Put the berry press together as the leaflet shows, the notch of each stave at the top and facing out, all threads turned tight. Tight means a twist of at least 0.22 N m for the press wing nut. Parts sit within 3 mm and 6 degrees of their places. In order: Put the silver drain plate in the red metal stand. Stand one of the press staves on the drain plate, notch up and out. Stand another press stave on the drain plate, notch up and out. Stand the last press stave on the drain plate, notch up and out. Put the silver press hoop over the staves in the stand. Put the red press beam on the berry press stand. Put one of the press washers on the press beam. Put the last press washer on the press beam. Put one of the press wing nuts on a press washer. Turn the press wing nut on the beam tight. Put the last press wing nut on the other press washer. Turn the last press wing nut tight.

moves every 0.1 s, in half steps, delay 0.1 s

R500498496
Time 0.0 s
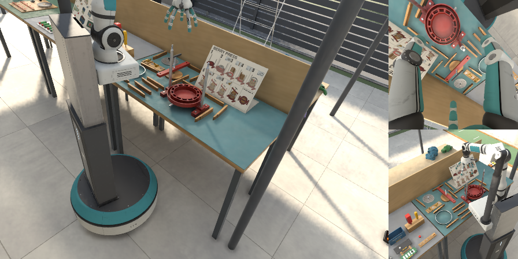C541 R492622609500600500443500582158t500410647i585472647m553573647r447573647l415472647e420531543

B503501506
B510505520
R500500500 B518509537
B525513550
B529515558
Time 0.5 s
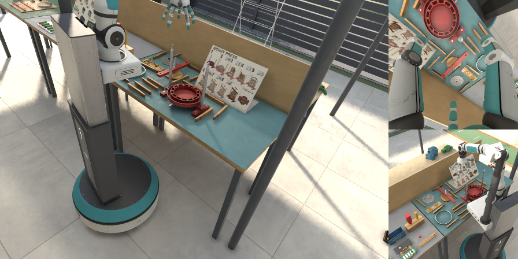C541 R488621621500600500437500578158t500410647i585472647m553573647r447573647l415472647e421531548

B529515558
B525513551
B518509538
B509504520
hold
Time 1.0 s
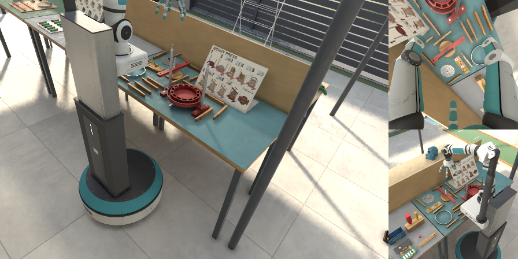C541 R475622650500600499424500565158t500410647i585472647m553573647r447573647l415472647e423531566

hold
hold
hold
hold
hold
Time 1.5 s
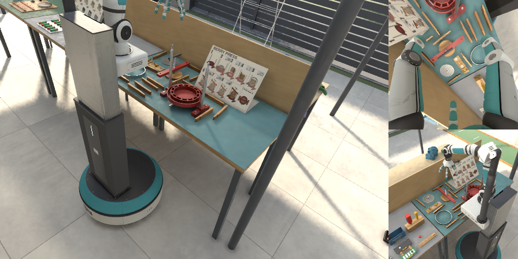C541 R475622649500600500424500565158t500410647i585472647m553573647r447573647l415472647e423531566

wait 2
Ri503499499l497499499
Ri511497495l489497495
Ri513496493l487496493
Ri522493485l478493485
hold
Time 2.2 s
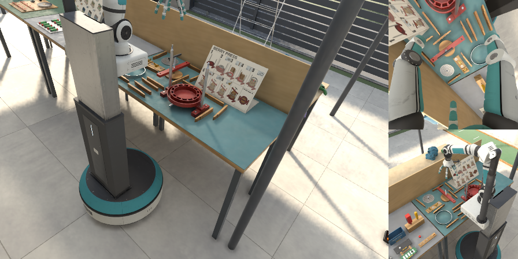C541 R475622649500600500424500565158t500410647i594470643m553573647r447573647l406470643e423531566

Ri513496490l487496490
Ri506498495l494498495
hold
Rt500501500
R500498500t500504500m498497500r502497500
R500498504t500507500m496494500r504494500
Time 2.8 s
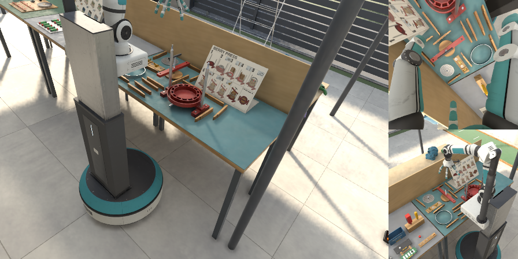C541 R475622649500600500424500565158t500410647i613463629m553573647r447573647l387463629e423531566

R499512508t500510500m494492500r506492500
R500530514t500510500m494492500r506492500
R500544518t500508500m494491500r506491500
R500546518t500506500m494491500r506491500
R498546516t500505500m494491500r506491500
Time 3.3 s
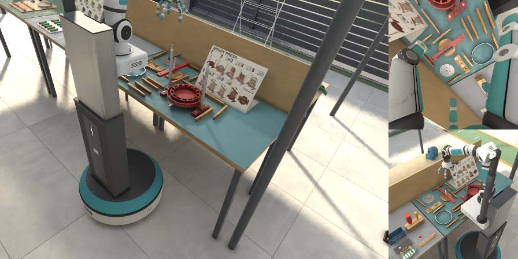C541 R475628653500600500424500565136t500424647i613463629m545561647r455561647l387463629e425532571

R498544516500502500500t500506500m494491500r507491500
R500544518500504500500t500507500m493491500r507491500
R499544520502504500500t500507500m493491500r507491500
R499544520502504500500t500508500m493491500r506491500
R498544518502506500500t500508500m493491500r507491500
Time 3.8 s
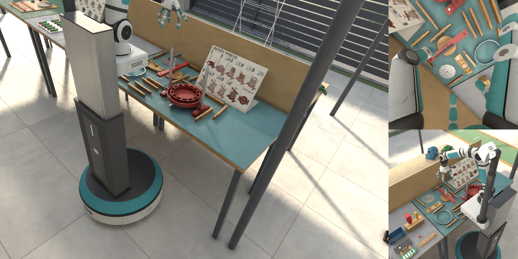C541 R475640659500600499425500566107t500434647i613463629m535548647r465548647l387463629e429535579

R498544518502506498500t500508500m493491500r507491500
R500542518500506498500t500508500m493491500r507491500
R499542520500506500500t500509500m493491500r507491500
R499544522502506500500t500510500m493490500r507490500
R499544520502506500500t500510500m493490500r507490500
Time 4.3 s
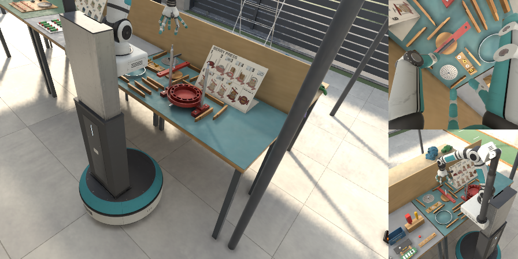C541 R474653665500600499429501570076t500447647i613463629m525534647r475534647l387463629e433538588

R499542520502508500500t500511499m497495499r503495499
R499542520500508500500t500511499m497495499r503495499
R499542522500508500500t500511500m498497500r502497500
R499542522502508500500t500511500m498497500r502497500
R501542524502508500500t500503499i499500501m497496499r503496499l501500501
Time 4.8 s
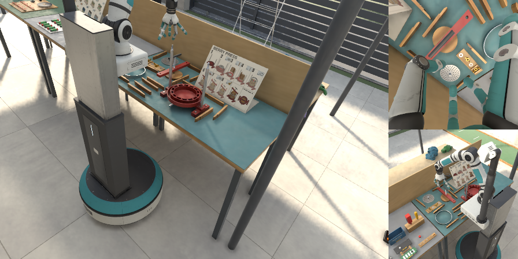C541 R474666672500600499434500575049t500464646i613463629m518525647r482525647l387463629e437544598

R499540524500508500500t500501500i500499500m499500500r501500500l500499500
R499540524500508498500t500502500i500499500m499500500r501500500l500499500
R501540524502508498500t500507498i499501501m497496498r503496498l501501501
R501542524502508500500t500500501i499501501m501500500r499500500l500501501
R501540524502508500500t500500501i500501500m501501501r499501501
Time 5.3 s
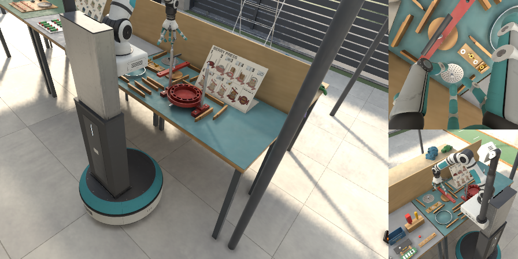C541 R474678680500600500440500580039t500471646i613463629m516522646r484522646l387463629e440551607

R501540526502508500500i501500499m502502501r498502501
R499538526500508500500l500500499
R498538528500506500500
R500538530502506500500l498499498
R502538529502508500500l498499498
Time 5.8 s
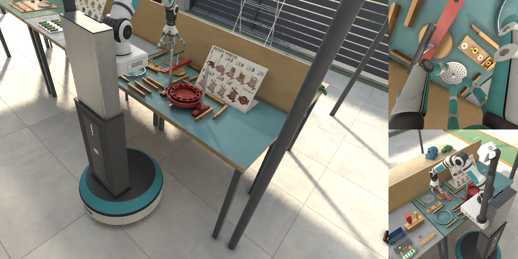C541 R474689688500600499446500584041t500471647i612464629m517523646r483523646l390465632e443560617

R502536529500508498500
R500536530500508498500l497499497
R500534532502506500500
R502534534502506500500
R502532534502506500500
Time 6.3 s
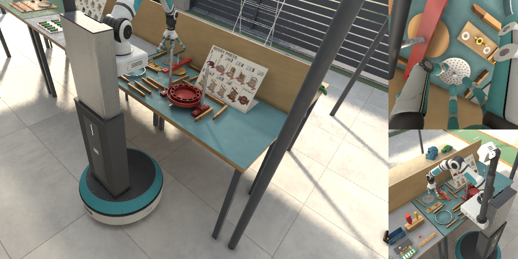C541 R474700697500600500452500588041t500471647i612464629m517523646r483523646l389464631e445571625

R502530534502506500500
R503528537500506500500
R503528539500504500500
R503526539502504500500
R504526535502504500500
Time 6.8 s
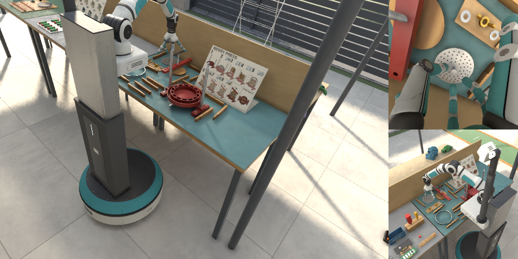C541 R475709708500600499457501590041t500471647i612464629m517523646r483523646l388464630e446584632

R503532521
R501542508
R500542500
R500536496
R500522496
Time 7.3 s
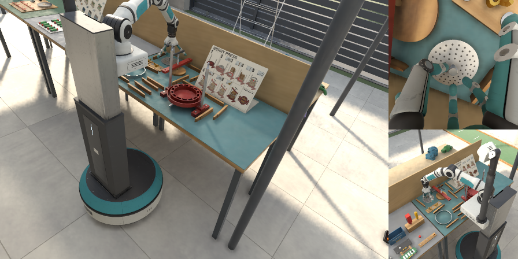C541 R475719714500600500459500591041t500471647i612464629m517523646r483523646l388464630e447596636

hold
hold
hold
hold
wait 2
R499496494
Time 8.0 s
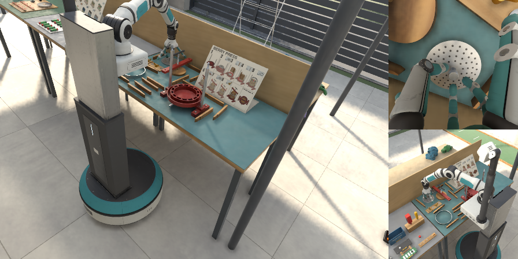C541 R475722714500600500458500591041t500471647i612464629m517523646r483523646l388464630e447598637

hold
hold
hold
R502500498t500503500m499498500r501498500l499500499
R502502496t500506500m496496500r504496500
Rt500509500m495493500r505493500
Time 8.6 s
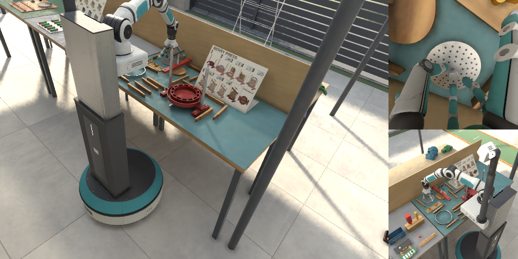C541 R475722713500600500458500591040t500472647i612464629m517522646r483523646l388464630e447598637

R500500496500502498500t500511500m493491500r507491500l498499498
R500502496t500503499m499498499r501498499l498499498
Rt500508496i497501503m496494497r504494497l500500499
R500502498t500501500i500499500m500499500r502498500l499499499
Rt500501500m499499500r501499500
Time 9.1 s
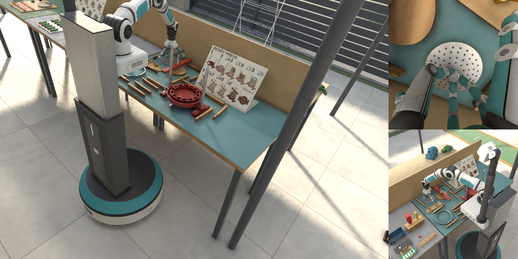C541 R476723713501600500459500591020t500483646i612464630m511515646r489515646l389464631e447598637

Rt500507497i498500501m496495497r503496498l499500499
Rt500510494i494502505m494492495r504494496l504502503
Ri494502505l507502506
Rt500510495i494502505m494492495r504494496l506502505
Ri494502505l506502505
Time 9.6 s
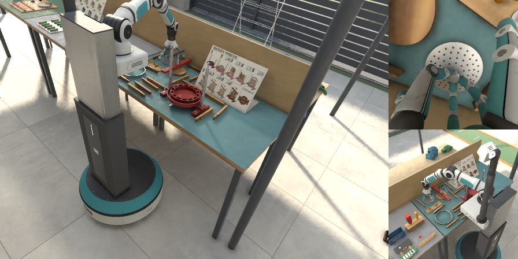C541 R476724713501600500459500591017t500484645i607465634m510514646r491513645l392465634e447598637

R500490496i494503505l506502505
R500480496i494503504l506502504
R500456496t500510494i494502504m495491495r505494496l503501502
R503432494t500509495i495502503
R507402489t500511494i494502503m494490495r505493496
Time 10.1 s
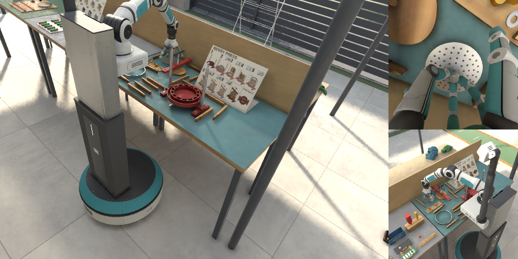C541 R476720713501600500459500591017t500484646i598468640m510514646r491513645l403468642e447595636

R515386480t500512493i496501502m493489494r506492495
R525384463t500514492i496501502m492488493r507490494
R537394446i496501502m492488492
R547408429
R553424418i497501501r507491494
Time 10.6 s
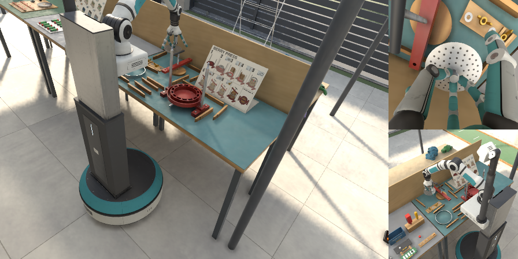C541 R481692705501600500459500591016t500485646i592470644m510514646r491512645l404469642e447573626

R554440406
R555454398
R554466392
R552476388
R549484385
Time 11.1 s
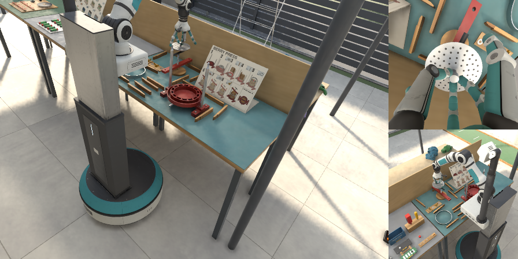C541 R496677680501600501459500591016t500485646i589471645m510514646r491512645l404469642e450556609

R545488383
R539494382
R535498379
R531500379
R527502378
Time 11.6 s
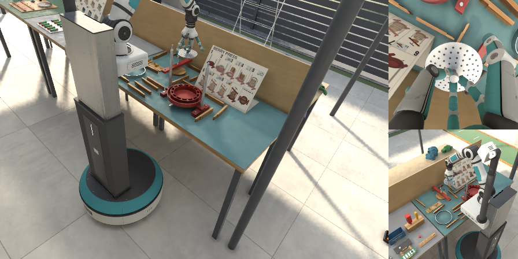C541 R508675649500600501459500591016t500485646i589471645m510514646r491512645l404469642e453547593

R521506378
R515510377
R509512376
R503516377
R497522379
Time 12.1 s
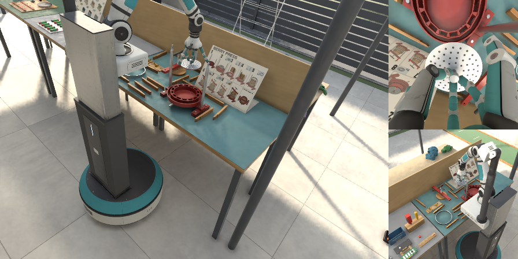C541 R513678615500600501459500591016t500485646i589471645m510514646r491512645l404469642e453541578

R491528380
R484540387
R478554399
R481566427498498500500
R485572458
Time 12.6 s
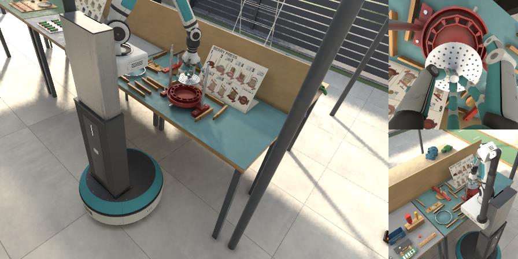C541 R511688584500600501459499591016t500485646i589471645m510514646r491512645l404469642e456541568

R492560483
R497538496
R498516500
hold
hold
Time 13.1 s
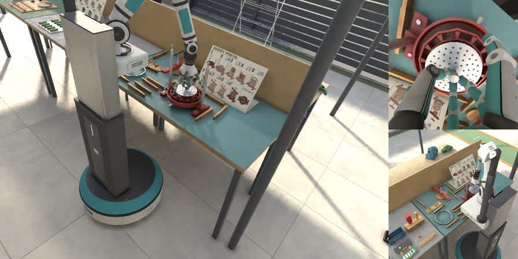C541 R509702579500600500458500591016t500485646i589471645m510514646r491512645l404469642e466547568

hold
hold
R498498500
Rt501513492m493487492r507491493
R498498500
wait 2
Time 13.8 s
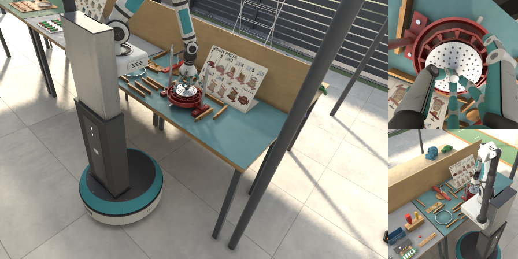C541 R509702579500600500458500591016t500484646i589471645m511513646r491512645l404469642e466547569

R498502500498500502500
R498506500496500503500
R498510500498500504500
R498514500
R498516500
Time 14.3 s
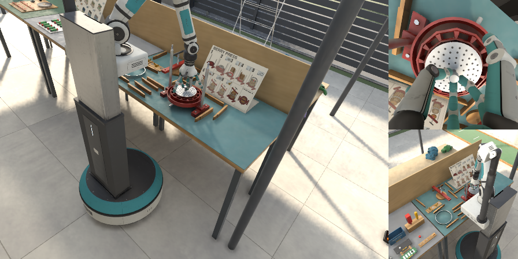C541 R509704579498600498458501591016t500484646i589471645m511513646r492512645l403469642e468548570

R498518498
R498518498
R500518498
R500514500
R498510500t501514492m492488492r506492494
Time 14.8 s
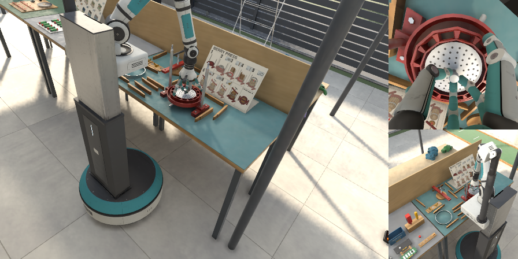C541 R509709579498600498458501591016t500484646i589471645m511513646r492512645l403469642e473552571

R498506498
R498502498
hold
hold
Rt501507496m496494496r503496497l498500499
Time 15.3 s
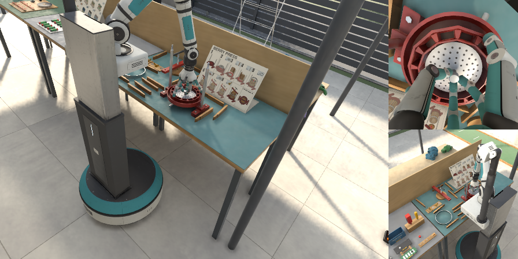C541 R509711579498600498458501591016t500484646i589471645m511513646r491512645l403469642e474554571

Rt500499500m500499500r500499500l499500500
R498496498m501500500r500501500
Rm500501500r500501500
R498496498t500500499m500501499r500501499l501500500
R498490500t500499500i502499499m501501500r499501500l500499500
R498464500t500496500m502503500r497503500l499499499
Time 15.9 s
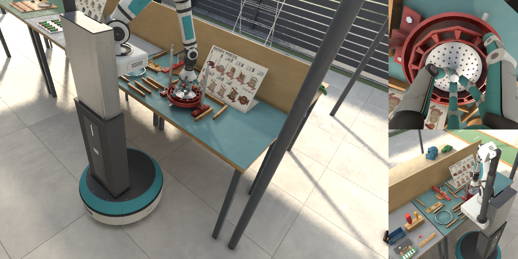C541 R509711579498600498458501591020t500482646i589471645m512515646r491514645l403469642e474553571

R498432500t500496500r498503500
R498402500i508498496r498503500l495499497
R496384503500502500500t500498500i514495491r498502501l490497493
R495376511500510500500i515495490m500501500r498502501l485496489
R491378523500518500500i513495490l490497492
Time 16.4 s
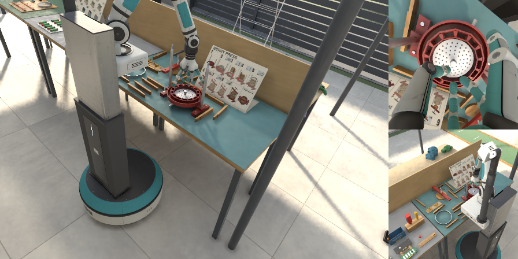C541 R508691580499600498459501591028t500478646i597469641m513518646r488517645l401468641e457541567

R485384540500530500500t500499501i509497493r499501501l496499496
R479394558500542500500l495498495
R470418579502550500500i503499497
R461442598502556500500i502500498
R458468612502560500500l498499498
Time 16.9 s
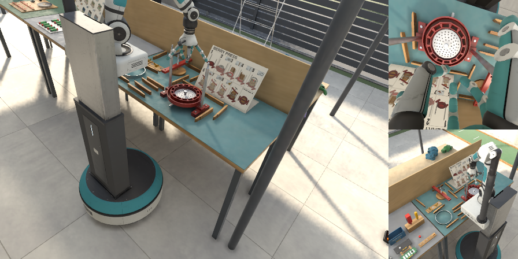C541 R503661593500600499490501599031t500476647i611464630m513518646r486519647l389464631e433532563

R455490615502564500500
R454506613502566500500
R454512613502568500500
R454516611502570500500
R454520609502570500500
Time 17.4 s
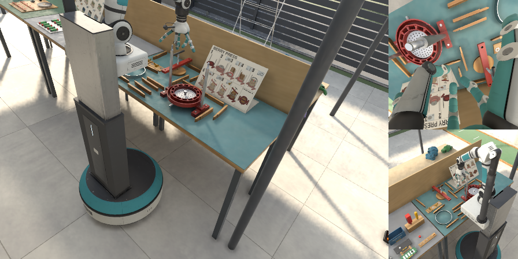C541 R491658623501600499548501588031t500476647i612464629m513518646r486519647l388463629e432533570

R452522611504572500500
R450524613504574500500
R448524612502574500500
R448526612502574500500
R448526612502572502500
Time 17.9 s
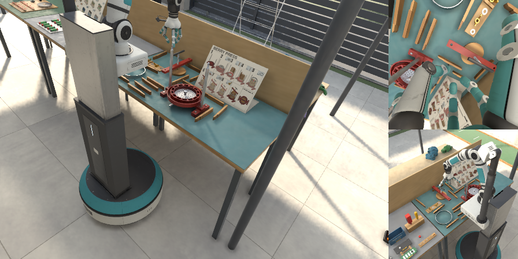C541 R478664654501600499593500538031t500476647i612464629m513518646r486519647l388463629e435538587

R446526610500568502500
R446528610498564502500
R446530610498560502500
R446536608498556502500
R447542604498550502500
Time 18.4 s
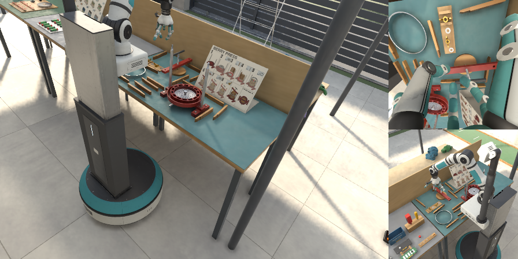C541 R463672685499600496597500476031t500476647i612464629m513518646r486519647l388463629e436550608

R447554598498540502500
R450566593498532500500
R458584579500520500500
R464600564
R474612543502500502500
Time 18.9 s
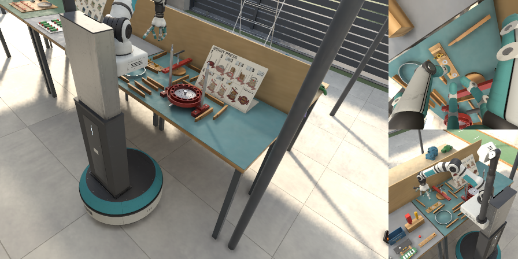C541 R450688711497600494583499445031t500476647i612464629m513518646r486519647l388463629e433572629

R482620528
R490620515502500500500
R495612505
R498588500
R499560496
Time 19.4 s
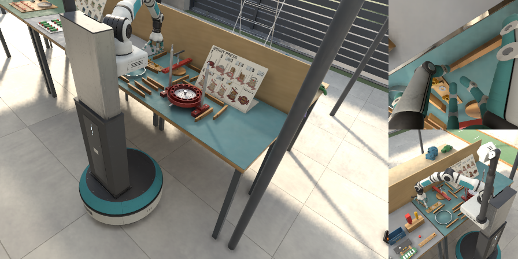C541 R445719719496600493583500444031t500476647i612464629m513518646r486519647l388463629e433597641

R500530496
R500510496
hold
hold
hold
hold
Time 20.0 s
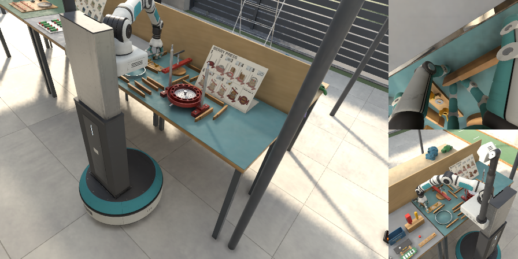C541 R445727719496600494583500444031t500476647i612464629m513518646r486519647l388463629e433603642

R502498496
hold
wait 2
R499498494t500503500m499498500r502498500
R499500492t500506500m498496500r503496500
R499500492m497496500r503496500
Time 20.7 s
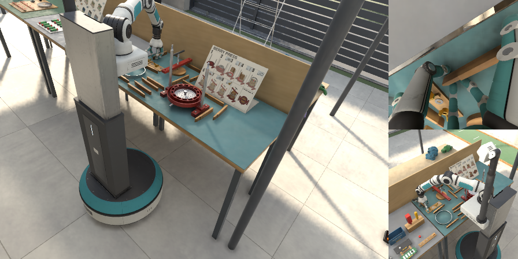C541 R445728718496600494583500444028t500478647i612464629m513518646r487518647l388463629e433603642

Rt500506500m497496500r503496500
Rt500506500m497496500r503496500
Rt500506500m497496500r503495500
Rt500506500m497496500r503495500
Rt500506500m497496500r503495500
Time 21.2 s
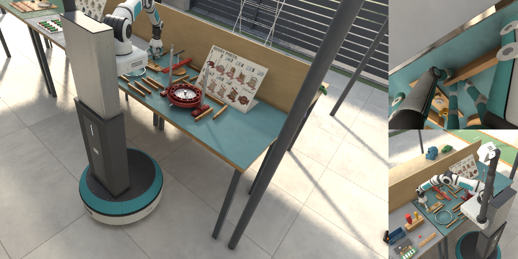C541 R445728718496600494583500444012t500487647i612464629m509512647r491512647l388463629e433602642

Rt500501499m497496500r501499499
Rt500503498i500500501m499498499r502497498l501501501
Ri499500501l503501503
Ri497501503m500499498r501498499
R500492498i495501504l503501503
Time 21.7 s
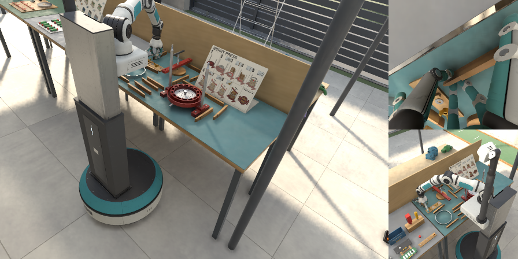C541 R445728718496600494583500444009t500489648i612464630m508511647r492511647l389464631e433603642

R500480498
R500464498
R502444500
R504426502502500498500i499500501l501501501
R505410505
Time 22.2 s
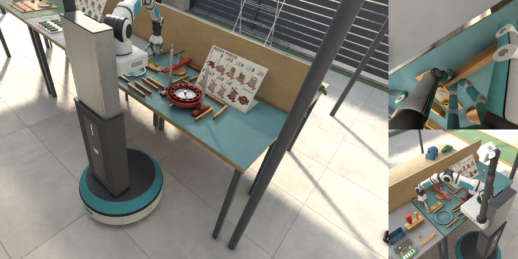C541 R446719718496600494583500444009t500489648i608465633m508511647r493511647l391465633e433597641

R507400509502500496500
R512398514504500497500
R514402518506500497500
R516408520504500497500
R514420518502500498500
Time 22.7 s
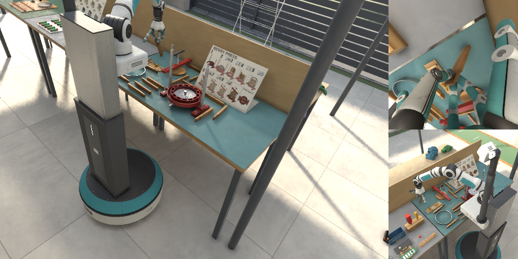C541 R448693723499600499583500444009t500489647i608465634m508511647r493511647l392465633e432582635

R512438516
R509458509
R504480502
hold
hold
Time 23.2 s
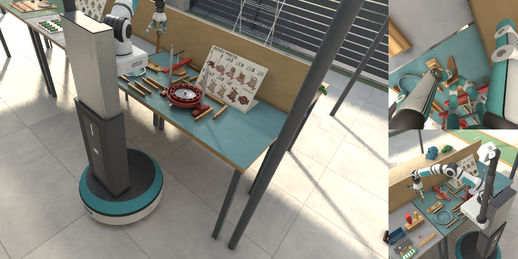C541 R451681726500600499583500444009t500489647i608465634m508511647r493511647l392465634e432579634

hold
R500498496
R501486490t500505497i499501501m500497499r501496498l502500501
R503458476t500506497i496502503m499496499l503501502
R508436455i495502504l505501503
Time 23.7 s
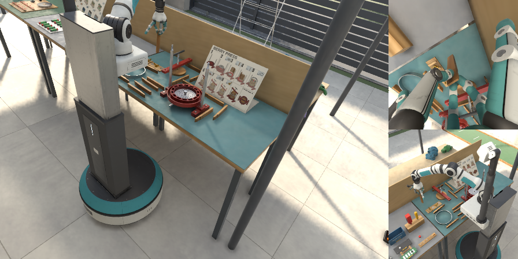C541 R451680725500600499583500444009t500489647i607465634m508511647r493511647l393466634e432578633

R514428421i495502504m499496498l505501504
R519432396i496501503l504501503
R525438384
R529446383
R533454381i498500501l502501501
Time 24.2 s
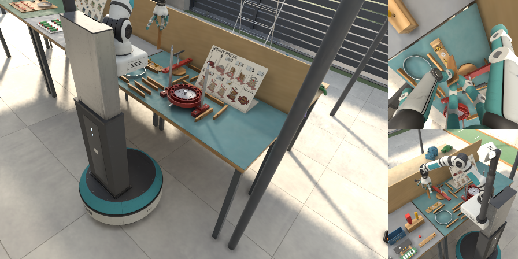C541 R456662701500600500583500444008t500489647i601467639m508510646r493510647l399467638e432555615

R535460379498502500500
R538464378498504500500
R540466378
R541470378498504500500
R545476379498504500500
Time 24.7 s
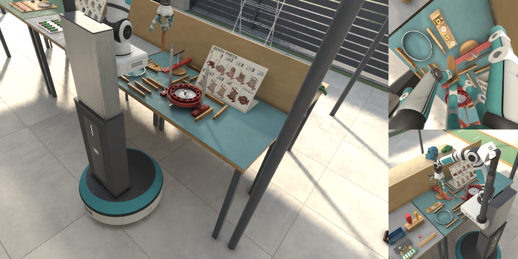C541 R466652669500600501582501443008t500489647i599467640m508510646r493510647l401468639e431539590

R547480379498504500500
R552482377498504500500
R554484378498504500500
R555488380498504498500
R557492382499504496500
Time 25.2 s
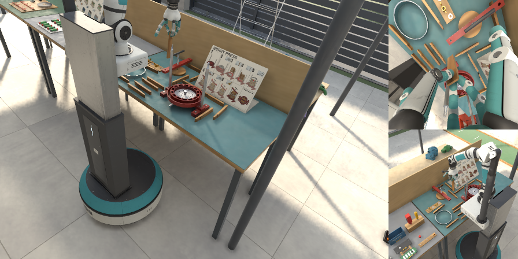C541 R479648636500600501580501440008t500489647i599467640m508510646r493510647l401468639e426532569

R559498382497506496500
R561502383497504494500
R563506383497504490500r500496498
R567508385497504490500
R569514388497502492500
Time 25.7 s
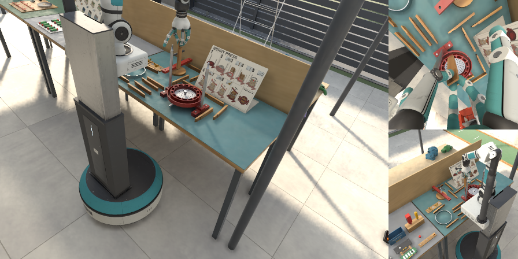C541 R496648605506600500577496436008t500489647i599467640m508510646r493510647l401468639e420531559

R570522390497502492500
R572530394497502492500
R573538398
R570550408
R558566425
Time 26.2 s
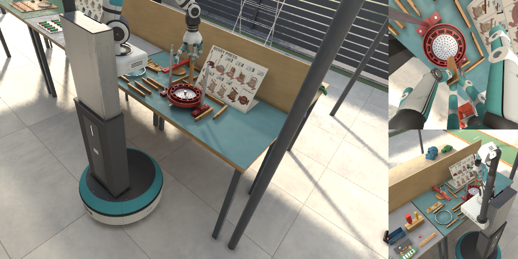C541 R514656577511599500576492435008t500489647i599467640m508510646r492510647l401468639e428531559

R541568449
R521556476
R507536495
R500516500
hold
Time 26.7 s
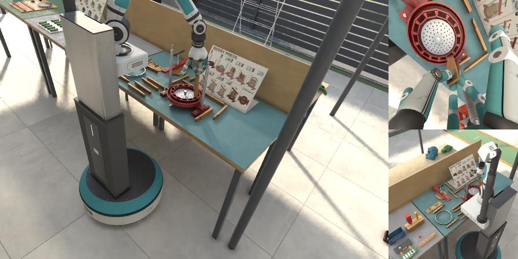C541 R522671568511599499576491435008t500489647i599467640m508510646r492510647l401468639e444535560

hold
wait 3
R498500500
hold
hold
hold
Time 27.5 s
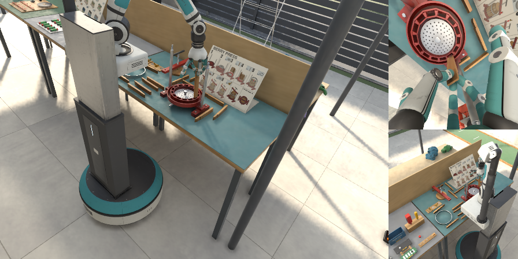C541 R522671568511599499576491435008t500489647i599467640m508510646r492510647l401468639e445535560

R498500498
R496502498504500499500
R496504498
R496504498504498499500
R496504498504498499500
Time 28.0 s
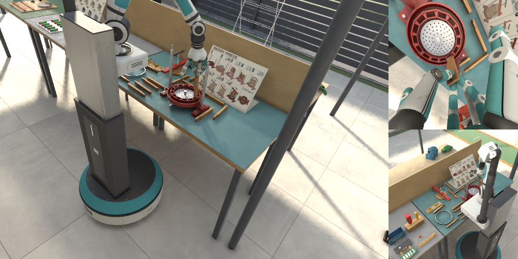C541 R521672568512599501576491435008t500489647i599467640m508510646r492510647l401468639e445535560

R496504500
R498504500
R498506500
R500508498
R500510498
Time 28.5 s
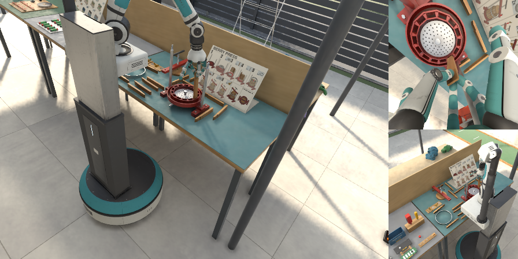C541 R521673568512599502576492436008t500489647i599467640m508510646r492510647l401468639e445535559

R500510498
R500510496498500498500
R505508495497500496500
R505506495497500494500
R505506495497500496500
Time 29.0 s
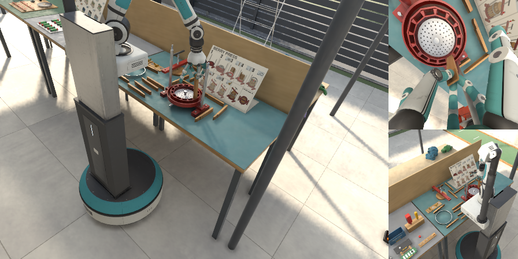C541 R522676567514599501576490436009t500489647i599467640m508510646r492510647l401468639e448536560

R503508494497500496500
R502508496497500496500
R502508496497500496500
R502510496
R500510498498500498500
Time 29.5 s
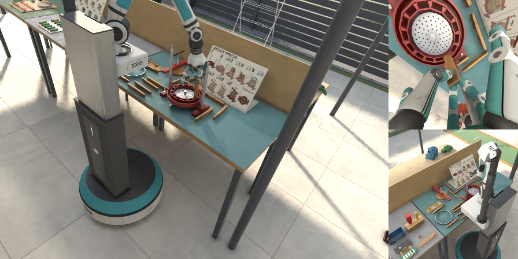C541 R523679566518598498576485436009t500489647i599467640m508511647r492511647l401468639e449537560

R500508498
R498506498t500506496m500496498r500497499
hold
hold
hold
Rt500504498m500497499r500497499
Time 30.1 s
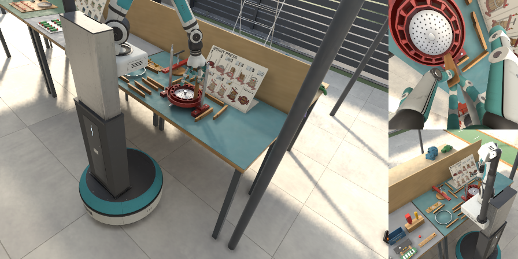C541 R523681566519598497575484436009t500490646i599467640m508511646r492511647l401468639e451538560

R498498500t500501500m500499500r500499500
Rt500499500m501500500r500501500
R500496498m501500500
Rt500499500m501501500r499501500
R498490498t500499500
R496464500t500497500m502503500r497503500
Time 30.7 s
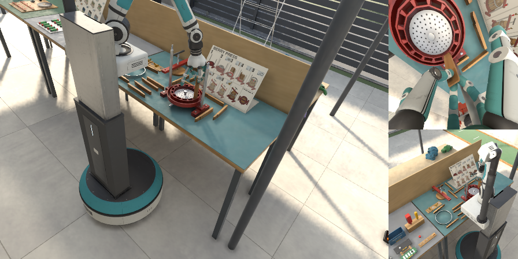C541 R523680566519598497575484436012t500488647i599467640m509513647r492513647l401468639e451537560

R492434501t500492500i505499497m504505500r496505500l495498497
R490404501t500492500i509497493m504505500l491497494
R494386501t500494500i510497492m502503500r497503500l490497493
R510382503500500504500i508498493m501501500l492498494
R528392503501500510500i506499495l495498496
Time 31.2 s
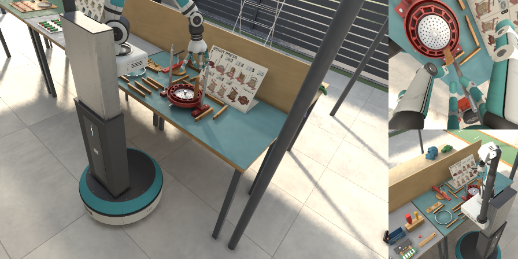C541 R522657567519598497575484436026t500479647i608465633m512518647r488517647l391465633e434532558

R558424503502498514500
R583464500502498516500l498499498
R598510490502496518500i501499499
R601544478502494518500
R591568463502494514500
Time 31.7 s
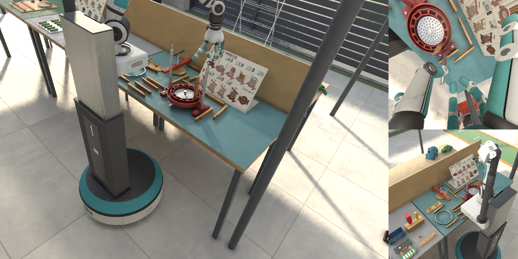C541 R541646566505600499579496438027t500479647i613464629m513517647r487517647l387463629e444535559

R574582453501494506500r500500499
R551594446500494500500
R531602443500494500500
R516608450502496500500
R507614457502496500500
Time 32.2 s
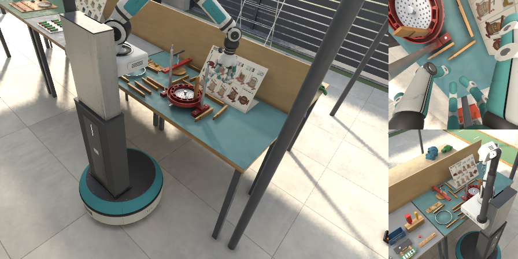C541 R557672553498600500582502443027t500479647i613463629m513518647r487517646l387463629e472550555

R499618464502496500500
R494620471502498500500
R493620479
R494620487500500500500
R495614493
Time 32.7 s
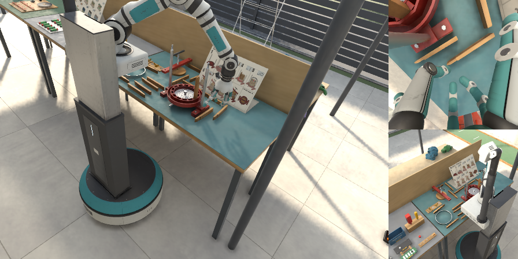C541 R557705545496600502583505444027t500479647i613463629m513518647r487517646l387463629e488567550

R496604498
R496578500
R496552500
R496524500
hold
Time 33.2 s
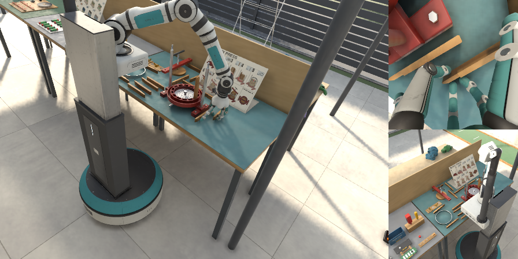C541 R557727544496600502583505444027t500479647i613463629m513518647r487517646l387463629e497583549

R498498500
hold
Rt500502500m499498500r501500500
R496498500t500505500m497496500r503497500
R496500501t500505500m497496500
R496500501t500505500m497495500r502496500
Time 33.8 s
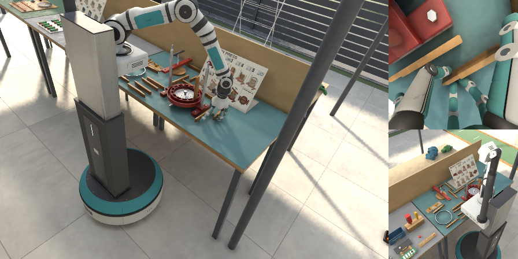C541 R557728544496600502583504444022t500482647i613463629m511515647r488516646l387463629e498584549

Rt500505500m497495500r502496500
Rt500505500m497495500r503496500
Rt500505500m496495499r503496500
Rt500502500r503496500
Rt500500499m499499499r503496500
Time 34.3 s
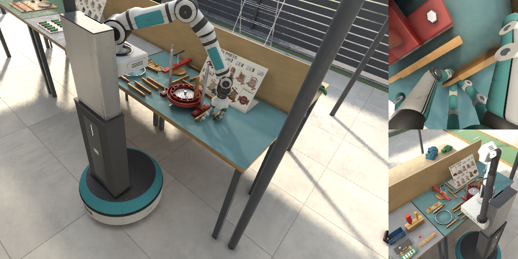C541 R557728545496600502583504444010t500488648i613463629m507510648r492511647l387463629e498584549

R496498500t500503498m498497498r501499499
R494498499t500504498i498501502l502501501
Ri496501503l502501502
Ri496502504l503501502
Ri497501503r501498499l503501503
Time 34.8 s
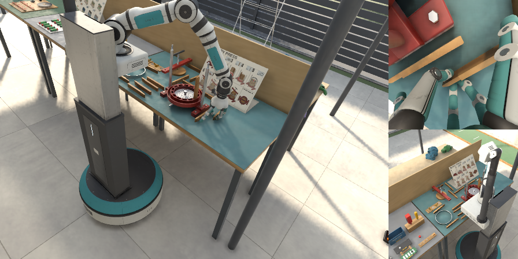C541 R556728544496600502583504444009t500488647i610464631m507510647r492511647l389464630e498584549

hold
R498492502
R498480502
R498464502
R498446502
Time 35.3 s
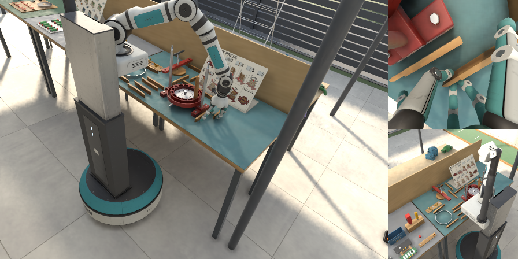C541 R556726545496600502583504444009t500488647i608465633m507510647r492511647l392465633e497583549

R501426504
R505410509500500498500
R506400513499500496500
R508398517
R512402520496500498500
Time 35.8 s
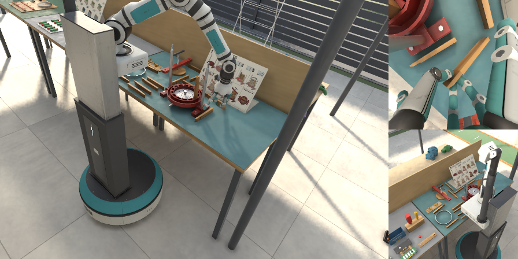C541 R558703547499600501583502444009t500488647i608465633m507510647r492511647l392465633e489569551

R513410522
R511422522498500498500
R510438519i499500501m500496499l499500499
R504458513
R501480504i500501500l500500499
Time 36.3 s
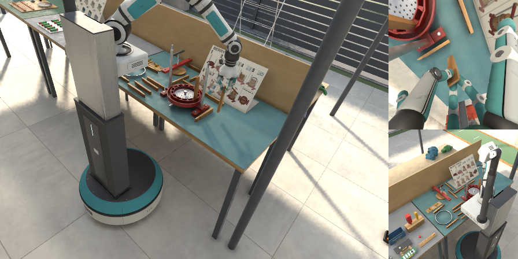C541 R562683553500600499583499444009t500488647i608465633m507510647r492511647l392465633e481558555

Ri502500498l501500501
hold
R498498500i499500500
R500484504t500505498i497501502m498496498r501497498
R500458514500498500500i495501504r501496498
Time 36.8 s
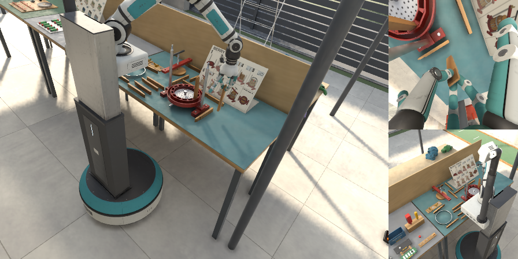C541 R562681553500600500583500444009t500488647i608465633m507509648r492511647l392465634e480558555

R502434534500496500500t500506497m498496497l501500501
R504422563500492500500i496501503
R505420585500486500500i496501503l502501501
R499426601500484500500
R485438603500484500500i497501502
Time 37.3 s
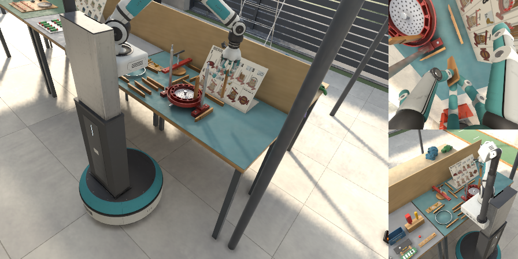C541 R564663569500600499587499451008t500489647i602467638m507509647r492510646l395466636e475552560

R466448596502482500500
R440464575502484500500
R416486542502486498500
R401510506502488498500
R397532473502492498500
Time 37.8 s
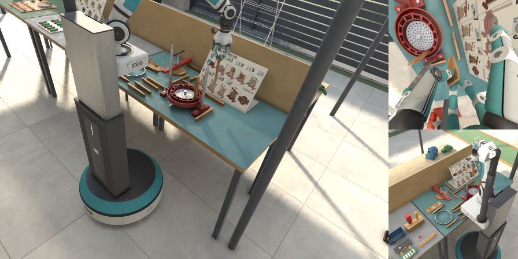C541 R549654588501600500594499465008t500489647i600467639m507509647r492510646l399467639e463544567

R405546456502496498500
R423556452
R450558464
R476550481
R493534493
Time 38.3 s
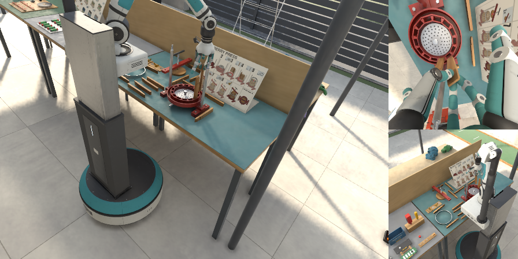C541 R529668578502600501595498467008t500489647i600467639m507509647r492510646l399467639e452538563

R498514498
R500502500500498500500
hold
hold
R498498498
hold
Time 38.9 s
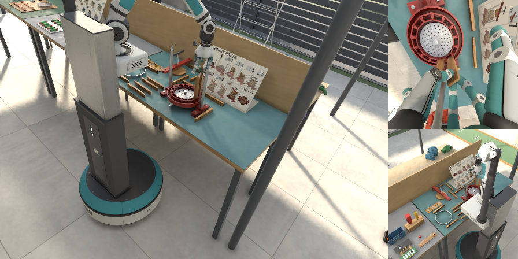C541 R529672578502600501595498468008t500489647i600467639m507509647r492510646l399467639e454539563

R499498496
hold
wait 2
R498500500
R494504497
R490506497
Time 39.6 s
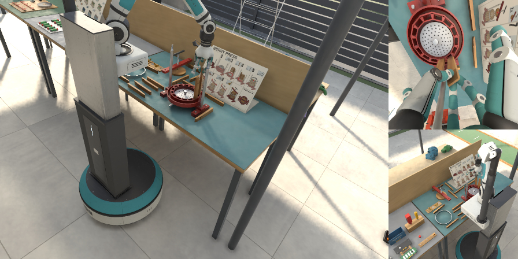C541 R529672578502600501595498468008t500489647i600467639m507509647r492510646l399467639e454539563

R490506497
R492504497
R494504497
hold
R498506498
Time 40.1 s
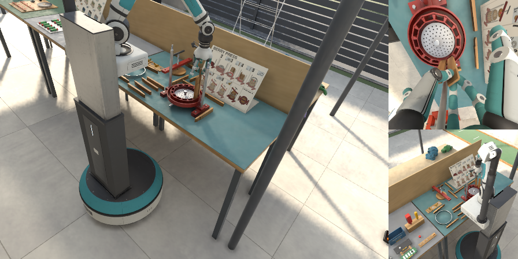C541 R527674577502600501595498468008t500489647i600467639m507509647r492510646l399467639e454539563

R498510498m499497499l496498497
R498510498
R498508498
R499508496
R499508494498500498500
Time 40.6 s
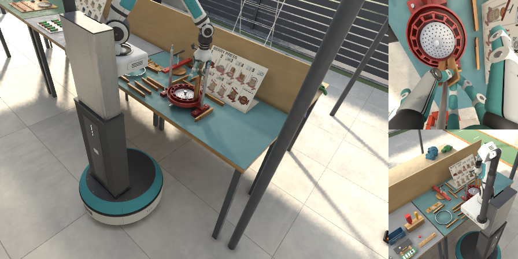C541 R527676577502600501595498468008t500489647i600467639m507510647r492510646l396466637e456540564

R499508492
R499506490500500498500
R499506490500500498500
R499506492
R499506492498500498500
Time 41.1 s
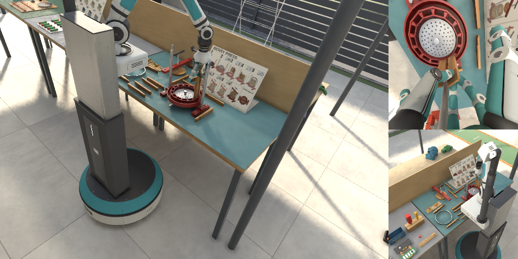C541 R527678575504600501595497468008t500489647i600467639m507510647r492510647l395466636e457541563

R499508492
R499508492500500498500
R499508494500500498500
R499508496
R498508498
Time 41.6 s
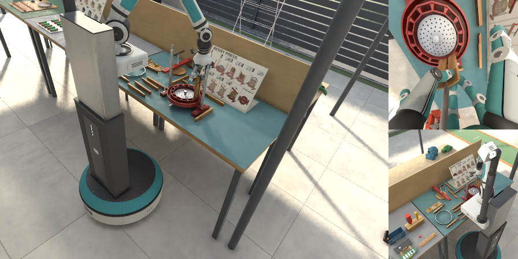C541 R528681573505600500595495468008t500489647i600467639m507510647r492510647l395466636e458541563

hold
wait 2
Rt500503499m499497499r501498499
R498498500t500501500m500499500r500499500
R498496500t500499500m500501500r500501500
R498496498m501501500r499501500
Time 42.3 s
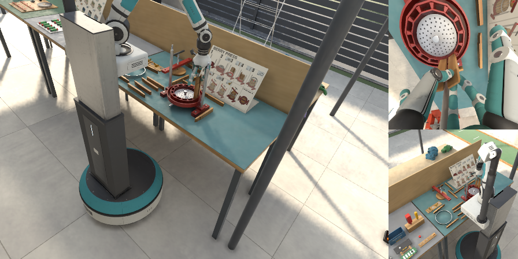C541 R528682573505600500595495468009t500488647i600467639m507510648r492511647l395466636e459542563

R498494498t500499499
R498490498m501501500r499501500
R498464500t500496500m502503500r497503500
R498432500t500492500i506498496m504506499r495506500l497499497
R496402500t500492500i509497493m504506499l495499495
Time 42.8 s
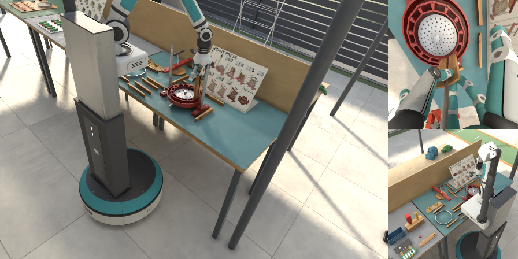C541 R528678573505600500595495468013t500486647i600467639m509512648r491513647l395466636e456540563

R492388499i510497492l496499496
R485398506i507498494m502502500r499501500
R475420519i505499496l497499497
R448456548i503499498
R422484575
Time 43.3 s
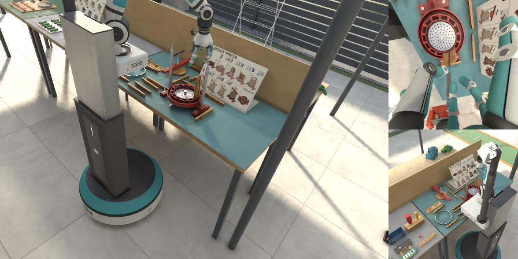C541 R524653575506600500595494468027t500478647i611464631m513517647r487518647l395466636e438533560

R412498588500504502500
R414502592501508506500
R420508595501514508500
R427516598501518508500
R437532599503520506500
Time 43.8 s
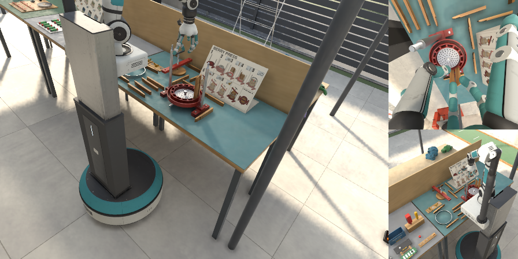C541 R502651599503600499593497463028t500478647i612464630m513517647r487518647l396466637e426531561

R448550596503520504500
R463574584501522504500
R479596570501522504500
R491612553499520508500
R499620538496520514500
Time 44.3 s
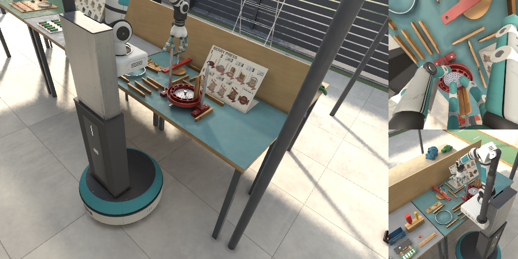C541 R489668623499600498584500445028t500478647i612464630m513517647r487517647l396466637e436535574

R503624525496518518500
R504626515498514516500
R505626509499508512500
R503624504499502506500
R502616500
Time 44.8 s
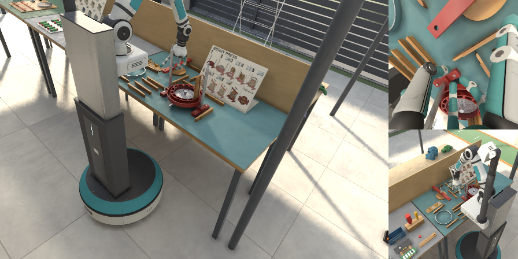C541 R489701630485599495575508434028t500478647i612464630m513517647r487517647l396466637e459553596

R500604498
R500580498
R500552498
R500524496
hold
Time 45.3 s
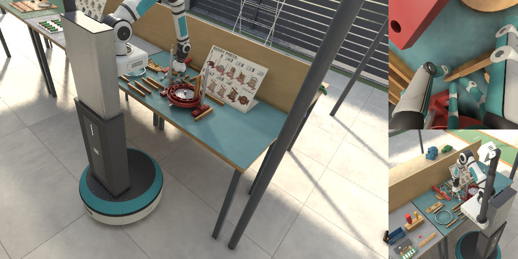C541 R490726630484599494575508434028t500478647i612464630m513517647r487517647l396466637e471570607

R500500498
hold
Rt500502500m499498500r501499500l491497492
R500500500t500505500m497496500r503496500
Rt500505500m497496500
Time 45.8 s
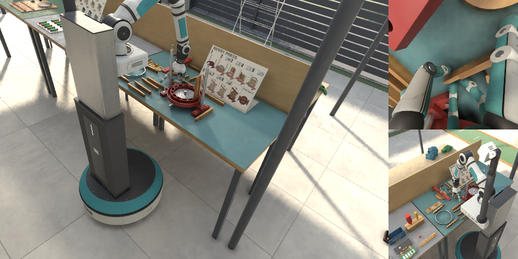C541 R490727630484599495575508434027t500479647i612464630m513517647r487517647l395466636e471571607

R500500500t500506500m496495500r504496500
Rt500506500m496495500r504496500
Rt500506500m496495500r503495500
Rt500506499m496495499r503495499
Rt500501499m499498499r503495499
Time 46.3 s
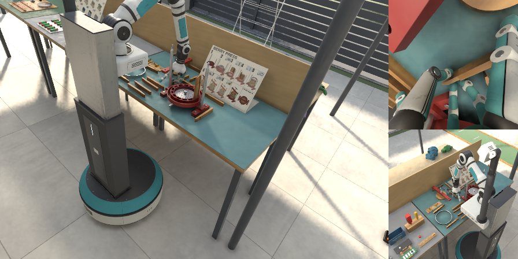C541 R490728631485599495575508434011t500487647i612464630m508511648r492512647l389464631e471571607

Rt500503498m498497498r502498498
Ri499500500l500500499
Ri499500501r501499499
R498498498502500500500l501500500
Ri501500499
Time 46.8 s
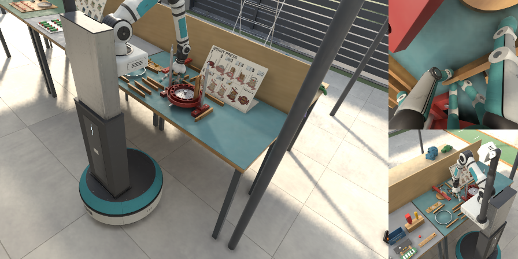C541 R490728631485599495575508434009t500488647i609464632m507510647r493510647l391465633e471571607

R500488498
R500476498
R502456498i498501501
R502436500
R503418504500500496500
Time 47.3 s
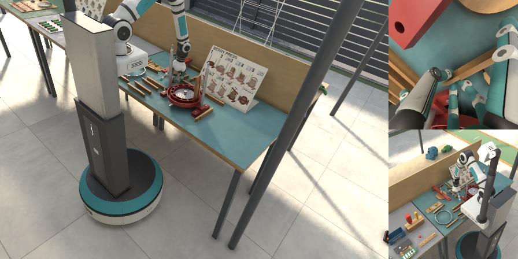C541 R490723631485599496575509434009t500488647i609465632m507510647r493510647l395465636e469567605

R507406509501500490500
R511400511504500486500
R514400514504500482500
R516406518504500484500
R516414518503500490500
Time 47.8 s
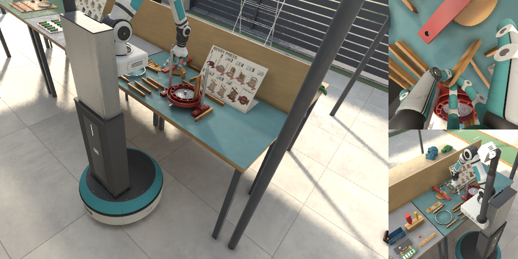C541 R493698634495600498575503434009t500488647i608465633m507510647r493510647l395465636e456550595

R516430516
R512448514500500498500
R507472507
R502490500
hold
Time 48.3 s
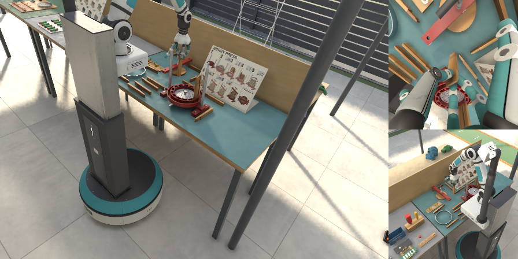C541 R496681638500600500575500434009t500488647i608465633m507510647r493510647l395465636e448543589

hold
R504472497
R513444492t500504498i499500501m499496498r502496498l496499497
R533438476i498500502m498495498l498500498
R556450459500498500500t500504498i497501503l499500499
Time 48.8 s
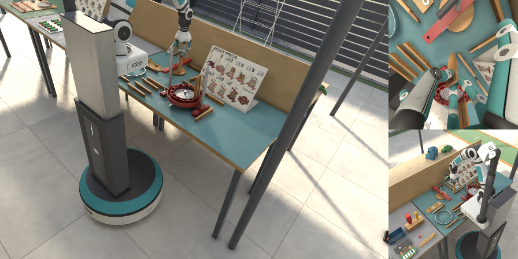C541 R498675638500600500575500434008t500489647i608465633m507509647r493510647l394465636e446541586

R574470441500492500500i496501503
R582488426500482500500i494502504l499500499
R577498415500464500500
R568502408498446500500
R557502402498436500500
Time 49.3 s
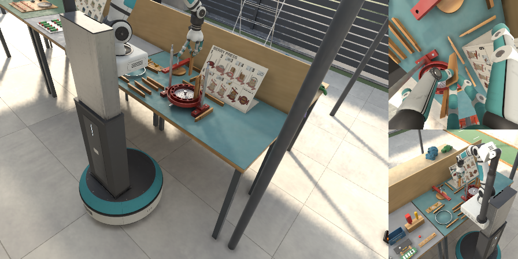C541 R517669622500600500585501447008t500488647i601467638m507509647r493509647l397467638e451541579

R545500401498432500500
R533496395498434502500
R525494394496440501500
R514492407496454501500
R503496426496472501500
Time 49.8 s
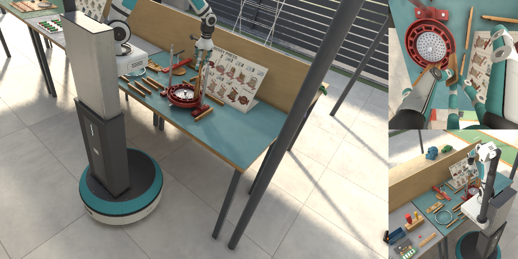C541 R529669594499600499600501504008t500488647i601467638m507509647r493509647l398467638e455541570

R499510458498488500500
R500522486
R498518500498500500500
hold
hold
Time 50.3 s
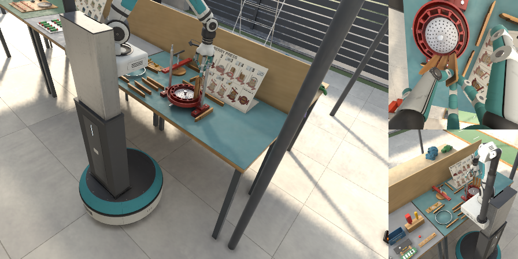C541 R530672584498600497599502517008t500488647i601467638m507509647r493509647l398467638e457541567

hold
R498500498
R498506498
R498508500
R498510500
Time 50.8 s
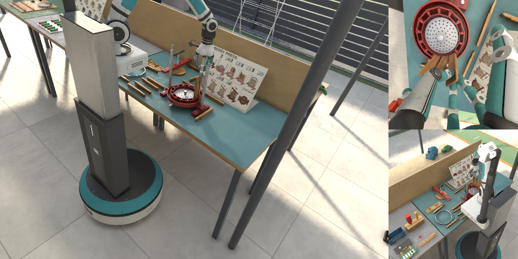C541 R529672584498600497599502517008t500488647i601467638m507509647r493509647l398467638e457541567

R498510498
R498510498
R496508498
R496508498
R496508498500500502500
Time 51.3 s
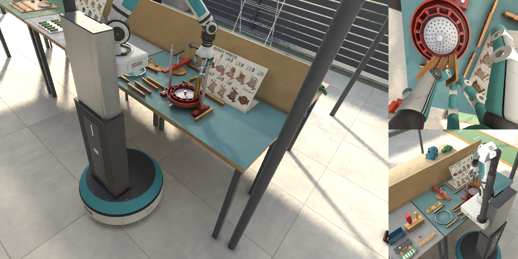C541 R529675584498600497599502517008t500488647i601467638m507509647r493510647l398467638e459542567

R497510496
R497510496500500502500
R495510495500500504500
R494508497
R496508498
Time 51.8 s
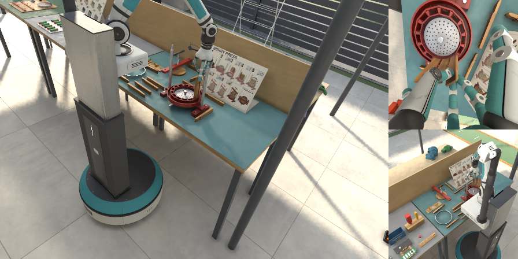C541 R529678583496600496598505517008t500488647i601467638m507509647r493509647l398467638e461544568

R496508498
R496508498
R498508498
R498506498
hold
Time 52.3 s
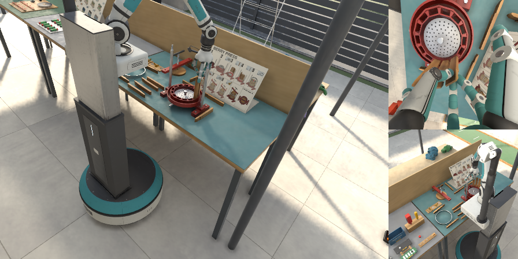C541 R528681583496600496598505517007t500488647i601467638m507509647r493509647l398467638e463545568

hold
Ri499500501r500497499
R498498498t500502499m499498499r500499499l498499499
R498496498t500499500i500500499m500501500r500501500l499500500
R498496500i500500499
R498494500m501501500r500501500
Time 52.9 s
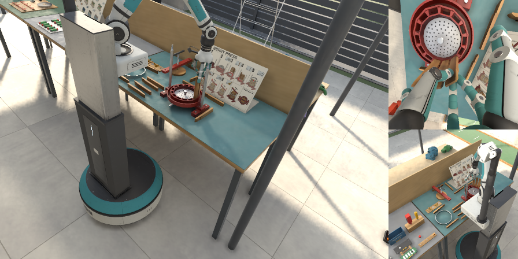C541 R528681583496600496598505517009t500487647i600467639m507509648r492510647l397467638e463545568

Rt500499500i501500500r499501500
R498490498t500498500m501501500r499501500
R500464498t500495500i502500499m504504500r497504500l498499498
R500440504500502500500t500493499i506498496m505507499r496506499l494498495
R494452533500508498500t500492499i508497494m506508499r495508499l495498496
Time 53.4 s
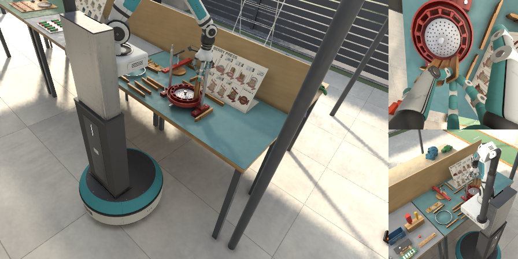C541 R528678583495600496598505517014t500484647i601467638m509511648r491512647l399468639e461543568

R490482567502518496500i507497494r496506500l489496491
R486510597505530495500i506498495
R482526615505542493500i505499496m501501500l493498494
R479534620503550494500l496499496
R479538620502554498500l498499498
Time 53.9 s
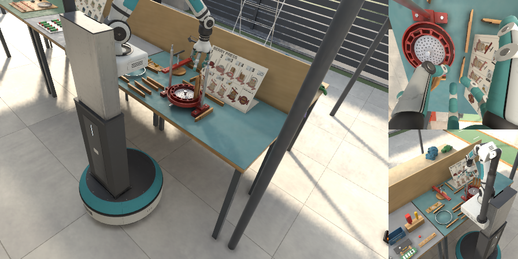C541 R526675603499600499600501494031t500476646i611464630m514519646r486519646l389464631e457543574

R479542618502556498500
R477542618500556496500
R475544618497550494500
R474546614495544489500
R477550590495532489500
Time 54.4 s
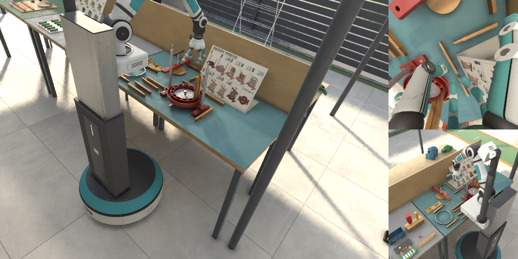C541 R520686636502600497584497446032t500476646i613464629m514519646r486519646l387463629e462552593

R482560560499520494500
R499586522500510496500
R513610494
R519618480502500500500
R517608480
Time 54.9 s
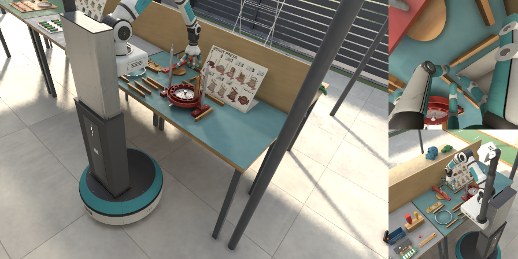C541 R517707650506600493573490433032t500476646i613464629m514519646r486519646l387463629e467567607

R512582483
R507554489
R503526492
R501508494
hold
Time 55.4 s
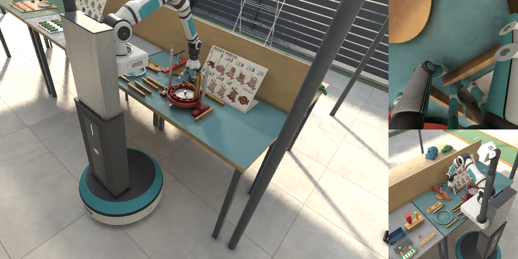C541 R520727647506600493573491433032t500476646i613464629m514519646r486519646l387463629e475581611

hold
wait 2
R500500498t500503500m498498500r502497500
Rt500505500m497496500r503496500
Rr503496500
Rt500505500m497496500r503496500
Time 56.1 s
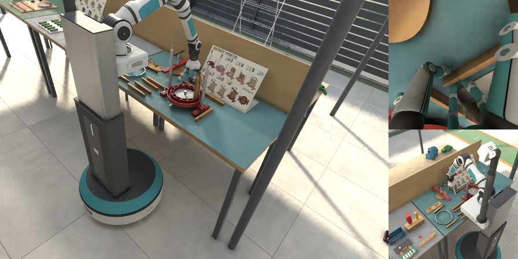C541 R521728647506600494573491433025t500480646i613464629m512517647r488517647l387463629e475581611

Rt500505500m497496500r503496500
Rt500505500m497496500r503496500
R498500498t500505500m497496500r503496500
Rt500505500m497496500r503495500
Rt500505500m496496500r503495500
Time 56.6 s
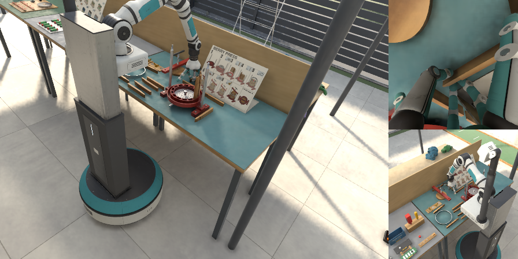C541 R520728647506600494573491433012t500487647i613464629m509511647r492511647l387463629e475581611

Rt500501499m499499499r501498499
R500498498t500502498i498500502m499498498r501498498l501500501
Ri497501503
R498492498t500502499i496501504l502501502
R496480500i498501502
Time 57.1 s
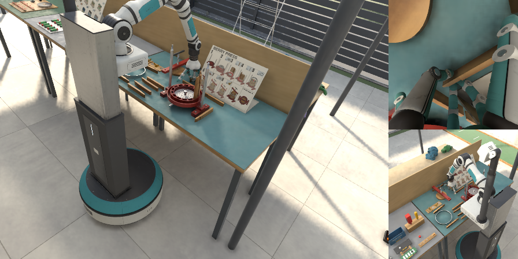C541 R520728647506600494573491433009t500488647i611464631m508510647r493510647l388463630e475581611

R496462503
R493444505
R489426509502500500500
R485410510504500502500
R485400510505500505500
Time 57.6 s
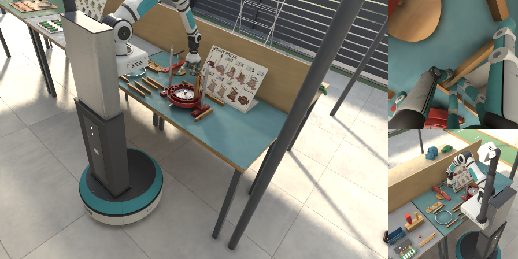C541 R518714649506600495573492433009t500487647i609465633m508510647r493510647l389464631e471572609

R487398510505500509500
R487404510505500509500
R489412509505500507500
R489424509m500499500r500499500l501500501
R493440507
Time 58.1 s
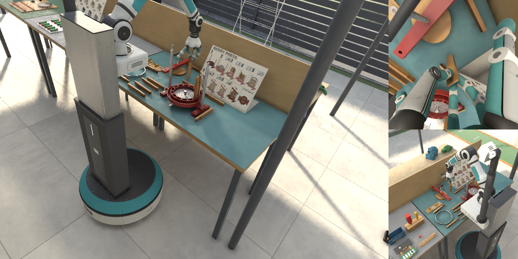C541 R515688652501600500574499432009t500487647i609465633m507510647r493510647l389464631e462557600

R496462503
R498482500
hold
hold
hold
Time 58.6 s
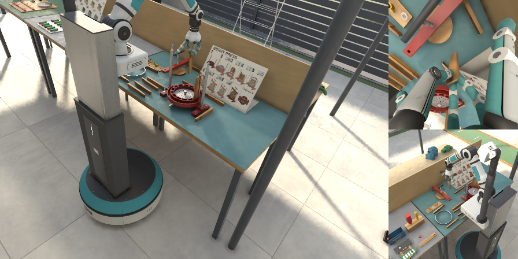C541 R514681653500600500574499432010t500488647i609465633m508510647r492510647l390464632e458553598

hold
R502480480500492502500t500504498m499497498r502497498l501500501
R507464459500480502500i499500501l502501502
R513460425500460500500t500505498i498500501m499496498l503501502
R517466399500440500500i498500502l503501502
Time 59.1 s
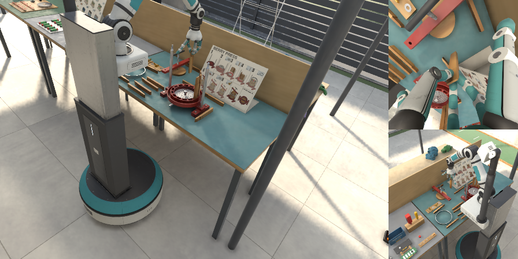C541 R515677647500600499581500441008t500488647i608465634m508510646r493510647l392465633e457550595

R518474391500430500500m498497499
R517480397500426500500i497501503r501497498l505502503
R516484401500424500500i497501502l506502504
R516484401498424500500i499500501r501496498
R515484397496426500500
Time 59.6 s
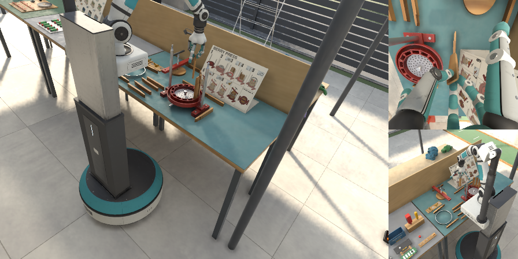C541 R520671620500600500600500505008t500488647i603466638m508510647r493510647l399467638e454542580

R515484393496428498500
R515486395497436496500
R514488405495450495500
R509504441496472498500
R503520476498490500500
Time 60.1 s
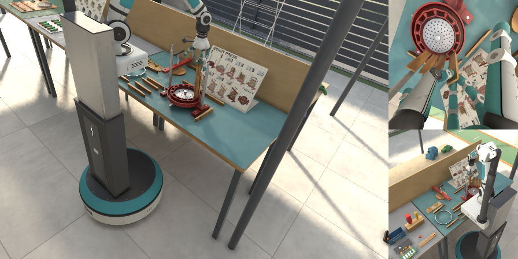C541 R524668593504600499582498558008t500488647i605466636m507510647r493510647l400467639e450538569

R499518494
R500506500
hold
hold
R498498498
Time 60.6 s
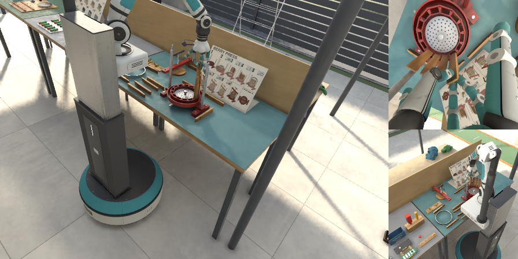C541 R524671592503600498580499559008t500488647i605466636m507510647r493510647l400468639e452539568

R494502497
R493504495t500505497r502497499
R495504495
R496504498
R496506498
R498508498
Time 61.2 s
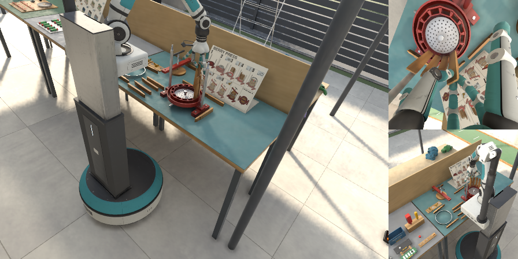C541 R524672591503600498581498559008t500489647i605466636m508510647r493510647l400468639e452539568

R498508498
R498510500
R500512498
R502510498
R502510498
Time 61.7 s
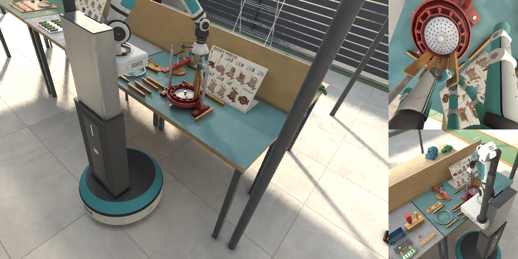C541 R523675591503600498580499559008t500489646i605466636m507510647r493510647l400468639e454540569

R500510498t500504498m499496498r501496498
R500510496
R500512496
R502512498
R500512498
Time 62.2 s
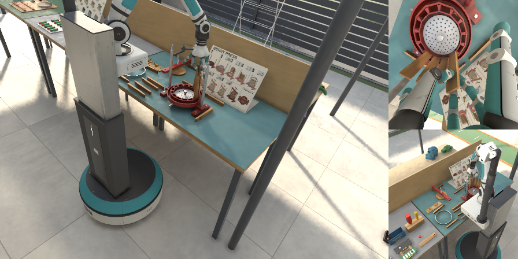C541 R524678591503600498581499559008t500489646i605466636m507510647r493510647l400468639e456541570

R498498498
hold
hold
hold
hold
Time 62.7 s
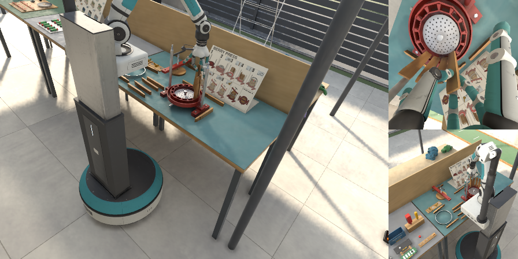C541 R524678591503600498581499559008t500488647i605466636m507510647r493510647l400468639e456541570

hold
R500490498
R500484498
R498480498
R496480498
R498480498
R498480498
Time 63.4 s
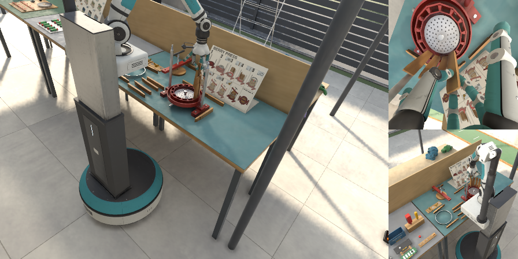C541 R524674591503600498581498559008t500488647i605466636m507510647r493510647l400468639e454540569

R498480498
R498480498
R500480500m500496498r500497498
R498480500
R498488498
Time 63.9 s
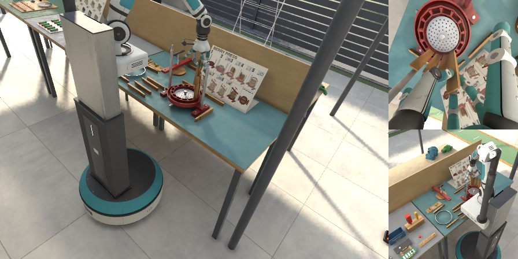C541 R524669591503600498581498559008t500488647i605466636m507510647r493510647l400468639e451538568

hold
hold
hold
R498500500
R498504500500500498500
R498508500
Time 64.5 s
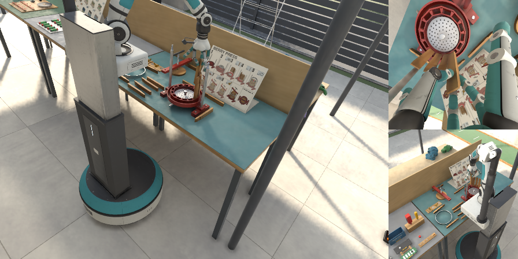C541 R524668591503600498581498559008t500488647i605466636m508510646r493510646l400468639e450538568

R498510502498500498500
R498510502498502498500
R498510502500502498500
R498510500500502498500
R498508500500502496500
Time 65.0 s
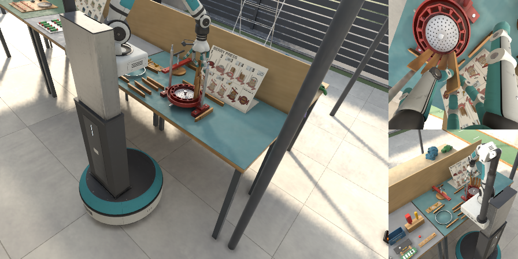C541 R524671592505600497581497559008t500488647i605466636m508509646r493510646l400468639e451539569

R498508500
R498508502500500498500
R500510502
R500510500500502498500
R498510500
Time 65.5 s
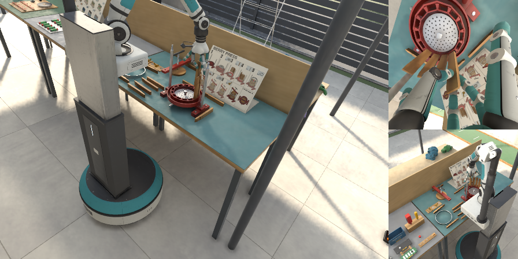C541 R524674593507600497581496558008t500488647i605466636m508509646r493510646l400468639e452539569

R496508501500502498500
R498508502
R500506500500500498500
R498504498
R498504498
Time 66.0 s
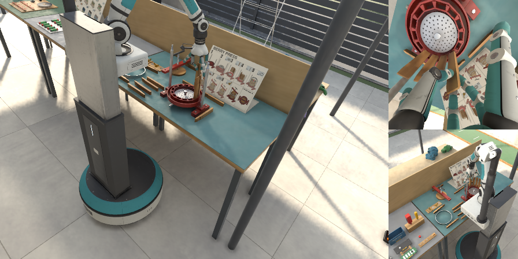C541 R524677593509600497582494557008t500488647i605466636m508509646r493510646l400468639e454540570

R498508498m500497499r500497499
R498510498
R498510498
R499510496498500500500
R499508494498500502500
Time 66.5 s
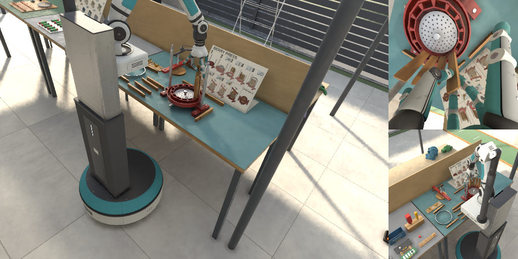C541 R524679593509600497582494557008t500488647i605466636m508510647r493510647l400468639e455541571

R499508494
R499508492500500502500
R499508492498500502500
R499508494498500502500
R499508496
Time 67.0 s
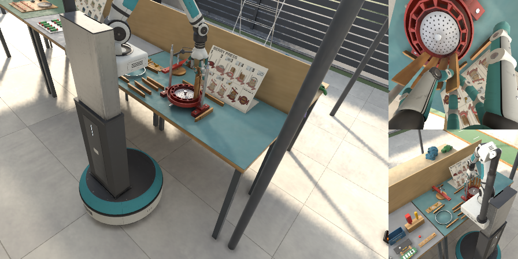C541 R524682592507600496582497557009t500488647i605466636m508510647r493510647l400468639e457542571

R500508496
R500510496
R499508496
R498506498
hold
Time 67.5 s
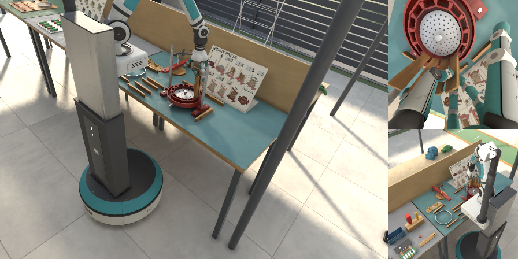C541 R525685591507600495582497557008t500488647i605466636m508509646r493510647l400468639e459543572

R498498498
hold
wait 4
R498498498m500498499
R498496498500500502500t500502499m500499500r500499500
Rt500499500m501500500r500501500
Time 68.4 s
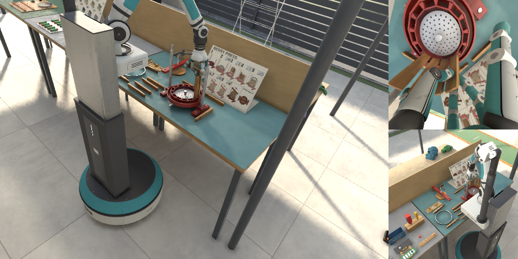C541 R524684591507600495582497557009t500488647i605466636m508510647r492510647l400468639e459543572

R498496498
R498494498t500499500m501501500r499501500
R498488498t500499500
R498466500t500498500m501502500r498502500
R496442500t500494500i502499498m503505500r496505500l497499498
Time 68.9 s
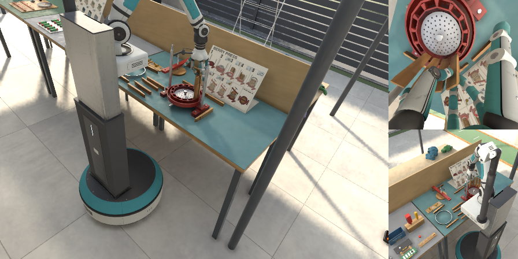C541 R524682591506600495582498557012t500486647i605466636m509511647r492511647l400468639e459543572

R496430500t500492500i505499496m505508500r495507500l492498495
R496434500t500493500l491497493
R498460500r497504500l492497494
R498486500i504499496
Ri504499496l498499498
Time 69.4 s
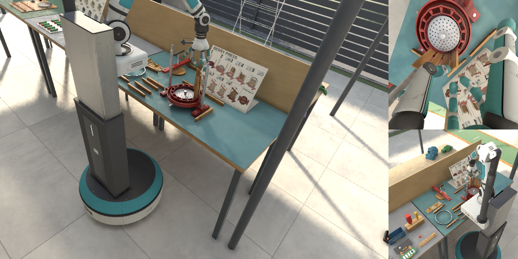C541 R524668591506600495582498557030t500477647i609465633m514518647r487518647l392465634e449538568

Rt500499499l496499496
hold
hold
Rt500499500i501500499m501501500r500501500l499500499
Ri494502505l506502505
Ri494502505l510503508
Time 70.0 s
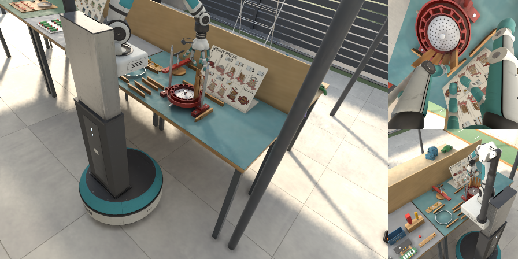C541 R524668591506600495582498557032t500476646i608465634m514519647r486519647l392465634e449538568

Rl511503508
Ri498500502l511504507
Ri498500501l512504507
Ri498501501l512504506
Ri496502503l512504505
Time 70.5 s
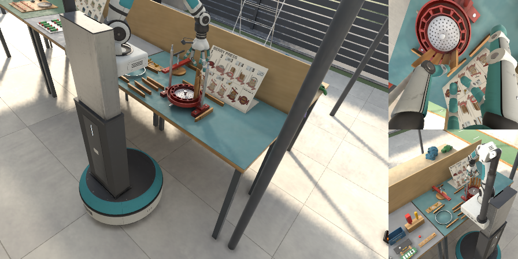C541 R524668591506600495582498557033t500475646i601467639m515520647r486520647l409471646e449538568

Ri494502503l510503504
Rl509503503
Rl508502502
Ri495501502l506502502
R498494500i494502503l506502501
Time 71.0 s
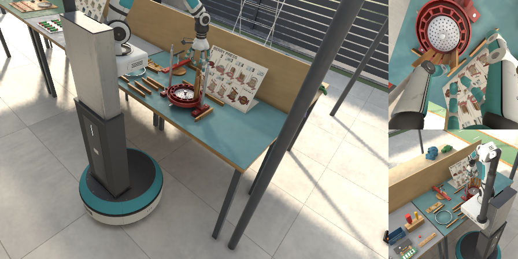C541 R524668591506600495582498557033t500475646i594470643m515520647r486520647l424475651e449538568

R496476503i494502503l505502501
R489458511500498500500i495502502
R474466529l504501500
R462488548502496502500i497501500
R457504555503496504500i497501500l504501500
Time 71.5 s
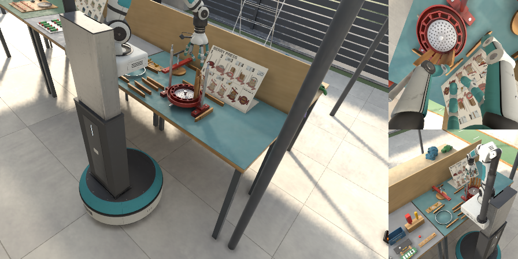C541 R520662596506600495581498558033t500475646i586472646m515520647r486520647l431478652e444536568

R459512553503496504500i497501501l504501500
R459518551503494504500i495501501l504501500
R457522551503494506500i495501501l504501500
R455522551503496506500l504501500
R456522549503494504500i496501500l504501500
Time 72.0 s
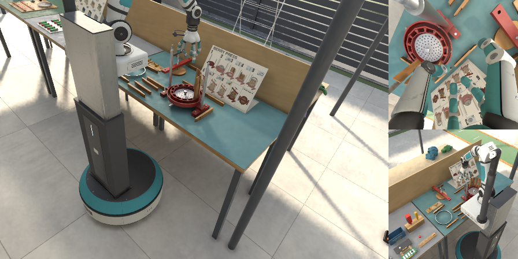C541 R508667611502600497579500562033t500475646i580474647m515520647r486520647l437479652e443536572

R456522549504494502500i496502500l503501499
R456522549504494502500i496502500l503501499
R454524547502494502500i496502500l503501499
R454524547502492500500i496501500l504502499
R454524547502492500500i496501500l504502499
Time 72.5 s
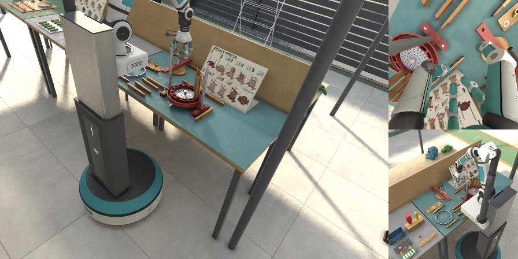C541 R496673626500600499575501566033t500475646i573476647m515520647r486520647l443481651e443538578

R454524545502494500500i496501500l504502499
R454524545502494500500i496501500l504501499
R452524544500492500500i496501499l504501499
R452524544500492502500l504501499
R452524544502494502500l504501499
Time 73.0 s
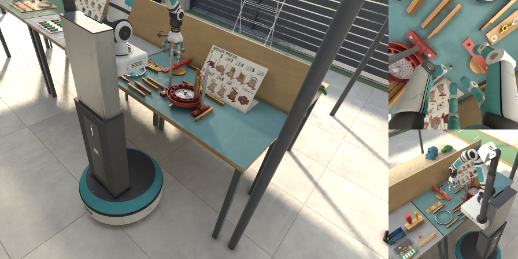C541 R483681639500600499570501571033t500475646i567478647m515520647r486520647l449483649e442540587

R452526542502494500500l504501498
R450526542502492500500
R450526542500494500500l503501498
R453528540498494500500l502501499
R451530538496494501500
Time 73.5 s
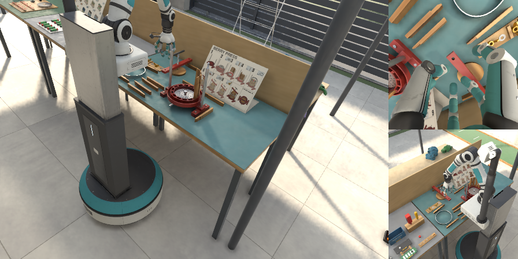C541 R469688651500600498566501575033t500475646i566478646m515520647r486520647l454485647e440544597

R451532536494494501500
R453538534494494501500
R456542531494494501500
R461550525494496499500
R467556520494496499500
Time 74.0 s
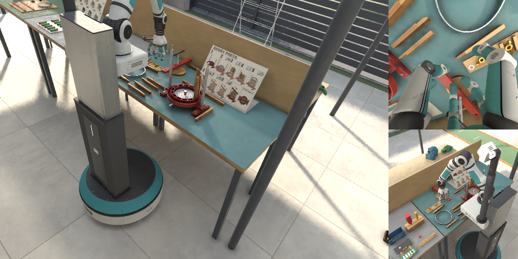C541 R457699661500600491561507579033t500475646i566478646m515520647r486520647l455485647e437552610

R476562513496496501500
R485564506498496502500
R494558501
R498548498
R500526498
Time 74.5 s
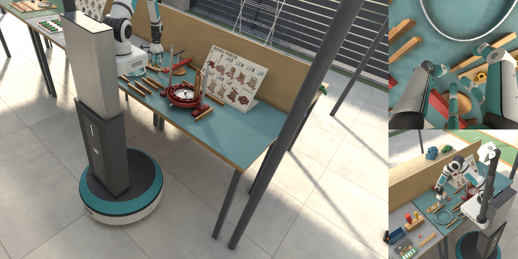C541 R452716664500599488559510580033t500475646i566478646m515520647r486520647l455485647e437564623

hold
hold
hold
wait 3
R502498498
hold
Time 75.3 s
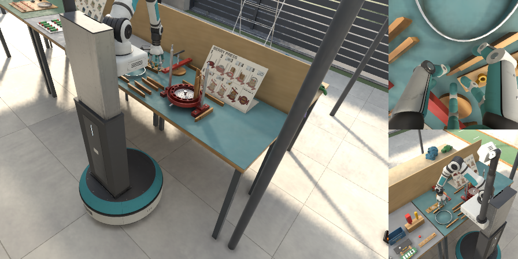C541 R452718664500599488559510580033t500475646i566478646m515520647r486520647l455485647e438567624

hold
hold
R498502498
R498510498500498498500
R500526498
R500538498
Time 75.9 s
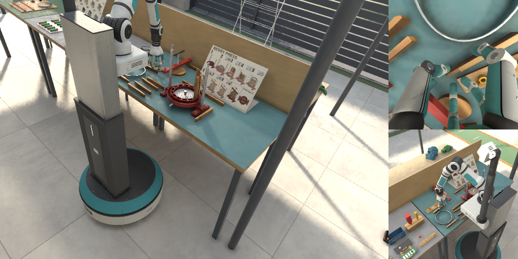C541 R452720665501599488558509581033t500475646i566478646m515520647r486520647l455485647e438567625

R500534498
R500522496502500500500
R500508496
hold
R500498498
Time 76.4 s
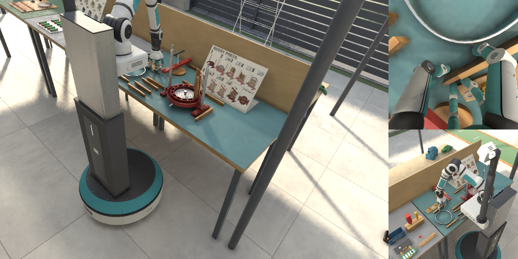C541 R452727664501599489558509581033t500475646i566478646m515520647r486520647l455485647e439573629

hold
hold
R500500498500502500500
R502502498
hold
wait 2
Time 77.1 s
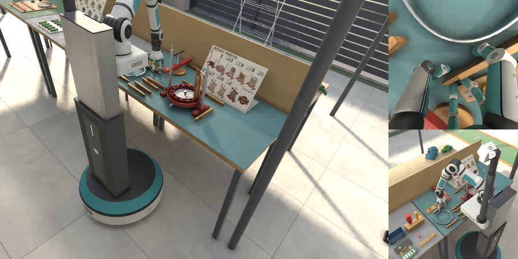C541 R452728665501599489559509580033t500475646i566478646m515520647r486520647l455485647e439573629

Rt500504500m498498500r501498500
hold
Rt500504500r501498500
Rt500504500m498498500r501498500
Rt500504500m498498500r501498500
Rt500504500m498498500r502498500
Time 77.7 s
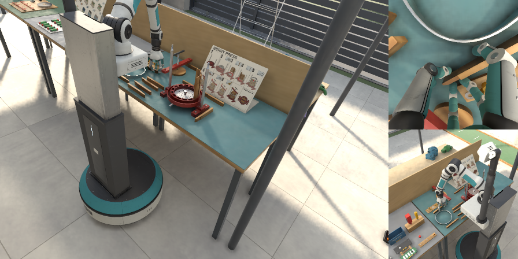C541 R452728665501599489559509580025t500481647i566478646m512517647r487518647l455485647e439573629

Rt500504500m499498500r502498500
Rt500504500m499498500r502498500
Rt500504500m499498500r501498500
Rm498498500r501498500
Rm498498500r501498500
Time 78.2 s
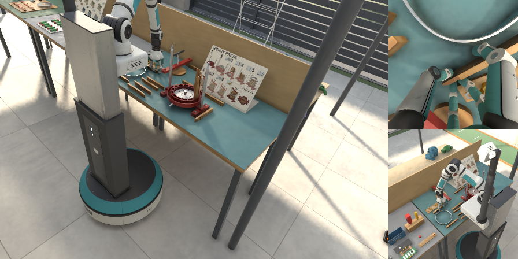C541 R452728665501599489559509580017t500487647i566478646m511515647r489515647l455485647e439573629

Rm498498500r502498500
Rt500506499m499498500r502498500
Rm499498500r502498500
Rt500506498m499498500r501498500
Rt500508496m499497500r501497500
Rt500509495r500497500
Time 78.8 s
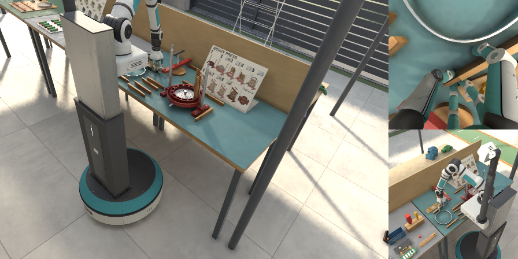C541 R452727665501599489559509580011t500491647i566478646m509513648r491513648l455485647e439573629

Rt500509495m500497500r499496500
Rt500510494
Rt500510494m501496500r498495500
Rm502495500
hold
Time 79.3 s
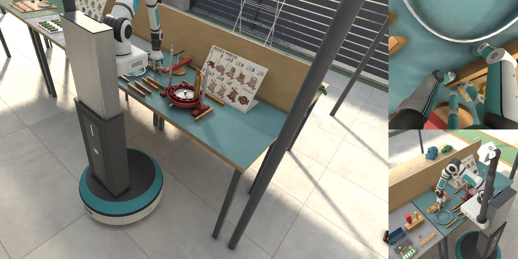C541 R452727665501599489559509580011t500495645i566478646m509515650r490515650l455485647e439573629

Rt500503498m501496500r503495498
Rt500505497m501496499
hold
R499498496t500504498r501495498
R499488496t500502499r500497499
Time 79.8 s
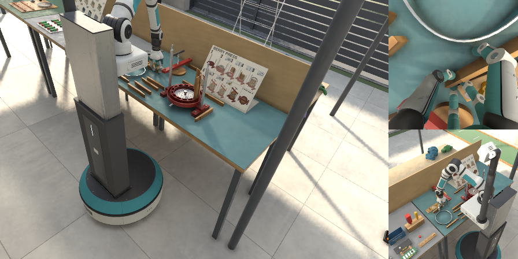C541 R452727665501599489559509580011t500494646i566478646m509514650r491515650l455485647e439573629

R498474498m501498500
R498454500t500503498
R494436501m500498499
R487416508504500500500m499497499
R478404513508500501500
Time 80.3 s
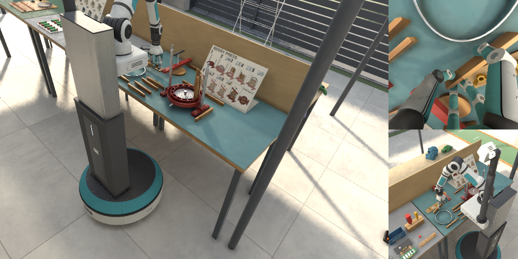C541 R451716665501599489559508580012t500493646i566478646m510515651r491514650l455485647e437566625

R469398518510500501500
R463400524510500501500
R458406527510500501500
R458416529508500503500
R463432526
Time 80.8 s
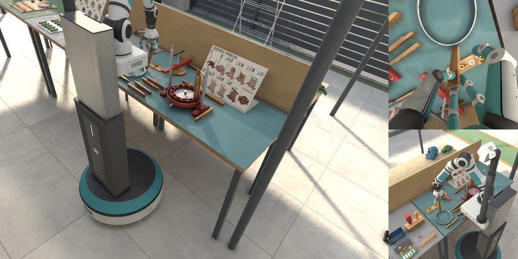C541 R441690672500600499559501581012t500493646i566478646m510515651r490514650l455485647e429550610

R469450520
R483474510
R496490501500500500500
hold
hold
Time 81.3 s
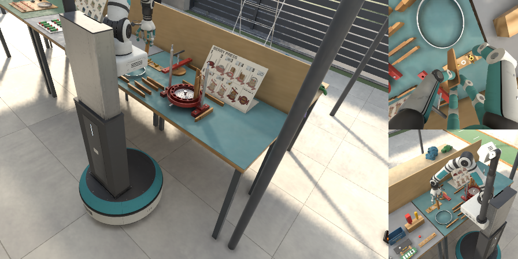C541 R436681676500600499559501581011t500493646i567478646m510514651r490514650l455485647e425546605

Rt500502500i522493497m494491495r505492496l473491502
R500496496i544486485l435479484
R500494496i538488486l441481484
R500494498t500505498i520494489m498494497r502494497l465488484
R500494498m498494497
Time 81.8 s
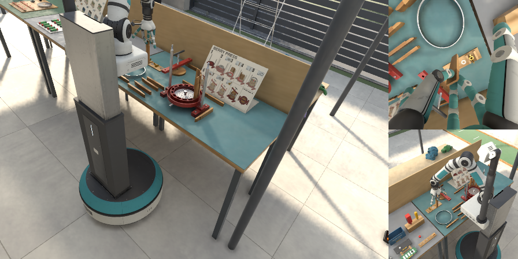C541 R436680676499600499559501581009t500490648i606465635m507511649r492512649l396466637e425546605

R500494498
Rl499500500
hold
hold
R512474487t500509495i498500502
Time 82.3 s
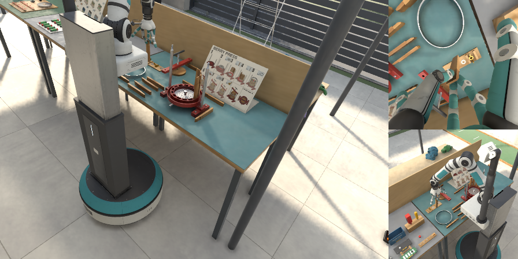C541 R436680676499600499559501581009t500490649i608465633m507511649r492511649l391465633e425546605

R528452473i497501503m499494497
R555452448i496501503m499493497r501494497l502501501
R582466428500498500500i494502504l502501502
R595478417500496500500l503501502
R598486413500494500500i496501503l504501503
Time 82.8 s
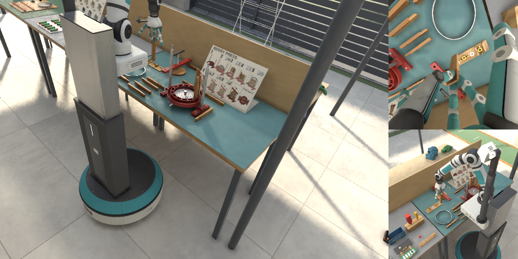C541 R450671665499600500558501581008t500491648i603467637m507511649r492512649l393465635e427540594

R598492413498494498500l503501502
R596496411498494498500l503501502
R596498411498494500500
R596500409498494500500l503501502
R596500409498494498500
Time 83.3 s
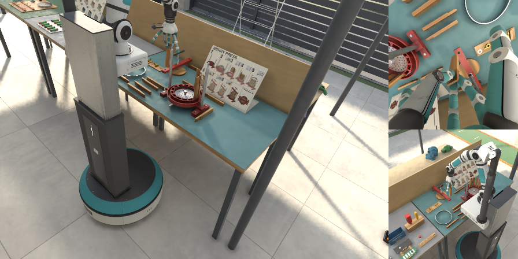C541 R477669641499600500554501584008t500491648i600467639m507511649r492512649l398467638e434536582

R594500409496494500500
R592500407490494501500
R592500407488494500500
R590498407488494500500
R587496404490496501500
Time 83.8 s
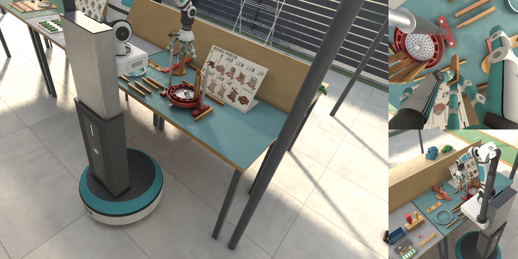C541 R502669617498600494549506587008t500491648i600467639m507511649r492512649l400468639e443537577

R574490407
R557488418496500498500
R531502449
R509520479
R500518496
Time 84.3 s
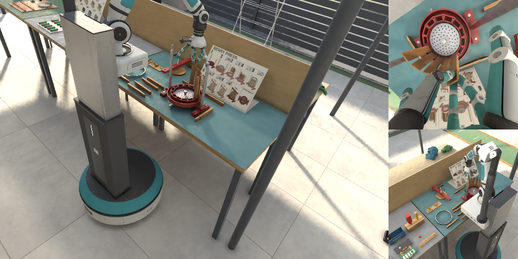C541 R517669598498600491548509587008t500491648i600467639m507511649r492512649l400468639e449538572

R500506500
hold
hold
hold
hold
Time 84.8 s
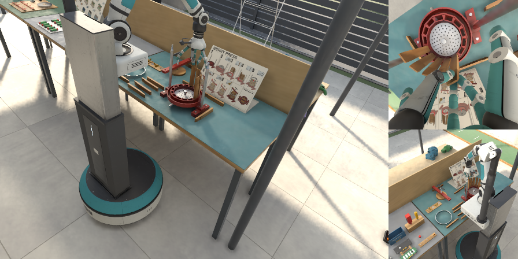C541 R517671598498599490548510587008t500491648i600467639m507511649r492512649l400468639e451539572

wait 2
R496500498
hold
R498498498
hold
R500498500
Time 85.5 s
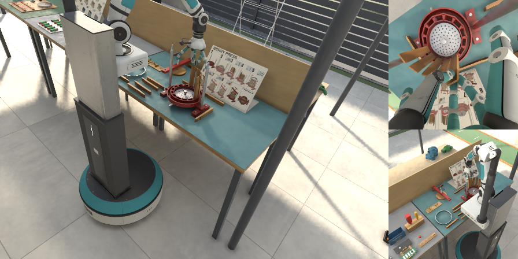C541 R517671598498599490548510587008t500491648i600467639m507511649r492512649l400468639e451539572

R502502502
R504504502
R506504503
R504502502
R500502500
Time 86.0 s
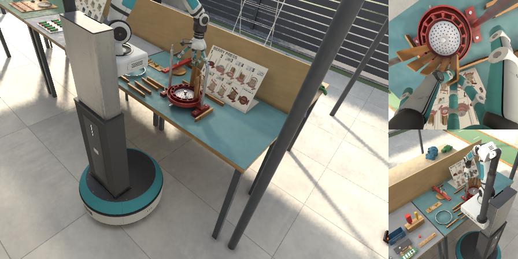C541 R518672599498599490548510587008t500491648i600467639m507511649r492512649l400468639e452540573

R498504498
R498506498
R498508498
R498510498
R499510496
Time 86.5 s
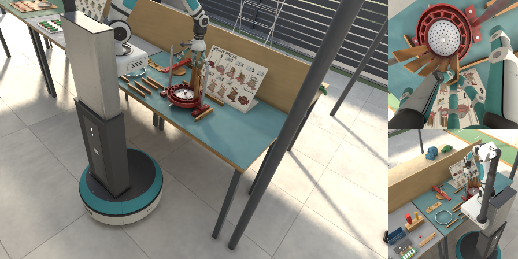C541 R518674599498599490548510587008t500491648i600467639m507511649r492512649l400468639e453541574

R497508496498500502500
R497508494
R497508494498500502500
R497508492
R497508494498500500500
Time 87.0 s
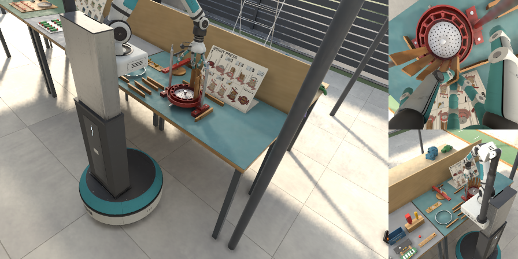C541 R518677598497599488548512587008t500491648i600467639m507511649r492512649l400468639e455542575

R497510494498500500500
R497510496
R499510496
R498508498
R498506498
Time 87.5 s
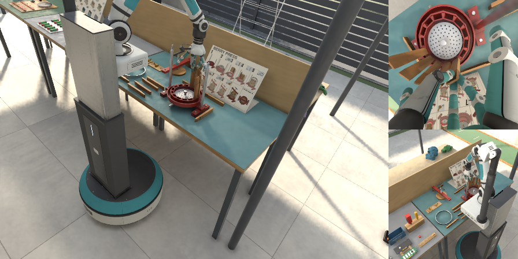C541 R517680597497599487548513587008t500491648i600467639m507511649r492512649l400468639e457543575

R498504498
R498498498
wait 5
R498498498t500508496m499494498r501495498
R498496498t500503498m499498499r500498499
Rt500499500m500500499r499500500
R498494498m501500500
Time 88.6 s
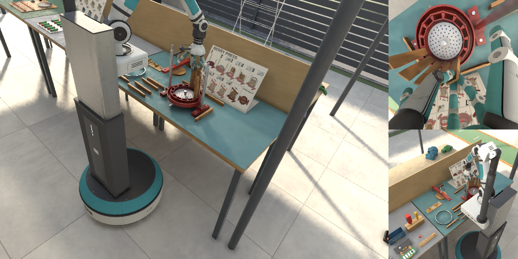C541 R517680597497599487548513587009t500490648i600467639m507511649r492512649l400468639e457543575

Rm501501500r499501500
R500490498t500500499m501501500
R500466500t500498500m502502500r498502500
R500434502t500493499i503499498m503503499r497504499l497499498
R500406504t500491499i508498494m504504499r496505499l492498494
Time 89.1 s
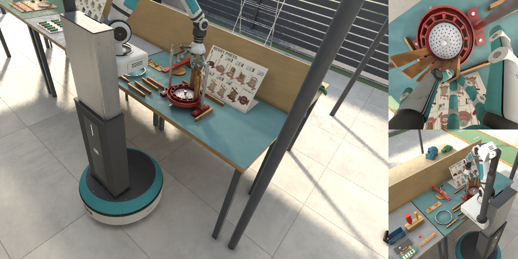C541 R517677597497599487548513587013t500488648i600467639m508513649r491513649l400468639e455542574

R501396506t500491499i510497492m505506499r495506499l490497493
R502422512500500502500t500493499i509497493m504505499r496505499l492497493
R501466520i506498495r498502499l495498495
R499530538t500499500i503499497l497499497
R496580552502500498500
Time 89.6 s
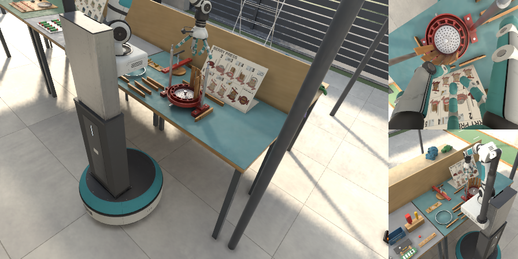C541 R518656600496599487548513587031t500476647i612464630m514519647r486519647l390464631e445537571

R492600562511502495500i503499497l498499499
R486600563519506494500i504499496m500499500
R480596564519508496500i504499496
R478594566513510496500i503499497
R475594567506512497500i502499498
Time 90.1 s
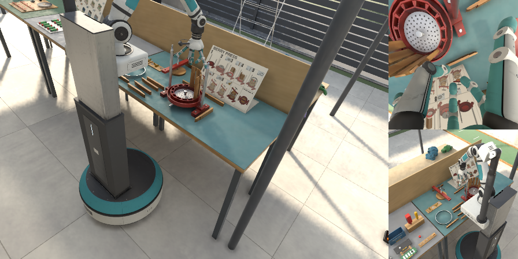C541 R515681617498600496551504586031t500477647i610464632m514519647r486519646l387463629e457545582

R472598565504514499500
R475604553502512498500i504499496
R479608538502510498500
R487606521502508500500
R493596507502506500500
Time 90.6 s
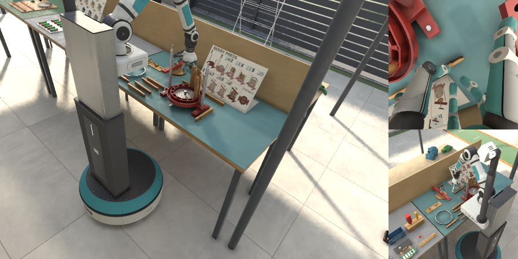C541 R509709633500600499560501580031t500477647i610464632m514519647r486519646l387463629e467560599

R498574502
R498550498
R498524498
hold
hold
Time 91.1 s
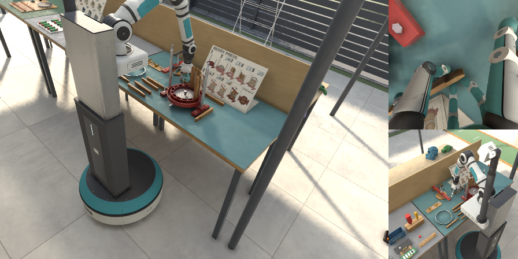C541 R508728634499600499562501578031t500477647i610464632m514519647r486519646l387463629e474573605

hold
R500500498t500502500i503499497m498498500r501499500
R500502496502502498500t500506500m496495500r503496500
hold
Rt500506500m496495500r503496500
Rt500506500m496495500r503496500
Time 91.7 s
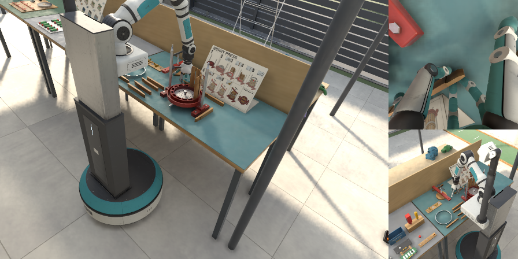C541 R508728634500600500563500578023t500481647i611464631m511515647r488517647l387463629e474573605

Rt500506500m496495500r503496500
Rt500506500m496494499r503496500
Rt500506500m496494499r503496500
Rt500501499m499498499r503496500
Rr504495500
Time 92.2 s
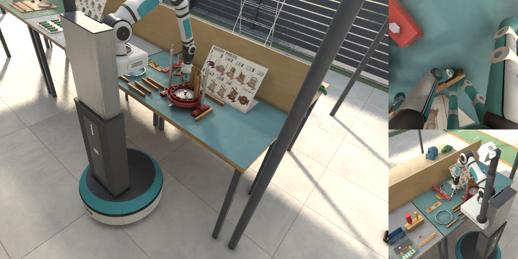C541 R508728634500600500563500578009t500488648i611464631m507510648r492511647l387463629e474573605

Rt500506497i502499498m497495497r502498498l501500501
Ri501500499r501499498l502501502
R500494498t500506498i500499500m497496498
R500482498l502501502
R500466498
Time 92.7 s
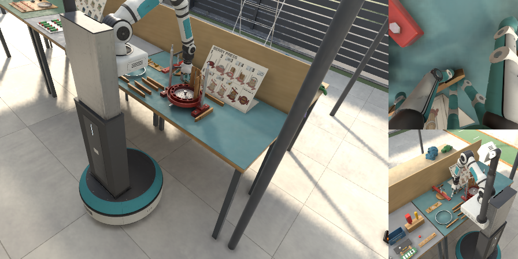C541 R508728634500600500563500578008t500489648i610464632m507510648r492511647l389464631e474573605

R500446496i500501500l502501501
R505428495
R509412491r501497499l502500501
R512402487i498500501l501500501
R516398486498500502500
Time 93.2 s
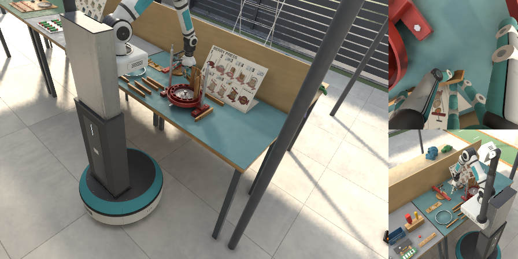C541 R509712633500600501563499578008t500489648i610465632m506510648r492511647l392465633e468562599

R518402482
R520410482
R520424482
R518440484
R511458489
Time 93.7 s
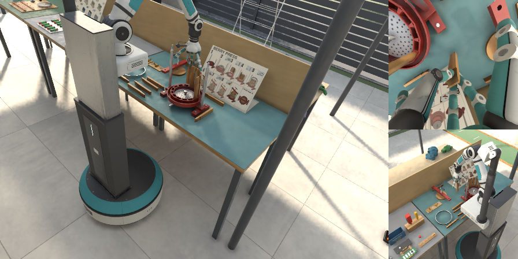C541 R514687629500600500563500578008t500489648i608465633m506510648r492511647l392465633e459548588

R505480495
hold
hold
R498466500t500506498i499501501m499494498r502496498l501500501
R494432503500506500500t500507497i497501503m498494497r503496497l503501502
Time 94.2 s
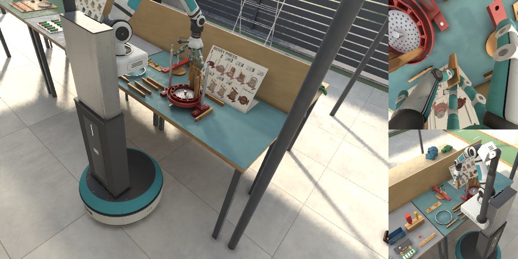C541 R516681628500600500563501578008t500489648i608465633m506510648r492511647l392465634e458547586

R478412513500532500500l505502504
R463414526500558500500i495502504m498494497
R451432534500572500500l504502503
R445456535500576502500l503501502
R441478533500578502500i497501502l503501502
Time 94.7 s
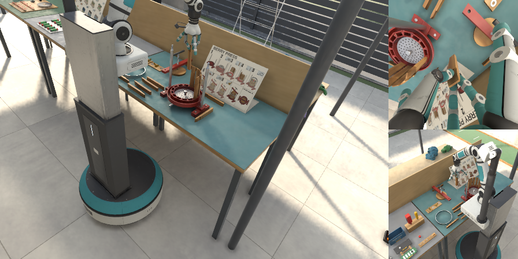C541 R509662634500600500587500549008t500489648i603467637m507510648r493511647l397467637e445539581

R443496523500578500500
R448512497500578500500
R461520473502576500500
R482520453502576500500
R501516442502578500500
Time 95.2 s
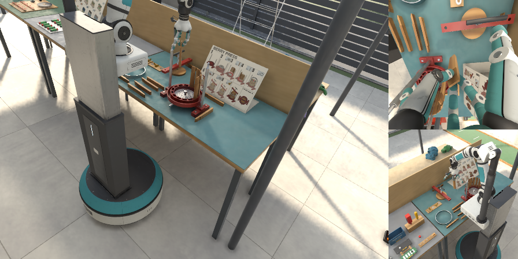C541 R494662637500600500598500478008t500489648i600468639m507509648r493511647l400468639e439536579

R512512437500578500500
R518508436500576500500
R522504434500576500500
R525504431500576500500
R531504427500576500500
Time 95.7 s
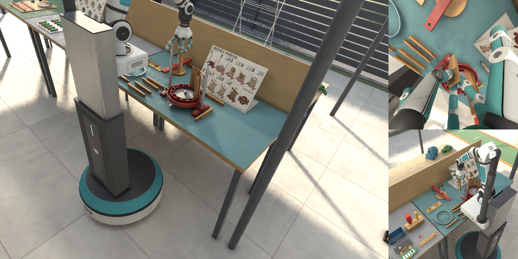C541 R498665620500600501557501418008t500489648i600468639m507509648r493511647l400468639e438535573

R534504424498576500500t500507496r501495498
R538508424498566500500
R535512430498552500500
R522524456498528500500
R506530485
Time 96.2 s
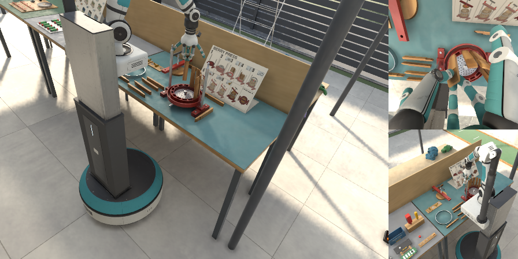C541 R507668601499600501496501400008t500489648i600468639m506509648r492510647l400468639e441535568

R500520498
R498506500
R498500498500500498500
R498498498
hold
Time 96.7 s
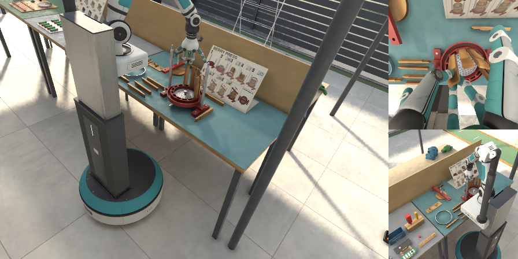C541 R508672599500600500493500400008t500489648i600468639m506509648r492510647l400468639e444536569

hold
R500500498502500498500
R500504496502502496500
R500504496503502494500
R502504496503502494500
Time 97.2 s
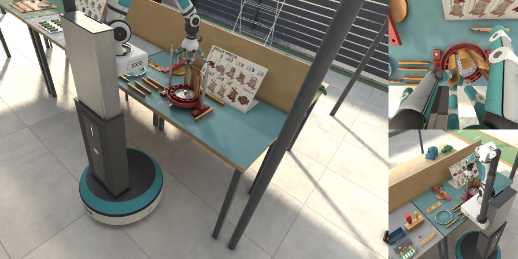C541 R508673599502600501492501400008t500489648i600468639m506509648r492510647l400468639e444536569

hold
R500504498
R498506498
R498508498
R498510498
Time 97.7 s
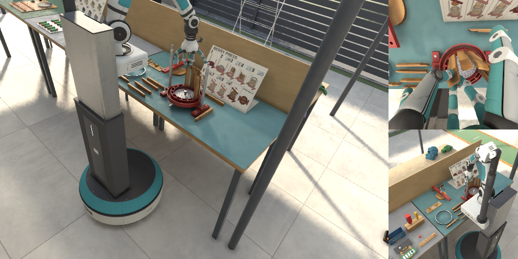C541 R509674599504600502491502400008t500489648i600468639m506509648r492510647l400468639e444536569

R498510498
R500510500
R500510500
R498510498
R498510498
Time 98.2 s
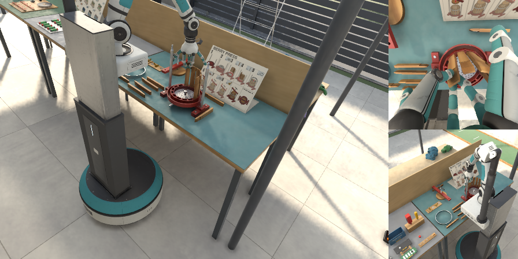C541 R509677599504600502491502400008t500489648i600468639m506510648r492510647l400468639e446537570

R498508498502500500500
R500508498
R500510498
R500510498
R498510498
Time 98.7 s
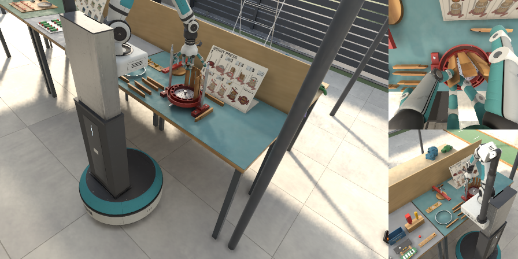C541 R509680599504600503491503400008t500489648i600468639m506509648r492510647l400468639e449538571

R498506498
R498498498
hold
hold
hold
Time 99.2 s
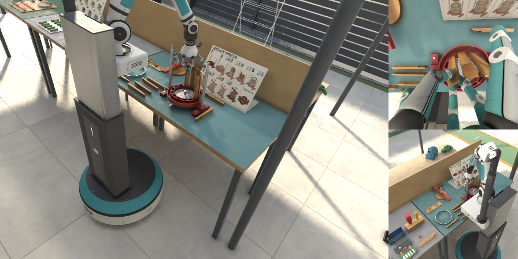C541 R509681599504600503491503400008t500489648i600468639m506510648r492510647l400468639e449538571

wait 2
Rt500506497m499494498r502496498
R500496498t500503499m500497499r501498499
Rt500499500m500500499r499500500
R498494498m500501500r499500500
Rr499501500
R498492498t500500499m501501500
R498472498t500498500m502502500r499502500
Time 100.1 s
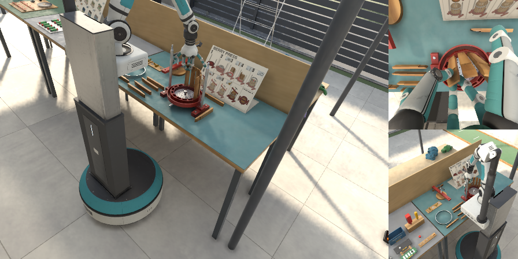C541 R509680599504600503491503400011t500487648i600468639m507511648r491511647l400468639e449538571

R498452498t500493499i502499498m504504499r497504499l498499498
R498442498t500492499i507498495m505506499r495507500l493498495
R498446498t500491499i510497493m506507499r494508500l490497493
R498468498i508497493r496506500l492497493
R498490498i506498495m502503500r498502500l494498495
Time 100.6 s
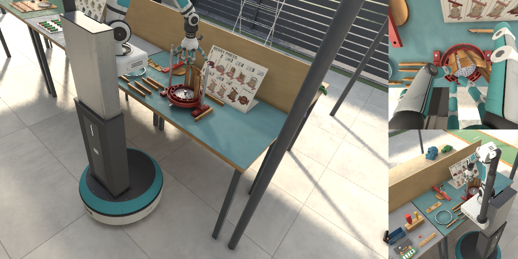C541 R508669598504600503491503400026t500479647i606466635m512516647r487517647l394466635e440535567

Rr501500500
Rr501499500l496499496
Ri504499496m501501500r501500500l496499496
R500498498i497501503l505501504
Ri490503509l508502507
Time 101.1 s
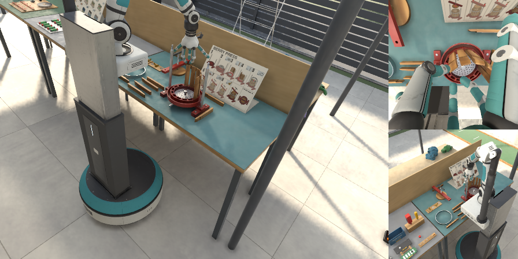C541 R508668598504600503491503400032t500476647i613463629m514519647r486519647l389464631e439534567

Rr499500500l508502507
Ri490503508
Ri493502505l503501502
hold
Ri497501502l499500499
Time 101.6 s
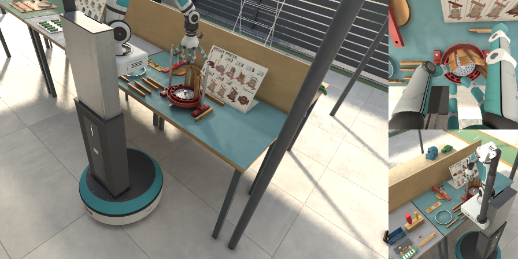C541 R508668598504600503491503400033t500476647i601467639m515520647r486519647l400467640e439534567

Ri497501502l496499498
Ri497501502
Rl497499498
Rl504501502
hold
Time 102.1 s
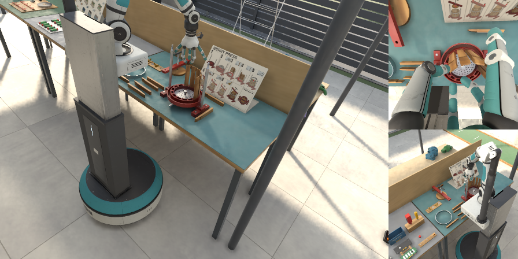C541 R508668598504600503491503400033t500476647i597468642m515520647r485519647l399467639e439534567

R498498500l504501502
R499490506l505502502
R498484516l505502503
R499506540l506502503
R500532564500498500500l505502502
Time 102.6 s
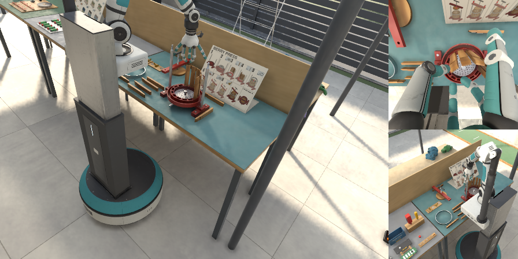C541 R508666600504600503491503400033t500476647i596469642m515520647r485519647l407470643e439534567

R503546575498490502500l503501501
R505544575498482502500l503501501
R507540573500468502500l504501501
R511536570500454502500
R512530564498448502500l504501501
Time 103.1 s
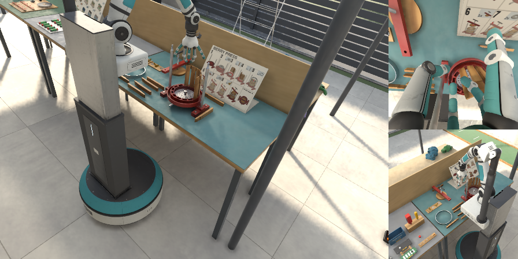C541 R509677620502600501506501400033t500476647i596469642m515520647r485519647l413472646e450540579

R513526560498448502500l504501501
R513522556500448502500
R514520552502446500500l504501500
R514518548502446500500l503501500
R516516546500448500500l503501500
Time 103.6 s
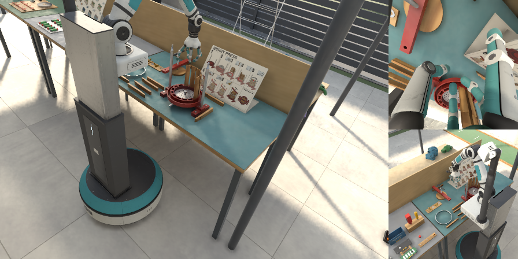C541 R513685637500600500553500415033t500476647i596469642m515520647r485519647l419473647e458549591

R516516546500448500500l504502500
R516516546502448500500l504502500
R519516545502448500500l504502500
R519516543502446500500l505501500
R519516543500446498500l505501500
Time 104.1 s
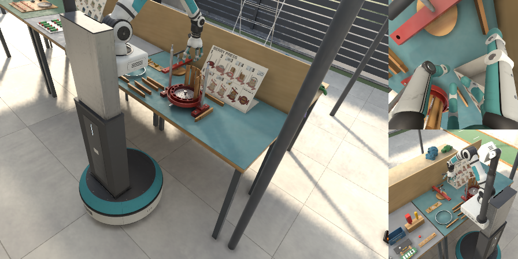C541 R518690650500600500588500452033t500476647i596469642m515520647r485519647l425476647e463557599

R519518541500448498500l505501500
R521518541502448498500l505502500
R521520541504448499500l504502500
R521522539505450495500
R522524537507452493500
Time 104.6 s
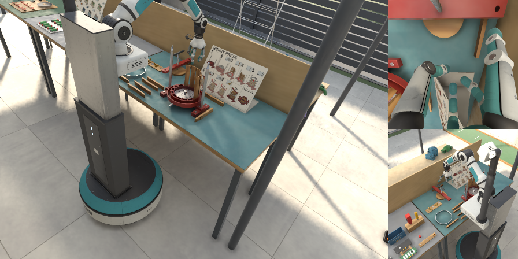C541 R523695663501600501600499501033t500476647i596469642m515520647r485519647l432478647e467567607

R520526533509452491500
R520530531509454489500
R521534529508456485500
R519538527508456485500
R517546524508458485500
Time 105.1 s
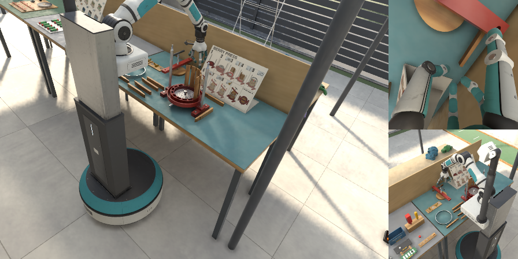C541 R529704673508599509589489543033t500476647i596469642m515520647r485519647l433479647e470575611

R517554522508458485500
R516566520504462486500
R516572516501470488500
R511564511501482492500
R507546507
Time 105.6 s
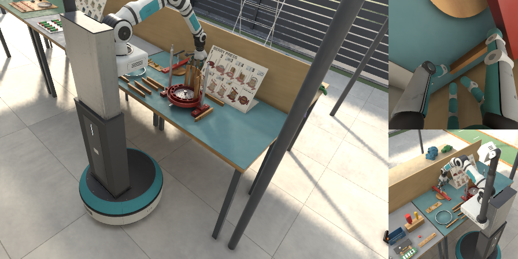C541 R534720679515597517566477572033t500476647i596469642m515520647r485519647l433479647e474587616

R504522502502500500500
hold
hold
R498498498
hold
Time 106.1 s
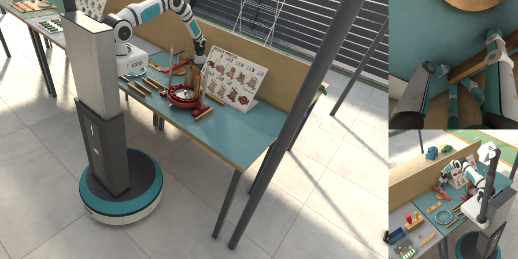C541 R535727681516597518564476573033t500476647i596469642m515520647r485519647l433479647e475593617

R502500498
R502500496
R502500496
hold
hold
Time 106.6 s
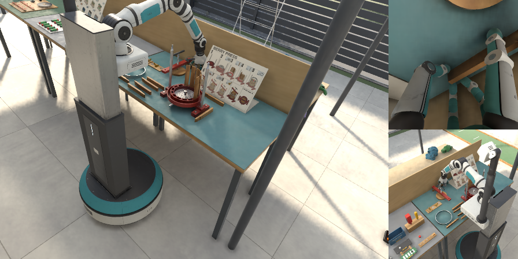C541 R536727681516597518564476573033t500476647i596469642m515520647r485519647l433479647e476594617

Rt500505501m498497500r503497500
hold
Rt500505500m498497500
Rt500506500m498497500r502497500
Rt500506499m498497500r502497500
Rt500504499m498497500r502497500l501499499
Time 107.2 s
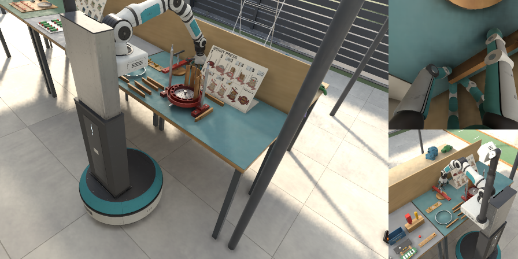C541 R536727681516597518564476573023t500482648i596469642m512517647r488516647l433479647e476594617

Rm498497500r502497500
Rm497497500r502497500
R498498498
Rm498498499r502497499l499500500
Rr502496498
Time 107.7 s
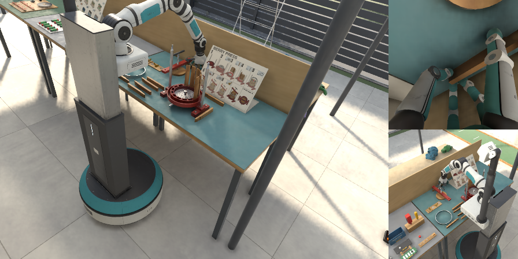C541 R536727681516597518564476573015t500486647i596469642m509513647r491513647l435478646e476594617

Rr503496498
Rt500508498m498497500r502497500
Rt500507499m498497500r502497500
Rm498496500
Rm499496500r501496500
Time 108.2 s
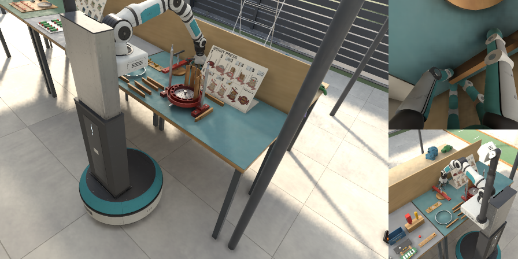C541 R536727681516597518564476573012t500488648i596469642m508512648r492512648l434478646e476594617

Rm500495500
Rr500495500
Rm500493498r501493498
hold
hold
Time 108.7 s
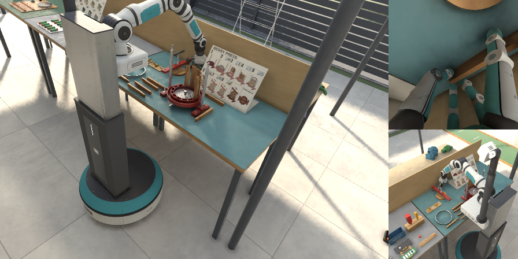C541 R536727681516597518564476573012t500488648i596469642m508512650r491512650l434478646e476594617

hold
R505490489
R510480481
R515474478
R515472478
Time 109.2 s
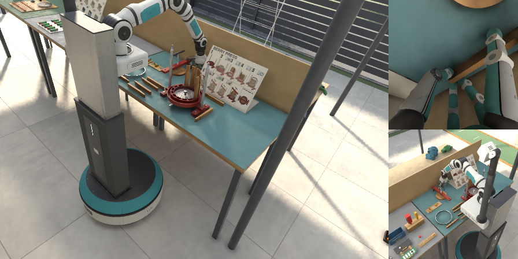C541 R537725679516597518564476573011t500487649i596469642m509511650r492511650l434478646e476592616

R515472478
R513472479
R508470487
R501466494
R498464498
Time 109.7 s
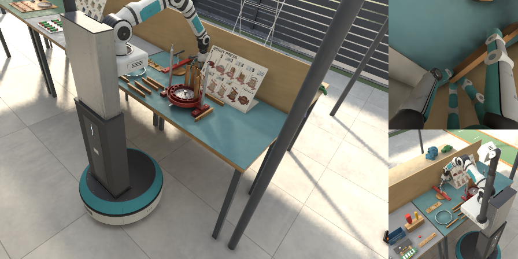C541 R540718674516597519563476573011t500487649i596469642m509510650r492511650l434478646e477586612

R498464500
R493468505
R488472513
R480476512
R475478507
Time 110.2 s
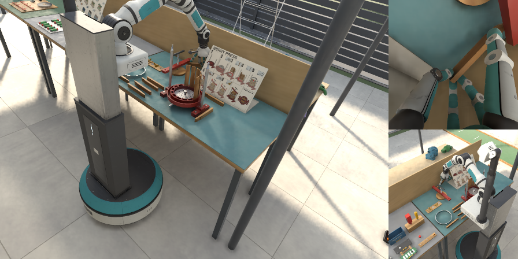C541 R539710676516597518564476573011t500487649i596469642m509510650r492511650l434478646e474580611

R479476509
R484474514
R493468509
R496466503
R493468507
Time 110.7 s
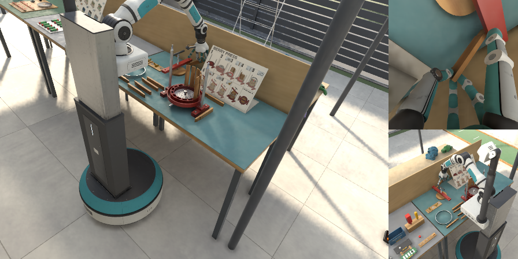C541 R534703679516597518564476573011t500487649i596469642m510510650r492511650l434478646e470575612

R490472513
R493470509
R498464502
R499464496
R500464496
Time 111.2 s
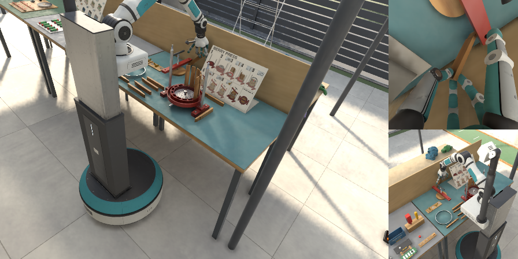C541 R533695681516597518564476573011t500487649i596469642m510510650r492511650l434478646e467571611

R500464498
R498466498
R488470499
R480474501
R484472502
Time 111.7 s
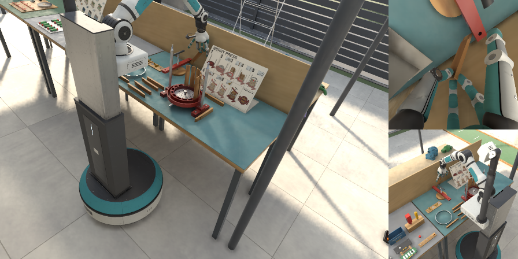C541 R532686681516597518564476573012t500487649i596469642m510510650r492511650l434478646e465566608

R492470497500502500500
R488482480500508504500
R478498465497516510500
R470512452490528515500
R465518445485536520500
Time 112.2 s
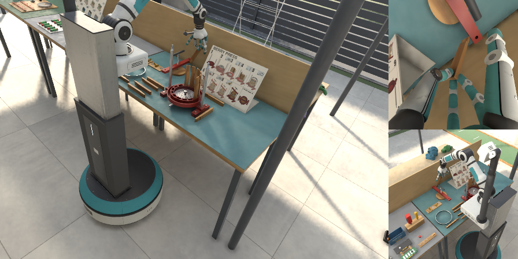C541 R527681678514598516569479569011t500487649i596469642m510510650r492511650l434478646e462562606

R463522443485542522500
R463526441485548520500
R460530434490558513500
R454534430495566505500
R454536430498568502500
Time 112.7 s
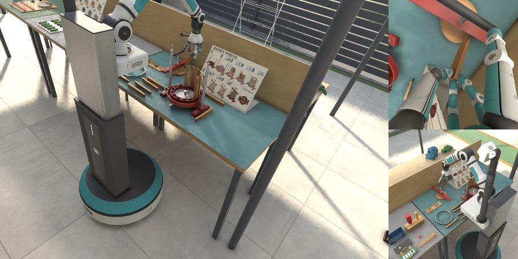C541 R517689662501600501594499534011t500486649i596469642m510510650r492511650l434478646e462560604

R456540432500570502500
R456546434500570500500
R458554434498570500500
R460566436500568500500
R463578443500564500500
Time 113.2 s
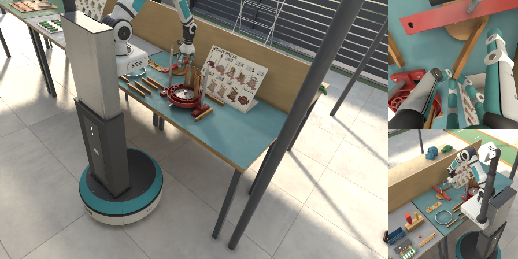C541 R505701644500600500595500469010t500488648i596469642m510510650r491508649l434478646e461557601

R475586461500548500500r501497499
R486586480500532500500t500503498m496495497
R495566491500516500500
R499540496t500503499
R498524498r500498499
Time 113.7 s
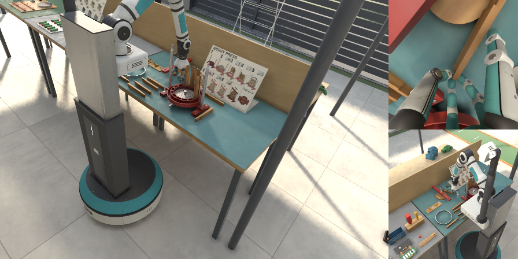C541 R499723636500600500576500435008t500488648i596469642m511510650r492505648l434478646e468567606

R500516498
R500508498
hold
hold
Rt500502499m498498499
R500498498t500501500m500499500
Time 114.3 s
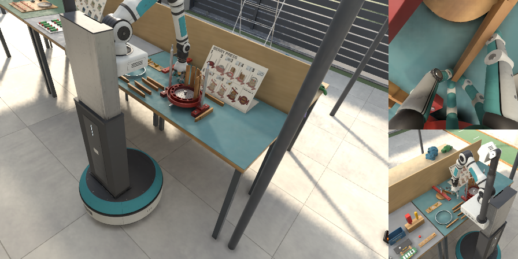C541 R499727635500600500576500435007t500488648i596469642m510510649r492503647l434478646e470570608

R500496498t500499500m501500500r500501500
R500494498m501501500r499501500
Rt500499499r499502500
R498490498t500499499i501500499m500501499r499502500l497499500
R498466498t500497499i508497494m500502498r498506500l480494498
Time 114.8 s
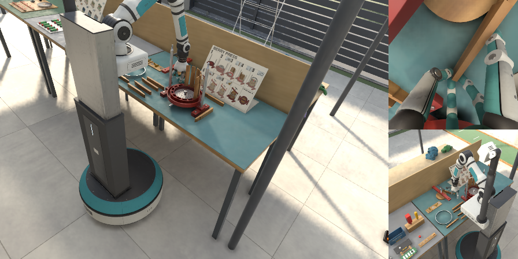C541 R499726635500600500576500435010t500486648i596469642m511511650r491504647l434478646e470570607

R505446505t500495499i510497493m501504498r497509500l467490492
R532454534t500492499i511496492m502506498r496511500l470490491
R560476568t500492499i509497492m503507499r496510500l475492488
R578496586l487496492
R580508587t500498500m502503500l491497493
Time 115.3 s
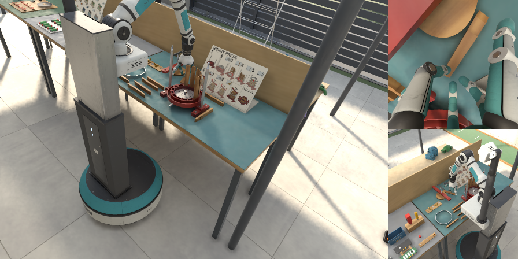C541 R508717646500600500576500435027t500477646i608465633m513517647r487516646l394465635e468567607

R566522571i502499498m501501500l495498495
R548532550i505498495l496499496
R525538523
R507538505
R500524498
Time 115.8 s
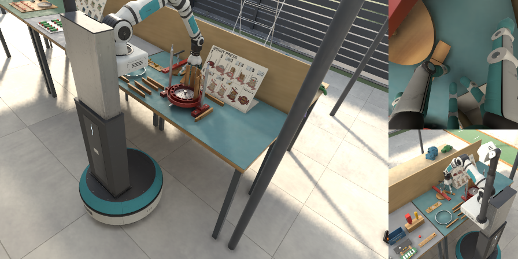C541 R521725660500600499576500435031t500476647i608464633m514519647r486518646l388464629e474584614

Ri503500498
hold
Ri504499496
R498494498t500498500m501501500r499502500
R500468498t500495500m503504500r497505500
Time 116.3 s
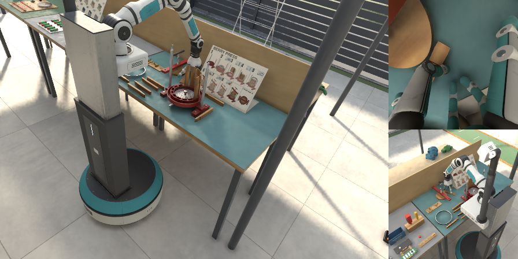C541 R521727660500600500576500435031t500476647i611464631m514519647r486519646l388464629e475586614

R500436498t500492500m505507500r495507500
R496406500500496500500t500492500m505507500r495507500
R494394501500484500500t500495500
R491404505500460500500
R487422506500438500500
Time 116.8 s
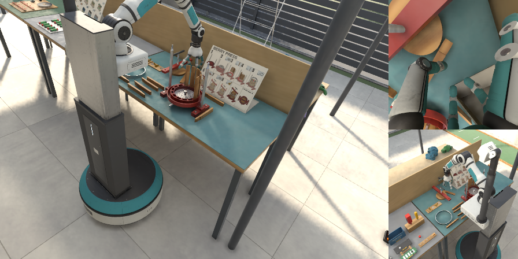C541 R520707661501600500582500442050t500467647i613463629m519527647r481527646l388464629e470573610

R483436510500428502500
R480444512500426502500
R478452513500428500500
R474458513500428500500
R468466512498426500500
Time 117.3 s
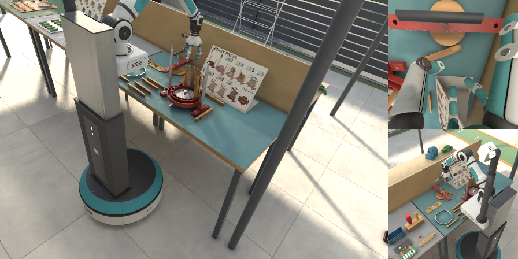C541 R515691665500600501600499506051t500467647i613463629m520527647r480527646l388464629e463563607

R466472512500426500500
R463480507500428502500
R460488499500428500500
R463498487500426500500
R469502476500426500500
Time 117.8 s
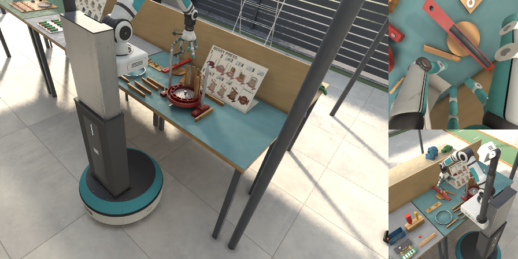C541 R505686667501600500572499569051t500467647i613463629m520527647r480527646l388464629e457557606

R478508465500428502500
R489514460500428500500
R499518460500426500500
R503520460500426500500
R505524462500426500500
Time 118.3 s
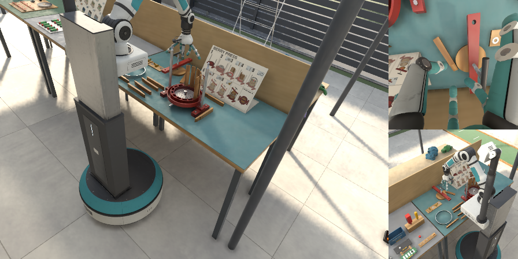C541 R501690658500600500510500599051t500467647i613463629m520527647r480527646l388464629e455554603

R504528464500426500500
R506532468500428500500
R506538470500428500500
R505544474500426500500
R505548478500426500500
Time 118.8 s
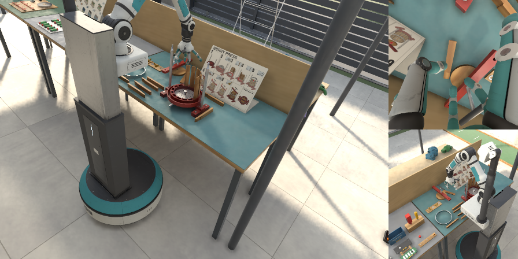C541 R503699649499600500444499583051t500467647i613463629m520527647r480527646l388464629e459556602

R506554481500426498500
R504560484500430498500
R501568490500444500500
R501570494500460500500
R500556496500478498500
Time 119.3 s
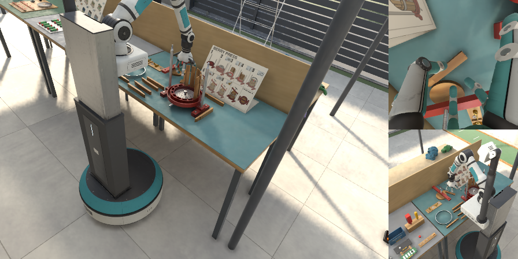C541 R504716646499600500406499535051t500467647i613463629m520527647r480527646l388464629e466565607

R500538496
R500518498
hold
R498498498
hold
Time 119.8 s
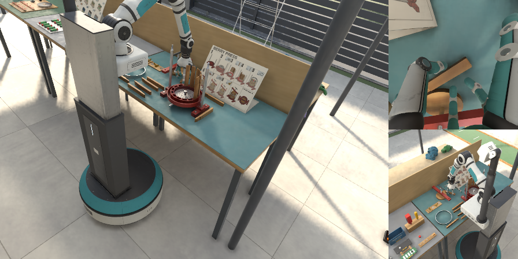C541 R504724646500600500404500529051t500467647i613463629m520527647r480527646l388464629e469572610

R500500498t500502500m499498500r501499500
R500508498t500505500m497496500r503496500
R500516498500498502500t500505500m497496500
R500520498t500505500m497496500r503496500
R500516498t500505500m497496500r503496500
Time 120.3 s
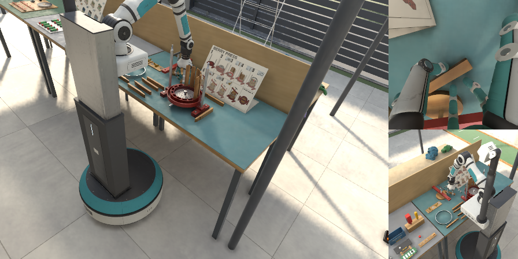C541 R504726646499600499404500528042t500471647i613463629m517524647r483524646l388464629e470574611

R500510498t500505500m497496500r503496500
R500506498502500498500t500505500m497496500r503496500
Rt500505500m497495500r503496500
R500502498t500505500m497495500r503496500
R500502498t500501500m497495500r503496500
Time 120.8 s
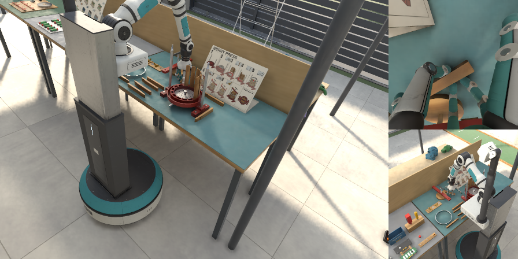C541 R504729646500600500404500528029t500479647i613463629m513518647r487519647l388464629e471576611

Rt500503498i500500501m498497498r502497498
Rt500509495i496501504m495493496r504494496l502500502
R502502498500500500500t500516492i494502505m493490493r506491494l504501504
R500502498t500516492i492502507m493489494r506490494l506502505
R498498498i493502506m494489494r505489494l506502505
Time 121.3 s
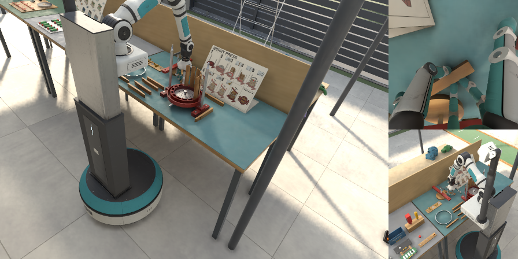C541 R504729646500600500404500528024t500480646i608465634m511517646r489517646l390464631e471576611

R498486498i495502504l506502505
R500472498m495488494l506502505
R500464498i497501502l506502504
R498464498m496488494r504489494l506502504
R498464498l506502504
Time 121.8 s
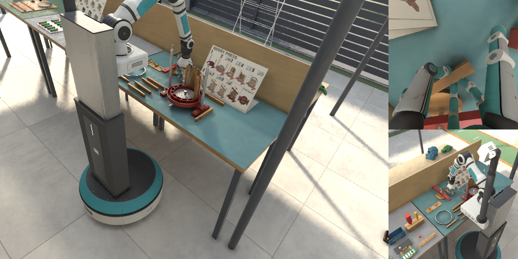C541 R504723646500600500404500528024t500480646i600467640m511517646r489517646l399467639e469572610

R500464498i498501501l507502504
R500464498t500515492i497501502l507502504
R500462496i496501502r503489495l506502503
R501450490i496501502m496488494l505502502
R502434484
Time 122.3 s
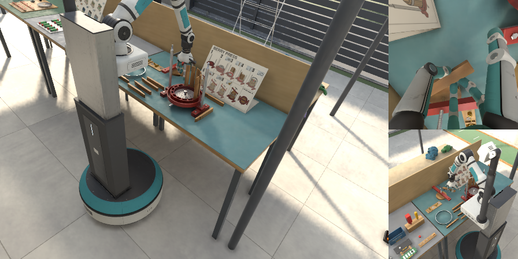C541 R504713646500600500404500528024t500480646i596469642m511517646r489517646l409470644e466566607

R503414472i497501502m497488494r503488495
R505400460i497501502
R508394455
R507408459
R505484474
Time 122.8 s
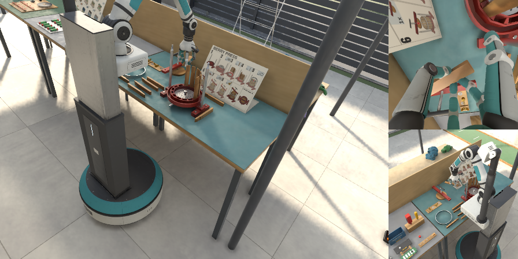C541 R506688637500600501404500528024t500480646i592470644m511516646r489517646l411471645e457550593

R503564490
R502606498
R500612500
R498610498i501500499m498487494r502488494
R499604496
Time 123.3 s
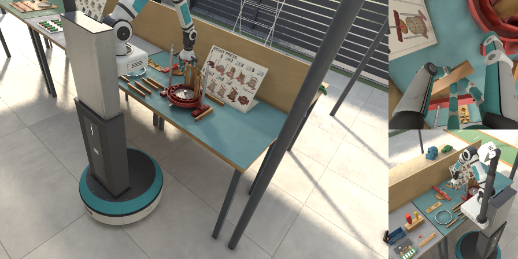C541 R506708635499600500404499528024t500480646i592470645m511516646r489517646l411471645e464557598

R499586496
R498566498i498501501
R498544498
R498526498
R500512498
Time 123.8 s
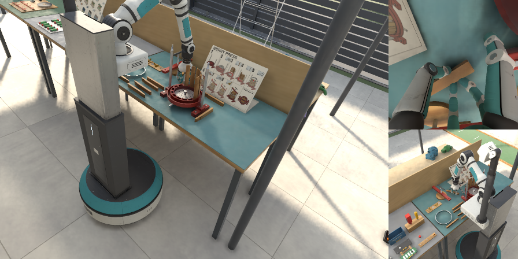C541 R506728635499600500404500528024t500480647i591471645m511516646r489516646l411471645e473572606

Ri499500500m499488495r501488495
hold
hold
R498498498t500508496m499494497r501494497
R498496498t500499500m499500500r500499500
R500496498m500501500r500501500
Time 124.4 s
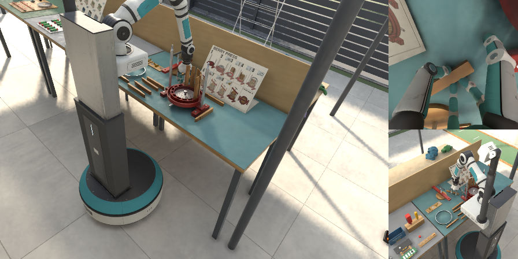C541 R506729635500600500404500528025t500479647i589471645m512516646r489517646l411471645e474573606

R500494498m501501500r499501500
R500494498t500500499
R500492498t500499500i502500499m502501500r499501500l498499499
R498476498t500495500i503499499m504504500r496504500l497499499
R498460498t500491499i513496493m506507500r494507500l487496493
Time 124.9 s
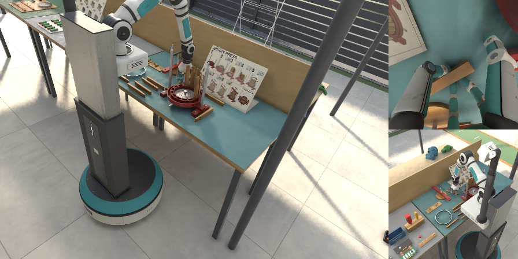C541 R506727635500600500404500528029t500477647i590471645m513518646r488518646l410471644e473573606

R500454498t500491499i515495490m506508500r493508500l484495491
R500456498t500494500i513496491l485495490
R498472498i510497493l489496491
Ri510496492l496499496
Ri513495490l496499496
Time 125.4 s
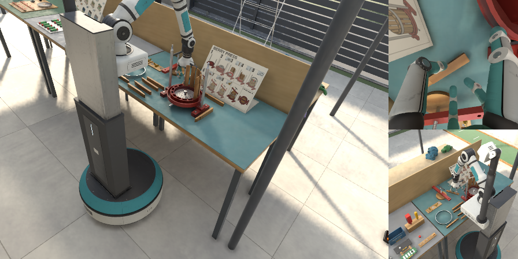C541 R506718635500600501404500528050t500467646i600468640m519526646r481527646l393465635e469565603

Ri516494486
R501498494t500487500i504498497m505506500r495507500
Rt500481503l504501503
Rt500481502i504498497m505507500r495506500
Rt500480500i504498497l511503508
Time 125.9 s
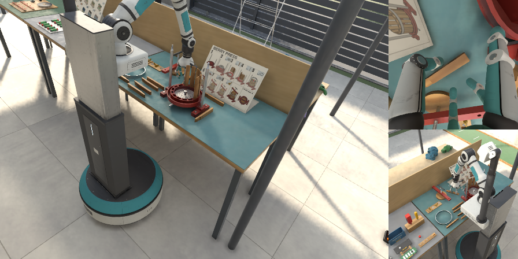C541 R506717635500600501404500529069t500452648i599468640m523531646r476532646l397467638e469565602

Rt500480499i504498497l511504507
Rt500480498i497501502l511504507
Rt500486498l512504506
Rt500490499l512504506
Rl512504505
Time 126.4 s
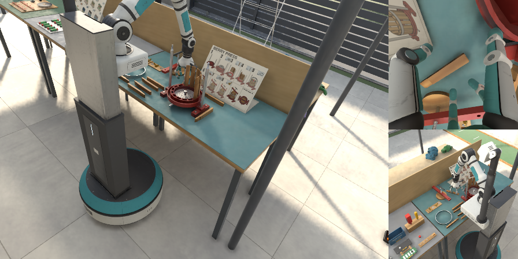C541 R506717635500600500404500528091t500424647i597469642m525535646r475534646l415472648e470565602

Rt500497500i499500500l513504504
Rl513504504
Rl513504503
Rl513504503
R498494498t500501500l511503502
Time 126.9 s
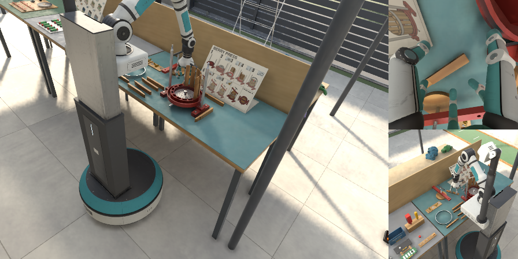C541 R506718635500600500404500528094t500420647i595469642m525535646r475534646l434479655e470565603

R498466498l508503501
R500436498500502500500
R500424498500518500500t500499500l503501500
R500428498500536500500l503501500
R500438500500554500500l503501500
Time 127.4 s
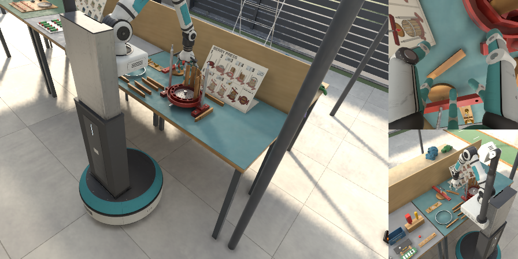C541 R506705635500600500407500537094t500420647i596469642m525535646r475534646l444482656e465558598

R500450500500568502500l503501500
R500458500500574502500l503501500
R502462500500576500500
R500464502500576500500l502501499
R500466502500574500500
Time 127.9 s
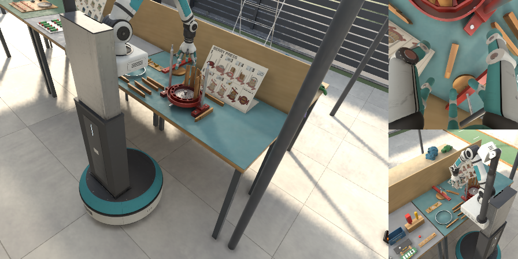C541 R506692635500600500450500587094t500420647i596469642m525535646r475534646l448483656e459550593

R501466504500574500500l502501499
R503468506500576500500l504501499
R503472508500576500500l505501499
R503476510500576500500l505501499
R504484515500574500500l505501499
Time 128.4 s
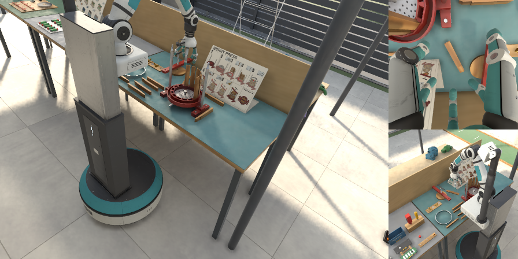C541 R507684638500600500519500598094t500420647i596469642m525535646r475534646l454485654e455547591

R506492519500574500500l505502499
R507504521502576500500l504502499
R506514517502576500500l504501499
R504520513500576500500l503501499
R505522511500574500500l503501498
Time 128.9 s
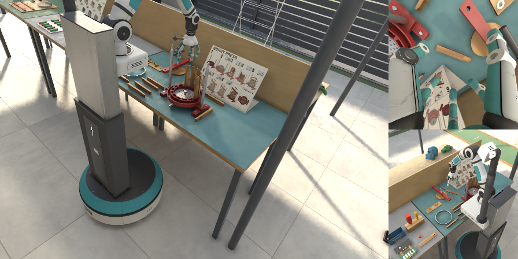C541 R508685643500600500579500561094t500420647i596469642m525535646r475534646l460487653e456549593

R505522511502574500500l503501498
R503522508502576500500l503501498
R501524506500576500500l504501498
R501524506500576500500l504501498
R501526506500574500500l504501498
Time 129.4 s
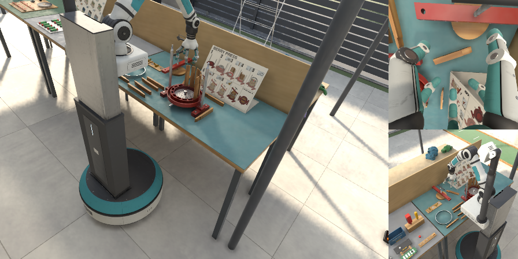C541 R509692646500600500600500494094t500420647i596469642m525535646r475534646l465489650e459553598

R501526504500574500500l504501498
R501526504500576498500l504501498
R501526504502576498500
R502528502502574500500
R502530500500574500500
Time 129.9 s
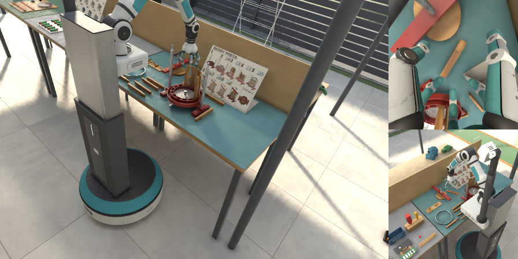C541 R510699648500600500571500430094t500420647i596469642m525535646r475534646l471490647e462558601

R502532502500576500500
R502534502500576500500
R500536502500576498500
R500540500500574498500
R500540500500566500500
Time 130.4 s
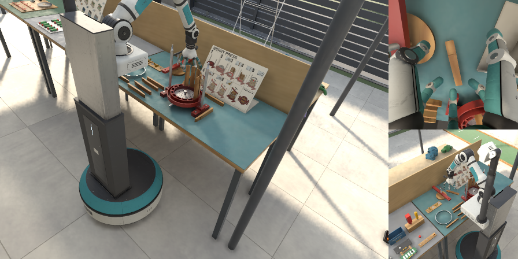C541 R510709649500600499507499400094t500420647i596469642m525535646r475534646l471490647e466565605

R500542498500556500500
R500540498502532498500
R500534498502510498500
R500518498500502500500
hold
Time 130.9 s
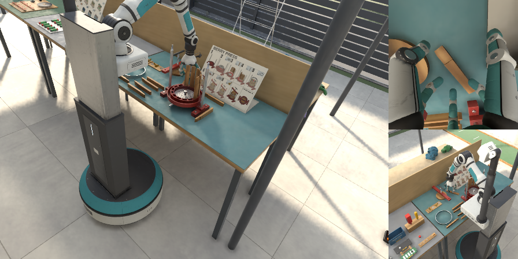C541 R510720649500600500473500404094t500420647i596469642m525535646r475534646l471490647e470572609

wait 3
Ri497501501
hold
Ri488504506
Ri488504505
Ri488504505
Ri488504504
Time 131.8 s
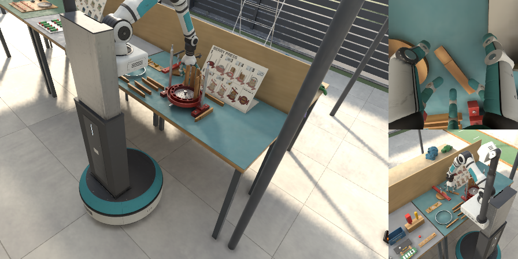C541 R510720649500600499473499404094t500420647i586472647m525535646r475534646l471490647e470573609

Ri487504504
Ri487504503
Ri487504503
Ri487504502
Ri487504501
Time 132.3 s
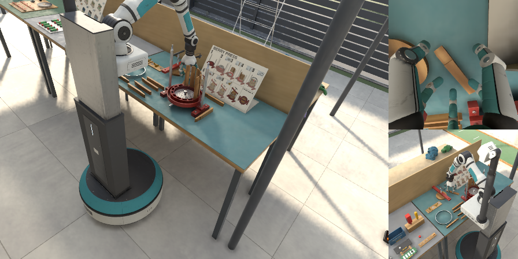C541 R510720649500600499473499404094t500420647i568478652m525535646r475534646l471490647e470573609

Ri487504501
Ri505498498
Ri487504500
hold
Ri487504500
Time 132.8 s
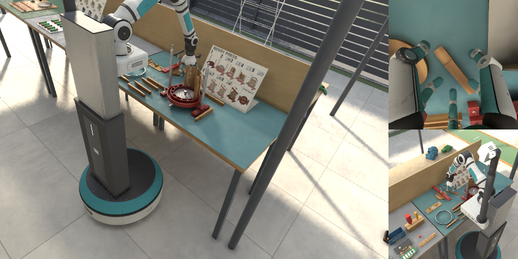C541 R510720649500600499473499404094t500420647i556482653m525535646r475534646l471490647e470573609

Ri490503499
Ri493502498
Ri494502498
Ri495502498
Ri495502498
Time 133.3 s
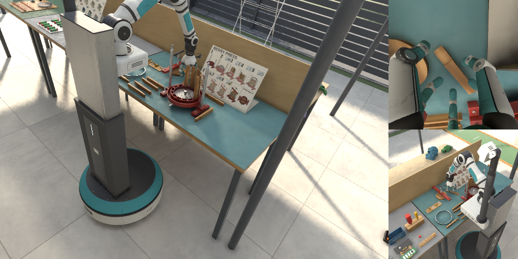C541 R510720649500600499473499404094t500420647i537488651m525535646r475534646l471490647e470573609

Ri495502498
Ri496501498
Ri496501498
Ri497501498
Ri497501498
R500504498
R500508496
R500510496502502500500
R500510496
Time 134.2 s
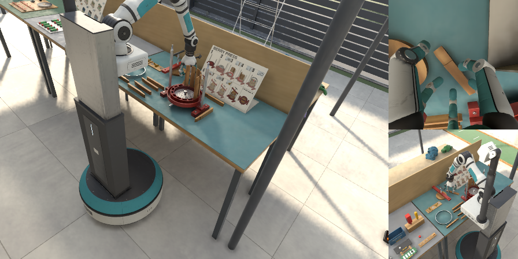C541 R510721649500600499473499404094t500420647i529490647m525535646r475534646l471490647e471573610

R500514496
R500516498
R500516498
R500516498
R498518498
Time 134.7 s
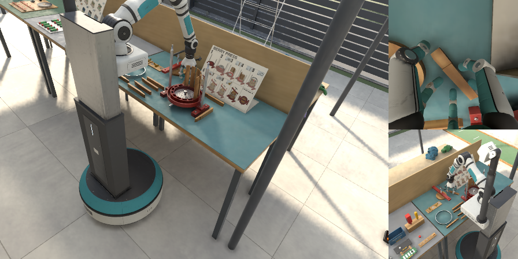C541 R511725649500600500472500404094t500420647i529490647m525535646r475534646l471490647e472576611

R498516498
R500508500
hold
hold
Ri495501501l505501501
hold
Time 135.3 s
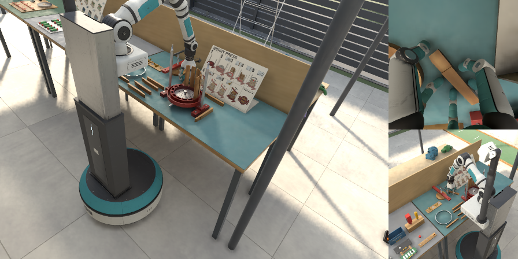C541 R511729649500600500473500404094t500420647i529491647m525535646r475534646l471491647e473579612

hold
Ri500500501l501500501
Ri503500501l499500501
Ri504499501l497499501
Ri505499502l496499501
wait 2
R499502496
R499498496
R499494496l499500501
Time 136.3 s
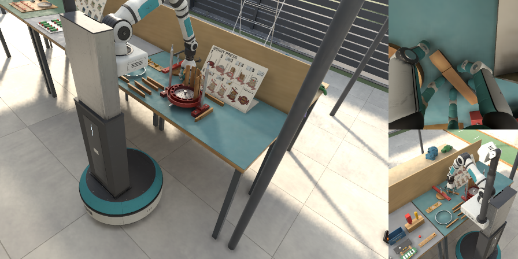C541 R511728649500600500473500404094t500420647i526492648m525535646r475534646l474492648e473579612

R500488496l501500501
R500482498
R500478498
R498484498
hold
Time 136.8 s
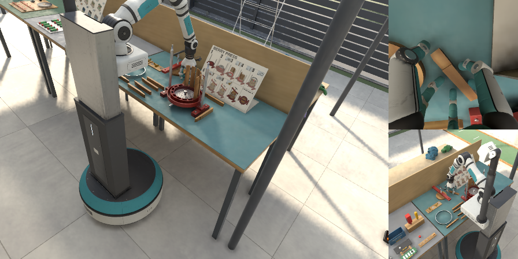C541 R511725649500600500473500404094t500420647i530491650m525535646r475534646l473491649e472576611

hold
Ri499500498l501500498
Ri496501498
Ri496501498
Rl501500499
Ri498500499
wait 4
R500504498
R500508498
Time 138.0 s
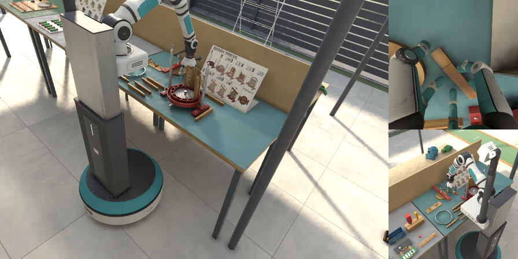C541 R511725649500600500473500404094t500420647i525492647m525535646r475534646l475492647e472576610

R498510498
R498512498
R500512498
R500510498
hold
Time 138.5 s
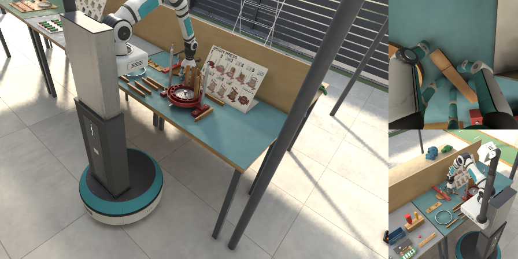C541 R511728649500600500473500404094t500420647i525492647m525535646r475534646l475492647e473578611

hold
hold
Ri495502500l505502500
hold
Ri495502500l505502500
Ri495502500l505502500
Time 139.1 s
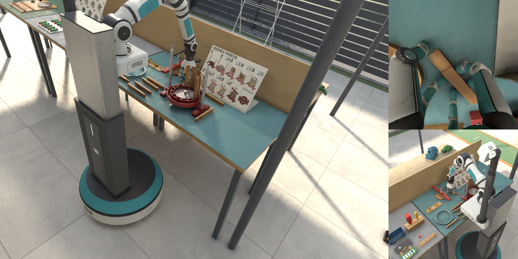C541 R511729649500600500473500404094t500420647i522493647m525535646r475534646l478493647e473579612

Ri495502500l505502500
Ri495501500l505501500
Ri495501500l506501500
Ri494500500l506500500
hold
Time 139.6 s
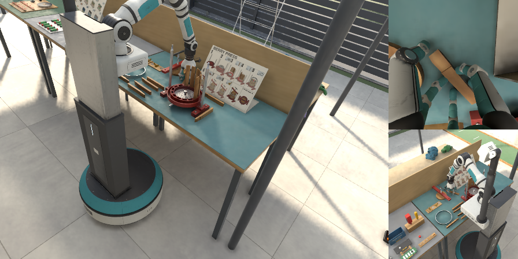C541 R511728649500600500473500404094t500420647i519494649m525535646r475534646l481494649e473578611

Ri494499500l506499500
Ri493499499l508499499
hold
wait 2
R500502496
R500498496
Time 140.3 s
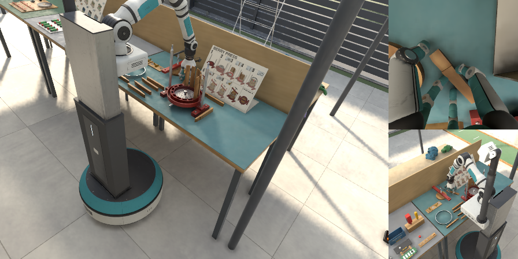C541 R511728649500600500473500404094t500420647i519494651m525535646r475534646l482494651e473578611

R500492498
R500484498
R498478498
R499474496i492500498l507501498
R499470496
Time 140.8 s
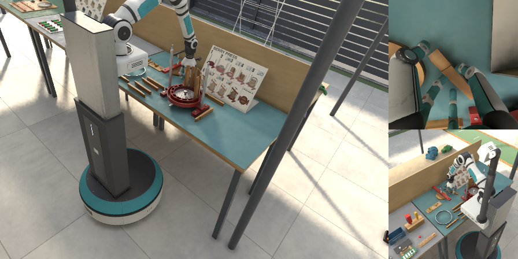C541 R511724649500600500473500404094t500420647i520493651m525535646r475534646l482493652e472576610

R499468496l507500498
R499466496
R500462496
R499462494
R499462492
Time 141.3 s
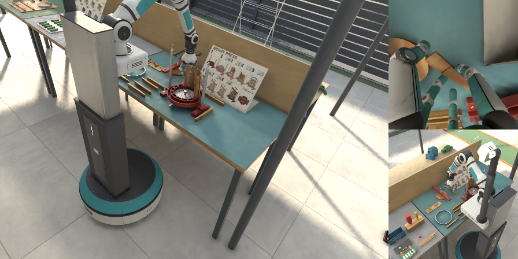C541 R510715648500600500473500404094t500420647i519492652m525535646r475534646l481493652e469569608

R499460492
R497460492
R497460492
R497460490
R497462490
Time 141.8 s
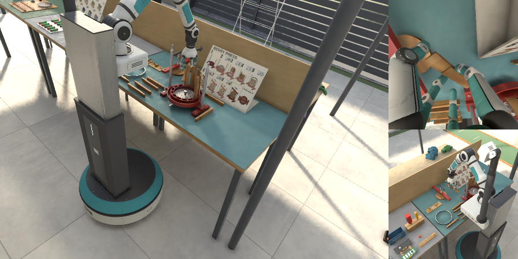C541 R510705647500600500473500404094t500420647i519492652m525535646r475534646l481493652e465562603

R497462490
R497464490
R497468490
R497470490
R497474490
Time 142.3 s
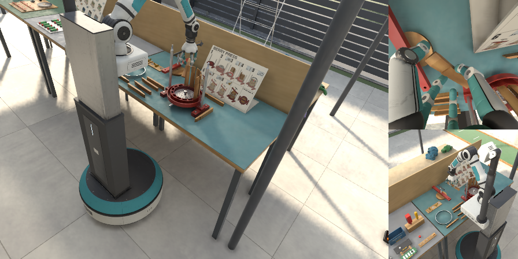C541 R509696644500600500473500404094t500420647i519492652m525535646r475534646l481493652e461556599

R497478490
R499482492
R499484494
R499488494
hold
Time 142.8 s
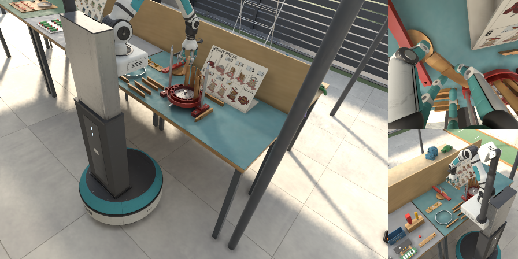C541 R509691643500600500473500404094t500420647i519492652m525535646r475534646l481493652e459552596

R500496498
hold
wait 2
Rt500522502m497496501r503496501
Rt500523503i493500498l507500498
Rt500523501m497495501r504496501
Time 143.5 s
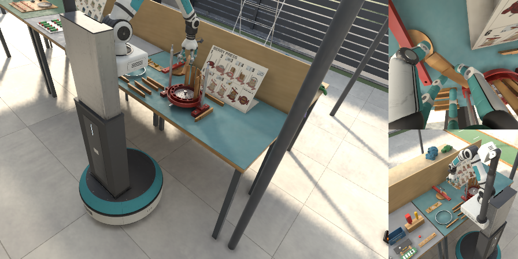C541 R509690643500600500473500404090t500425648i519492652m525534646r475534646l481493652e459552596

Rt500523498i493499498m496494500r504495500l507499498
Rt500523497m496494500r505494500
Rt500517498m495494499r505494499
Rt500513499
Rt500509500
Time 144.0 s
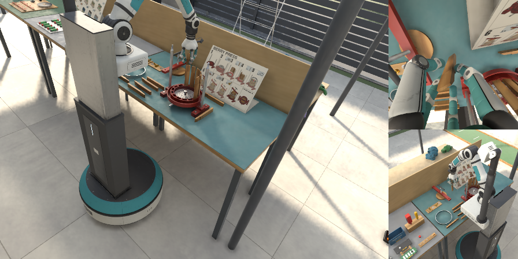C541 R509690643500600500473500404051t500463647i519491652m519526647r481526647l481491653e459552596

hold
hold
hold
Rt500508501m497496501r503495501
Rt500510500i493500498l507500498
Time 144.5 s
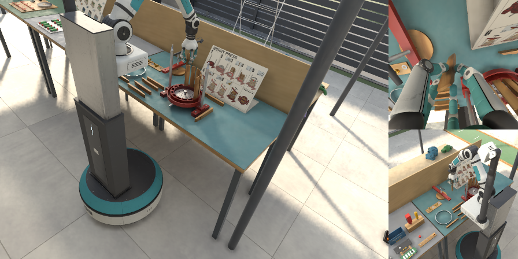C541 R509690643500600500473500404042t500471647i519491652m517524646r483524646l481491653e459552596

Rt500510500m495493498r505493498
Rt500510499i493499498m494491496r506491496l507499498
Rt500510499m494491496r506491496
Rt500510498m495492496r505492496
Rt500512496i493499498m495493496r505493496
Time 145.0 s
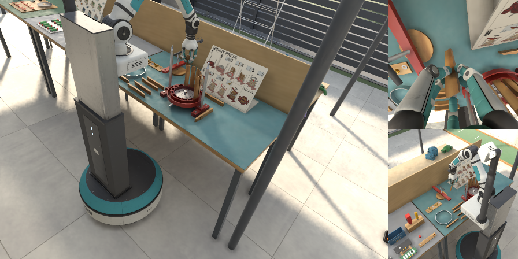C541 R509690643500600500473500404019t500482649i519492653m510514644r490514644l481492653e459552596

Rt500509497i492499498m495493496r505493496
hold
Rm496494497r505493496
hold
Rt500509496m496496498r504495497
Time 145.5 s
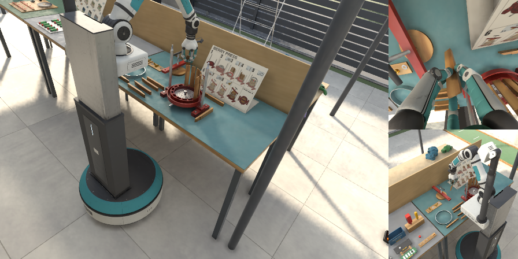C541 R509690643500600500473500404009t500485649i519491653m507509642r493509642l481492653e459552596

Rt500507496i516493503m504506504r496506504l483493503
R500496498t500511494i562481496m502504502r498504502l436480495
Rt500513493i584476482m499499499r500500501l417476482
R500494498i561484483m496493495r503494496l440484484
R499494496t500507497i526494489r504493496l476494489
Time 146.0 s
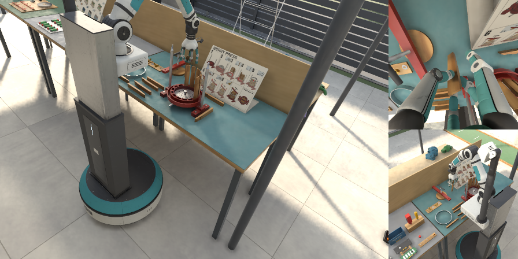C541 R509690643500600500473500404011t500491646i569476654m508513645r492513645l430475653e459552595

R499494496t500506497i502500498m495492495r505493495l499500499
Rt500506497i496501502
R500496498i495501502l504501502
hold
hold
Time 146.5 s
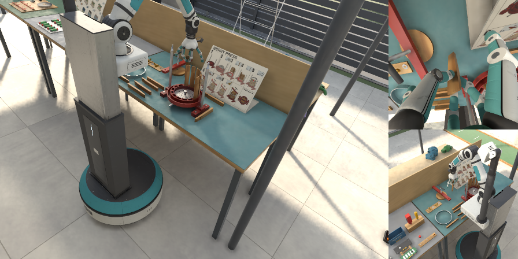C541 R509689643500600500473500404009t500491647i591470644m507513644r493513644l408470644e458551595

Rt500505497i499501501m495492495r505493495l502501501
R498494498500498500500t500504498i499501501m497495497r503495497
R498472498500484500500t500504498m497497498r502497498
R497448496500466500500t500504498m498498498
R493434491500448500500m498498499r502498499
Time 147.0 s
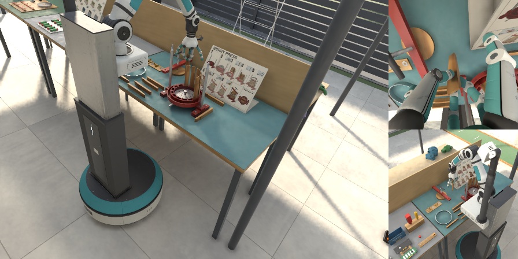C541 R509685643500600500481500402010t500490647i589471645m507512644r493513644l410471645e457550594

R489430489500432500500t500503498i502499499r498499500l498499499
R489434489500426500500t500504498i504499498m502499501l497499498
R489440489500424500500i505498498m501499500l495498498
R488444486500424500500i505498498r500498500l495498498
R486448484500424502500t500503499i504499498l496499498
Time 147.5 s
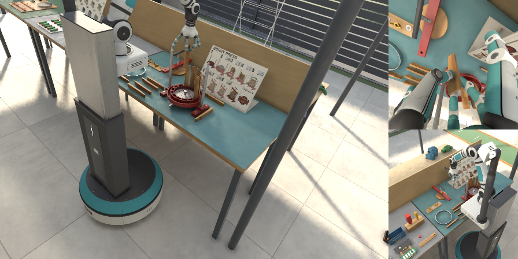C541 R506668640500600500545500411011t500491647i594470643m508513645r492513645l406469643e448542586

R486450482500424502500l497499498
R486452482500424500500i502499498r501498499
R486454482500424500500i502499498
R486456480498424500500
R485458478498424500500
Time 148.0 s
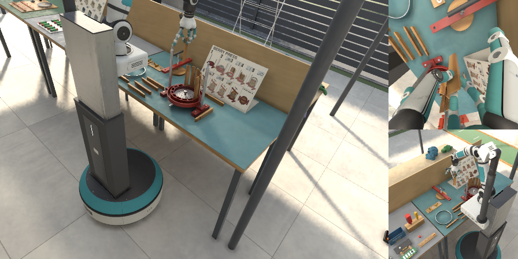C541 R502655636500600500593500463011t500491647i597468641m508513645r492513645l403468641e440537578

R485460478500424502500i501500499m499498499r502498499l499500499
R485460476500424502500
R485462474500424500500
R484464470500424500500
R482468466500424500500i501500500l499499500
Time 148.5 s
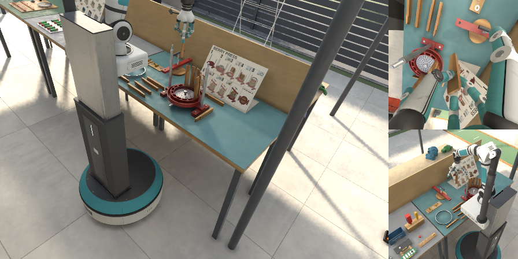C541 R498644630500600500594500534011t500491647i598468640m508513645r493513645l402468640e432533570

R483474460500424500500
R485480456500424502500
R488492452500424502500
R492506449500424502500
R498520449500424502500
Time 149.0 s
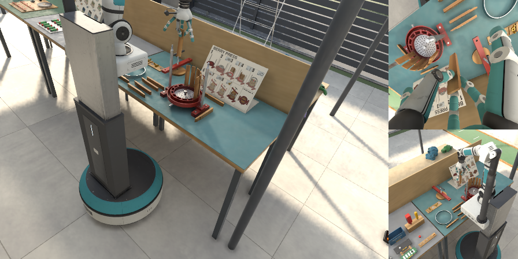C541 R494640619499600501548500588011t500491647i599468639m508513645r493513645l401467640e424531562

R504534454502424502500
R507546457503424504500
R511556459503426504500
R517572458503436504500
R522584456504450502500
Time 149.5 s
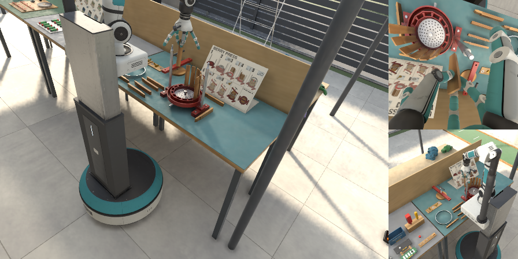C541 R496652607495600502479497598011t500491647i599468640m508513645r493513645l401467640e426531562

R525592463502472502500
R524590469
R514570482
R503546492
R498522498
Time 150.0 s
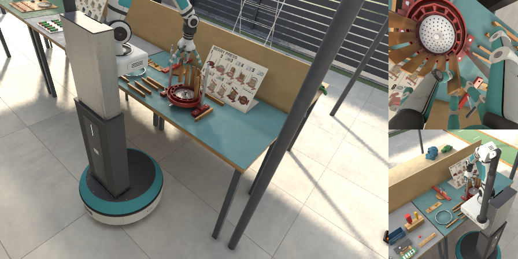C541 R501674599492600502462496593011t500491647i599468640m508513645r493513645l401467640e443536569

hold
hold
hold
R502500496
R507500493
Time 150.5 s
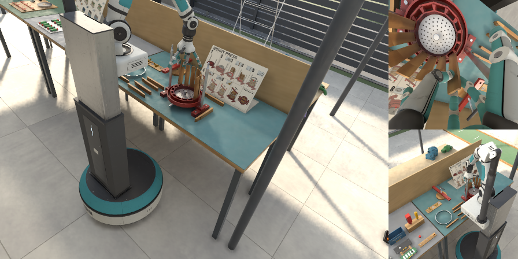C541 R501676599493600501463496593011t500491647i599468640m508513645r493513645l401467640e445536570

R509500493
R507502493
hold
R500502498
R500506500
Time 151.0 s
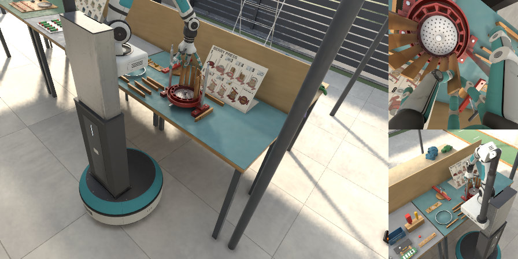C541 R503677598493600501463496593011t500491647i599468640m508513645r493513645l401467640e447537570

R500508500
R498510498
R498510498
R497510496
R495508495498500498500
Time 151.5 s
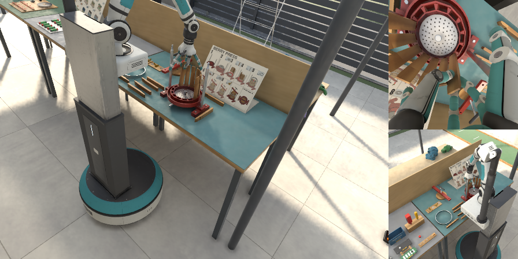C541 R503680598493600501463496593011t500491647i599468640m508513645r493513645l401467640e449538571

R493508495
R492506497498500500500
R495508495498500500500
R495508495
R495508495498500498500
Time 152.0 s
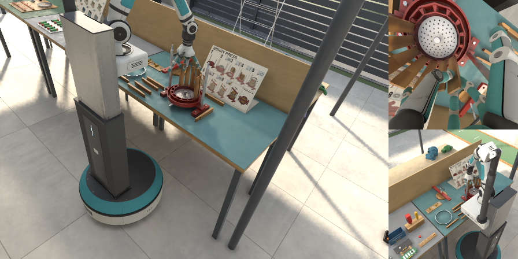C541 R501682597494600500463498593011t500491647i599468640m508513645r493513645l401467640e449538572

R496510498
R496510498
R498508498
R498506498
R498504498m501499500r500497499
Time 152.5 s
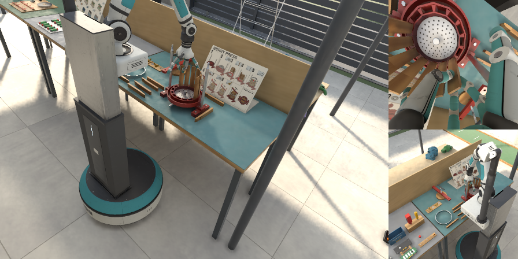C541 R501685597495600499463499593010t500491647i599468640m508513645r493513645l401467640e451539573

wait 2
Rt500502499r500499500
R498500498t500501500m499500500r500499500
Rt500499500m500501500r500501500
R498498498r499501500
Rt500499500m501501500
R500490498t500499500m501502500r499502500
R500464498t500495500m503504500r497504500
R502434498t500490499i506498496m505506501r494506501l494498495
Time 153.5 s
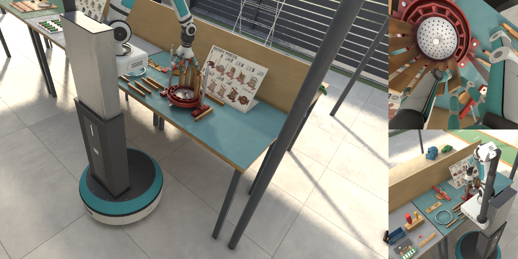C541 R500683597495600499463499593014t500489647i599468640m509515645r493515645l401467640e450539572

R500410500500502500500t500490499i510497493r494504501l490497493
R497400506500504500500i510496492r496502501l489497492
R488412533498512500500t500498500i507497494m501500501r499500501l492498494
R474434563498520498500i505498496r500499501l496499496
R455460585501526494500m499498500r501498500
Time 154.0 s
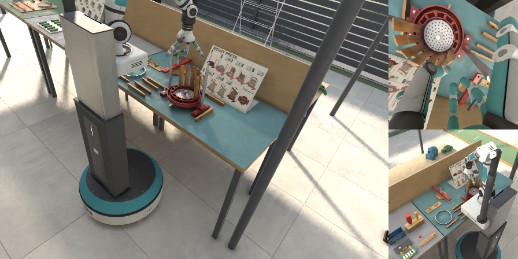C541 R499660602496600499469500595030t500478647i610464631m514520646r487519646l389464631e434533566

R436480593501532494500m499498500r501498500
R422502589500538496500
R415524580502542498500i501500498
R415550566502544500500
R419570550502544500500i503499497
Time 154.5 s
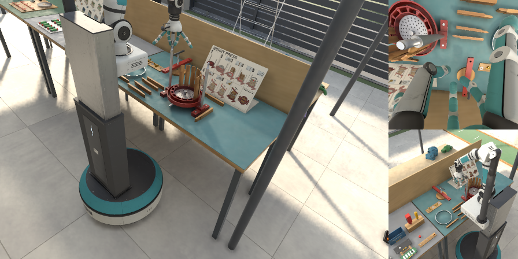C541 R480660626500600499503501600027t500479647i611464631m513518647r488517646l388463629e427532567

R425588533502544500500i502499498
R435600518502544502500
R445610505497544506500i503499497
R454614496491542509500
R463616491482538514500
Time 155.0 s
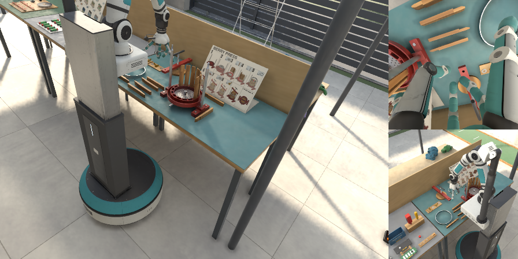C541 R461686633498600496543504590027t500479647i611464631m513518646r488517646l388463629e434537584

R471614488478534515500
R476608483480526514500
R480598481487520508500
R486576482493512505500
R490550487
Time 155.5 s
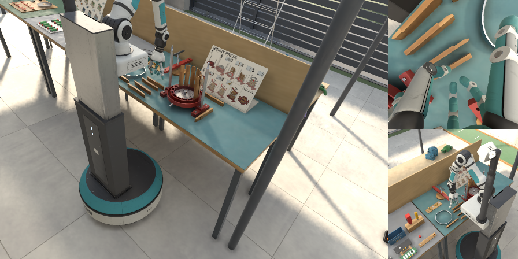C541 R454716629485597481563524574027t500479647i611464631m513518646r488517646l388463629e447556611

R495524491
hold
hold
hold
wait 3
R502498498
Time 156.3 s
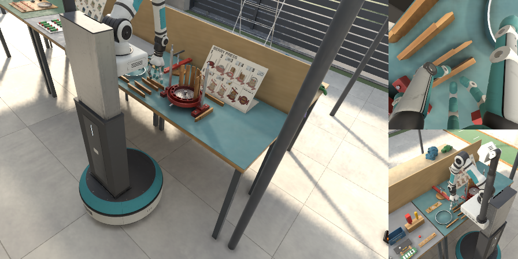C541 R453720628484597481563525573027t500479647i611464631m513518646r488517646l388463629e450562615

hold
hold
hold
R498504498
R496510500
R496514498502500498500
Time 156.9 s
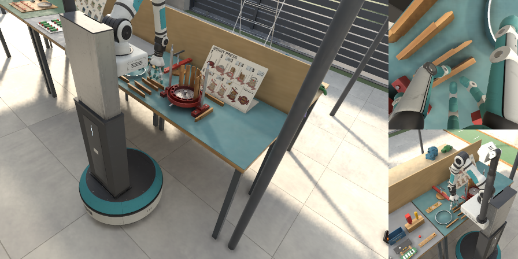C541 R453721628484597481563525573027t500479647i611464631m513518646r488517646l388463629e450562615

R497516496
R497516494500500500500
R499516494
hold
hold
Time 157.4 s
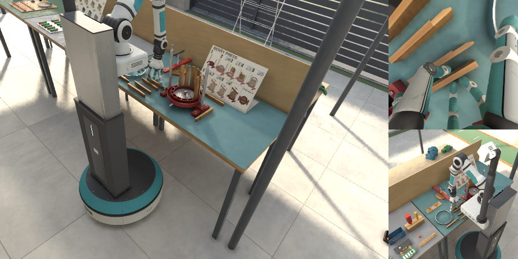C541 R452726628484597481563524573027t500479647i611464631m513518646r488517646l388463629e451566618

R500498498
hold
Rt500502500i502500498m499499500r501499500
R500500498t500505500m497496500r503496500
R500502498t500505500
Rt500505500i502499498m497496500r503496500
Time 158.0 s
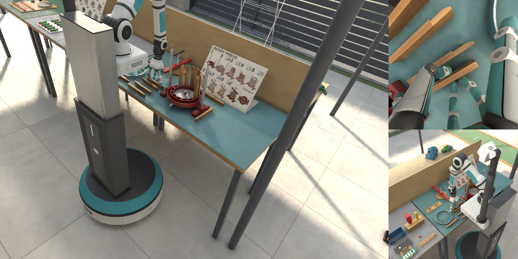C541 R452726628484597482563524574022t500482647i610465631m511516647r489515647l388463629e451566618

Rt500505500m497496500r503496500
Rt500505500m497496500r503496500
Rm497495500r503495500
R500494498t500503498m499498498r501497498
R504466502t500509494i499500500m496494495r504494495l503501503
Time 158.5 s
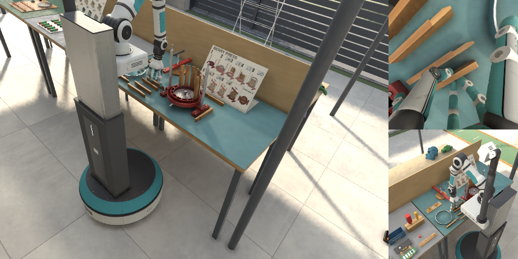C541 R452726628484597482563524574012t500486648i611464631m508512648r492512648l388463629e451566619

R513438510t500515491i496501503m494490493r507490492l505502505
R531434514504498499500t500516491i494502505m493489493r507489493l506502505
R547446514509496493500i495502504r506489493l506502505
R553464513518492486500i497501502l506502505
R557476513525486481500i498501501r506488493l506502505
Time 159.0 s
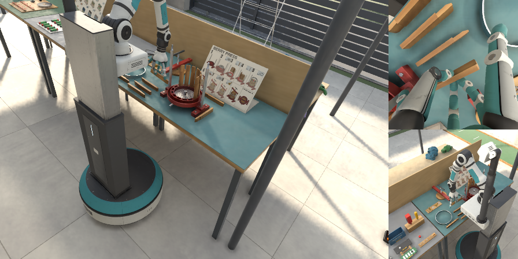C541 R460712632488598487562518576009t500488646i601467639m507511646r493511646l394466635e449556610

R571478513522476483500t500514491m494489493l506502504
R587476513513468490500l506502504
R590484509507468495500
R576500504502472496500i504499497r505488492l505502503
R545540496500480498500
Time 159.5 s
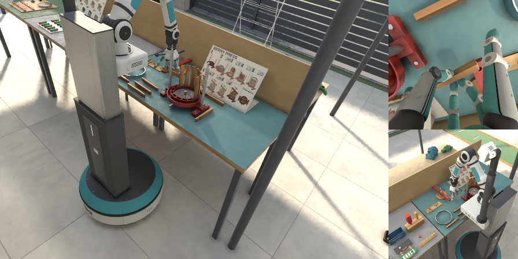C541 R481708636499600500543500591009t500488646i596469643m507511646r493511646l402468641e453553602

R517576492500488500500
R501576494i504498497r505488493l503501502
R499556496500500498500
R499534496
R498520498
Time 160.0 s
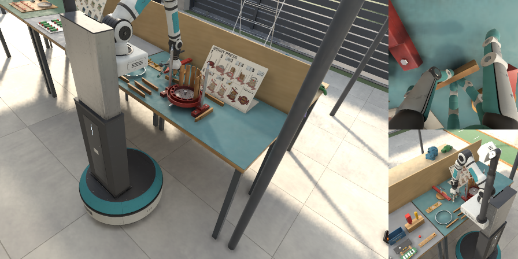C541 R485724635500600499535501594009t500488646i595469643m507511646r493511646l407470644e463565609

R500508498
Rm495488493l499499499
hold
hold
Rt500507496i502499499m498494497r502494497l500501500
R498496498t500501500i501500500m499500500r500500501l501501501
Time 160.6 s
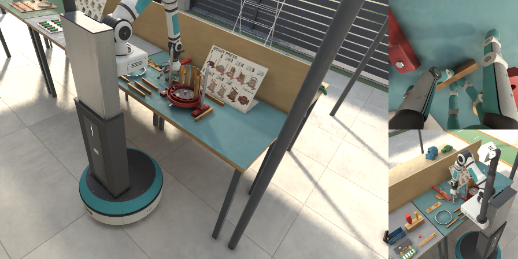C541 R485726635500600500536500593009t500488646i595469643m507511646r493511646l407470643e464567610

R498494498t500499500m500501500r500501500
R500494498m501501500r500501500
Rt500500499r499500499
R504492499t500499499i502499499m501501499r499501499l499499499
R517480494t500494499i505498497m503504499r496504499l495498497
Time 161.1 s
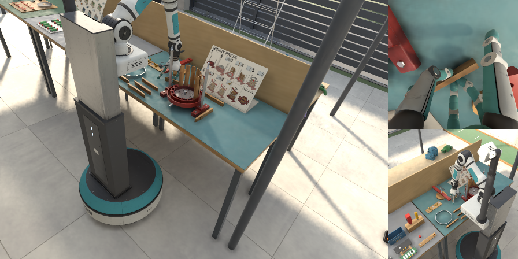C541 R485725635500600500536500593013t500486647i594469644m508513646r492513647l408470644e463566610

R534470486t500490500i510497493m506507500r494507500l489496493
R564472474i513496490m505506501r495506501l485495489
R587480465t500496501m503503501l487496490
R581502466i506498495l491497493
R558522471i504499497m501500500r499500500l494498495
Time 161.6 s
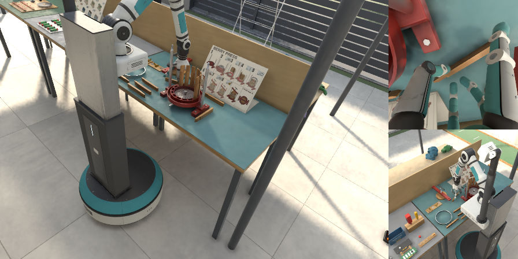C541 R501720629500600500536500593031t500476647i605466636m513519646r487519647l392465634e468564603

R528534483i504499497
R507536493l498499498
R498522498i504499496
R498506498i504499496
hold
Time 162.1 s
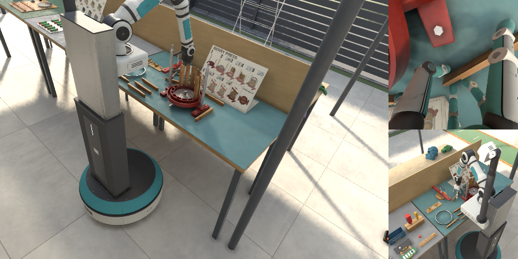C541 R507727627500600500535500593031t500476647i608465634m514519646r486519646l387463629e475571602

Ri502499498
Rt500502500i505498495m499499500r501499500
R500500498t500506500m497496500r503496500
R500502498
Rt500506500m497496500r503496500
Rt500506500m497496500r503496500
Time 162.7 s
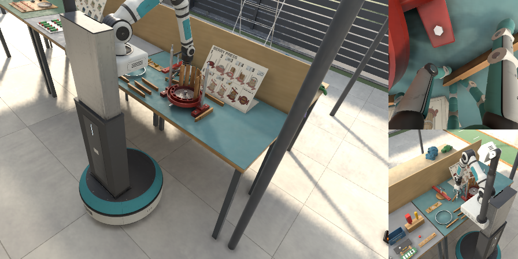C541 R507728627500600500536500593023t500481647i608465633m512516647r488516647l387463629e475571602

Rt500506500m497496500r503496500
Rt500506500m497496500r503496500
Rt500506500m497496500r503495500
Rm497496500r503495500
Rt500503498m499498499r501498499
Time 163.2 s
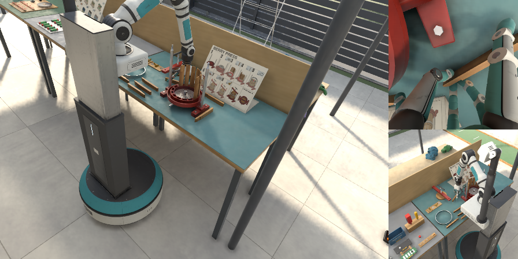C541 R507728627500600500536500593010t500489648i609465633m508511647r492511647l387463629e475571602

Ri503499497l501501501
Ri502499498l502501502
Rr501498498
R500494498
R500482498
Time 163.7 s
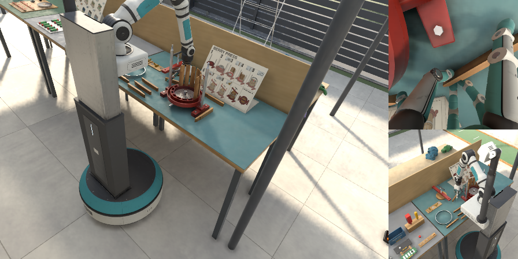C541 R507728627500600500536500593010t500489647i608465634m508511647r492511647l390464632e475571602

R498466498
R496446500
R494428501
R490412501
R485402504i502500498r500499500l501500500
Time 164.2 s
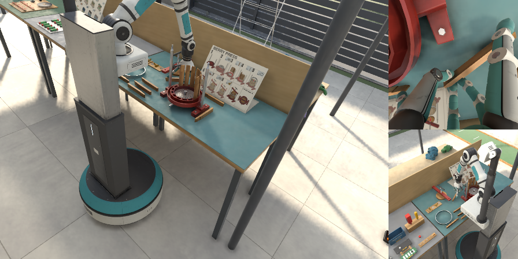C541 R506717627500600500536500593009t500489647i608465634m508511647r493511647l390464632e470563599

R479398507
R475402507
R475410507
R477424507
R479440505
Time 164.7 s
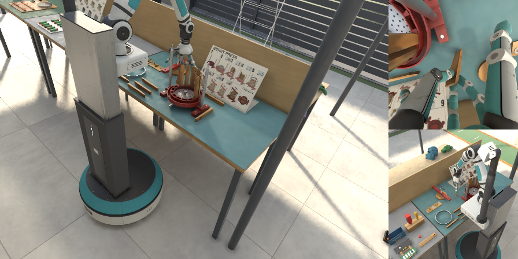C541 R500690629501600500536500593010t500489647i606466635m508511647r492512647l395466636e454546589

R485460504
R494480501
hold
hold
hold
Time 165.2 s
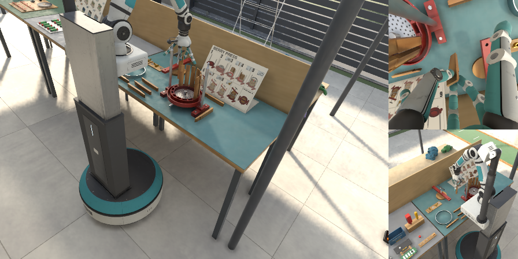C541 R497681630500600500536500593010t500489647i606466635m508511647r492512647l395466636e448542585

R497466496500504500500t500504498m500497498r501496498
R493432495500510500500i502499498m499496498l497499497
R483402490500526500500t500505498i501499499r501495498l498499498
R474388481500544500500l498500499
R466386466500560500500i501499499r501496498
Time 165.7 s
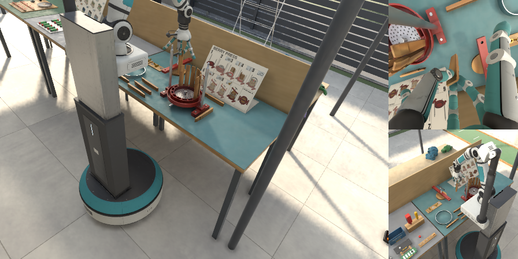C541 R496669629500600500545500589009t500489647i605466636m508511647r492511647l396466637e440537578

R462392449500570502500t500505497i501500499l498499498
R471408430500576502500
R482428415500576502500l501500501
R498450403500576502500l503501502
R513468399500578502500
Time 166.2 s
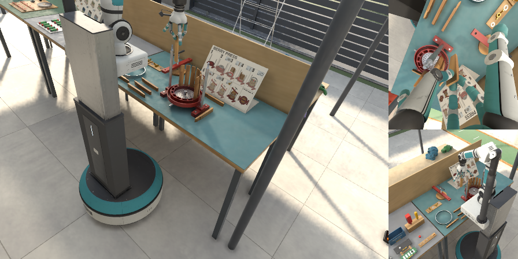C541 R487642614500600500589500545009t500489647i602467638m508511647r492511647l394465635e418531558

R529486399498578502500l501501501
R539500402498578500500l502501501
R548514405498578500500
R554524406498576500500
R560536409496576500500l502500501
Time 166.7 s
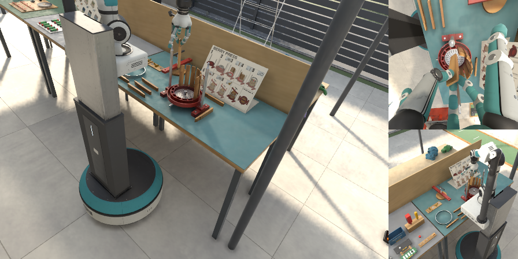C541 R495639588500600501596501474009t500489647i602467638m508511647r492511647l399467639e411531554

R562548411494576501500
R563566417494574501500
R562580427494570499500
R547592445494558497500
R531592464496544498500
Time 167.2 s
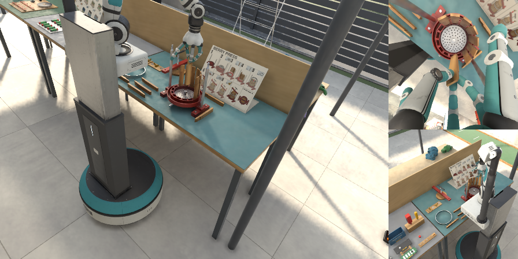C541 R511654566498600498557500418009t500489647i602467638m508511647r492511647l400467639e431532558

R514576482496526498500
R505552495498510498500
R498526498
hold
hold
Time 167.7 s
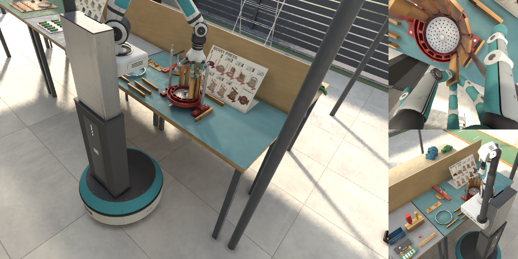C541 R516671561498600497538498408009t500489647i602467638m508511647r492511647l401467639e446536558

hold
hold
hold
R498500500
hold
hold
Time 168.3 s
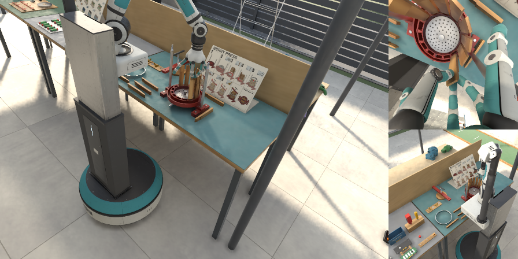C541 R515672561498600497538498408009t500489647i602467638m508511647r492511647l401467639e446536558

Rm500496498
hold
hold
R500500502
R501502504
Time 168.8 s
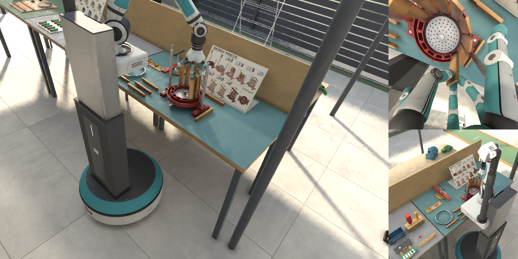C541 R515672561498600497538498408009t500489647i602467638m508510646r492511647l401467639e446536558

R503504506
R503504508
R501504506
hold
R498504500
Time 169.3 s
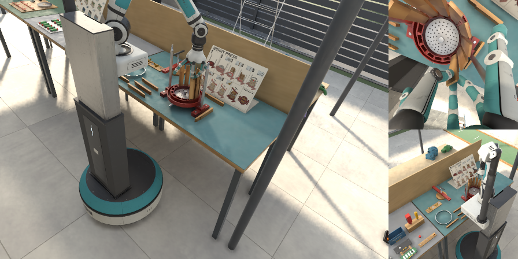C541 R516673563498600497538498408009t500489647i602467638m508510646r492511647l401467639e447536559

R498508500
R498510498
R498510498
R498510498
R499508496498500500500
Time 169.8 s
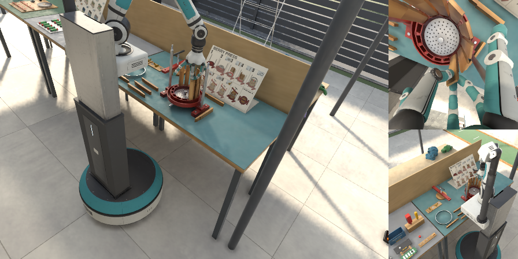C541 R516676563498600497538498408009t500489647i602467638m508510646r492511647l401467639e449537559

R499508494
R499508494498502498500
R501508494496502498500
R499508496
R499510496
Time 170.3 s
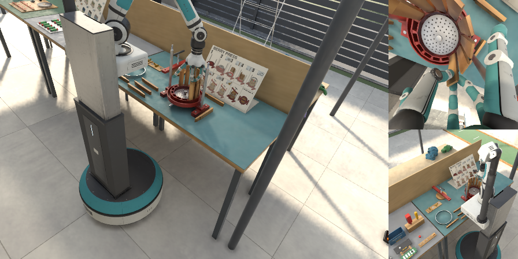C541 R516678561499600494537495407009t500489647i602467638m508511646r492511647l401467639e451538559

R499510496498500500500
R500510496
R500508498
R498506500
R498504500
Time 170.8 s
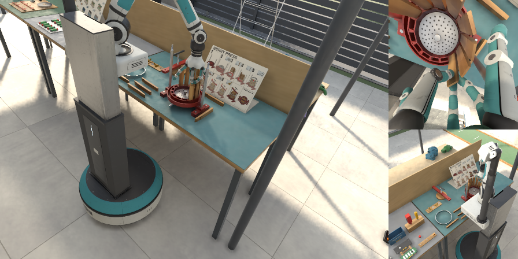C541 R516681561499600494537494407009t500490647i602467638m508511646r492511647l401467639e453539559

hold
Rm500497499
hold
Rt500504498i503499498m500498500r500497499
Rt500502500i501500499m500499500r500499500
R498500498t500499500i499500500m500500499r499500500
R498498498i499500501
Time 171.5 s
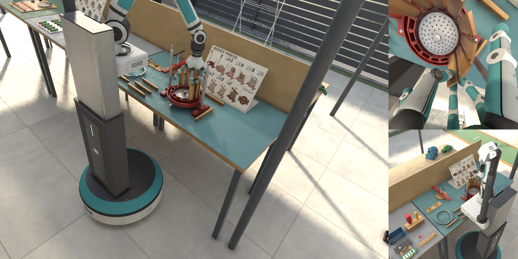C541 R516681561500600493537494407010t500489648i603467638m508511647r492511647l401467639e454539559

R498496500t500499499i497501502m501501499r499501499
R498494500m501501500
R498490500t500498499i499501501m502502500r498503500
R498466500t500493500i503499498m504505501r496505501l496499498
R500434502t500491500i509497493m505506501r496506501l492498494
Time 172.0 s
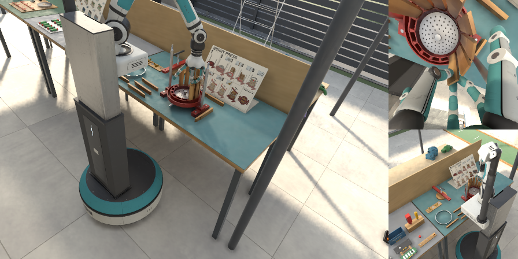C541 R516679561499600493537494407014t500486647i601468639m509513646r491513646l400467639e453538559

R500404502i509497493m503504500r497504500l490497493
R500388504i508497493m501502500l492498493
R502398514i505498495l494498495
R510420532
R530460564504516500500i504499496l498499498
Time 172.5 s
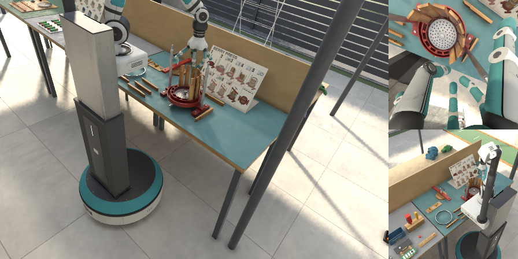C541 R517654563500600494537494407028t500478647i609465633m513517646r487518647l388464630e435533558

R551496593506534499500i504499496
R562528601508552499500
R565550595508564499500r500499500
R560570580506572499500
R554586567504574499500
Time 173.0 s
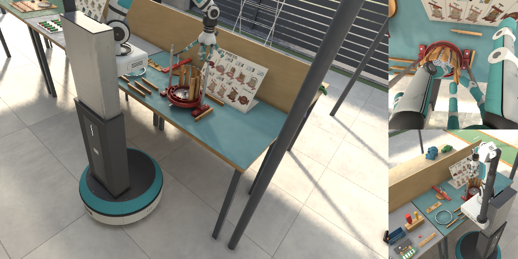C541 R531658588499600499495499400028t500478647i609465633m513517646r487518647l388463629e448537565

R548600552506574501500
R543610540507570507500
R535618527509556511500
R526622517510542513500
R517618508509524509500
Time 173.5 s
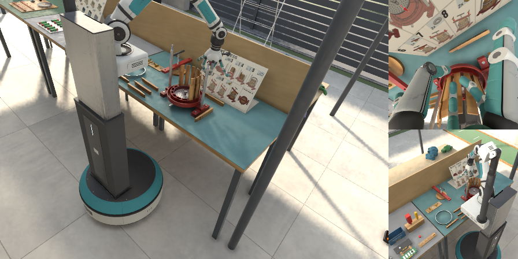C541 R543687600492600505439499421027t500478647i609465633m513517646r487517646l387463629e473553574

R508612503506508503500
R502588500
R498560498
R498530498
R498510498
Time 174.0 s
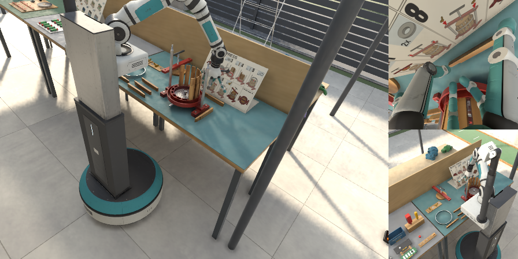C541 R545711602489599509434500425027t500478647i609465633m513518646r487517646l387463629e487570577

hold
hold
R498498500
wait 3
R496498500
hold
hold
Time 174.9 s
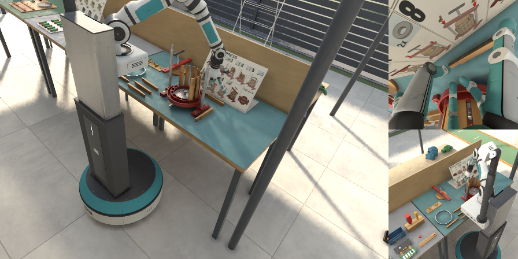C541 R545711602490599509434500425027t500478647i609465633m513517646r487517646l387463629e488571577

hold
R507482493498500498500
R516470484495500495500
R528478473489500489500
R537498464486500482500
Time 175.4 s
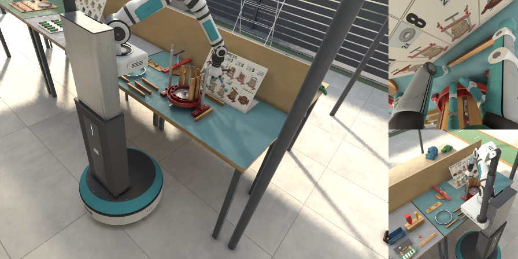C541 R547708599493600506434500425027t500478647i609465633m513518646r487517646l387463629e487569577

R548522452494500483500
R553546444504500486500
R540566453507500491500
R524572473507500493500
R507564489
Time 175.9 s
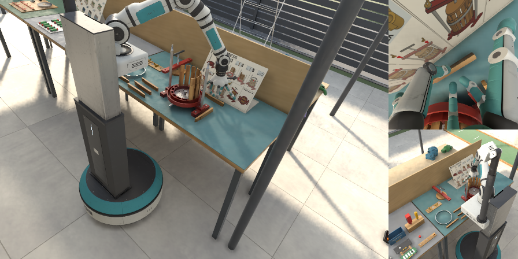C541 R560719587504600506434507425027t500478647i609465633m513518646r487517646l387463629e492576572

R499546496
R498522500
hold
hold
R496498500
hold
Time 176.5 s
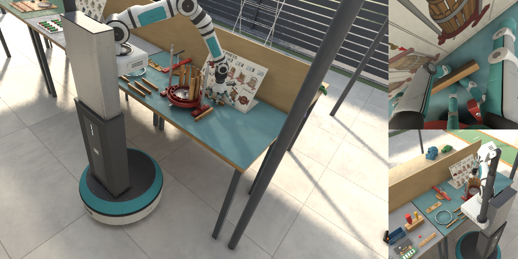C541 R561728587506600507434509425027t500478647i609465633m513518646r487517646l387463629e496584571

hold
R498500500t500504500m498498500r502498500
R498502498t500505500m497496500r503496500
Rt500505500r503496500
Rt500505500m497496500r503496500
Rt500505500m497496500r503496500
Rt500505500m497496500r503496500
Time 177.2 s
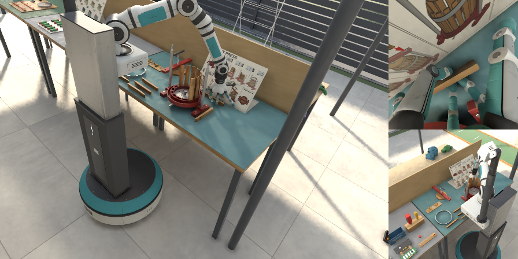C541 R561728586506600507434509425017t500484647i609465633m510514647r490513647l387463629e497584571

Rt500502500m497496500r504496500
R498498500t500504498m499498498r502497498
Rt500509494i501499499m496494495r504493495l504501504
Rt500515491i498500502m494490493r506489492l506502505
Rt500515490i495501504m493489492r507488491l506502505
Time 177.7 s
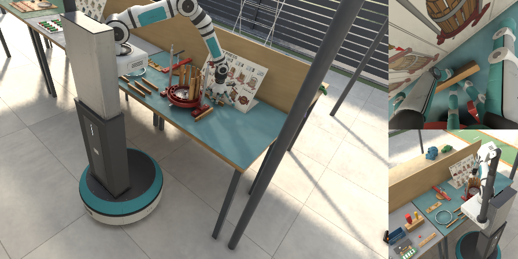C541 R561728586506600507434509425010t500487647i609465633m507511646r493511647l389464631e497584571

R498496498t500515491i494502505r507488492l506502505
R505484491498500502500i494502504m494489493l506502505
R513474479493500505500i495502503r506489493l506502505
R529480459491500507500i496501503l506502504
R542494439491500509500i494502504l505502504
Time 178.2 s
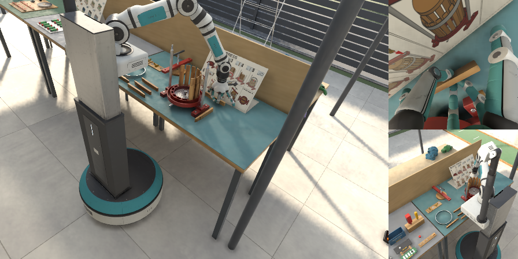C541 R563725583503600503434505425009t500488646i600467639m507511646r493511646l398467638e496583570

R543502433
R538504440i498501501m495489494r506488493l503501502
R521510462i498501501l499500499
R505516489
R498510502i497501501l501500500
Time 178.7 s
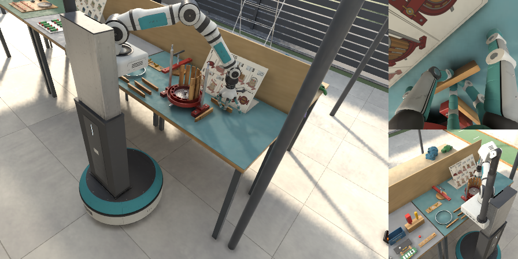C541 R572727569500600501434500425009t500488646i596469642m507511646r493511646l402468641e500591563

R498502502i497501501l503501502
Ri497501501r505488492l504501502
Ri496501502l504501502
Rt500512493i498501501m496491495r504490494l502501501
Rt500505497i501500500m499497498r502496498l499500499
R496496500t500499500m500501500r500501500l497499499
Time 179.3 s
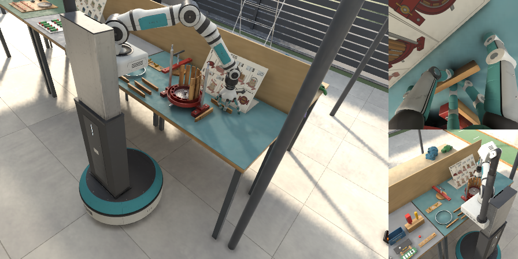C541 R572728569500600500434500425009t500488646i590471645m507511646r493510646l406469643e501593563

R496494500
R498492500m501500500r499501500
Rt500500499m501500500
R496494501t500498500m502502500r498502500
R486482512t500493500i506498496m505505500r496505500l497499498
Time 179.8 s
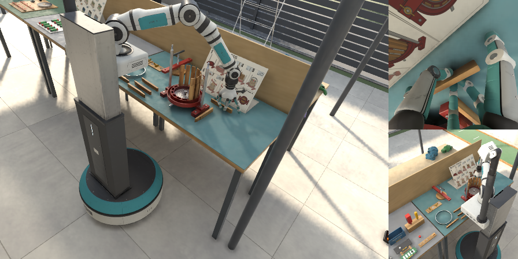C541 R572727570500600500434500425014t500485646i592470644m508512646r492512647l403468642e501592563

R472468527t500491500i512496492m506507500r495506500l490497492
R450464546500502500500i515495490m504505500
R432472562t500497500i512496491r497503500
R434492558i509497493l494498495
R450512542500502500500i506498495
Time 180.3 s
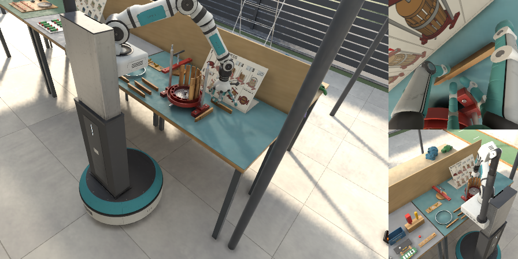C541 R561721581500600500433500425030t500477647i608465634m513519646r487518647l398467638e496582569

R473528521l490497491
R491534507l489496490
R496524500
Rl493498494
hold
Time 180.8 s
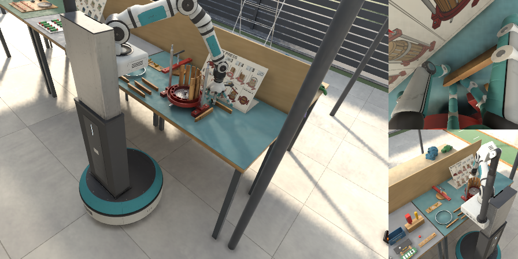C541 R556728585500600500433500426031t500476647i613464629m513519646r486519647l389464631e496583573

Rl498500498
Rt500502500m500499500r501499500
R498500500500498500500t500505500m498497500r503496500
R496500498500496500500t500505500
R496500498t500505500m497496500r503496500
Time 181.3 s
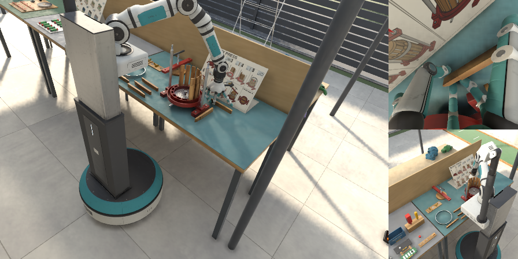C541 R556728585500600500433500425026t500480647i613464629m513517646r488517647l387464629e496583572

Rt500505500m497496500r503496500
Rt500505500m497496500r503496500l501500500
Rt500505500m497496500r503496500
Rt500505500m497496500r503495500
Rt500505500m497496500r503495500
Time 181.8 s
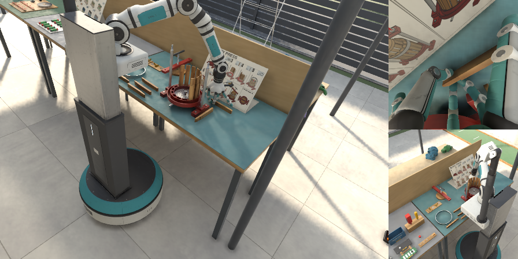C541 R556728585500600500434500425012t500487647i613464629m509512647r492512647l388464629e496583572

Rt500501500m497496500r501499500
Rt500503498m499498499r502497498l500500501
Ri499500501
Ri498500502l501500502
R498494500l505501504
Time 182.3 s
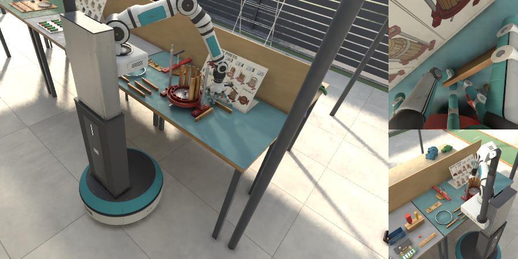C541 R556728585500600500434500425009t500488647i612464630m508510647r493510647l387463629e496583572

R498482500i498501502l503501503
R498466498
R498448498
R500430496
R507412493
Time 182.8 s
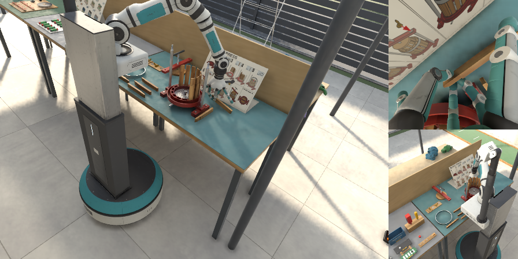C541 R556719584500600500434500425009t500488647i610464632m508511647r493510647l391465633e494578572

R509402489
R512398485
R516400482
R518408482r500498499
R518422482
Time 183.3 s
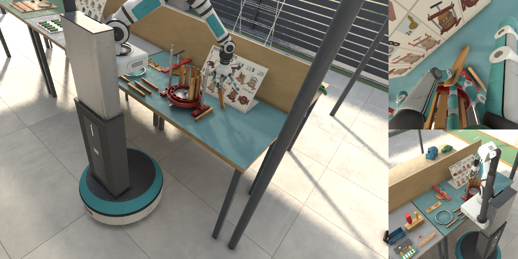C541 R560693581501600500434501425009t500488647i610464632m508511647r493510647l390464632e485564568

R516438484
R510456487
R505478495
hold
hold
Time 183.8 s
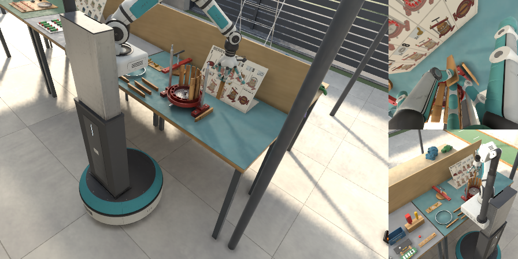C541 R563681578500600500434500425009t500488647i610464632m508511647r493510647l390464632e481559566

R496498500
R496486500t500504498i499500501m499497498r501496498l501500500
R496458500t500505498i498500502m499496498r502496498l502500501
R492430499500496500500i497501502l503501502
R484404498500490500500i497501502l506502505
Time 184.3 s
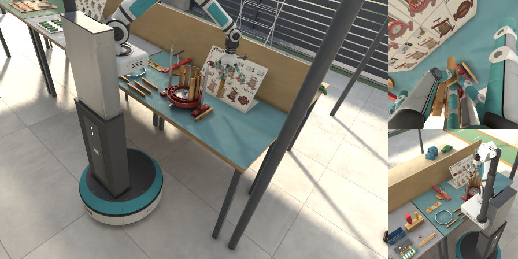C541 R563676578500600500434500425008t500488647i608465633m508510647r493510647l392465633e479557566

R472390497500484500500t500505497i497501502
R460388495500478500500i495502504m498497498r501496498l506502504
R446394493500472502500i494502504l503501502
R431402491500468502500
R417412490500466502500l501500501
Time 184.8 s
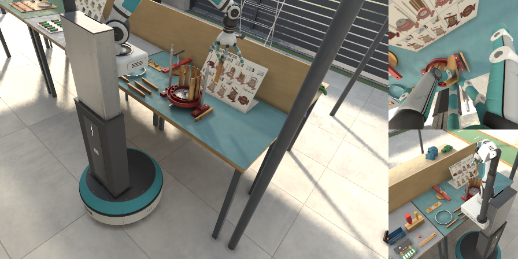C541 R553647577500600500451500413008t500489647i601467638m507510647r493510647l399467639e463544563

R405426488500464500500
R395444483500464500500
R388466480500466500500
R384488475498468498500
R387512472497472496500
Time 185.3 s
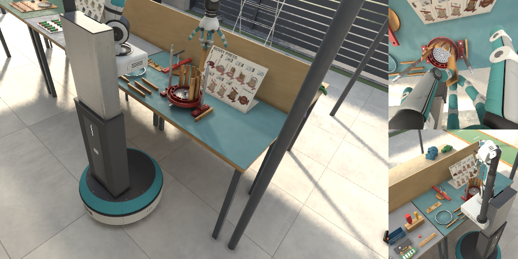C541 R526632573502600500481501402008t500489647i600468639m507510646r493510647l400467640e434532559

R395540467497476494500
R416568465497484494500
R442588464499492496500
R472602464498496498500
R500604468
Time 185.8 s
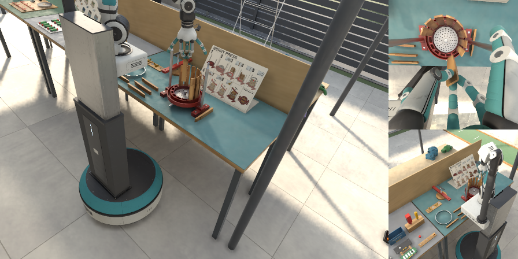C541 R503649563508600499497499400008t500489647i600468639m507510646r493510647l400467640e413531556

R517596474
R523578481
R513554490
R504534497
Rm500496498l499500499
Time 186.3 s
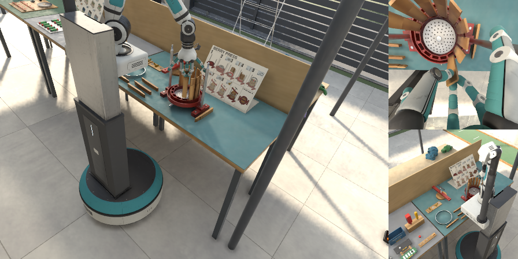C541 R507670558508600498498499400008t500489647i600468639m507510646r493510647l400467640e432532557

R498502500
hold
Rl501500500
hold
hold
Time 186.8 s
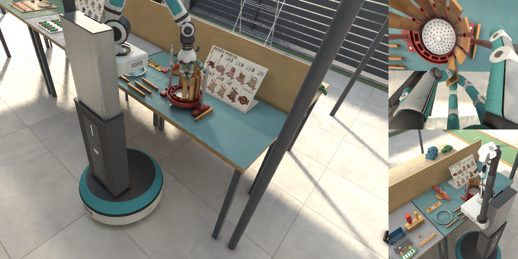C541 R506671558508600498498498400008t500488647i600468639m508510646r493510647l400467639e434532557

hold
R502500500
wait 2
R498498498
hold
R500500500502500500500
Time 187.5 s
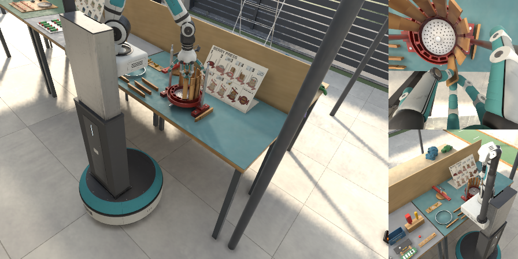C541 R507671558508600498498498400008t500488647i600468639m508510646r493510647l401467639e434532557

R504504500504502500500
R504506499504502502500
R504506499504500502500
R502504500504500500500
R500502500m499497499
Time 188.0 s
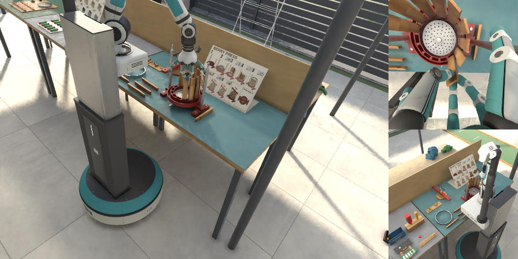C541 R507673558507600501497501400008t500488647i600468639m508510646r493510647l401467639e437533557

R498504500
R500508500
R500510500
R500510500
R498514500
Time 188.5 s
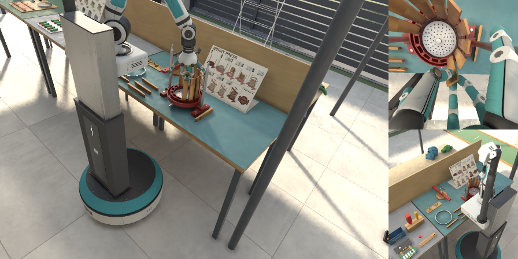C541 R508674559507600502497502400008t500489647i600468639m508510647r493510647l401467639e438533557

R498514500
R498512500
R498510498r500497499
R500498500
R500498500t500506497m498498498r498499501
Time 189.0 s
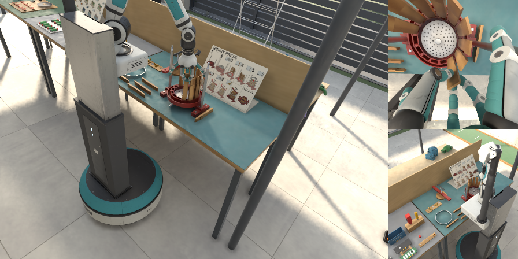C541 R508677559507600502497502400007t500488647i600468639m508509647r494508645l401467639e441534557

R500500500
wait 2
Rr500497498
hold
R498494498
R498488498
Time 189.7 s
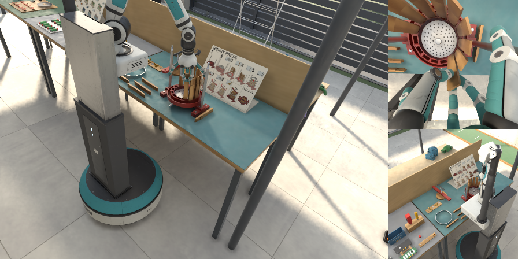C541 R508677559507600502497502400008t500489647i600468639m508510646r493510647l401467639e441534557

R500484500
R502484500
R500490500
hold
hold
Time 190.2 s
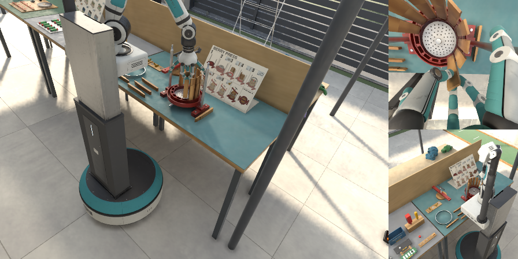C541 R508674559507600502497502400009t500489647i600468639m507511646r492510647l401467639e438533557

hold
R502502496500498502500
R505504495499496506500
R507506495499496506500
R507508495499496506500
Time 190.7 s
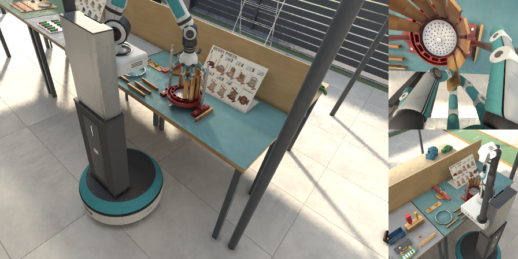C541 R508674558504600502499502400009t500489647i600468639m507511646r492510647l401467639e440534557

R502506496500496504500
R500504498
R500504498
R498508498
R498510500
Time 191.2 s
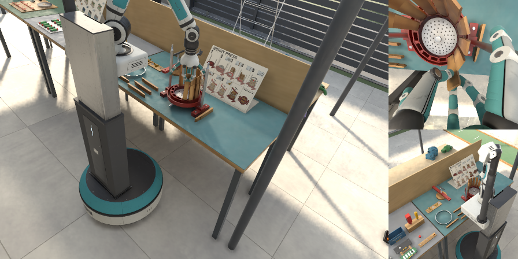C541 R509676557502600501501501400009t500489647i600468639m507511646r492510647l401467639e443535556

R498510500
R498510500502500500500
R496510501
R494510503502500500500t500506497m500496499r501497499
R494508503504500499500
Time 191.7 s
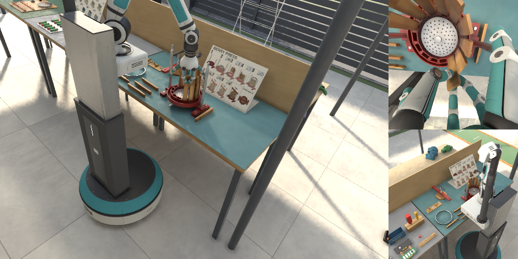C541 R508679558502600502501502400009t500489647i600468639m507511646r492510647l401467639e446536556

R496508501
R496508501
R496510501502500500500
R496510501
R498510502502500500500
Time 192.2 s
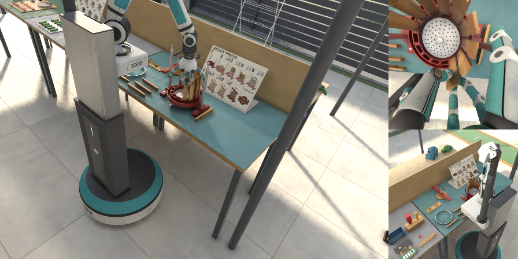C541 R507682559502600505501505400009t500489647i600468639m508510647r493510647l401467639e447536556

R498508500
R498506500
R498504500
hold
hold
R498502500t500503498m500498499r500498499
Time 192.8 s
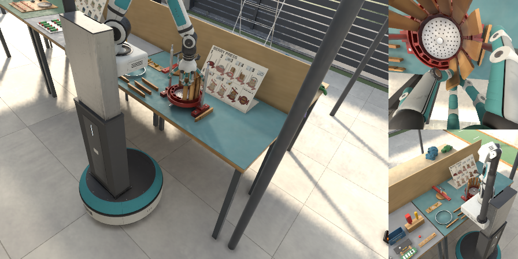C541 R507684559503600505501505400009t500488647i600468639m508510646r493510647l401467639e449537556

R498500500t500501500m500499500r500499500
Rt500499500m500501500r500501500
R498498500m501501500r499501500
R500496500t500499499m501501500r499502500
R500492500m501501500
R498470498t500496500m503504500r497504500
R496448500t500492500i506498496m505506500r496506500l493498496
R487442506496500501500t500490500i509497494m506508500r495507500l491497494
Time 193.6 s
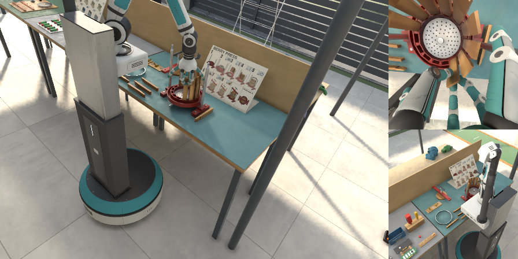C541 R507681559502600505501505400014t500486647i600468639m509512646r491512647l401467639e446536556

R473448519494500503500t500493500i509497493m504505501r496505500l490497493
R453460538493500505500t500497500i507498494l493498494
R437470555494500503500m500501500
R443472551i502499498l497499497
R457474539
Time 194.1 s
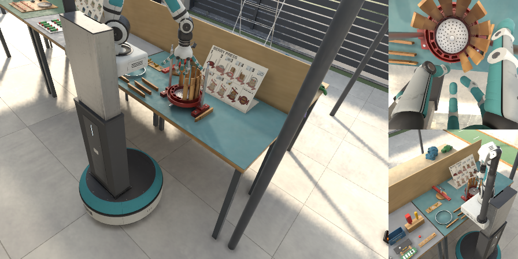C541 R498668566501600500501500400031t500476647i608465633m514519647r486519647l390464632e428531558

R477484519
R495494505502500502500
Ri506498494
hold
Ri503499498
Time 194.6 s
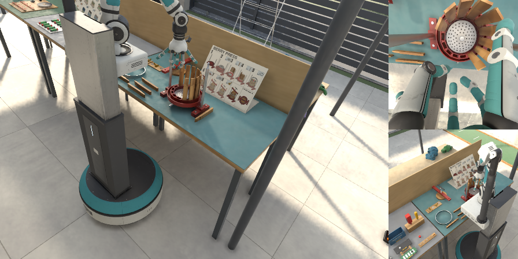C541 R492665572500600500501500400031t500476647i608465634m514519646r486519647l389464631e421531557

Ri502499498
Ri503499497 B496498500
B485494500
B471489499
B459484499
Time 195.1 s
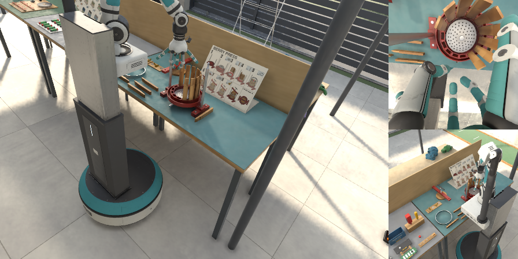C541 R491665570500600500501500400031t500476647i612463630m514519646r486519647l389464631e420531555

B453481499
B453480499
B459483499
B470488499
B485494500
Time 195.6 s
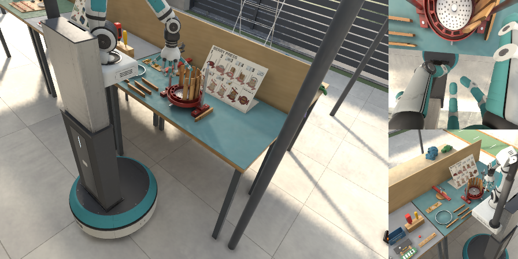C541 R483665544500600500500500400031t500476647i613463629m514519646r486519647l389464631e412531530

hold
hold
hold
hold
hold
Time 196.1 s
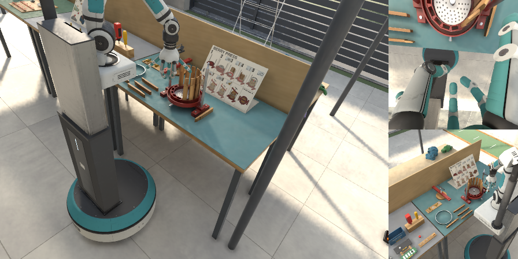C541 R482665542500600500501500400031t500476647i613463629m514519646r486519647l389464631e411531527

hold
hold
hold
R495472507500494500500
R490444519500488500500
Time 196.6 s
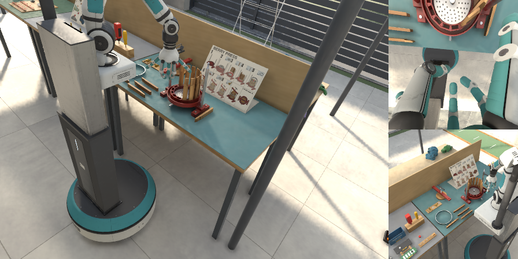C541 R482664541500600500501500400031t500476647i613463629m514519646r486519647l389464631e411531527

R474432545500478500500
R459436573500466500500
R450448593500456502500
R447462602500448502500
R444480606502444502500
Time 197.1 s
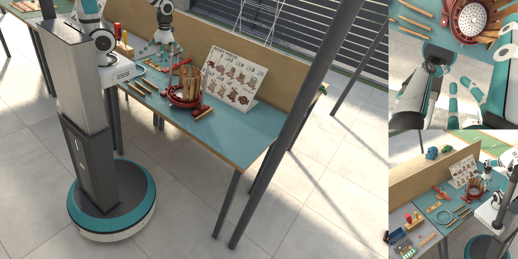C541 R472648559501600499531499405031t500476647i613463629m514519646r486519647l389464631e396531521

R444494608502440502500
R446508608502436502500
R446522608502432502500
R447536604502430502500
R449548600502430502500
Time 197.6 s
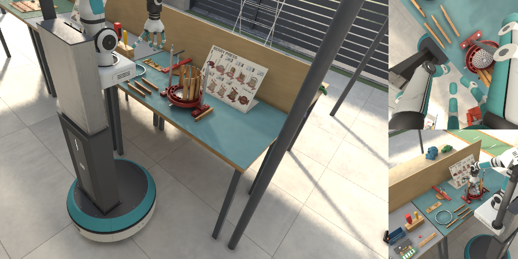C541 R457649588501600499579499439031t500476647i613463629m514519646r486519647l389464631e402531521

R452562595502428502500
R455574589502428502500
R460584580504430502500
R465592572504430502500
R468600562502432502500
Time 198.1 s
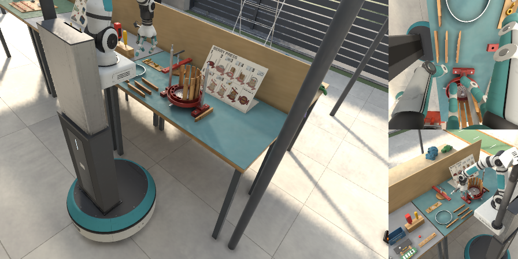C541 R444668613500600499600500501031t500476647i613463629m514519646r486519647l389464631e415533544

R471608553502436500500
R479614542504438500500
R484618532502442500500
R487620523502448500500
R490622515502454500500
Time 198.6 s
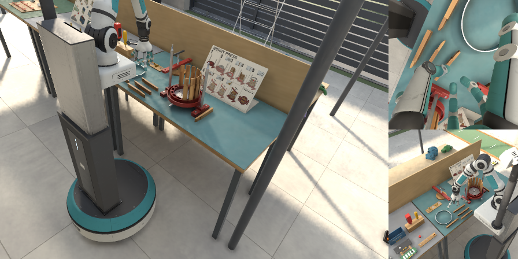C541 R438698626500600499583500556031t500476647i613463629m514519646r486519647l389464631e422546574

R495616505502464500500
R498604500502476500500
R500578498502488500500
R500552496502496500500
R500526496
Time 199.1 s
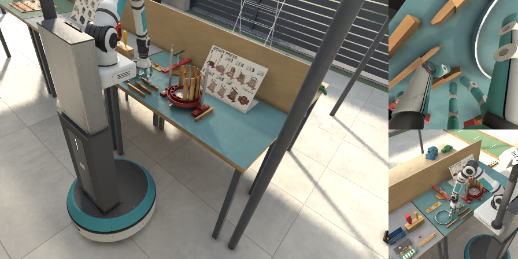C541 R436725628500600499567500574031t500476647i613463629m514519646r486519647l389464631e426566594

R500508496
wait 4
R500498496
hold
hold
hold
R502498496t500504500m498497500r502497500
R507500495500502500500t500506500m497496500r503495500
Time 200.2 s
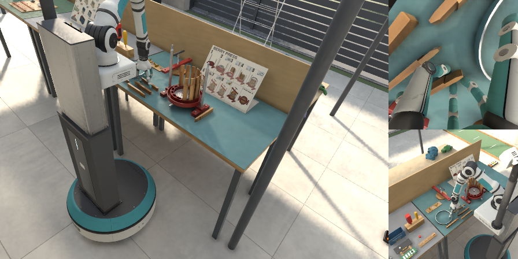C541 R436728628500600500567500574031t500476647i613463629m514519646r486519647l389464631e427569596

Rr503495500
R502500496t500506500m497496500r504495500
Rt500506500m497496500r504495500
Rt500506500m497496500r504495500
Rt500506500m497495500r504495500
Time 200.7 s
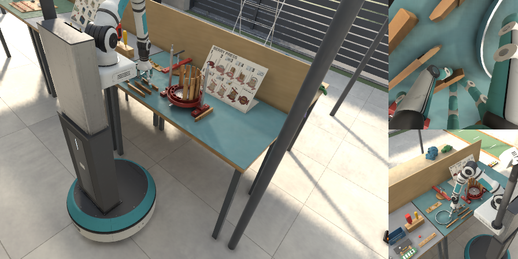C541 R437728628500600500568500573016t500485647i613463629m510514647r491513647l389464631e428569596

Rt500506500m497495500r504495499
Rt500500499m497495500r501498499
Rt500504497i499500501m498498498r502496497l499500499
Ri497501502
Ri497501503m500499498r502497498l500501500
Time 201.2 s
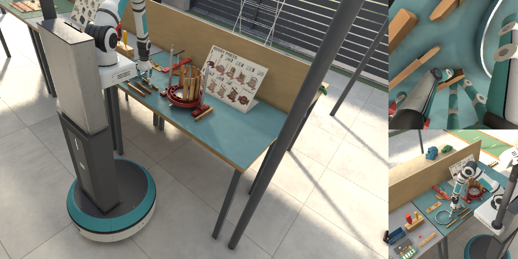C541 R437728628500600500568500573009t500488647i613463629m507510648r493510648l389464631e428569596

R500492498t500504499i497501503
R500482496
R500466496i499501501l499499499
R500446496
R505426495
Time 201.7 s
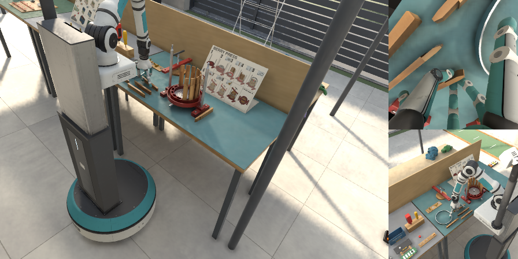C541 R437724627500600500568500573009t500489648i609464633m508511647r493510647l392466634e427566593

R509410489
R512402485
R514400484
R518402482
R521410480
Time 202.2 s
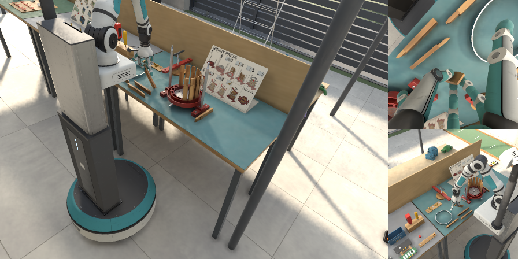C541 R440700625500600500568500574009t500489648i607465634m508511647r493510647l391465633e424549577

R519422480
R516440482
R512460487
R507480493
hold
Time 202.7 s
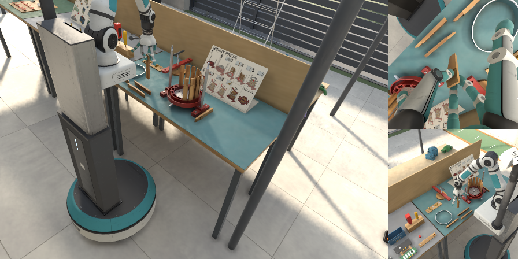C541 R444682621500600500568500574008t500489648i607465634m508511647r493510647l391465633e421540562

hold
R500500498
hold
R500496496t500505497m498498499
R506484483500498500500t500506496i501499499r501496498l501500500
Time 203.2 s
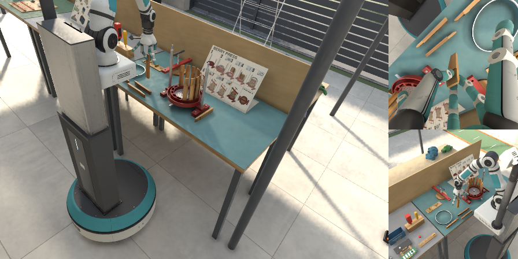C541 R445681621500600500568500573008t500489648i607465634m508510647r493510647l391465633e421539561

R514470466500496500500i500499500m498497498l502501501
R532468438500492500500i499500501r502495498l502501501
R549472413500486500500
R561476401500482500500l498499498
R569478400500480500500
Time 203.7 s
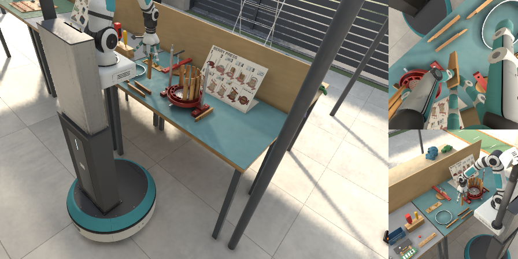C541 R451675609500600500563500578008t500489647i607465635m508511647r493510648l397467638e420535550

R575482403498480500500
R578484405498480500500
R584486408496482500500
R588488412494486497500
R591490417494492497500
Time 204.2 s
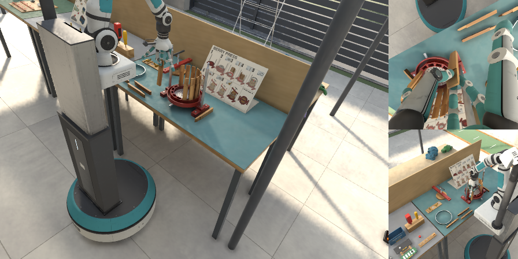C541 R472671583499600500548500588008t500489647i606465635m508511646r493510648l399467639e421533538

R593490419494498497500
R590490429
R580494441
R549510466
R520524486
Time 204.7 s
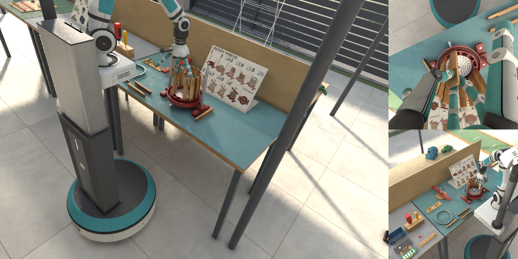C541 R496668563500600497545502589008t500489647i606465635m508511646r493510648l399467639e429534536

R502520498
hold
hold
R500498498
hold
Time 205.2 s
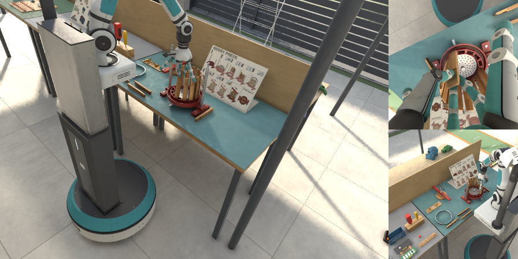C541 R498672562501600497545503589008t500489647i606465635m508511646r493510648l399467639e433535537

R502500500500500498500
R504504500500498496500
R504506502501496494500
R504504502501498494500
R502504500
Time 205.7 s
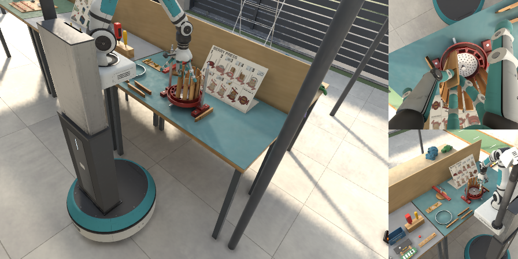C541 R499673562503600497544501590008t500489647i606465635m508511646r493510648l399467639e433536537

R500504498
R500506498
R500508498
R500508498
R498510498
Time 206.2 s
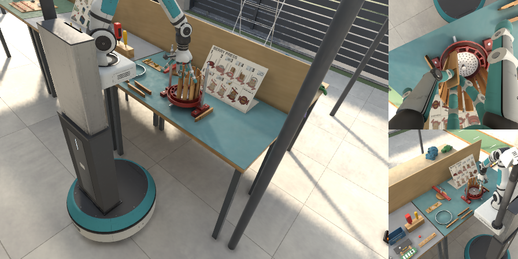C541 R500675563505600497544500590008t500489647i606465635m508511646r493510648l399467639e435536538

R498510498i499501501m499496499l496499497
R499510496498500500500
R497508496
R497508496498500502500
R497510496
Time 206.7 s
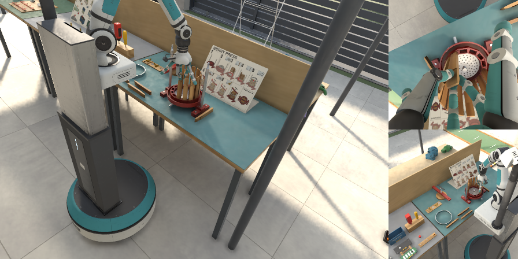C541 R499678562505600496544501590008t500489647i606466636m508510647r493510648l397467638e437537539

R499510496498500502500
R499510496
R498510498
R498508498
R498506498
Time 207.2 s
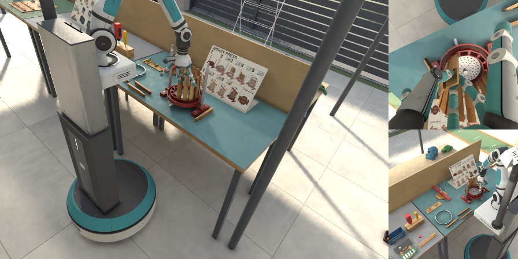C541 R499681562503600495544503590008t500489647i606466636m508510647r493510648l397466638e439538540

R500504498
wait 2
R498500498t500505497r501496498
R498498498t500502499m500499499r500498499l499500499
Rt500499500m500501500r500501500l499500500
R500496498
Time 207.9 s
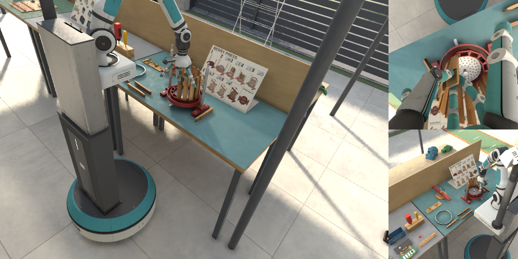C541 R499682562504600495544503590009t500488647i606466636m508511647r493510648l398467638e440538540

Rm501501500r499501500
R498490498t500499500l499500500
R498466500t500498500m502502500r498502500l502500501
R494442501t500494500i502499499m503504500r496505500l498499499
R472446511t500492499i504498496m505507500r495507499l495498496
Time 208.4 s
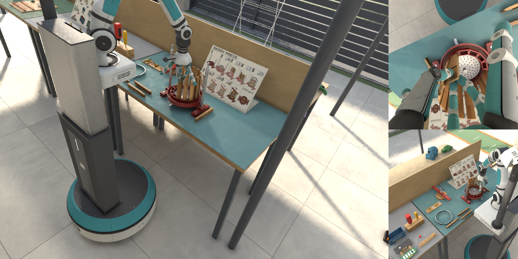C541 R499677562504600495544503590014t500486647i606466636m509513647r492512648l398467639e437537539

R447466524t500491499i505498496m505507500r495507499l495498496
R424492543504504502500m503504500l492497493
R408514555505508505500t500497500r498502500l495499496
R405530563507508505500i504499496l494498495
R407540563507508505500i503499497
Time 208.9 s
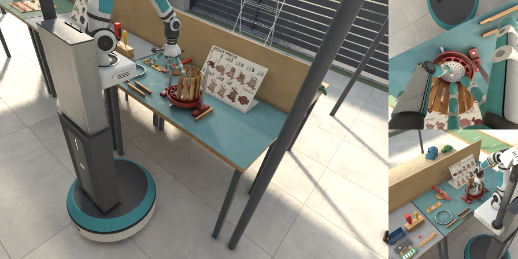C541 R481673572502600497547502588031t500476646i610464632m514519647r487519647l390464632e425533537

R411546563506510503500
R413552564504510502500l498500498
R415556564502510502500
R417558564502512502500
R421562565502512502500l497499497
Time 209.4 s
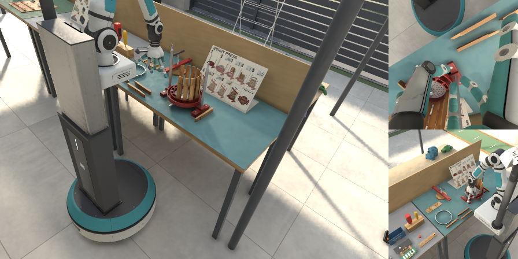C541 R457687590501600499555501584031t500476647i613463629m514519647r486519647l389464631e425536548

R424566563500510504500
R426568561494510513500
R430570562489510523500
R434576560485508526500
R440580557485508526500
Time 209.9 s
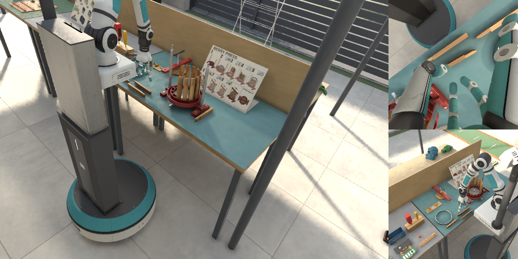C541 R436705607490599492562513577031t500476647i613463629m514519647r486519647l388464630e427547573

R454580543490506519500
R471576525495504509500
R487562508499502506500
R498546500
R502524498
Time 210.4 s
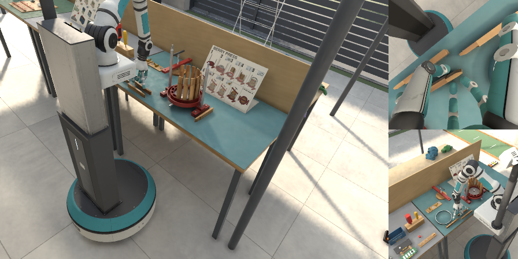C541 R427725616478596484562527573031t500476647i613463629m514519647r486519647l388464630e430567593

hold
hold
hold
R502500496t500503500m498497500r502497500l499499499
R505502495500502498500t500505500m497496500r503496500
Rt500505500m497496500r503496500
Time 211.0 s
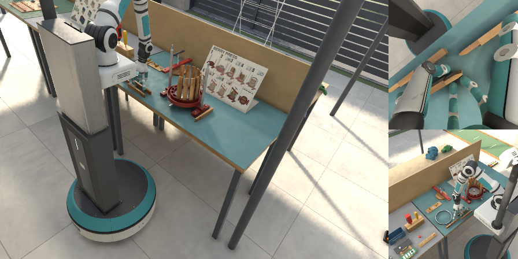C541 R427727616478596485562526574030t500477647i613463629m514519647r487518647l388464630e431570595

Rt500505500m496495500r503496500l499500499
Rt500505500m496495500r503496500
Rt500505500m496495500r503496500
Rt500505500m496495499r503495500
Rt500505500m496495499r503495500
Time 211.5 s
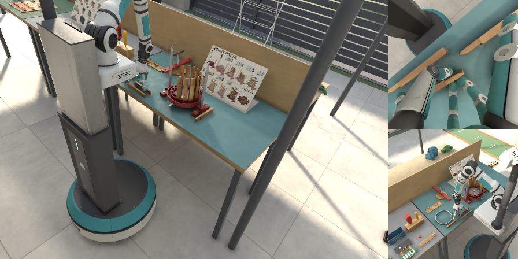C541 R427727615478596485563526573014t500485647i613463629m508512647r491512647l389464631e431570595

Rt500502500m499498500r504495500
Rt500502499m499498499r502498499
Rt500503498i498501502m498498498r502498498l500500499
Ri497501503r501499498l501500500
R500494496i496501503
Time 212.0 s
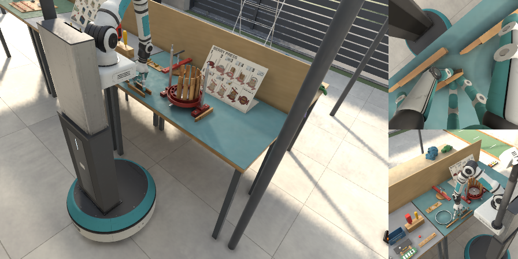C541 R427727615478596485563526573009t500487647i612464629m507510647r493510648l389464631e431570595

R500482496i497501503l499500499
R500466496
R502446496
R503428492502500498500t500502499i501500499m499498499r501498498
R507410489507500491500
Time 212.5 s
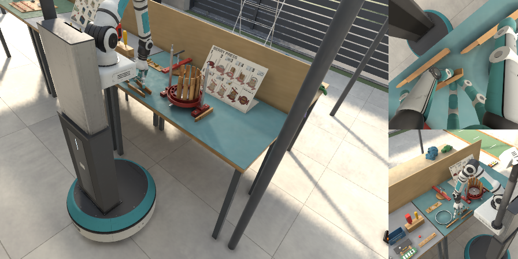C541 R427720615478596485563526573009t500487647i609465633m507510647r493510647l394466635e430564591

R510400485512500483500
R512398481515500476500
R515402480515500476500
R519410480510500481500
R521424480508500487500
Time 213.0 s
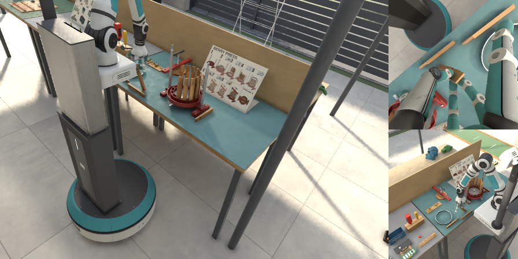C541 R431694612494600497566506575009t500487647i607465634m507510647r493510646l394466635e420542567

R516440482
R512460487
R507482495
hold
R500498498
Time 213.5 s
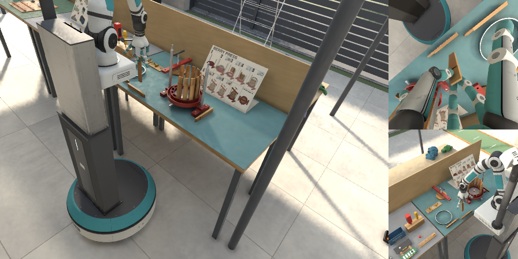C541 R435681608500600500566500575009t500487647i607465634m507510647r493510646l394466635e416535552

hold
R507490491t500504498i502499498m497497498r502498499
R520474482i500500499m497496498l499499499
R543464465500502500500i499500500
R570464442500506500500l500499500
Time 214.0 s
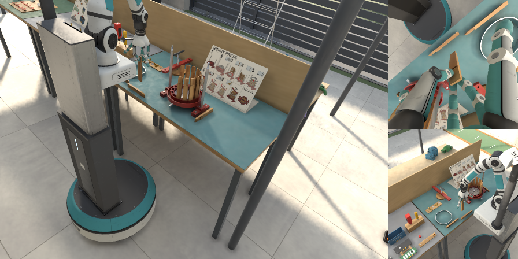C541 R437678607500600500566500575008t500487647i607466635m507509647r493510647l394466635e415534549

R590470427500510500500i501499499
R599474422498514500500
R601478422498518500500
R601482422498518498500l500501500
R602486422500518498500
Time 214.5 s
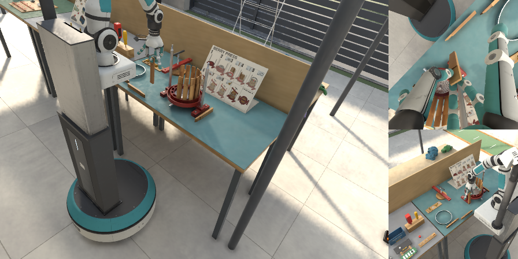C541 R460670589499600500574501568008t500487647i603466638m507509647r493510647l394465635e416532537

R604488422502516500500
R602490424502512500500t500505497i502500498l502501501
R597492434500508500500
R575502451l504501502
R541520475t500504498l504501503
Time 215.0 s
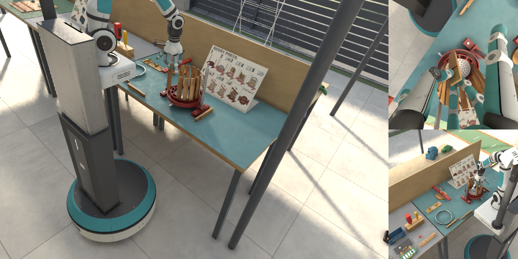C541 R487667570498600503582500558008t500488646i602467639m506509647r493510647l396467637e424533535

R515524492
R502514498500500498500
R498502498
hold
hold
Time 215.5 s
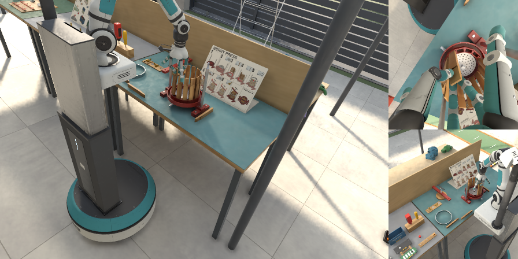C541 R493671567498600503582500557008t500488647i600467640m506509647r493510647l400468640e430534536

R502500498
R504502500
R508504501
R510504499
R508504499
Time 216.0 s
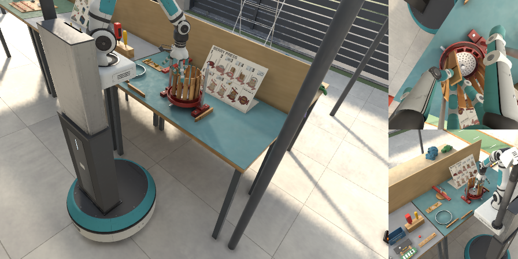C541 R494672567499600503582500557008t500488647i600467640m506509647r493510647l400468640e431535537

R504504499
R500504498
R500506498m497496497
R498508498
R498510498
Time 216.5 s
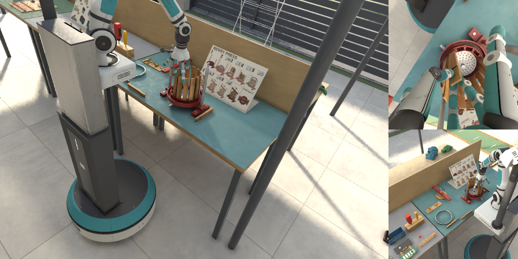C541 R495674567498600503582500557008t500488647i600467640m506509647r493510647l400468640e433536538

R498510498
R498510498500500502500
R496508498
R494508497498500502500
R494508497498500502500
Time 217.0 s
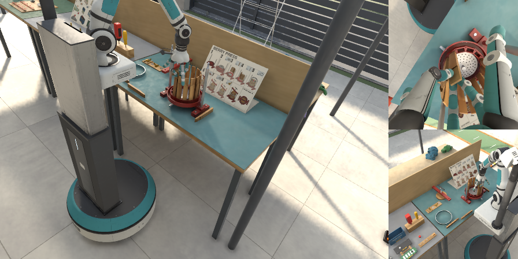C541 R495677567498600502582501557008t500488647i600467640m506509647r493510647l400468640e436537538

R494508497
R496510498500500502500
R496510498
R498510498498500502500
R499508496
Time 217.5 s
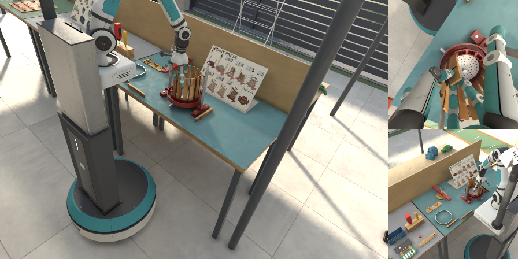C541 R494679566496600501582503557008t500488647i600467640m506509647r493510647l400468640e438538540

R498508498500500500500
hold
R498502498r503497498
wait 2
R498498498t500503499i503499497m498498499r502498499
Rt500501500i501500499m499499500r500499500
R500496498t500499500i501500500m500501500r500501500
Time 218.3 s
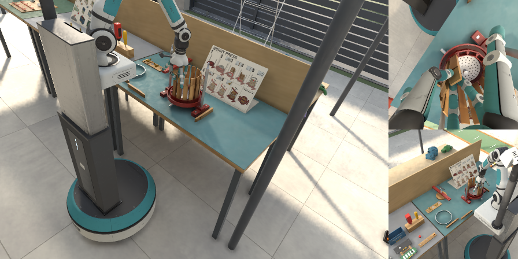C541 R493681566496600500582503557008t500488647i600468640m506509647r493510647l400468640e439538540

Rr500501500
R500496498t500499499m501501499r499501499
R498490498
R498462498t500497500i499500501m502503500r498503500
R498436500t500493500i505498497m505506500r496506500l495498497
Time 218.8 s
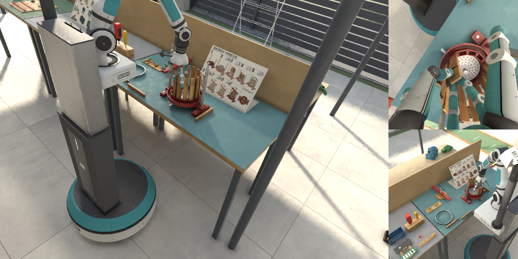C541 R493679566496600500582504557011t500486646i601468639m507511646r491511646l400468640e438538540

R493432505t500491500i508497493m506508500r495508500l491497493
R478448513500498500500i509497492l491497492
R444490527500492498500l492498493
R410530539500486496500
R394554539499482494500i506498495
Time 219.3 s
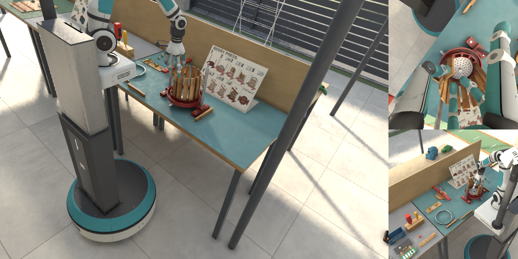C541 R485669571497600500579502561030t500477646i605466636m513519646r486519646l390464631e426533536

R395562535499480496500i506498495l498499499
R399570532498480502500i507498494
R406578528495482507500i504499496
R412586527488486515500
R420592526484490518500i502499498l498499498
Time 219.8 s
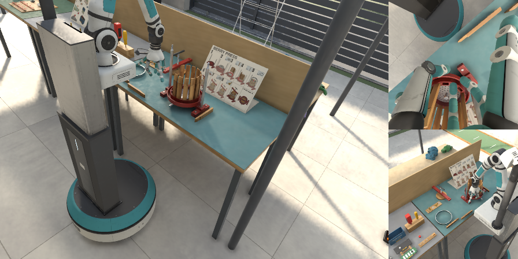C541 R457688580497600495568506573031t500476646i611464631m513519646r486519646l389464631e426535545

R433602522488496515500i503499497
R444610515495500507500l498500498
R463610507500500504500i501499498
R480604501i502499498
R492582499
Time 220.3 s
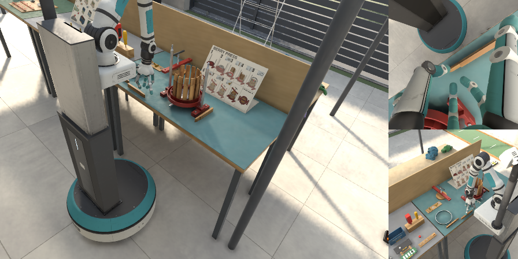C541 R442717585489598486564518574031t500476646i611464631m513519646r486519646l387464629e438553575

R498554498
R500526498i501500499
hold
hold
hold
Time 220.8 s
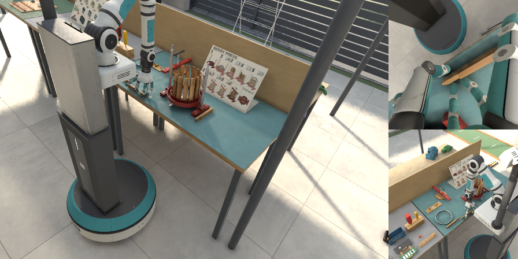C541 R441727585488598487564518575031t500476646i613463629m513519646r486519646l387464629e443564585

R502502496t500501500m499499500r500499500
Rt500505500m497496500r502496500
hold
R500500496t500505500m497496500r503497500
Rt500505500m497496500r503497500
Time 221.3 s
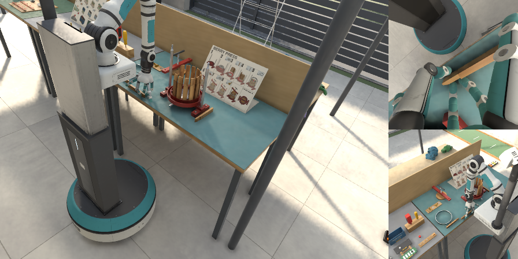C541 R442727585488598487564518575023t500481646i613463629m511516647r488516646l387464629e444564585

Rt500505500m497496500r503497500
R500498498t500505500m497496500r503496500
Rt500505500m497495500r503496500
Rt500505500m497495500r503496500
Rt500500499m500499500r503496500
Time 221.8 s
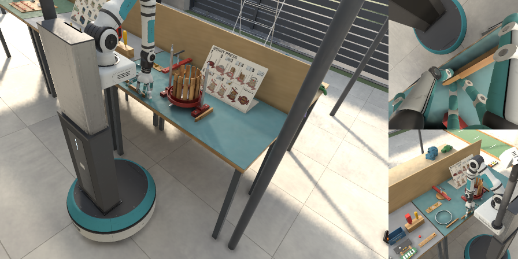C541 R442728585488598487564518575011t500488647i613463629m508511647r492512647l387464629e444564585

Rr503495500
Rt500504499i499500501m498496498r501498499l501500501
R500494498t500505499i497501502m497496498l503500503
R500482498i497501503l504501504
R498464498i497501503
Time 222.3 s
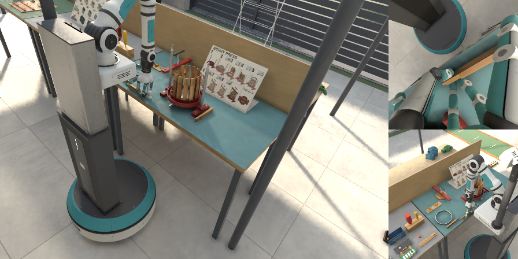C541 R442727585488598487564518575009t500488647i611464631m507510648r493510647l388464630e444564584

R496444498i497501502m498496498l501500501
R496426501i499500500m499496498
R491410505i499500500
R489402509500500500500
R484400512
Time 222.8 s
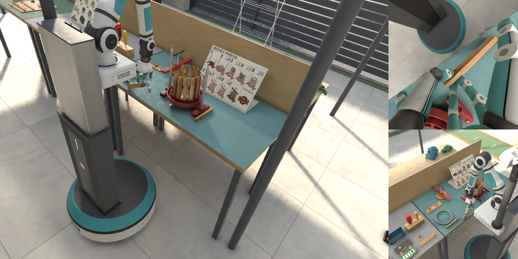C541 R440708586489599487564517575008t500488647i608465633m507510647r492510647l390464632e435550573

R482404514i499500501
R480410516
R480424514
R484440512
R491462509
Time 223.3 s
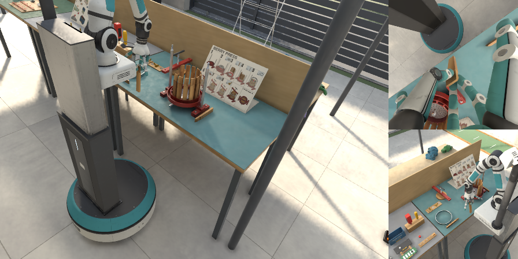C541 R435684590489599487565517575008t500488647i607465634m507509647r493510647l390464632e420536552

R496484503
hold
hold
hold
hold
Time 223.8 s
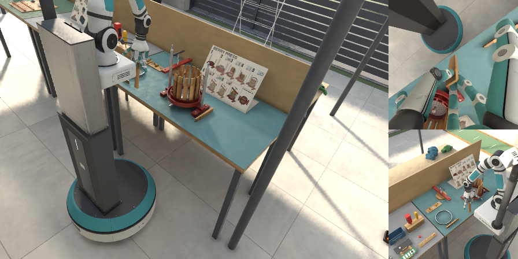C541 R434681591489598487564517574008t500488647i607465634m507509647r493510647l390464632e417534549

R504468497502490500500t500505498m499496498r501497498l501500500
R506436497506476499500t500505497i498501502m498495498r502496497l502501502
R514418498512460498500t500506497i496502503l503501502
R522412499517446494500i495502504l505502504
R532416500517440492500t500505497i495502504r501497498
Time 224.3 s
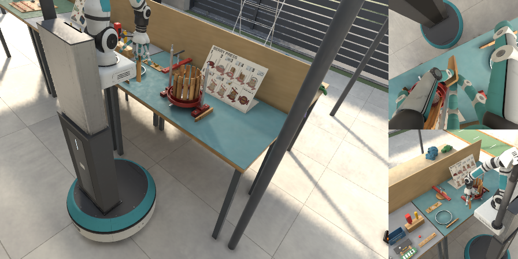C541 R436667592493599491546511588008t500488647i605466636m507509647r493510646l393465634e412531537

R538424499513436492500l505502504
R548432500509432495500
R555438499504430497500
R561446498502428498500
R565454494500428500500
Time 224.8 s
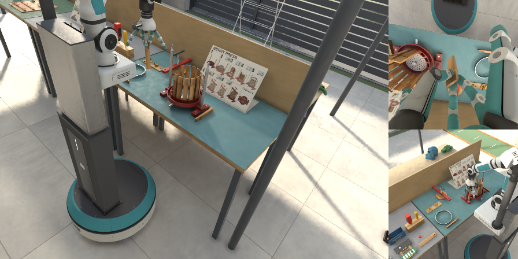C541 R449648592500600500485500599008t500488647i601467639m507509647r493510646l398467638e403531520

R570468489500428500500
R575482483500426498500
R575498477500426498500
R574514473498426498500
R570530469498428498500
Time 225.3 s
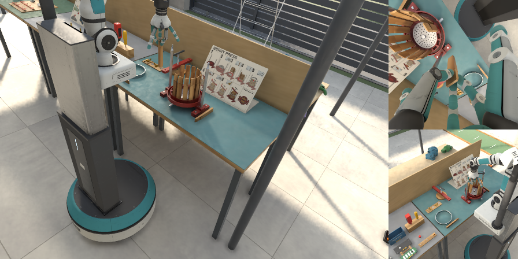C541 R468643588500600501425499566008t500488647i601467639m507509647r493510646l399467639e405531524

R565544466499428496500
R559560463499428494500
R551572460497428494500i499500500m499494497r500497499l501500500
R541580461497438494500
R530582468499450496500
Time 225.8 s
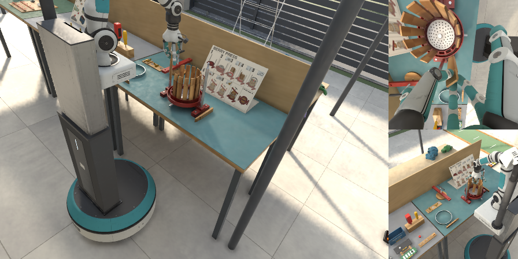C541 R485658579503600499400503504008t500488647i600468639m507509647r492510646l400467639e416531533

R515568480499470496500
R503546492
R498522498500498498500
hold
hold
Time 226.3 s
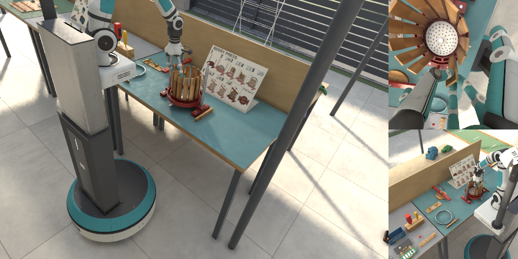C541 R488671575505600499401504486008t500488647i600467639m507508647r492510646l400467639e427534539

hold
hold
R499502494
R499504492
R499504490
R499504490
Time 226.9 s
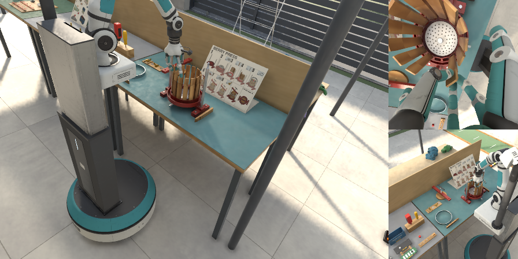C541 R488672575505600499401505486008t500488647i600467639m507508647r492510646l400467639e427534539

R499504494
R500504498
R500506498
R500508498
R498510498
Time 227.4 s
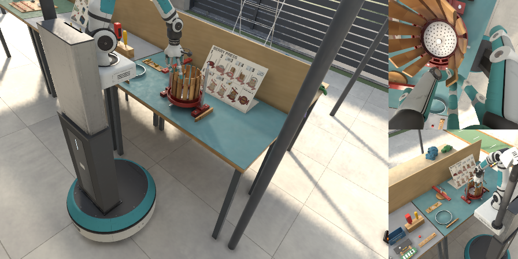C541 R488674574505600499401505486008t500488647i600467639m507508647r492510646l400467639e428534539

R500510498
R500508500
R500508502
R500510502
R502510500
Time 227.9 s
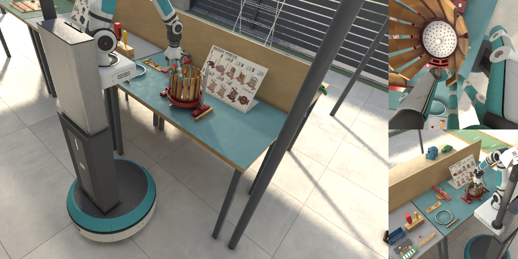C541 R488677574505600499401505486008t500488647i600467639m507508647r492510646l400467639e430535540

R502510500
R500510500
R500508500
R500508500
R500510500
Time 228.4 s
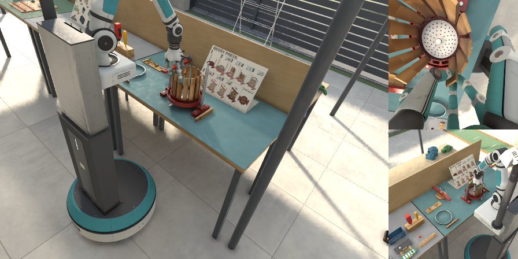C541 R488680575505600499401504486008t500488647i600467639m507508647r492510646l400467639e433536542

R498508498
hold
hold
hold
R500500498m498496498r500498500l501500501
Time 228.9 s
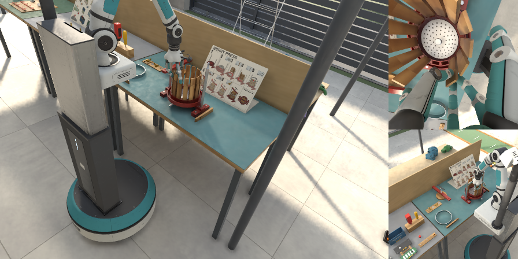C541 R488681575505600499401505486008t500488647i600467639m507508647r492510647l400467639e434537543

Rt500503499m499498499r500499500
R500498498t500499500m501500500r500500499l500500499
Rr500500499l500500499
R500496498m501501500r499501500l499500499
R500494498t500499499l499500500
R498490498m501502499r498502500
R498466498t500495500i502499499m503504500r497504500l499500499
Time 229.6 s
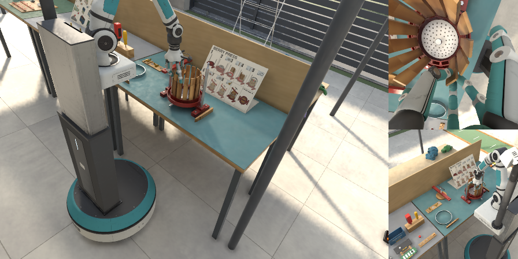C541 R488681575505600499401505486011t500486647i600467639m508510647r492511646l399467638e434537543

R496436500500502500500t500493500i507498495m505508500r495507500l494498496
R489410507502514500500i509497493m504507500l491497494
R480402518502528502500i509497493r498503501l492497494
R459418539501538504500i507498495l494498495
R438446559501546504500i504499497
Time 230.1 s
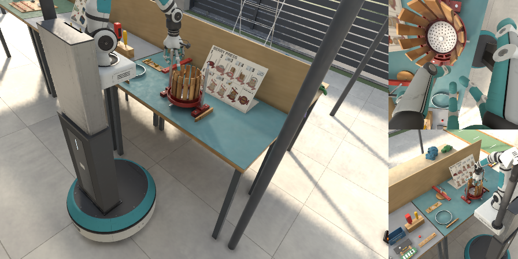C541 R485661578504600500400504501027t500479647i610464632m513517647r487517647l391464632e420532535

R423476571501554504500i502500498l496499496
R412500576501560506500
R406514571503564506500i502499498
R405524565503566504500i502499498l497499497
R406530557502568502500i504499496l498499498
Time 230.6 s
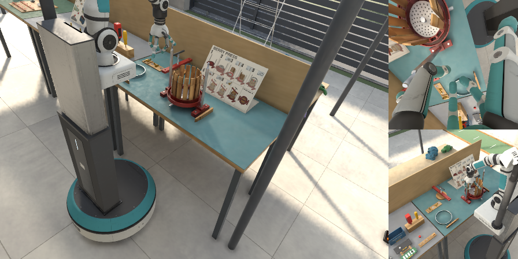C541 R462658597501600500415501552027t500478647i611464631m513518647r487517647l390464632e413531534

R407534553502570502500i501500499
R407540549502570502500l497499497
R408546543502570502500
R408554539502570502500
R409562537502572502500
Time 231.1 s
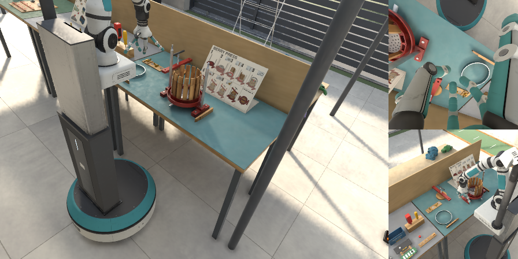C541 R437668611501600500464501593027t500478647i613464629m513518647r487517647l389464630e413532542

R413574531502572500500
R420586524502570500500
R431598518504566500500
R446608513506564501500
R461614507506558501500
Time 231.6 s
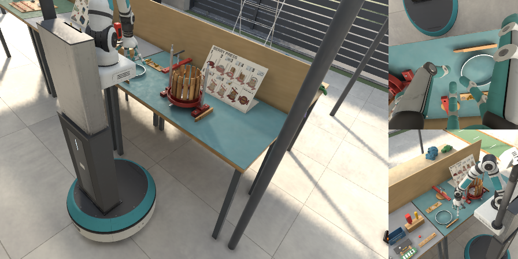C541 R415691619502600500528499596027t500478647i613464629m513518647r487517647l388464630e410539564

R471618502506552499500
R482614500506542499500
R490606497504530500500
R497586496502516502500
R499560494
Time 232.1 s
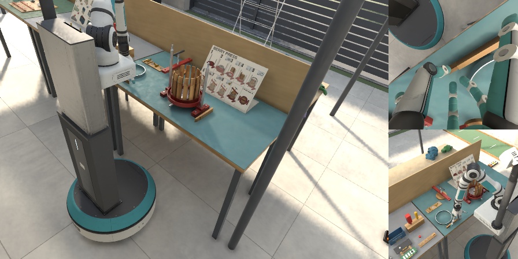C541 R410721620503600502563496578027t500478647i613464629m513518647r487517647l388464630e408558590

R500532496
R500512496502500500500
hold
hold
R500500498t500501500m499499500r501499500l499500499
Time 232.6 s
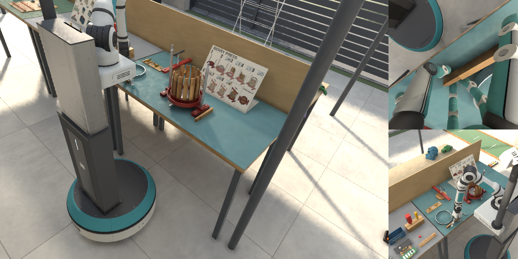C541 R410727620503600503564496577027t500478647i613464629m513518647r487517647l388464630e408565596

Rt500505500m497496500r504496500
R500500498t500506500r504495500
Rt500506500m497496500r504495500
Rt500506500m497495500r504495500
Rt500506500m497495500r504495500
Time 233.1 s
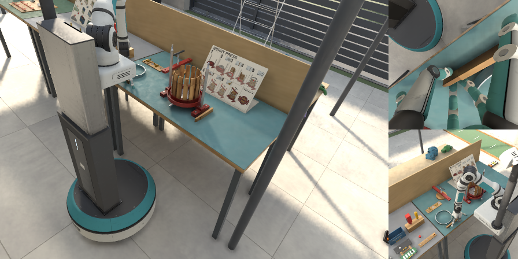C541 R410728620503600503564496577015t500485647i613464629m510514647r491512647l389464631e408566596

Rt500506499m496495499r504494499
Rt500501499m496495499r501498498
Rt500503498m498498498r503496497
Rt500504498i498500502l499500499
Ri496501503m500499499r502497499l500500499
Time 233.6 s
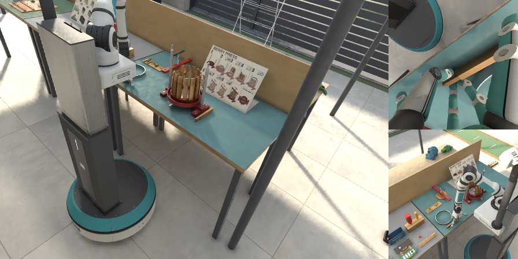C541 R410728620503600503564496577008t500487647i613464629m507510647r493509647l389464631e408566596

Ri497501503l501500500
R500492498
R498482498i498501501
R498466498i499500500
R498446498
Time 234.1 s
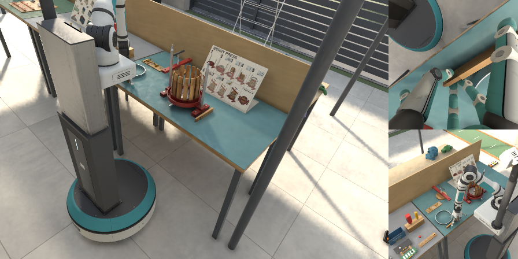C541 R410725620503600503564496577009t500488647i608465633m508510647r493510648l394466636e408564595

R496428500i500500501m498498498
R493412505
R489402509498500502500
R484398512496500503500
R482402514496500503500i501500499m499498499
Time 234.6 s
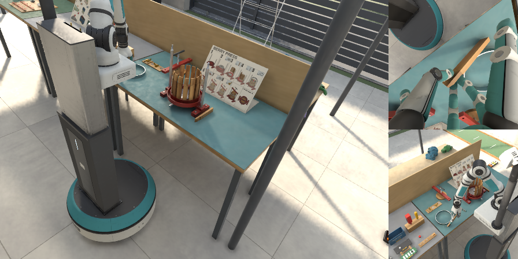C541 R407703622502600503564497577008t500488647i608465634m508510647r493510648l395466636e407549580

R480410516496500503500
R480424516
R484440514i499500501
R489460507
R496480501
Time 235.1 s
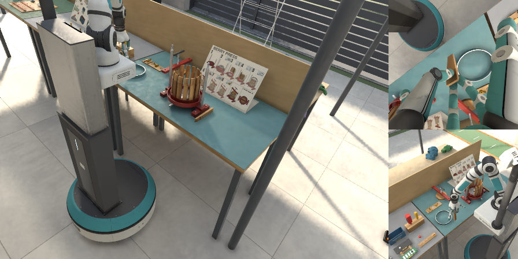C541 R402683626500600500564500577008t500488647i609465633m508510647r493510648l395466636e405539564

Ri501499499
hold
hold
R500468498500492500500t500504498i501500499m499497499r502496498
R504436497500482500500t500505497i499501501m498496498r502495497l497499498
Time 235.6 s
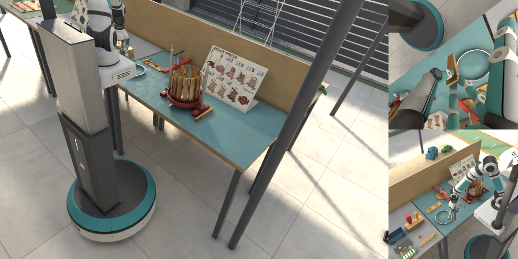C541 R402681626500600500563500577008t500489647i609464633m508510647r494509648l395466636e405539563

R514408488500468500500i498501502l498500499
R523396481500454500500l499500499
R538392472500444500500i499500501r502497498l501500501
R553400464498436500500m498498499
R566414458498430500500
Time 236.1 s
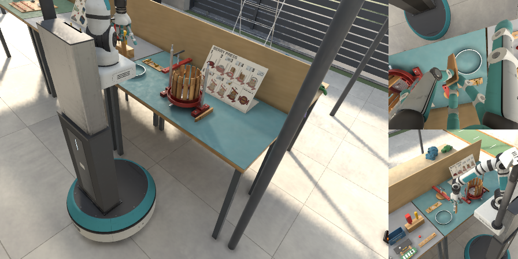C541 R408655622500600501528500596007t500489647i606465635m508509646r494509647l395466636e407532542

R576430453498428500500
R583448450498428498500
R587462448500428498500
R591476447498430500500
R593486447498430498500
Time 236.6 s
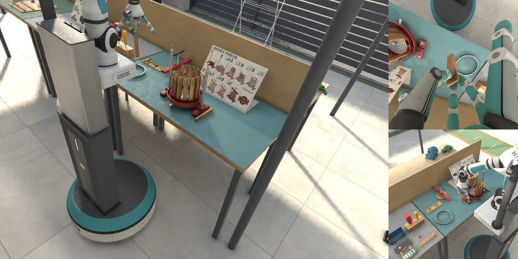C541 R430639610499600501461499592008t500488647i606465635m508510647r494509648l394465636e406531522

R595498449498432498500
R597508450498434500500
R601518450496436501500
R605528451496438501500
R607542453496444501500
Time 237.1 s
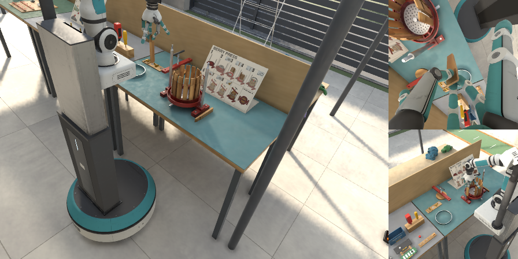C541 R456641596498600499414499552008t500488647i606465635m508510647r494509648l394465636e404531523

R606552457496452501500m499496498
R601562462496468501500
R595572466
R578578473498498500500
R557580481
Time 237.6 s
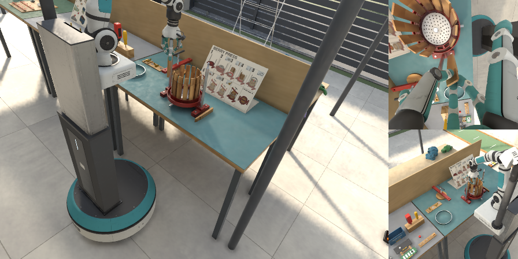C541 R482657587496600495403497524008t500488647i606465635m508510647r494509647l394465636e420532537

R532570488
R513554494
R500530496
hold
R498502498
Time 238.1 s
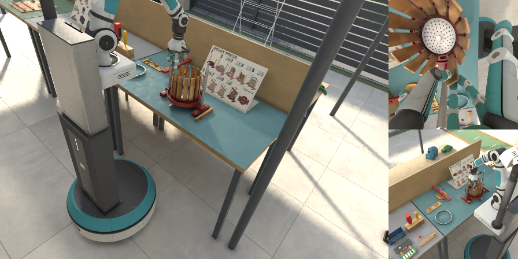C541 R488671585496600495403497524008t500488647i606465635m508510647r494509647l394465636e432537545

R500500498
hold
hold
R498500498
R499504496
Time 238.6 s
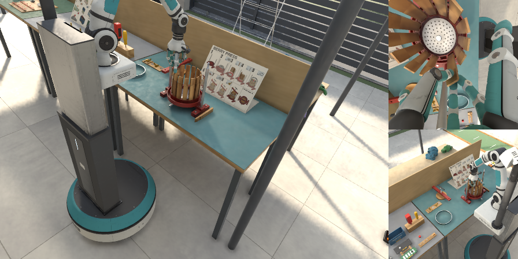C541 R488671585496600495403498524008t500488647i606465635m508510647r494509647l394465636e433537545

R501508494
R501510494
R500510496
R500508498r501495498
R500508498
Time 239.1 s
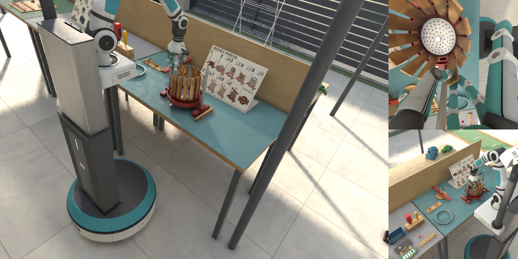C541 R489674584496600495403497524008t500488647i606465635m508510647r494509647l394465636e434537546

R498510498
R498510498
R500510498
R500510496
R500510496
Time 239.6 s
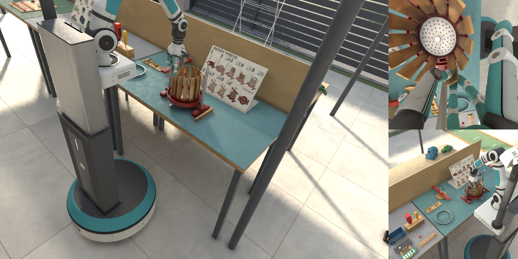C541 R489677584496600495403498524008t500488647i606465635m508510647r493509648l394465636e436538547

R498508498
R498508498
R498510498
R500510498
R500508498
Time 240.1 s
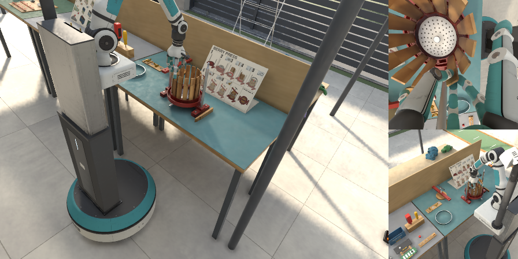C541 R489680584496600495403497524008t500488647i606465635m508510647r493509648l394465636e438539549

R500506496
hold
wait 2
R498500498t500504498m499498499r501496498
R498498498t500501500m500499500r500499500
R498496498t500499500m500501500r500501500
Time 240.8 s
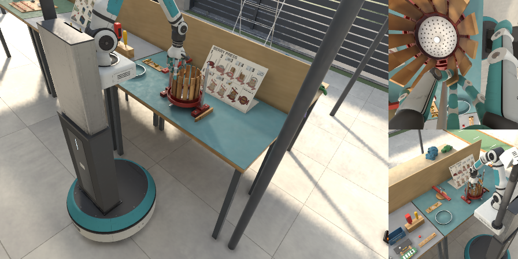C541 R489681584496600495403498524008t500488647i606465635m508510647r493509648l394465636e439540549

Rm501501500r499501500
R500496498t500499499
R500490498m501501500r499501500
R500464498t500497500m502503500r498503500
R500432500t500494500i502499498m504505500r495506499l497499498
R500404500t500493500i504499496m504506500r495506499l495499496
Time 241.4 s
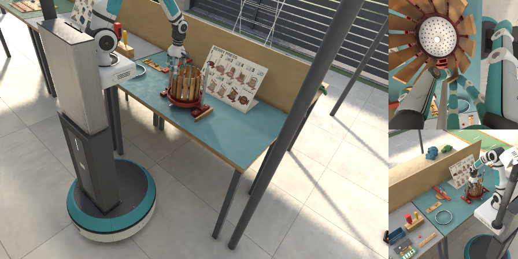C541 R489677584496600495403498524013t500486647i606465635m509512647r492511648l394465636e436539547

R500388500500502500500i505498495m502504500
R500384496500510500500i505499496m501502500l496499496
R499390490500520500500l497499497
R494418465500534498500i502500498l497499497
R490454436500548498500l497499498
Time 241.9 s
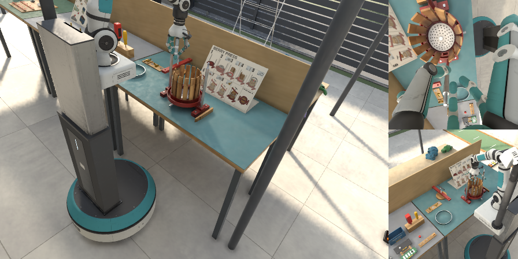C541 R489649584497600496405498532026t500479647i612464630m512517647r487517647l391465633e421532536

R492484416500560496500l496499496
R497504409500568496500l497499497
R501516411502572496500i502499498
R508518418502572496500i502499498
R512518423500572498500
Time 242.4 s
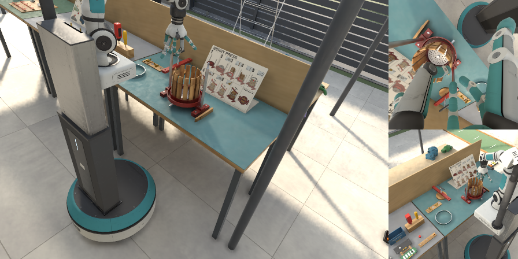C541 R488644563499600499438500578027t500479647i609465633m512517647r487517647l387464629e409531527

R517518428500574498500i504499496
R521518432500574498500
R524516435498572500500i503499498
R528516435498572502500
R532516438498572500500i504499496
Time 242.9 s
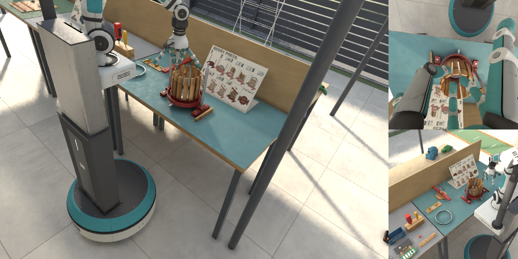C541 R493649544500600501503499600027t500479647i609465633m512517647r487517647l387463629e409531526

R536516442498572500500i503499497
R537516446498572500500
R543518449498574500500
R544520453500574498500
R548524458500572498500
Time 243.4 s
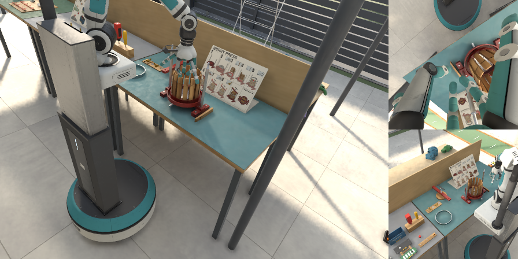C541 R503654528499600500567500574027t500479647i613464629m512517647r487517647l387463629e421532526

R551528462500572500500
R552536470502572500500
R551544476504572500500
R546550486508570501500
R539556493514566502500
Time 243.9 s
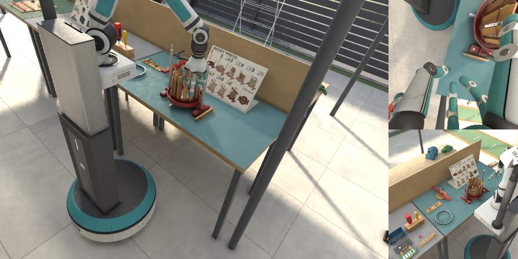C541 R517663519499600502599500515027t500479647i613464629m512517647r487517647l387463629e438537523

R532562500518562504500
R528566505520560504500
R523572513521560507500
R516580516521558509500
R509594523517550510500
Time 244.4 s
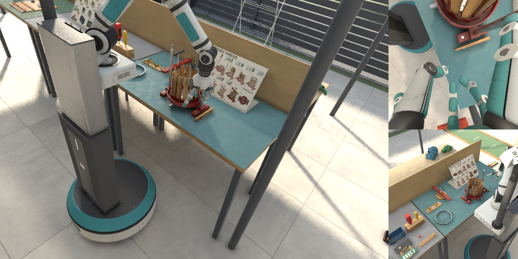C541 R526681520500598519589509456027t500479647i613464629m512517647r487517647l387463629e456546519

R506604529513540508500
R502604531507524505500
R500594528
R497570524
R496544516
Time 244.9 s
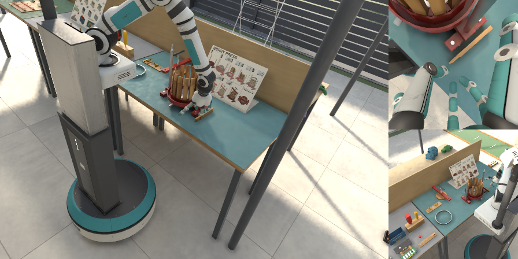C541 R528709528500596529571520432027t500479647i613464629m512517647r487517647l387463629e474563517

R497520508
R498506502500500498500
hold
hold
hold
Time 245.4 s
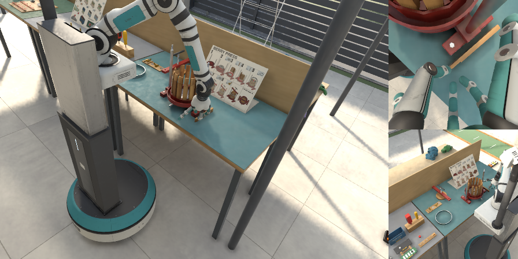C541 R528715530501596529571520433027t500479647i613464629m512517647r487517647l387463629e477567518

hold
R496496501
R494496503
hold
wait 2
R500510504498498498500
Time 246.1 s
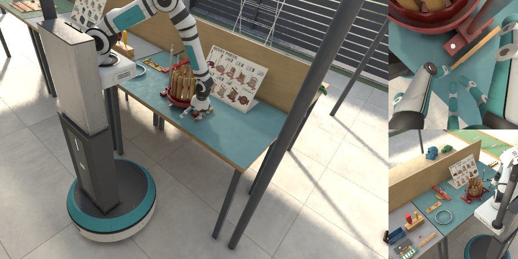C541 R528715530501596529571520433027t500479647i613464629m512517647r487517647l387463629e477566518

R499526510494496497500
R498544516
R498554516
R499542512
R499522506
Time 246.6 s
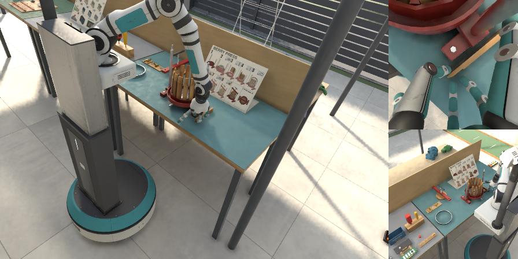C541 R528724533501597526573517433027t500479647i613464629m512517647r487517647l387463629e482572520

R498508502
hold
hold
R498498500t500502500m499498500r502498500
R496500500t500506500m497496500r503496500
Rm497496500r503496500
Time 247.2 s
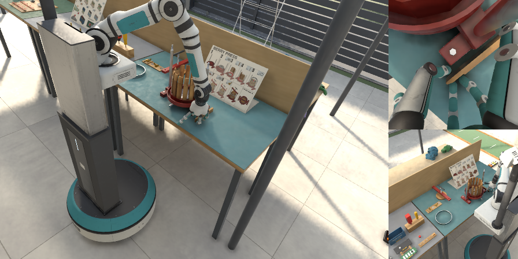C541 R528727534501597526573517433026t500479647i613464629m512517647r487517647l387463629e483575521

Rt500506500m496495500r504495500
Rt500506500m496495500r504495500
R498498500t500506500m496495500r504495500
Rt500506499m496495499r504495499
Rt500502498m498498498r502497498
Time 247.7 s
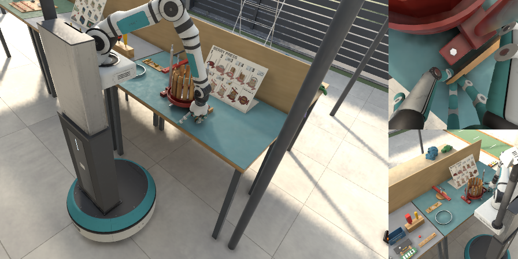C541 R528727534501597526573517433010t500488647i613464629m508511648r492511648l387463629e483575520

Rt500503498i498501502m499498498l503501502
Ri497501503l504501503
Ri496501504l504501503
hold
R498492498
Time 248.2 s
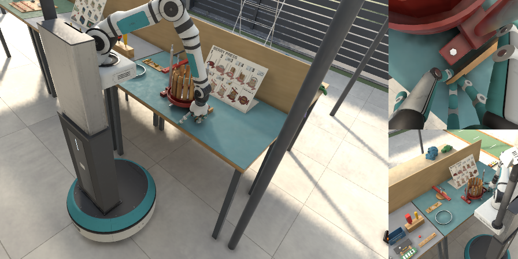C541 R528727534501597526573517433009t500488647i611464631m507510647r492510647l390464632e483575520

R499482496i500500499l501500501
R497466492
R496448485
R496430481496500500500
R495414479488500500500
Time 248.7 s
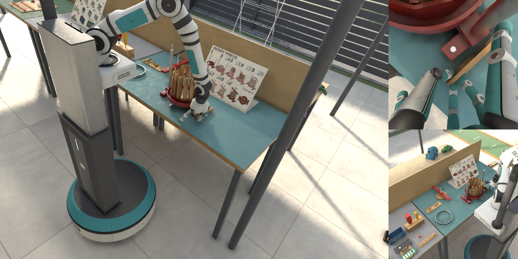C541 R528721532501597526573517433009t500488647i606466635m507510647r493510647l392465633e480570520

R497404477480500501500
R497400477471500502500
R497404477469500502500
R497412479475500503500
R498424482486500502500
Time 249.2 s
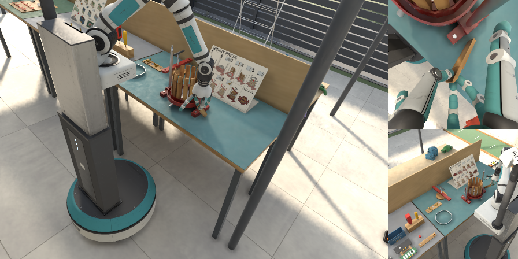C541 R527696525501600507572504431008t500488647i606466636m507510647r493510647l392465633e465553523

R498442484494500501500
R498462488m498498499l501500501
R499482494
Ri507498493m499500500r501500500l495499496
Rt500503500m497497500r503497500
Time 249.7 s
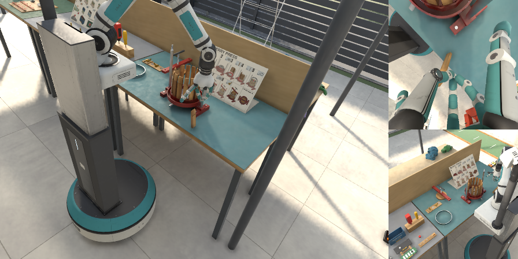C541 R527683522500600500572500431005t500491646i606466636m507508646r493509646l392465633e457546524

Rt500504500
Rt500504501m496495502r504496501
Rt500500499m495495501r505495501
Rt500502499i503499497m496497497r504497498l502500502
Rt500503499m495496497r504496497l503501503
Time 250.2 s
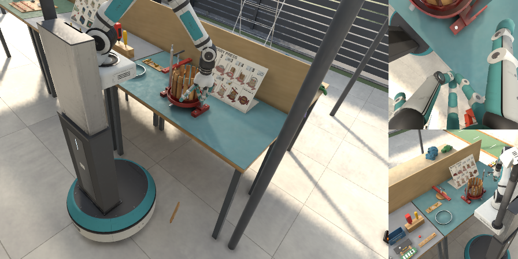C541 R527683522500600500572500431001t500494647i608465634m506506650r493507650l387464629e457546524

Rt500504499i502499498
Rl501500501
hold
hold
hold
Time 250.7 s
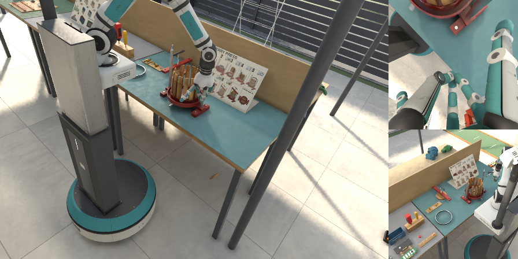C541 R528683522500600500572500431000t500494647i607465634m506506650r493506649l390464632e457546524

hold
hold
hold
hold
Rl501500500
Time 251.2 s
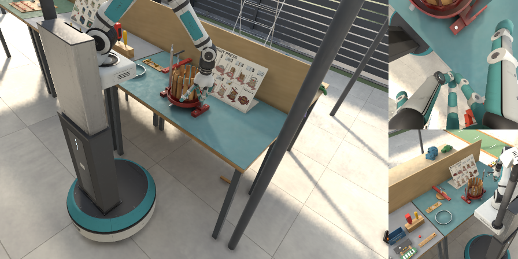C541 R528683522500600500572500431000t500494647i607465634m506506650r493506649l390464632e457546524

hold
hold
Rl501501501
R496494498500498500500
R492478487500488500500
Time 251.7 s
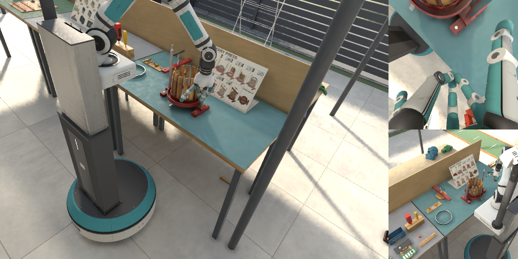C541 R528683522500600500572500431000t500494647i607465634m506506650r493506649l391464632e457546524

R483462472500476500500
R470464450500456500500
R458476430500438500500
R457488426500430500500
R460496433498428500500
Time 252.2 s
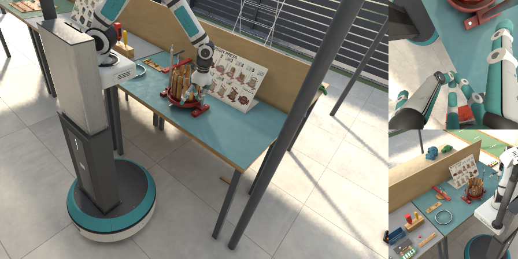C541 R522676511500600500591500458000t500494647i607465634m506506650r493506649l392465633e450542520

R463502439498428500500
R463504443500428500500
R465506443500428500500
R465510445498428500500
R465512445498428500500
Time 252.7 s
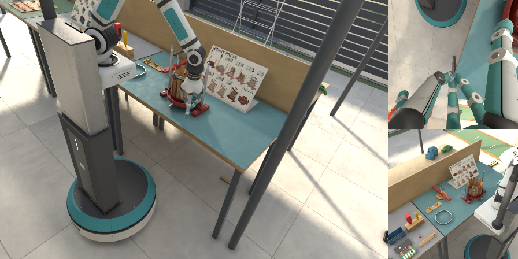C541 R512676494500600501597499524000t500494647i607465634m506506650r493506649l392465633e444540514

R465512445498428502500
R463516445498428502500
R461518445500428500500
R459522442500428500500
R457524438498430500500
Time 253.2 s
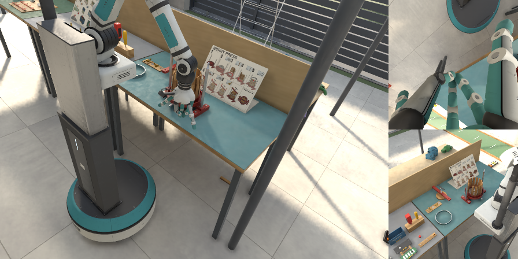C541 R502681479500600501560499580000t500494647i607465634m506506650r493506649l392465633e443541508

R455528440498436500500
R459528444498446500500
R471526460498466500500
R483520478498484500500
R493510493500494502500i502499498
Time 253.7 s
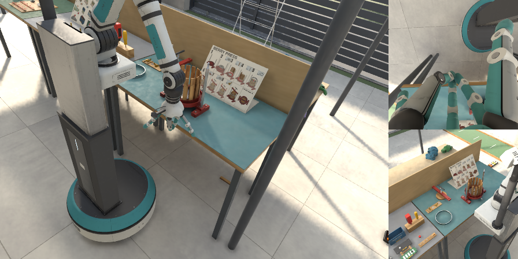C541 R492688463500600500511500599000t500494647i607465634m506506650r493506649l392465633e443543499

hold
R500498504
hold
hold
hold
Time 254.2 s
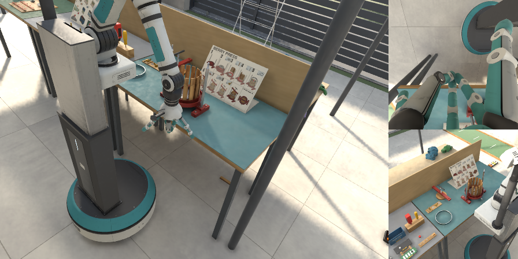C541 R491690463500600500508500600000t500494647i607465635m506506650r493506649l392465633e444544498

hold
R500500502
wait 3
R501482490500516500500
R502466480500536500500
R500464468500552498500
R499470460500564500500
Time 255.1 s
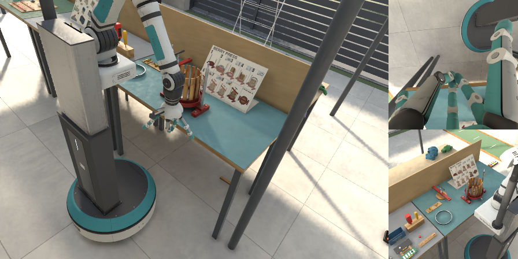C541 R491686460500600500521500598000t500494647i607465635m506506650r493506649l392465633e442543498

R499474458500572500500
R501478460498572500500
R499480464500572500500
R498480466500572500500
R496482465500572502500
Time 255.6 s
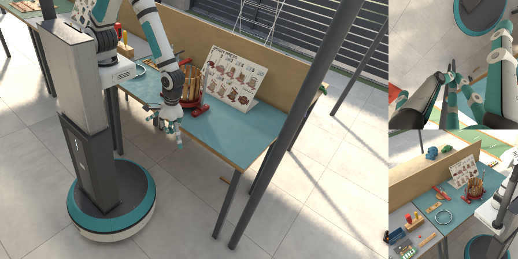C541 R491680449500600500577499564000t500494647i607465635m506506650r493506649l392465633e440543496

R496484465500572502500
R496488465500572500500
R499488464498572500500
R497490461498572500500
R495494461500572500500
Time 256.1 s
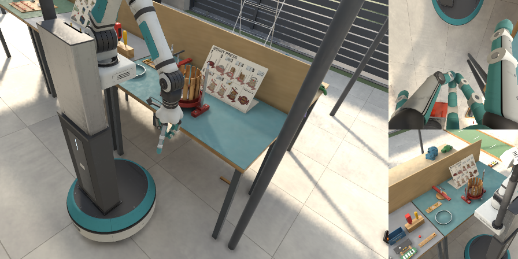C541 R491676439500600500600500501000t500494647i607465635m506506650r493506649l392465633e439544492

R497506461500572500500
R497518463500570500500
R498530471500564500500
R498536482498556500500
R499534494498540500500
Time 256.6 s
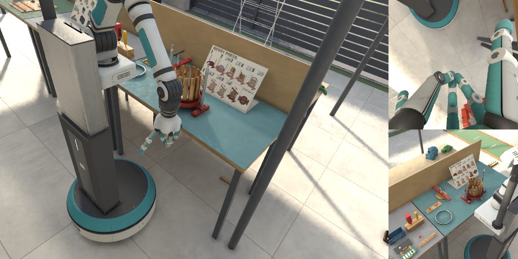C541 R490679429500600501579501439000t500494647i607465635m506506650r493506649l392465633e441548486

R498526500500522500500
R498514502500510500500
hold
hold
R500498504
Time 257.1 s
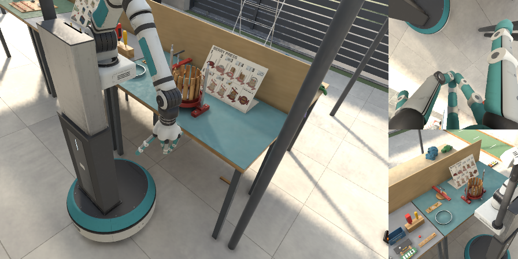C541 R490685427500600500565500424000t500494647i607465634m506506650r493506649l392465633e443551482

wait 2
Rt500495502i504499497m500503501r500503501
Rt500466509m519529507r482529507l498499498
Rt500433505i504499497m536553503r464553503l496498496
Rt500428496i504499497m542559495r457560495l495498496
Rt500455493
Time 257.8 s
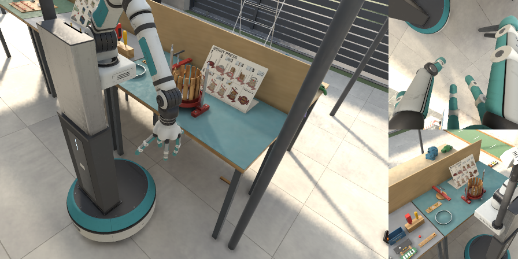C541 R490685427500600500565500424087t500446656i611464631m529540657r470541656l390464631e443551483

Rt500479494
Rt500491497m507510495
Rt500493498
Rt500496498
R500500502500498500500
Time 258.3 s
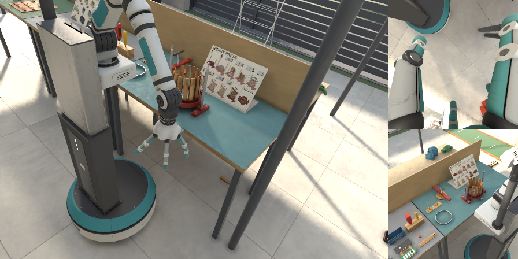C541 R490685427500600500565500424158t500409647i613463629m553572647r447572647l387463629e443551483

R499510506500484500500
R500518512500468500500t500501500
R499512520500450500500
R499500526498434500500
R499498526498426498500
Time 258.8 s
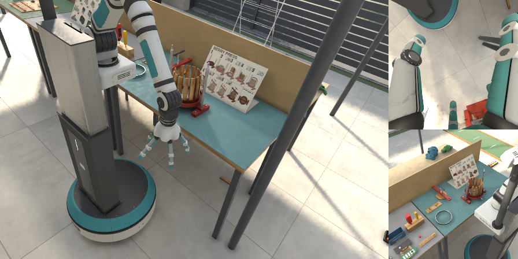C541 R490688430500600500584501446158t500410646i613463629m553573646r447572647l387463629e444552482

R497506524500424500500
R498514516500424500500
R499520508500424500500
R498522504500424500500
R498522504500424500500
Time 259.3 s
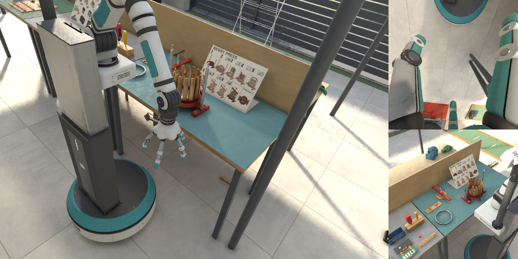C541 R490692434500600500599500516158t500410646i613463629m553573646r447572647l387463629e445551484

R498520504500424500500
R500520504500424500500
R500522504500424500500
R500522502500424500500
R498524502500426500500
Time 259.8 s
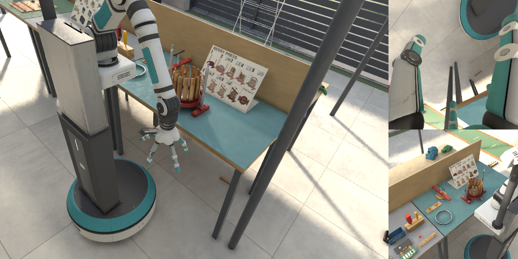C541 R490698434500600501563500578158t500410646i613463629m553573646r447572647l387463629e447555481

R498526504498426500500
R498526504498430500500
R500526504500436500500
R500524502500454500500
R498520502500472498500
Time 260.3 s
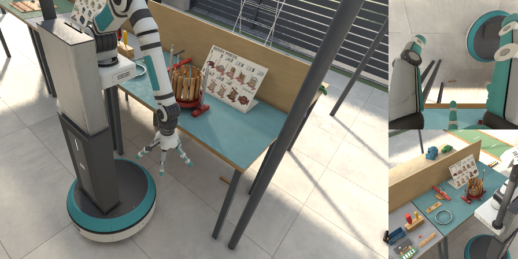C541 R489706434499600500503500600158t500410646i613463629m553573646r447572647l387463629e450559478

R498510502500486498500
hold
R500498502
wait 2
R500502502
R500508502e502508500
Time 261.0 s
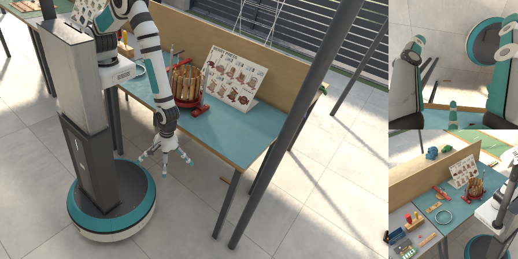C541 R489708434500600500494500600158t500410646i613463629m553573646r447572647l387463629e451561476

R500514502e500516502
R500520502e500522502
R498524504e500526502
R498532502e500534502
R500538502e500540502
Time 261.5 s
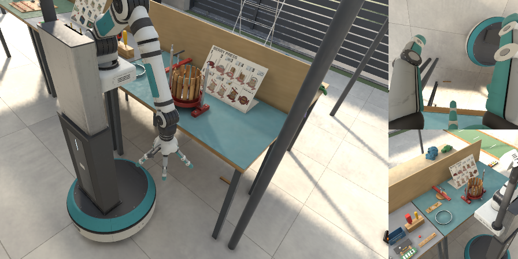C541 R489713434500600500494500600158t500410646i613463629m553573646r447572647l387463629e451565476

R500542502e502544500
R500548502e504546497
R500548502e504546497
R500544502e502544498
R500538502e500540502
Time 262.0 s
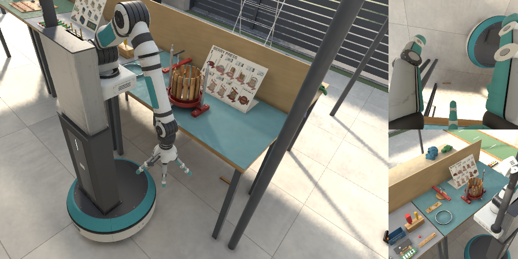C541 R489726434500600501494499600158t500410646i613463629m553573646r447572647l387463629e452578476

R498538502e500540502
R498538502e500540502
R500540502e500542500
R500540502e502542500
R500538502e500540500
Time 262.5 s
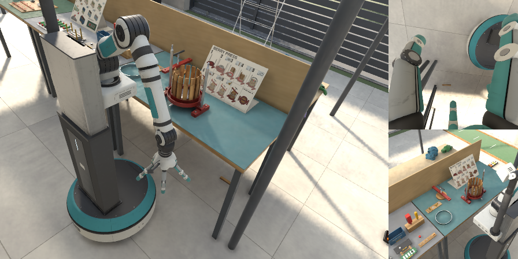C541 R489737434500600500494500600158t500410646i613463629m553573646r447572647l387463629e452589476

R500540502e500540500
R500538502e500540500
R500536502e500540502
R500540502e500542500
R500540502e500542500
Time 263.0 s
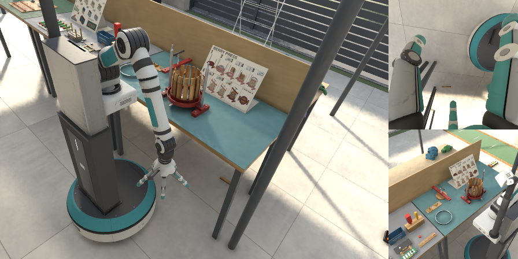C541 R489748434500600500494500600158t500410646i613463629m553573646r447572647l387463629e452600476

R500542502e502542500
R500540502e500542500
R498538502e500542500
R498536500e500540502
R500540502e502542500
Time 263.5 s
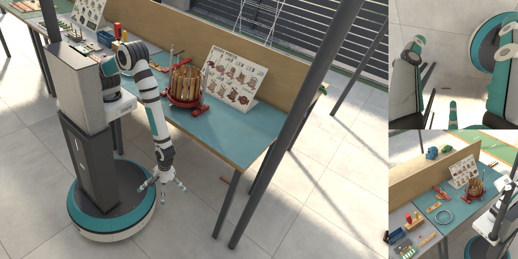C541 R489760434500600500494500600158t500410646i613463629m553573646r447572647l387463629e452612476

R500542502e502542500
R500540502e500540500
R500536502e500538502
R500538502e500540500
R500538500e500540500
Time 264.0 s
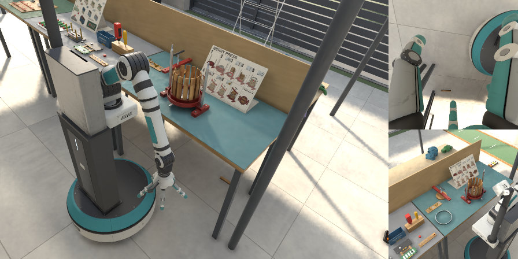C541 R489771434500600500494500600158t500410646i613463629m553573646r447572647l387463629e452623476

R500540500e500542500
R500540502e500542500
R498540502e500542500
R500538502e500540500
R500538502e500540500
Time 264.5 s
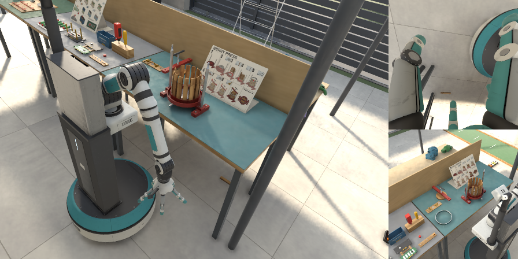C541 R489782434500600500494500600158t500410646i613463629m553573646r447572647l387463629e452634476

R500540502e502540500
R498538502e500540500
R500536500e500540502
R500538500e500542502
R500542502e502544500
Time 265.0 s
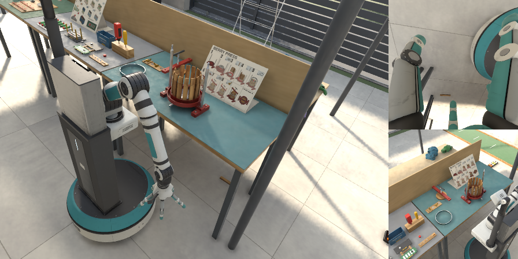C541 R489793434500600500494500600158t500410646i613463629m553573646r447572647l387463629e452645476

R500542502e502542500
R500538502e500540500
R500532502e498536504
R500526502e495534505
R500522500e498526504
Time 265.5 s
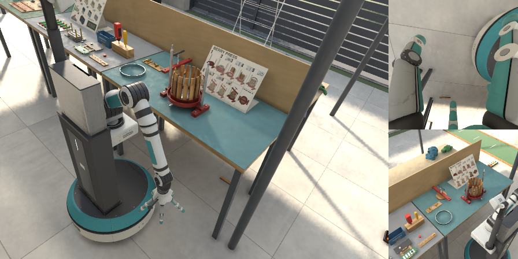C541 R489804434500600500494500600158t500410646i613463629m553573646r447572647l387463629e451656476

R498516502e500518500
R498508502
hold
hold
hold
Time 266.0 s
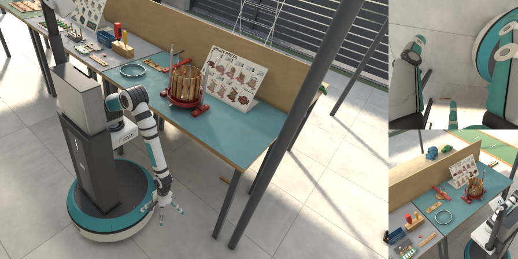C541 R489808435500600500494500600158t500410646i613463629m553573646r447572647l387463629e451660476

R500500500
R500504500e500506500
R500510502e500512500
R500518502e500518502
R500522502e500524502
R500528502e500530500
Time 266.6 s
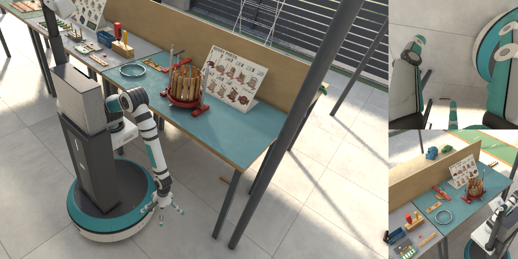C541 R489810434500600500494500600158t500410646i613463629m553573646r447572647l387463629e451663476

R500534500e502536500
R500542500e502542498
R500546502e502546498
R500548502e502546498
R500544502e502544498
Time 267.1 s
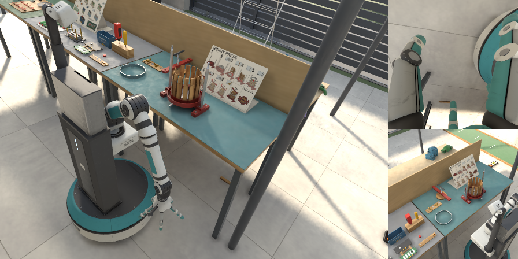C541 R489821434500600501494499600158t500410646i613463629m553573646r447572647l387463629e452673476

R500538500e500540500
R500540500e500542500
R498540500e500542500
R500540502e500540500
R500540502e502540500
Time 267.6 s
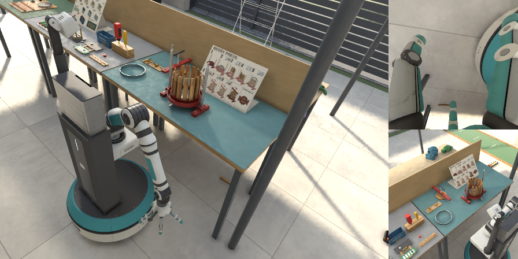C541 R489833434500600500494500600158t500410646i613463629m553573646r447572647l387463629e452685476

R500538502e500540500
R500538500e500540500
R500538500e500540500
R500538500e500540500
R500536500e500538502
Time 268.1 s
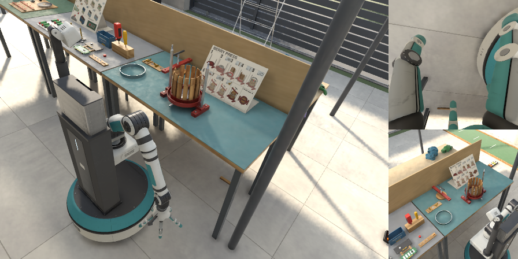C541 R489844434500600500494500600158t500410646i613463629m553573646r447572647l387463629e452696476

R500536502e500538502
R500540502e502542500
R500542500e502542500
R500540500e500540500
R498536502e500538502
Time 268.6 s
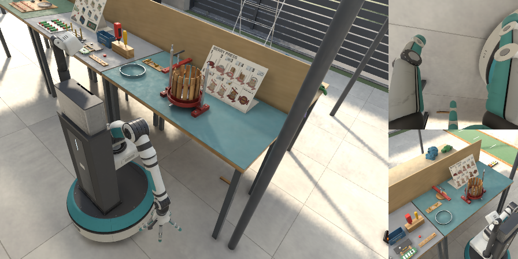C541 R489855434500600500494500600158t500410646i613463629m553573646r447572647l387463629e452708476

R498536502e500538502
R500538500e500540500
R500538500e500540500
R500540500e502542500
R500540500e500540500
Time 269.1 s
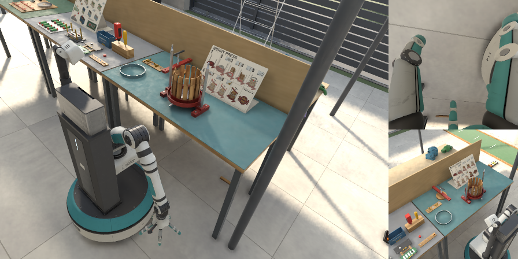C541 R489866434500600500494500600158t500410646i613463629m553573646r447572647l387463629e452718476

R500538500e500540502
R500538502e500540502
R500540502e502542500
R500538500e502540500
R500538500e500540500
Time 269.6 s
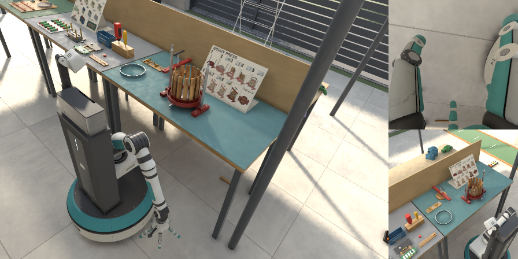C541 R489877435500600500494500600158t500410646i613463629m553573646r447572647l387463629e452730476

R500538500e500540502
R500542502e500542500
R500540502e500540500
R500538500e500540500
R500538500e500540500
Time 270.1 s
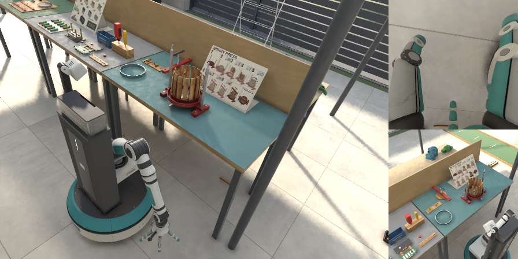C541 R489889435500600500494500600158t500410646i613463629m553573646r447572647l387463629e452741476

R500538500e500540502
R500538500e500542502
R500540500e500542502
R500540500e500542502
R500534502e498538504
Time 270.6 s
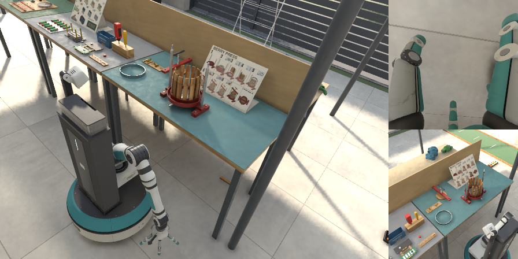C541 R489900434500600500494500600158t500410646i613463629m553573646r447572647l387463629e452752476

R500528502e498532504
R500522500e500524502
R498516500e500518500
R498508500
hold
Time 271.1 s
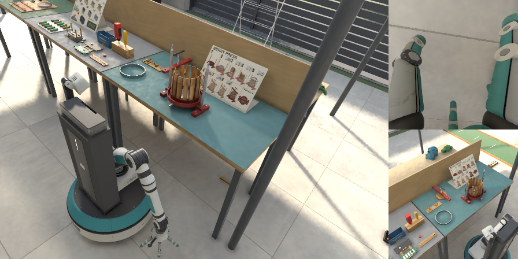C541 R489907434500600500494500600158t500410646i613463629m553573646r447572647l387463629e451760476

hold
hold
R510518517
R521534539
R532538566
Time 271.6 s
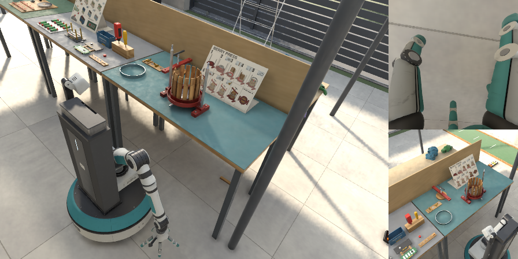C541 R491910437500600501494499600158t500410646i613463629m553573646r447572647l387463629e452761476

R544534586
R548530599498496500500
R548524601500492500500
R548522603500490500500
R548520603500488498500
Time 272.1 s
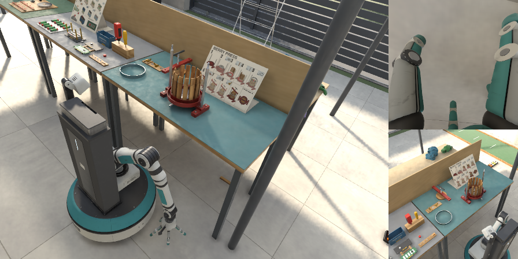C541 R503919462499600500490500600158t500410646i613463629m553573646r447572647l387463629e464765486

R548516603500484498500
R548514603500484500500
R547512605502482500500
R545510604502480498500
R545510604500480498500
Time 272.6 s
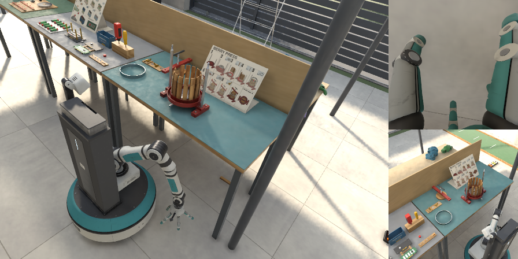C541 R516923490499600499475501597158t500410646i613463629m553573646r447572647l387463629e475768502

R543508606500480500500
R543506606502480500500
R543504606502478498500
R543504606502478498500
R541504606502478500500
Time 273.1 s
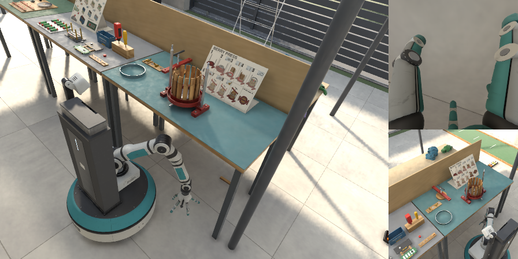C541 R527926520500600499456501590158t500410646i613463629m553573646r447572647l387463629e481772520

R539500608502478500500
R539498608502478498500
R539498608500478498500
R537496607500478500500
R535494609502480500500
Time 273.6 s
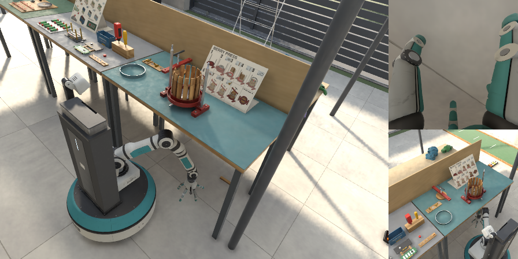C541 R538926549500600499438501579158t500410646i613463629m553573646r447572647l387463629e484777538

R533492609502482498500
R533490609502482498500
R530488611502482500500
R528484610500484500500
R525484608500486498500
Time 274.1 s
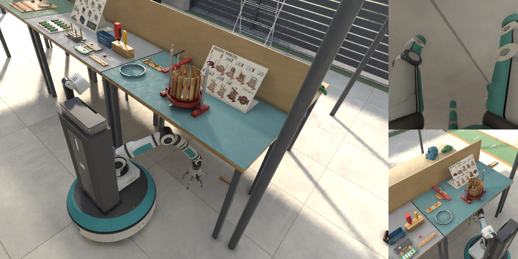C541 R547924580499600499426500567158t500410646i613463629m553573646r447572647l387463629e483785554

R520482599502488498500
R514484584502490500500
R507492557
R502500532
R500500514502498498500
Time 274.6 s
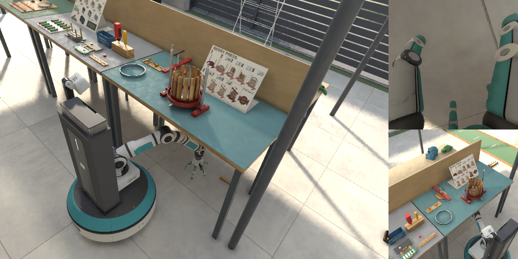C541 R551921602500600499420500560158t500410646i613463629m553573646r447572647l387463629e482793565

hold
R500498498500500500500
R500498498
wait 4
R500498498
hold
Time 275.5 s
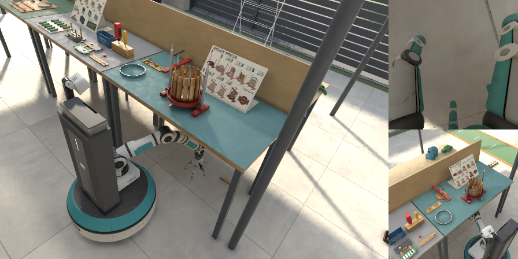C541 R551921603500600499420500560158t500410646i613463629m553573646r447572647l387463629e481794566

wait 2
Rt500499499i499500501m498497501r502497501l497499497
Ri490503509m492489504r508490504l509503508
Rt500500499r508490504l510504509
Rt500501500i489504508m492489504r508489504l510504509
Rt500502500i489504508m492489503r508489503l511504508
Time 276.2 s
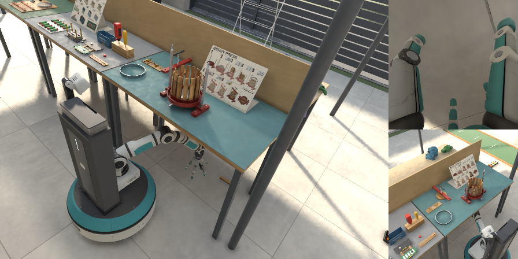C541 R551921602500600499420500560152t500409645i607465635m547565649r453565650l392465634e482794566

Rt500503500i489504507m492489502r508489502l511503508
Rt500504500i488504507m493490501r506491501l511503507
Rt500506501i488504506m495492501r505493501l512504506
Rt500509501i488504506m496494500r504495500l512504506
Ri488504505m496495500r503496500l512504505
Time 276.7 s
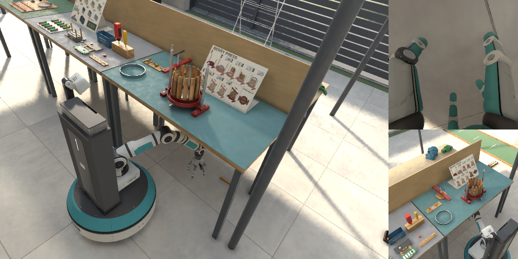C541 R551921602500600499420500560124t500415646i589471646m537550652r463551653l408470645e482794566

Ri487504504m497497499r502497499l512504505
Ri487504504m498497499r502497499l513504504
Ri487504503m498497499r502497499l513504504
Ri487504503m498497499r502497499l513504503 B503495500
Ri487504502m498497499r502497499l513504502 B508486500
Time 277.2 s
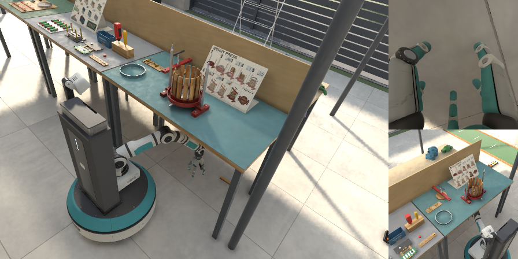C541 R551921602500600499420500560110t500422647i571477653m532544652r467545652l427476652e482794566

Ri487504501m498497499r502497499l513504502 B513475500
Ri487504501m498497499r502497499l513504501 B518466499
Rt500499500i487504500m498497498r502497498l513504501 B522459499
Rt500498500i487504500m498497498r502497498l513504500 B526453499
Ri487504499m498497498r502497498l513504499 B529447500
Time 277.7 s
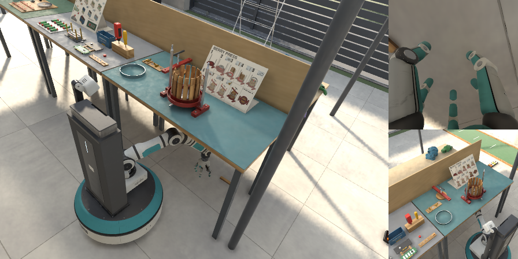C541 R567921599500600499420500560102t500422647i551483655m529540650r471540650l447483655e498794562

Ri490503499m498497498r502497498l510503499 B530443500
Ri493502499m498497498r503497498l508503499 B531442499
Ri495502498r502497499l506502498 B531443499
Rl505502498 B530445499
Ri497501498l504501498 B528449499
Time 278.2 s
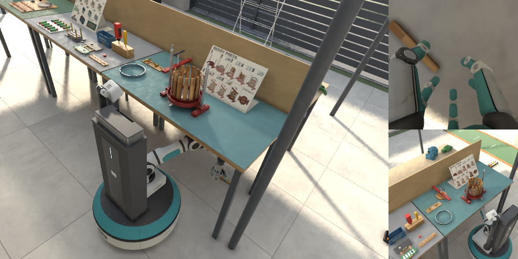C541 R601921591500600499420500560096t500420647i537488653m526535647r474536647l462488654e532794554

Ri496501498l504502498 B525454499
Ri496501498l504502498 B521461500
Ri496501498l504501498 B516470500
Ri496501498l504501498 B511479500
Ri496501498l504501498 B506489500
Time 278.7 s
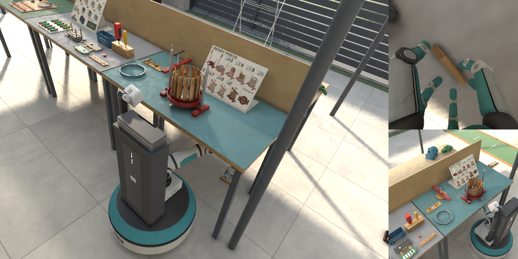C541 R628921585500600500420500560095t500420647i531490650m525535646r475535647l468490650e558794549

Ri496501498l504501498
Ri497501498l504501498
Rl503501498
hold
hold
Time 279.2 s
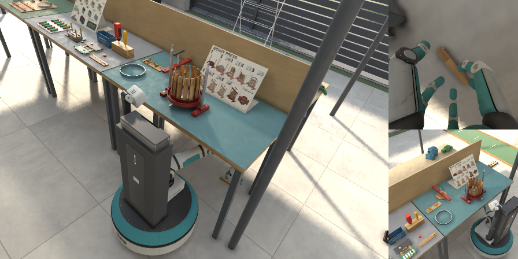C541 R630921584500600499420500560095t500420647i526491647m525535646r475535647l475492647e561794548

hold
R500510504500498500500
R501522508502496500500
R501534510
R503540510
R501544508
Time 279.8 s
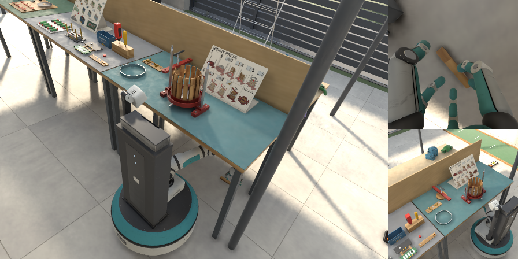C541 R631926586500600500419500559095t500420647i525491647m525535646r475535647l475492647e562798549

R500540504
R500530502
R500520500
hold
R500500500
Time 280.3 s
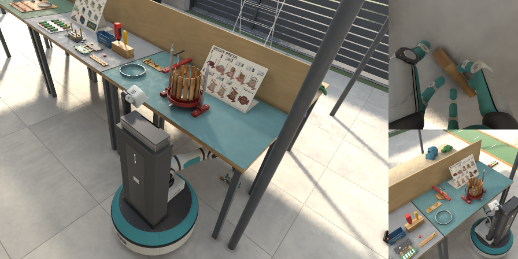C541 R631936587500600500419500559095t500420647i525491647m525535646r475535647l475492647e563807550

hold
hold
R500504500
R500510500
R500514500
R500514500
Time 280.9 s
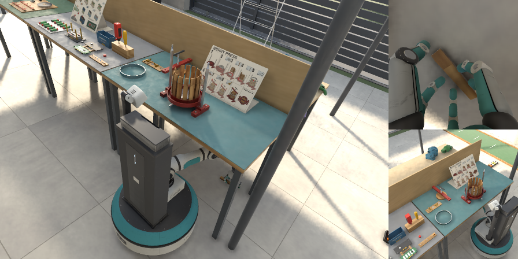C541 R631937587500600500419500559095t500420647i525491647m525535646r475535647l475492647e563808550

R500514500
R500512500
hold
hold
hold
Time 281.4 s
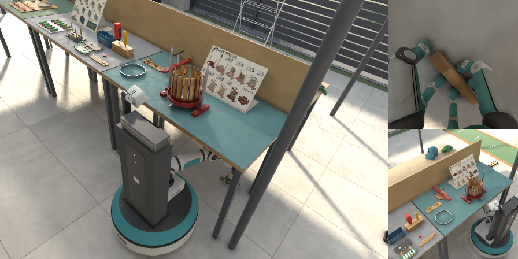C541 R631941587500600500419500559095t500420647i525491647m525535646r475535647l475492647e563811550

Ri495502500l505502500
Rr500500499
Rl505502500
R500500500i495502500l505502500
Ri495502500l505502500
Ri495502500l505501500
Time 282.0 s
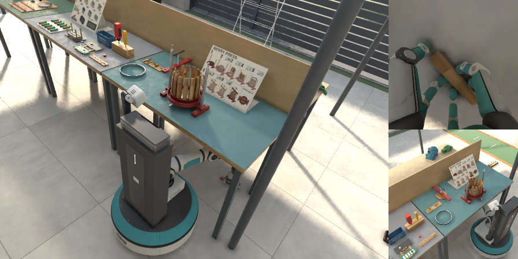C541 R631941587500600500419500559095t500420647i521493647m525535646r475534646l480494647e563811550

Ri495502500l505501500
Ri495501500l506500500
Ri494501500
Ri494500500l506499500
Rl507500499
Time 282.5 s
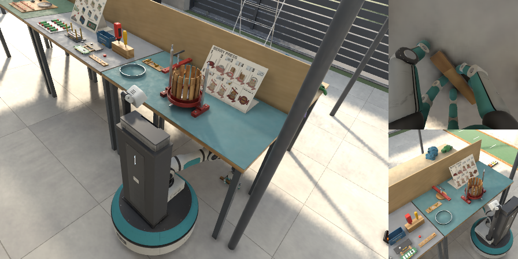C541 R631940587500600500419500559095t500420647i521494650m525535646r475534646l482495649e563811550

Ri495499499l508500498
hold
R498504500
R498502500
R498498500
R498492500i495500499
R498484500
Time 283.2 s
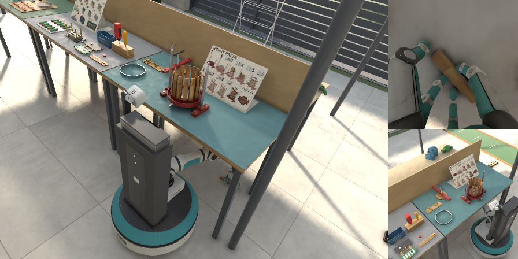C541 R631940587500600500419500559095t500420647i521493651m525535646r475534646l483494651e563811550

R500476500i494501498
R500470500l506501497
R500470500
R500468502
R498466502
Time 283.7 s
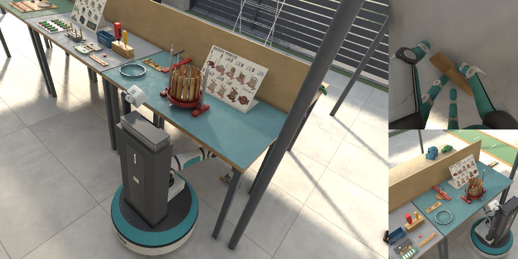C541 R631933587500600500419500559095t500420647i522493652m525535646r475534646l484494650e563805550

R496462501
R496460503
R496460503
R496458503
R494458503
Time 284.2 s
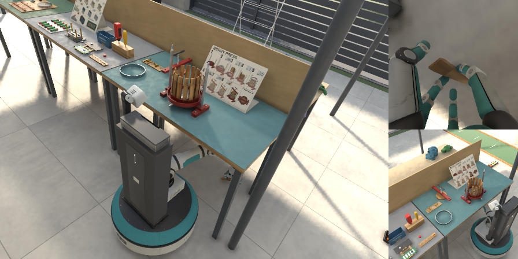C541 R630924588500600500419500559095t500420647i522493652m525535646r475534646l484494650e561797550

R493458505
R493460505
R493460505
R491462505
R493464505
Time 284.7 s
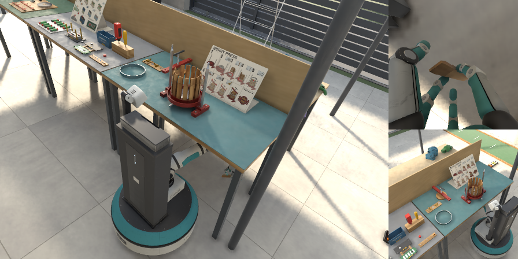C541 R628913589500600500419500559095t500420647i522493652m525535646r475534646l484494650e558788549

R493466505
R493470505
R493472505
R494478503
R496480503
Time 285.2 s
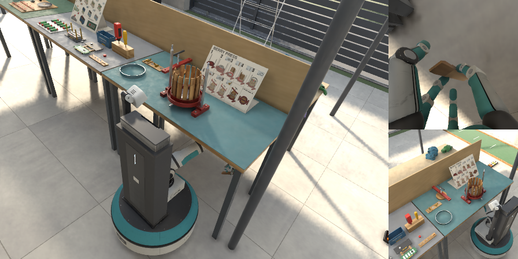C541 R626905591500600500419500559095t500420647i522493652m525535646r475534646l484494650e555782549

R496484501
R496488501
R498492502
hold
hold
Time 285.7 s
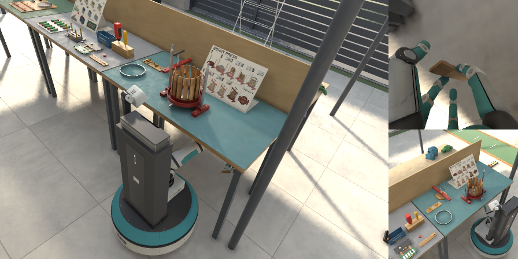C541 R625902591500600500419500559095t500420647i522493652m525535646r475534646l484494650e554780549

Rt500512500m496495501r503496501
Rt500523502i494500498m497496501
Rt500523502m496495501
Rt500519501i495500499m496494500r504495501
Rt500517500m495494499r504494500
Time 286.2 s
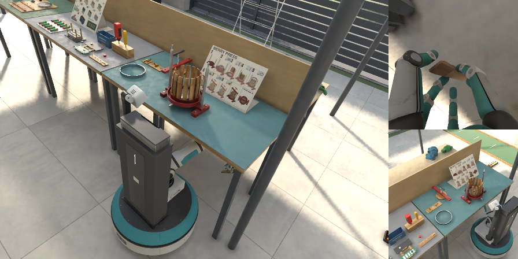C541 R625902591500600500419500559073t500443649i522493652m522530648r477531647l484494650e554780549

Rt500517499m496494499r505494499
Rt500516499r504495499l505500498
Rt500515499
hold
hold
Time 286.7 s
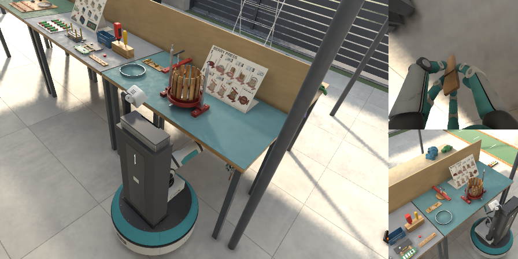C541 R625902591500600500419500559044t500468648i523493652m517523647r483524647l484494650e554780549

hold
hold
Rt500508501m497496500r503496500
Rt500510499i495500499m495494498r505493498
Rt500511499m495493498r505493498
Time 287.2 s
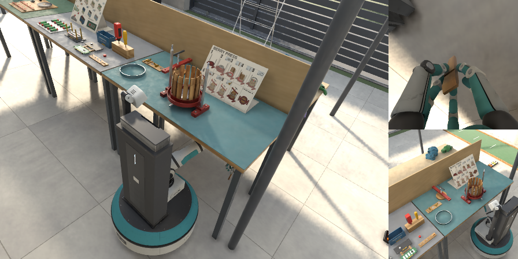C541 R625902591500600500419500559037t500475648i523493652m516522647r485521647l484494650e554780549

Rt500511498m495493497r505493497
Rt500510499m495493498r505493497
Rt500510498m495493497r505493497l506499498
Rt500511497m495493497r505493497
hold
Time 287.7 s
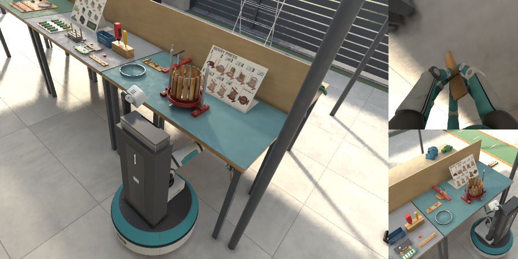C541 R625902591500600500419500559013t500486648i523493653m508511643r492512643l485495650e554780549

hold
Rm495493496
hold
hold
R500496500t500508496i545484501m504505503r497504503l455484505
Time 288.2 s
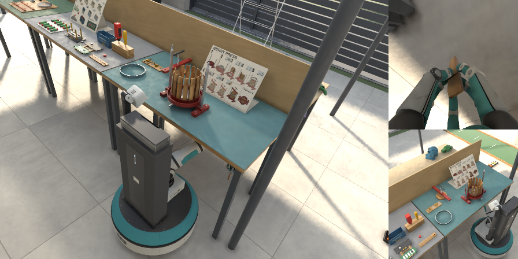C541 R625902591500600500419500559009t500486649i523493653m507509642r493510643l484495650e554780549

R500494500t500512494i585472481m502503502r499501501l408470484
R500494500t500514492i572477483m500499500r502498499l421476486
R500494500t500510494i535490486m497493496r503493496l459488485
R500494500i508498495m497492496
R500494500t500508496i498501501m497492496l502501501
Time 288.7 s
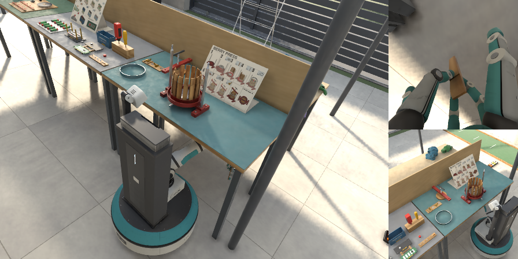C541 R625901591500600500419500559011t500490647i597468641m508514644r492514644l404469642e554779549

Ri496501502l505502503
hold
Ri496501502r503494497l505501502
Ri496501502l503501501
B500501500
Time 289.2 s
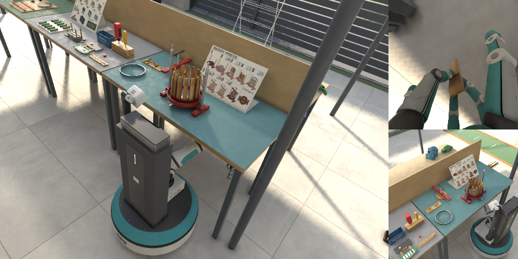C541 R625901591500600500419500559011t500489648i593470643m507513644r492513644l410471645e554779549

B497506500
Rt500509495i498501501 B492516500
B486528500
B480538500
R498496500 B476546500
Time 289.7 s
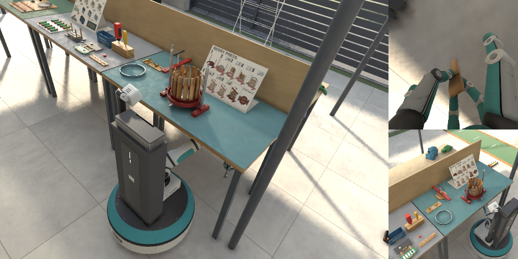C541 R616901594500600500419499559011t500489648i590471645m507512644r493513644l411471645e547779551

B473552501
Rt500508496m497493496r504495497 B472555501
B472556500
B473554500
B474550500
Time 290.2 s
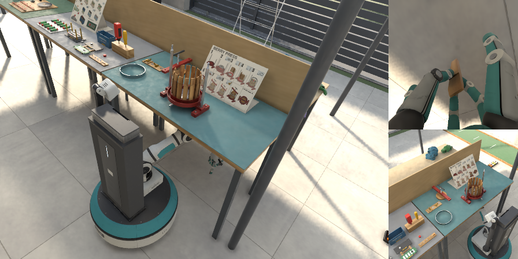C541 R584901602500600500419500559010t500489648i589471645m508512644r493513644l411471645e516779558

B478543501
B482535501
B488524500
B493513500
Rm495493495r503494496
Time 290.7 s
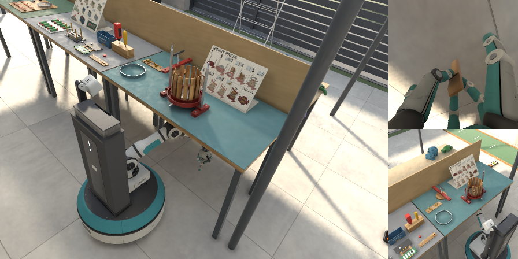C541 R563901607500600500419500559010t500489648i589471645m508512644r493513644l411471645e492779564

hold
hold
hold
R517504490500508500500
R539510477500518500500
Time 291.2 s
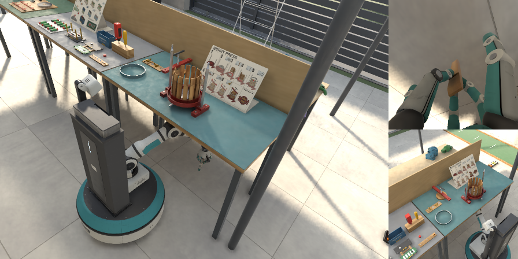C541 R563901607500600500419500559010t500489648i589471645m507512643r493512644l411471645e491779564

R562506457500532500500
R574496441500544500500
R575490429500552500500
R570486422500558498500
R561486415500566498500
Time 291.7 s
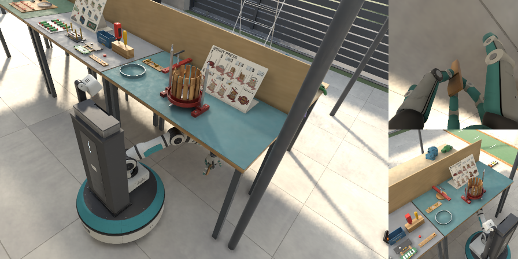C541 R581901592499600500447500585010t500489648i589471645m507512643r493512644l411471645e499788558

R552486410500570500500
R540488408500570500500
R530488405498572498500
R518490404498574498500
R510490404500574500500
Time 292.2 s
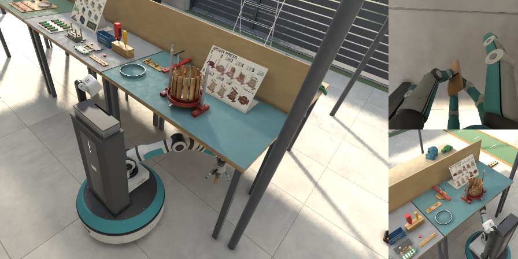C541 R593899567500600500512500599010t500489648i589471645m507512643r493512644l411471645e504790546

R500492407500572500500
R492494406500572500500
R485494407500572500500
R479494407498572500500
R474494406498574500500
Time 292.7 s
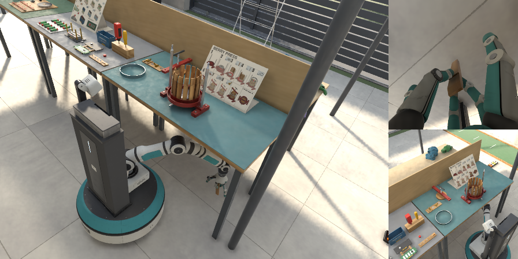C541 R591897541500600500573499568010t500489648i589471645m507512643r493512644l411471645e504784533

R466496405500574500500
R459498406500572500500
R455500408500568500500
R451500407500564500500
R447500409500560502500
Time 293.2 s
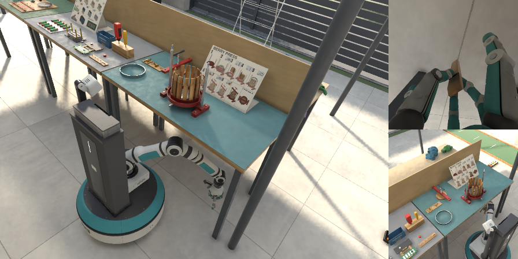C541 R581898515500600500600500507010t500489648i589471645m507512643r493512644l411471645e500774521

R442500412500554502500
R440500414498546500500
R438500416498532500500
R436502417500518500500
R432504419500508500500
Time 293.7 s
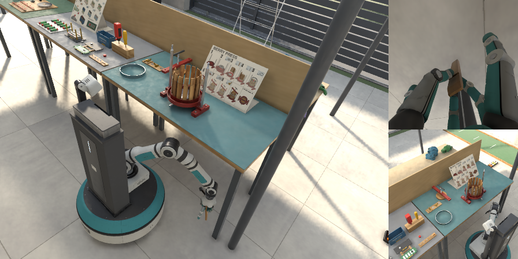C541 R565898491500600500594500466010t500489648i589471645m507512643r493512644l411471645e493766509

R430502419
R429502421
R429502425
R427504426
R425504426r504495496
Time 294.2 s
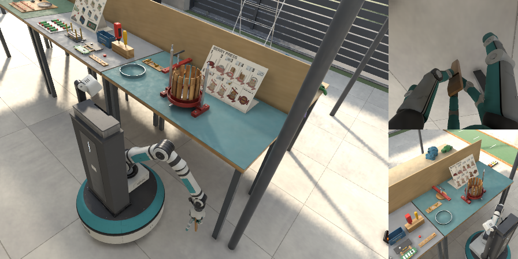C541 R546900469501600500593500464010t500489648i589471645m507512643r493512644l411471645e485761498

R424504428
R422502430
R420500431
R420500433
R425498438
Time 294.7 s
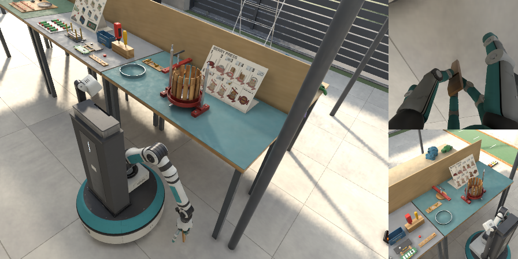C541 R524901450501600500593500464010t500489648i589471645m507512643r493512643l411471645e475757487

R434496445
R452490464
R472486480
R487490492
R496496498
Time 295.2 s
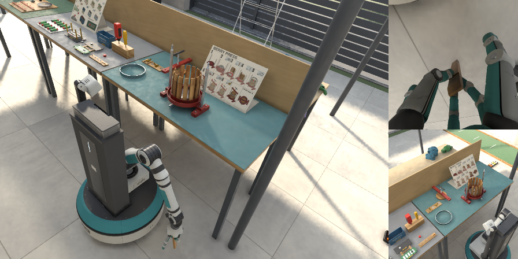C541 R511899439501600500593499464010t500489648i589471645m507512643r494512643l411471645e467755481

hold
hold
hold
R500494500
R500488500e500490500
R500482500e502484500
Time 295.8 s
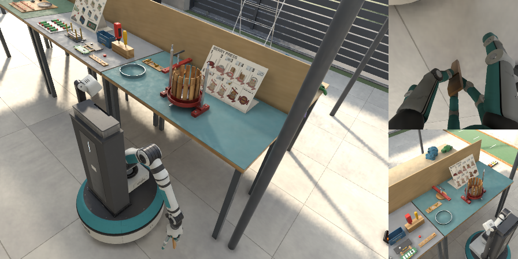C541 R511899439500600500593500464010t500489648i589471645m507512643r494512643l411471645e467755481

R500478500e502478498
R500472502e502472500
R500464500e500464500
R500458500e500460500
R500452500e498456502
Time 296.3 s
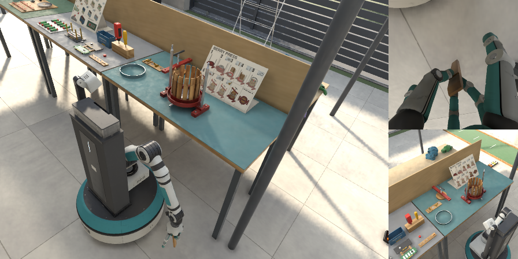C541 R511892439500600500593500464010t500489648i589471645m507512643r494512643l411471645e467748481

R500446502e495454505
R498450502e496456503
R498458500e500460500
R500458500e500460500
R500456500e500460500
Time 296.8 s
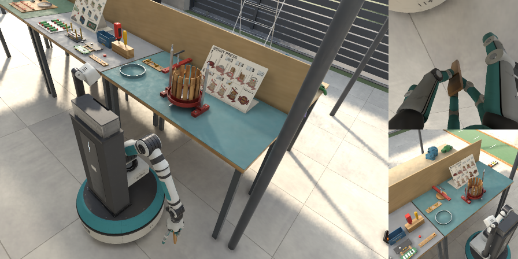C541 R511879439500600500593500464010t500489648i589471645m507512643r494512643l411471645e466736482

R500456500e500460500
R500460500e502462498
R500460502e502460500
R500456502e500458500
R500458500e500458500
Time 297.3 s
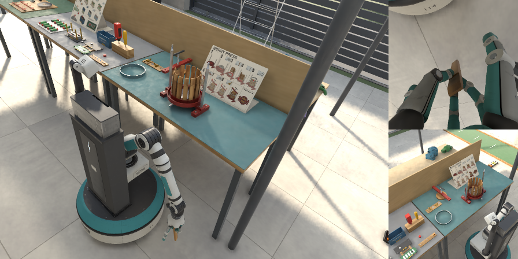C541 R511868439500600500593500464010t500489648i589471645m507512643r494512643l411471645e466724482

R500456500e500460500
R500458500e500460500
R500458502e500460500
R500460502e502460500
R500456500e500458500
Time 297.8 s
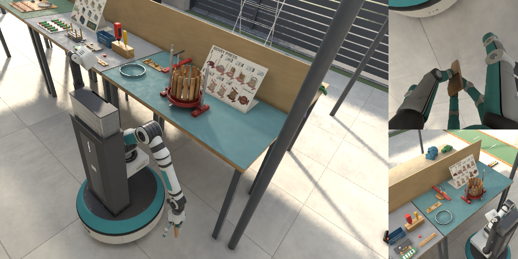C541 R511857439500600500593500464010t500489648i589471645m507512643r494512643l411471645e466713482

R498456500e500458500
R498458500e500460500
R500460502e502462500
R500460502e502460500
R500456502e500458500
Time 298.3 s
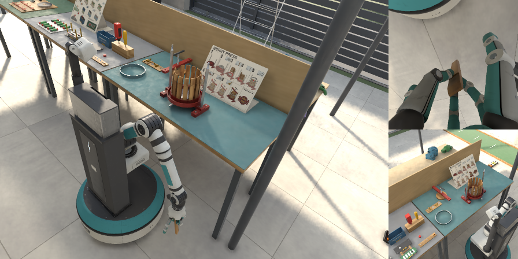C541 R511846439500600500593500464010t500489648i589471645m507512643r494512643l411471645e466702482

R500456500e500458500
R500456500e500458500
R500458500e500460500
R500460502e500460500
R498458502e500460500
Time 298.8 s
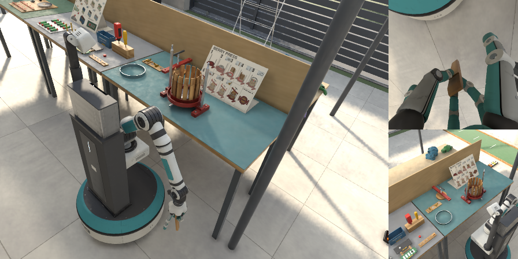C541 R511834439500600500593500464010t500489648i589471645m507512643r494512643l411471645e466691482

R498456502e500458500
R500456500r503494496e500458500
R500456500e500460500
R500458502e500460500
R500460502e502460500
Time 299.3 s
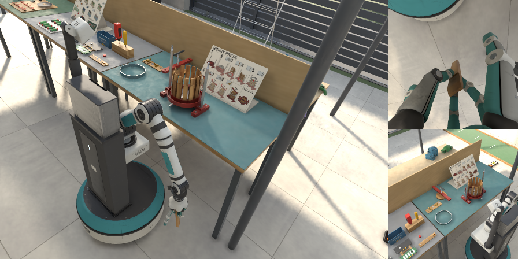C541 R511823439500600500593500464010t500489648i589471645m507512643r493512643l411471645e466679482

R500458500e502460500
R500458500e500460500
R500456502e500460500
R500458502e500460500
R498458502e500460500
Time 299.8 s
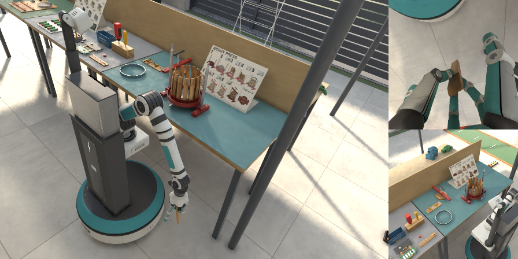C541 R511812439500600500593500464010t500489648i589471645m507512643r493512643l411471645e466668482

R498458500e500460500
R500462500e502462498
R500468502e504466497
R500474502e504472497
R500480502e502480498
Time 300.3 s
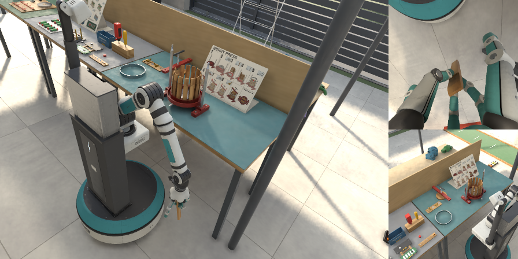C541 R511802439500600500593500464010t500489648i589471645m507512643r493512643l411471645e467658482

R500486500e500488500
hold
hold
hold
hold
R498492502e500492500
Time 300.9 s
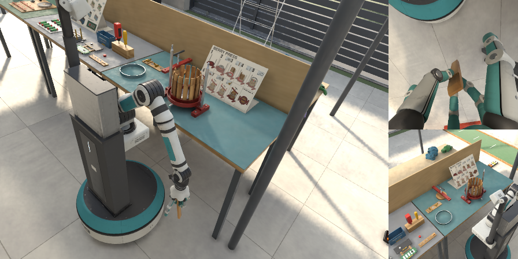C541 R511799439500600500593500464010t500489648i589471645m507512643r493512643l411471645e467655481

R498484502e500486500
R500478502e500480500
R500472502e502474500
R500466502e500468500
R500460502e500464500
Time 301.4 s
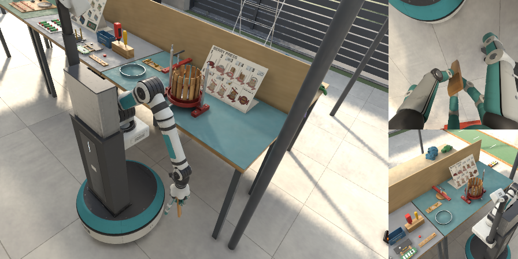C541 R511795439500600500593500464010t500489648i589471645m507512643r493512643l411471645e467650481

R500456502e500458502
R500450500t500509495m497493496r503494497e498454502
R498448500e496454503
R498452502e498458502
R500456502e500458502
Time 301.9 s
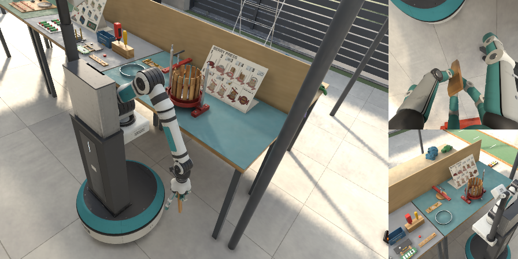C541 R511783439500600500593500464010t500489648i589471645m507512643r493512643l411471645e466639482

R500458502e502460500
R500458502e500460500
R498458502e500460500
R500456502e500458500
R500454502e500458500
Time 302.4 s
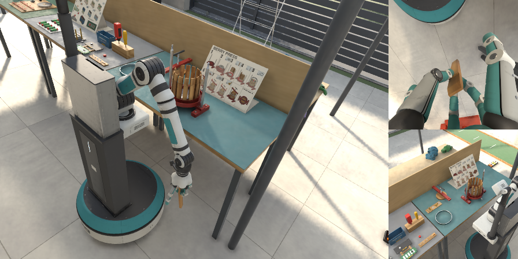C541 R511771439500600500593500464010t500489648i589471645m507512643r494512643l411471645e466628482

R500458500e500460500
R498460500e500462500
R498460502e500462500
R500460502e500460500
R500460502e502460500
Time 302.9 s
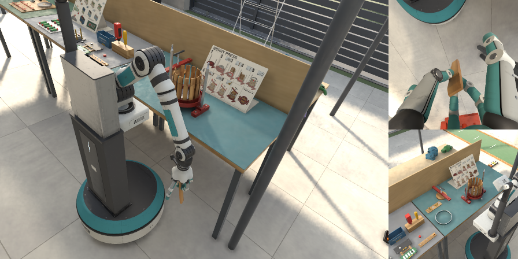C541 R511760439500600500593500464010t500489648i589471645m507512643r494512643l411471645e466617482

R500456502e500458500
R500456502e500458500
R500458502e500460500
R498458502e500460500
R498456502e500458502
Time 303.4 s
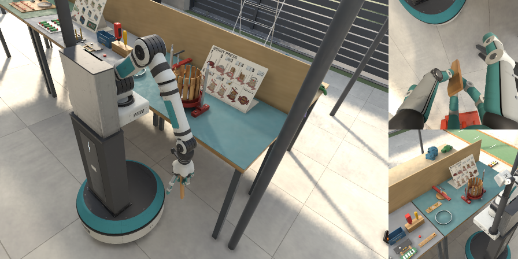C541 R511749439500600500593500464010t500489648i589471645m507512643r494512643l411471645e466605482

R498456502e500458500
R500458502e502460500
R500456502e500460500
R500456502e500460500
R498458502e502460498
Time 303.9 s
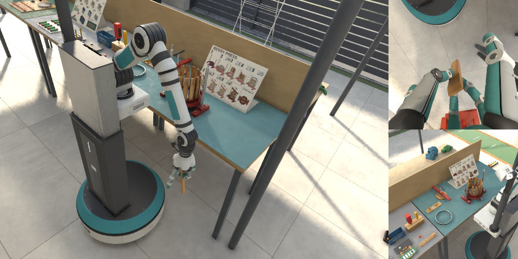C541 R511738439500600500593500464010t500489648i589471645m507512643r494512643l411471645e466594482

R498456502e500458500
R500456502e500460500
R500456502e500460500
R500458502e500460500
R500460502e502462498
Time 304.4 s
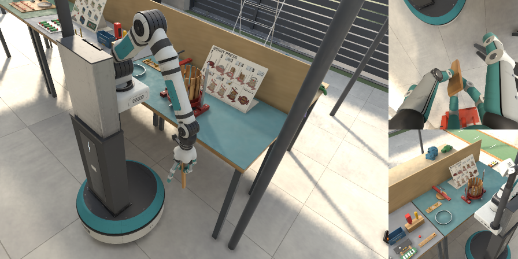C541 R511726439500600500593500464010t500489648i589471645m507512643r494512643l411471645e466583482

R498458502e502460498
R498456502e500458500
R498456502e500460500
R500458502e500460500
R500458502e502460500
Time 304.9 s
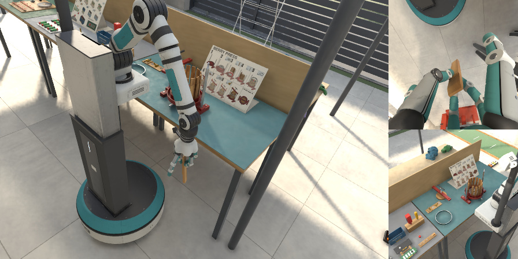C541 R511715439500600500593500464010t500489648i589471645m507512643r494512643l411471645e466571482

R500458502e502460500
R500456502e500460500
R498460502e500460500
R498464502e502464496
R498472502e507468495
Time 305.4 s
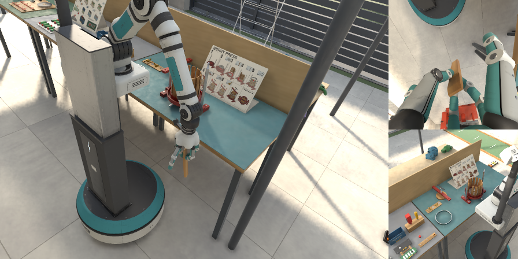C541 R511704439500600500593500464010t500489648i589471645m507512643r494512643l411471645e466560482

R500478502e504476497
R500484502e502486500
hold
hold
R500492502
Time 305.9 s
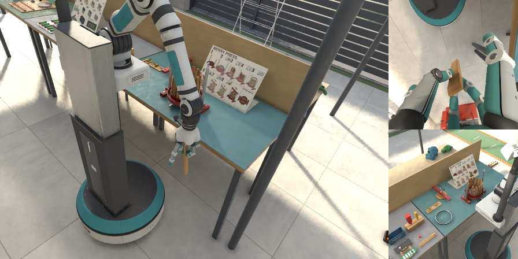C541 R511699439500600500593500464010t500489648i589471645m507512643r494512643l411471645e467555481

R500466502t500508495m498495497r501495497
R501446508t500508496m499496498r501495498
R518454533500504500500t500507496r500496498
R539478557500508500500r500497499
R551490573500510502500
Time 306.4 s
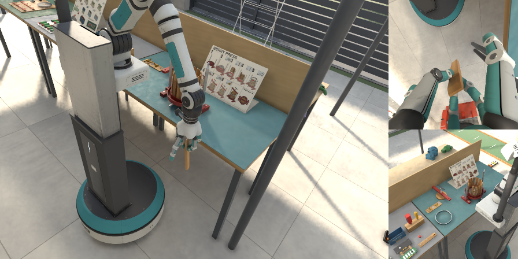C541 R512691441501600500593499463010t500489648i589471645m507512643r493512643l411471645e464550486

R555492577500512500500t500507497m499497499
R555494577500514500500t500506497i501500499l499500500
R555496577500514500500r500497499
R555496577502516500500i502499499l498499499
R555496575502518498500
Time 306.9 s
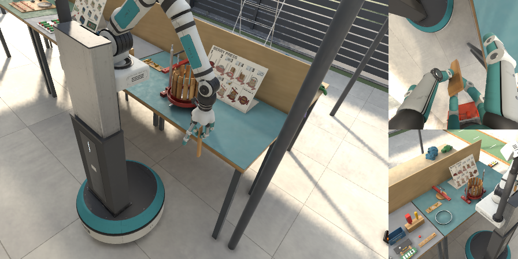C541 R527690462499600499588500452011t500489648i590471645m507512644r493512644l410471645e471550496

R555498575500518498500
R555498575500518500500i501500499r500498499l499500499
R555498575502516500500
R555500575502516498500
R555500575504516500500
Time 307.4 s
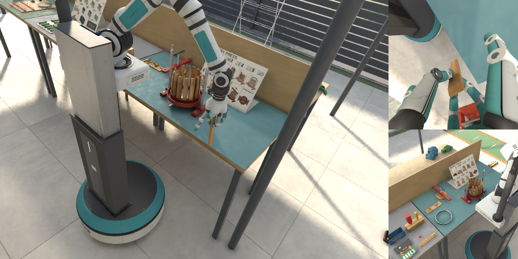C541 R543690483499600500579501438011t500489648i592470644m507512644r493513644l408470643e478552505

R555500575508516501500
R555500573512516503500
R556502571513514506500i501499500r501497499l499499500
R556502571515510506500
R556502571514508504500
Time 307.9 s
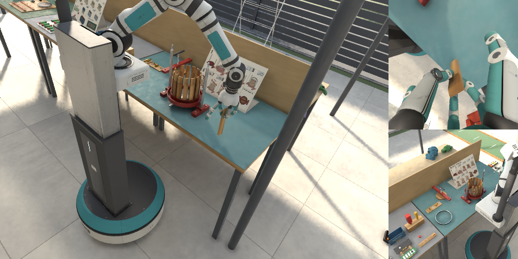C541 R559691503496600507568508427011t500489648i593470643m507512644r493513644l408470643e487559512

R556504571510506501500
R554504571506502501500
R547510562
R536516549
R519522527
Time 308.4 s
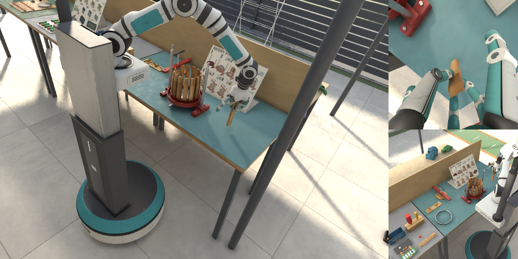C541 R574693523493599515565515425011t500489648i593469643m507512644r493513644l407469643e497570519

R503522508
R496512498
R496502498
hold
hold
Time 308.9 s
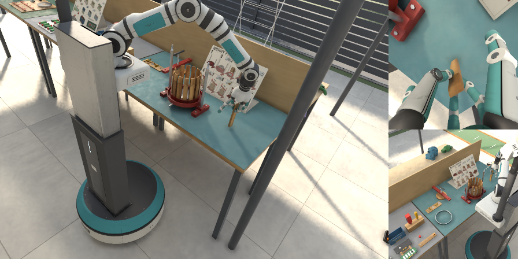C541 R577697526494599515565515425011t500489648i593469643m507512644r493513644l407469643e499574520

hold
hold
R494496499
hold
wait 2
R494498501500500498500
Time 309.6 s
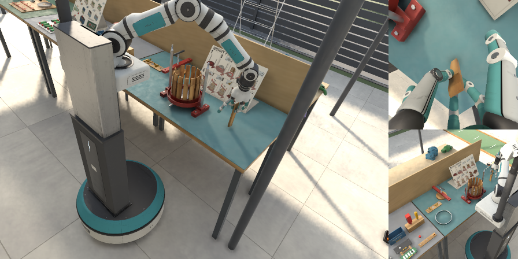C541 R576697526494599515565515425011t500489648i593469643m507512644r493513644l407469643e499573520

R490500503499500496500
R492502503497500494500
R492504503
R494504501
R496506500
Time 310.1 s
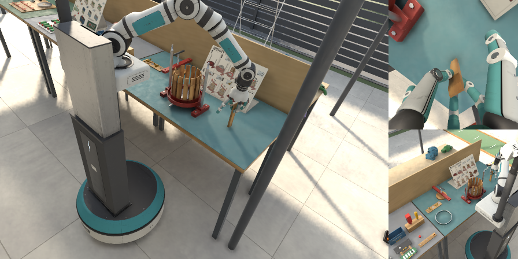C541 R575698527497599514565512425011t500489648i593469643m507512644r493513644l407469643e498572521

R498508500
R498506500
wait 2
Rt500503498m500498499r500499499
Rt500500501m500499500r500499500
R496498500t500499500m500501500r500501500
R496496500m501501500r499501500
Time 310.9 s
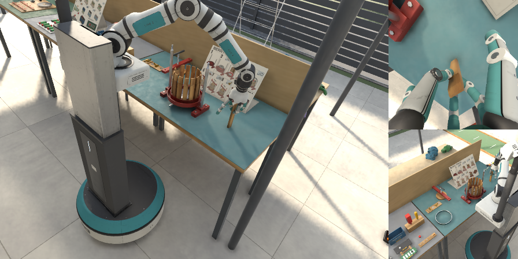C541 R575700527497599514565512425012t500487649i593469643m507513644r492513644l407469643e499573521

Rt500500499m501501500r499501500
Rt500499499m501501500r499501500
R498494500t500495499i501500499m503504500r497504500l499500499
Rt500489499i510497494m507508501r493508501l490497494
Rt500489500i513496492m507508502r493508502l485495490
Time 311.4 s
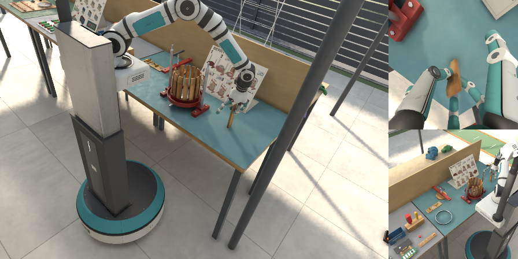C541 R575699527497599514565512425019t500484647i594469643m510516644r490516644l406469643e498572521

R496496500i512496491l485495490
Rt500497500i510497492l490497492
Ri508498494m501500501r499500501l494498495
Rm500499501r500499501
Rm499498501r501498501
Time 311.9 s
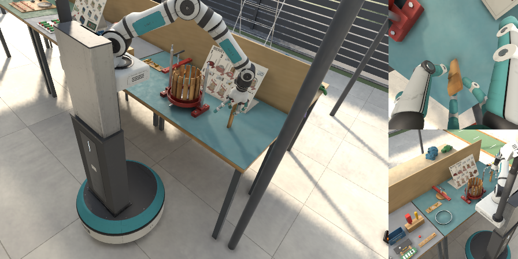C541 R575699527497599514565512425037t500475647i611464631m516522646r484523646l388463630e498572521

Ri501500499r501498500
R498480500
R498448500
R496430500500496498500
R496430500498490498500
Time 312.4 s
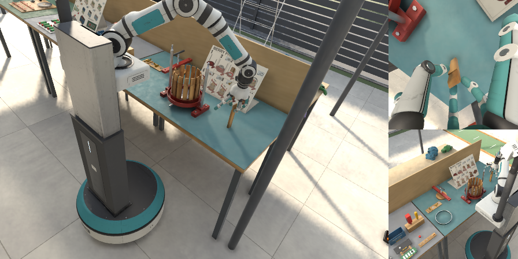C541 R575692527497599514565512425035t500475647i613464629m515520647r485521647l388463630e496569521

R498448500497472496500
R498474502493450493500
R496492501491436493500
R498494502489430493500
R498494502489428495500
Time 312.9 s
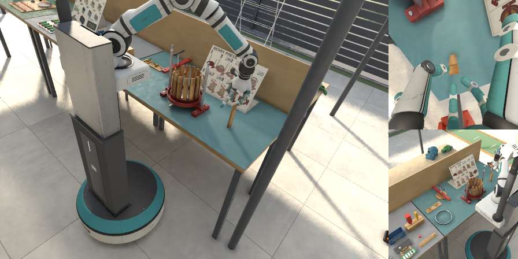C541 R575684527498600507590504458035t500475647i613464629m515520647r485521647l388463630e492563523

R498496502491428495500
R498496500492428497500
R496496500496428500500
R498496500498426500500
R498498500500426500500
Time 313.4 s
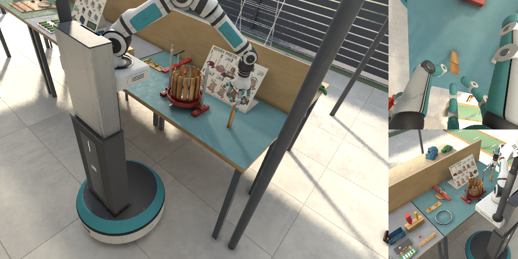C541 R575683527500600500597500525035t500475647i613464629m515520647r485521647l388463630e491562525

R498498500500426500500
R498500500500426500500
R498500502500426500500
R496500501500426500500
R498498502500426498500
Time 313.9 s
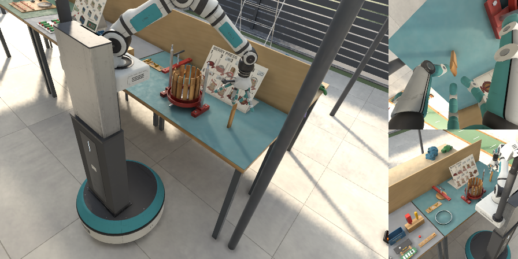C541 R575683527500600500557501582035t500475647i613464629m515520647r485521647l388463630e492563525

R498496502500426498500
R496498500500426500500
R496500500500426500500
R498500500500426500500
R498500500500424500500
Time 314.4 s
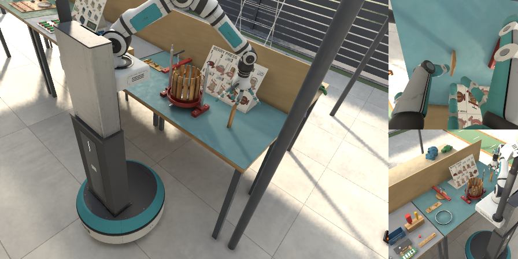C541 R575684527500600500490500599035t500475647i613464629m515520647r485521647l388463630e491563525

R496500500500426500500
R496500500500428500500
R498514500500444500500
R498538500500470500500
R498548500
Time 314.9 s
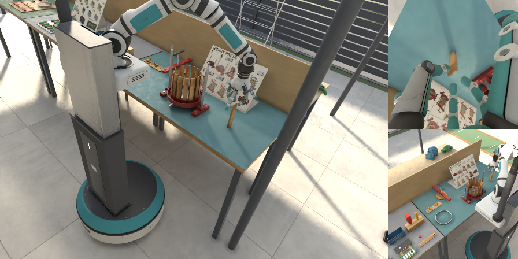C541 R575687527500600500434500575035t500475647i613464629m515520647r485521647l388463630e492564525

R496540500500498498500
R496522500
R496508500
hold
hold
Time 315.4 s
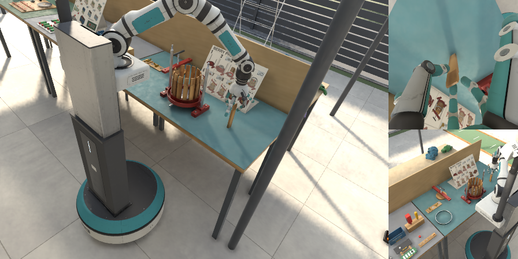C541 R575694527500600500433500574035t500475647i613464629m515520647r485521647l388463630e495568525

Rt500502500m499498500r501498500
R498498500t500506500m497495500r503496500
Rm497495500r503496500
Rt500506500m496495500r503496500
Rt500506500m496495500r503495500
Rt500506500m496495500r503496500
Rt500506499m496495499r503495499
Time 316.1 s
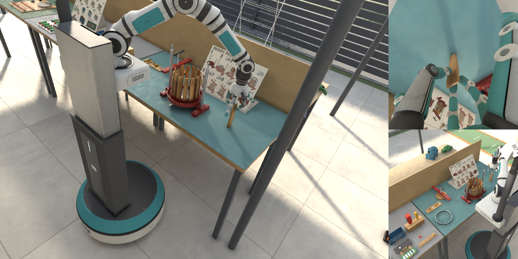C541 R576695527500600500433500574020t500483647i613464629m510514647r489516647l388463630e496568525

Rt500506499m496494499r504495499
Rt500505500m496495499r503496500
Rt500499500m500499499r503496500
Rt500503498i499500501m498497498r501498499
Rt500505497i495501505m497496497r501498498l503501502
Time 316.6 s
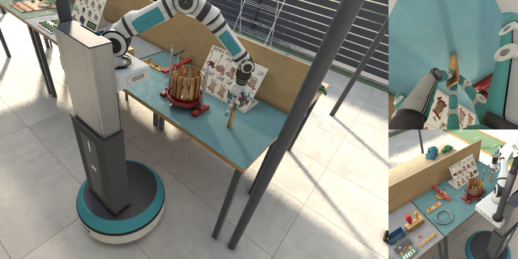C541 R576694527500600500433500574009t500488648i613464629m507510648r492511647l388463630e495568525

R498494500t500506497i494501505r501498498l504502504
R498484500i494502505l505502504
R498476500i495502504m498495498r502497498l506502505
R496474500i495502504
R496480500i495502504l505502504
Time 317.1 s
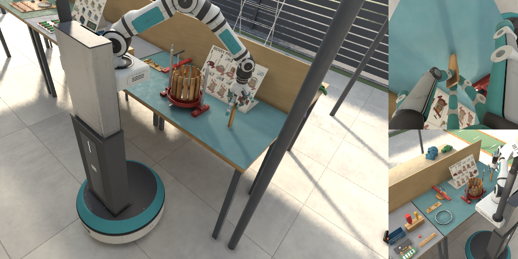C541 R576692527501600500433500574008t500488647i606466635m507510647r492510647l393465635e495567525

R496488500
hold
hold
R498466500
R496432500
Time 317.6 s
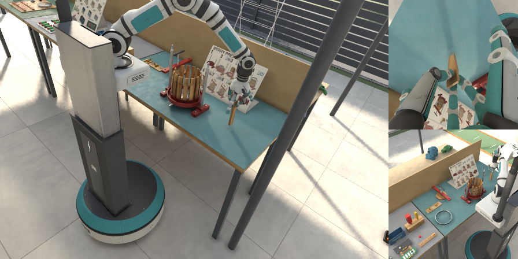C541 R575690527500600500433500574008t500488647i601467639m507509647r492510647l398467638e494565525

R492402501
R487386504
R483378508500500502500
R479378509
R472378515
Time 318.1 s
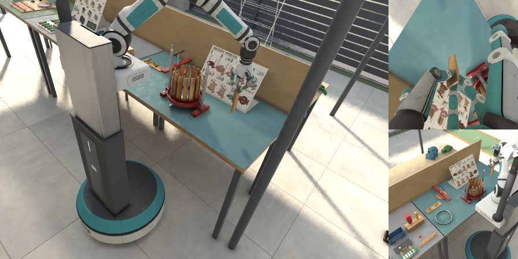C541 R573664528500600500433500574008t500488647i601468639m507509647r492510647l398467638e483554525

R466380518
R457384523
R450388530500498500500
R441396537
R434404542
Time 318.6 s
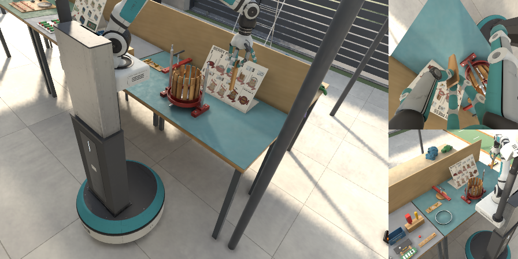C541 R564632534501600500432501574008t500488647i601468639m507509647r492510647l398467638e465541527

R425414549502498502500
R418426558
R411444565500498502500
R406462571500496502500
R406482575
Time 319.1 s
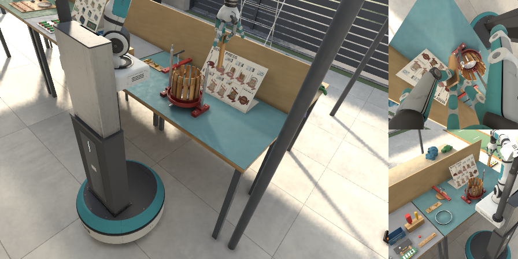C541 R543610548501600500431501573008t500488647i601468639m507509647r492510647l398467638e444533528

R405500579
R409522579502498500500
R414538576
R418556572502498502500
R425570567501496504500
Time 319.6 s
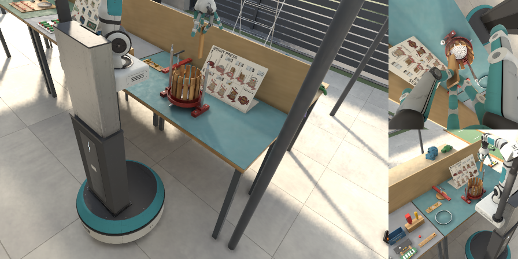C541 R518612569501600500430501571008t500488647i601468639m507509647r492510647l398467638e428531526

R434582560501498506500
R443592555503498506500
R454600549503498506500
R461608539503498506500
R470614530503498506500
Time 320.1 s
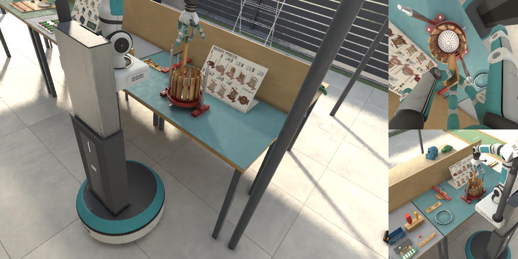C541 R501636586497600500428497570008t500488647i601468639m507509647r492510647l398467638e430531529

R477616521
R484610512502500502500
R491598505502500502500
R498572500
R500548498
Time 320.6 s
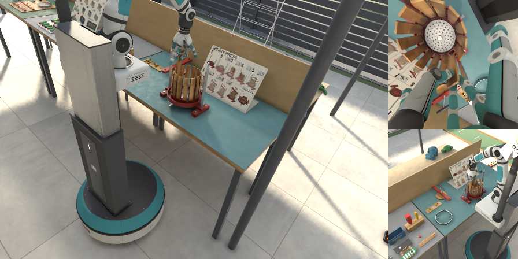C541 R495666592493600501428494569008t500488647i601468639m507509647r492510647l398467638e443535541

R499522496
R499506496
hold
hold
hold
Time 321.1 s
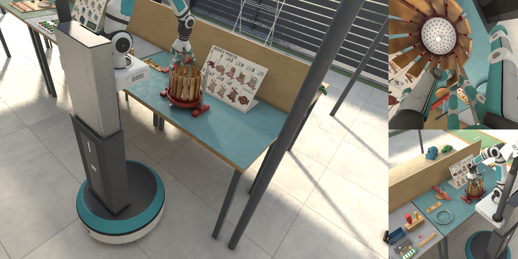C541 R495672592493600501428494569008t500488647i601468639m507509647r492510647l398467638e447536544

Rm499495498r501497499l501500500
R502498496
hold
Rr501496498l501500501
hold
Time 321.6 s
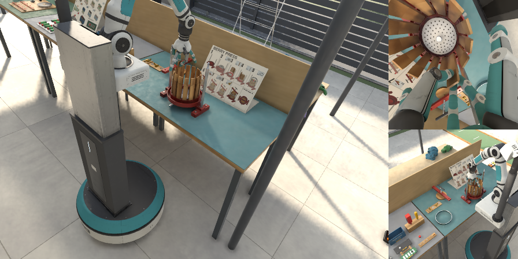C541 R495672592493600501428494569008t500488647i601468639m507509648r492510647l399467639e447536544

hold
R498500498
R496502498
R494504497
R494504497
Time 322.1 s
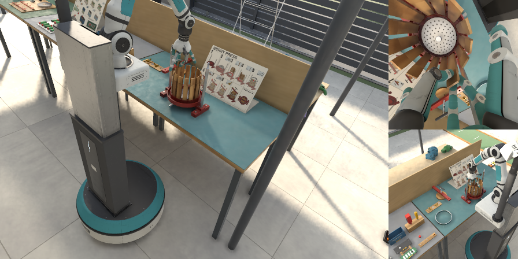C541 R495673592493600501428494569008t500488647i601468639m507509648r492510647l400468640e447536545

R496504498
hold
R499504496
R499508496
R498510498
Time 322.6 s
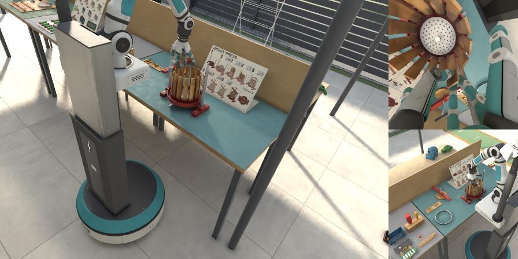C541 R494675592493600501428494569008t500488647i601468639m507509648r492510647l400468640e447537545

R498510498
R498510498502500500500
R498508498
R498508498502500502500
R498508500
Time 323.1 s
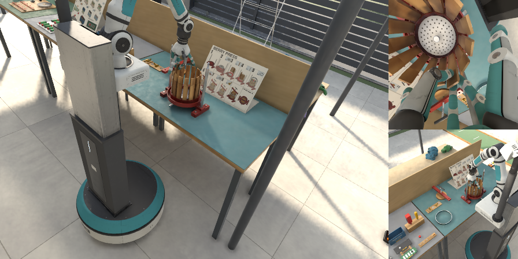C541 R494678592492600502428493569008t500488647i601468639m507509648r492510647l400468640e449537547

R498510500504500502500
R496510498
R497510496
R498508498
R498508500
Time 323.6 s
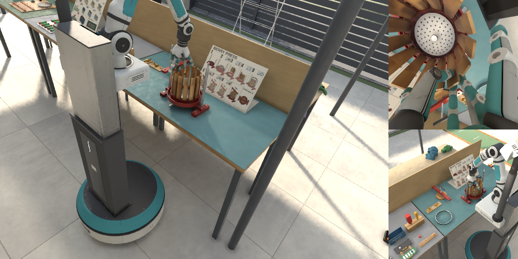C541 R493681592491599504428491569008t500488647i601468639m507509648r492510647l400468640e451538548

R500508498
R500506498
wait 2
R500500498t500503499m498496498r501497499
R500498498t500501499m499498499r500499499
R499496496t500500499m500501500r500501500
R499496496t500500499m501501500
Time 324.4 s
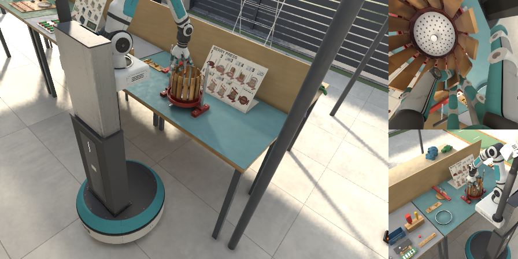C541 R493682592491600504428491569009t500488647i601468639m507509648r492510647l400468640e452539549

R500496498t500499500r499501500
R500490498m501501500
R500464496t500497500m502502500r498502500
R502432496t500494500i503499498m504506500r496505500l496499497
R505404495t500491500i507497494m506508499r495507500l492497494
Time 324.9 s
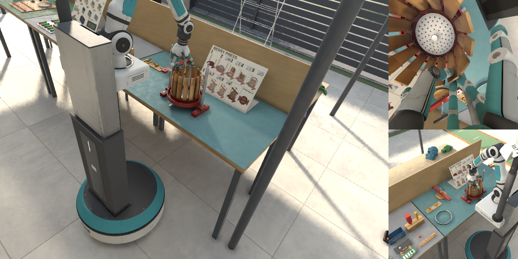C541 R493677592491599504428491569014t500485647i601467639m509512648r491512647l400468640e450538547

R503388492t500490500i509497493m506509499r494509500l490497492
R497386477500500502500i508497493r496506500l492497493
R489396462l494498495
R465428461i503499497
R439464472498498498500
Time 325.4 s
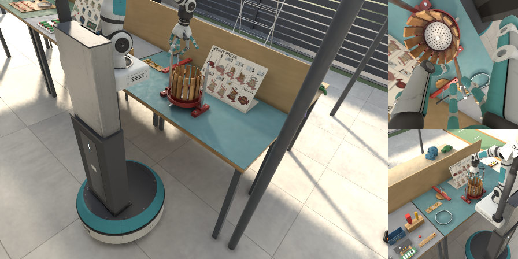C541 R492648587491599505428490569036t500474647i611464631m515521647r485521647l388464630e433531532

R415494505497498496500
R401514536497498494500
R400530558497498494500
R405536569497498494500
R410540575497498494500
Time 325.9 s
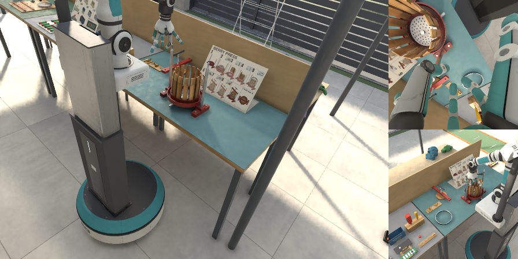C541 R467650594497600501427497568036t500474647i613463629m515521647r485521647l388463630e422530523

R416544578499498496500
R419546581
R421548583
R425552583502498500500
R427556582
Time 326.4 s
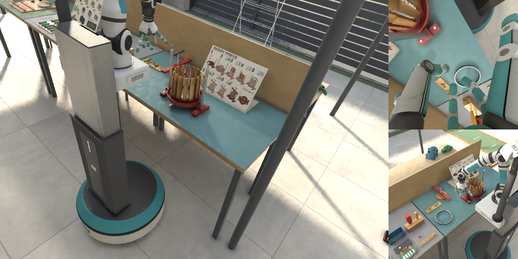C541 R445663616501600499426501567036t500474647i613463629m515521647r485521647l388463630e427532539

R429558582502498502500
R433562580
R436570579
R440576577
R444582574
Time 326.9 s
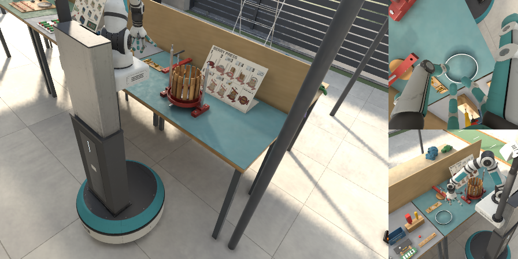C541 R426680638501600499425501566036t500474647i613463629m515521647r485521647l388463630e425541566

R449588566
R457598557
R466606548
R478604531
R488596517
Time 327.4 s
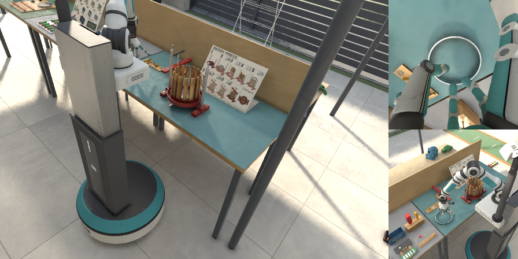C541 R414706654501600499425501566036t500474647i613463629m515521647r485521647l388463630e419561590

R495574505
R498550500
R500524498
hold
hold
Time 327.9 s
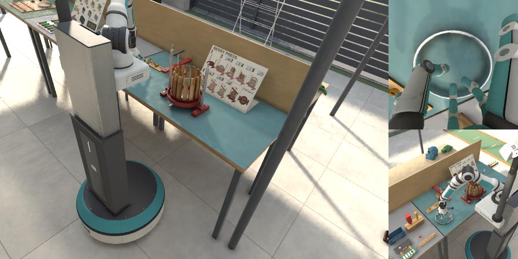C541 R412721656500600500425500566036t500474647i613463629m515521647r485521647l388463630e417573599

hold
Rt500495502m503504502r497504502
Rt500472505m516522505r484522505l500500499
Rt500441499m536549499r464549499
Rt500428486m546563485r454563485
Rt500442478i500500499m539553476r461553476
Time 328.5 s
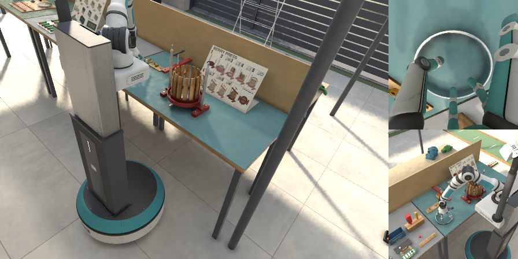C541 R412721656500600500425500566092t500444652i613463629m531543652r469543652l390464631e417573599

Rt500466480
hold
Rt500490492
Rr499502499
hold
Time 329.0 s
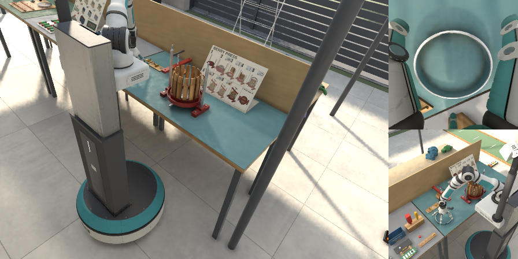C541 R412721656500600500425500566158t500385630i612464629m569595629r431594630l391465633e417573599

R500502498t500502502i497501502m498497502r503496503l499500498
R500512498t500505504i494502504m496495504l502501499
R500520498
R500522498t500504503i495502503m497495503r503496502
R500520498t500505504i495502503m497496503r503496503l500500498
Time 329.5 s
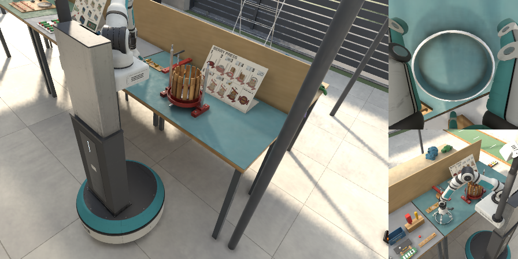C541 R413724656500600500425500566158t500387631i607465632m566590633r434591632l395466634e417575601

R500520498t500505504i495502503m497496503r503496503l503501502
R500516498t500504504i495501504m497496504r503496504l505502504
R500508498t500504504i495501504m497496504l505502504
R500504496t500505504i495501504m497496504r503496504
R500502496t500506504i494502504m496495504r504495504l505501503
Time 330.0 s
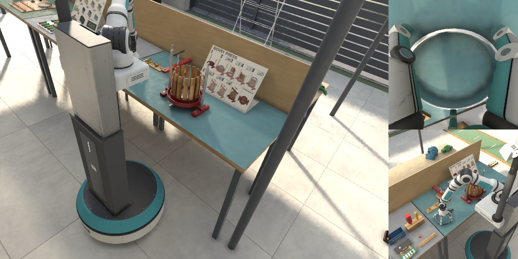C541 R413729656500600500425500566158t500394636i600467637m562585638r438585637l399467636e417579603

Rt500506504i494502504m496495504r504495504l506502504
Rt500505504i495502504m497495504r504495504
R500498498t500504503i495502503m499499501r503496503l504501503
Rt500500499i500500499r499500500l504501503
Rm500500499r500501499l501500501
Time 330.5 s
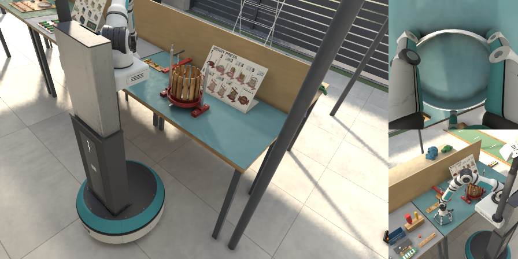C541 R412729656500600500425500566158t500401642i594469642m558580642r442580642l405469641e417579603

Rt500507503i489504505m493490505r506491504l508502503
Rt500514506i478507509m486481509r513482508l518506507
Rt500520507i469510510m481474509r518476509l527509508
Ri471510509m482476509
hold
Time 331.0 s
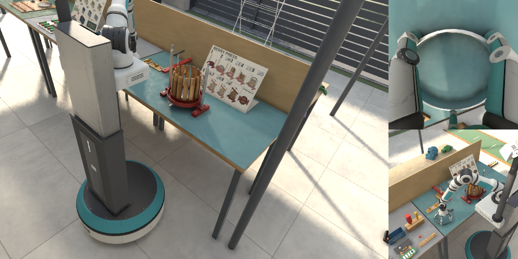C541 R412729656500600500425500566158t500404642i591470642m556577643r444577643l409470642e417580603

R500498498m484476508
R500492498
R500478498
R500450498
R502420496502498500500
R507394493500496500500
R512380487500494500500
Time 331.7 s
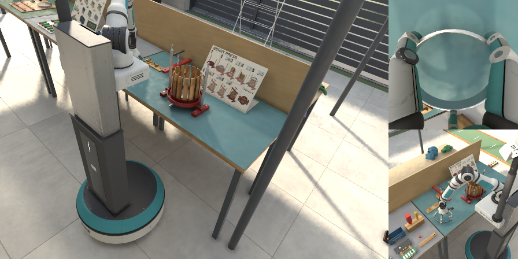C541 R413720656500600500424500565158t500404642i591470642m556577643r444577643l409470642e417572599

R518376482500494500500
R527378475498492500500
R536382468498492500500
R543386463500492500500l525508508
R550390456500492500500
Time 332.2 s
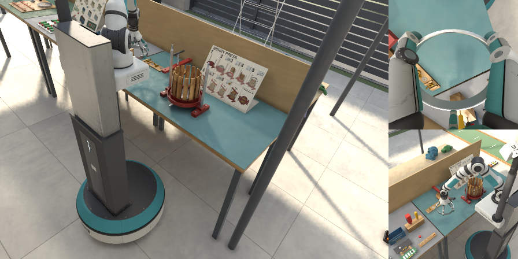C541 R419688651500600500420500560158t500404642i591470642m556577643r444577643l409471642e421551580

R559396451498490500500
R565404446498490500500
R572412441498492500500
R577418435498492498500
R579424433498490498500
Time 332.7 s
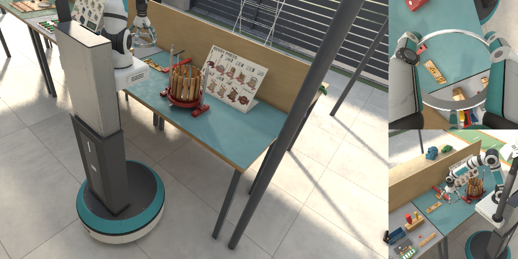C541 R435662638499600501415499553158t500404642i591470642m556577643r444577643l409471642e427537557

R583432430498490500500i473509508m485476508l526508508
R588438428498492500500
R590446427498494498500
R592452425500494498500
R593458421
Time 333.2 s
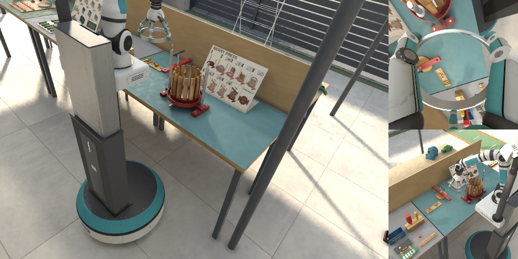C541 R458644619500600500411500546158t500404642i591470642m556577643r444577643l409471642e427531536

R595464421498498500500
R597472421
R599482420
R601496418
R599512420
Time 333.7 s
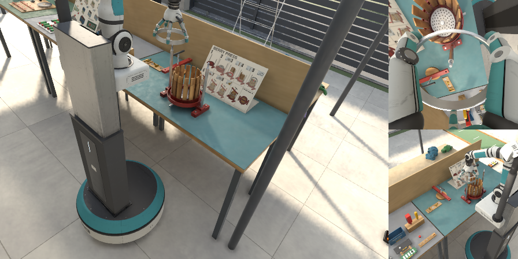C541 R483637599499600501410499544158t500404642i591470642m556577643r444577643l409471642e426531527

R590536427
R579562435
R559590451
R538606469t500517506i474509508r516477508l527508508
R520602482
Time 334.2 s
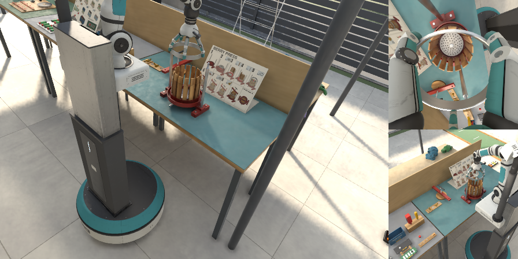C541 R505650581499600500410499544158t500404642i591470642m556577643r444577643l409471642e436532532

R509586491
R502560496
R498536498
R498514498
hold
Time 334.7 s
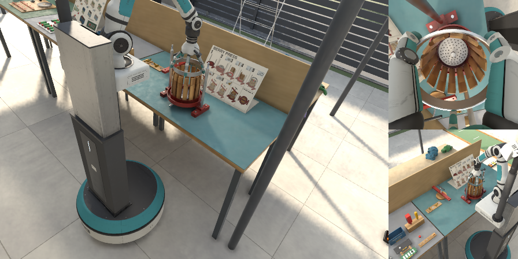C541 R508671579500600500410500544158t500404642i591470642m556577643r444577643l409470642e448536540

hold
R500502498
R500508496
R499514496
R498518498
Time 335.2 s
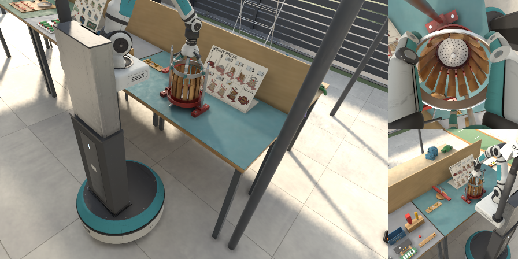C541 R508673579500600500410500544158t500404642i591470642m556577643r444577643l409470642e449536541

R498522498m486476508r516478508l528508508
R498526498
R498524498
R498524498
R499520496
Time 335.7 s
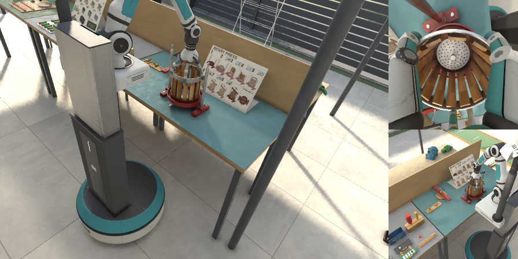C541 R508680579500600500410500544158t500404642i591470642m556577643r444577643l410470642e454538544

R500516496
R500510498
R498506498
R498502498
hold
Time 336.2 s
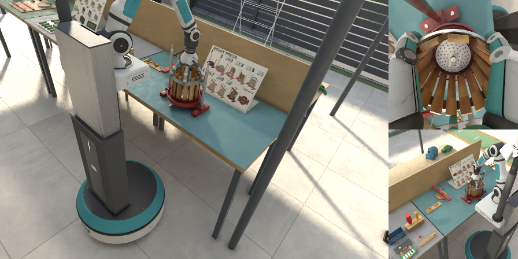C541 R508684579500600500410500545158t500404642i591470642m556577643r444577643l410470642e457540546

hold
Rt500509503i487504505m493488505r508489505l514504505
Rt500501500i500500501m500500501r500500501l500500501
R498496498t500499500i501500500m500501500r500501500l499500500
hold
R500494498t500499500i499500500m500499500r500499500l501500500
R500490498t500500499i500500499m500500499r500500499l500500499
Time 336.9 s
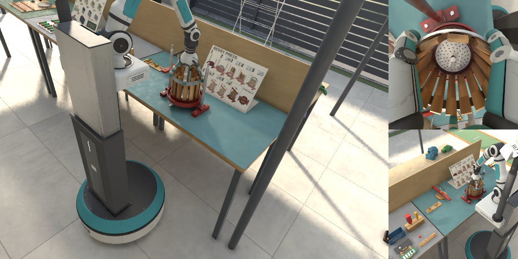C541 R508684579500600500410500545158t500401641i594469641m558579642r443579642l407469641e457540546

R498470498t500496496i503499496m502503496r497503496l496499496
R498452498t500491493i510497493m506508493r493509492l489497493
R498442498t500489492i511497493m507510492r492510492l488496492
R500446498t500493495m505507495r495507495l492497495
R500466498
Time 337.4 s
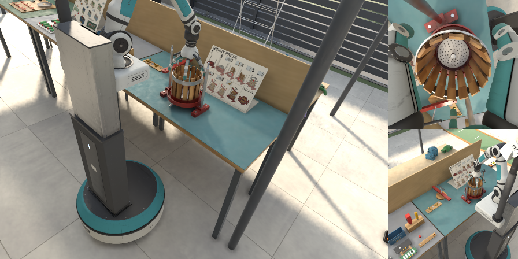C541 R508674579500600500410500545158t500392634i603466635m564587635r437587634l397466634e451537542

hold
hold
Rm500501500
hold
Rt500502503i502500499m498498502r501498502l498500499
Rt500509508i504499498m494492507r505493507l495499498
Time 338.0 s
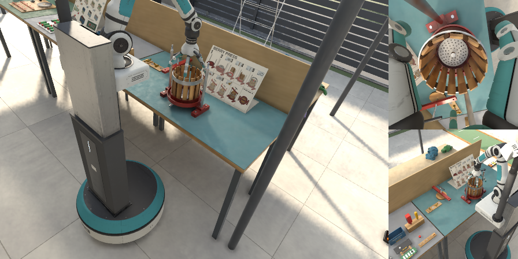C541 R508671579500600500410500544158t500390632i605466633m565590633r436589634l396466634e448536540

Rt500516512i506498497m491487511r509488511l493498497
Rt500517511i503499499m490486511r510486511l497499499
Ri500500501l498499498
Ri502499499l499500499
Rl498499498
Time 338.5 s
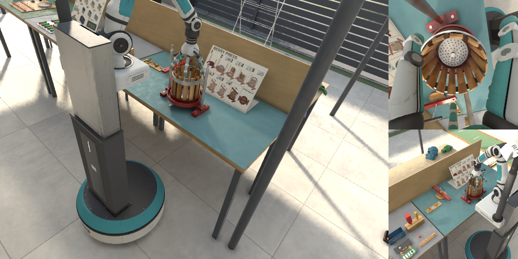C541 R508671579500600500410500544158t500408646i610464631m555575645r445575645l389464631e448536540

hold
R500494498t500502500m498498500r501498500
R500472500t500505500m497495500r503495500
R503450506t500508500m495493500r505493500
R507448523t500510500m494492500r506492500
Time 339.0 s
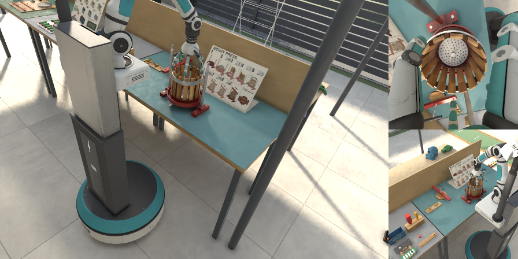C541 R508669579500600500410500545158t500413647i613463629m551571647r448571647l388463629e447535539

R513456538500502500500t500509500m494492500r506492500
R518470551t500507500m494492500r506492500
R517482559500502500500t500506499m494492499r506492499
R514492562500504500500t500506500m494491500r506492500
R514496562t500506500m493491500r506491500
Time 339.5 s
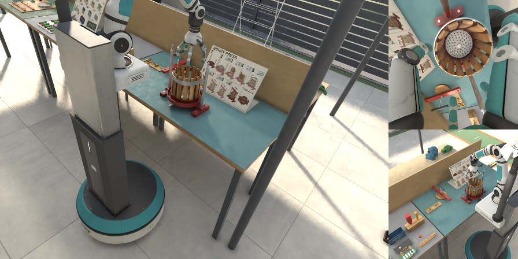C541 R512659591500600500411500546129t500426647i613463629m542558647r458558647l388463629e446535541

R512498562502504500500t500507500m493491500r507491500
R510500562502504500500t500508500m493491500r507491500
R506502561502504500500t500508500m493491500r507491500
R504504563502504500500t500508500m493490500r507491500
R502504563500504500500t500508500m493490500r507491500
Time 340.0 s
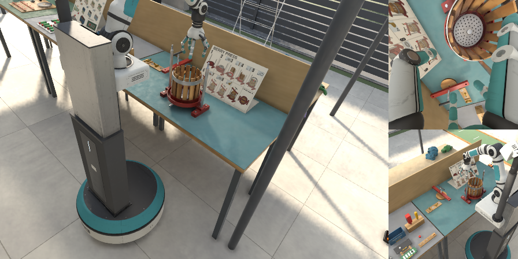C541 R515659609500600500413500549099t500437647i613463629m532544647r468545647l388463629e452540551

R500506563500506500500t500508500m493490500r507490500
R498506562t500509500m493490500r507490500
R496506562502504498500t500510500m493491500r507490500
R494506562502506498500t500511500m497496500r503495500
R492506562t500511500m497496500r503495500
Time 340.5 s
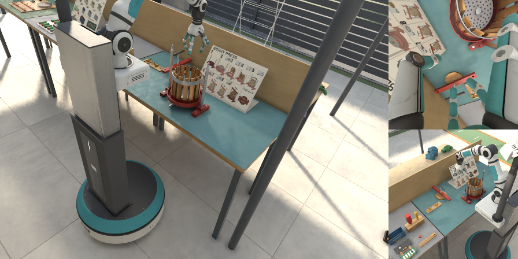C541 R515661627500600499415501553066t500451647i613463629m522530647r478530647l388463629e456546561

R490506563502504500500t500511500m498497500r502497500
R488506561502504500500t500506500
R484506561500504500500t500506500
R480506560500504500500t500503499m498497499r502497499
R479506558502504500500t500508497i498501502m496494498r505494498l503501503
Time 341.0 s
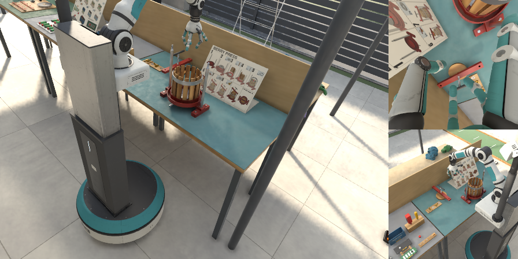C541 R512663645500600499417501556050t500465647i613463629m518526647r481526647l388463629e458553572

R477508558502504500500t500502500i500500499m501500500r500501500l499500500
R475508555502504500500i500500499m502502501r499502501
R471510555500504500500m502503501r498503501
R467512552500504500500
R465516550i500500501
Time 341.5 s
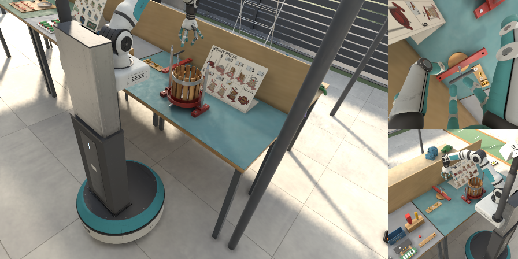C541 R505666661500600499420501560046t500469647i612464629m518525647r482525647l387463629e457561581

R462520546502502500500
R463526542i500500501
R466534534502502500500
R468544526
R478552515i501500499
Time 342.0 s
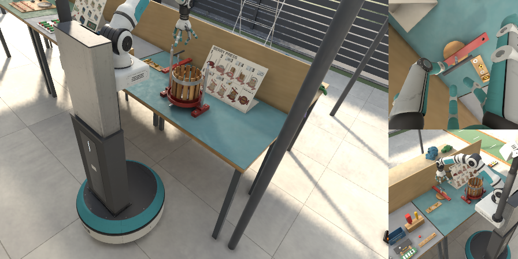C541 R495673674500600500421500561046t500468647i612464630m518525647r482525647l387463629e455569590

R485558508
R494552501
R498540498i502499498
R500520496
hold
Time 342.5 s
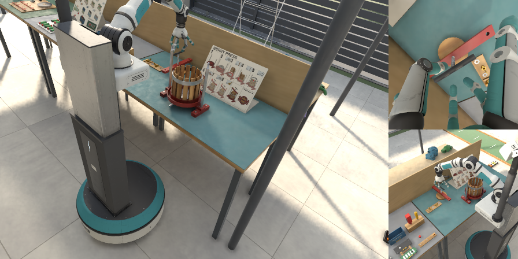C541 R491687677500600500421500562046t500468647i611464631m518525647r482525647l387463629e455576595

hold
hold
hold
R500506496t500504500m498497500r502497500
R503512494t500506500m497496500r503495500
R503518494t500506500m497496500
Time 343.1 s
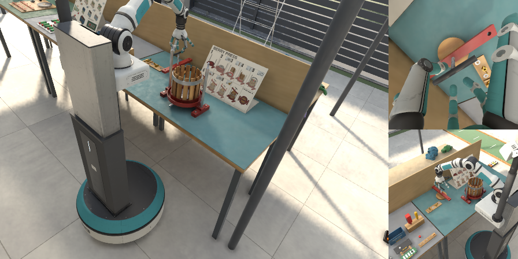C541 R491689677500600500421500562043t500471647i613463629m517524647r483524647l387463629e455577595

R501518494t500506500m497496500r503495500
R500516496t500506500m497496500r504495500
R500514496t500506500m497496500r504495500
R500510496t500506500m497496500r504495500
R500506496t500506500m497495500r504495500
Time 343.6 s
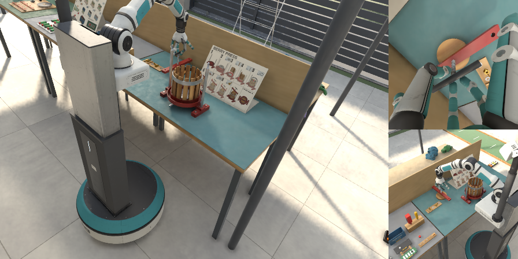C541 R492694676500600500421500562026t500480647i613463629m513518647r488517647l387463629e456579596

R500504498t500506500m497495500r504495500
Rt500506499m496495499r504495499
Rt500506499m496495499r504495499
R500498496t500504500m496496500r504495500
Rt500500499m497496500r500499500
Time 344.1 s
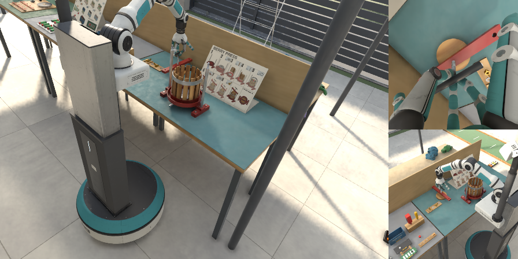C541 R492695676500600500421500562010t500488647i613463629m508511647r493511647l387463629e456580596

Rt500505497m498497498r503496497l501500501
Rt500513492i497501503m494491493r507490492l504501504
Rt500519488i494502505m491487489r511485488l506502505
Rt500515491i492503507m493490492r508488491l507502506
Rl506502505
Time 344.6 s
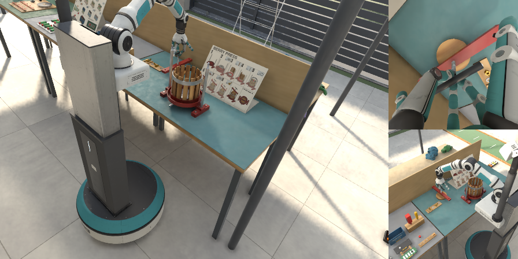C541 R492696676500600500421500562006t500490646i609465633m507510646r494509646l392465633e456580596

Ri494502505l506502505
Ri494502505m493489492r508488491l506502505
R498492498t500515490i494502504m492489492l506502504
R498488498t500516490i497501502r509488491l503501502
R500482496t500517489m491488491r509487490
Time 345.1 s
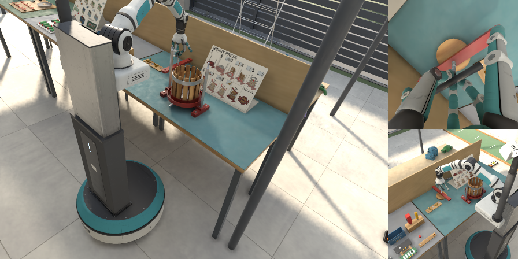C541 R492696676500600500421500561007t500490646i599468641m507510646r494509646l401467640e456580596

R500476496t500519487m490486489r510485488l503501502
R500472498m490485489r511484488
R500464496t500519487
R503454492
R504444484
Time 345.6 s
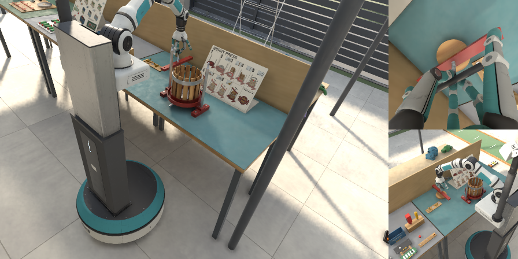C541 R492690676500600500421500562006t500490646i597469642m507510646r494509646l403468642e455577595

R505430472500504500500
R511416463500510500500
R514408449500520500500
R518406436500530500500
R520408424500540502500
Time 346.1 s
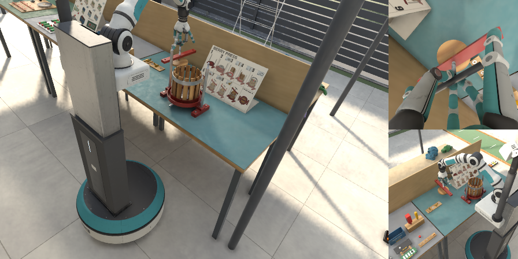C541 R494671667501600500429500570006t500490646i597469642m507510646r494509646l404468642e454564586

R521412416498550502500
R521418410498560500500
R522422408500566500500
R520426404500568500500
R520428402498570502500
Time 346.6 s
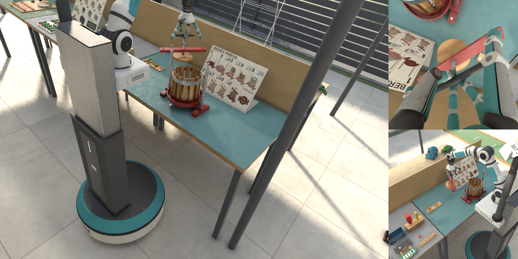C541 R500650644500600501474499597006t500490646i597469642m507510646r494509646l404468642e450546567

R521430400498572502500
R521434398498570500500
R519436396498566500500
R517436395500562500500
R515438395500552500500
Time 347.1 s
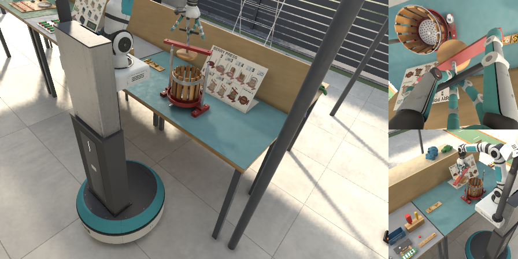C541 R505633617500600500538500593006t500490646i597469642m507510646r494509646l404468642e443536547

R511442393498540502500
R509446394498530502500
R508450400498522500500
R505460412498512500500m490484488
R503472428
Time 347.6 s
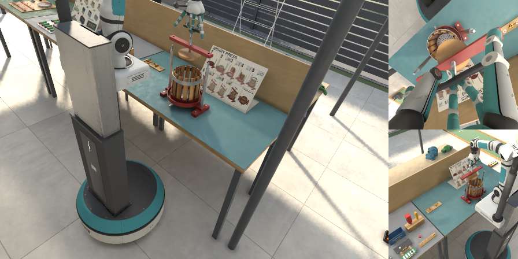C541 R508620589500600500565500576006t500490646i597469642m507510646r494509646l404468642e431531530

R501486448
R500496466
R500502482500500500500
R499506492
R499504496
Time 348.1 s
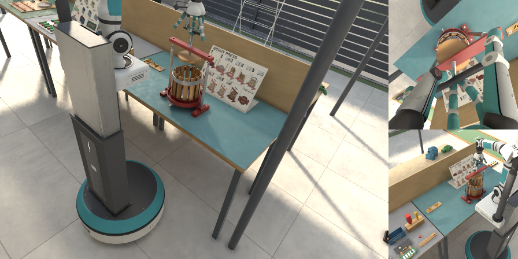C541 R508620579500600500565500576006t500490646i597469642m507510646r494509646l404468642e426531526

R500500498
hold
hold
hold
R499494496
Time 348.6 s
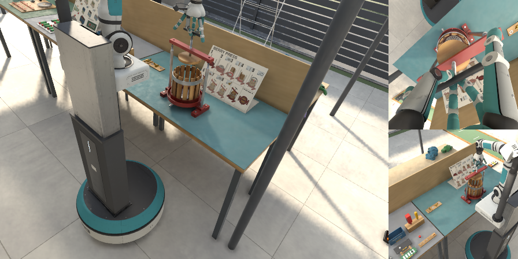C541 R509621579500600500565500576006t500490646i597469642m507510646r494509646l404468642e426531526

R499496496500498500500
R499498496500496500500
R497498496500496500500
R497498496500496500500
R498496498
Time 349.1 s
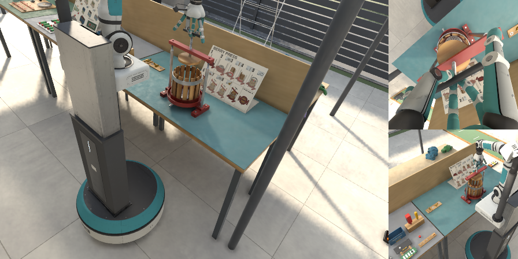C541 R508622579500600499563501577006t500490646i597469642m507510646r494509646l404468642e426531526

hold
hold
hold
R499494496
R499494496500498498500
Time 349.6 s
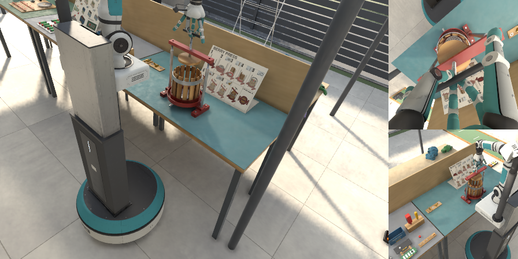C541 R508623579500600499563501578006t500490646i597469642m507510646r494509646l404468642e427531526

Rt500518488r512485487
hold
hold
R500496498
R498500498
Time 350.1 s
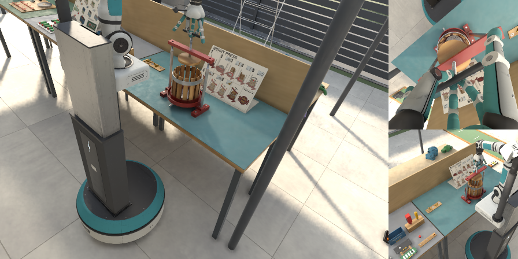C541 R508623579500600499562500578006t500490646i597469642m507510646r494509646l404468642e426531526

R498502498
R499500496
R499500496
R500502496
R500504496
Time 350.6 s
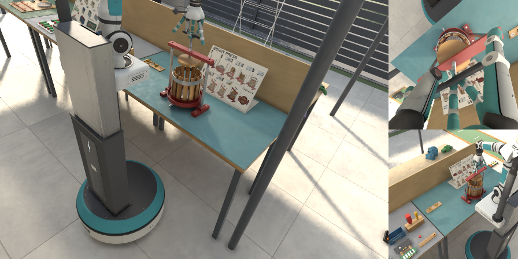C541 R508625579500600499562500578006t500490646i597469642m508510646r495509646l404468642e427531526

R500492496
Rm488484487r510485488
hold
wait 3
R500490496502500500500
R500486496
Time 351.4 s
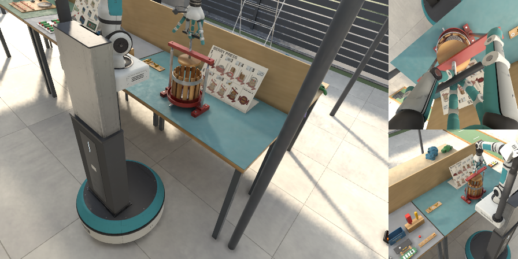C541 R508625579500600499562500578006t500490646i597468642m508510646r495508646l404468642e427531526

R500482496
R498482498500498500500
R498482500
R498484498
R498488498502500500500
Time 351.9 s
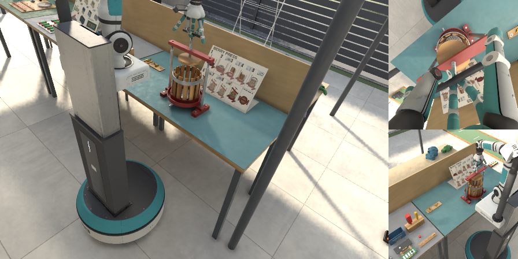C541 R508622579500600500561500579006t500490646i598468642m507510646r494508646l404468642e426531526

hold
hold
hold
hold
hold
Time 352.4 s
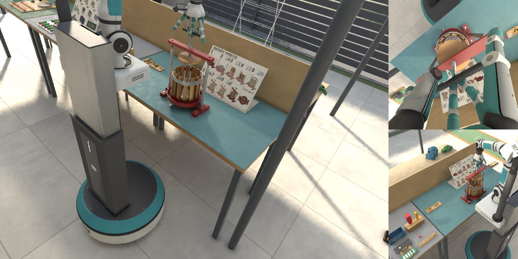C541 R508622579500600500561500579006t500490646i598468642m507510646r494508646l404468642e426530526

R499492496
hold
hold
hold
R499494496
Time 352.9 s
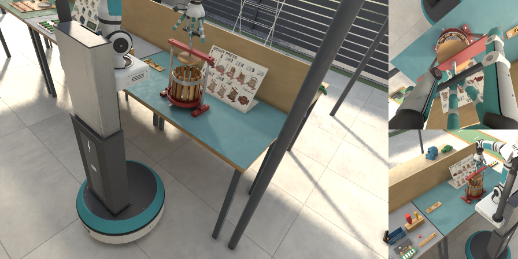C541 R508622579500600500561500579006t500490646i598468642m507510646r494508646l404468642e426530526

R499496496
R499496496
R499496496500502500500
R499496496
R499496496
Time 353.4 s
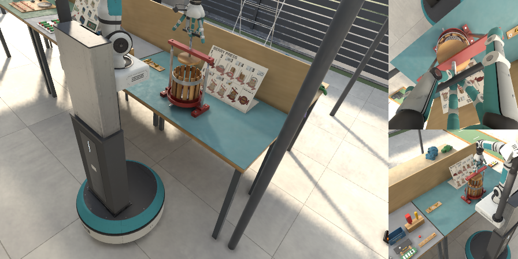C541 R508622578500600500562500579006t500490646i598468641m507510646r494508646l404468642e426530526

R499496496
R499498496
R498500498
R498500498
R500500498
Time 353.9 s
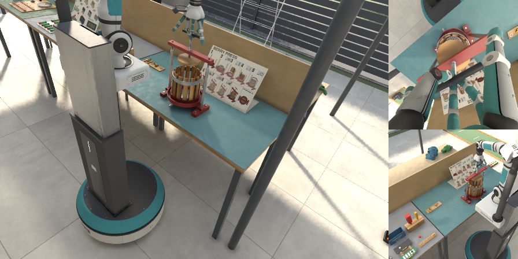C541 R508624578500600500562500578006t500490646i598468641m507510646r494508646l404468642e426531526

R500502496m489483486r510486489
R499502496
R498502498
R498502498
R498504498
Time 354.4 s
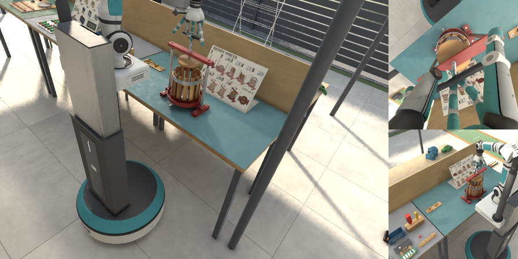C541 R508626578500600500562500578006t500490646i598468641m507509646r494508646l404468642e427531526

R499504496
R499504496
R498504498
R498504498
R500504498
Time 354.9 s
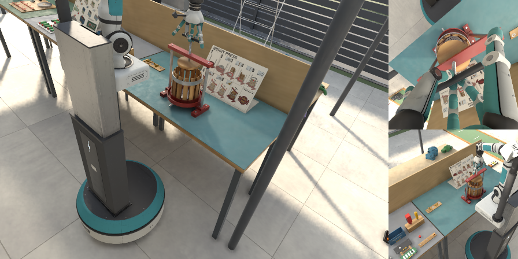C541 R508629578500600500562500578006t500490646i598468641m507509646r494508646l404468642e427531527

R500504496
R499504496
R498504498
R498500498
hold
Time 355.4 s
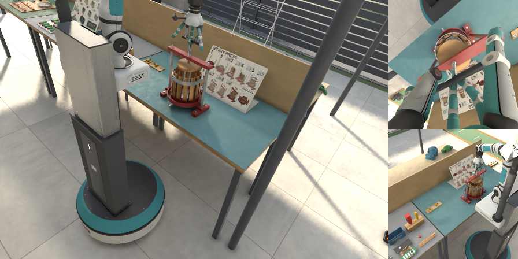C541 R508632578500600500562500578006t500490646i598468641m507509646r494508646l404468642e429531527

hold
hold
R498504498t501514492i503499498m492488491r508490492l499500499
Rt500492503i504499497m504504502r495507503l495499496
Rt500457509i510497493m519526508r476533508l491497493
Rt500431504m539553504r461554504l488496491
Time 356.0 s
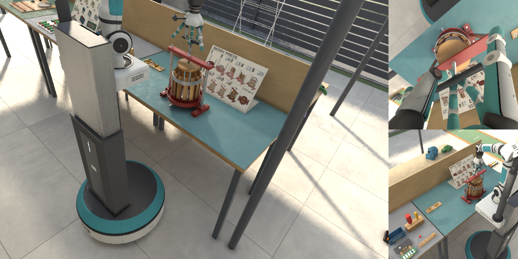C541 R508632578500600500562500578013t500486648i600468640m509511647r492511647l402468640e429531527

R500500498t500436497i513496489m536551500r464550500l488496491
Rm524534496r477531495l491497493
Rt500484495m514521494r486519494
Rt500493498m508511496
Rt500496498r495506497
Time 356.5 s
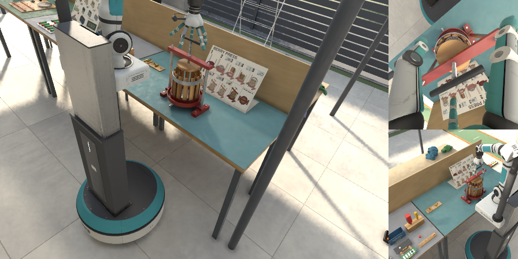C541 R508633578500600500562500578156t500412648i611464631m550569649r450569649l388463630e429531527

Rt500498499
R500494498t500502499i501499499m500500499r500499499
R500468498t500506500m497496500r503496500
R498446502t500509500m495493500r505494500
R492448519t500510500m494492500r506493500
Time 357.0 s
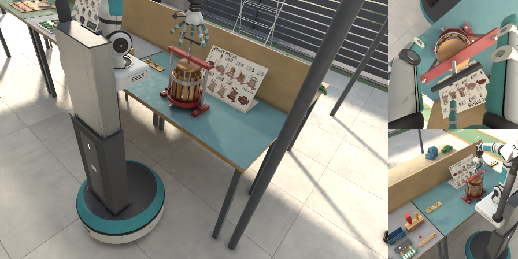C541 R508628578500600500562500578156t500414647i612463630m551570647r449569647l388464630e428531527

R487464541t500510500m494492500r506492500
R481482558t500507500m494492500r506492500
R477496568t500505500m494492500r506492500
R475502569t500505500m494491500r506492500
R475506569t500506500m494491500r506492500
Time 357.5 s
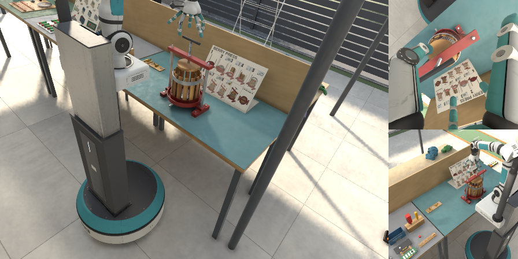C541 R503622592500600500562500578126t500427647i613463629m541557647r459557647l388464630e428531528

R475510569t500507500m494491500r506492500
R473514569t500508500m493491500r506491500
R473516567502498500500t500508500m493491500r506491500
R472518565502496500500t500508500m493491500r506491500
R472520565502496500500t500508500m493491499r507491500
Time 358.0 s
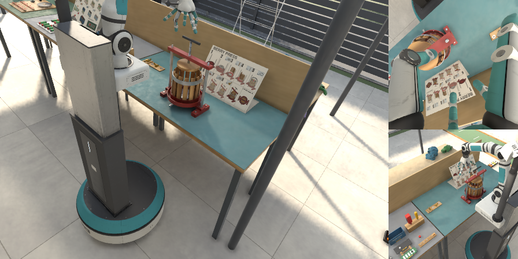C541 R496626612500600500561500579097t500439647i613463629m531543647r468544647l388464630e434532536

R472522565502496500500t500508500m493491495r507491497
R474524563502496500500t500509500m493490491r507491493
R472528561502494500500t500510500m494491489r507491489
R472530561502494500500t500510497m494492490r506491488
R472530559502494500500t500511493m494492494r506492492
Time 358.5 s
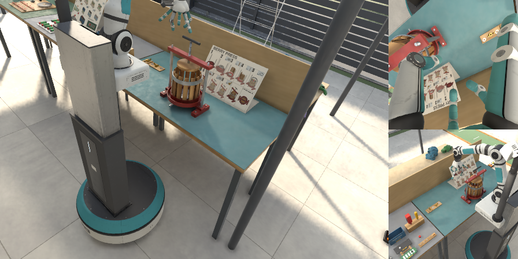C541 R488633631500600500558500582063t500453647i613463629m520528637r479529638l388464630e438535547

R473534557502494502500t500511490m498497498r502496497
R471538555502494500500t500510489m498497499r502497499
R473540555500494500500t500510493m499498500r502497500
R473542553500492500500t500507498m499499499r501499499
R473544551502492500500t500502501i498501501m496495497r504495497l501500501
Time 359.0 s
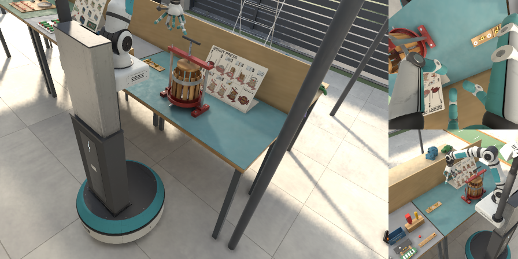C541 R480644647500600499553501585041t500470634i613463629m516522633r483522633l388464630e441540561

R472546547502494500500t500496500i500500499m499499500r501499500l499500499
R474550545502494500500t500499498i501500499l499500499
R474554543502492500500t500504498
R477556541502492500500t500505499
R477558537502494500500l498499498
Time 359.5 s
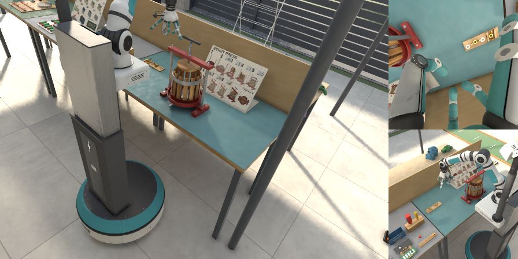C541 R473658661500600500547500588037t500472633i613463629m515521632r485521632l389464631e442548574

R478560533502494500500
R480562532502494500500
R482564528500494500500
R483566526502494500500
R483568522502494500500
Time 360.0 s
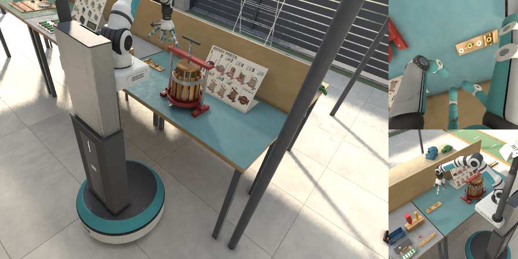C541 R467676671500600500542501591036t500474633i613463629m515521632r485521633l387463629e442559586

R486570518502494500500
R488570515
R488572513500496500500
R491572511500494500500
R493574507
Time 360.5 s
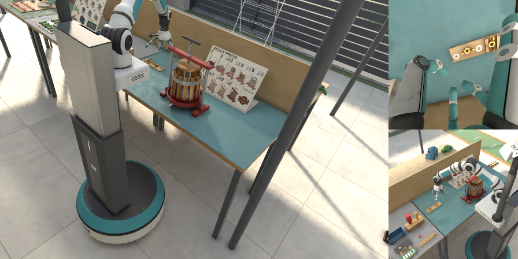C541 R463696676499600499537501593036t500474633i613463629m515521632r485521633l387463629e443571596

R496574503502498498500
R496574503
R496572501
R498570500
R500556498
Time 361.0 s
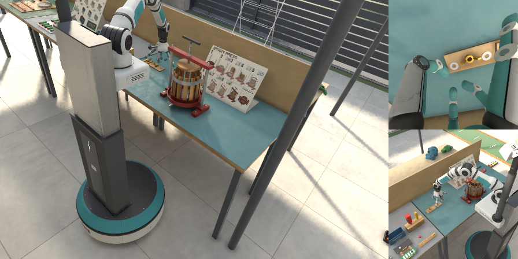C541 R462717678500600500536500593036t500474633i613463629m515521632r485521633l387463629e443585603

R500540496
R500520496
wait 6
R500496498
hold
hold
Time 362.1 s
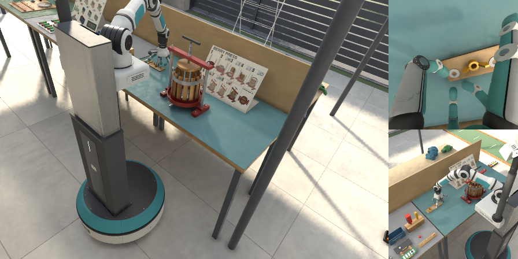C541 R462725678500600500536500593036t500474633i613463629m515521632r485521633l387463629e444592606

hold
R500504498
R500512500
R498516500
R498516498
R500516498
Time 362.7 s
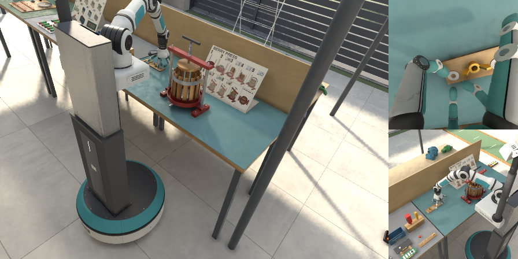C541 R462728678500600500536500593036t500474633i613463629m515521632r485521633l387463629e444594606

R500514498
R500508498
R500504498
hold
hold
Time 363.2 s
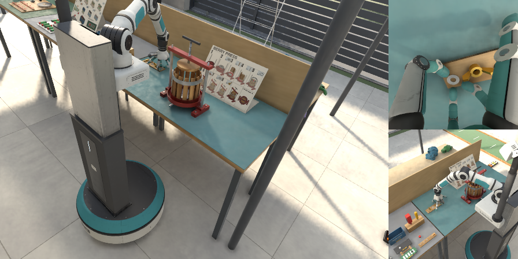C541 R462731679500600500536500593035t500474632i613463629m515521632r485521632l387463629e444597607

R500500496t500503500m498497500r502497500
Rt500504500m497496500r503496500
Rt500504500
Rt500504500m497496500r503496500
R499498496t500504500m497496500r503496500
hold
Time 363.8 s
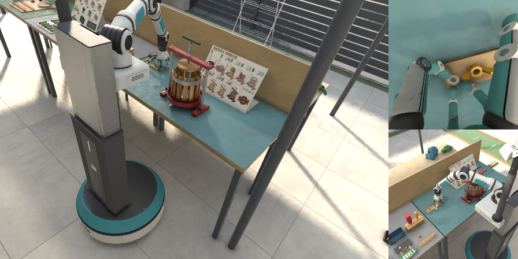C541 R462731679500600500536500593026t500479632i613463629m512517632r488517632l387463629e444597607

Rt500504500m497496500r503496500
Rt500504500m497496500
R500500498t500499500m501500500r500501500
Rt500502498i498501502m499499498r501499498l501501501
R500500496t500503497i494502505m498498497r502498497l505502504
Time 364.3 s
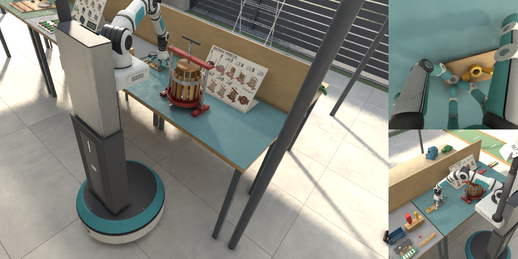C541 R462730678500600500536500593018t500482633i613463629m510513633r490514633l387463629e444596607

Rt500503498i494502505l507502506
Ri494502505l506502505
Ri494502505r502498499l506502505
Ri494502505l506502505
Ri494502504l506502504
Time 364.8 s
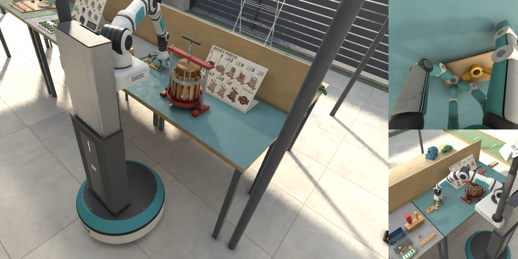C541 R462731678500600500536500593018t500482632i605466635m510513632r490514632l394466635e444596607

Ri494502504l505502504
hold
Ri495501503l503501502
R500494498i496501502l499499499
R500488498
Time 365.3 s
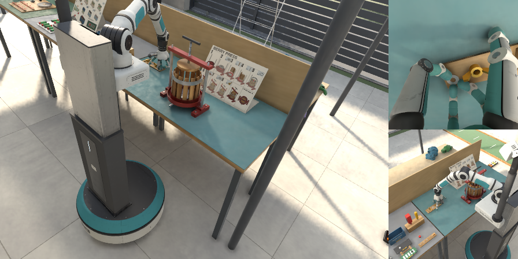C541 R462731678500600500536500593018t500482632i598468641m510513632r490514632l401468641e444596607

R500480498i497501502l500500499
R500476498
R500464498r501497498l503501502
R500442496l505502503
R505412491
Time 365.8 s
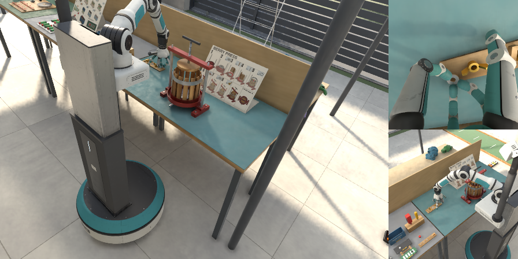C541 R462725678500600500536500593018t500482632i594469643m510513632r490514632l402468640e444592606

R510390481
R518380472500500502500
R523378461
R530382451
R533386444498498500500
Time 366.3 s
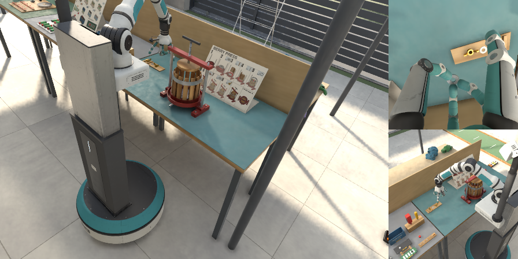C541 R465697673499600501536499593018t500482632i594470643m510513632r490514632l406470643e444571595

R538390436
R543394433498498500500
R545400427
R548406421498498500500
R549410417
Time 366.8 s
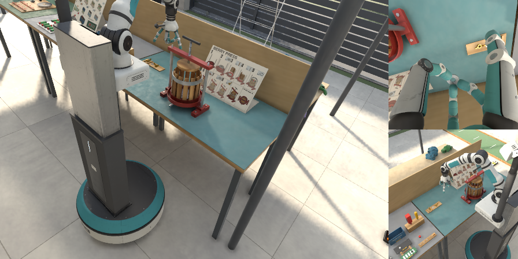C541 R476668656500600501535499594018t500482632i594470643m510513632r490514632l406470643e444550576

R551414414498498500500
R554418410
R556422406498498500500
R558428405498496500500
R559434401
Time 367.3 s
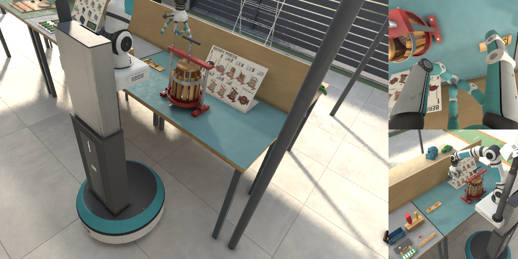C541 R490645633500600501533500594018t500482632i594470643m510513632r490514632l406470643e442538554

R559440399498498500500
R562444395
R562452393498498500500
R564460391
R565468387498498500500
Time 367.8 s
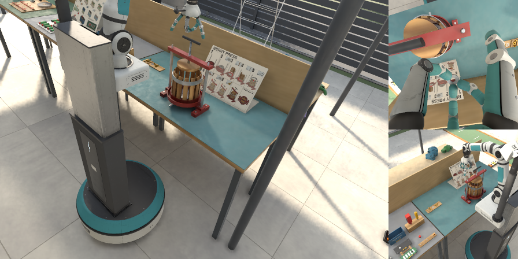C541 R506629606500600501531500595018t500482632i594470643m510513632r490514632l406470643e438533538

R565476385498496500500
R563488385
R563502385
R563520387500498500500
R558542392
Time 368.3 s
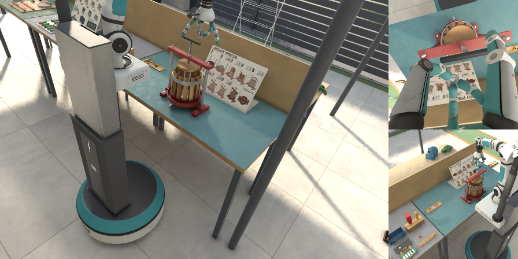C541 R523625576499600500529500596018t500482632i594470643m510513632r490514632l406470643e437532531

R545560413i500500499m499498499
R529572443
R516566470
R505548489
R500526496
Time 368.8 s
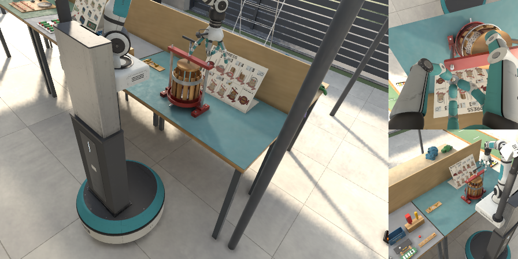C541 R534640557499600501528499596018t500482632i593470643m510513632r490513632l406470643e446534530

hold
R498500498
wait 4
R498500500
hold
hold
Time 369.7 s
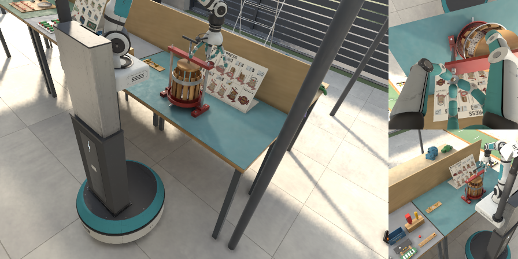C541 R534644557499600500528500596018t500482632i593470642m510513632r490513632l406470643e447534531

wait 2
R498502500
R498506500i500500501m498497498r502499499
R500506500
R500506500
R498508500
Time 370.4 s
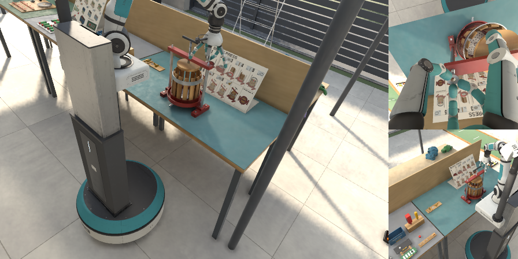C541 R534645557499600500528500596018t500482632i594469643m510513633r490513632l406470643e448534531

R498510498
R498510498
R498510498
R498510498
R498510498
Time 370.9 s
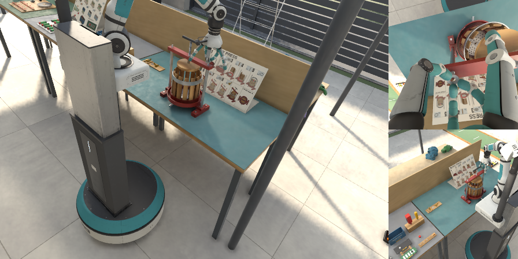C541 R534648557499600500528500596018t500482632i594470643m510513633r491513632l406470643e449535532

R498508498
R498506498
R498506498
R498508498
R500510500
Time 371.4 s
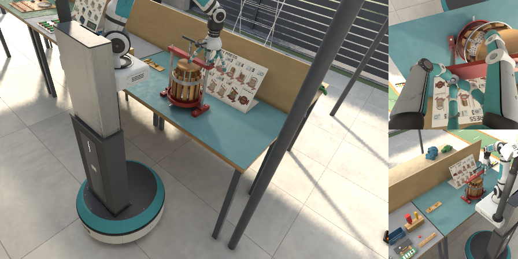C541 R534650557499600500528500596018t500482632i594470643m510513633r491513632l406470643e450535532

R500508500
R498506498
R498504498
hold
hold
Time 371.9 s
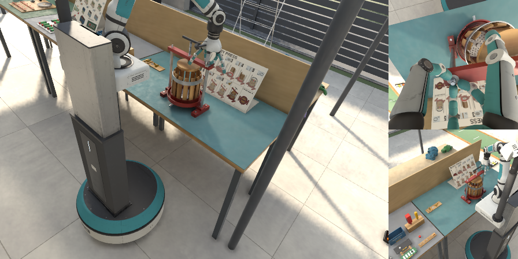C541 R534653557499600500528500596018t500482632i594470643m510513633r491513632l406470643e452536532

hold
Rt500502499m498498498r500499499
R498496498t500501500m500499500r500499500
R498494498t500499500m500501500r500501500
R498494498m501501500r500501500
Rt500498500m501502500r499501500
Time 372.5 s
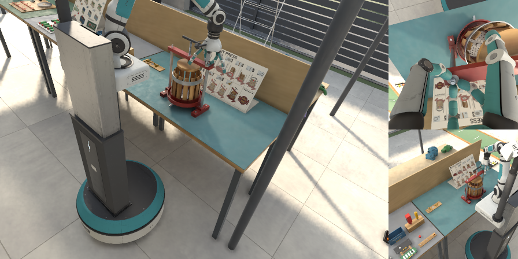C541 R534652557499600500528500596018t500482632i594470643m510513633r490514632l406470643e451536532

R500490498t500495500i509497495m503504500r497504500l491497495
R500464500t500492500i512496492m505507500r495507500l487496492
R498434502t500494500i513496490l488496491
R492408513i508497493l490497492
R490394531i508497493l493497494
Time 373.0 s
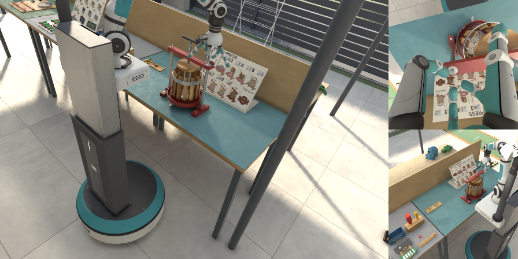C541 R534642558500600500528500596034t500474632i603466637m515520632r486520632l394466636e448534531

R482408560i507498494l493497494
R473436587i504499496
R463468604500504502500i504499497
R458494612500510502500i503499498
R454512613500514500500
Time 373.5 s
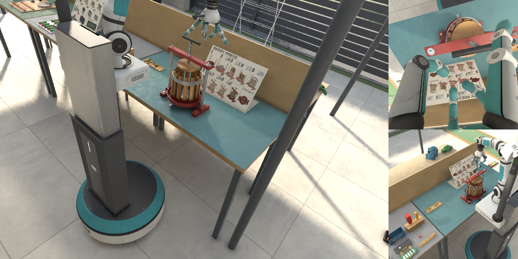C541 R527625579499600500530500595036t500474632i607465634m516521633r485521632l389463630e441533533

R450524611502514500500i504499496l498500498
R446532606502516500500i504499496
R445536602502518500500
R443540600502518500500l497499497
R441544599502518500500
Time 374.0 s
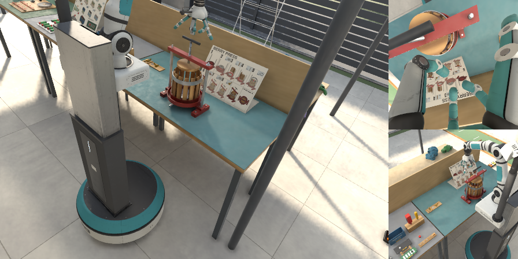C541 R512632609500600499544501590036t500474632i612464629m516521633r485521632l389464631e443535542

R439548597502520500500
R438550593502520500500l498499498
R436552589502520500500
R436552589504522500500
R437554587504522500500
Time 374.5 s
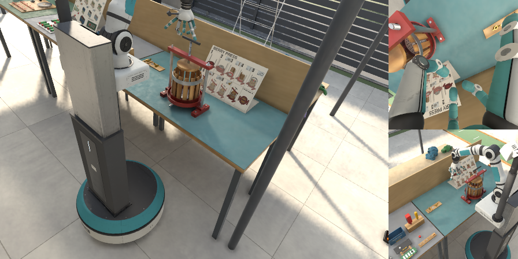C541 R495646636500600499560501580036t500474632i613464629m516521633r485521632l387463629e445540557

R435558587502520500500
R433560582502520500500
R433562580502520500500
R432564576502518502500
R432566576502516500500
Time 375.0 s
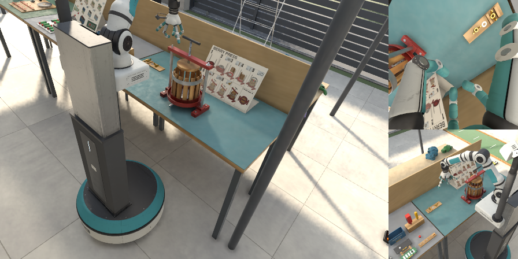C541 R477662660500600499575501567036t500474632i613464629m516521633r485521632l387463629e444550575

R432570572502514500500
R431574568502514500500
R433578564504512500500
R436582562504508500500
R441590555
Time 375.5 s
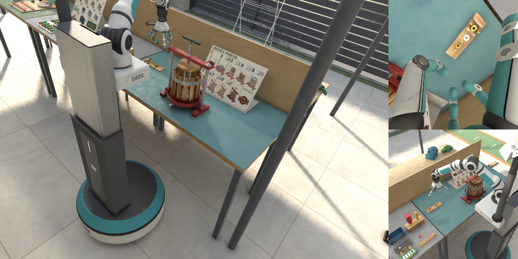C541 R458683680500600500582500557036t500474632i613464629m516521633r485521632l387463629e439565592

R444596547
R453604540
R464608530
R478604517
R489594507
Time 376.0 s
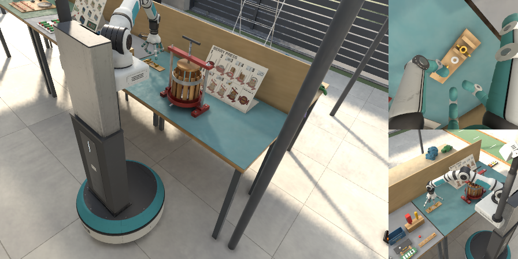C541 R444711692500600500583500556036t500474632i613464629m516521633r485521632l387463629e434589606

R496570500
R500544498
R502520498
hold
hold
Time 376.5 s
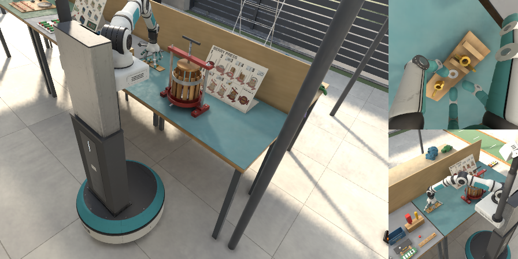C541 R444725693500600500583500556036t500474632i613464629m516521633r485521632l387463629e434602610

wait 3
R500496496
hold
R502496496
hold
hold
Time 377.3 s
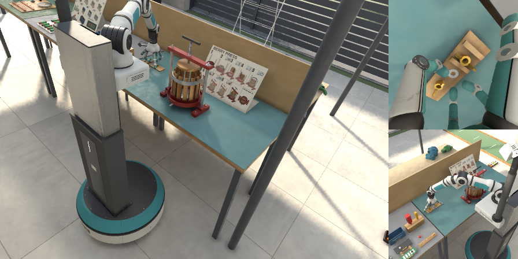C541 R444725692500600501583500556036t500474632i613464629m516521633r485521632l387463629e434601610

R500504496
R500512496498500500500
R500516498
R500518498
R500514496
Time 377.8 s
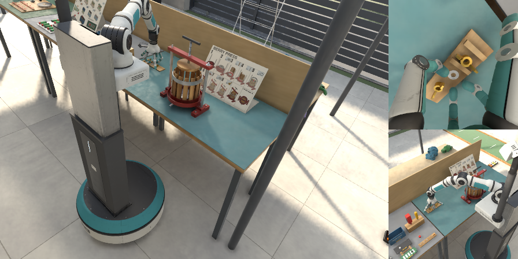C541 R444727692500600500583500556036t500474632i613464629m516521633r485521632l387463629e434604610

R500512496
R500508496
R498504498
R498500498
hold
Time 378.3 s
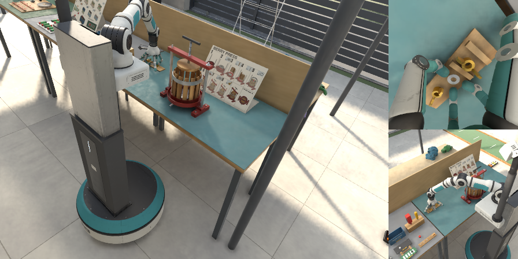C541 R444731692500600500583500556036t500474632i613464629m515521632r485521632l387463629e434607611

Rr499500501
hold
Rt500501501m500499501r500499501
R500500496t500505500m498496500r502496500
Rr503496500
Rt500505500m497496500r503496500
Rt500504500m497497500r503496500
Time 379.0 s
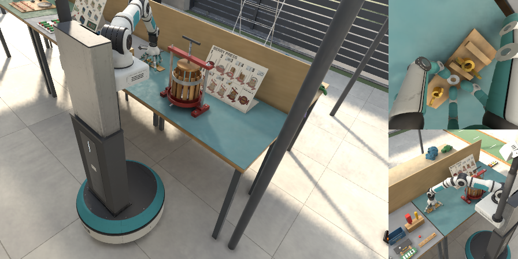C541 R444731692500600500583500556028t500478632i613464629m513518632r487518632l387463629e434607611

Rt500504501m497497501
Rt500504501m497497501r503497501
Rt500504501m497496501r503497501
Rt500500501m501500500r501498500
Rt500502498i499500501m499498498r501499498l501501501
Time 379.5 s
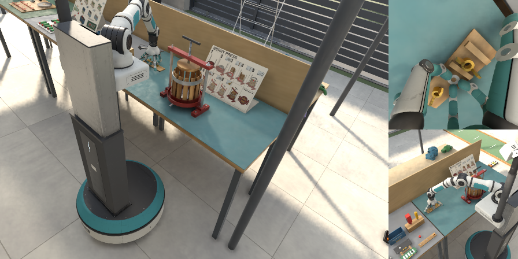C541 R444730692500600500583500556019t500483634i613464629m510514634r490514634l387463629e434606611

Rt500503497i495501504m498497497r502498497l504502504
Ri494502505m498498498l507502506
R500500496i494502505l507502506
Ri494502505l506502505
Ri494502505l505502504
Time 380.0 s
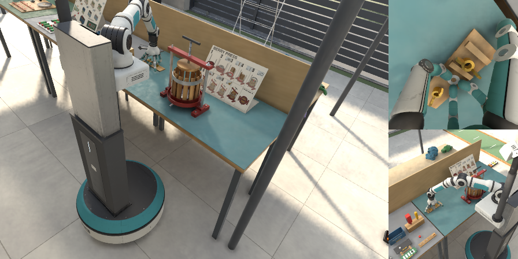C541 R444730692500600500583500556019t500483633i607465634m510514632r490514632l394466635e434607611

Ri494502504l503501502
Ri494502504
R500496498i494502504l502500501
R500490498i494502504l503501502
R500484496i495502503l504501502
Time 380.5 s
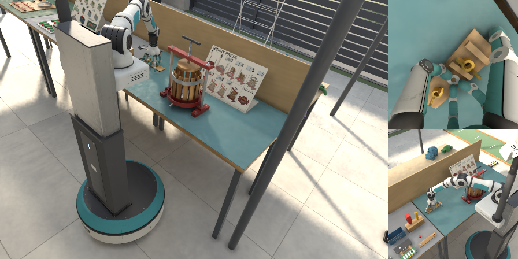C541 R444730692500600500583500556019t500483633i598468640m510514632r490514632l399467639e434607611

R500478496
R500474496l503501502
R499456492l504501502
R500434484
R501418458
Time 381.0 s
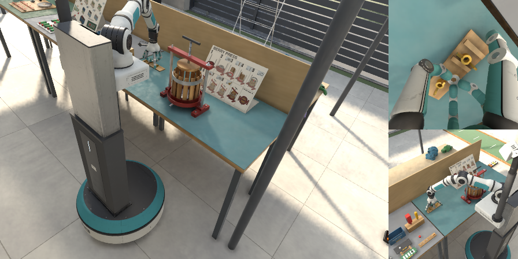C541 R444722691500600500583500556019t500483633i594470643m510514632r490514632l405469642e434600610

R505410432
R506406416
R509410408
R512416405
R516418403
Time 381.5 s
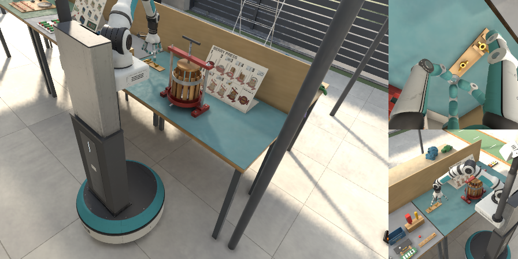C541 R446698672500600501583500556019t500483633i594470643m510514632r490514632l406469643e434571597

R520420402
R522420402
R526422403
R530422403
R534422404
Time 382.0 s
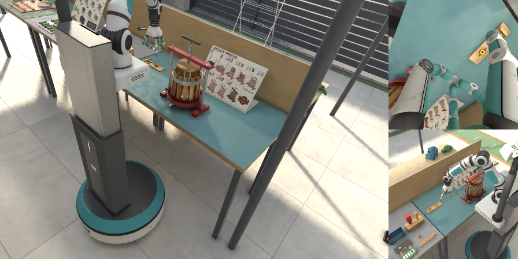C541 R452677646500600501583500556019t500483633i594470643m510514632r490514632l406469643e435547574

R538424404
R544426407
R550426409
R556426410
R559428413
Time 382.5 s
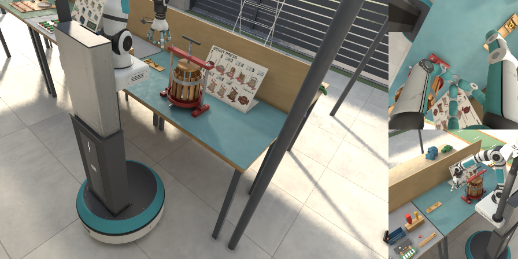C541 R463657621500600501583500556019t500483633i594470643m510514632r490514632l406469643e432534547

R567430418
R572436426
R566454444
R551474462
R531498482
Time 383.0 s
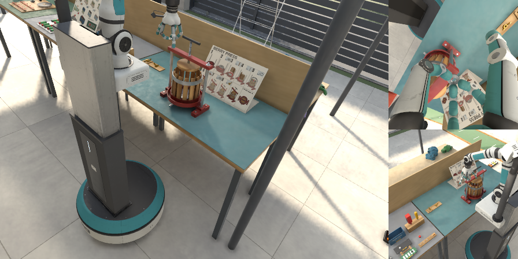C541 R480642602499600500583500556019t500483633i594470643m510514632r490514632l406469643e427531530

R511516493m498499499r501497498
R502514498
R500504498
hold
hold
R500500496
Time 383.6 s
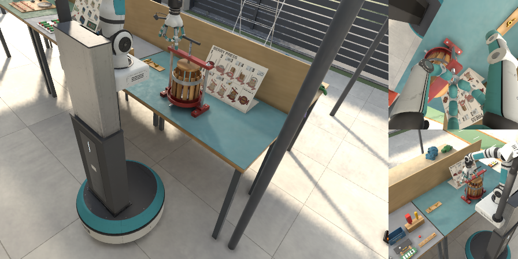C541 R482644601500600500583500556019t500483633i594470643m510515632r490514632l406469643e429531531

R502504496
R502506496
R502506496
R502506496
R500508498
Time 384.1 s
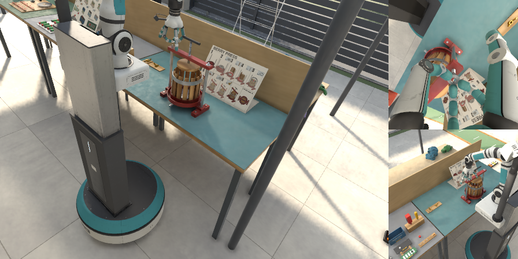C541 R483645601500600500583500556019t500483633i594470643m510515632r490514632l406469643e429531532

R500510498
R500510496
R500510496
R500510496
R500510498
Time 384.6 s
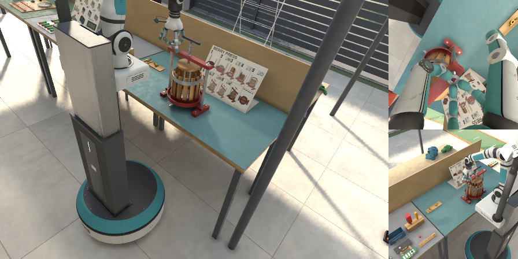C541 R483648601500600500583500556019t500483633i594470643m510515632r490514632l406469643e430531533

R500508498
R500508498
R500508496
R500496498
R500490498
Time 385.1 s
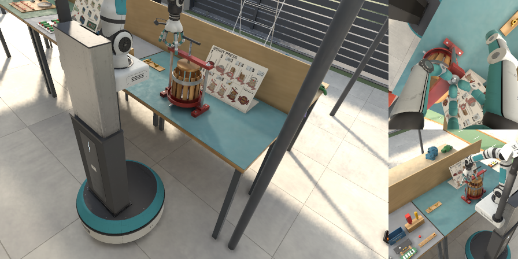C541 R483651601500600499583501556019t500483633i594470643m510515632r490514632l406469643e431531534

hold
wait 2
Rt500504497m500498499
R500496496
R500488496
R500482498
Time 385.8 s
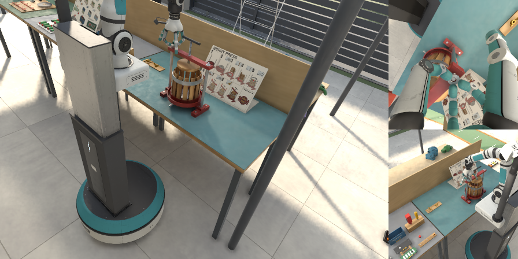C541 R483650601500600500583500556019t500483632i594470643m510515633r490514632l406469643e431531534

R500480498
R500480498500502500500
R500480498t500502498m497497498
R500484498
R500490498
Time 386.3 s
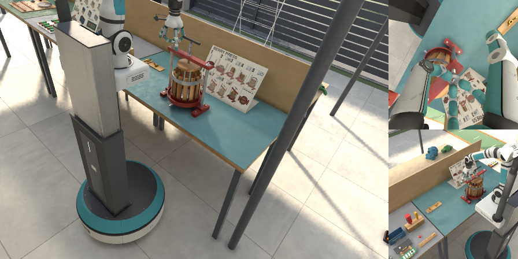C541 R483645601500600500583500555019t500484632i594470643m511515633r489514632l406469643e429531531

hold
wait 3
R500500496
hold
R500500498t500501500m498498498r502499499l499500500
Ri503499499l497499499
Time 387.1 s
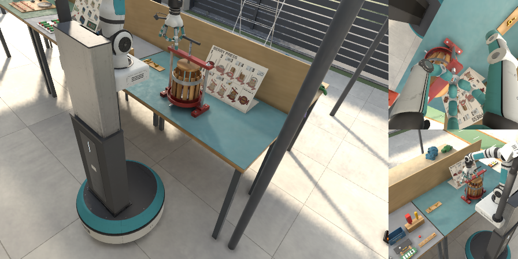C541 R483644601500600500583500555019t500483632i594470643m511515633r489513632l406469643e429531531

Ri504499498l496499498
Rt500502499i504499498
R500500496
R502502496
R502504496
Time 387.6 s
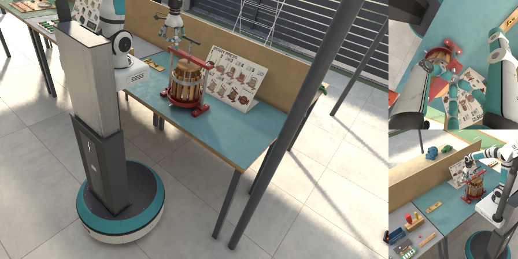C541 R483644601500600500583500555019t500483633i598468641m510514632r490514632l402468641e429531531

R502506496t500503498r502499499
R500508496
R500508496l501500500
R500508496i499500500
R500510496
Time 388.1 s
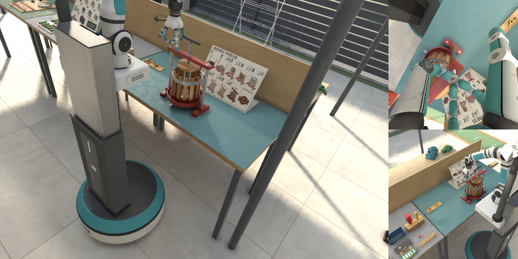C541 R483646601500600500583500555019t500483633i599468641m511514633r490514632l403468641e429531532

R500512498i498500501l501500501
R500510498i498500501l501501501
R500510498r502498498l502501501
R500508496i498501501
R500508496
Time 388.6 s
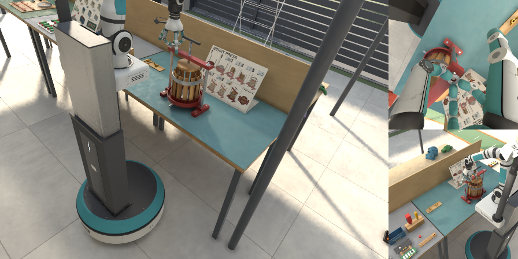C541 R483649601500600499583500555019t500483633i596469642m511514633r490514632l405469642e431531533

R500508498i498501501l501500501
R500496498
hold
hold
hold
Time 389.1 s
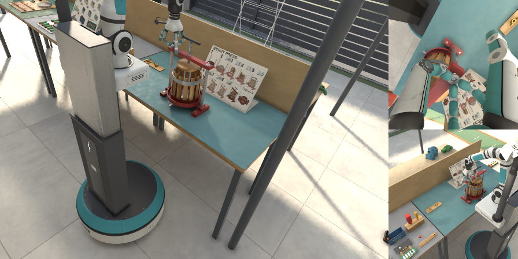C541 R483650601500600500583500555019t500483633i594470643m511515633r491514632l406469643e431531534

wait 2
R500492496
R500484496m497497498r501498499l501500500
R500478498
R500478498500498500500
R500480498
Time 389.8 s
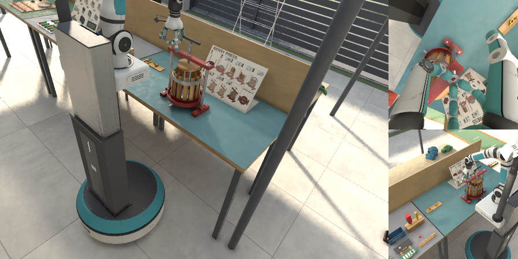C541 R483646601500600500583500555019t500483633i594470643m510515633r490514632l407469643e430531532

R500482498
R500488498
hold
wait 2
R502502498
R502506496
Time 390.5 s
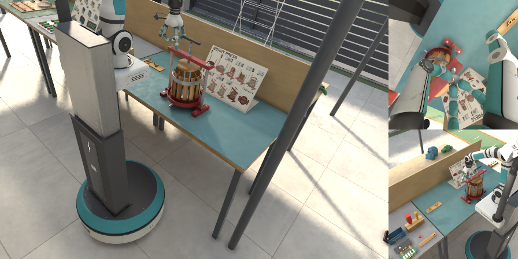C541 R483643601500600500583500556019t500483633i594470643m510515633r490514632l407469643e429531531

R500508496
R500508496
R500508498502500500500
R500508498
R500510496
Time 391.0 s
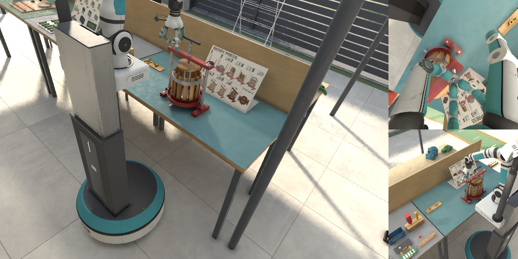C541 R483646601500600500583500556019t500483633i594470643m510515633r490514632l407469643e429531532

R500510496
R500510496
R500510498
R500510498
R500508498m498496497r500498499
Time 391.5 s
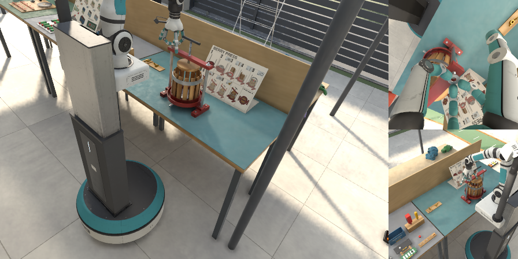C541 R483649601500600500583500556019t500483633i594470643m510515633r490514632l407469643e430531533

R500506496
R502508496
R502508498i502499499m499497498r500499500l497500499
R500508498i503499498l496499498
R500508496i504499498l496499498
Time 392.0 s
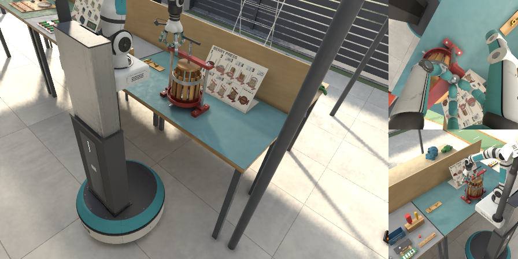C541 R483651601500600500583500556018t500483633i594469642m510514633r490513632l406469643e431531534

R500506496t500502498i504499498m499498498l496499498
Rt500502499i504499498m498498498r501500499l496499498
Rl497499498
Ri502499499
hold
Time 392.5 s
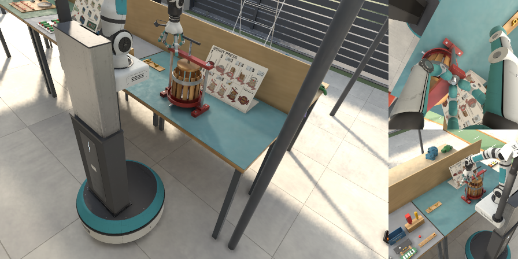C541 R483653601500600500583500556018t500483633i600468639m511514632r490513632l400468640e432532535

Rt500501499m499499499
R502498498t500500499i499501501m500499500
R502496498t500499500m500501500r499500500l501500501
Rt500499500m501501500r499501500
R500494496t500498500i499500500m501502500r499502500
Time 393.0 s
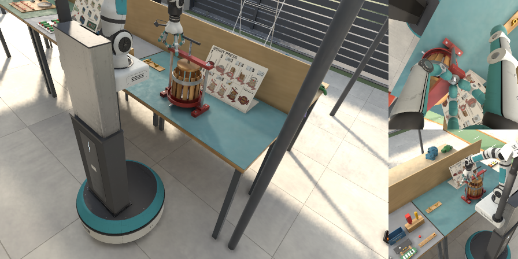C541 R483653601500600500583500556019t500482633i601468639m511514633r490513632l399467639e432532535

Rt500497500i503499497m502503500r498503500l497499498
R500488498t500494500i508497494m504505500r496506501l492498494
R500470498t500492500i510496492m505507500r495507501l492497494
R500464496i508497493m504505500l493498494
Ri504498496l494498495
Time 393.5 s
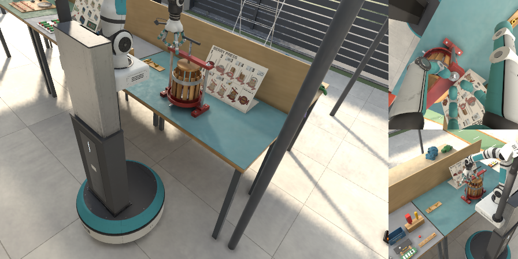C541 R483649601500600500583500556032t500476633i608465634m514519632r486519632l394466635e431531533

Ri502499498
R500500498i505499496
Rl496499496
Rt500498502m501502502r499502502l497499497
Rt500486510m508511510r492511510
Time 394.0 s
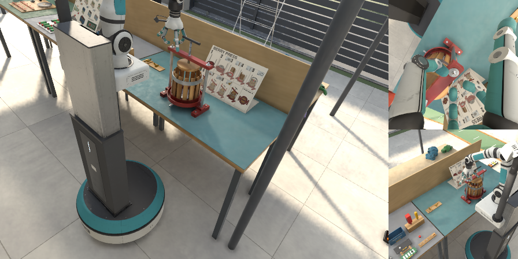C541 R483647601500600500583500556039t500473633i610465632m516522632r484522633l389464631e430531532

Rt500467515i502499498m521529516r479529516l497499497
Rt500450512m529540512r471541512
Rt500457504m527537504r473538503
Rt500471498m516522498r484522498
Rm508512497r491511497
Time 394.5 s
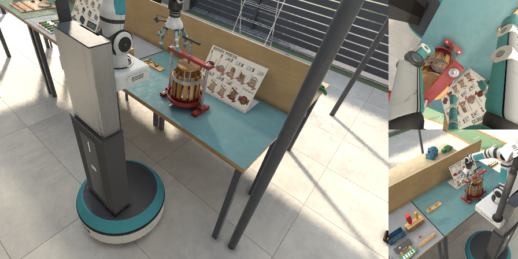C541 R483647601500600500583500556136t500423649i612464630m545561649r456561649l388464630e430531532

R500498498t500494499
hold
R498498498t500504500m499499500r501499500l499500499
R490488501t500511500m497495500r503496500
R477478503t500512500m495493500r505493500
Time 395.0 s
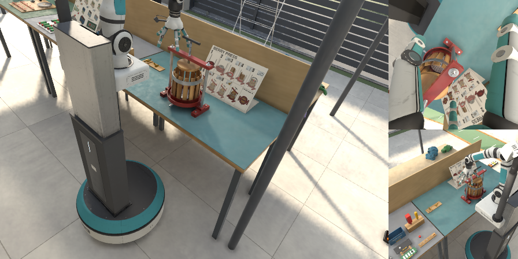C541 R483647601500600500583500556158t500411647i613464629m552572646r448572647l388464630e430531532

R462480511t500510500m494492500r506492500l498499498
R453488522t500507500m494492500r506492500
R454494530500498500500t500505500m494491500r506492500
R457498537500496500500t500504500m494491500r507491500
R461502539t500505500m494491500r507491500
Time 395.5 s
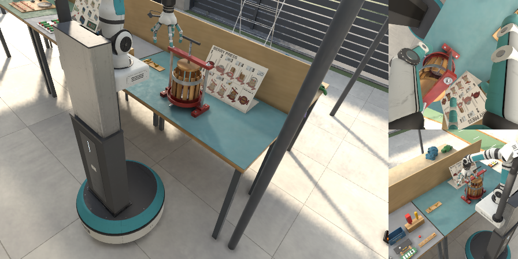C541 R473643606500600500583500556132t500427647i613464629m543560647r456560647l388464630e427531530

R465502542502496502500t500506500m493491500r507491500
R468504546502496502500t500507500m493491500r506491500
R472508547t500507500m493491500r506491500
R476510547500496500500t500508500m493491500r507491500
R478512550502494500500t500508500m493490500r507491500
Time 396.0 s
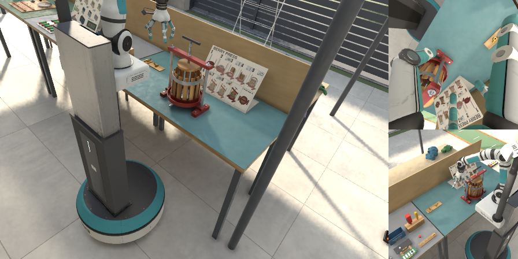C541 R463644619500600500581500559103t500436647i613464629m533546647r466546647l388464630e429532537

R480514550502496500500t500508500m493490500r507491500
R482514548502496500500t500508500m493490500r507490500
R482516548502494500500t500509500m493490500r507490500
R484518548502494500500t500510500m493491500r507490500
R486520549t500511500m493491500r507490500
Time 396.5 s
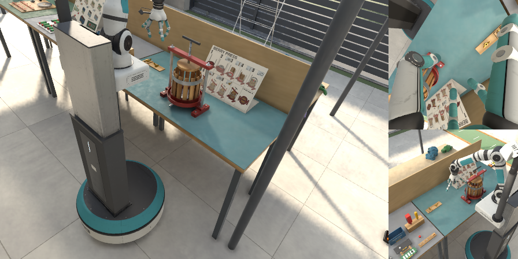C541 R457649633500600500578500563071t500449647i613464629m523532647r477532647l388464630e431534549

R488522549500496500500t500511500m497495500r504495500
R490524547500494500500t500511499m497495499r504495499
R490526547502494500500t500511499
R492528545502494500500t500511500m498497500r502497500
R492530545502494500500t500504499m497496499r503496499l500500499
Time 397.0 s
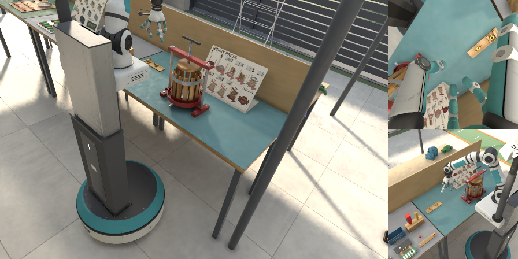C541 R454656647500600500575500566044t500466647i613464629m517523646r484523647l388464630e433540563

R495530544502494500500t500501500m499500500r500499500
R495532544502496500500t500502500m500500501
R497534542502496500500t500506498i499500500m498497498r503496498l498499498
R497536540500494500500t500501500i500500499m501500500r500501500l496499496
R497538538500494500500t500500501m500501500l496499496
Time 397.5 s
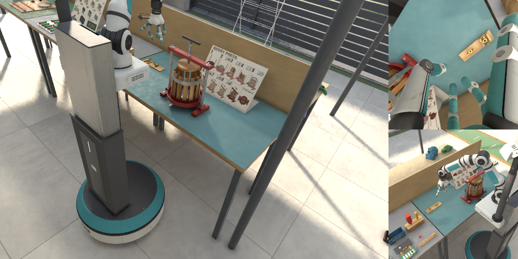C541 R452665661500600500572500570035t500474646i612464630m515521646r485520646l391465633e434548576

R497542536502494500500i502499498m501502501
R498542534i502499498l498499498
R498542532502496500500
R500544530502494500500i504499496
R500548528502494500500l496499496
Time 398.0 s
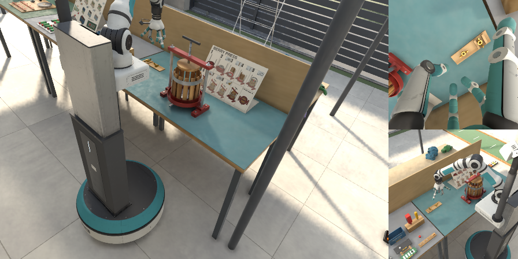C541 R451677671500600500568500573036t500474647i609464633m515521646r485521646l391465633e435558587

R501548526500496500500
R499550522500496500500i502499498
R499552520502496500500l498499498
R500552518502496500500
R500552514502496500500i504499496
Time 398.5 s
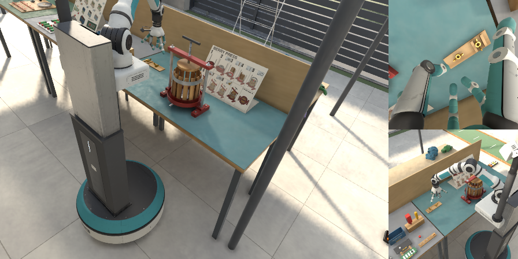C541 R451691679500600500565500576036t500474647i609464633m515521646r485521646l391465633e437570596

R500554512502496500500l496499496
R501554508
R501554506500498500500i502499498
R501556504500496498500
R500556502
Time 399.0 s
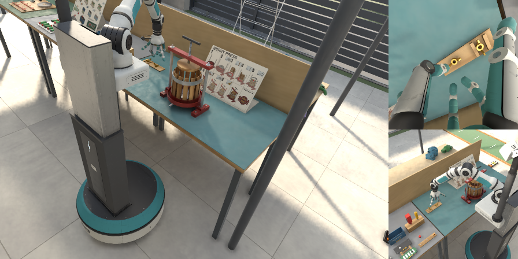C541 R452707683499600500562501578036t500474647i609465632m515521646r485521646l391465632e438582603

R500556498502498500500i504499496
R500554498
R500548496
R500536498i503499498
R500520498
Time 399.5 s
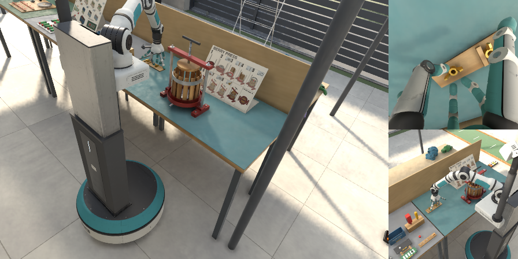C541 R452722683500600500561500579036t500474647i610464632m515521646r485521646l391465632e438593607

Ri503499497
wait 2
R500498496
Rt500502499m500499500r500499500
Rt500506499m498496500r502497500
R498500498t500505500
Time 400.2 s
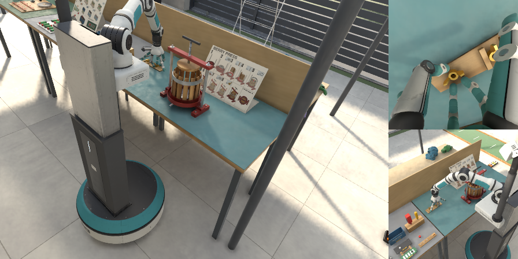C541 R452725683500600500561500579036t500474647i613463629m515521646r485521646l391465632e438595608

R498502498t500504500m497496500r503496500
R499502496t500504500m497496500r503496500
R499500496t500505500m497496500
R498500498m497496500r503496500
R500500498t500505500m497496500r503496500
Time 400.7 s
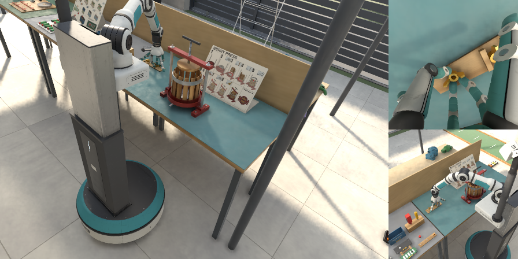C541 R451726683500600500561500579022t500482646i613463629m511515647r488516646l391465632e438595608

R500502498t500499500m499500500r503496500
Rt500502499m499498499r501499499
Rt500505497i498501502m497496498r502497498l498499498
R500500496t500509495i494502505m496494496r503496496l501500501
Rt500510495m495493496r504494496l504501503
Ri494502505l506502505
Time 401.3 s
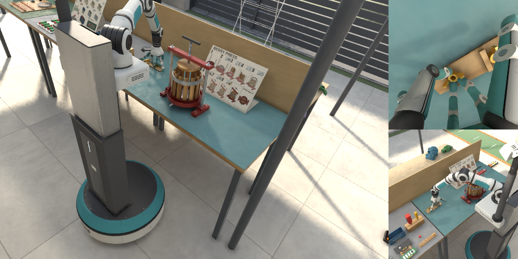C541 R451727683500600500561500579017t500484646i611464631m510513647r490513646l391465633e438596608

R500492496i494502505l506502505
R500484496i494502505l506502505
R500474498i494502504m496493496l504501503
R500470496i494502504
R501454492500498500500i493502504
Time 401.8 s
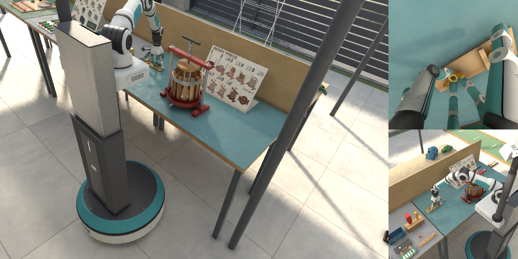C541 R451724683500600500561500579016t500484646i602467638m509513647r491513646l399467639e438593607

R504436486500496500500i493502504
R513418463500492500500
R520408438500488500500i495502503r503494497
R526404423500484500500
R529406415498482500500
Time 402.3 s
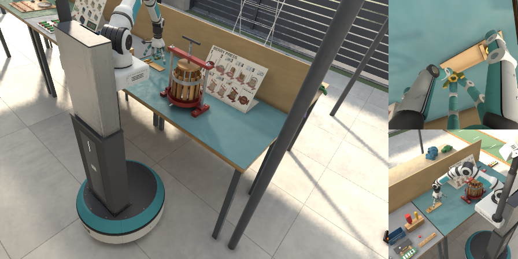C541 R454706676500600501556499583016t500484646i593470644m509513647r491513646l400467640e439576600

R529408413498478500500
R531410411498476500500
R531412411498476502500
R532414409498476502500
R534414407498474500500
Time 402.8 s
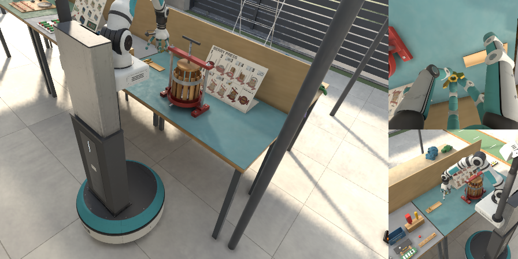C541 R462682653500600501538499592016t500484646i591471645m509513647r490513646l400467640e440551579

R534414407498474500500
R536416408498474500500
R536418408498474500500
R536418408498476500500
R538418406498478500500
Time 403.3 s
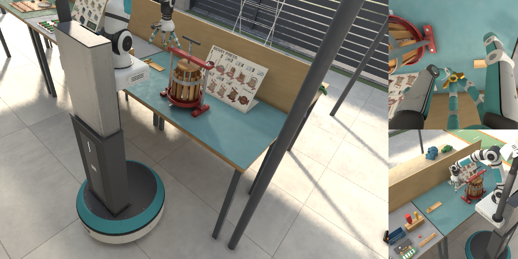C541 R471659628499600501515499599016t500484646i591471645m509513647r490513646l400467640e437536553

R540420406498480500500
R540424408498484500500
R534440422498488500500
R526460441498492500500t500508496i499500500m497492496
R514488468498496500500
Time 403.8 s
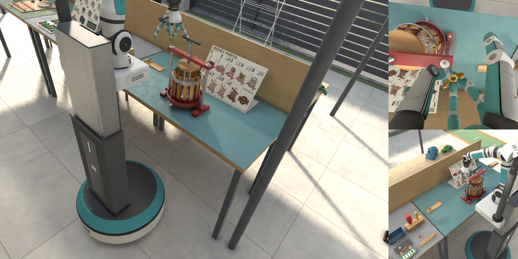C541 R481639605499600501498499600016t500484646i591471645m509513647r490513646l400467640e428531531

R507512489
R502516498
hold
hold
hold
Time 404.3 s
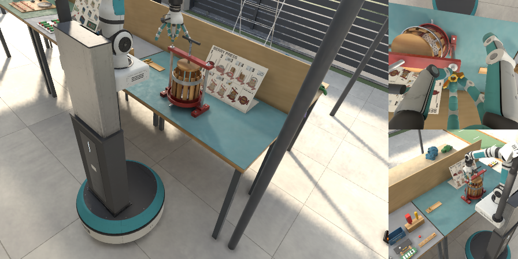C541 R483640601499600500496500600016t500484646i589471645m510513647r491513646l400467640e427531529

R500500496
R502502496
R500504498
R500506498
R500508498
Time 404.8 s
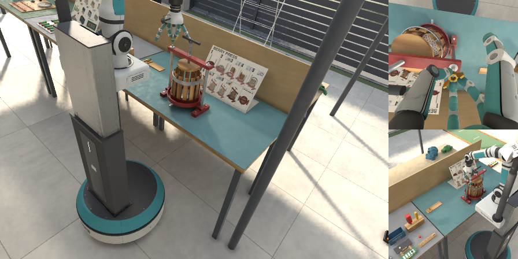C541 R483640601500600500496500600016t500484646i590471645m510513647r491513646l400467640e428531530

R500508496
R500508496
R500510498
R500510498
R500510498
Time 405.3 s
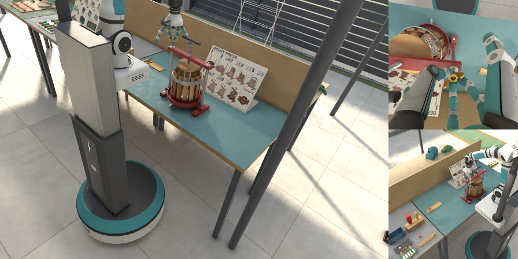C541 R483643601499600500496500600016t500484646i590471645m510513647r491513646l400467640e428531531

R500508496
R500508496
R500506498r502494497
R500504498
R500504498
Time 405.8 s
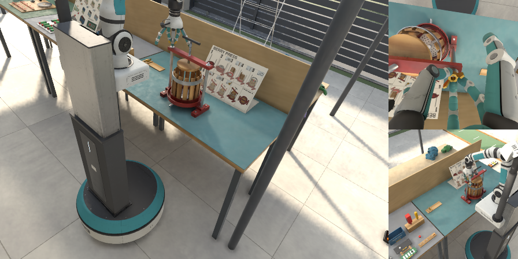C541 R483646601500600500496500600016t500484646i590471645m510513647r491513646l400467640e429531532

R500506496
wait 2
R500498496t500506497m497495497r501496498
Rt500501499m499499499r500499499
R500496498t500499500m501500500r500501500
Rm501500500
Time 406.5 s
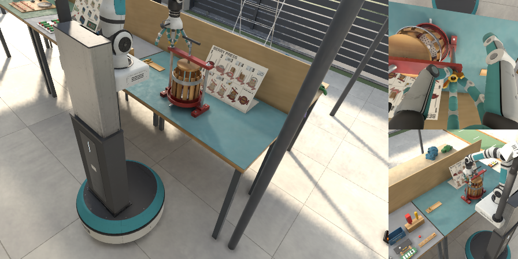C541 R483647601499600500496500600018t500483647i590471645m510513647r490514646l400467640e430531532

R500494496t500499500m501500500r499500500
R500494496m501501500r499501500
R500494496t500497500m502503500r498503500
R500494498t500493500i510497495m504506500r496506500l495498496
R502494498t500490500i515495491m506509500r494508500l491497493
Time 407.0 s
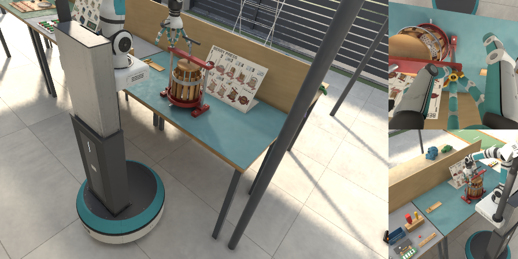C541 R483646601499600500496500600023t500480647i590471645m512515647r488516646l400467640e429531532

Rt500489500i517494488m506510500r493510501
Rt500492500r495507501l496499496
R500498498i509497493r497504500l496499496
Rl495499495
Ri504499497
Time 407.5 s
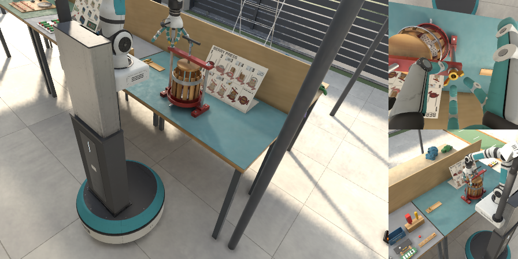C541 R483645601499600500496500600048t500468647i610464631m519526647r481526647l392465633e429531532

R496498500l496499497
R476498511
R458498529500498500500
R462498544
R481500552500498500500
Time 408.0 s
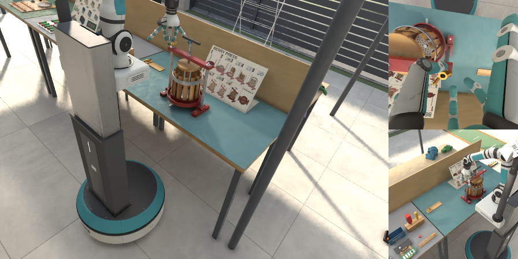C541 R477645606500600500495500600049t500468647i612464630m519526647r481526646l387463629e428531532

R512500552
R535500543502496500500
R552500521502494500500
R557498495
R546498468500496500500t500501499
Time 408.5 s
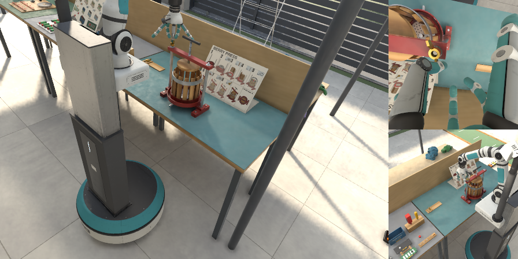C541 R483645616500600500492500600049t500467647i613464630m519526647r481526646l387463629e434533541

R531498447500494500500
R504498440502492500500
R477500443500492500500
R455500460500494500500t500498501
R444498483500494500500
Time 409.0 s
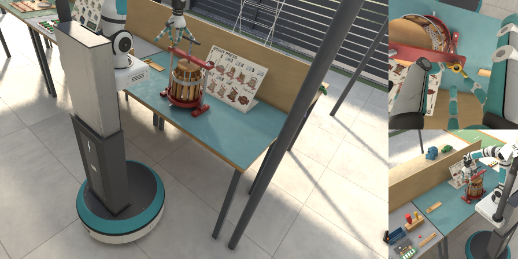C541 R485645604499600500486500599048t500469646i613464630m519526647r481526646l387463629e432532535

R444498509500492500500
R454500532500492500500
R476500549500492500500
R501500555500492500500
R529500546500492502500
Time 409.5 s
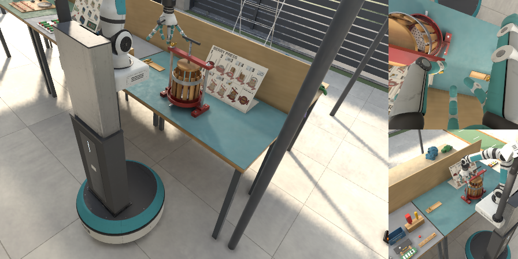C541 R474645611500600500479500598050t500466647i613464630m519526647r481526646l387463629e429531534

R547500528500490502500
R554498501502490500500t500502500
R552498474502490500500
R534498452500492498500
R512500439500492498500
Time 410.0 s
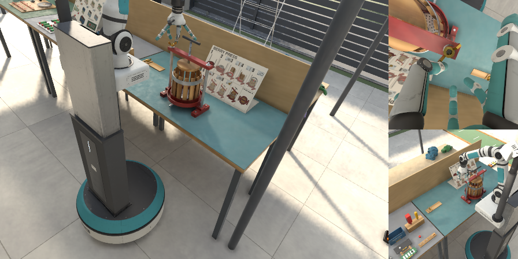C541 R486645613499600500471500596048t500469647i613464630m519526647r481526646l387463629e435533541

R483498441500490500500
R460498453500490500500t500498500
R446498477500490500500
R441500501500492500500t500498500
R450500526500492500500
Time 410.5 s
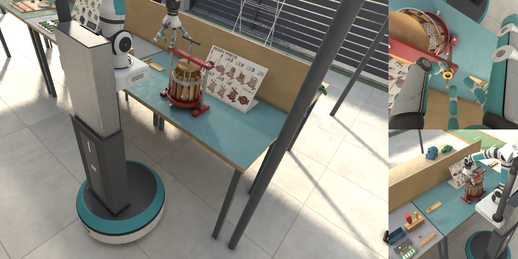C541 R478645602500600500462500593049t500467647i613464630m519526647r481526646l387463629e428531531

R468500546500490500500
R495500554500492502500
R522500549500492502500t500502500
R542500532500492500500
R555498509502492500500t500502499
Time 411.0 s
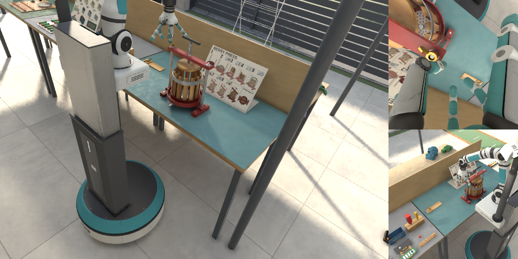C541 R475646614500600499455500589050t500466647i613464630m519526647r481526646l387463629e431532537

R553498480502492500500
R542500457500492500500
R517498444500492500500
R492498438500494500500
R466498449500494498500t500498501
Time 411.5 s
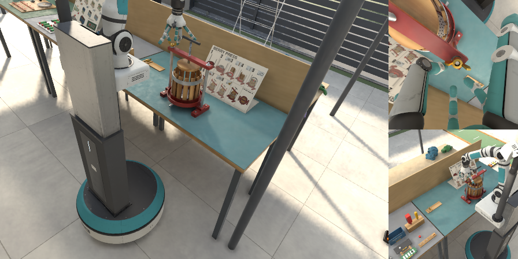C541 R485646607499600500448500586048t500469646i613464630m519526647r481526646l387463629e433532537

R450500467500494498500
R442500495500494500500
R447498520
R466498542500496502500
R489500553500496502500t500501500
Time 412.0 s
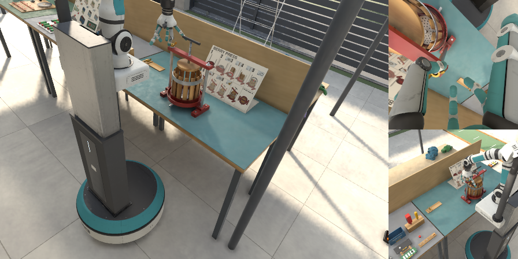C541 R472646605500600500444500583050t500466647i613464630m519526647r481526646l387463629e427531530

R518502551t500502500
R539500541500498500500
R554498517
R558498489502498500500
R547498464
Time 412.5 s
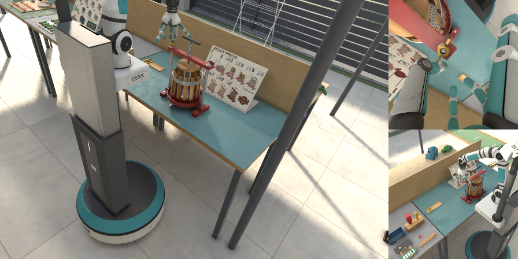C541 R480646615499600499442500582048t500468647i613464630m519526647r481526646l387463629e433532540

R527500445
R500500439t500499500
R474498446
R454498464
R443498487
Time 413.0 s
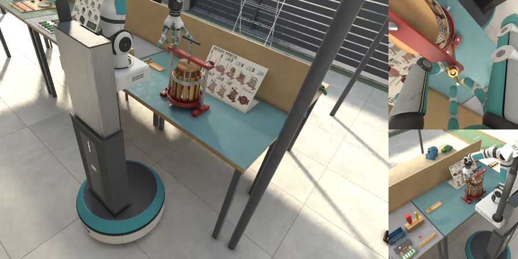C541 R481646602499600500442499581049t500468647i613464630m519526647r481526646l387463629e430531533

R448500516
R459500537
R483500552t500500499
R509500554t500501499
R535500543
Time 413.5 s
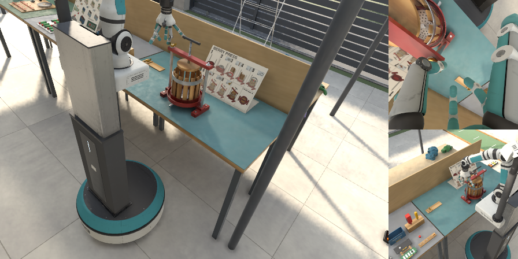C541 R471646610500600500442500581050t500466647i613464630m519526647r481526646l387463629e428531533

R551498525
R557498497t500501500
R552498470
R533500450
R508500438
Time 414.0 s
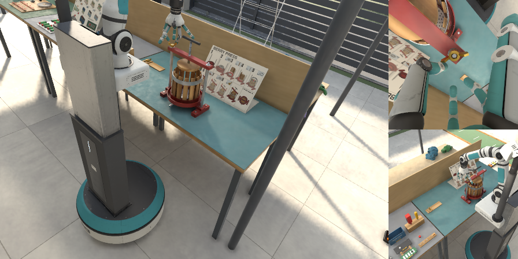C541 R484646611499600500442500581048t500469646i613464630m519526647r481526646l387463629e434533540

R481498445t500498501
R459498459
R448498483
R449500508
R464500532
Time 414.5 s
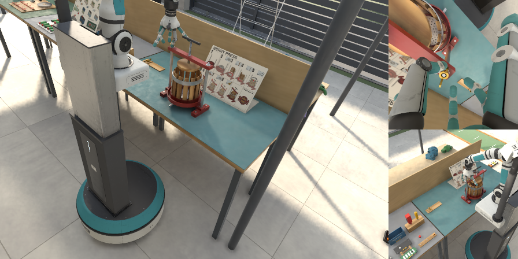C541 R476646602500600500442500581050t500466647i613464630m519526647r481526646l387463629e428531530

R483500542
R494500530
Rt500503499
hold
Rt500505498
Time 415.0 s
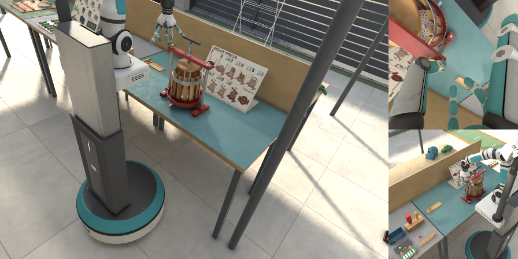C541 R472647608500600499442500582051t500464648i613464630m519526647r481526646l387463629e429531533

R502498500
R505498505t500505498
R509498511
R510498513t500505499
R510498515t500505499
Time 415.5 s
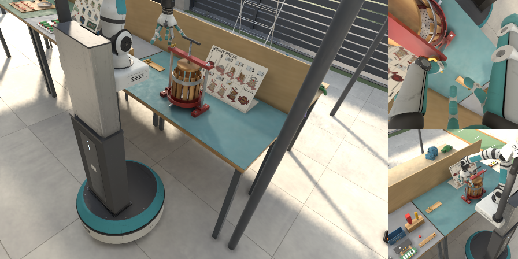C541 R473647610499600499442500582050t500466647i613464630m519526647r481526646l387463629e429531535

R514498514t500506499
R516498514
R520498515t500507498
R524498515
hold
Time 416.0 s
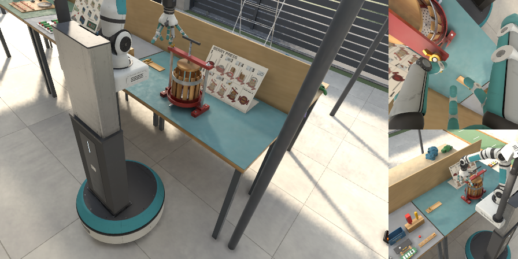C541 R474647611499600499444500583049t500467647i613464630m519526647r481526646l387463629e431532537

R520498515t500506498
hold
hold
R509498509t500505499m498497500r502498500
R499500506t500506500m497495500r504495501
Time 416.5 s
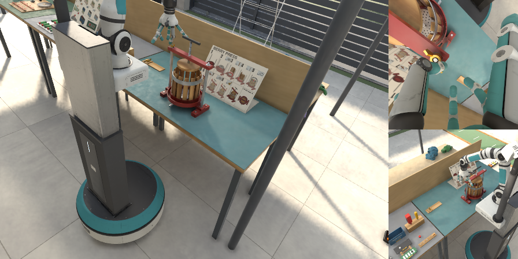C541 R474647611498600498445500583049t500468647i613464630m519526647r481526646l387463629e432532538

R494500497m497495500r505492501
R493494491t500507499m497495500r503496500
R495468491t500507499m497496499r503496499
R494450497t500506497m496495497r504495497l501500501
R481474522t500512494i497501503m493491495r507490495l504501503
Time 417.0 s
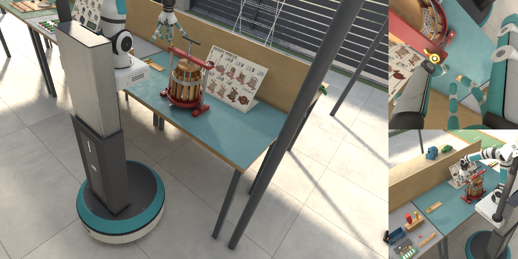C541 R473643611500600500442500582032t500476646i613464630m514519647r486520647l387463629e429531534

R466518546500496500500t500500501i500500499m500500501r500500501l501500500
R457550569500494500500t500500501i500500499m500500501r500499500l500500499
R453562583500494500500t500505498i498500501m497496498r503496498l503501503
R453568585500494500500t500498501i502499498m502502501r498503501l498499499
R453568585502494500500i505498496m502503502r497504502
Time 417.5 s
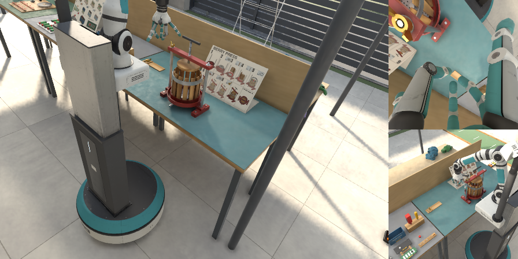C541 R462652627500600499439501579018t500483643i607465634m510514644r490513644l390464631e432533545

R455568585502494500500t500494503
R457568585502492500500l499500499
R459570586502492502500
R461570586504492502500i501500499
R461570586504492500500
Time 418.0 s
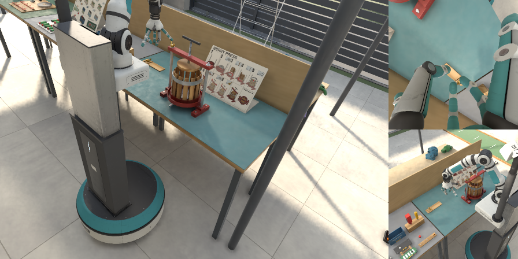C541 R450671652500600498434501575029t500477646i612463629m513518647r487518647l387463629e434545571

R461572586502492500500
R461572586502492500500
R463574586502492500500
R465574584504492500500
R467576583504494500500
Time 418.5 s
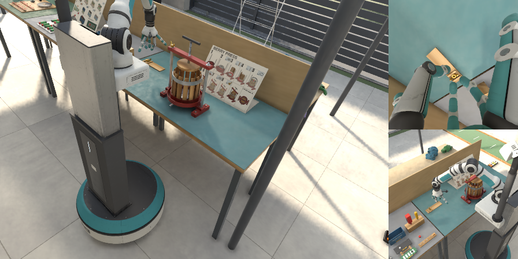C541 R439692676500600498428501569029t500477647i613463629m513518647r487518647l387463629e431565593

R468580581502494500500
R471584573
R482580550502498500500
R491572525504498500500
R497554508
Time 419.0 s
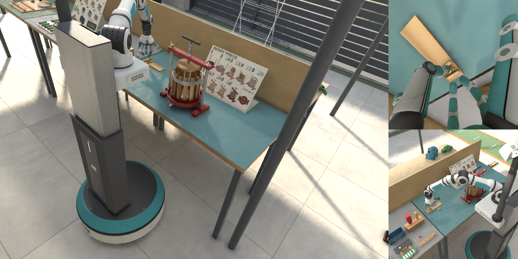C541 R432714694500600498425501566029t500477647i613463629m513518647r487518647l387463629e428593609

R500538500
R502518498
hold
hold
hold
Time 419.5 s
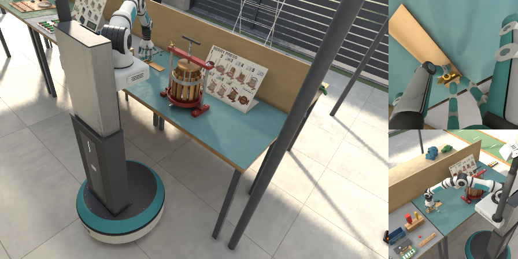C541 R432721695499600500425500566029t500477647i613463629m513518647r487518647l387463629e428601610

hold
hold
hold
R500496498
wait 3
R500504496t500503500m498497500r502497500
R500510496500498498500t500505500m497496500r503496500
R500510496t500505500m497495500r503496500
R500508496t500505500m497495500r503496500
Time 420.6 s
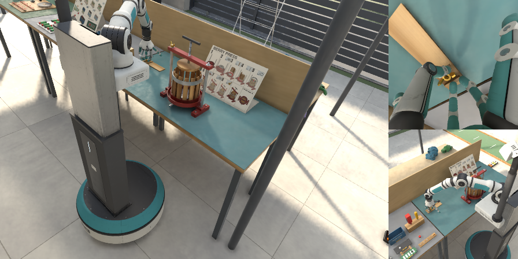C541 R432722695500600500425500566024t500480647i613463629m512516647r488516647l387463629e428602611

R500506496t500505500m497495500r503496500
Rt500505500m496495500r503496500
R500498498t500505500m496495500r503495500
R500498498t500505500m496495499r503495500
Rt500505500m495494501r504495499
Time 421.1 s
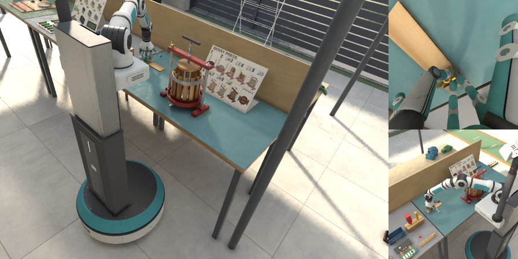C541 R432724695500600500424500566009t500488647i613463629m507509648r492511647l387463629e427603611

Rt500505500m495494501r505494501
Rt500501499m497497498r505494501
Rt500504497i499500501m495494494r503496496l501500501
Rt500508494i495502505m493492492r505495493l505502505
Rt500509495i494502505m493493494l506502505
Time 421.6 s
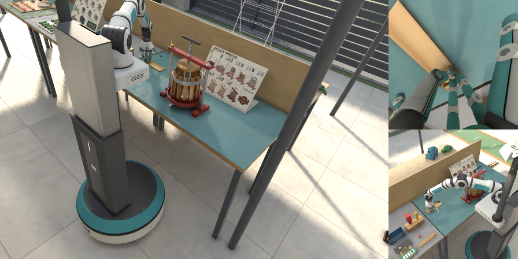C541 R432724695500600500424500566003t500489648i613463629m507506649r494506650l387463629e427603611

Rt500507496i494502505l506502505
Ri494502505l506502505
Ri494502505r505495496l506502505
Ri494502505l506502505
R500492496i494502504l506502504
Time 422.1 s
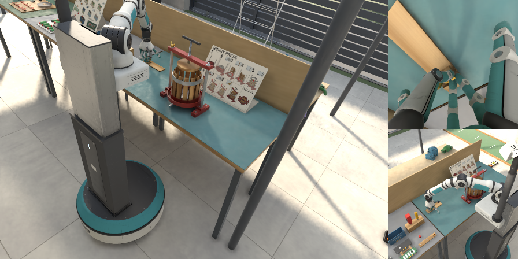C541 R432724695500600500424500566002t500491646i604466637m506506648r494507647l396466637e428603611

R500488496l503501502
R500482498
R500478496i496501502l503501501
R503478494i495501503
R507480489i495502503l503501502
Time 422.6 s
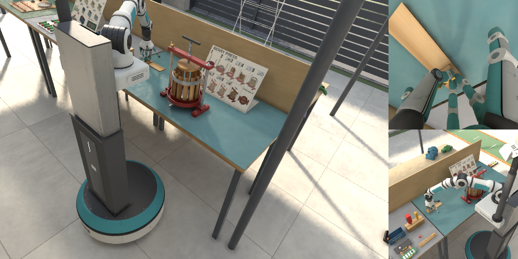C541 R432721695500600500424500566002t500491646i597468641m506506648r494507647l402468641e428601610

R521486480l505502503
R532490472
R539498465l502501501
R541504461i499500500l502500500
R534510466
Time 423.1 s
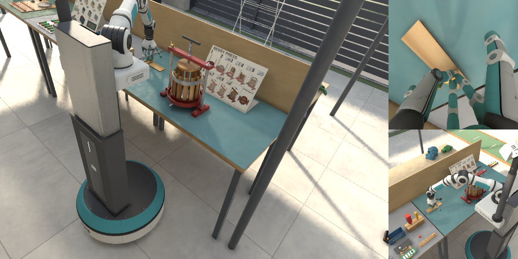C541 R438719690500600500424500566002t500491646i593470644m506506648r494507647l408470644e431594608

R525512477i499500500l502501501
R512512485i497501501l502501501
R505510491
R503506494
hold
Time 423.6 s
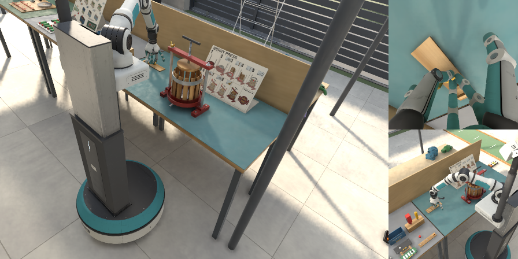C541 R444722684500600500424500565002t500491646i589471645m506506648r494507647l411471645e434592608

hold
hold
R500500498
R500504498
R500504496
R500502496
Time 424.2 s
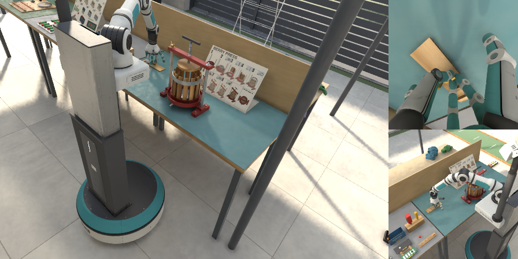C541 R444724684500600500424500566002t500491646i589471645m506506648r494507647l411471645e434593608

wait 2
R500498498
hold
Rt500505498m495494496r504496497
Rt500502499m498498499r501499499
R500496498t500500499m500500499r500501500
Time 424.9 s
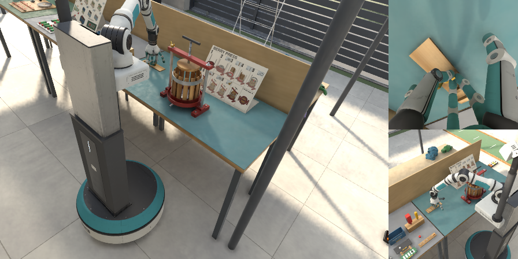C541 R444724684500600500424500566002t500491647i589471645m506506648r494507647l411471645e434594608

R500494498t500499499m500501499r500501500
Rm500501499r500501500
Rt500499500m501501500r499501500
Rt500497500m502502499r498502499
R502496498t500494500i508497496m504506499r497505499l492497496
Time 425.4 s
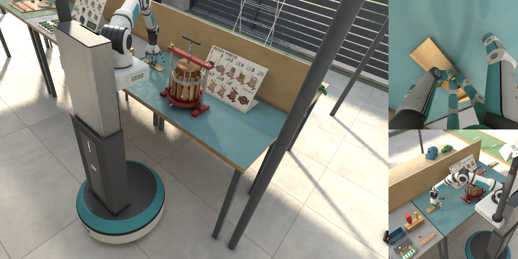C541 R444724684500600500424500566006t500489646i589471645m508508648r493509648l411471645e434594608

R506496503t500491500i513496492m505509499r495507500l485495491
R511500507500496500500t500489500i513496492m505510499r494509500l484495490
R513502510500494502500t500490500i513496491m505509500r494509500l486495490
R513504510500494502500t500494500l491497493
R511502509500494500500t500498500i507498495l493498494
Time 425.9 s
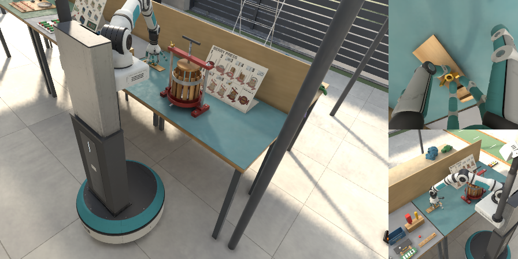C541 R446724686500600499423500564030t500476646i603467637m513518646r487518646l394466635e435596609

R505502505i506498495
hold
hold
R500498496502502500500t500501500m498498500r501499500
R500500496502504500500t500504500m496496500r503496500
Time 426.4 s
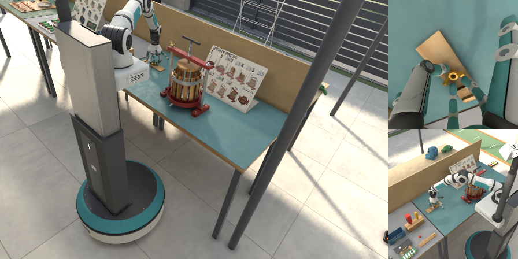C541 R448725688500600499421500562036t500474646i612464630m516521647r484521646l388464630e436598609

R500500498502504500500t500504500m496495500
R500500498t500504500m497495499r503496500
R500502496500502500500t500504500m497495499r503496500
R500502496500504500500t500504500m497495500r503496500
Rt500504500m497496500r503496500
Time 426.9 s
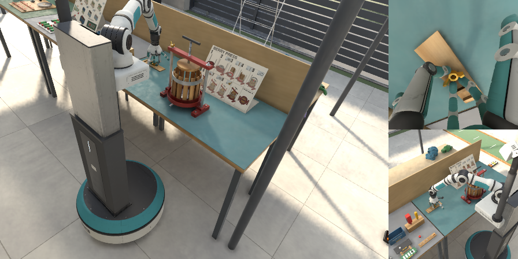C541 R448726688500600500423500564024t500479646i612464630m511515646r488517647l388464629e436599609

R500500498t500504500m497496500r503496500
Rt500499500m500500499r503496500
Rt500501499m499498499r501499499
Rt500505498i499500501m497496498r502497498l501500501
Rt500509496i495501504m495494496r503496496l505501504
Ri494502505m495494496r504495496l506502505
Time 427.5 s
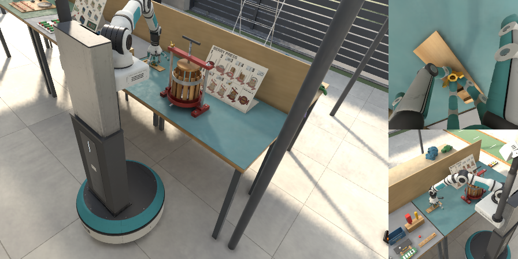C541 R448727688500600500424500565017t500482647i612464630m509512647r491513647l388464629e436599609

R500490496t500508496i494502505m496493496r504494496l506502505
R500482498i494502505l506502505
R500474498t500508496i494502505l506502505
R500468496i494502504l506502504
R500450496t500509496i494502504l506502504
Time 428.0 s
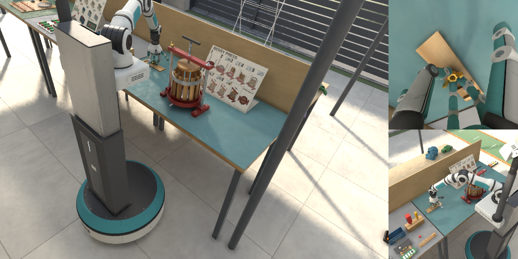C541 R448724688500600500424500565016t500483646i603466637m509512646r491512646l396466637e436597609

R500428496i494502504l507502504
R503404492i493502504l507502504
R508388485i494502504l507502504
R517380478t500509495l506502503
R522380470i497501502l505502502
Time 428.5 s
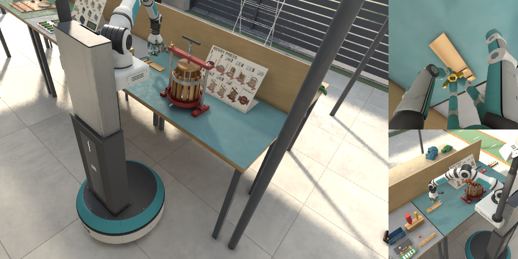C541 R448703687500600501424499565015t500483647i594469643m509512646r491513646l406469643e436581603

R527384461i499500500
R534388452
R539394444498506500500
R544398439498514500500i498501500m495493496r503493497
R549406434498528500500
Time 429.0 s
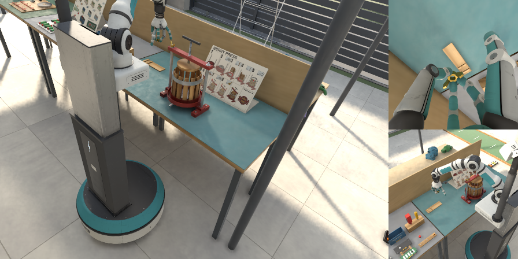C541 R457672676500600501425499566015t500483646i592470644m509512647r491513646l411471645e437559588

R552412426498538500500
R554418420498546502500
R557422416498554502500
R561428415498558500500
R561434413498562500500
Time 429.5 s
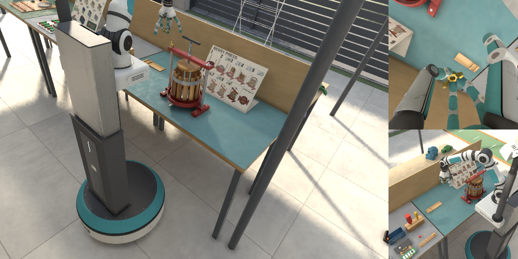C541 R471649656499600500454499589015t500483646i589471644m508512647r491513647l411471645e439544568

R562440407498566500500
R564444405500568500500
R567448404500570500500
R567452404498574500500
R565458401498574500500
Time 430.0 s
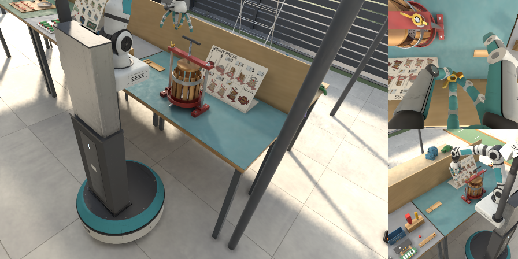C541 R488633632499600501515499599015t500483646i589471644m508512647r491513647l411471645e438535549

R565462399498574500500
R565466397498574500500
R566470395498572500500
R566474395498570500500
R566480393498568500500
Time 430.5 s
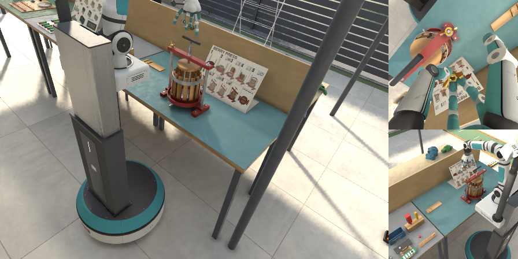C541 R506623605499600501575500566015t500483646i589471644m508512647r491513647l411471645e436532536

R564486393498566498500
R564492393498564498500
R562500393498560498500i500500501m497493496
R560512393498554500500
R553534400500548500500
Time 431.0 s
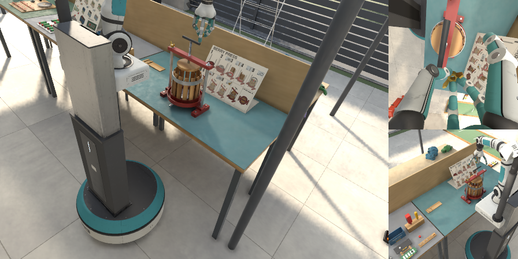C541 R523620576500600501600500510015t500483646i590471644m508512647r491513647l411471645e436532530

R545554415500542498500
R529566443498532498500
R514568471498522498500
R503554490
R498534498498502500500
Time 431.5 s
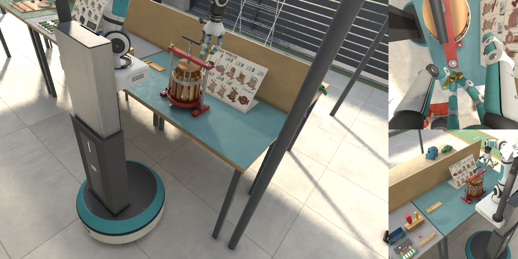C541 R534635557501600501597500474015t500483646i589471645m509512647r491513647l411471645e443533530

R498514500
hold
R498498498
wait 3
R498500500
hold
R498500500
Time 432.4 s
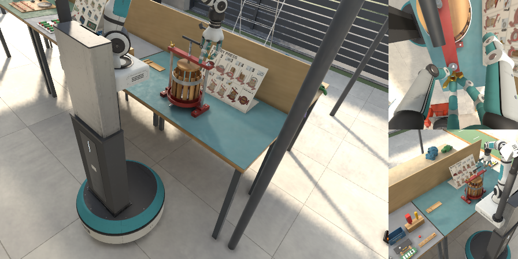C541 R534639557501600500596499473015t500483646i589471645m509512647r491513647l411471645e445533530

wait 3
R498500498
R498504498
R500506498
R500506498
R500508498
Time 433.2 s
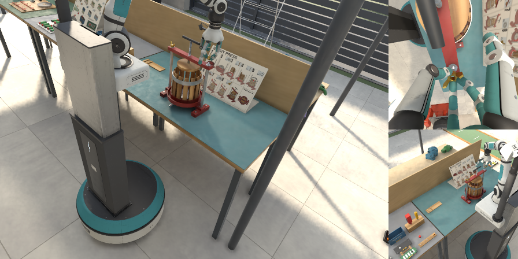C541 R534641557500600500596499473015t500483646i589471645m509512647r491513647l411471645e446534531

R498510500
R498510500m496494497r504493496
R498510498
R500510498
R500508498
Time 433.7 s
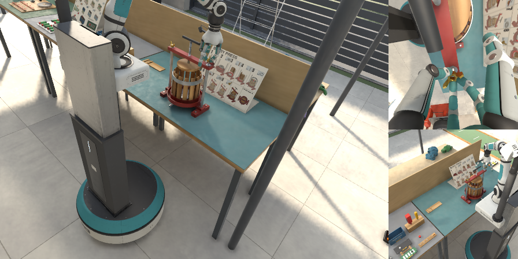C541 R534644557501600500596499473015t500483646i589471645m509512647r491513647l411471645e447534531

R498506498
R498506498
R498506498
R498506498
R498504498
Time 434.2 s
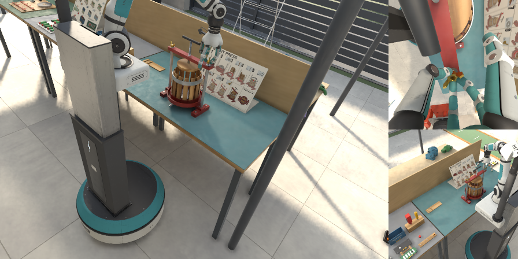C541 R534646557501600500596499473015t500483646i589471645m509512647r491513647l411471645e448534531

R498502500
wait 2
Rt500505498m498496498r502495498
R498498498t500501500m500499500r500499500
R498496498t500499500m500501500r500501500
R498496500m500501500r500501500
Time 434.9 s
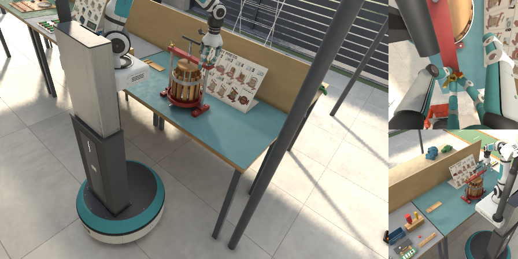C541 R534646557501600500596499473017t500482647i589471645m509512648r490513647l411471645e448534531

R498494500t500499499m500501499r499501499
R498494498m501501499
R498494498t500496500i503499499m503503499r497503499l497499499
R498494498t500492500i512496493m506507500r495506500l487496493
R500494498t500490500i516495489m507509500r494508500l484495491
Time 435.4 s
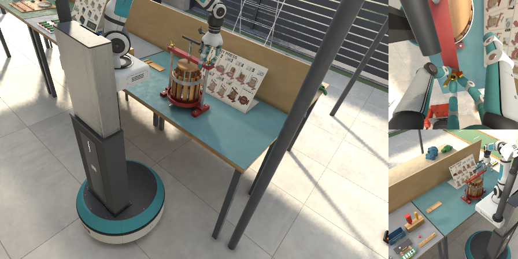C541 R534645557501600500596499473023t500479646i592470645m511515646r489516646l410471644e448534531

R500496498t500489500i515495490m507510500r493509500l485495490
Ri512496491m505507500l488496491
Rt500497500i508497494l492497493
Ri504499496l495498495
Rl497499497
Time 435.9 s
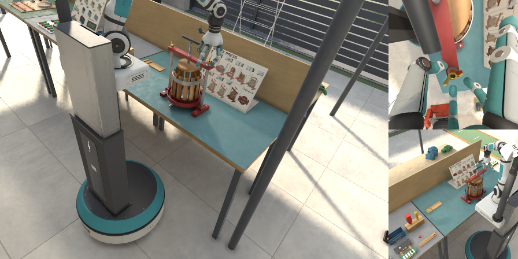C541 R534645557501600500596499473048t500467646i611464631m519526647r481526646l390464631e448534531

R502498502i503499497
R518498516i502499498
R539498527
R554500519502498500500i504499496
R557500499i504499496
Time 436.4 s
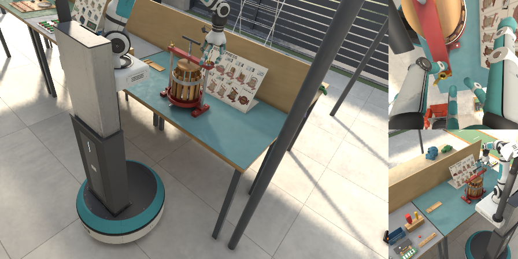C541 R540645561501600500596499474049t500468646i609464632m519526647r481526646l388464629e452536533

R546500471500498500500
R530498451500496500500i503499497
R505498442
R481498445500496498500t500501500
R456498462500494498500
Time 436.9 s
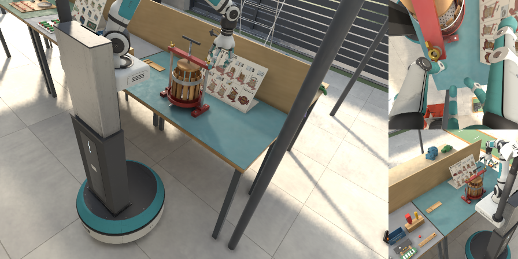C541 R548645552500600501597500476049t500468646i610464632m519526647r481526646l388464629e459538532

R443498485500494500500i504499496
R442500513498494500500t500499501
R453500536498492500500t500498501i503499497
R477500554500492500500
R503498559500494502500i503499497
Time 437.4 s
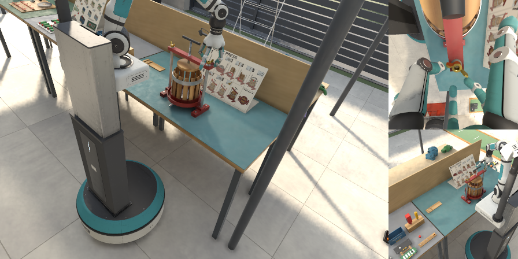C541 R535645553501600500598499483048t500468647i610464631m519526647r481526646l388464629e448534530

R528500550500494502500
R546500534502492500500t500499500
R556500505502492500500i503499497
R553500480500492500500
R535498458500490498500t500502499
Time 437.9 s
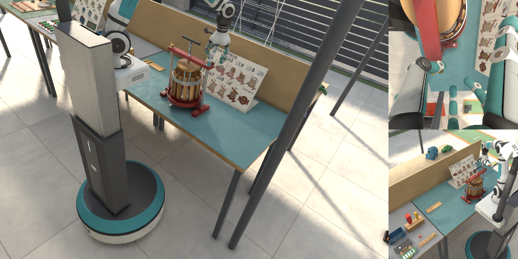C541 R545645562500600500599500489050t500465647i611464631m519526647r481526646l388464629e457538535

R513498445502490498500
R485498446500492500500t500502499
R463498455500492500500
R448498479500490498500t500501500
R441500505500490500500
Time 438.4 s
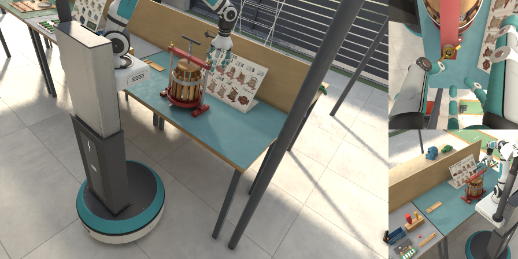C541 R544645550500600501600500498048t500468646i612464630m519526647r481526646l388464629e456537531

R450500532498490500500t500499501
R467500550500490500500
R495500558500492500500t500498501
R519500555500492502500
R542500537500490502500t500499500
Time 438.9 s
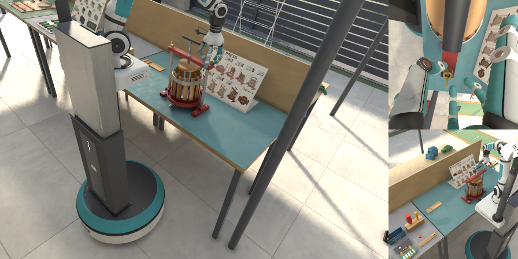C541 R536645561501600500600499507049t500467647i612464630m519526647r481526646l388464629e450535532

R555498515502490500500
R554498487502492500500
R543498463500492498500
R519500448500492498500t500502499
R493498443500492500500
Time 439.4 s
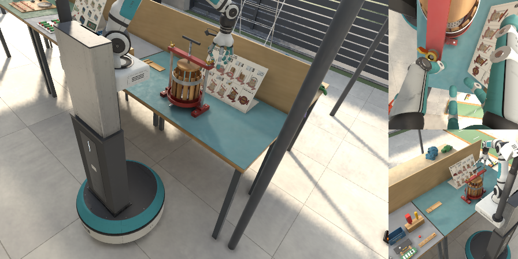C541 R549646560500600500599500516050t500466647i612464630m519526647r481526646l388464629e460539535

R468498452500492500500
R449500471500492498500
R442500499500492498500
R443498523500494500500
R462498546500494502500
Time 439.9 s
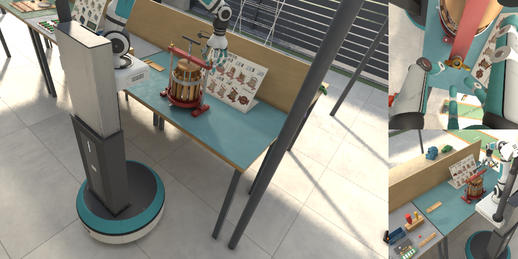C541 R538646553501600501597499523048t500469646i612464630m519526647r481526646l388464629e452536531

R487498557500494502500t500499501
R515500554500496500500t500499501
R537500543500496500500
R550500518500496500500
R555500493500496500500
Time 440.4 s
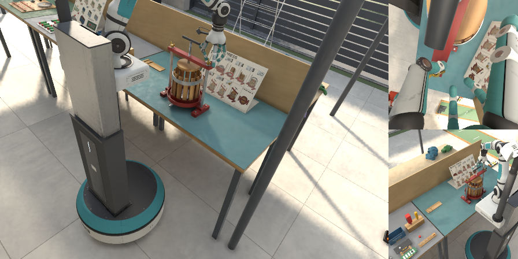C541 R540646566500600500596500528050t500466647i612464630m519526647r481526646l388464629e454537535

R546500468
R529498449502498498500t500501499
R499498441t500501499
R474498446500498500500
R454498466
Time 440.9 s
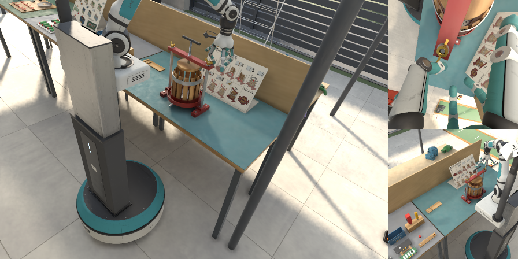C541 R547646556500600501596500529048t500468646i612464630m519526647r481526646l388464629e459539533

R443498487
R444500515
R455500537
R479498552t500498501
R505500555
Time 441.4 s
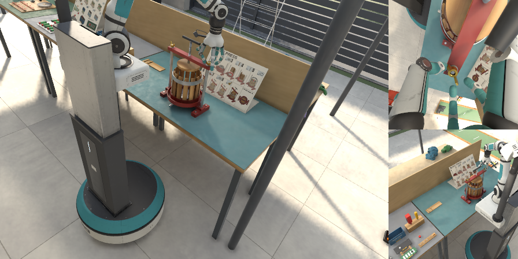C541 R535646558500600500595500530048t500468646i612464630m519526647r481526646l388464629e450535531

R531500544
R551500529
R557500499
R550500474t500502499
R532498452
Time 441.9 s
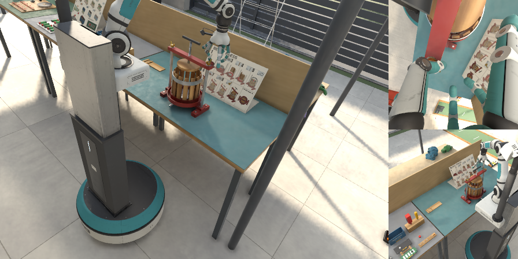C541 R546646565499600500595501530050t500466647i612464630m519526647r481526646l388464629e458539536

R509498441t500502499
R481496445
R459498457
R444500481t500500501
R441500507t500499501
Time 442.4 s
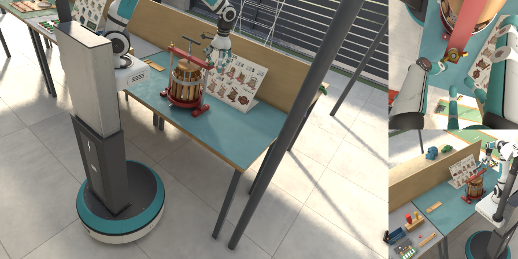C541 R543646553500600501595500530048t500469646i612464630m519526647r481526646l388464629e456537532

R453498534
R472498549
R499500552t500499500
R525500545t500499500
R543500526
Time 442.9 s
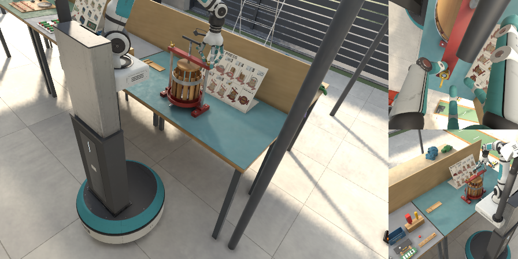C541 R536646563500600500595500530049t500467647i612464630m519526647r481526646l388464629e451535533

R548500504
R529500494
R509498495
Rt500503499
R500498498
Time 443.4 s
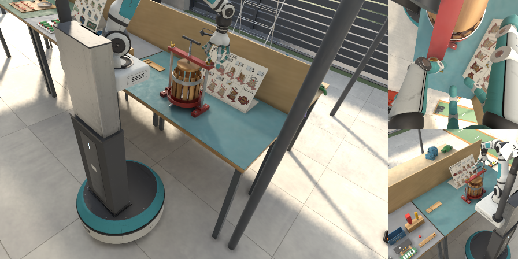C541 R544647565499600500595501530050t500465647i612464630m519526647r481526646l388464629e458538535

hold
R505498493t500504499
R510498487
R512498485
R512498483t500504499
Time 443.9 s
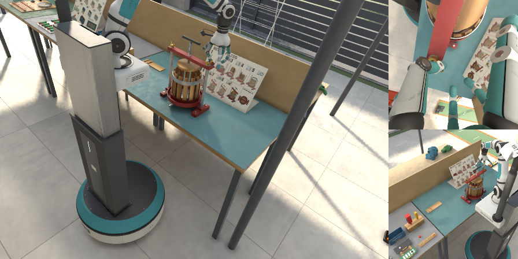C541 R545647564500600500595500530050t500466647i612464630m519526647r481526646l388464629e458539535

R510498481t500505498
R509500479t500506498
R507500475
R505498472t500506498
R505498474t500506498
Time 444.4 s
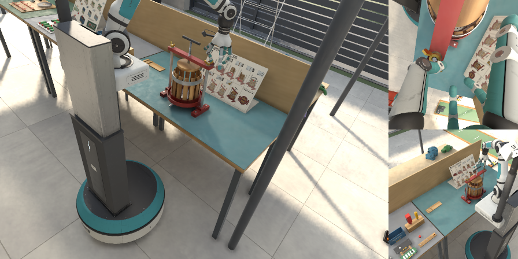C541 R546647562500600501596500529050t500466647i612464630m519526647r481526646l388464629e459539535

hold
hold
R507500489t500503498m501502500r499502500
R506500497t500499499m504504500r497505500
R500500504t500494499m505507500r495507500
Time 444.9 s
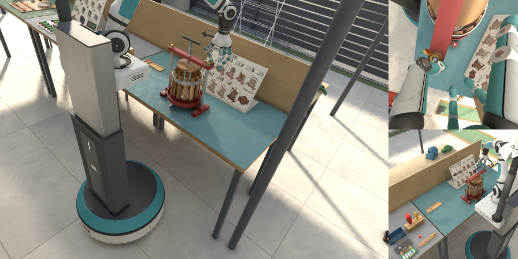C541 R546647562500600501596500527051t500466646i612464630m519527647r480527646l388464629e459539534

R495496507t500490499m506509500r494509500
R494472503t500485499m507509500r493509500
R492442499t500485500m505507500r495507500
R483418494t500492501
R471406488t500499501
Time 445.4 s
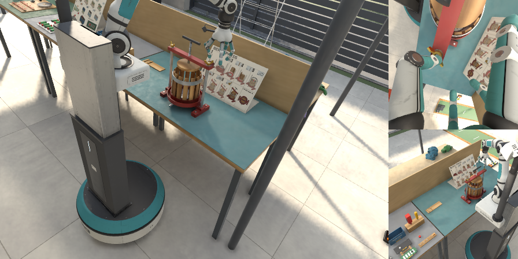C541 R545638563500600500595500530081t500449645i612464630m528538647r472538646l388464629e456537534

R462406485t500502501
R458414485
R469432488
R485450494
R496474498
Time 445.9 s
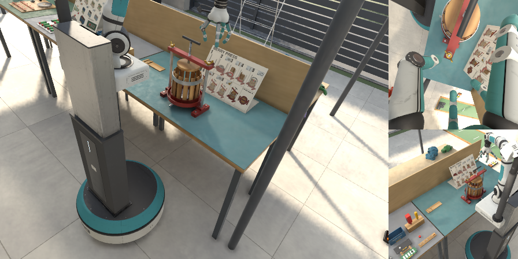C541 R536616560500600501595499530082t500451647i612464630m528539647r471539646l388464629e442533530

R500492498
hold
hold
hold
hold
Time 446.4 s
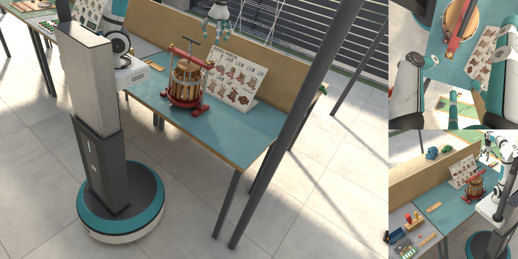C541 R536614560500600500595500530082t500451647i612464630m528539647r471539646l388464629e441532529

hold
hold
hold
hold
hold
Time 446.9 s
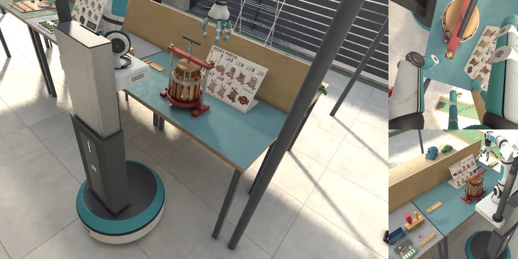C541 R536614560500600500595500530082t500451647i612464630m528539647r471539646l388464629e441532529

done
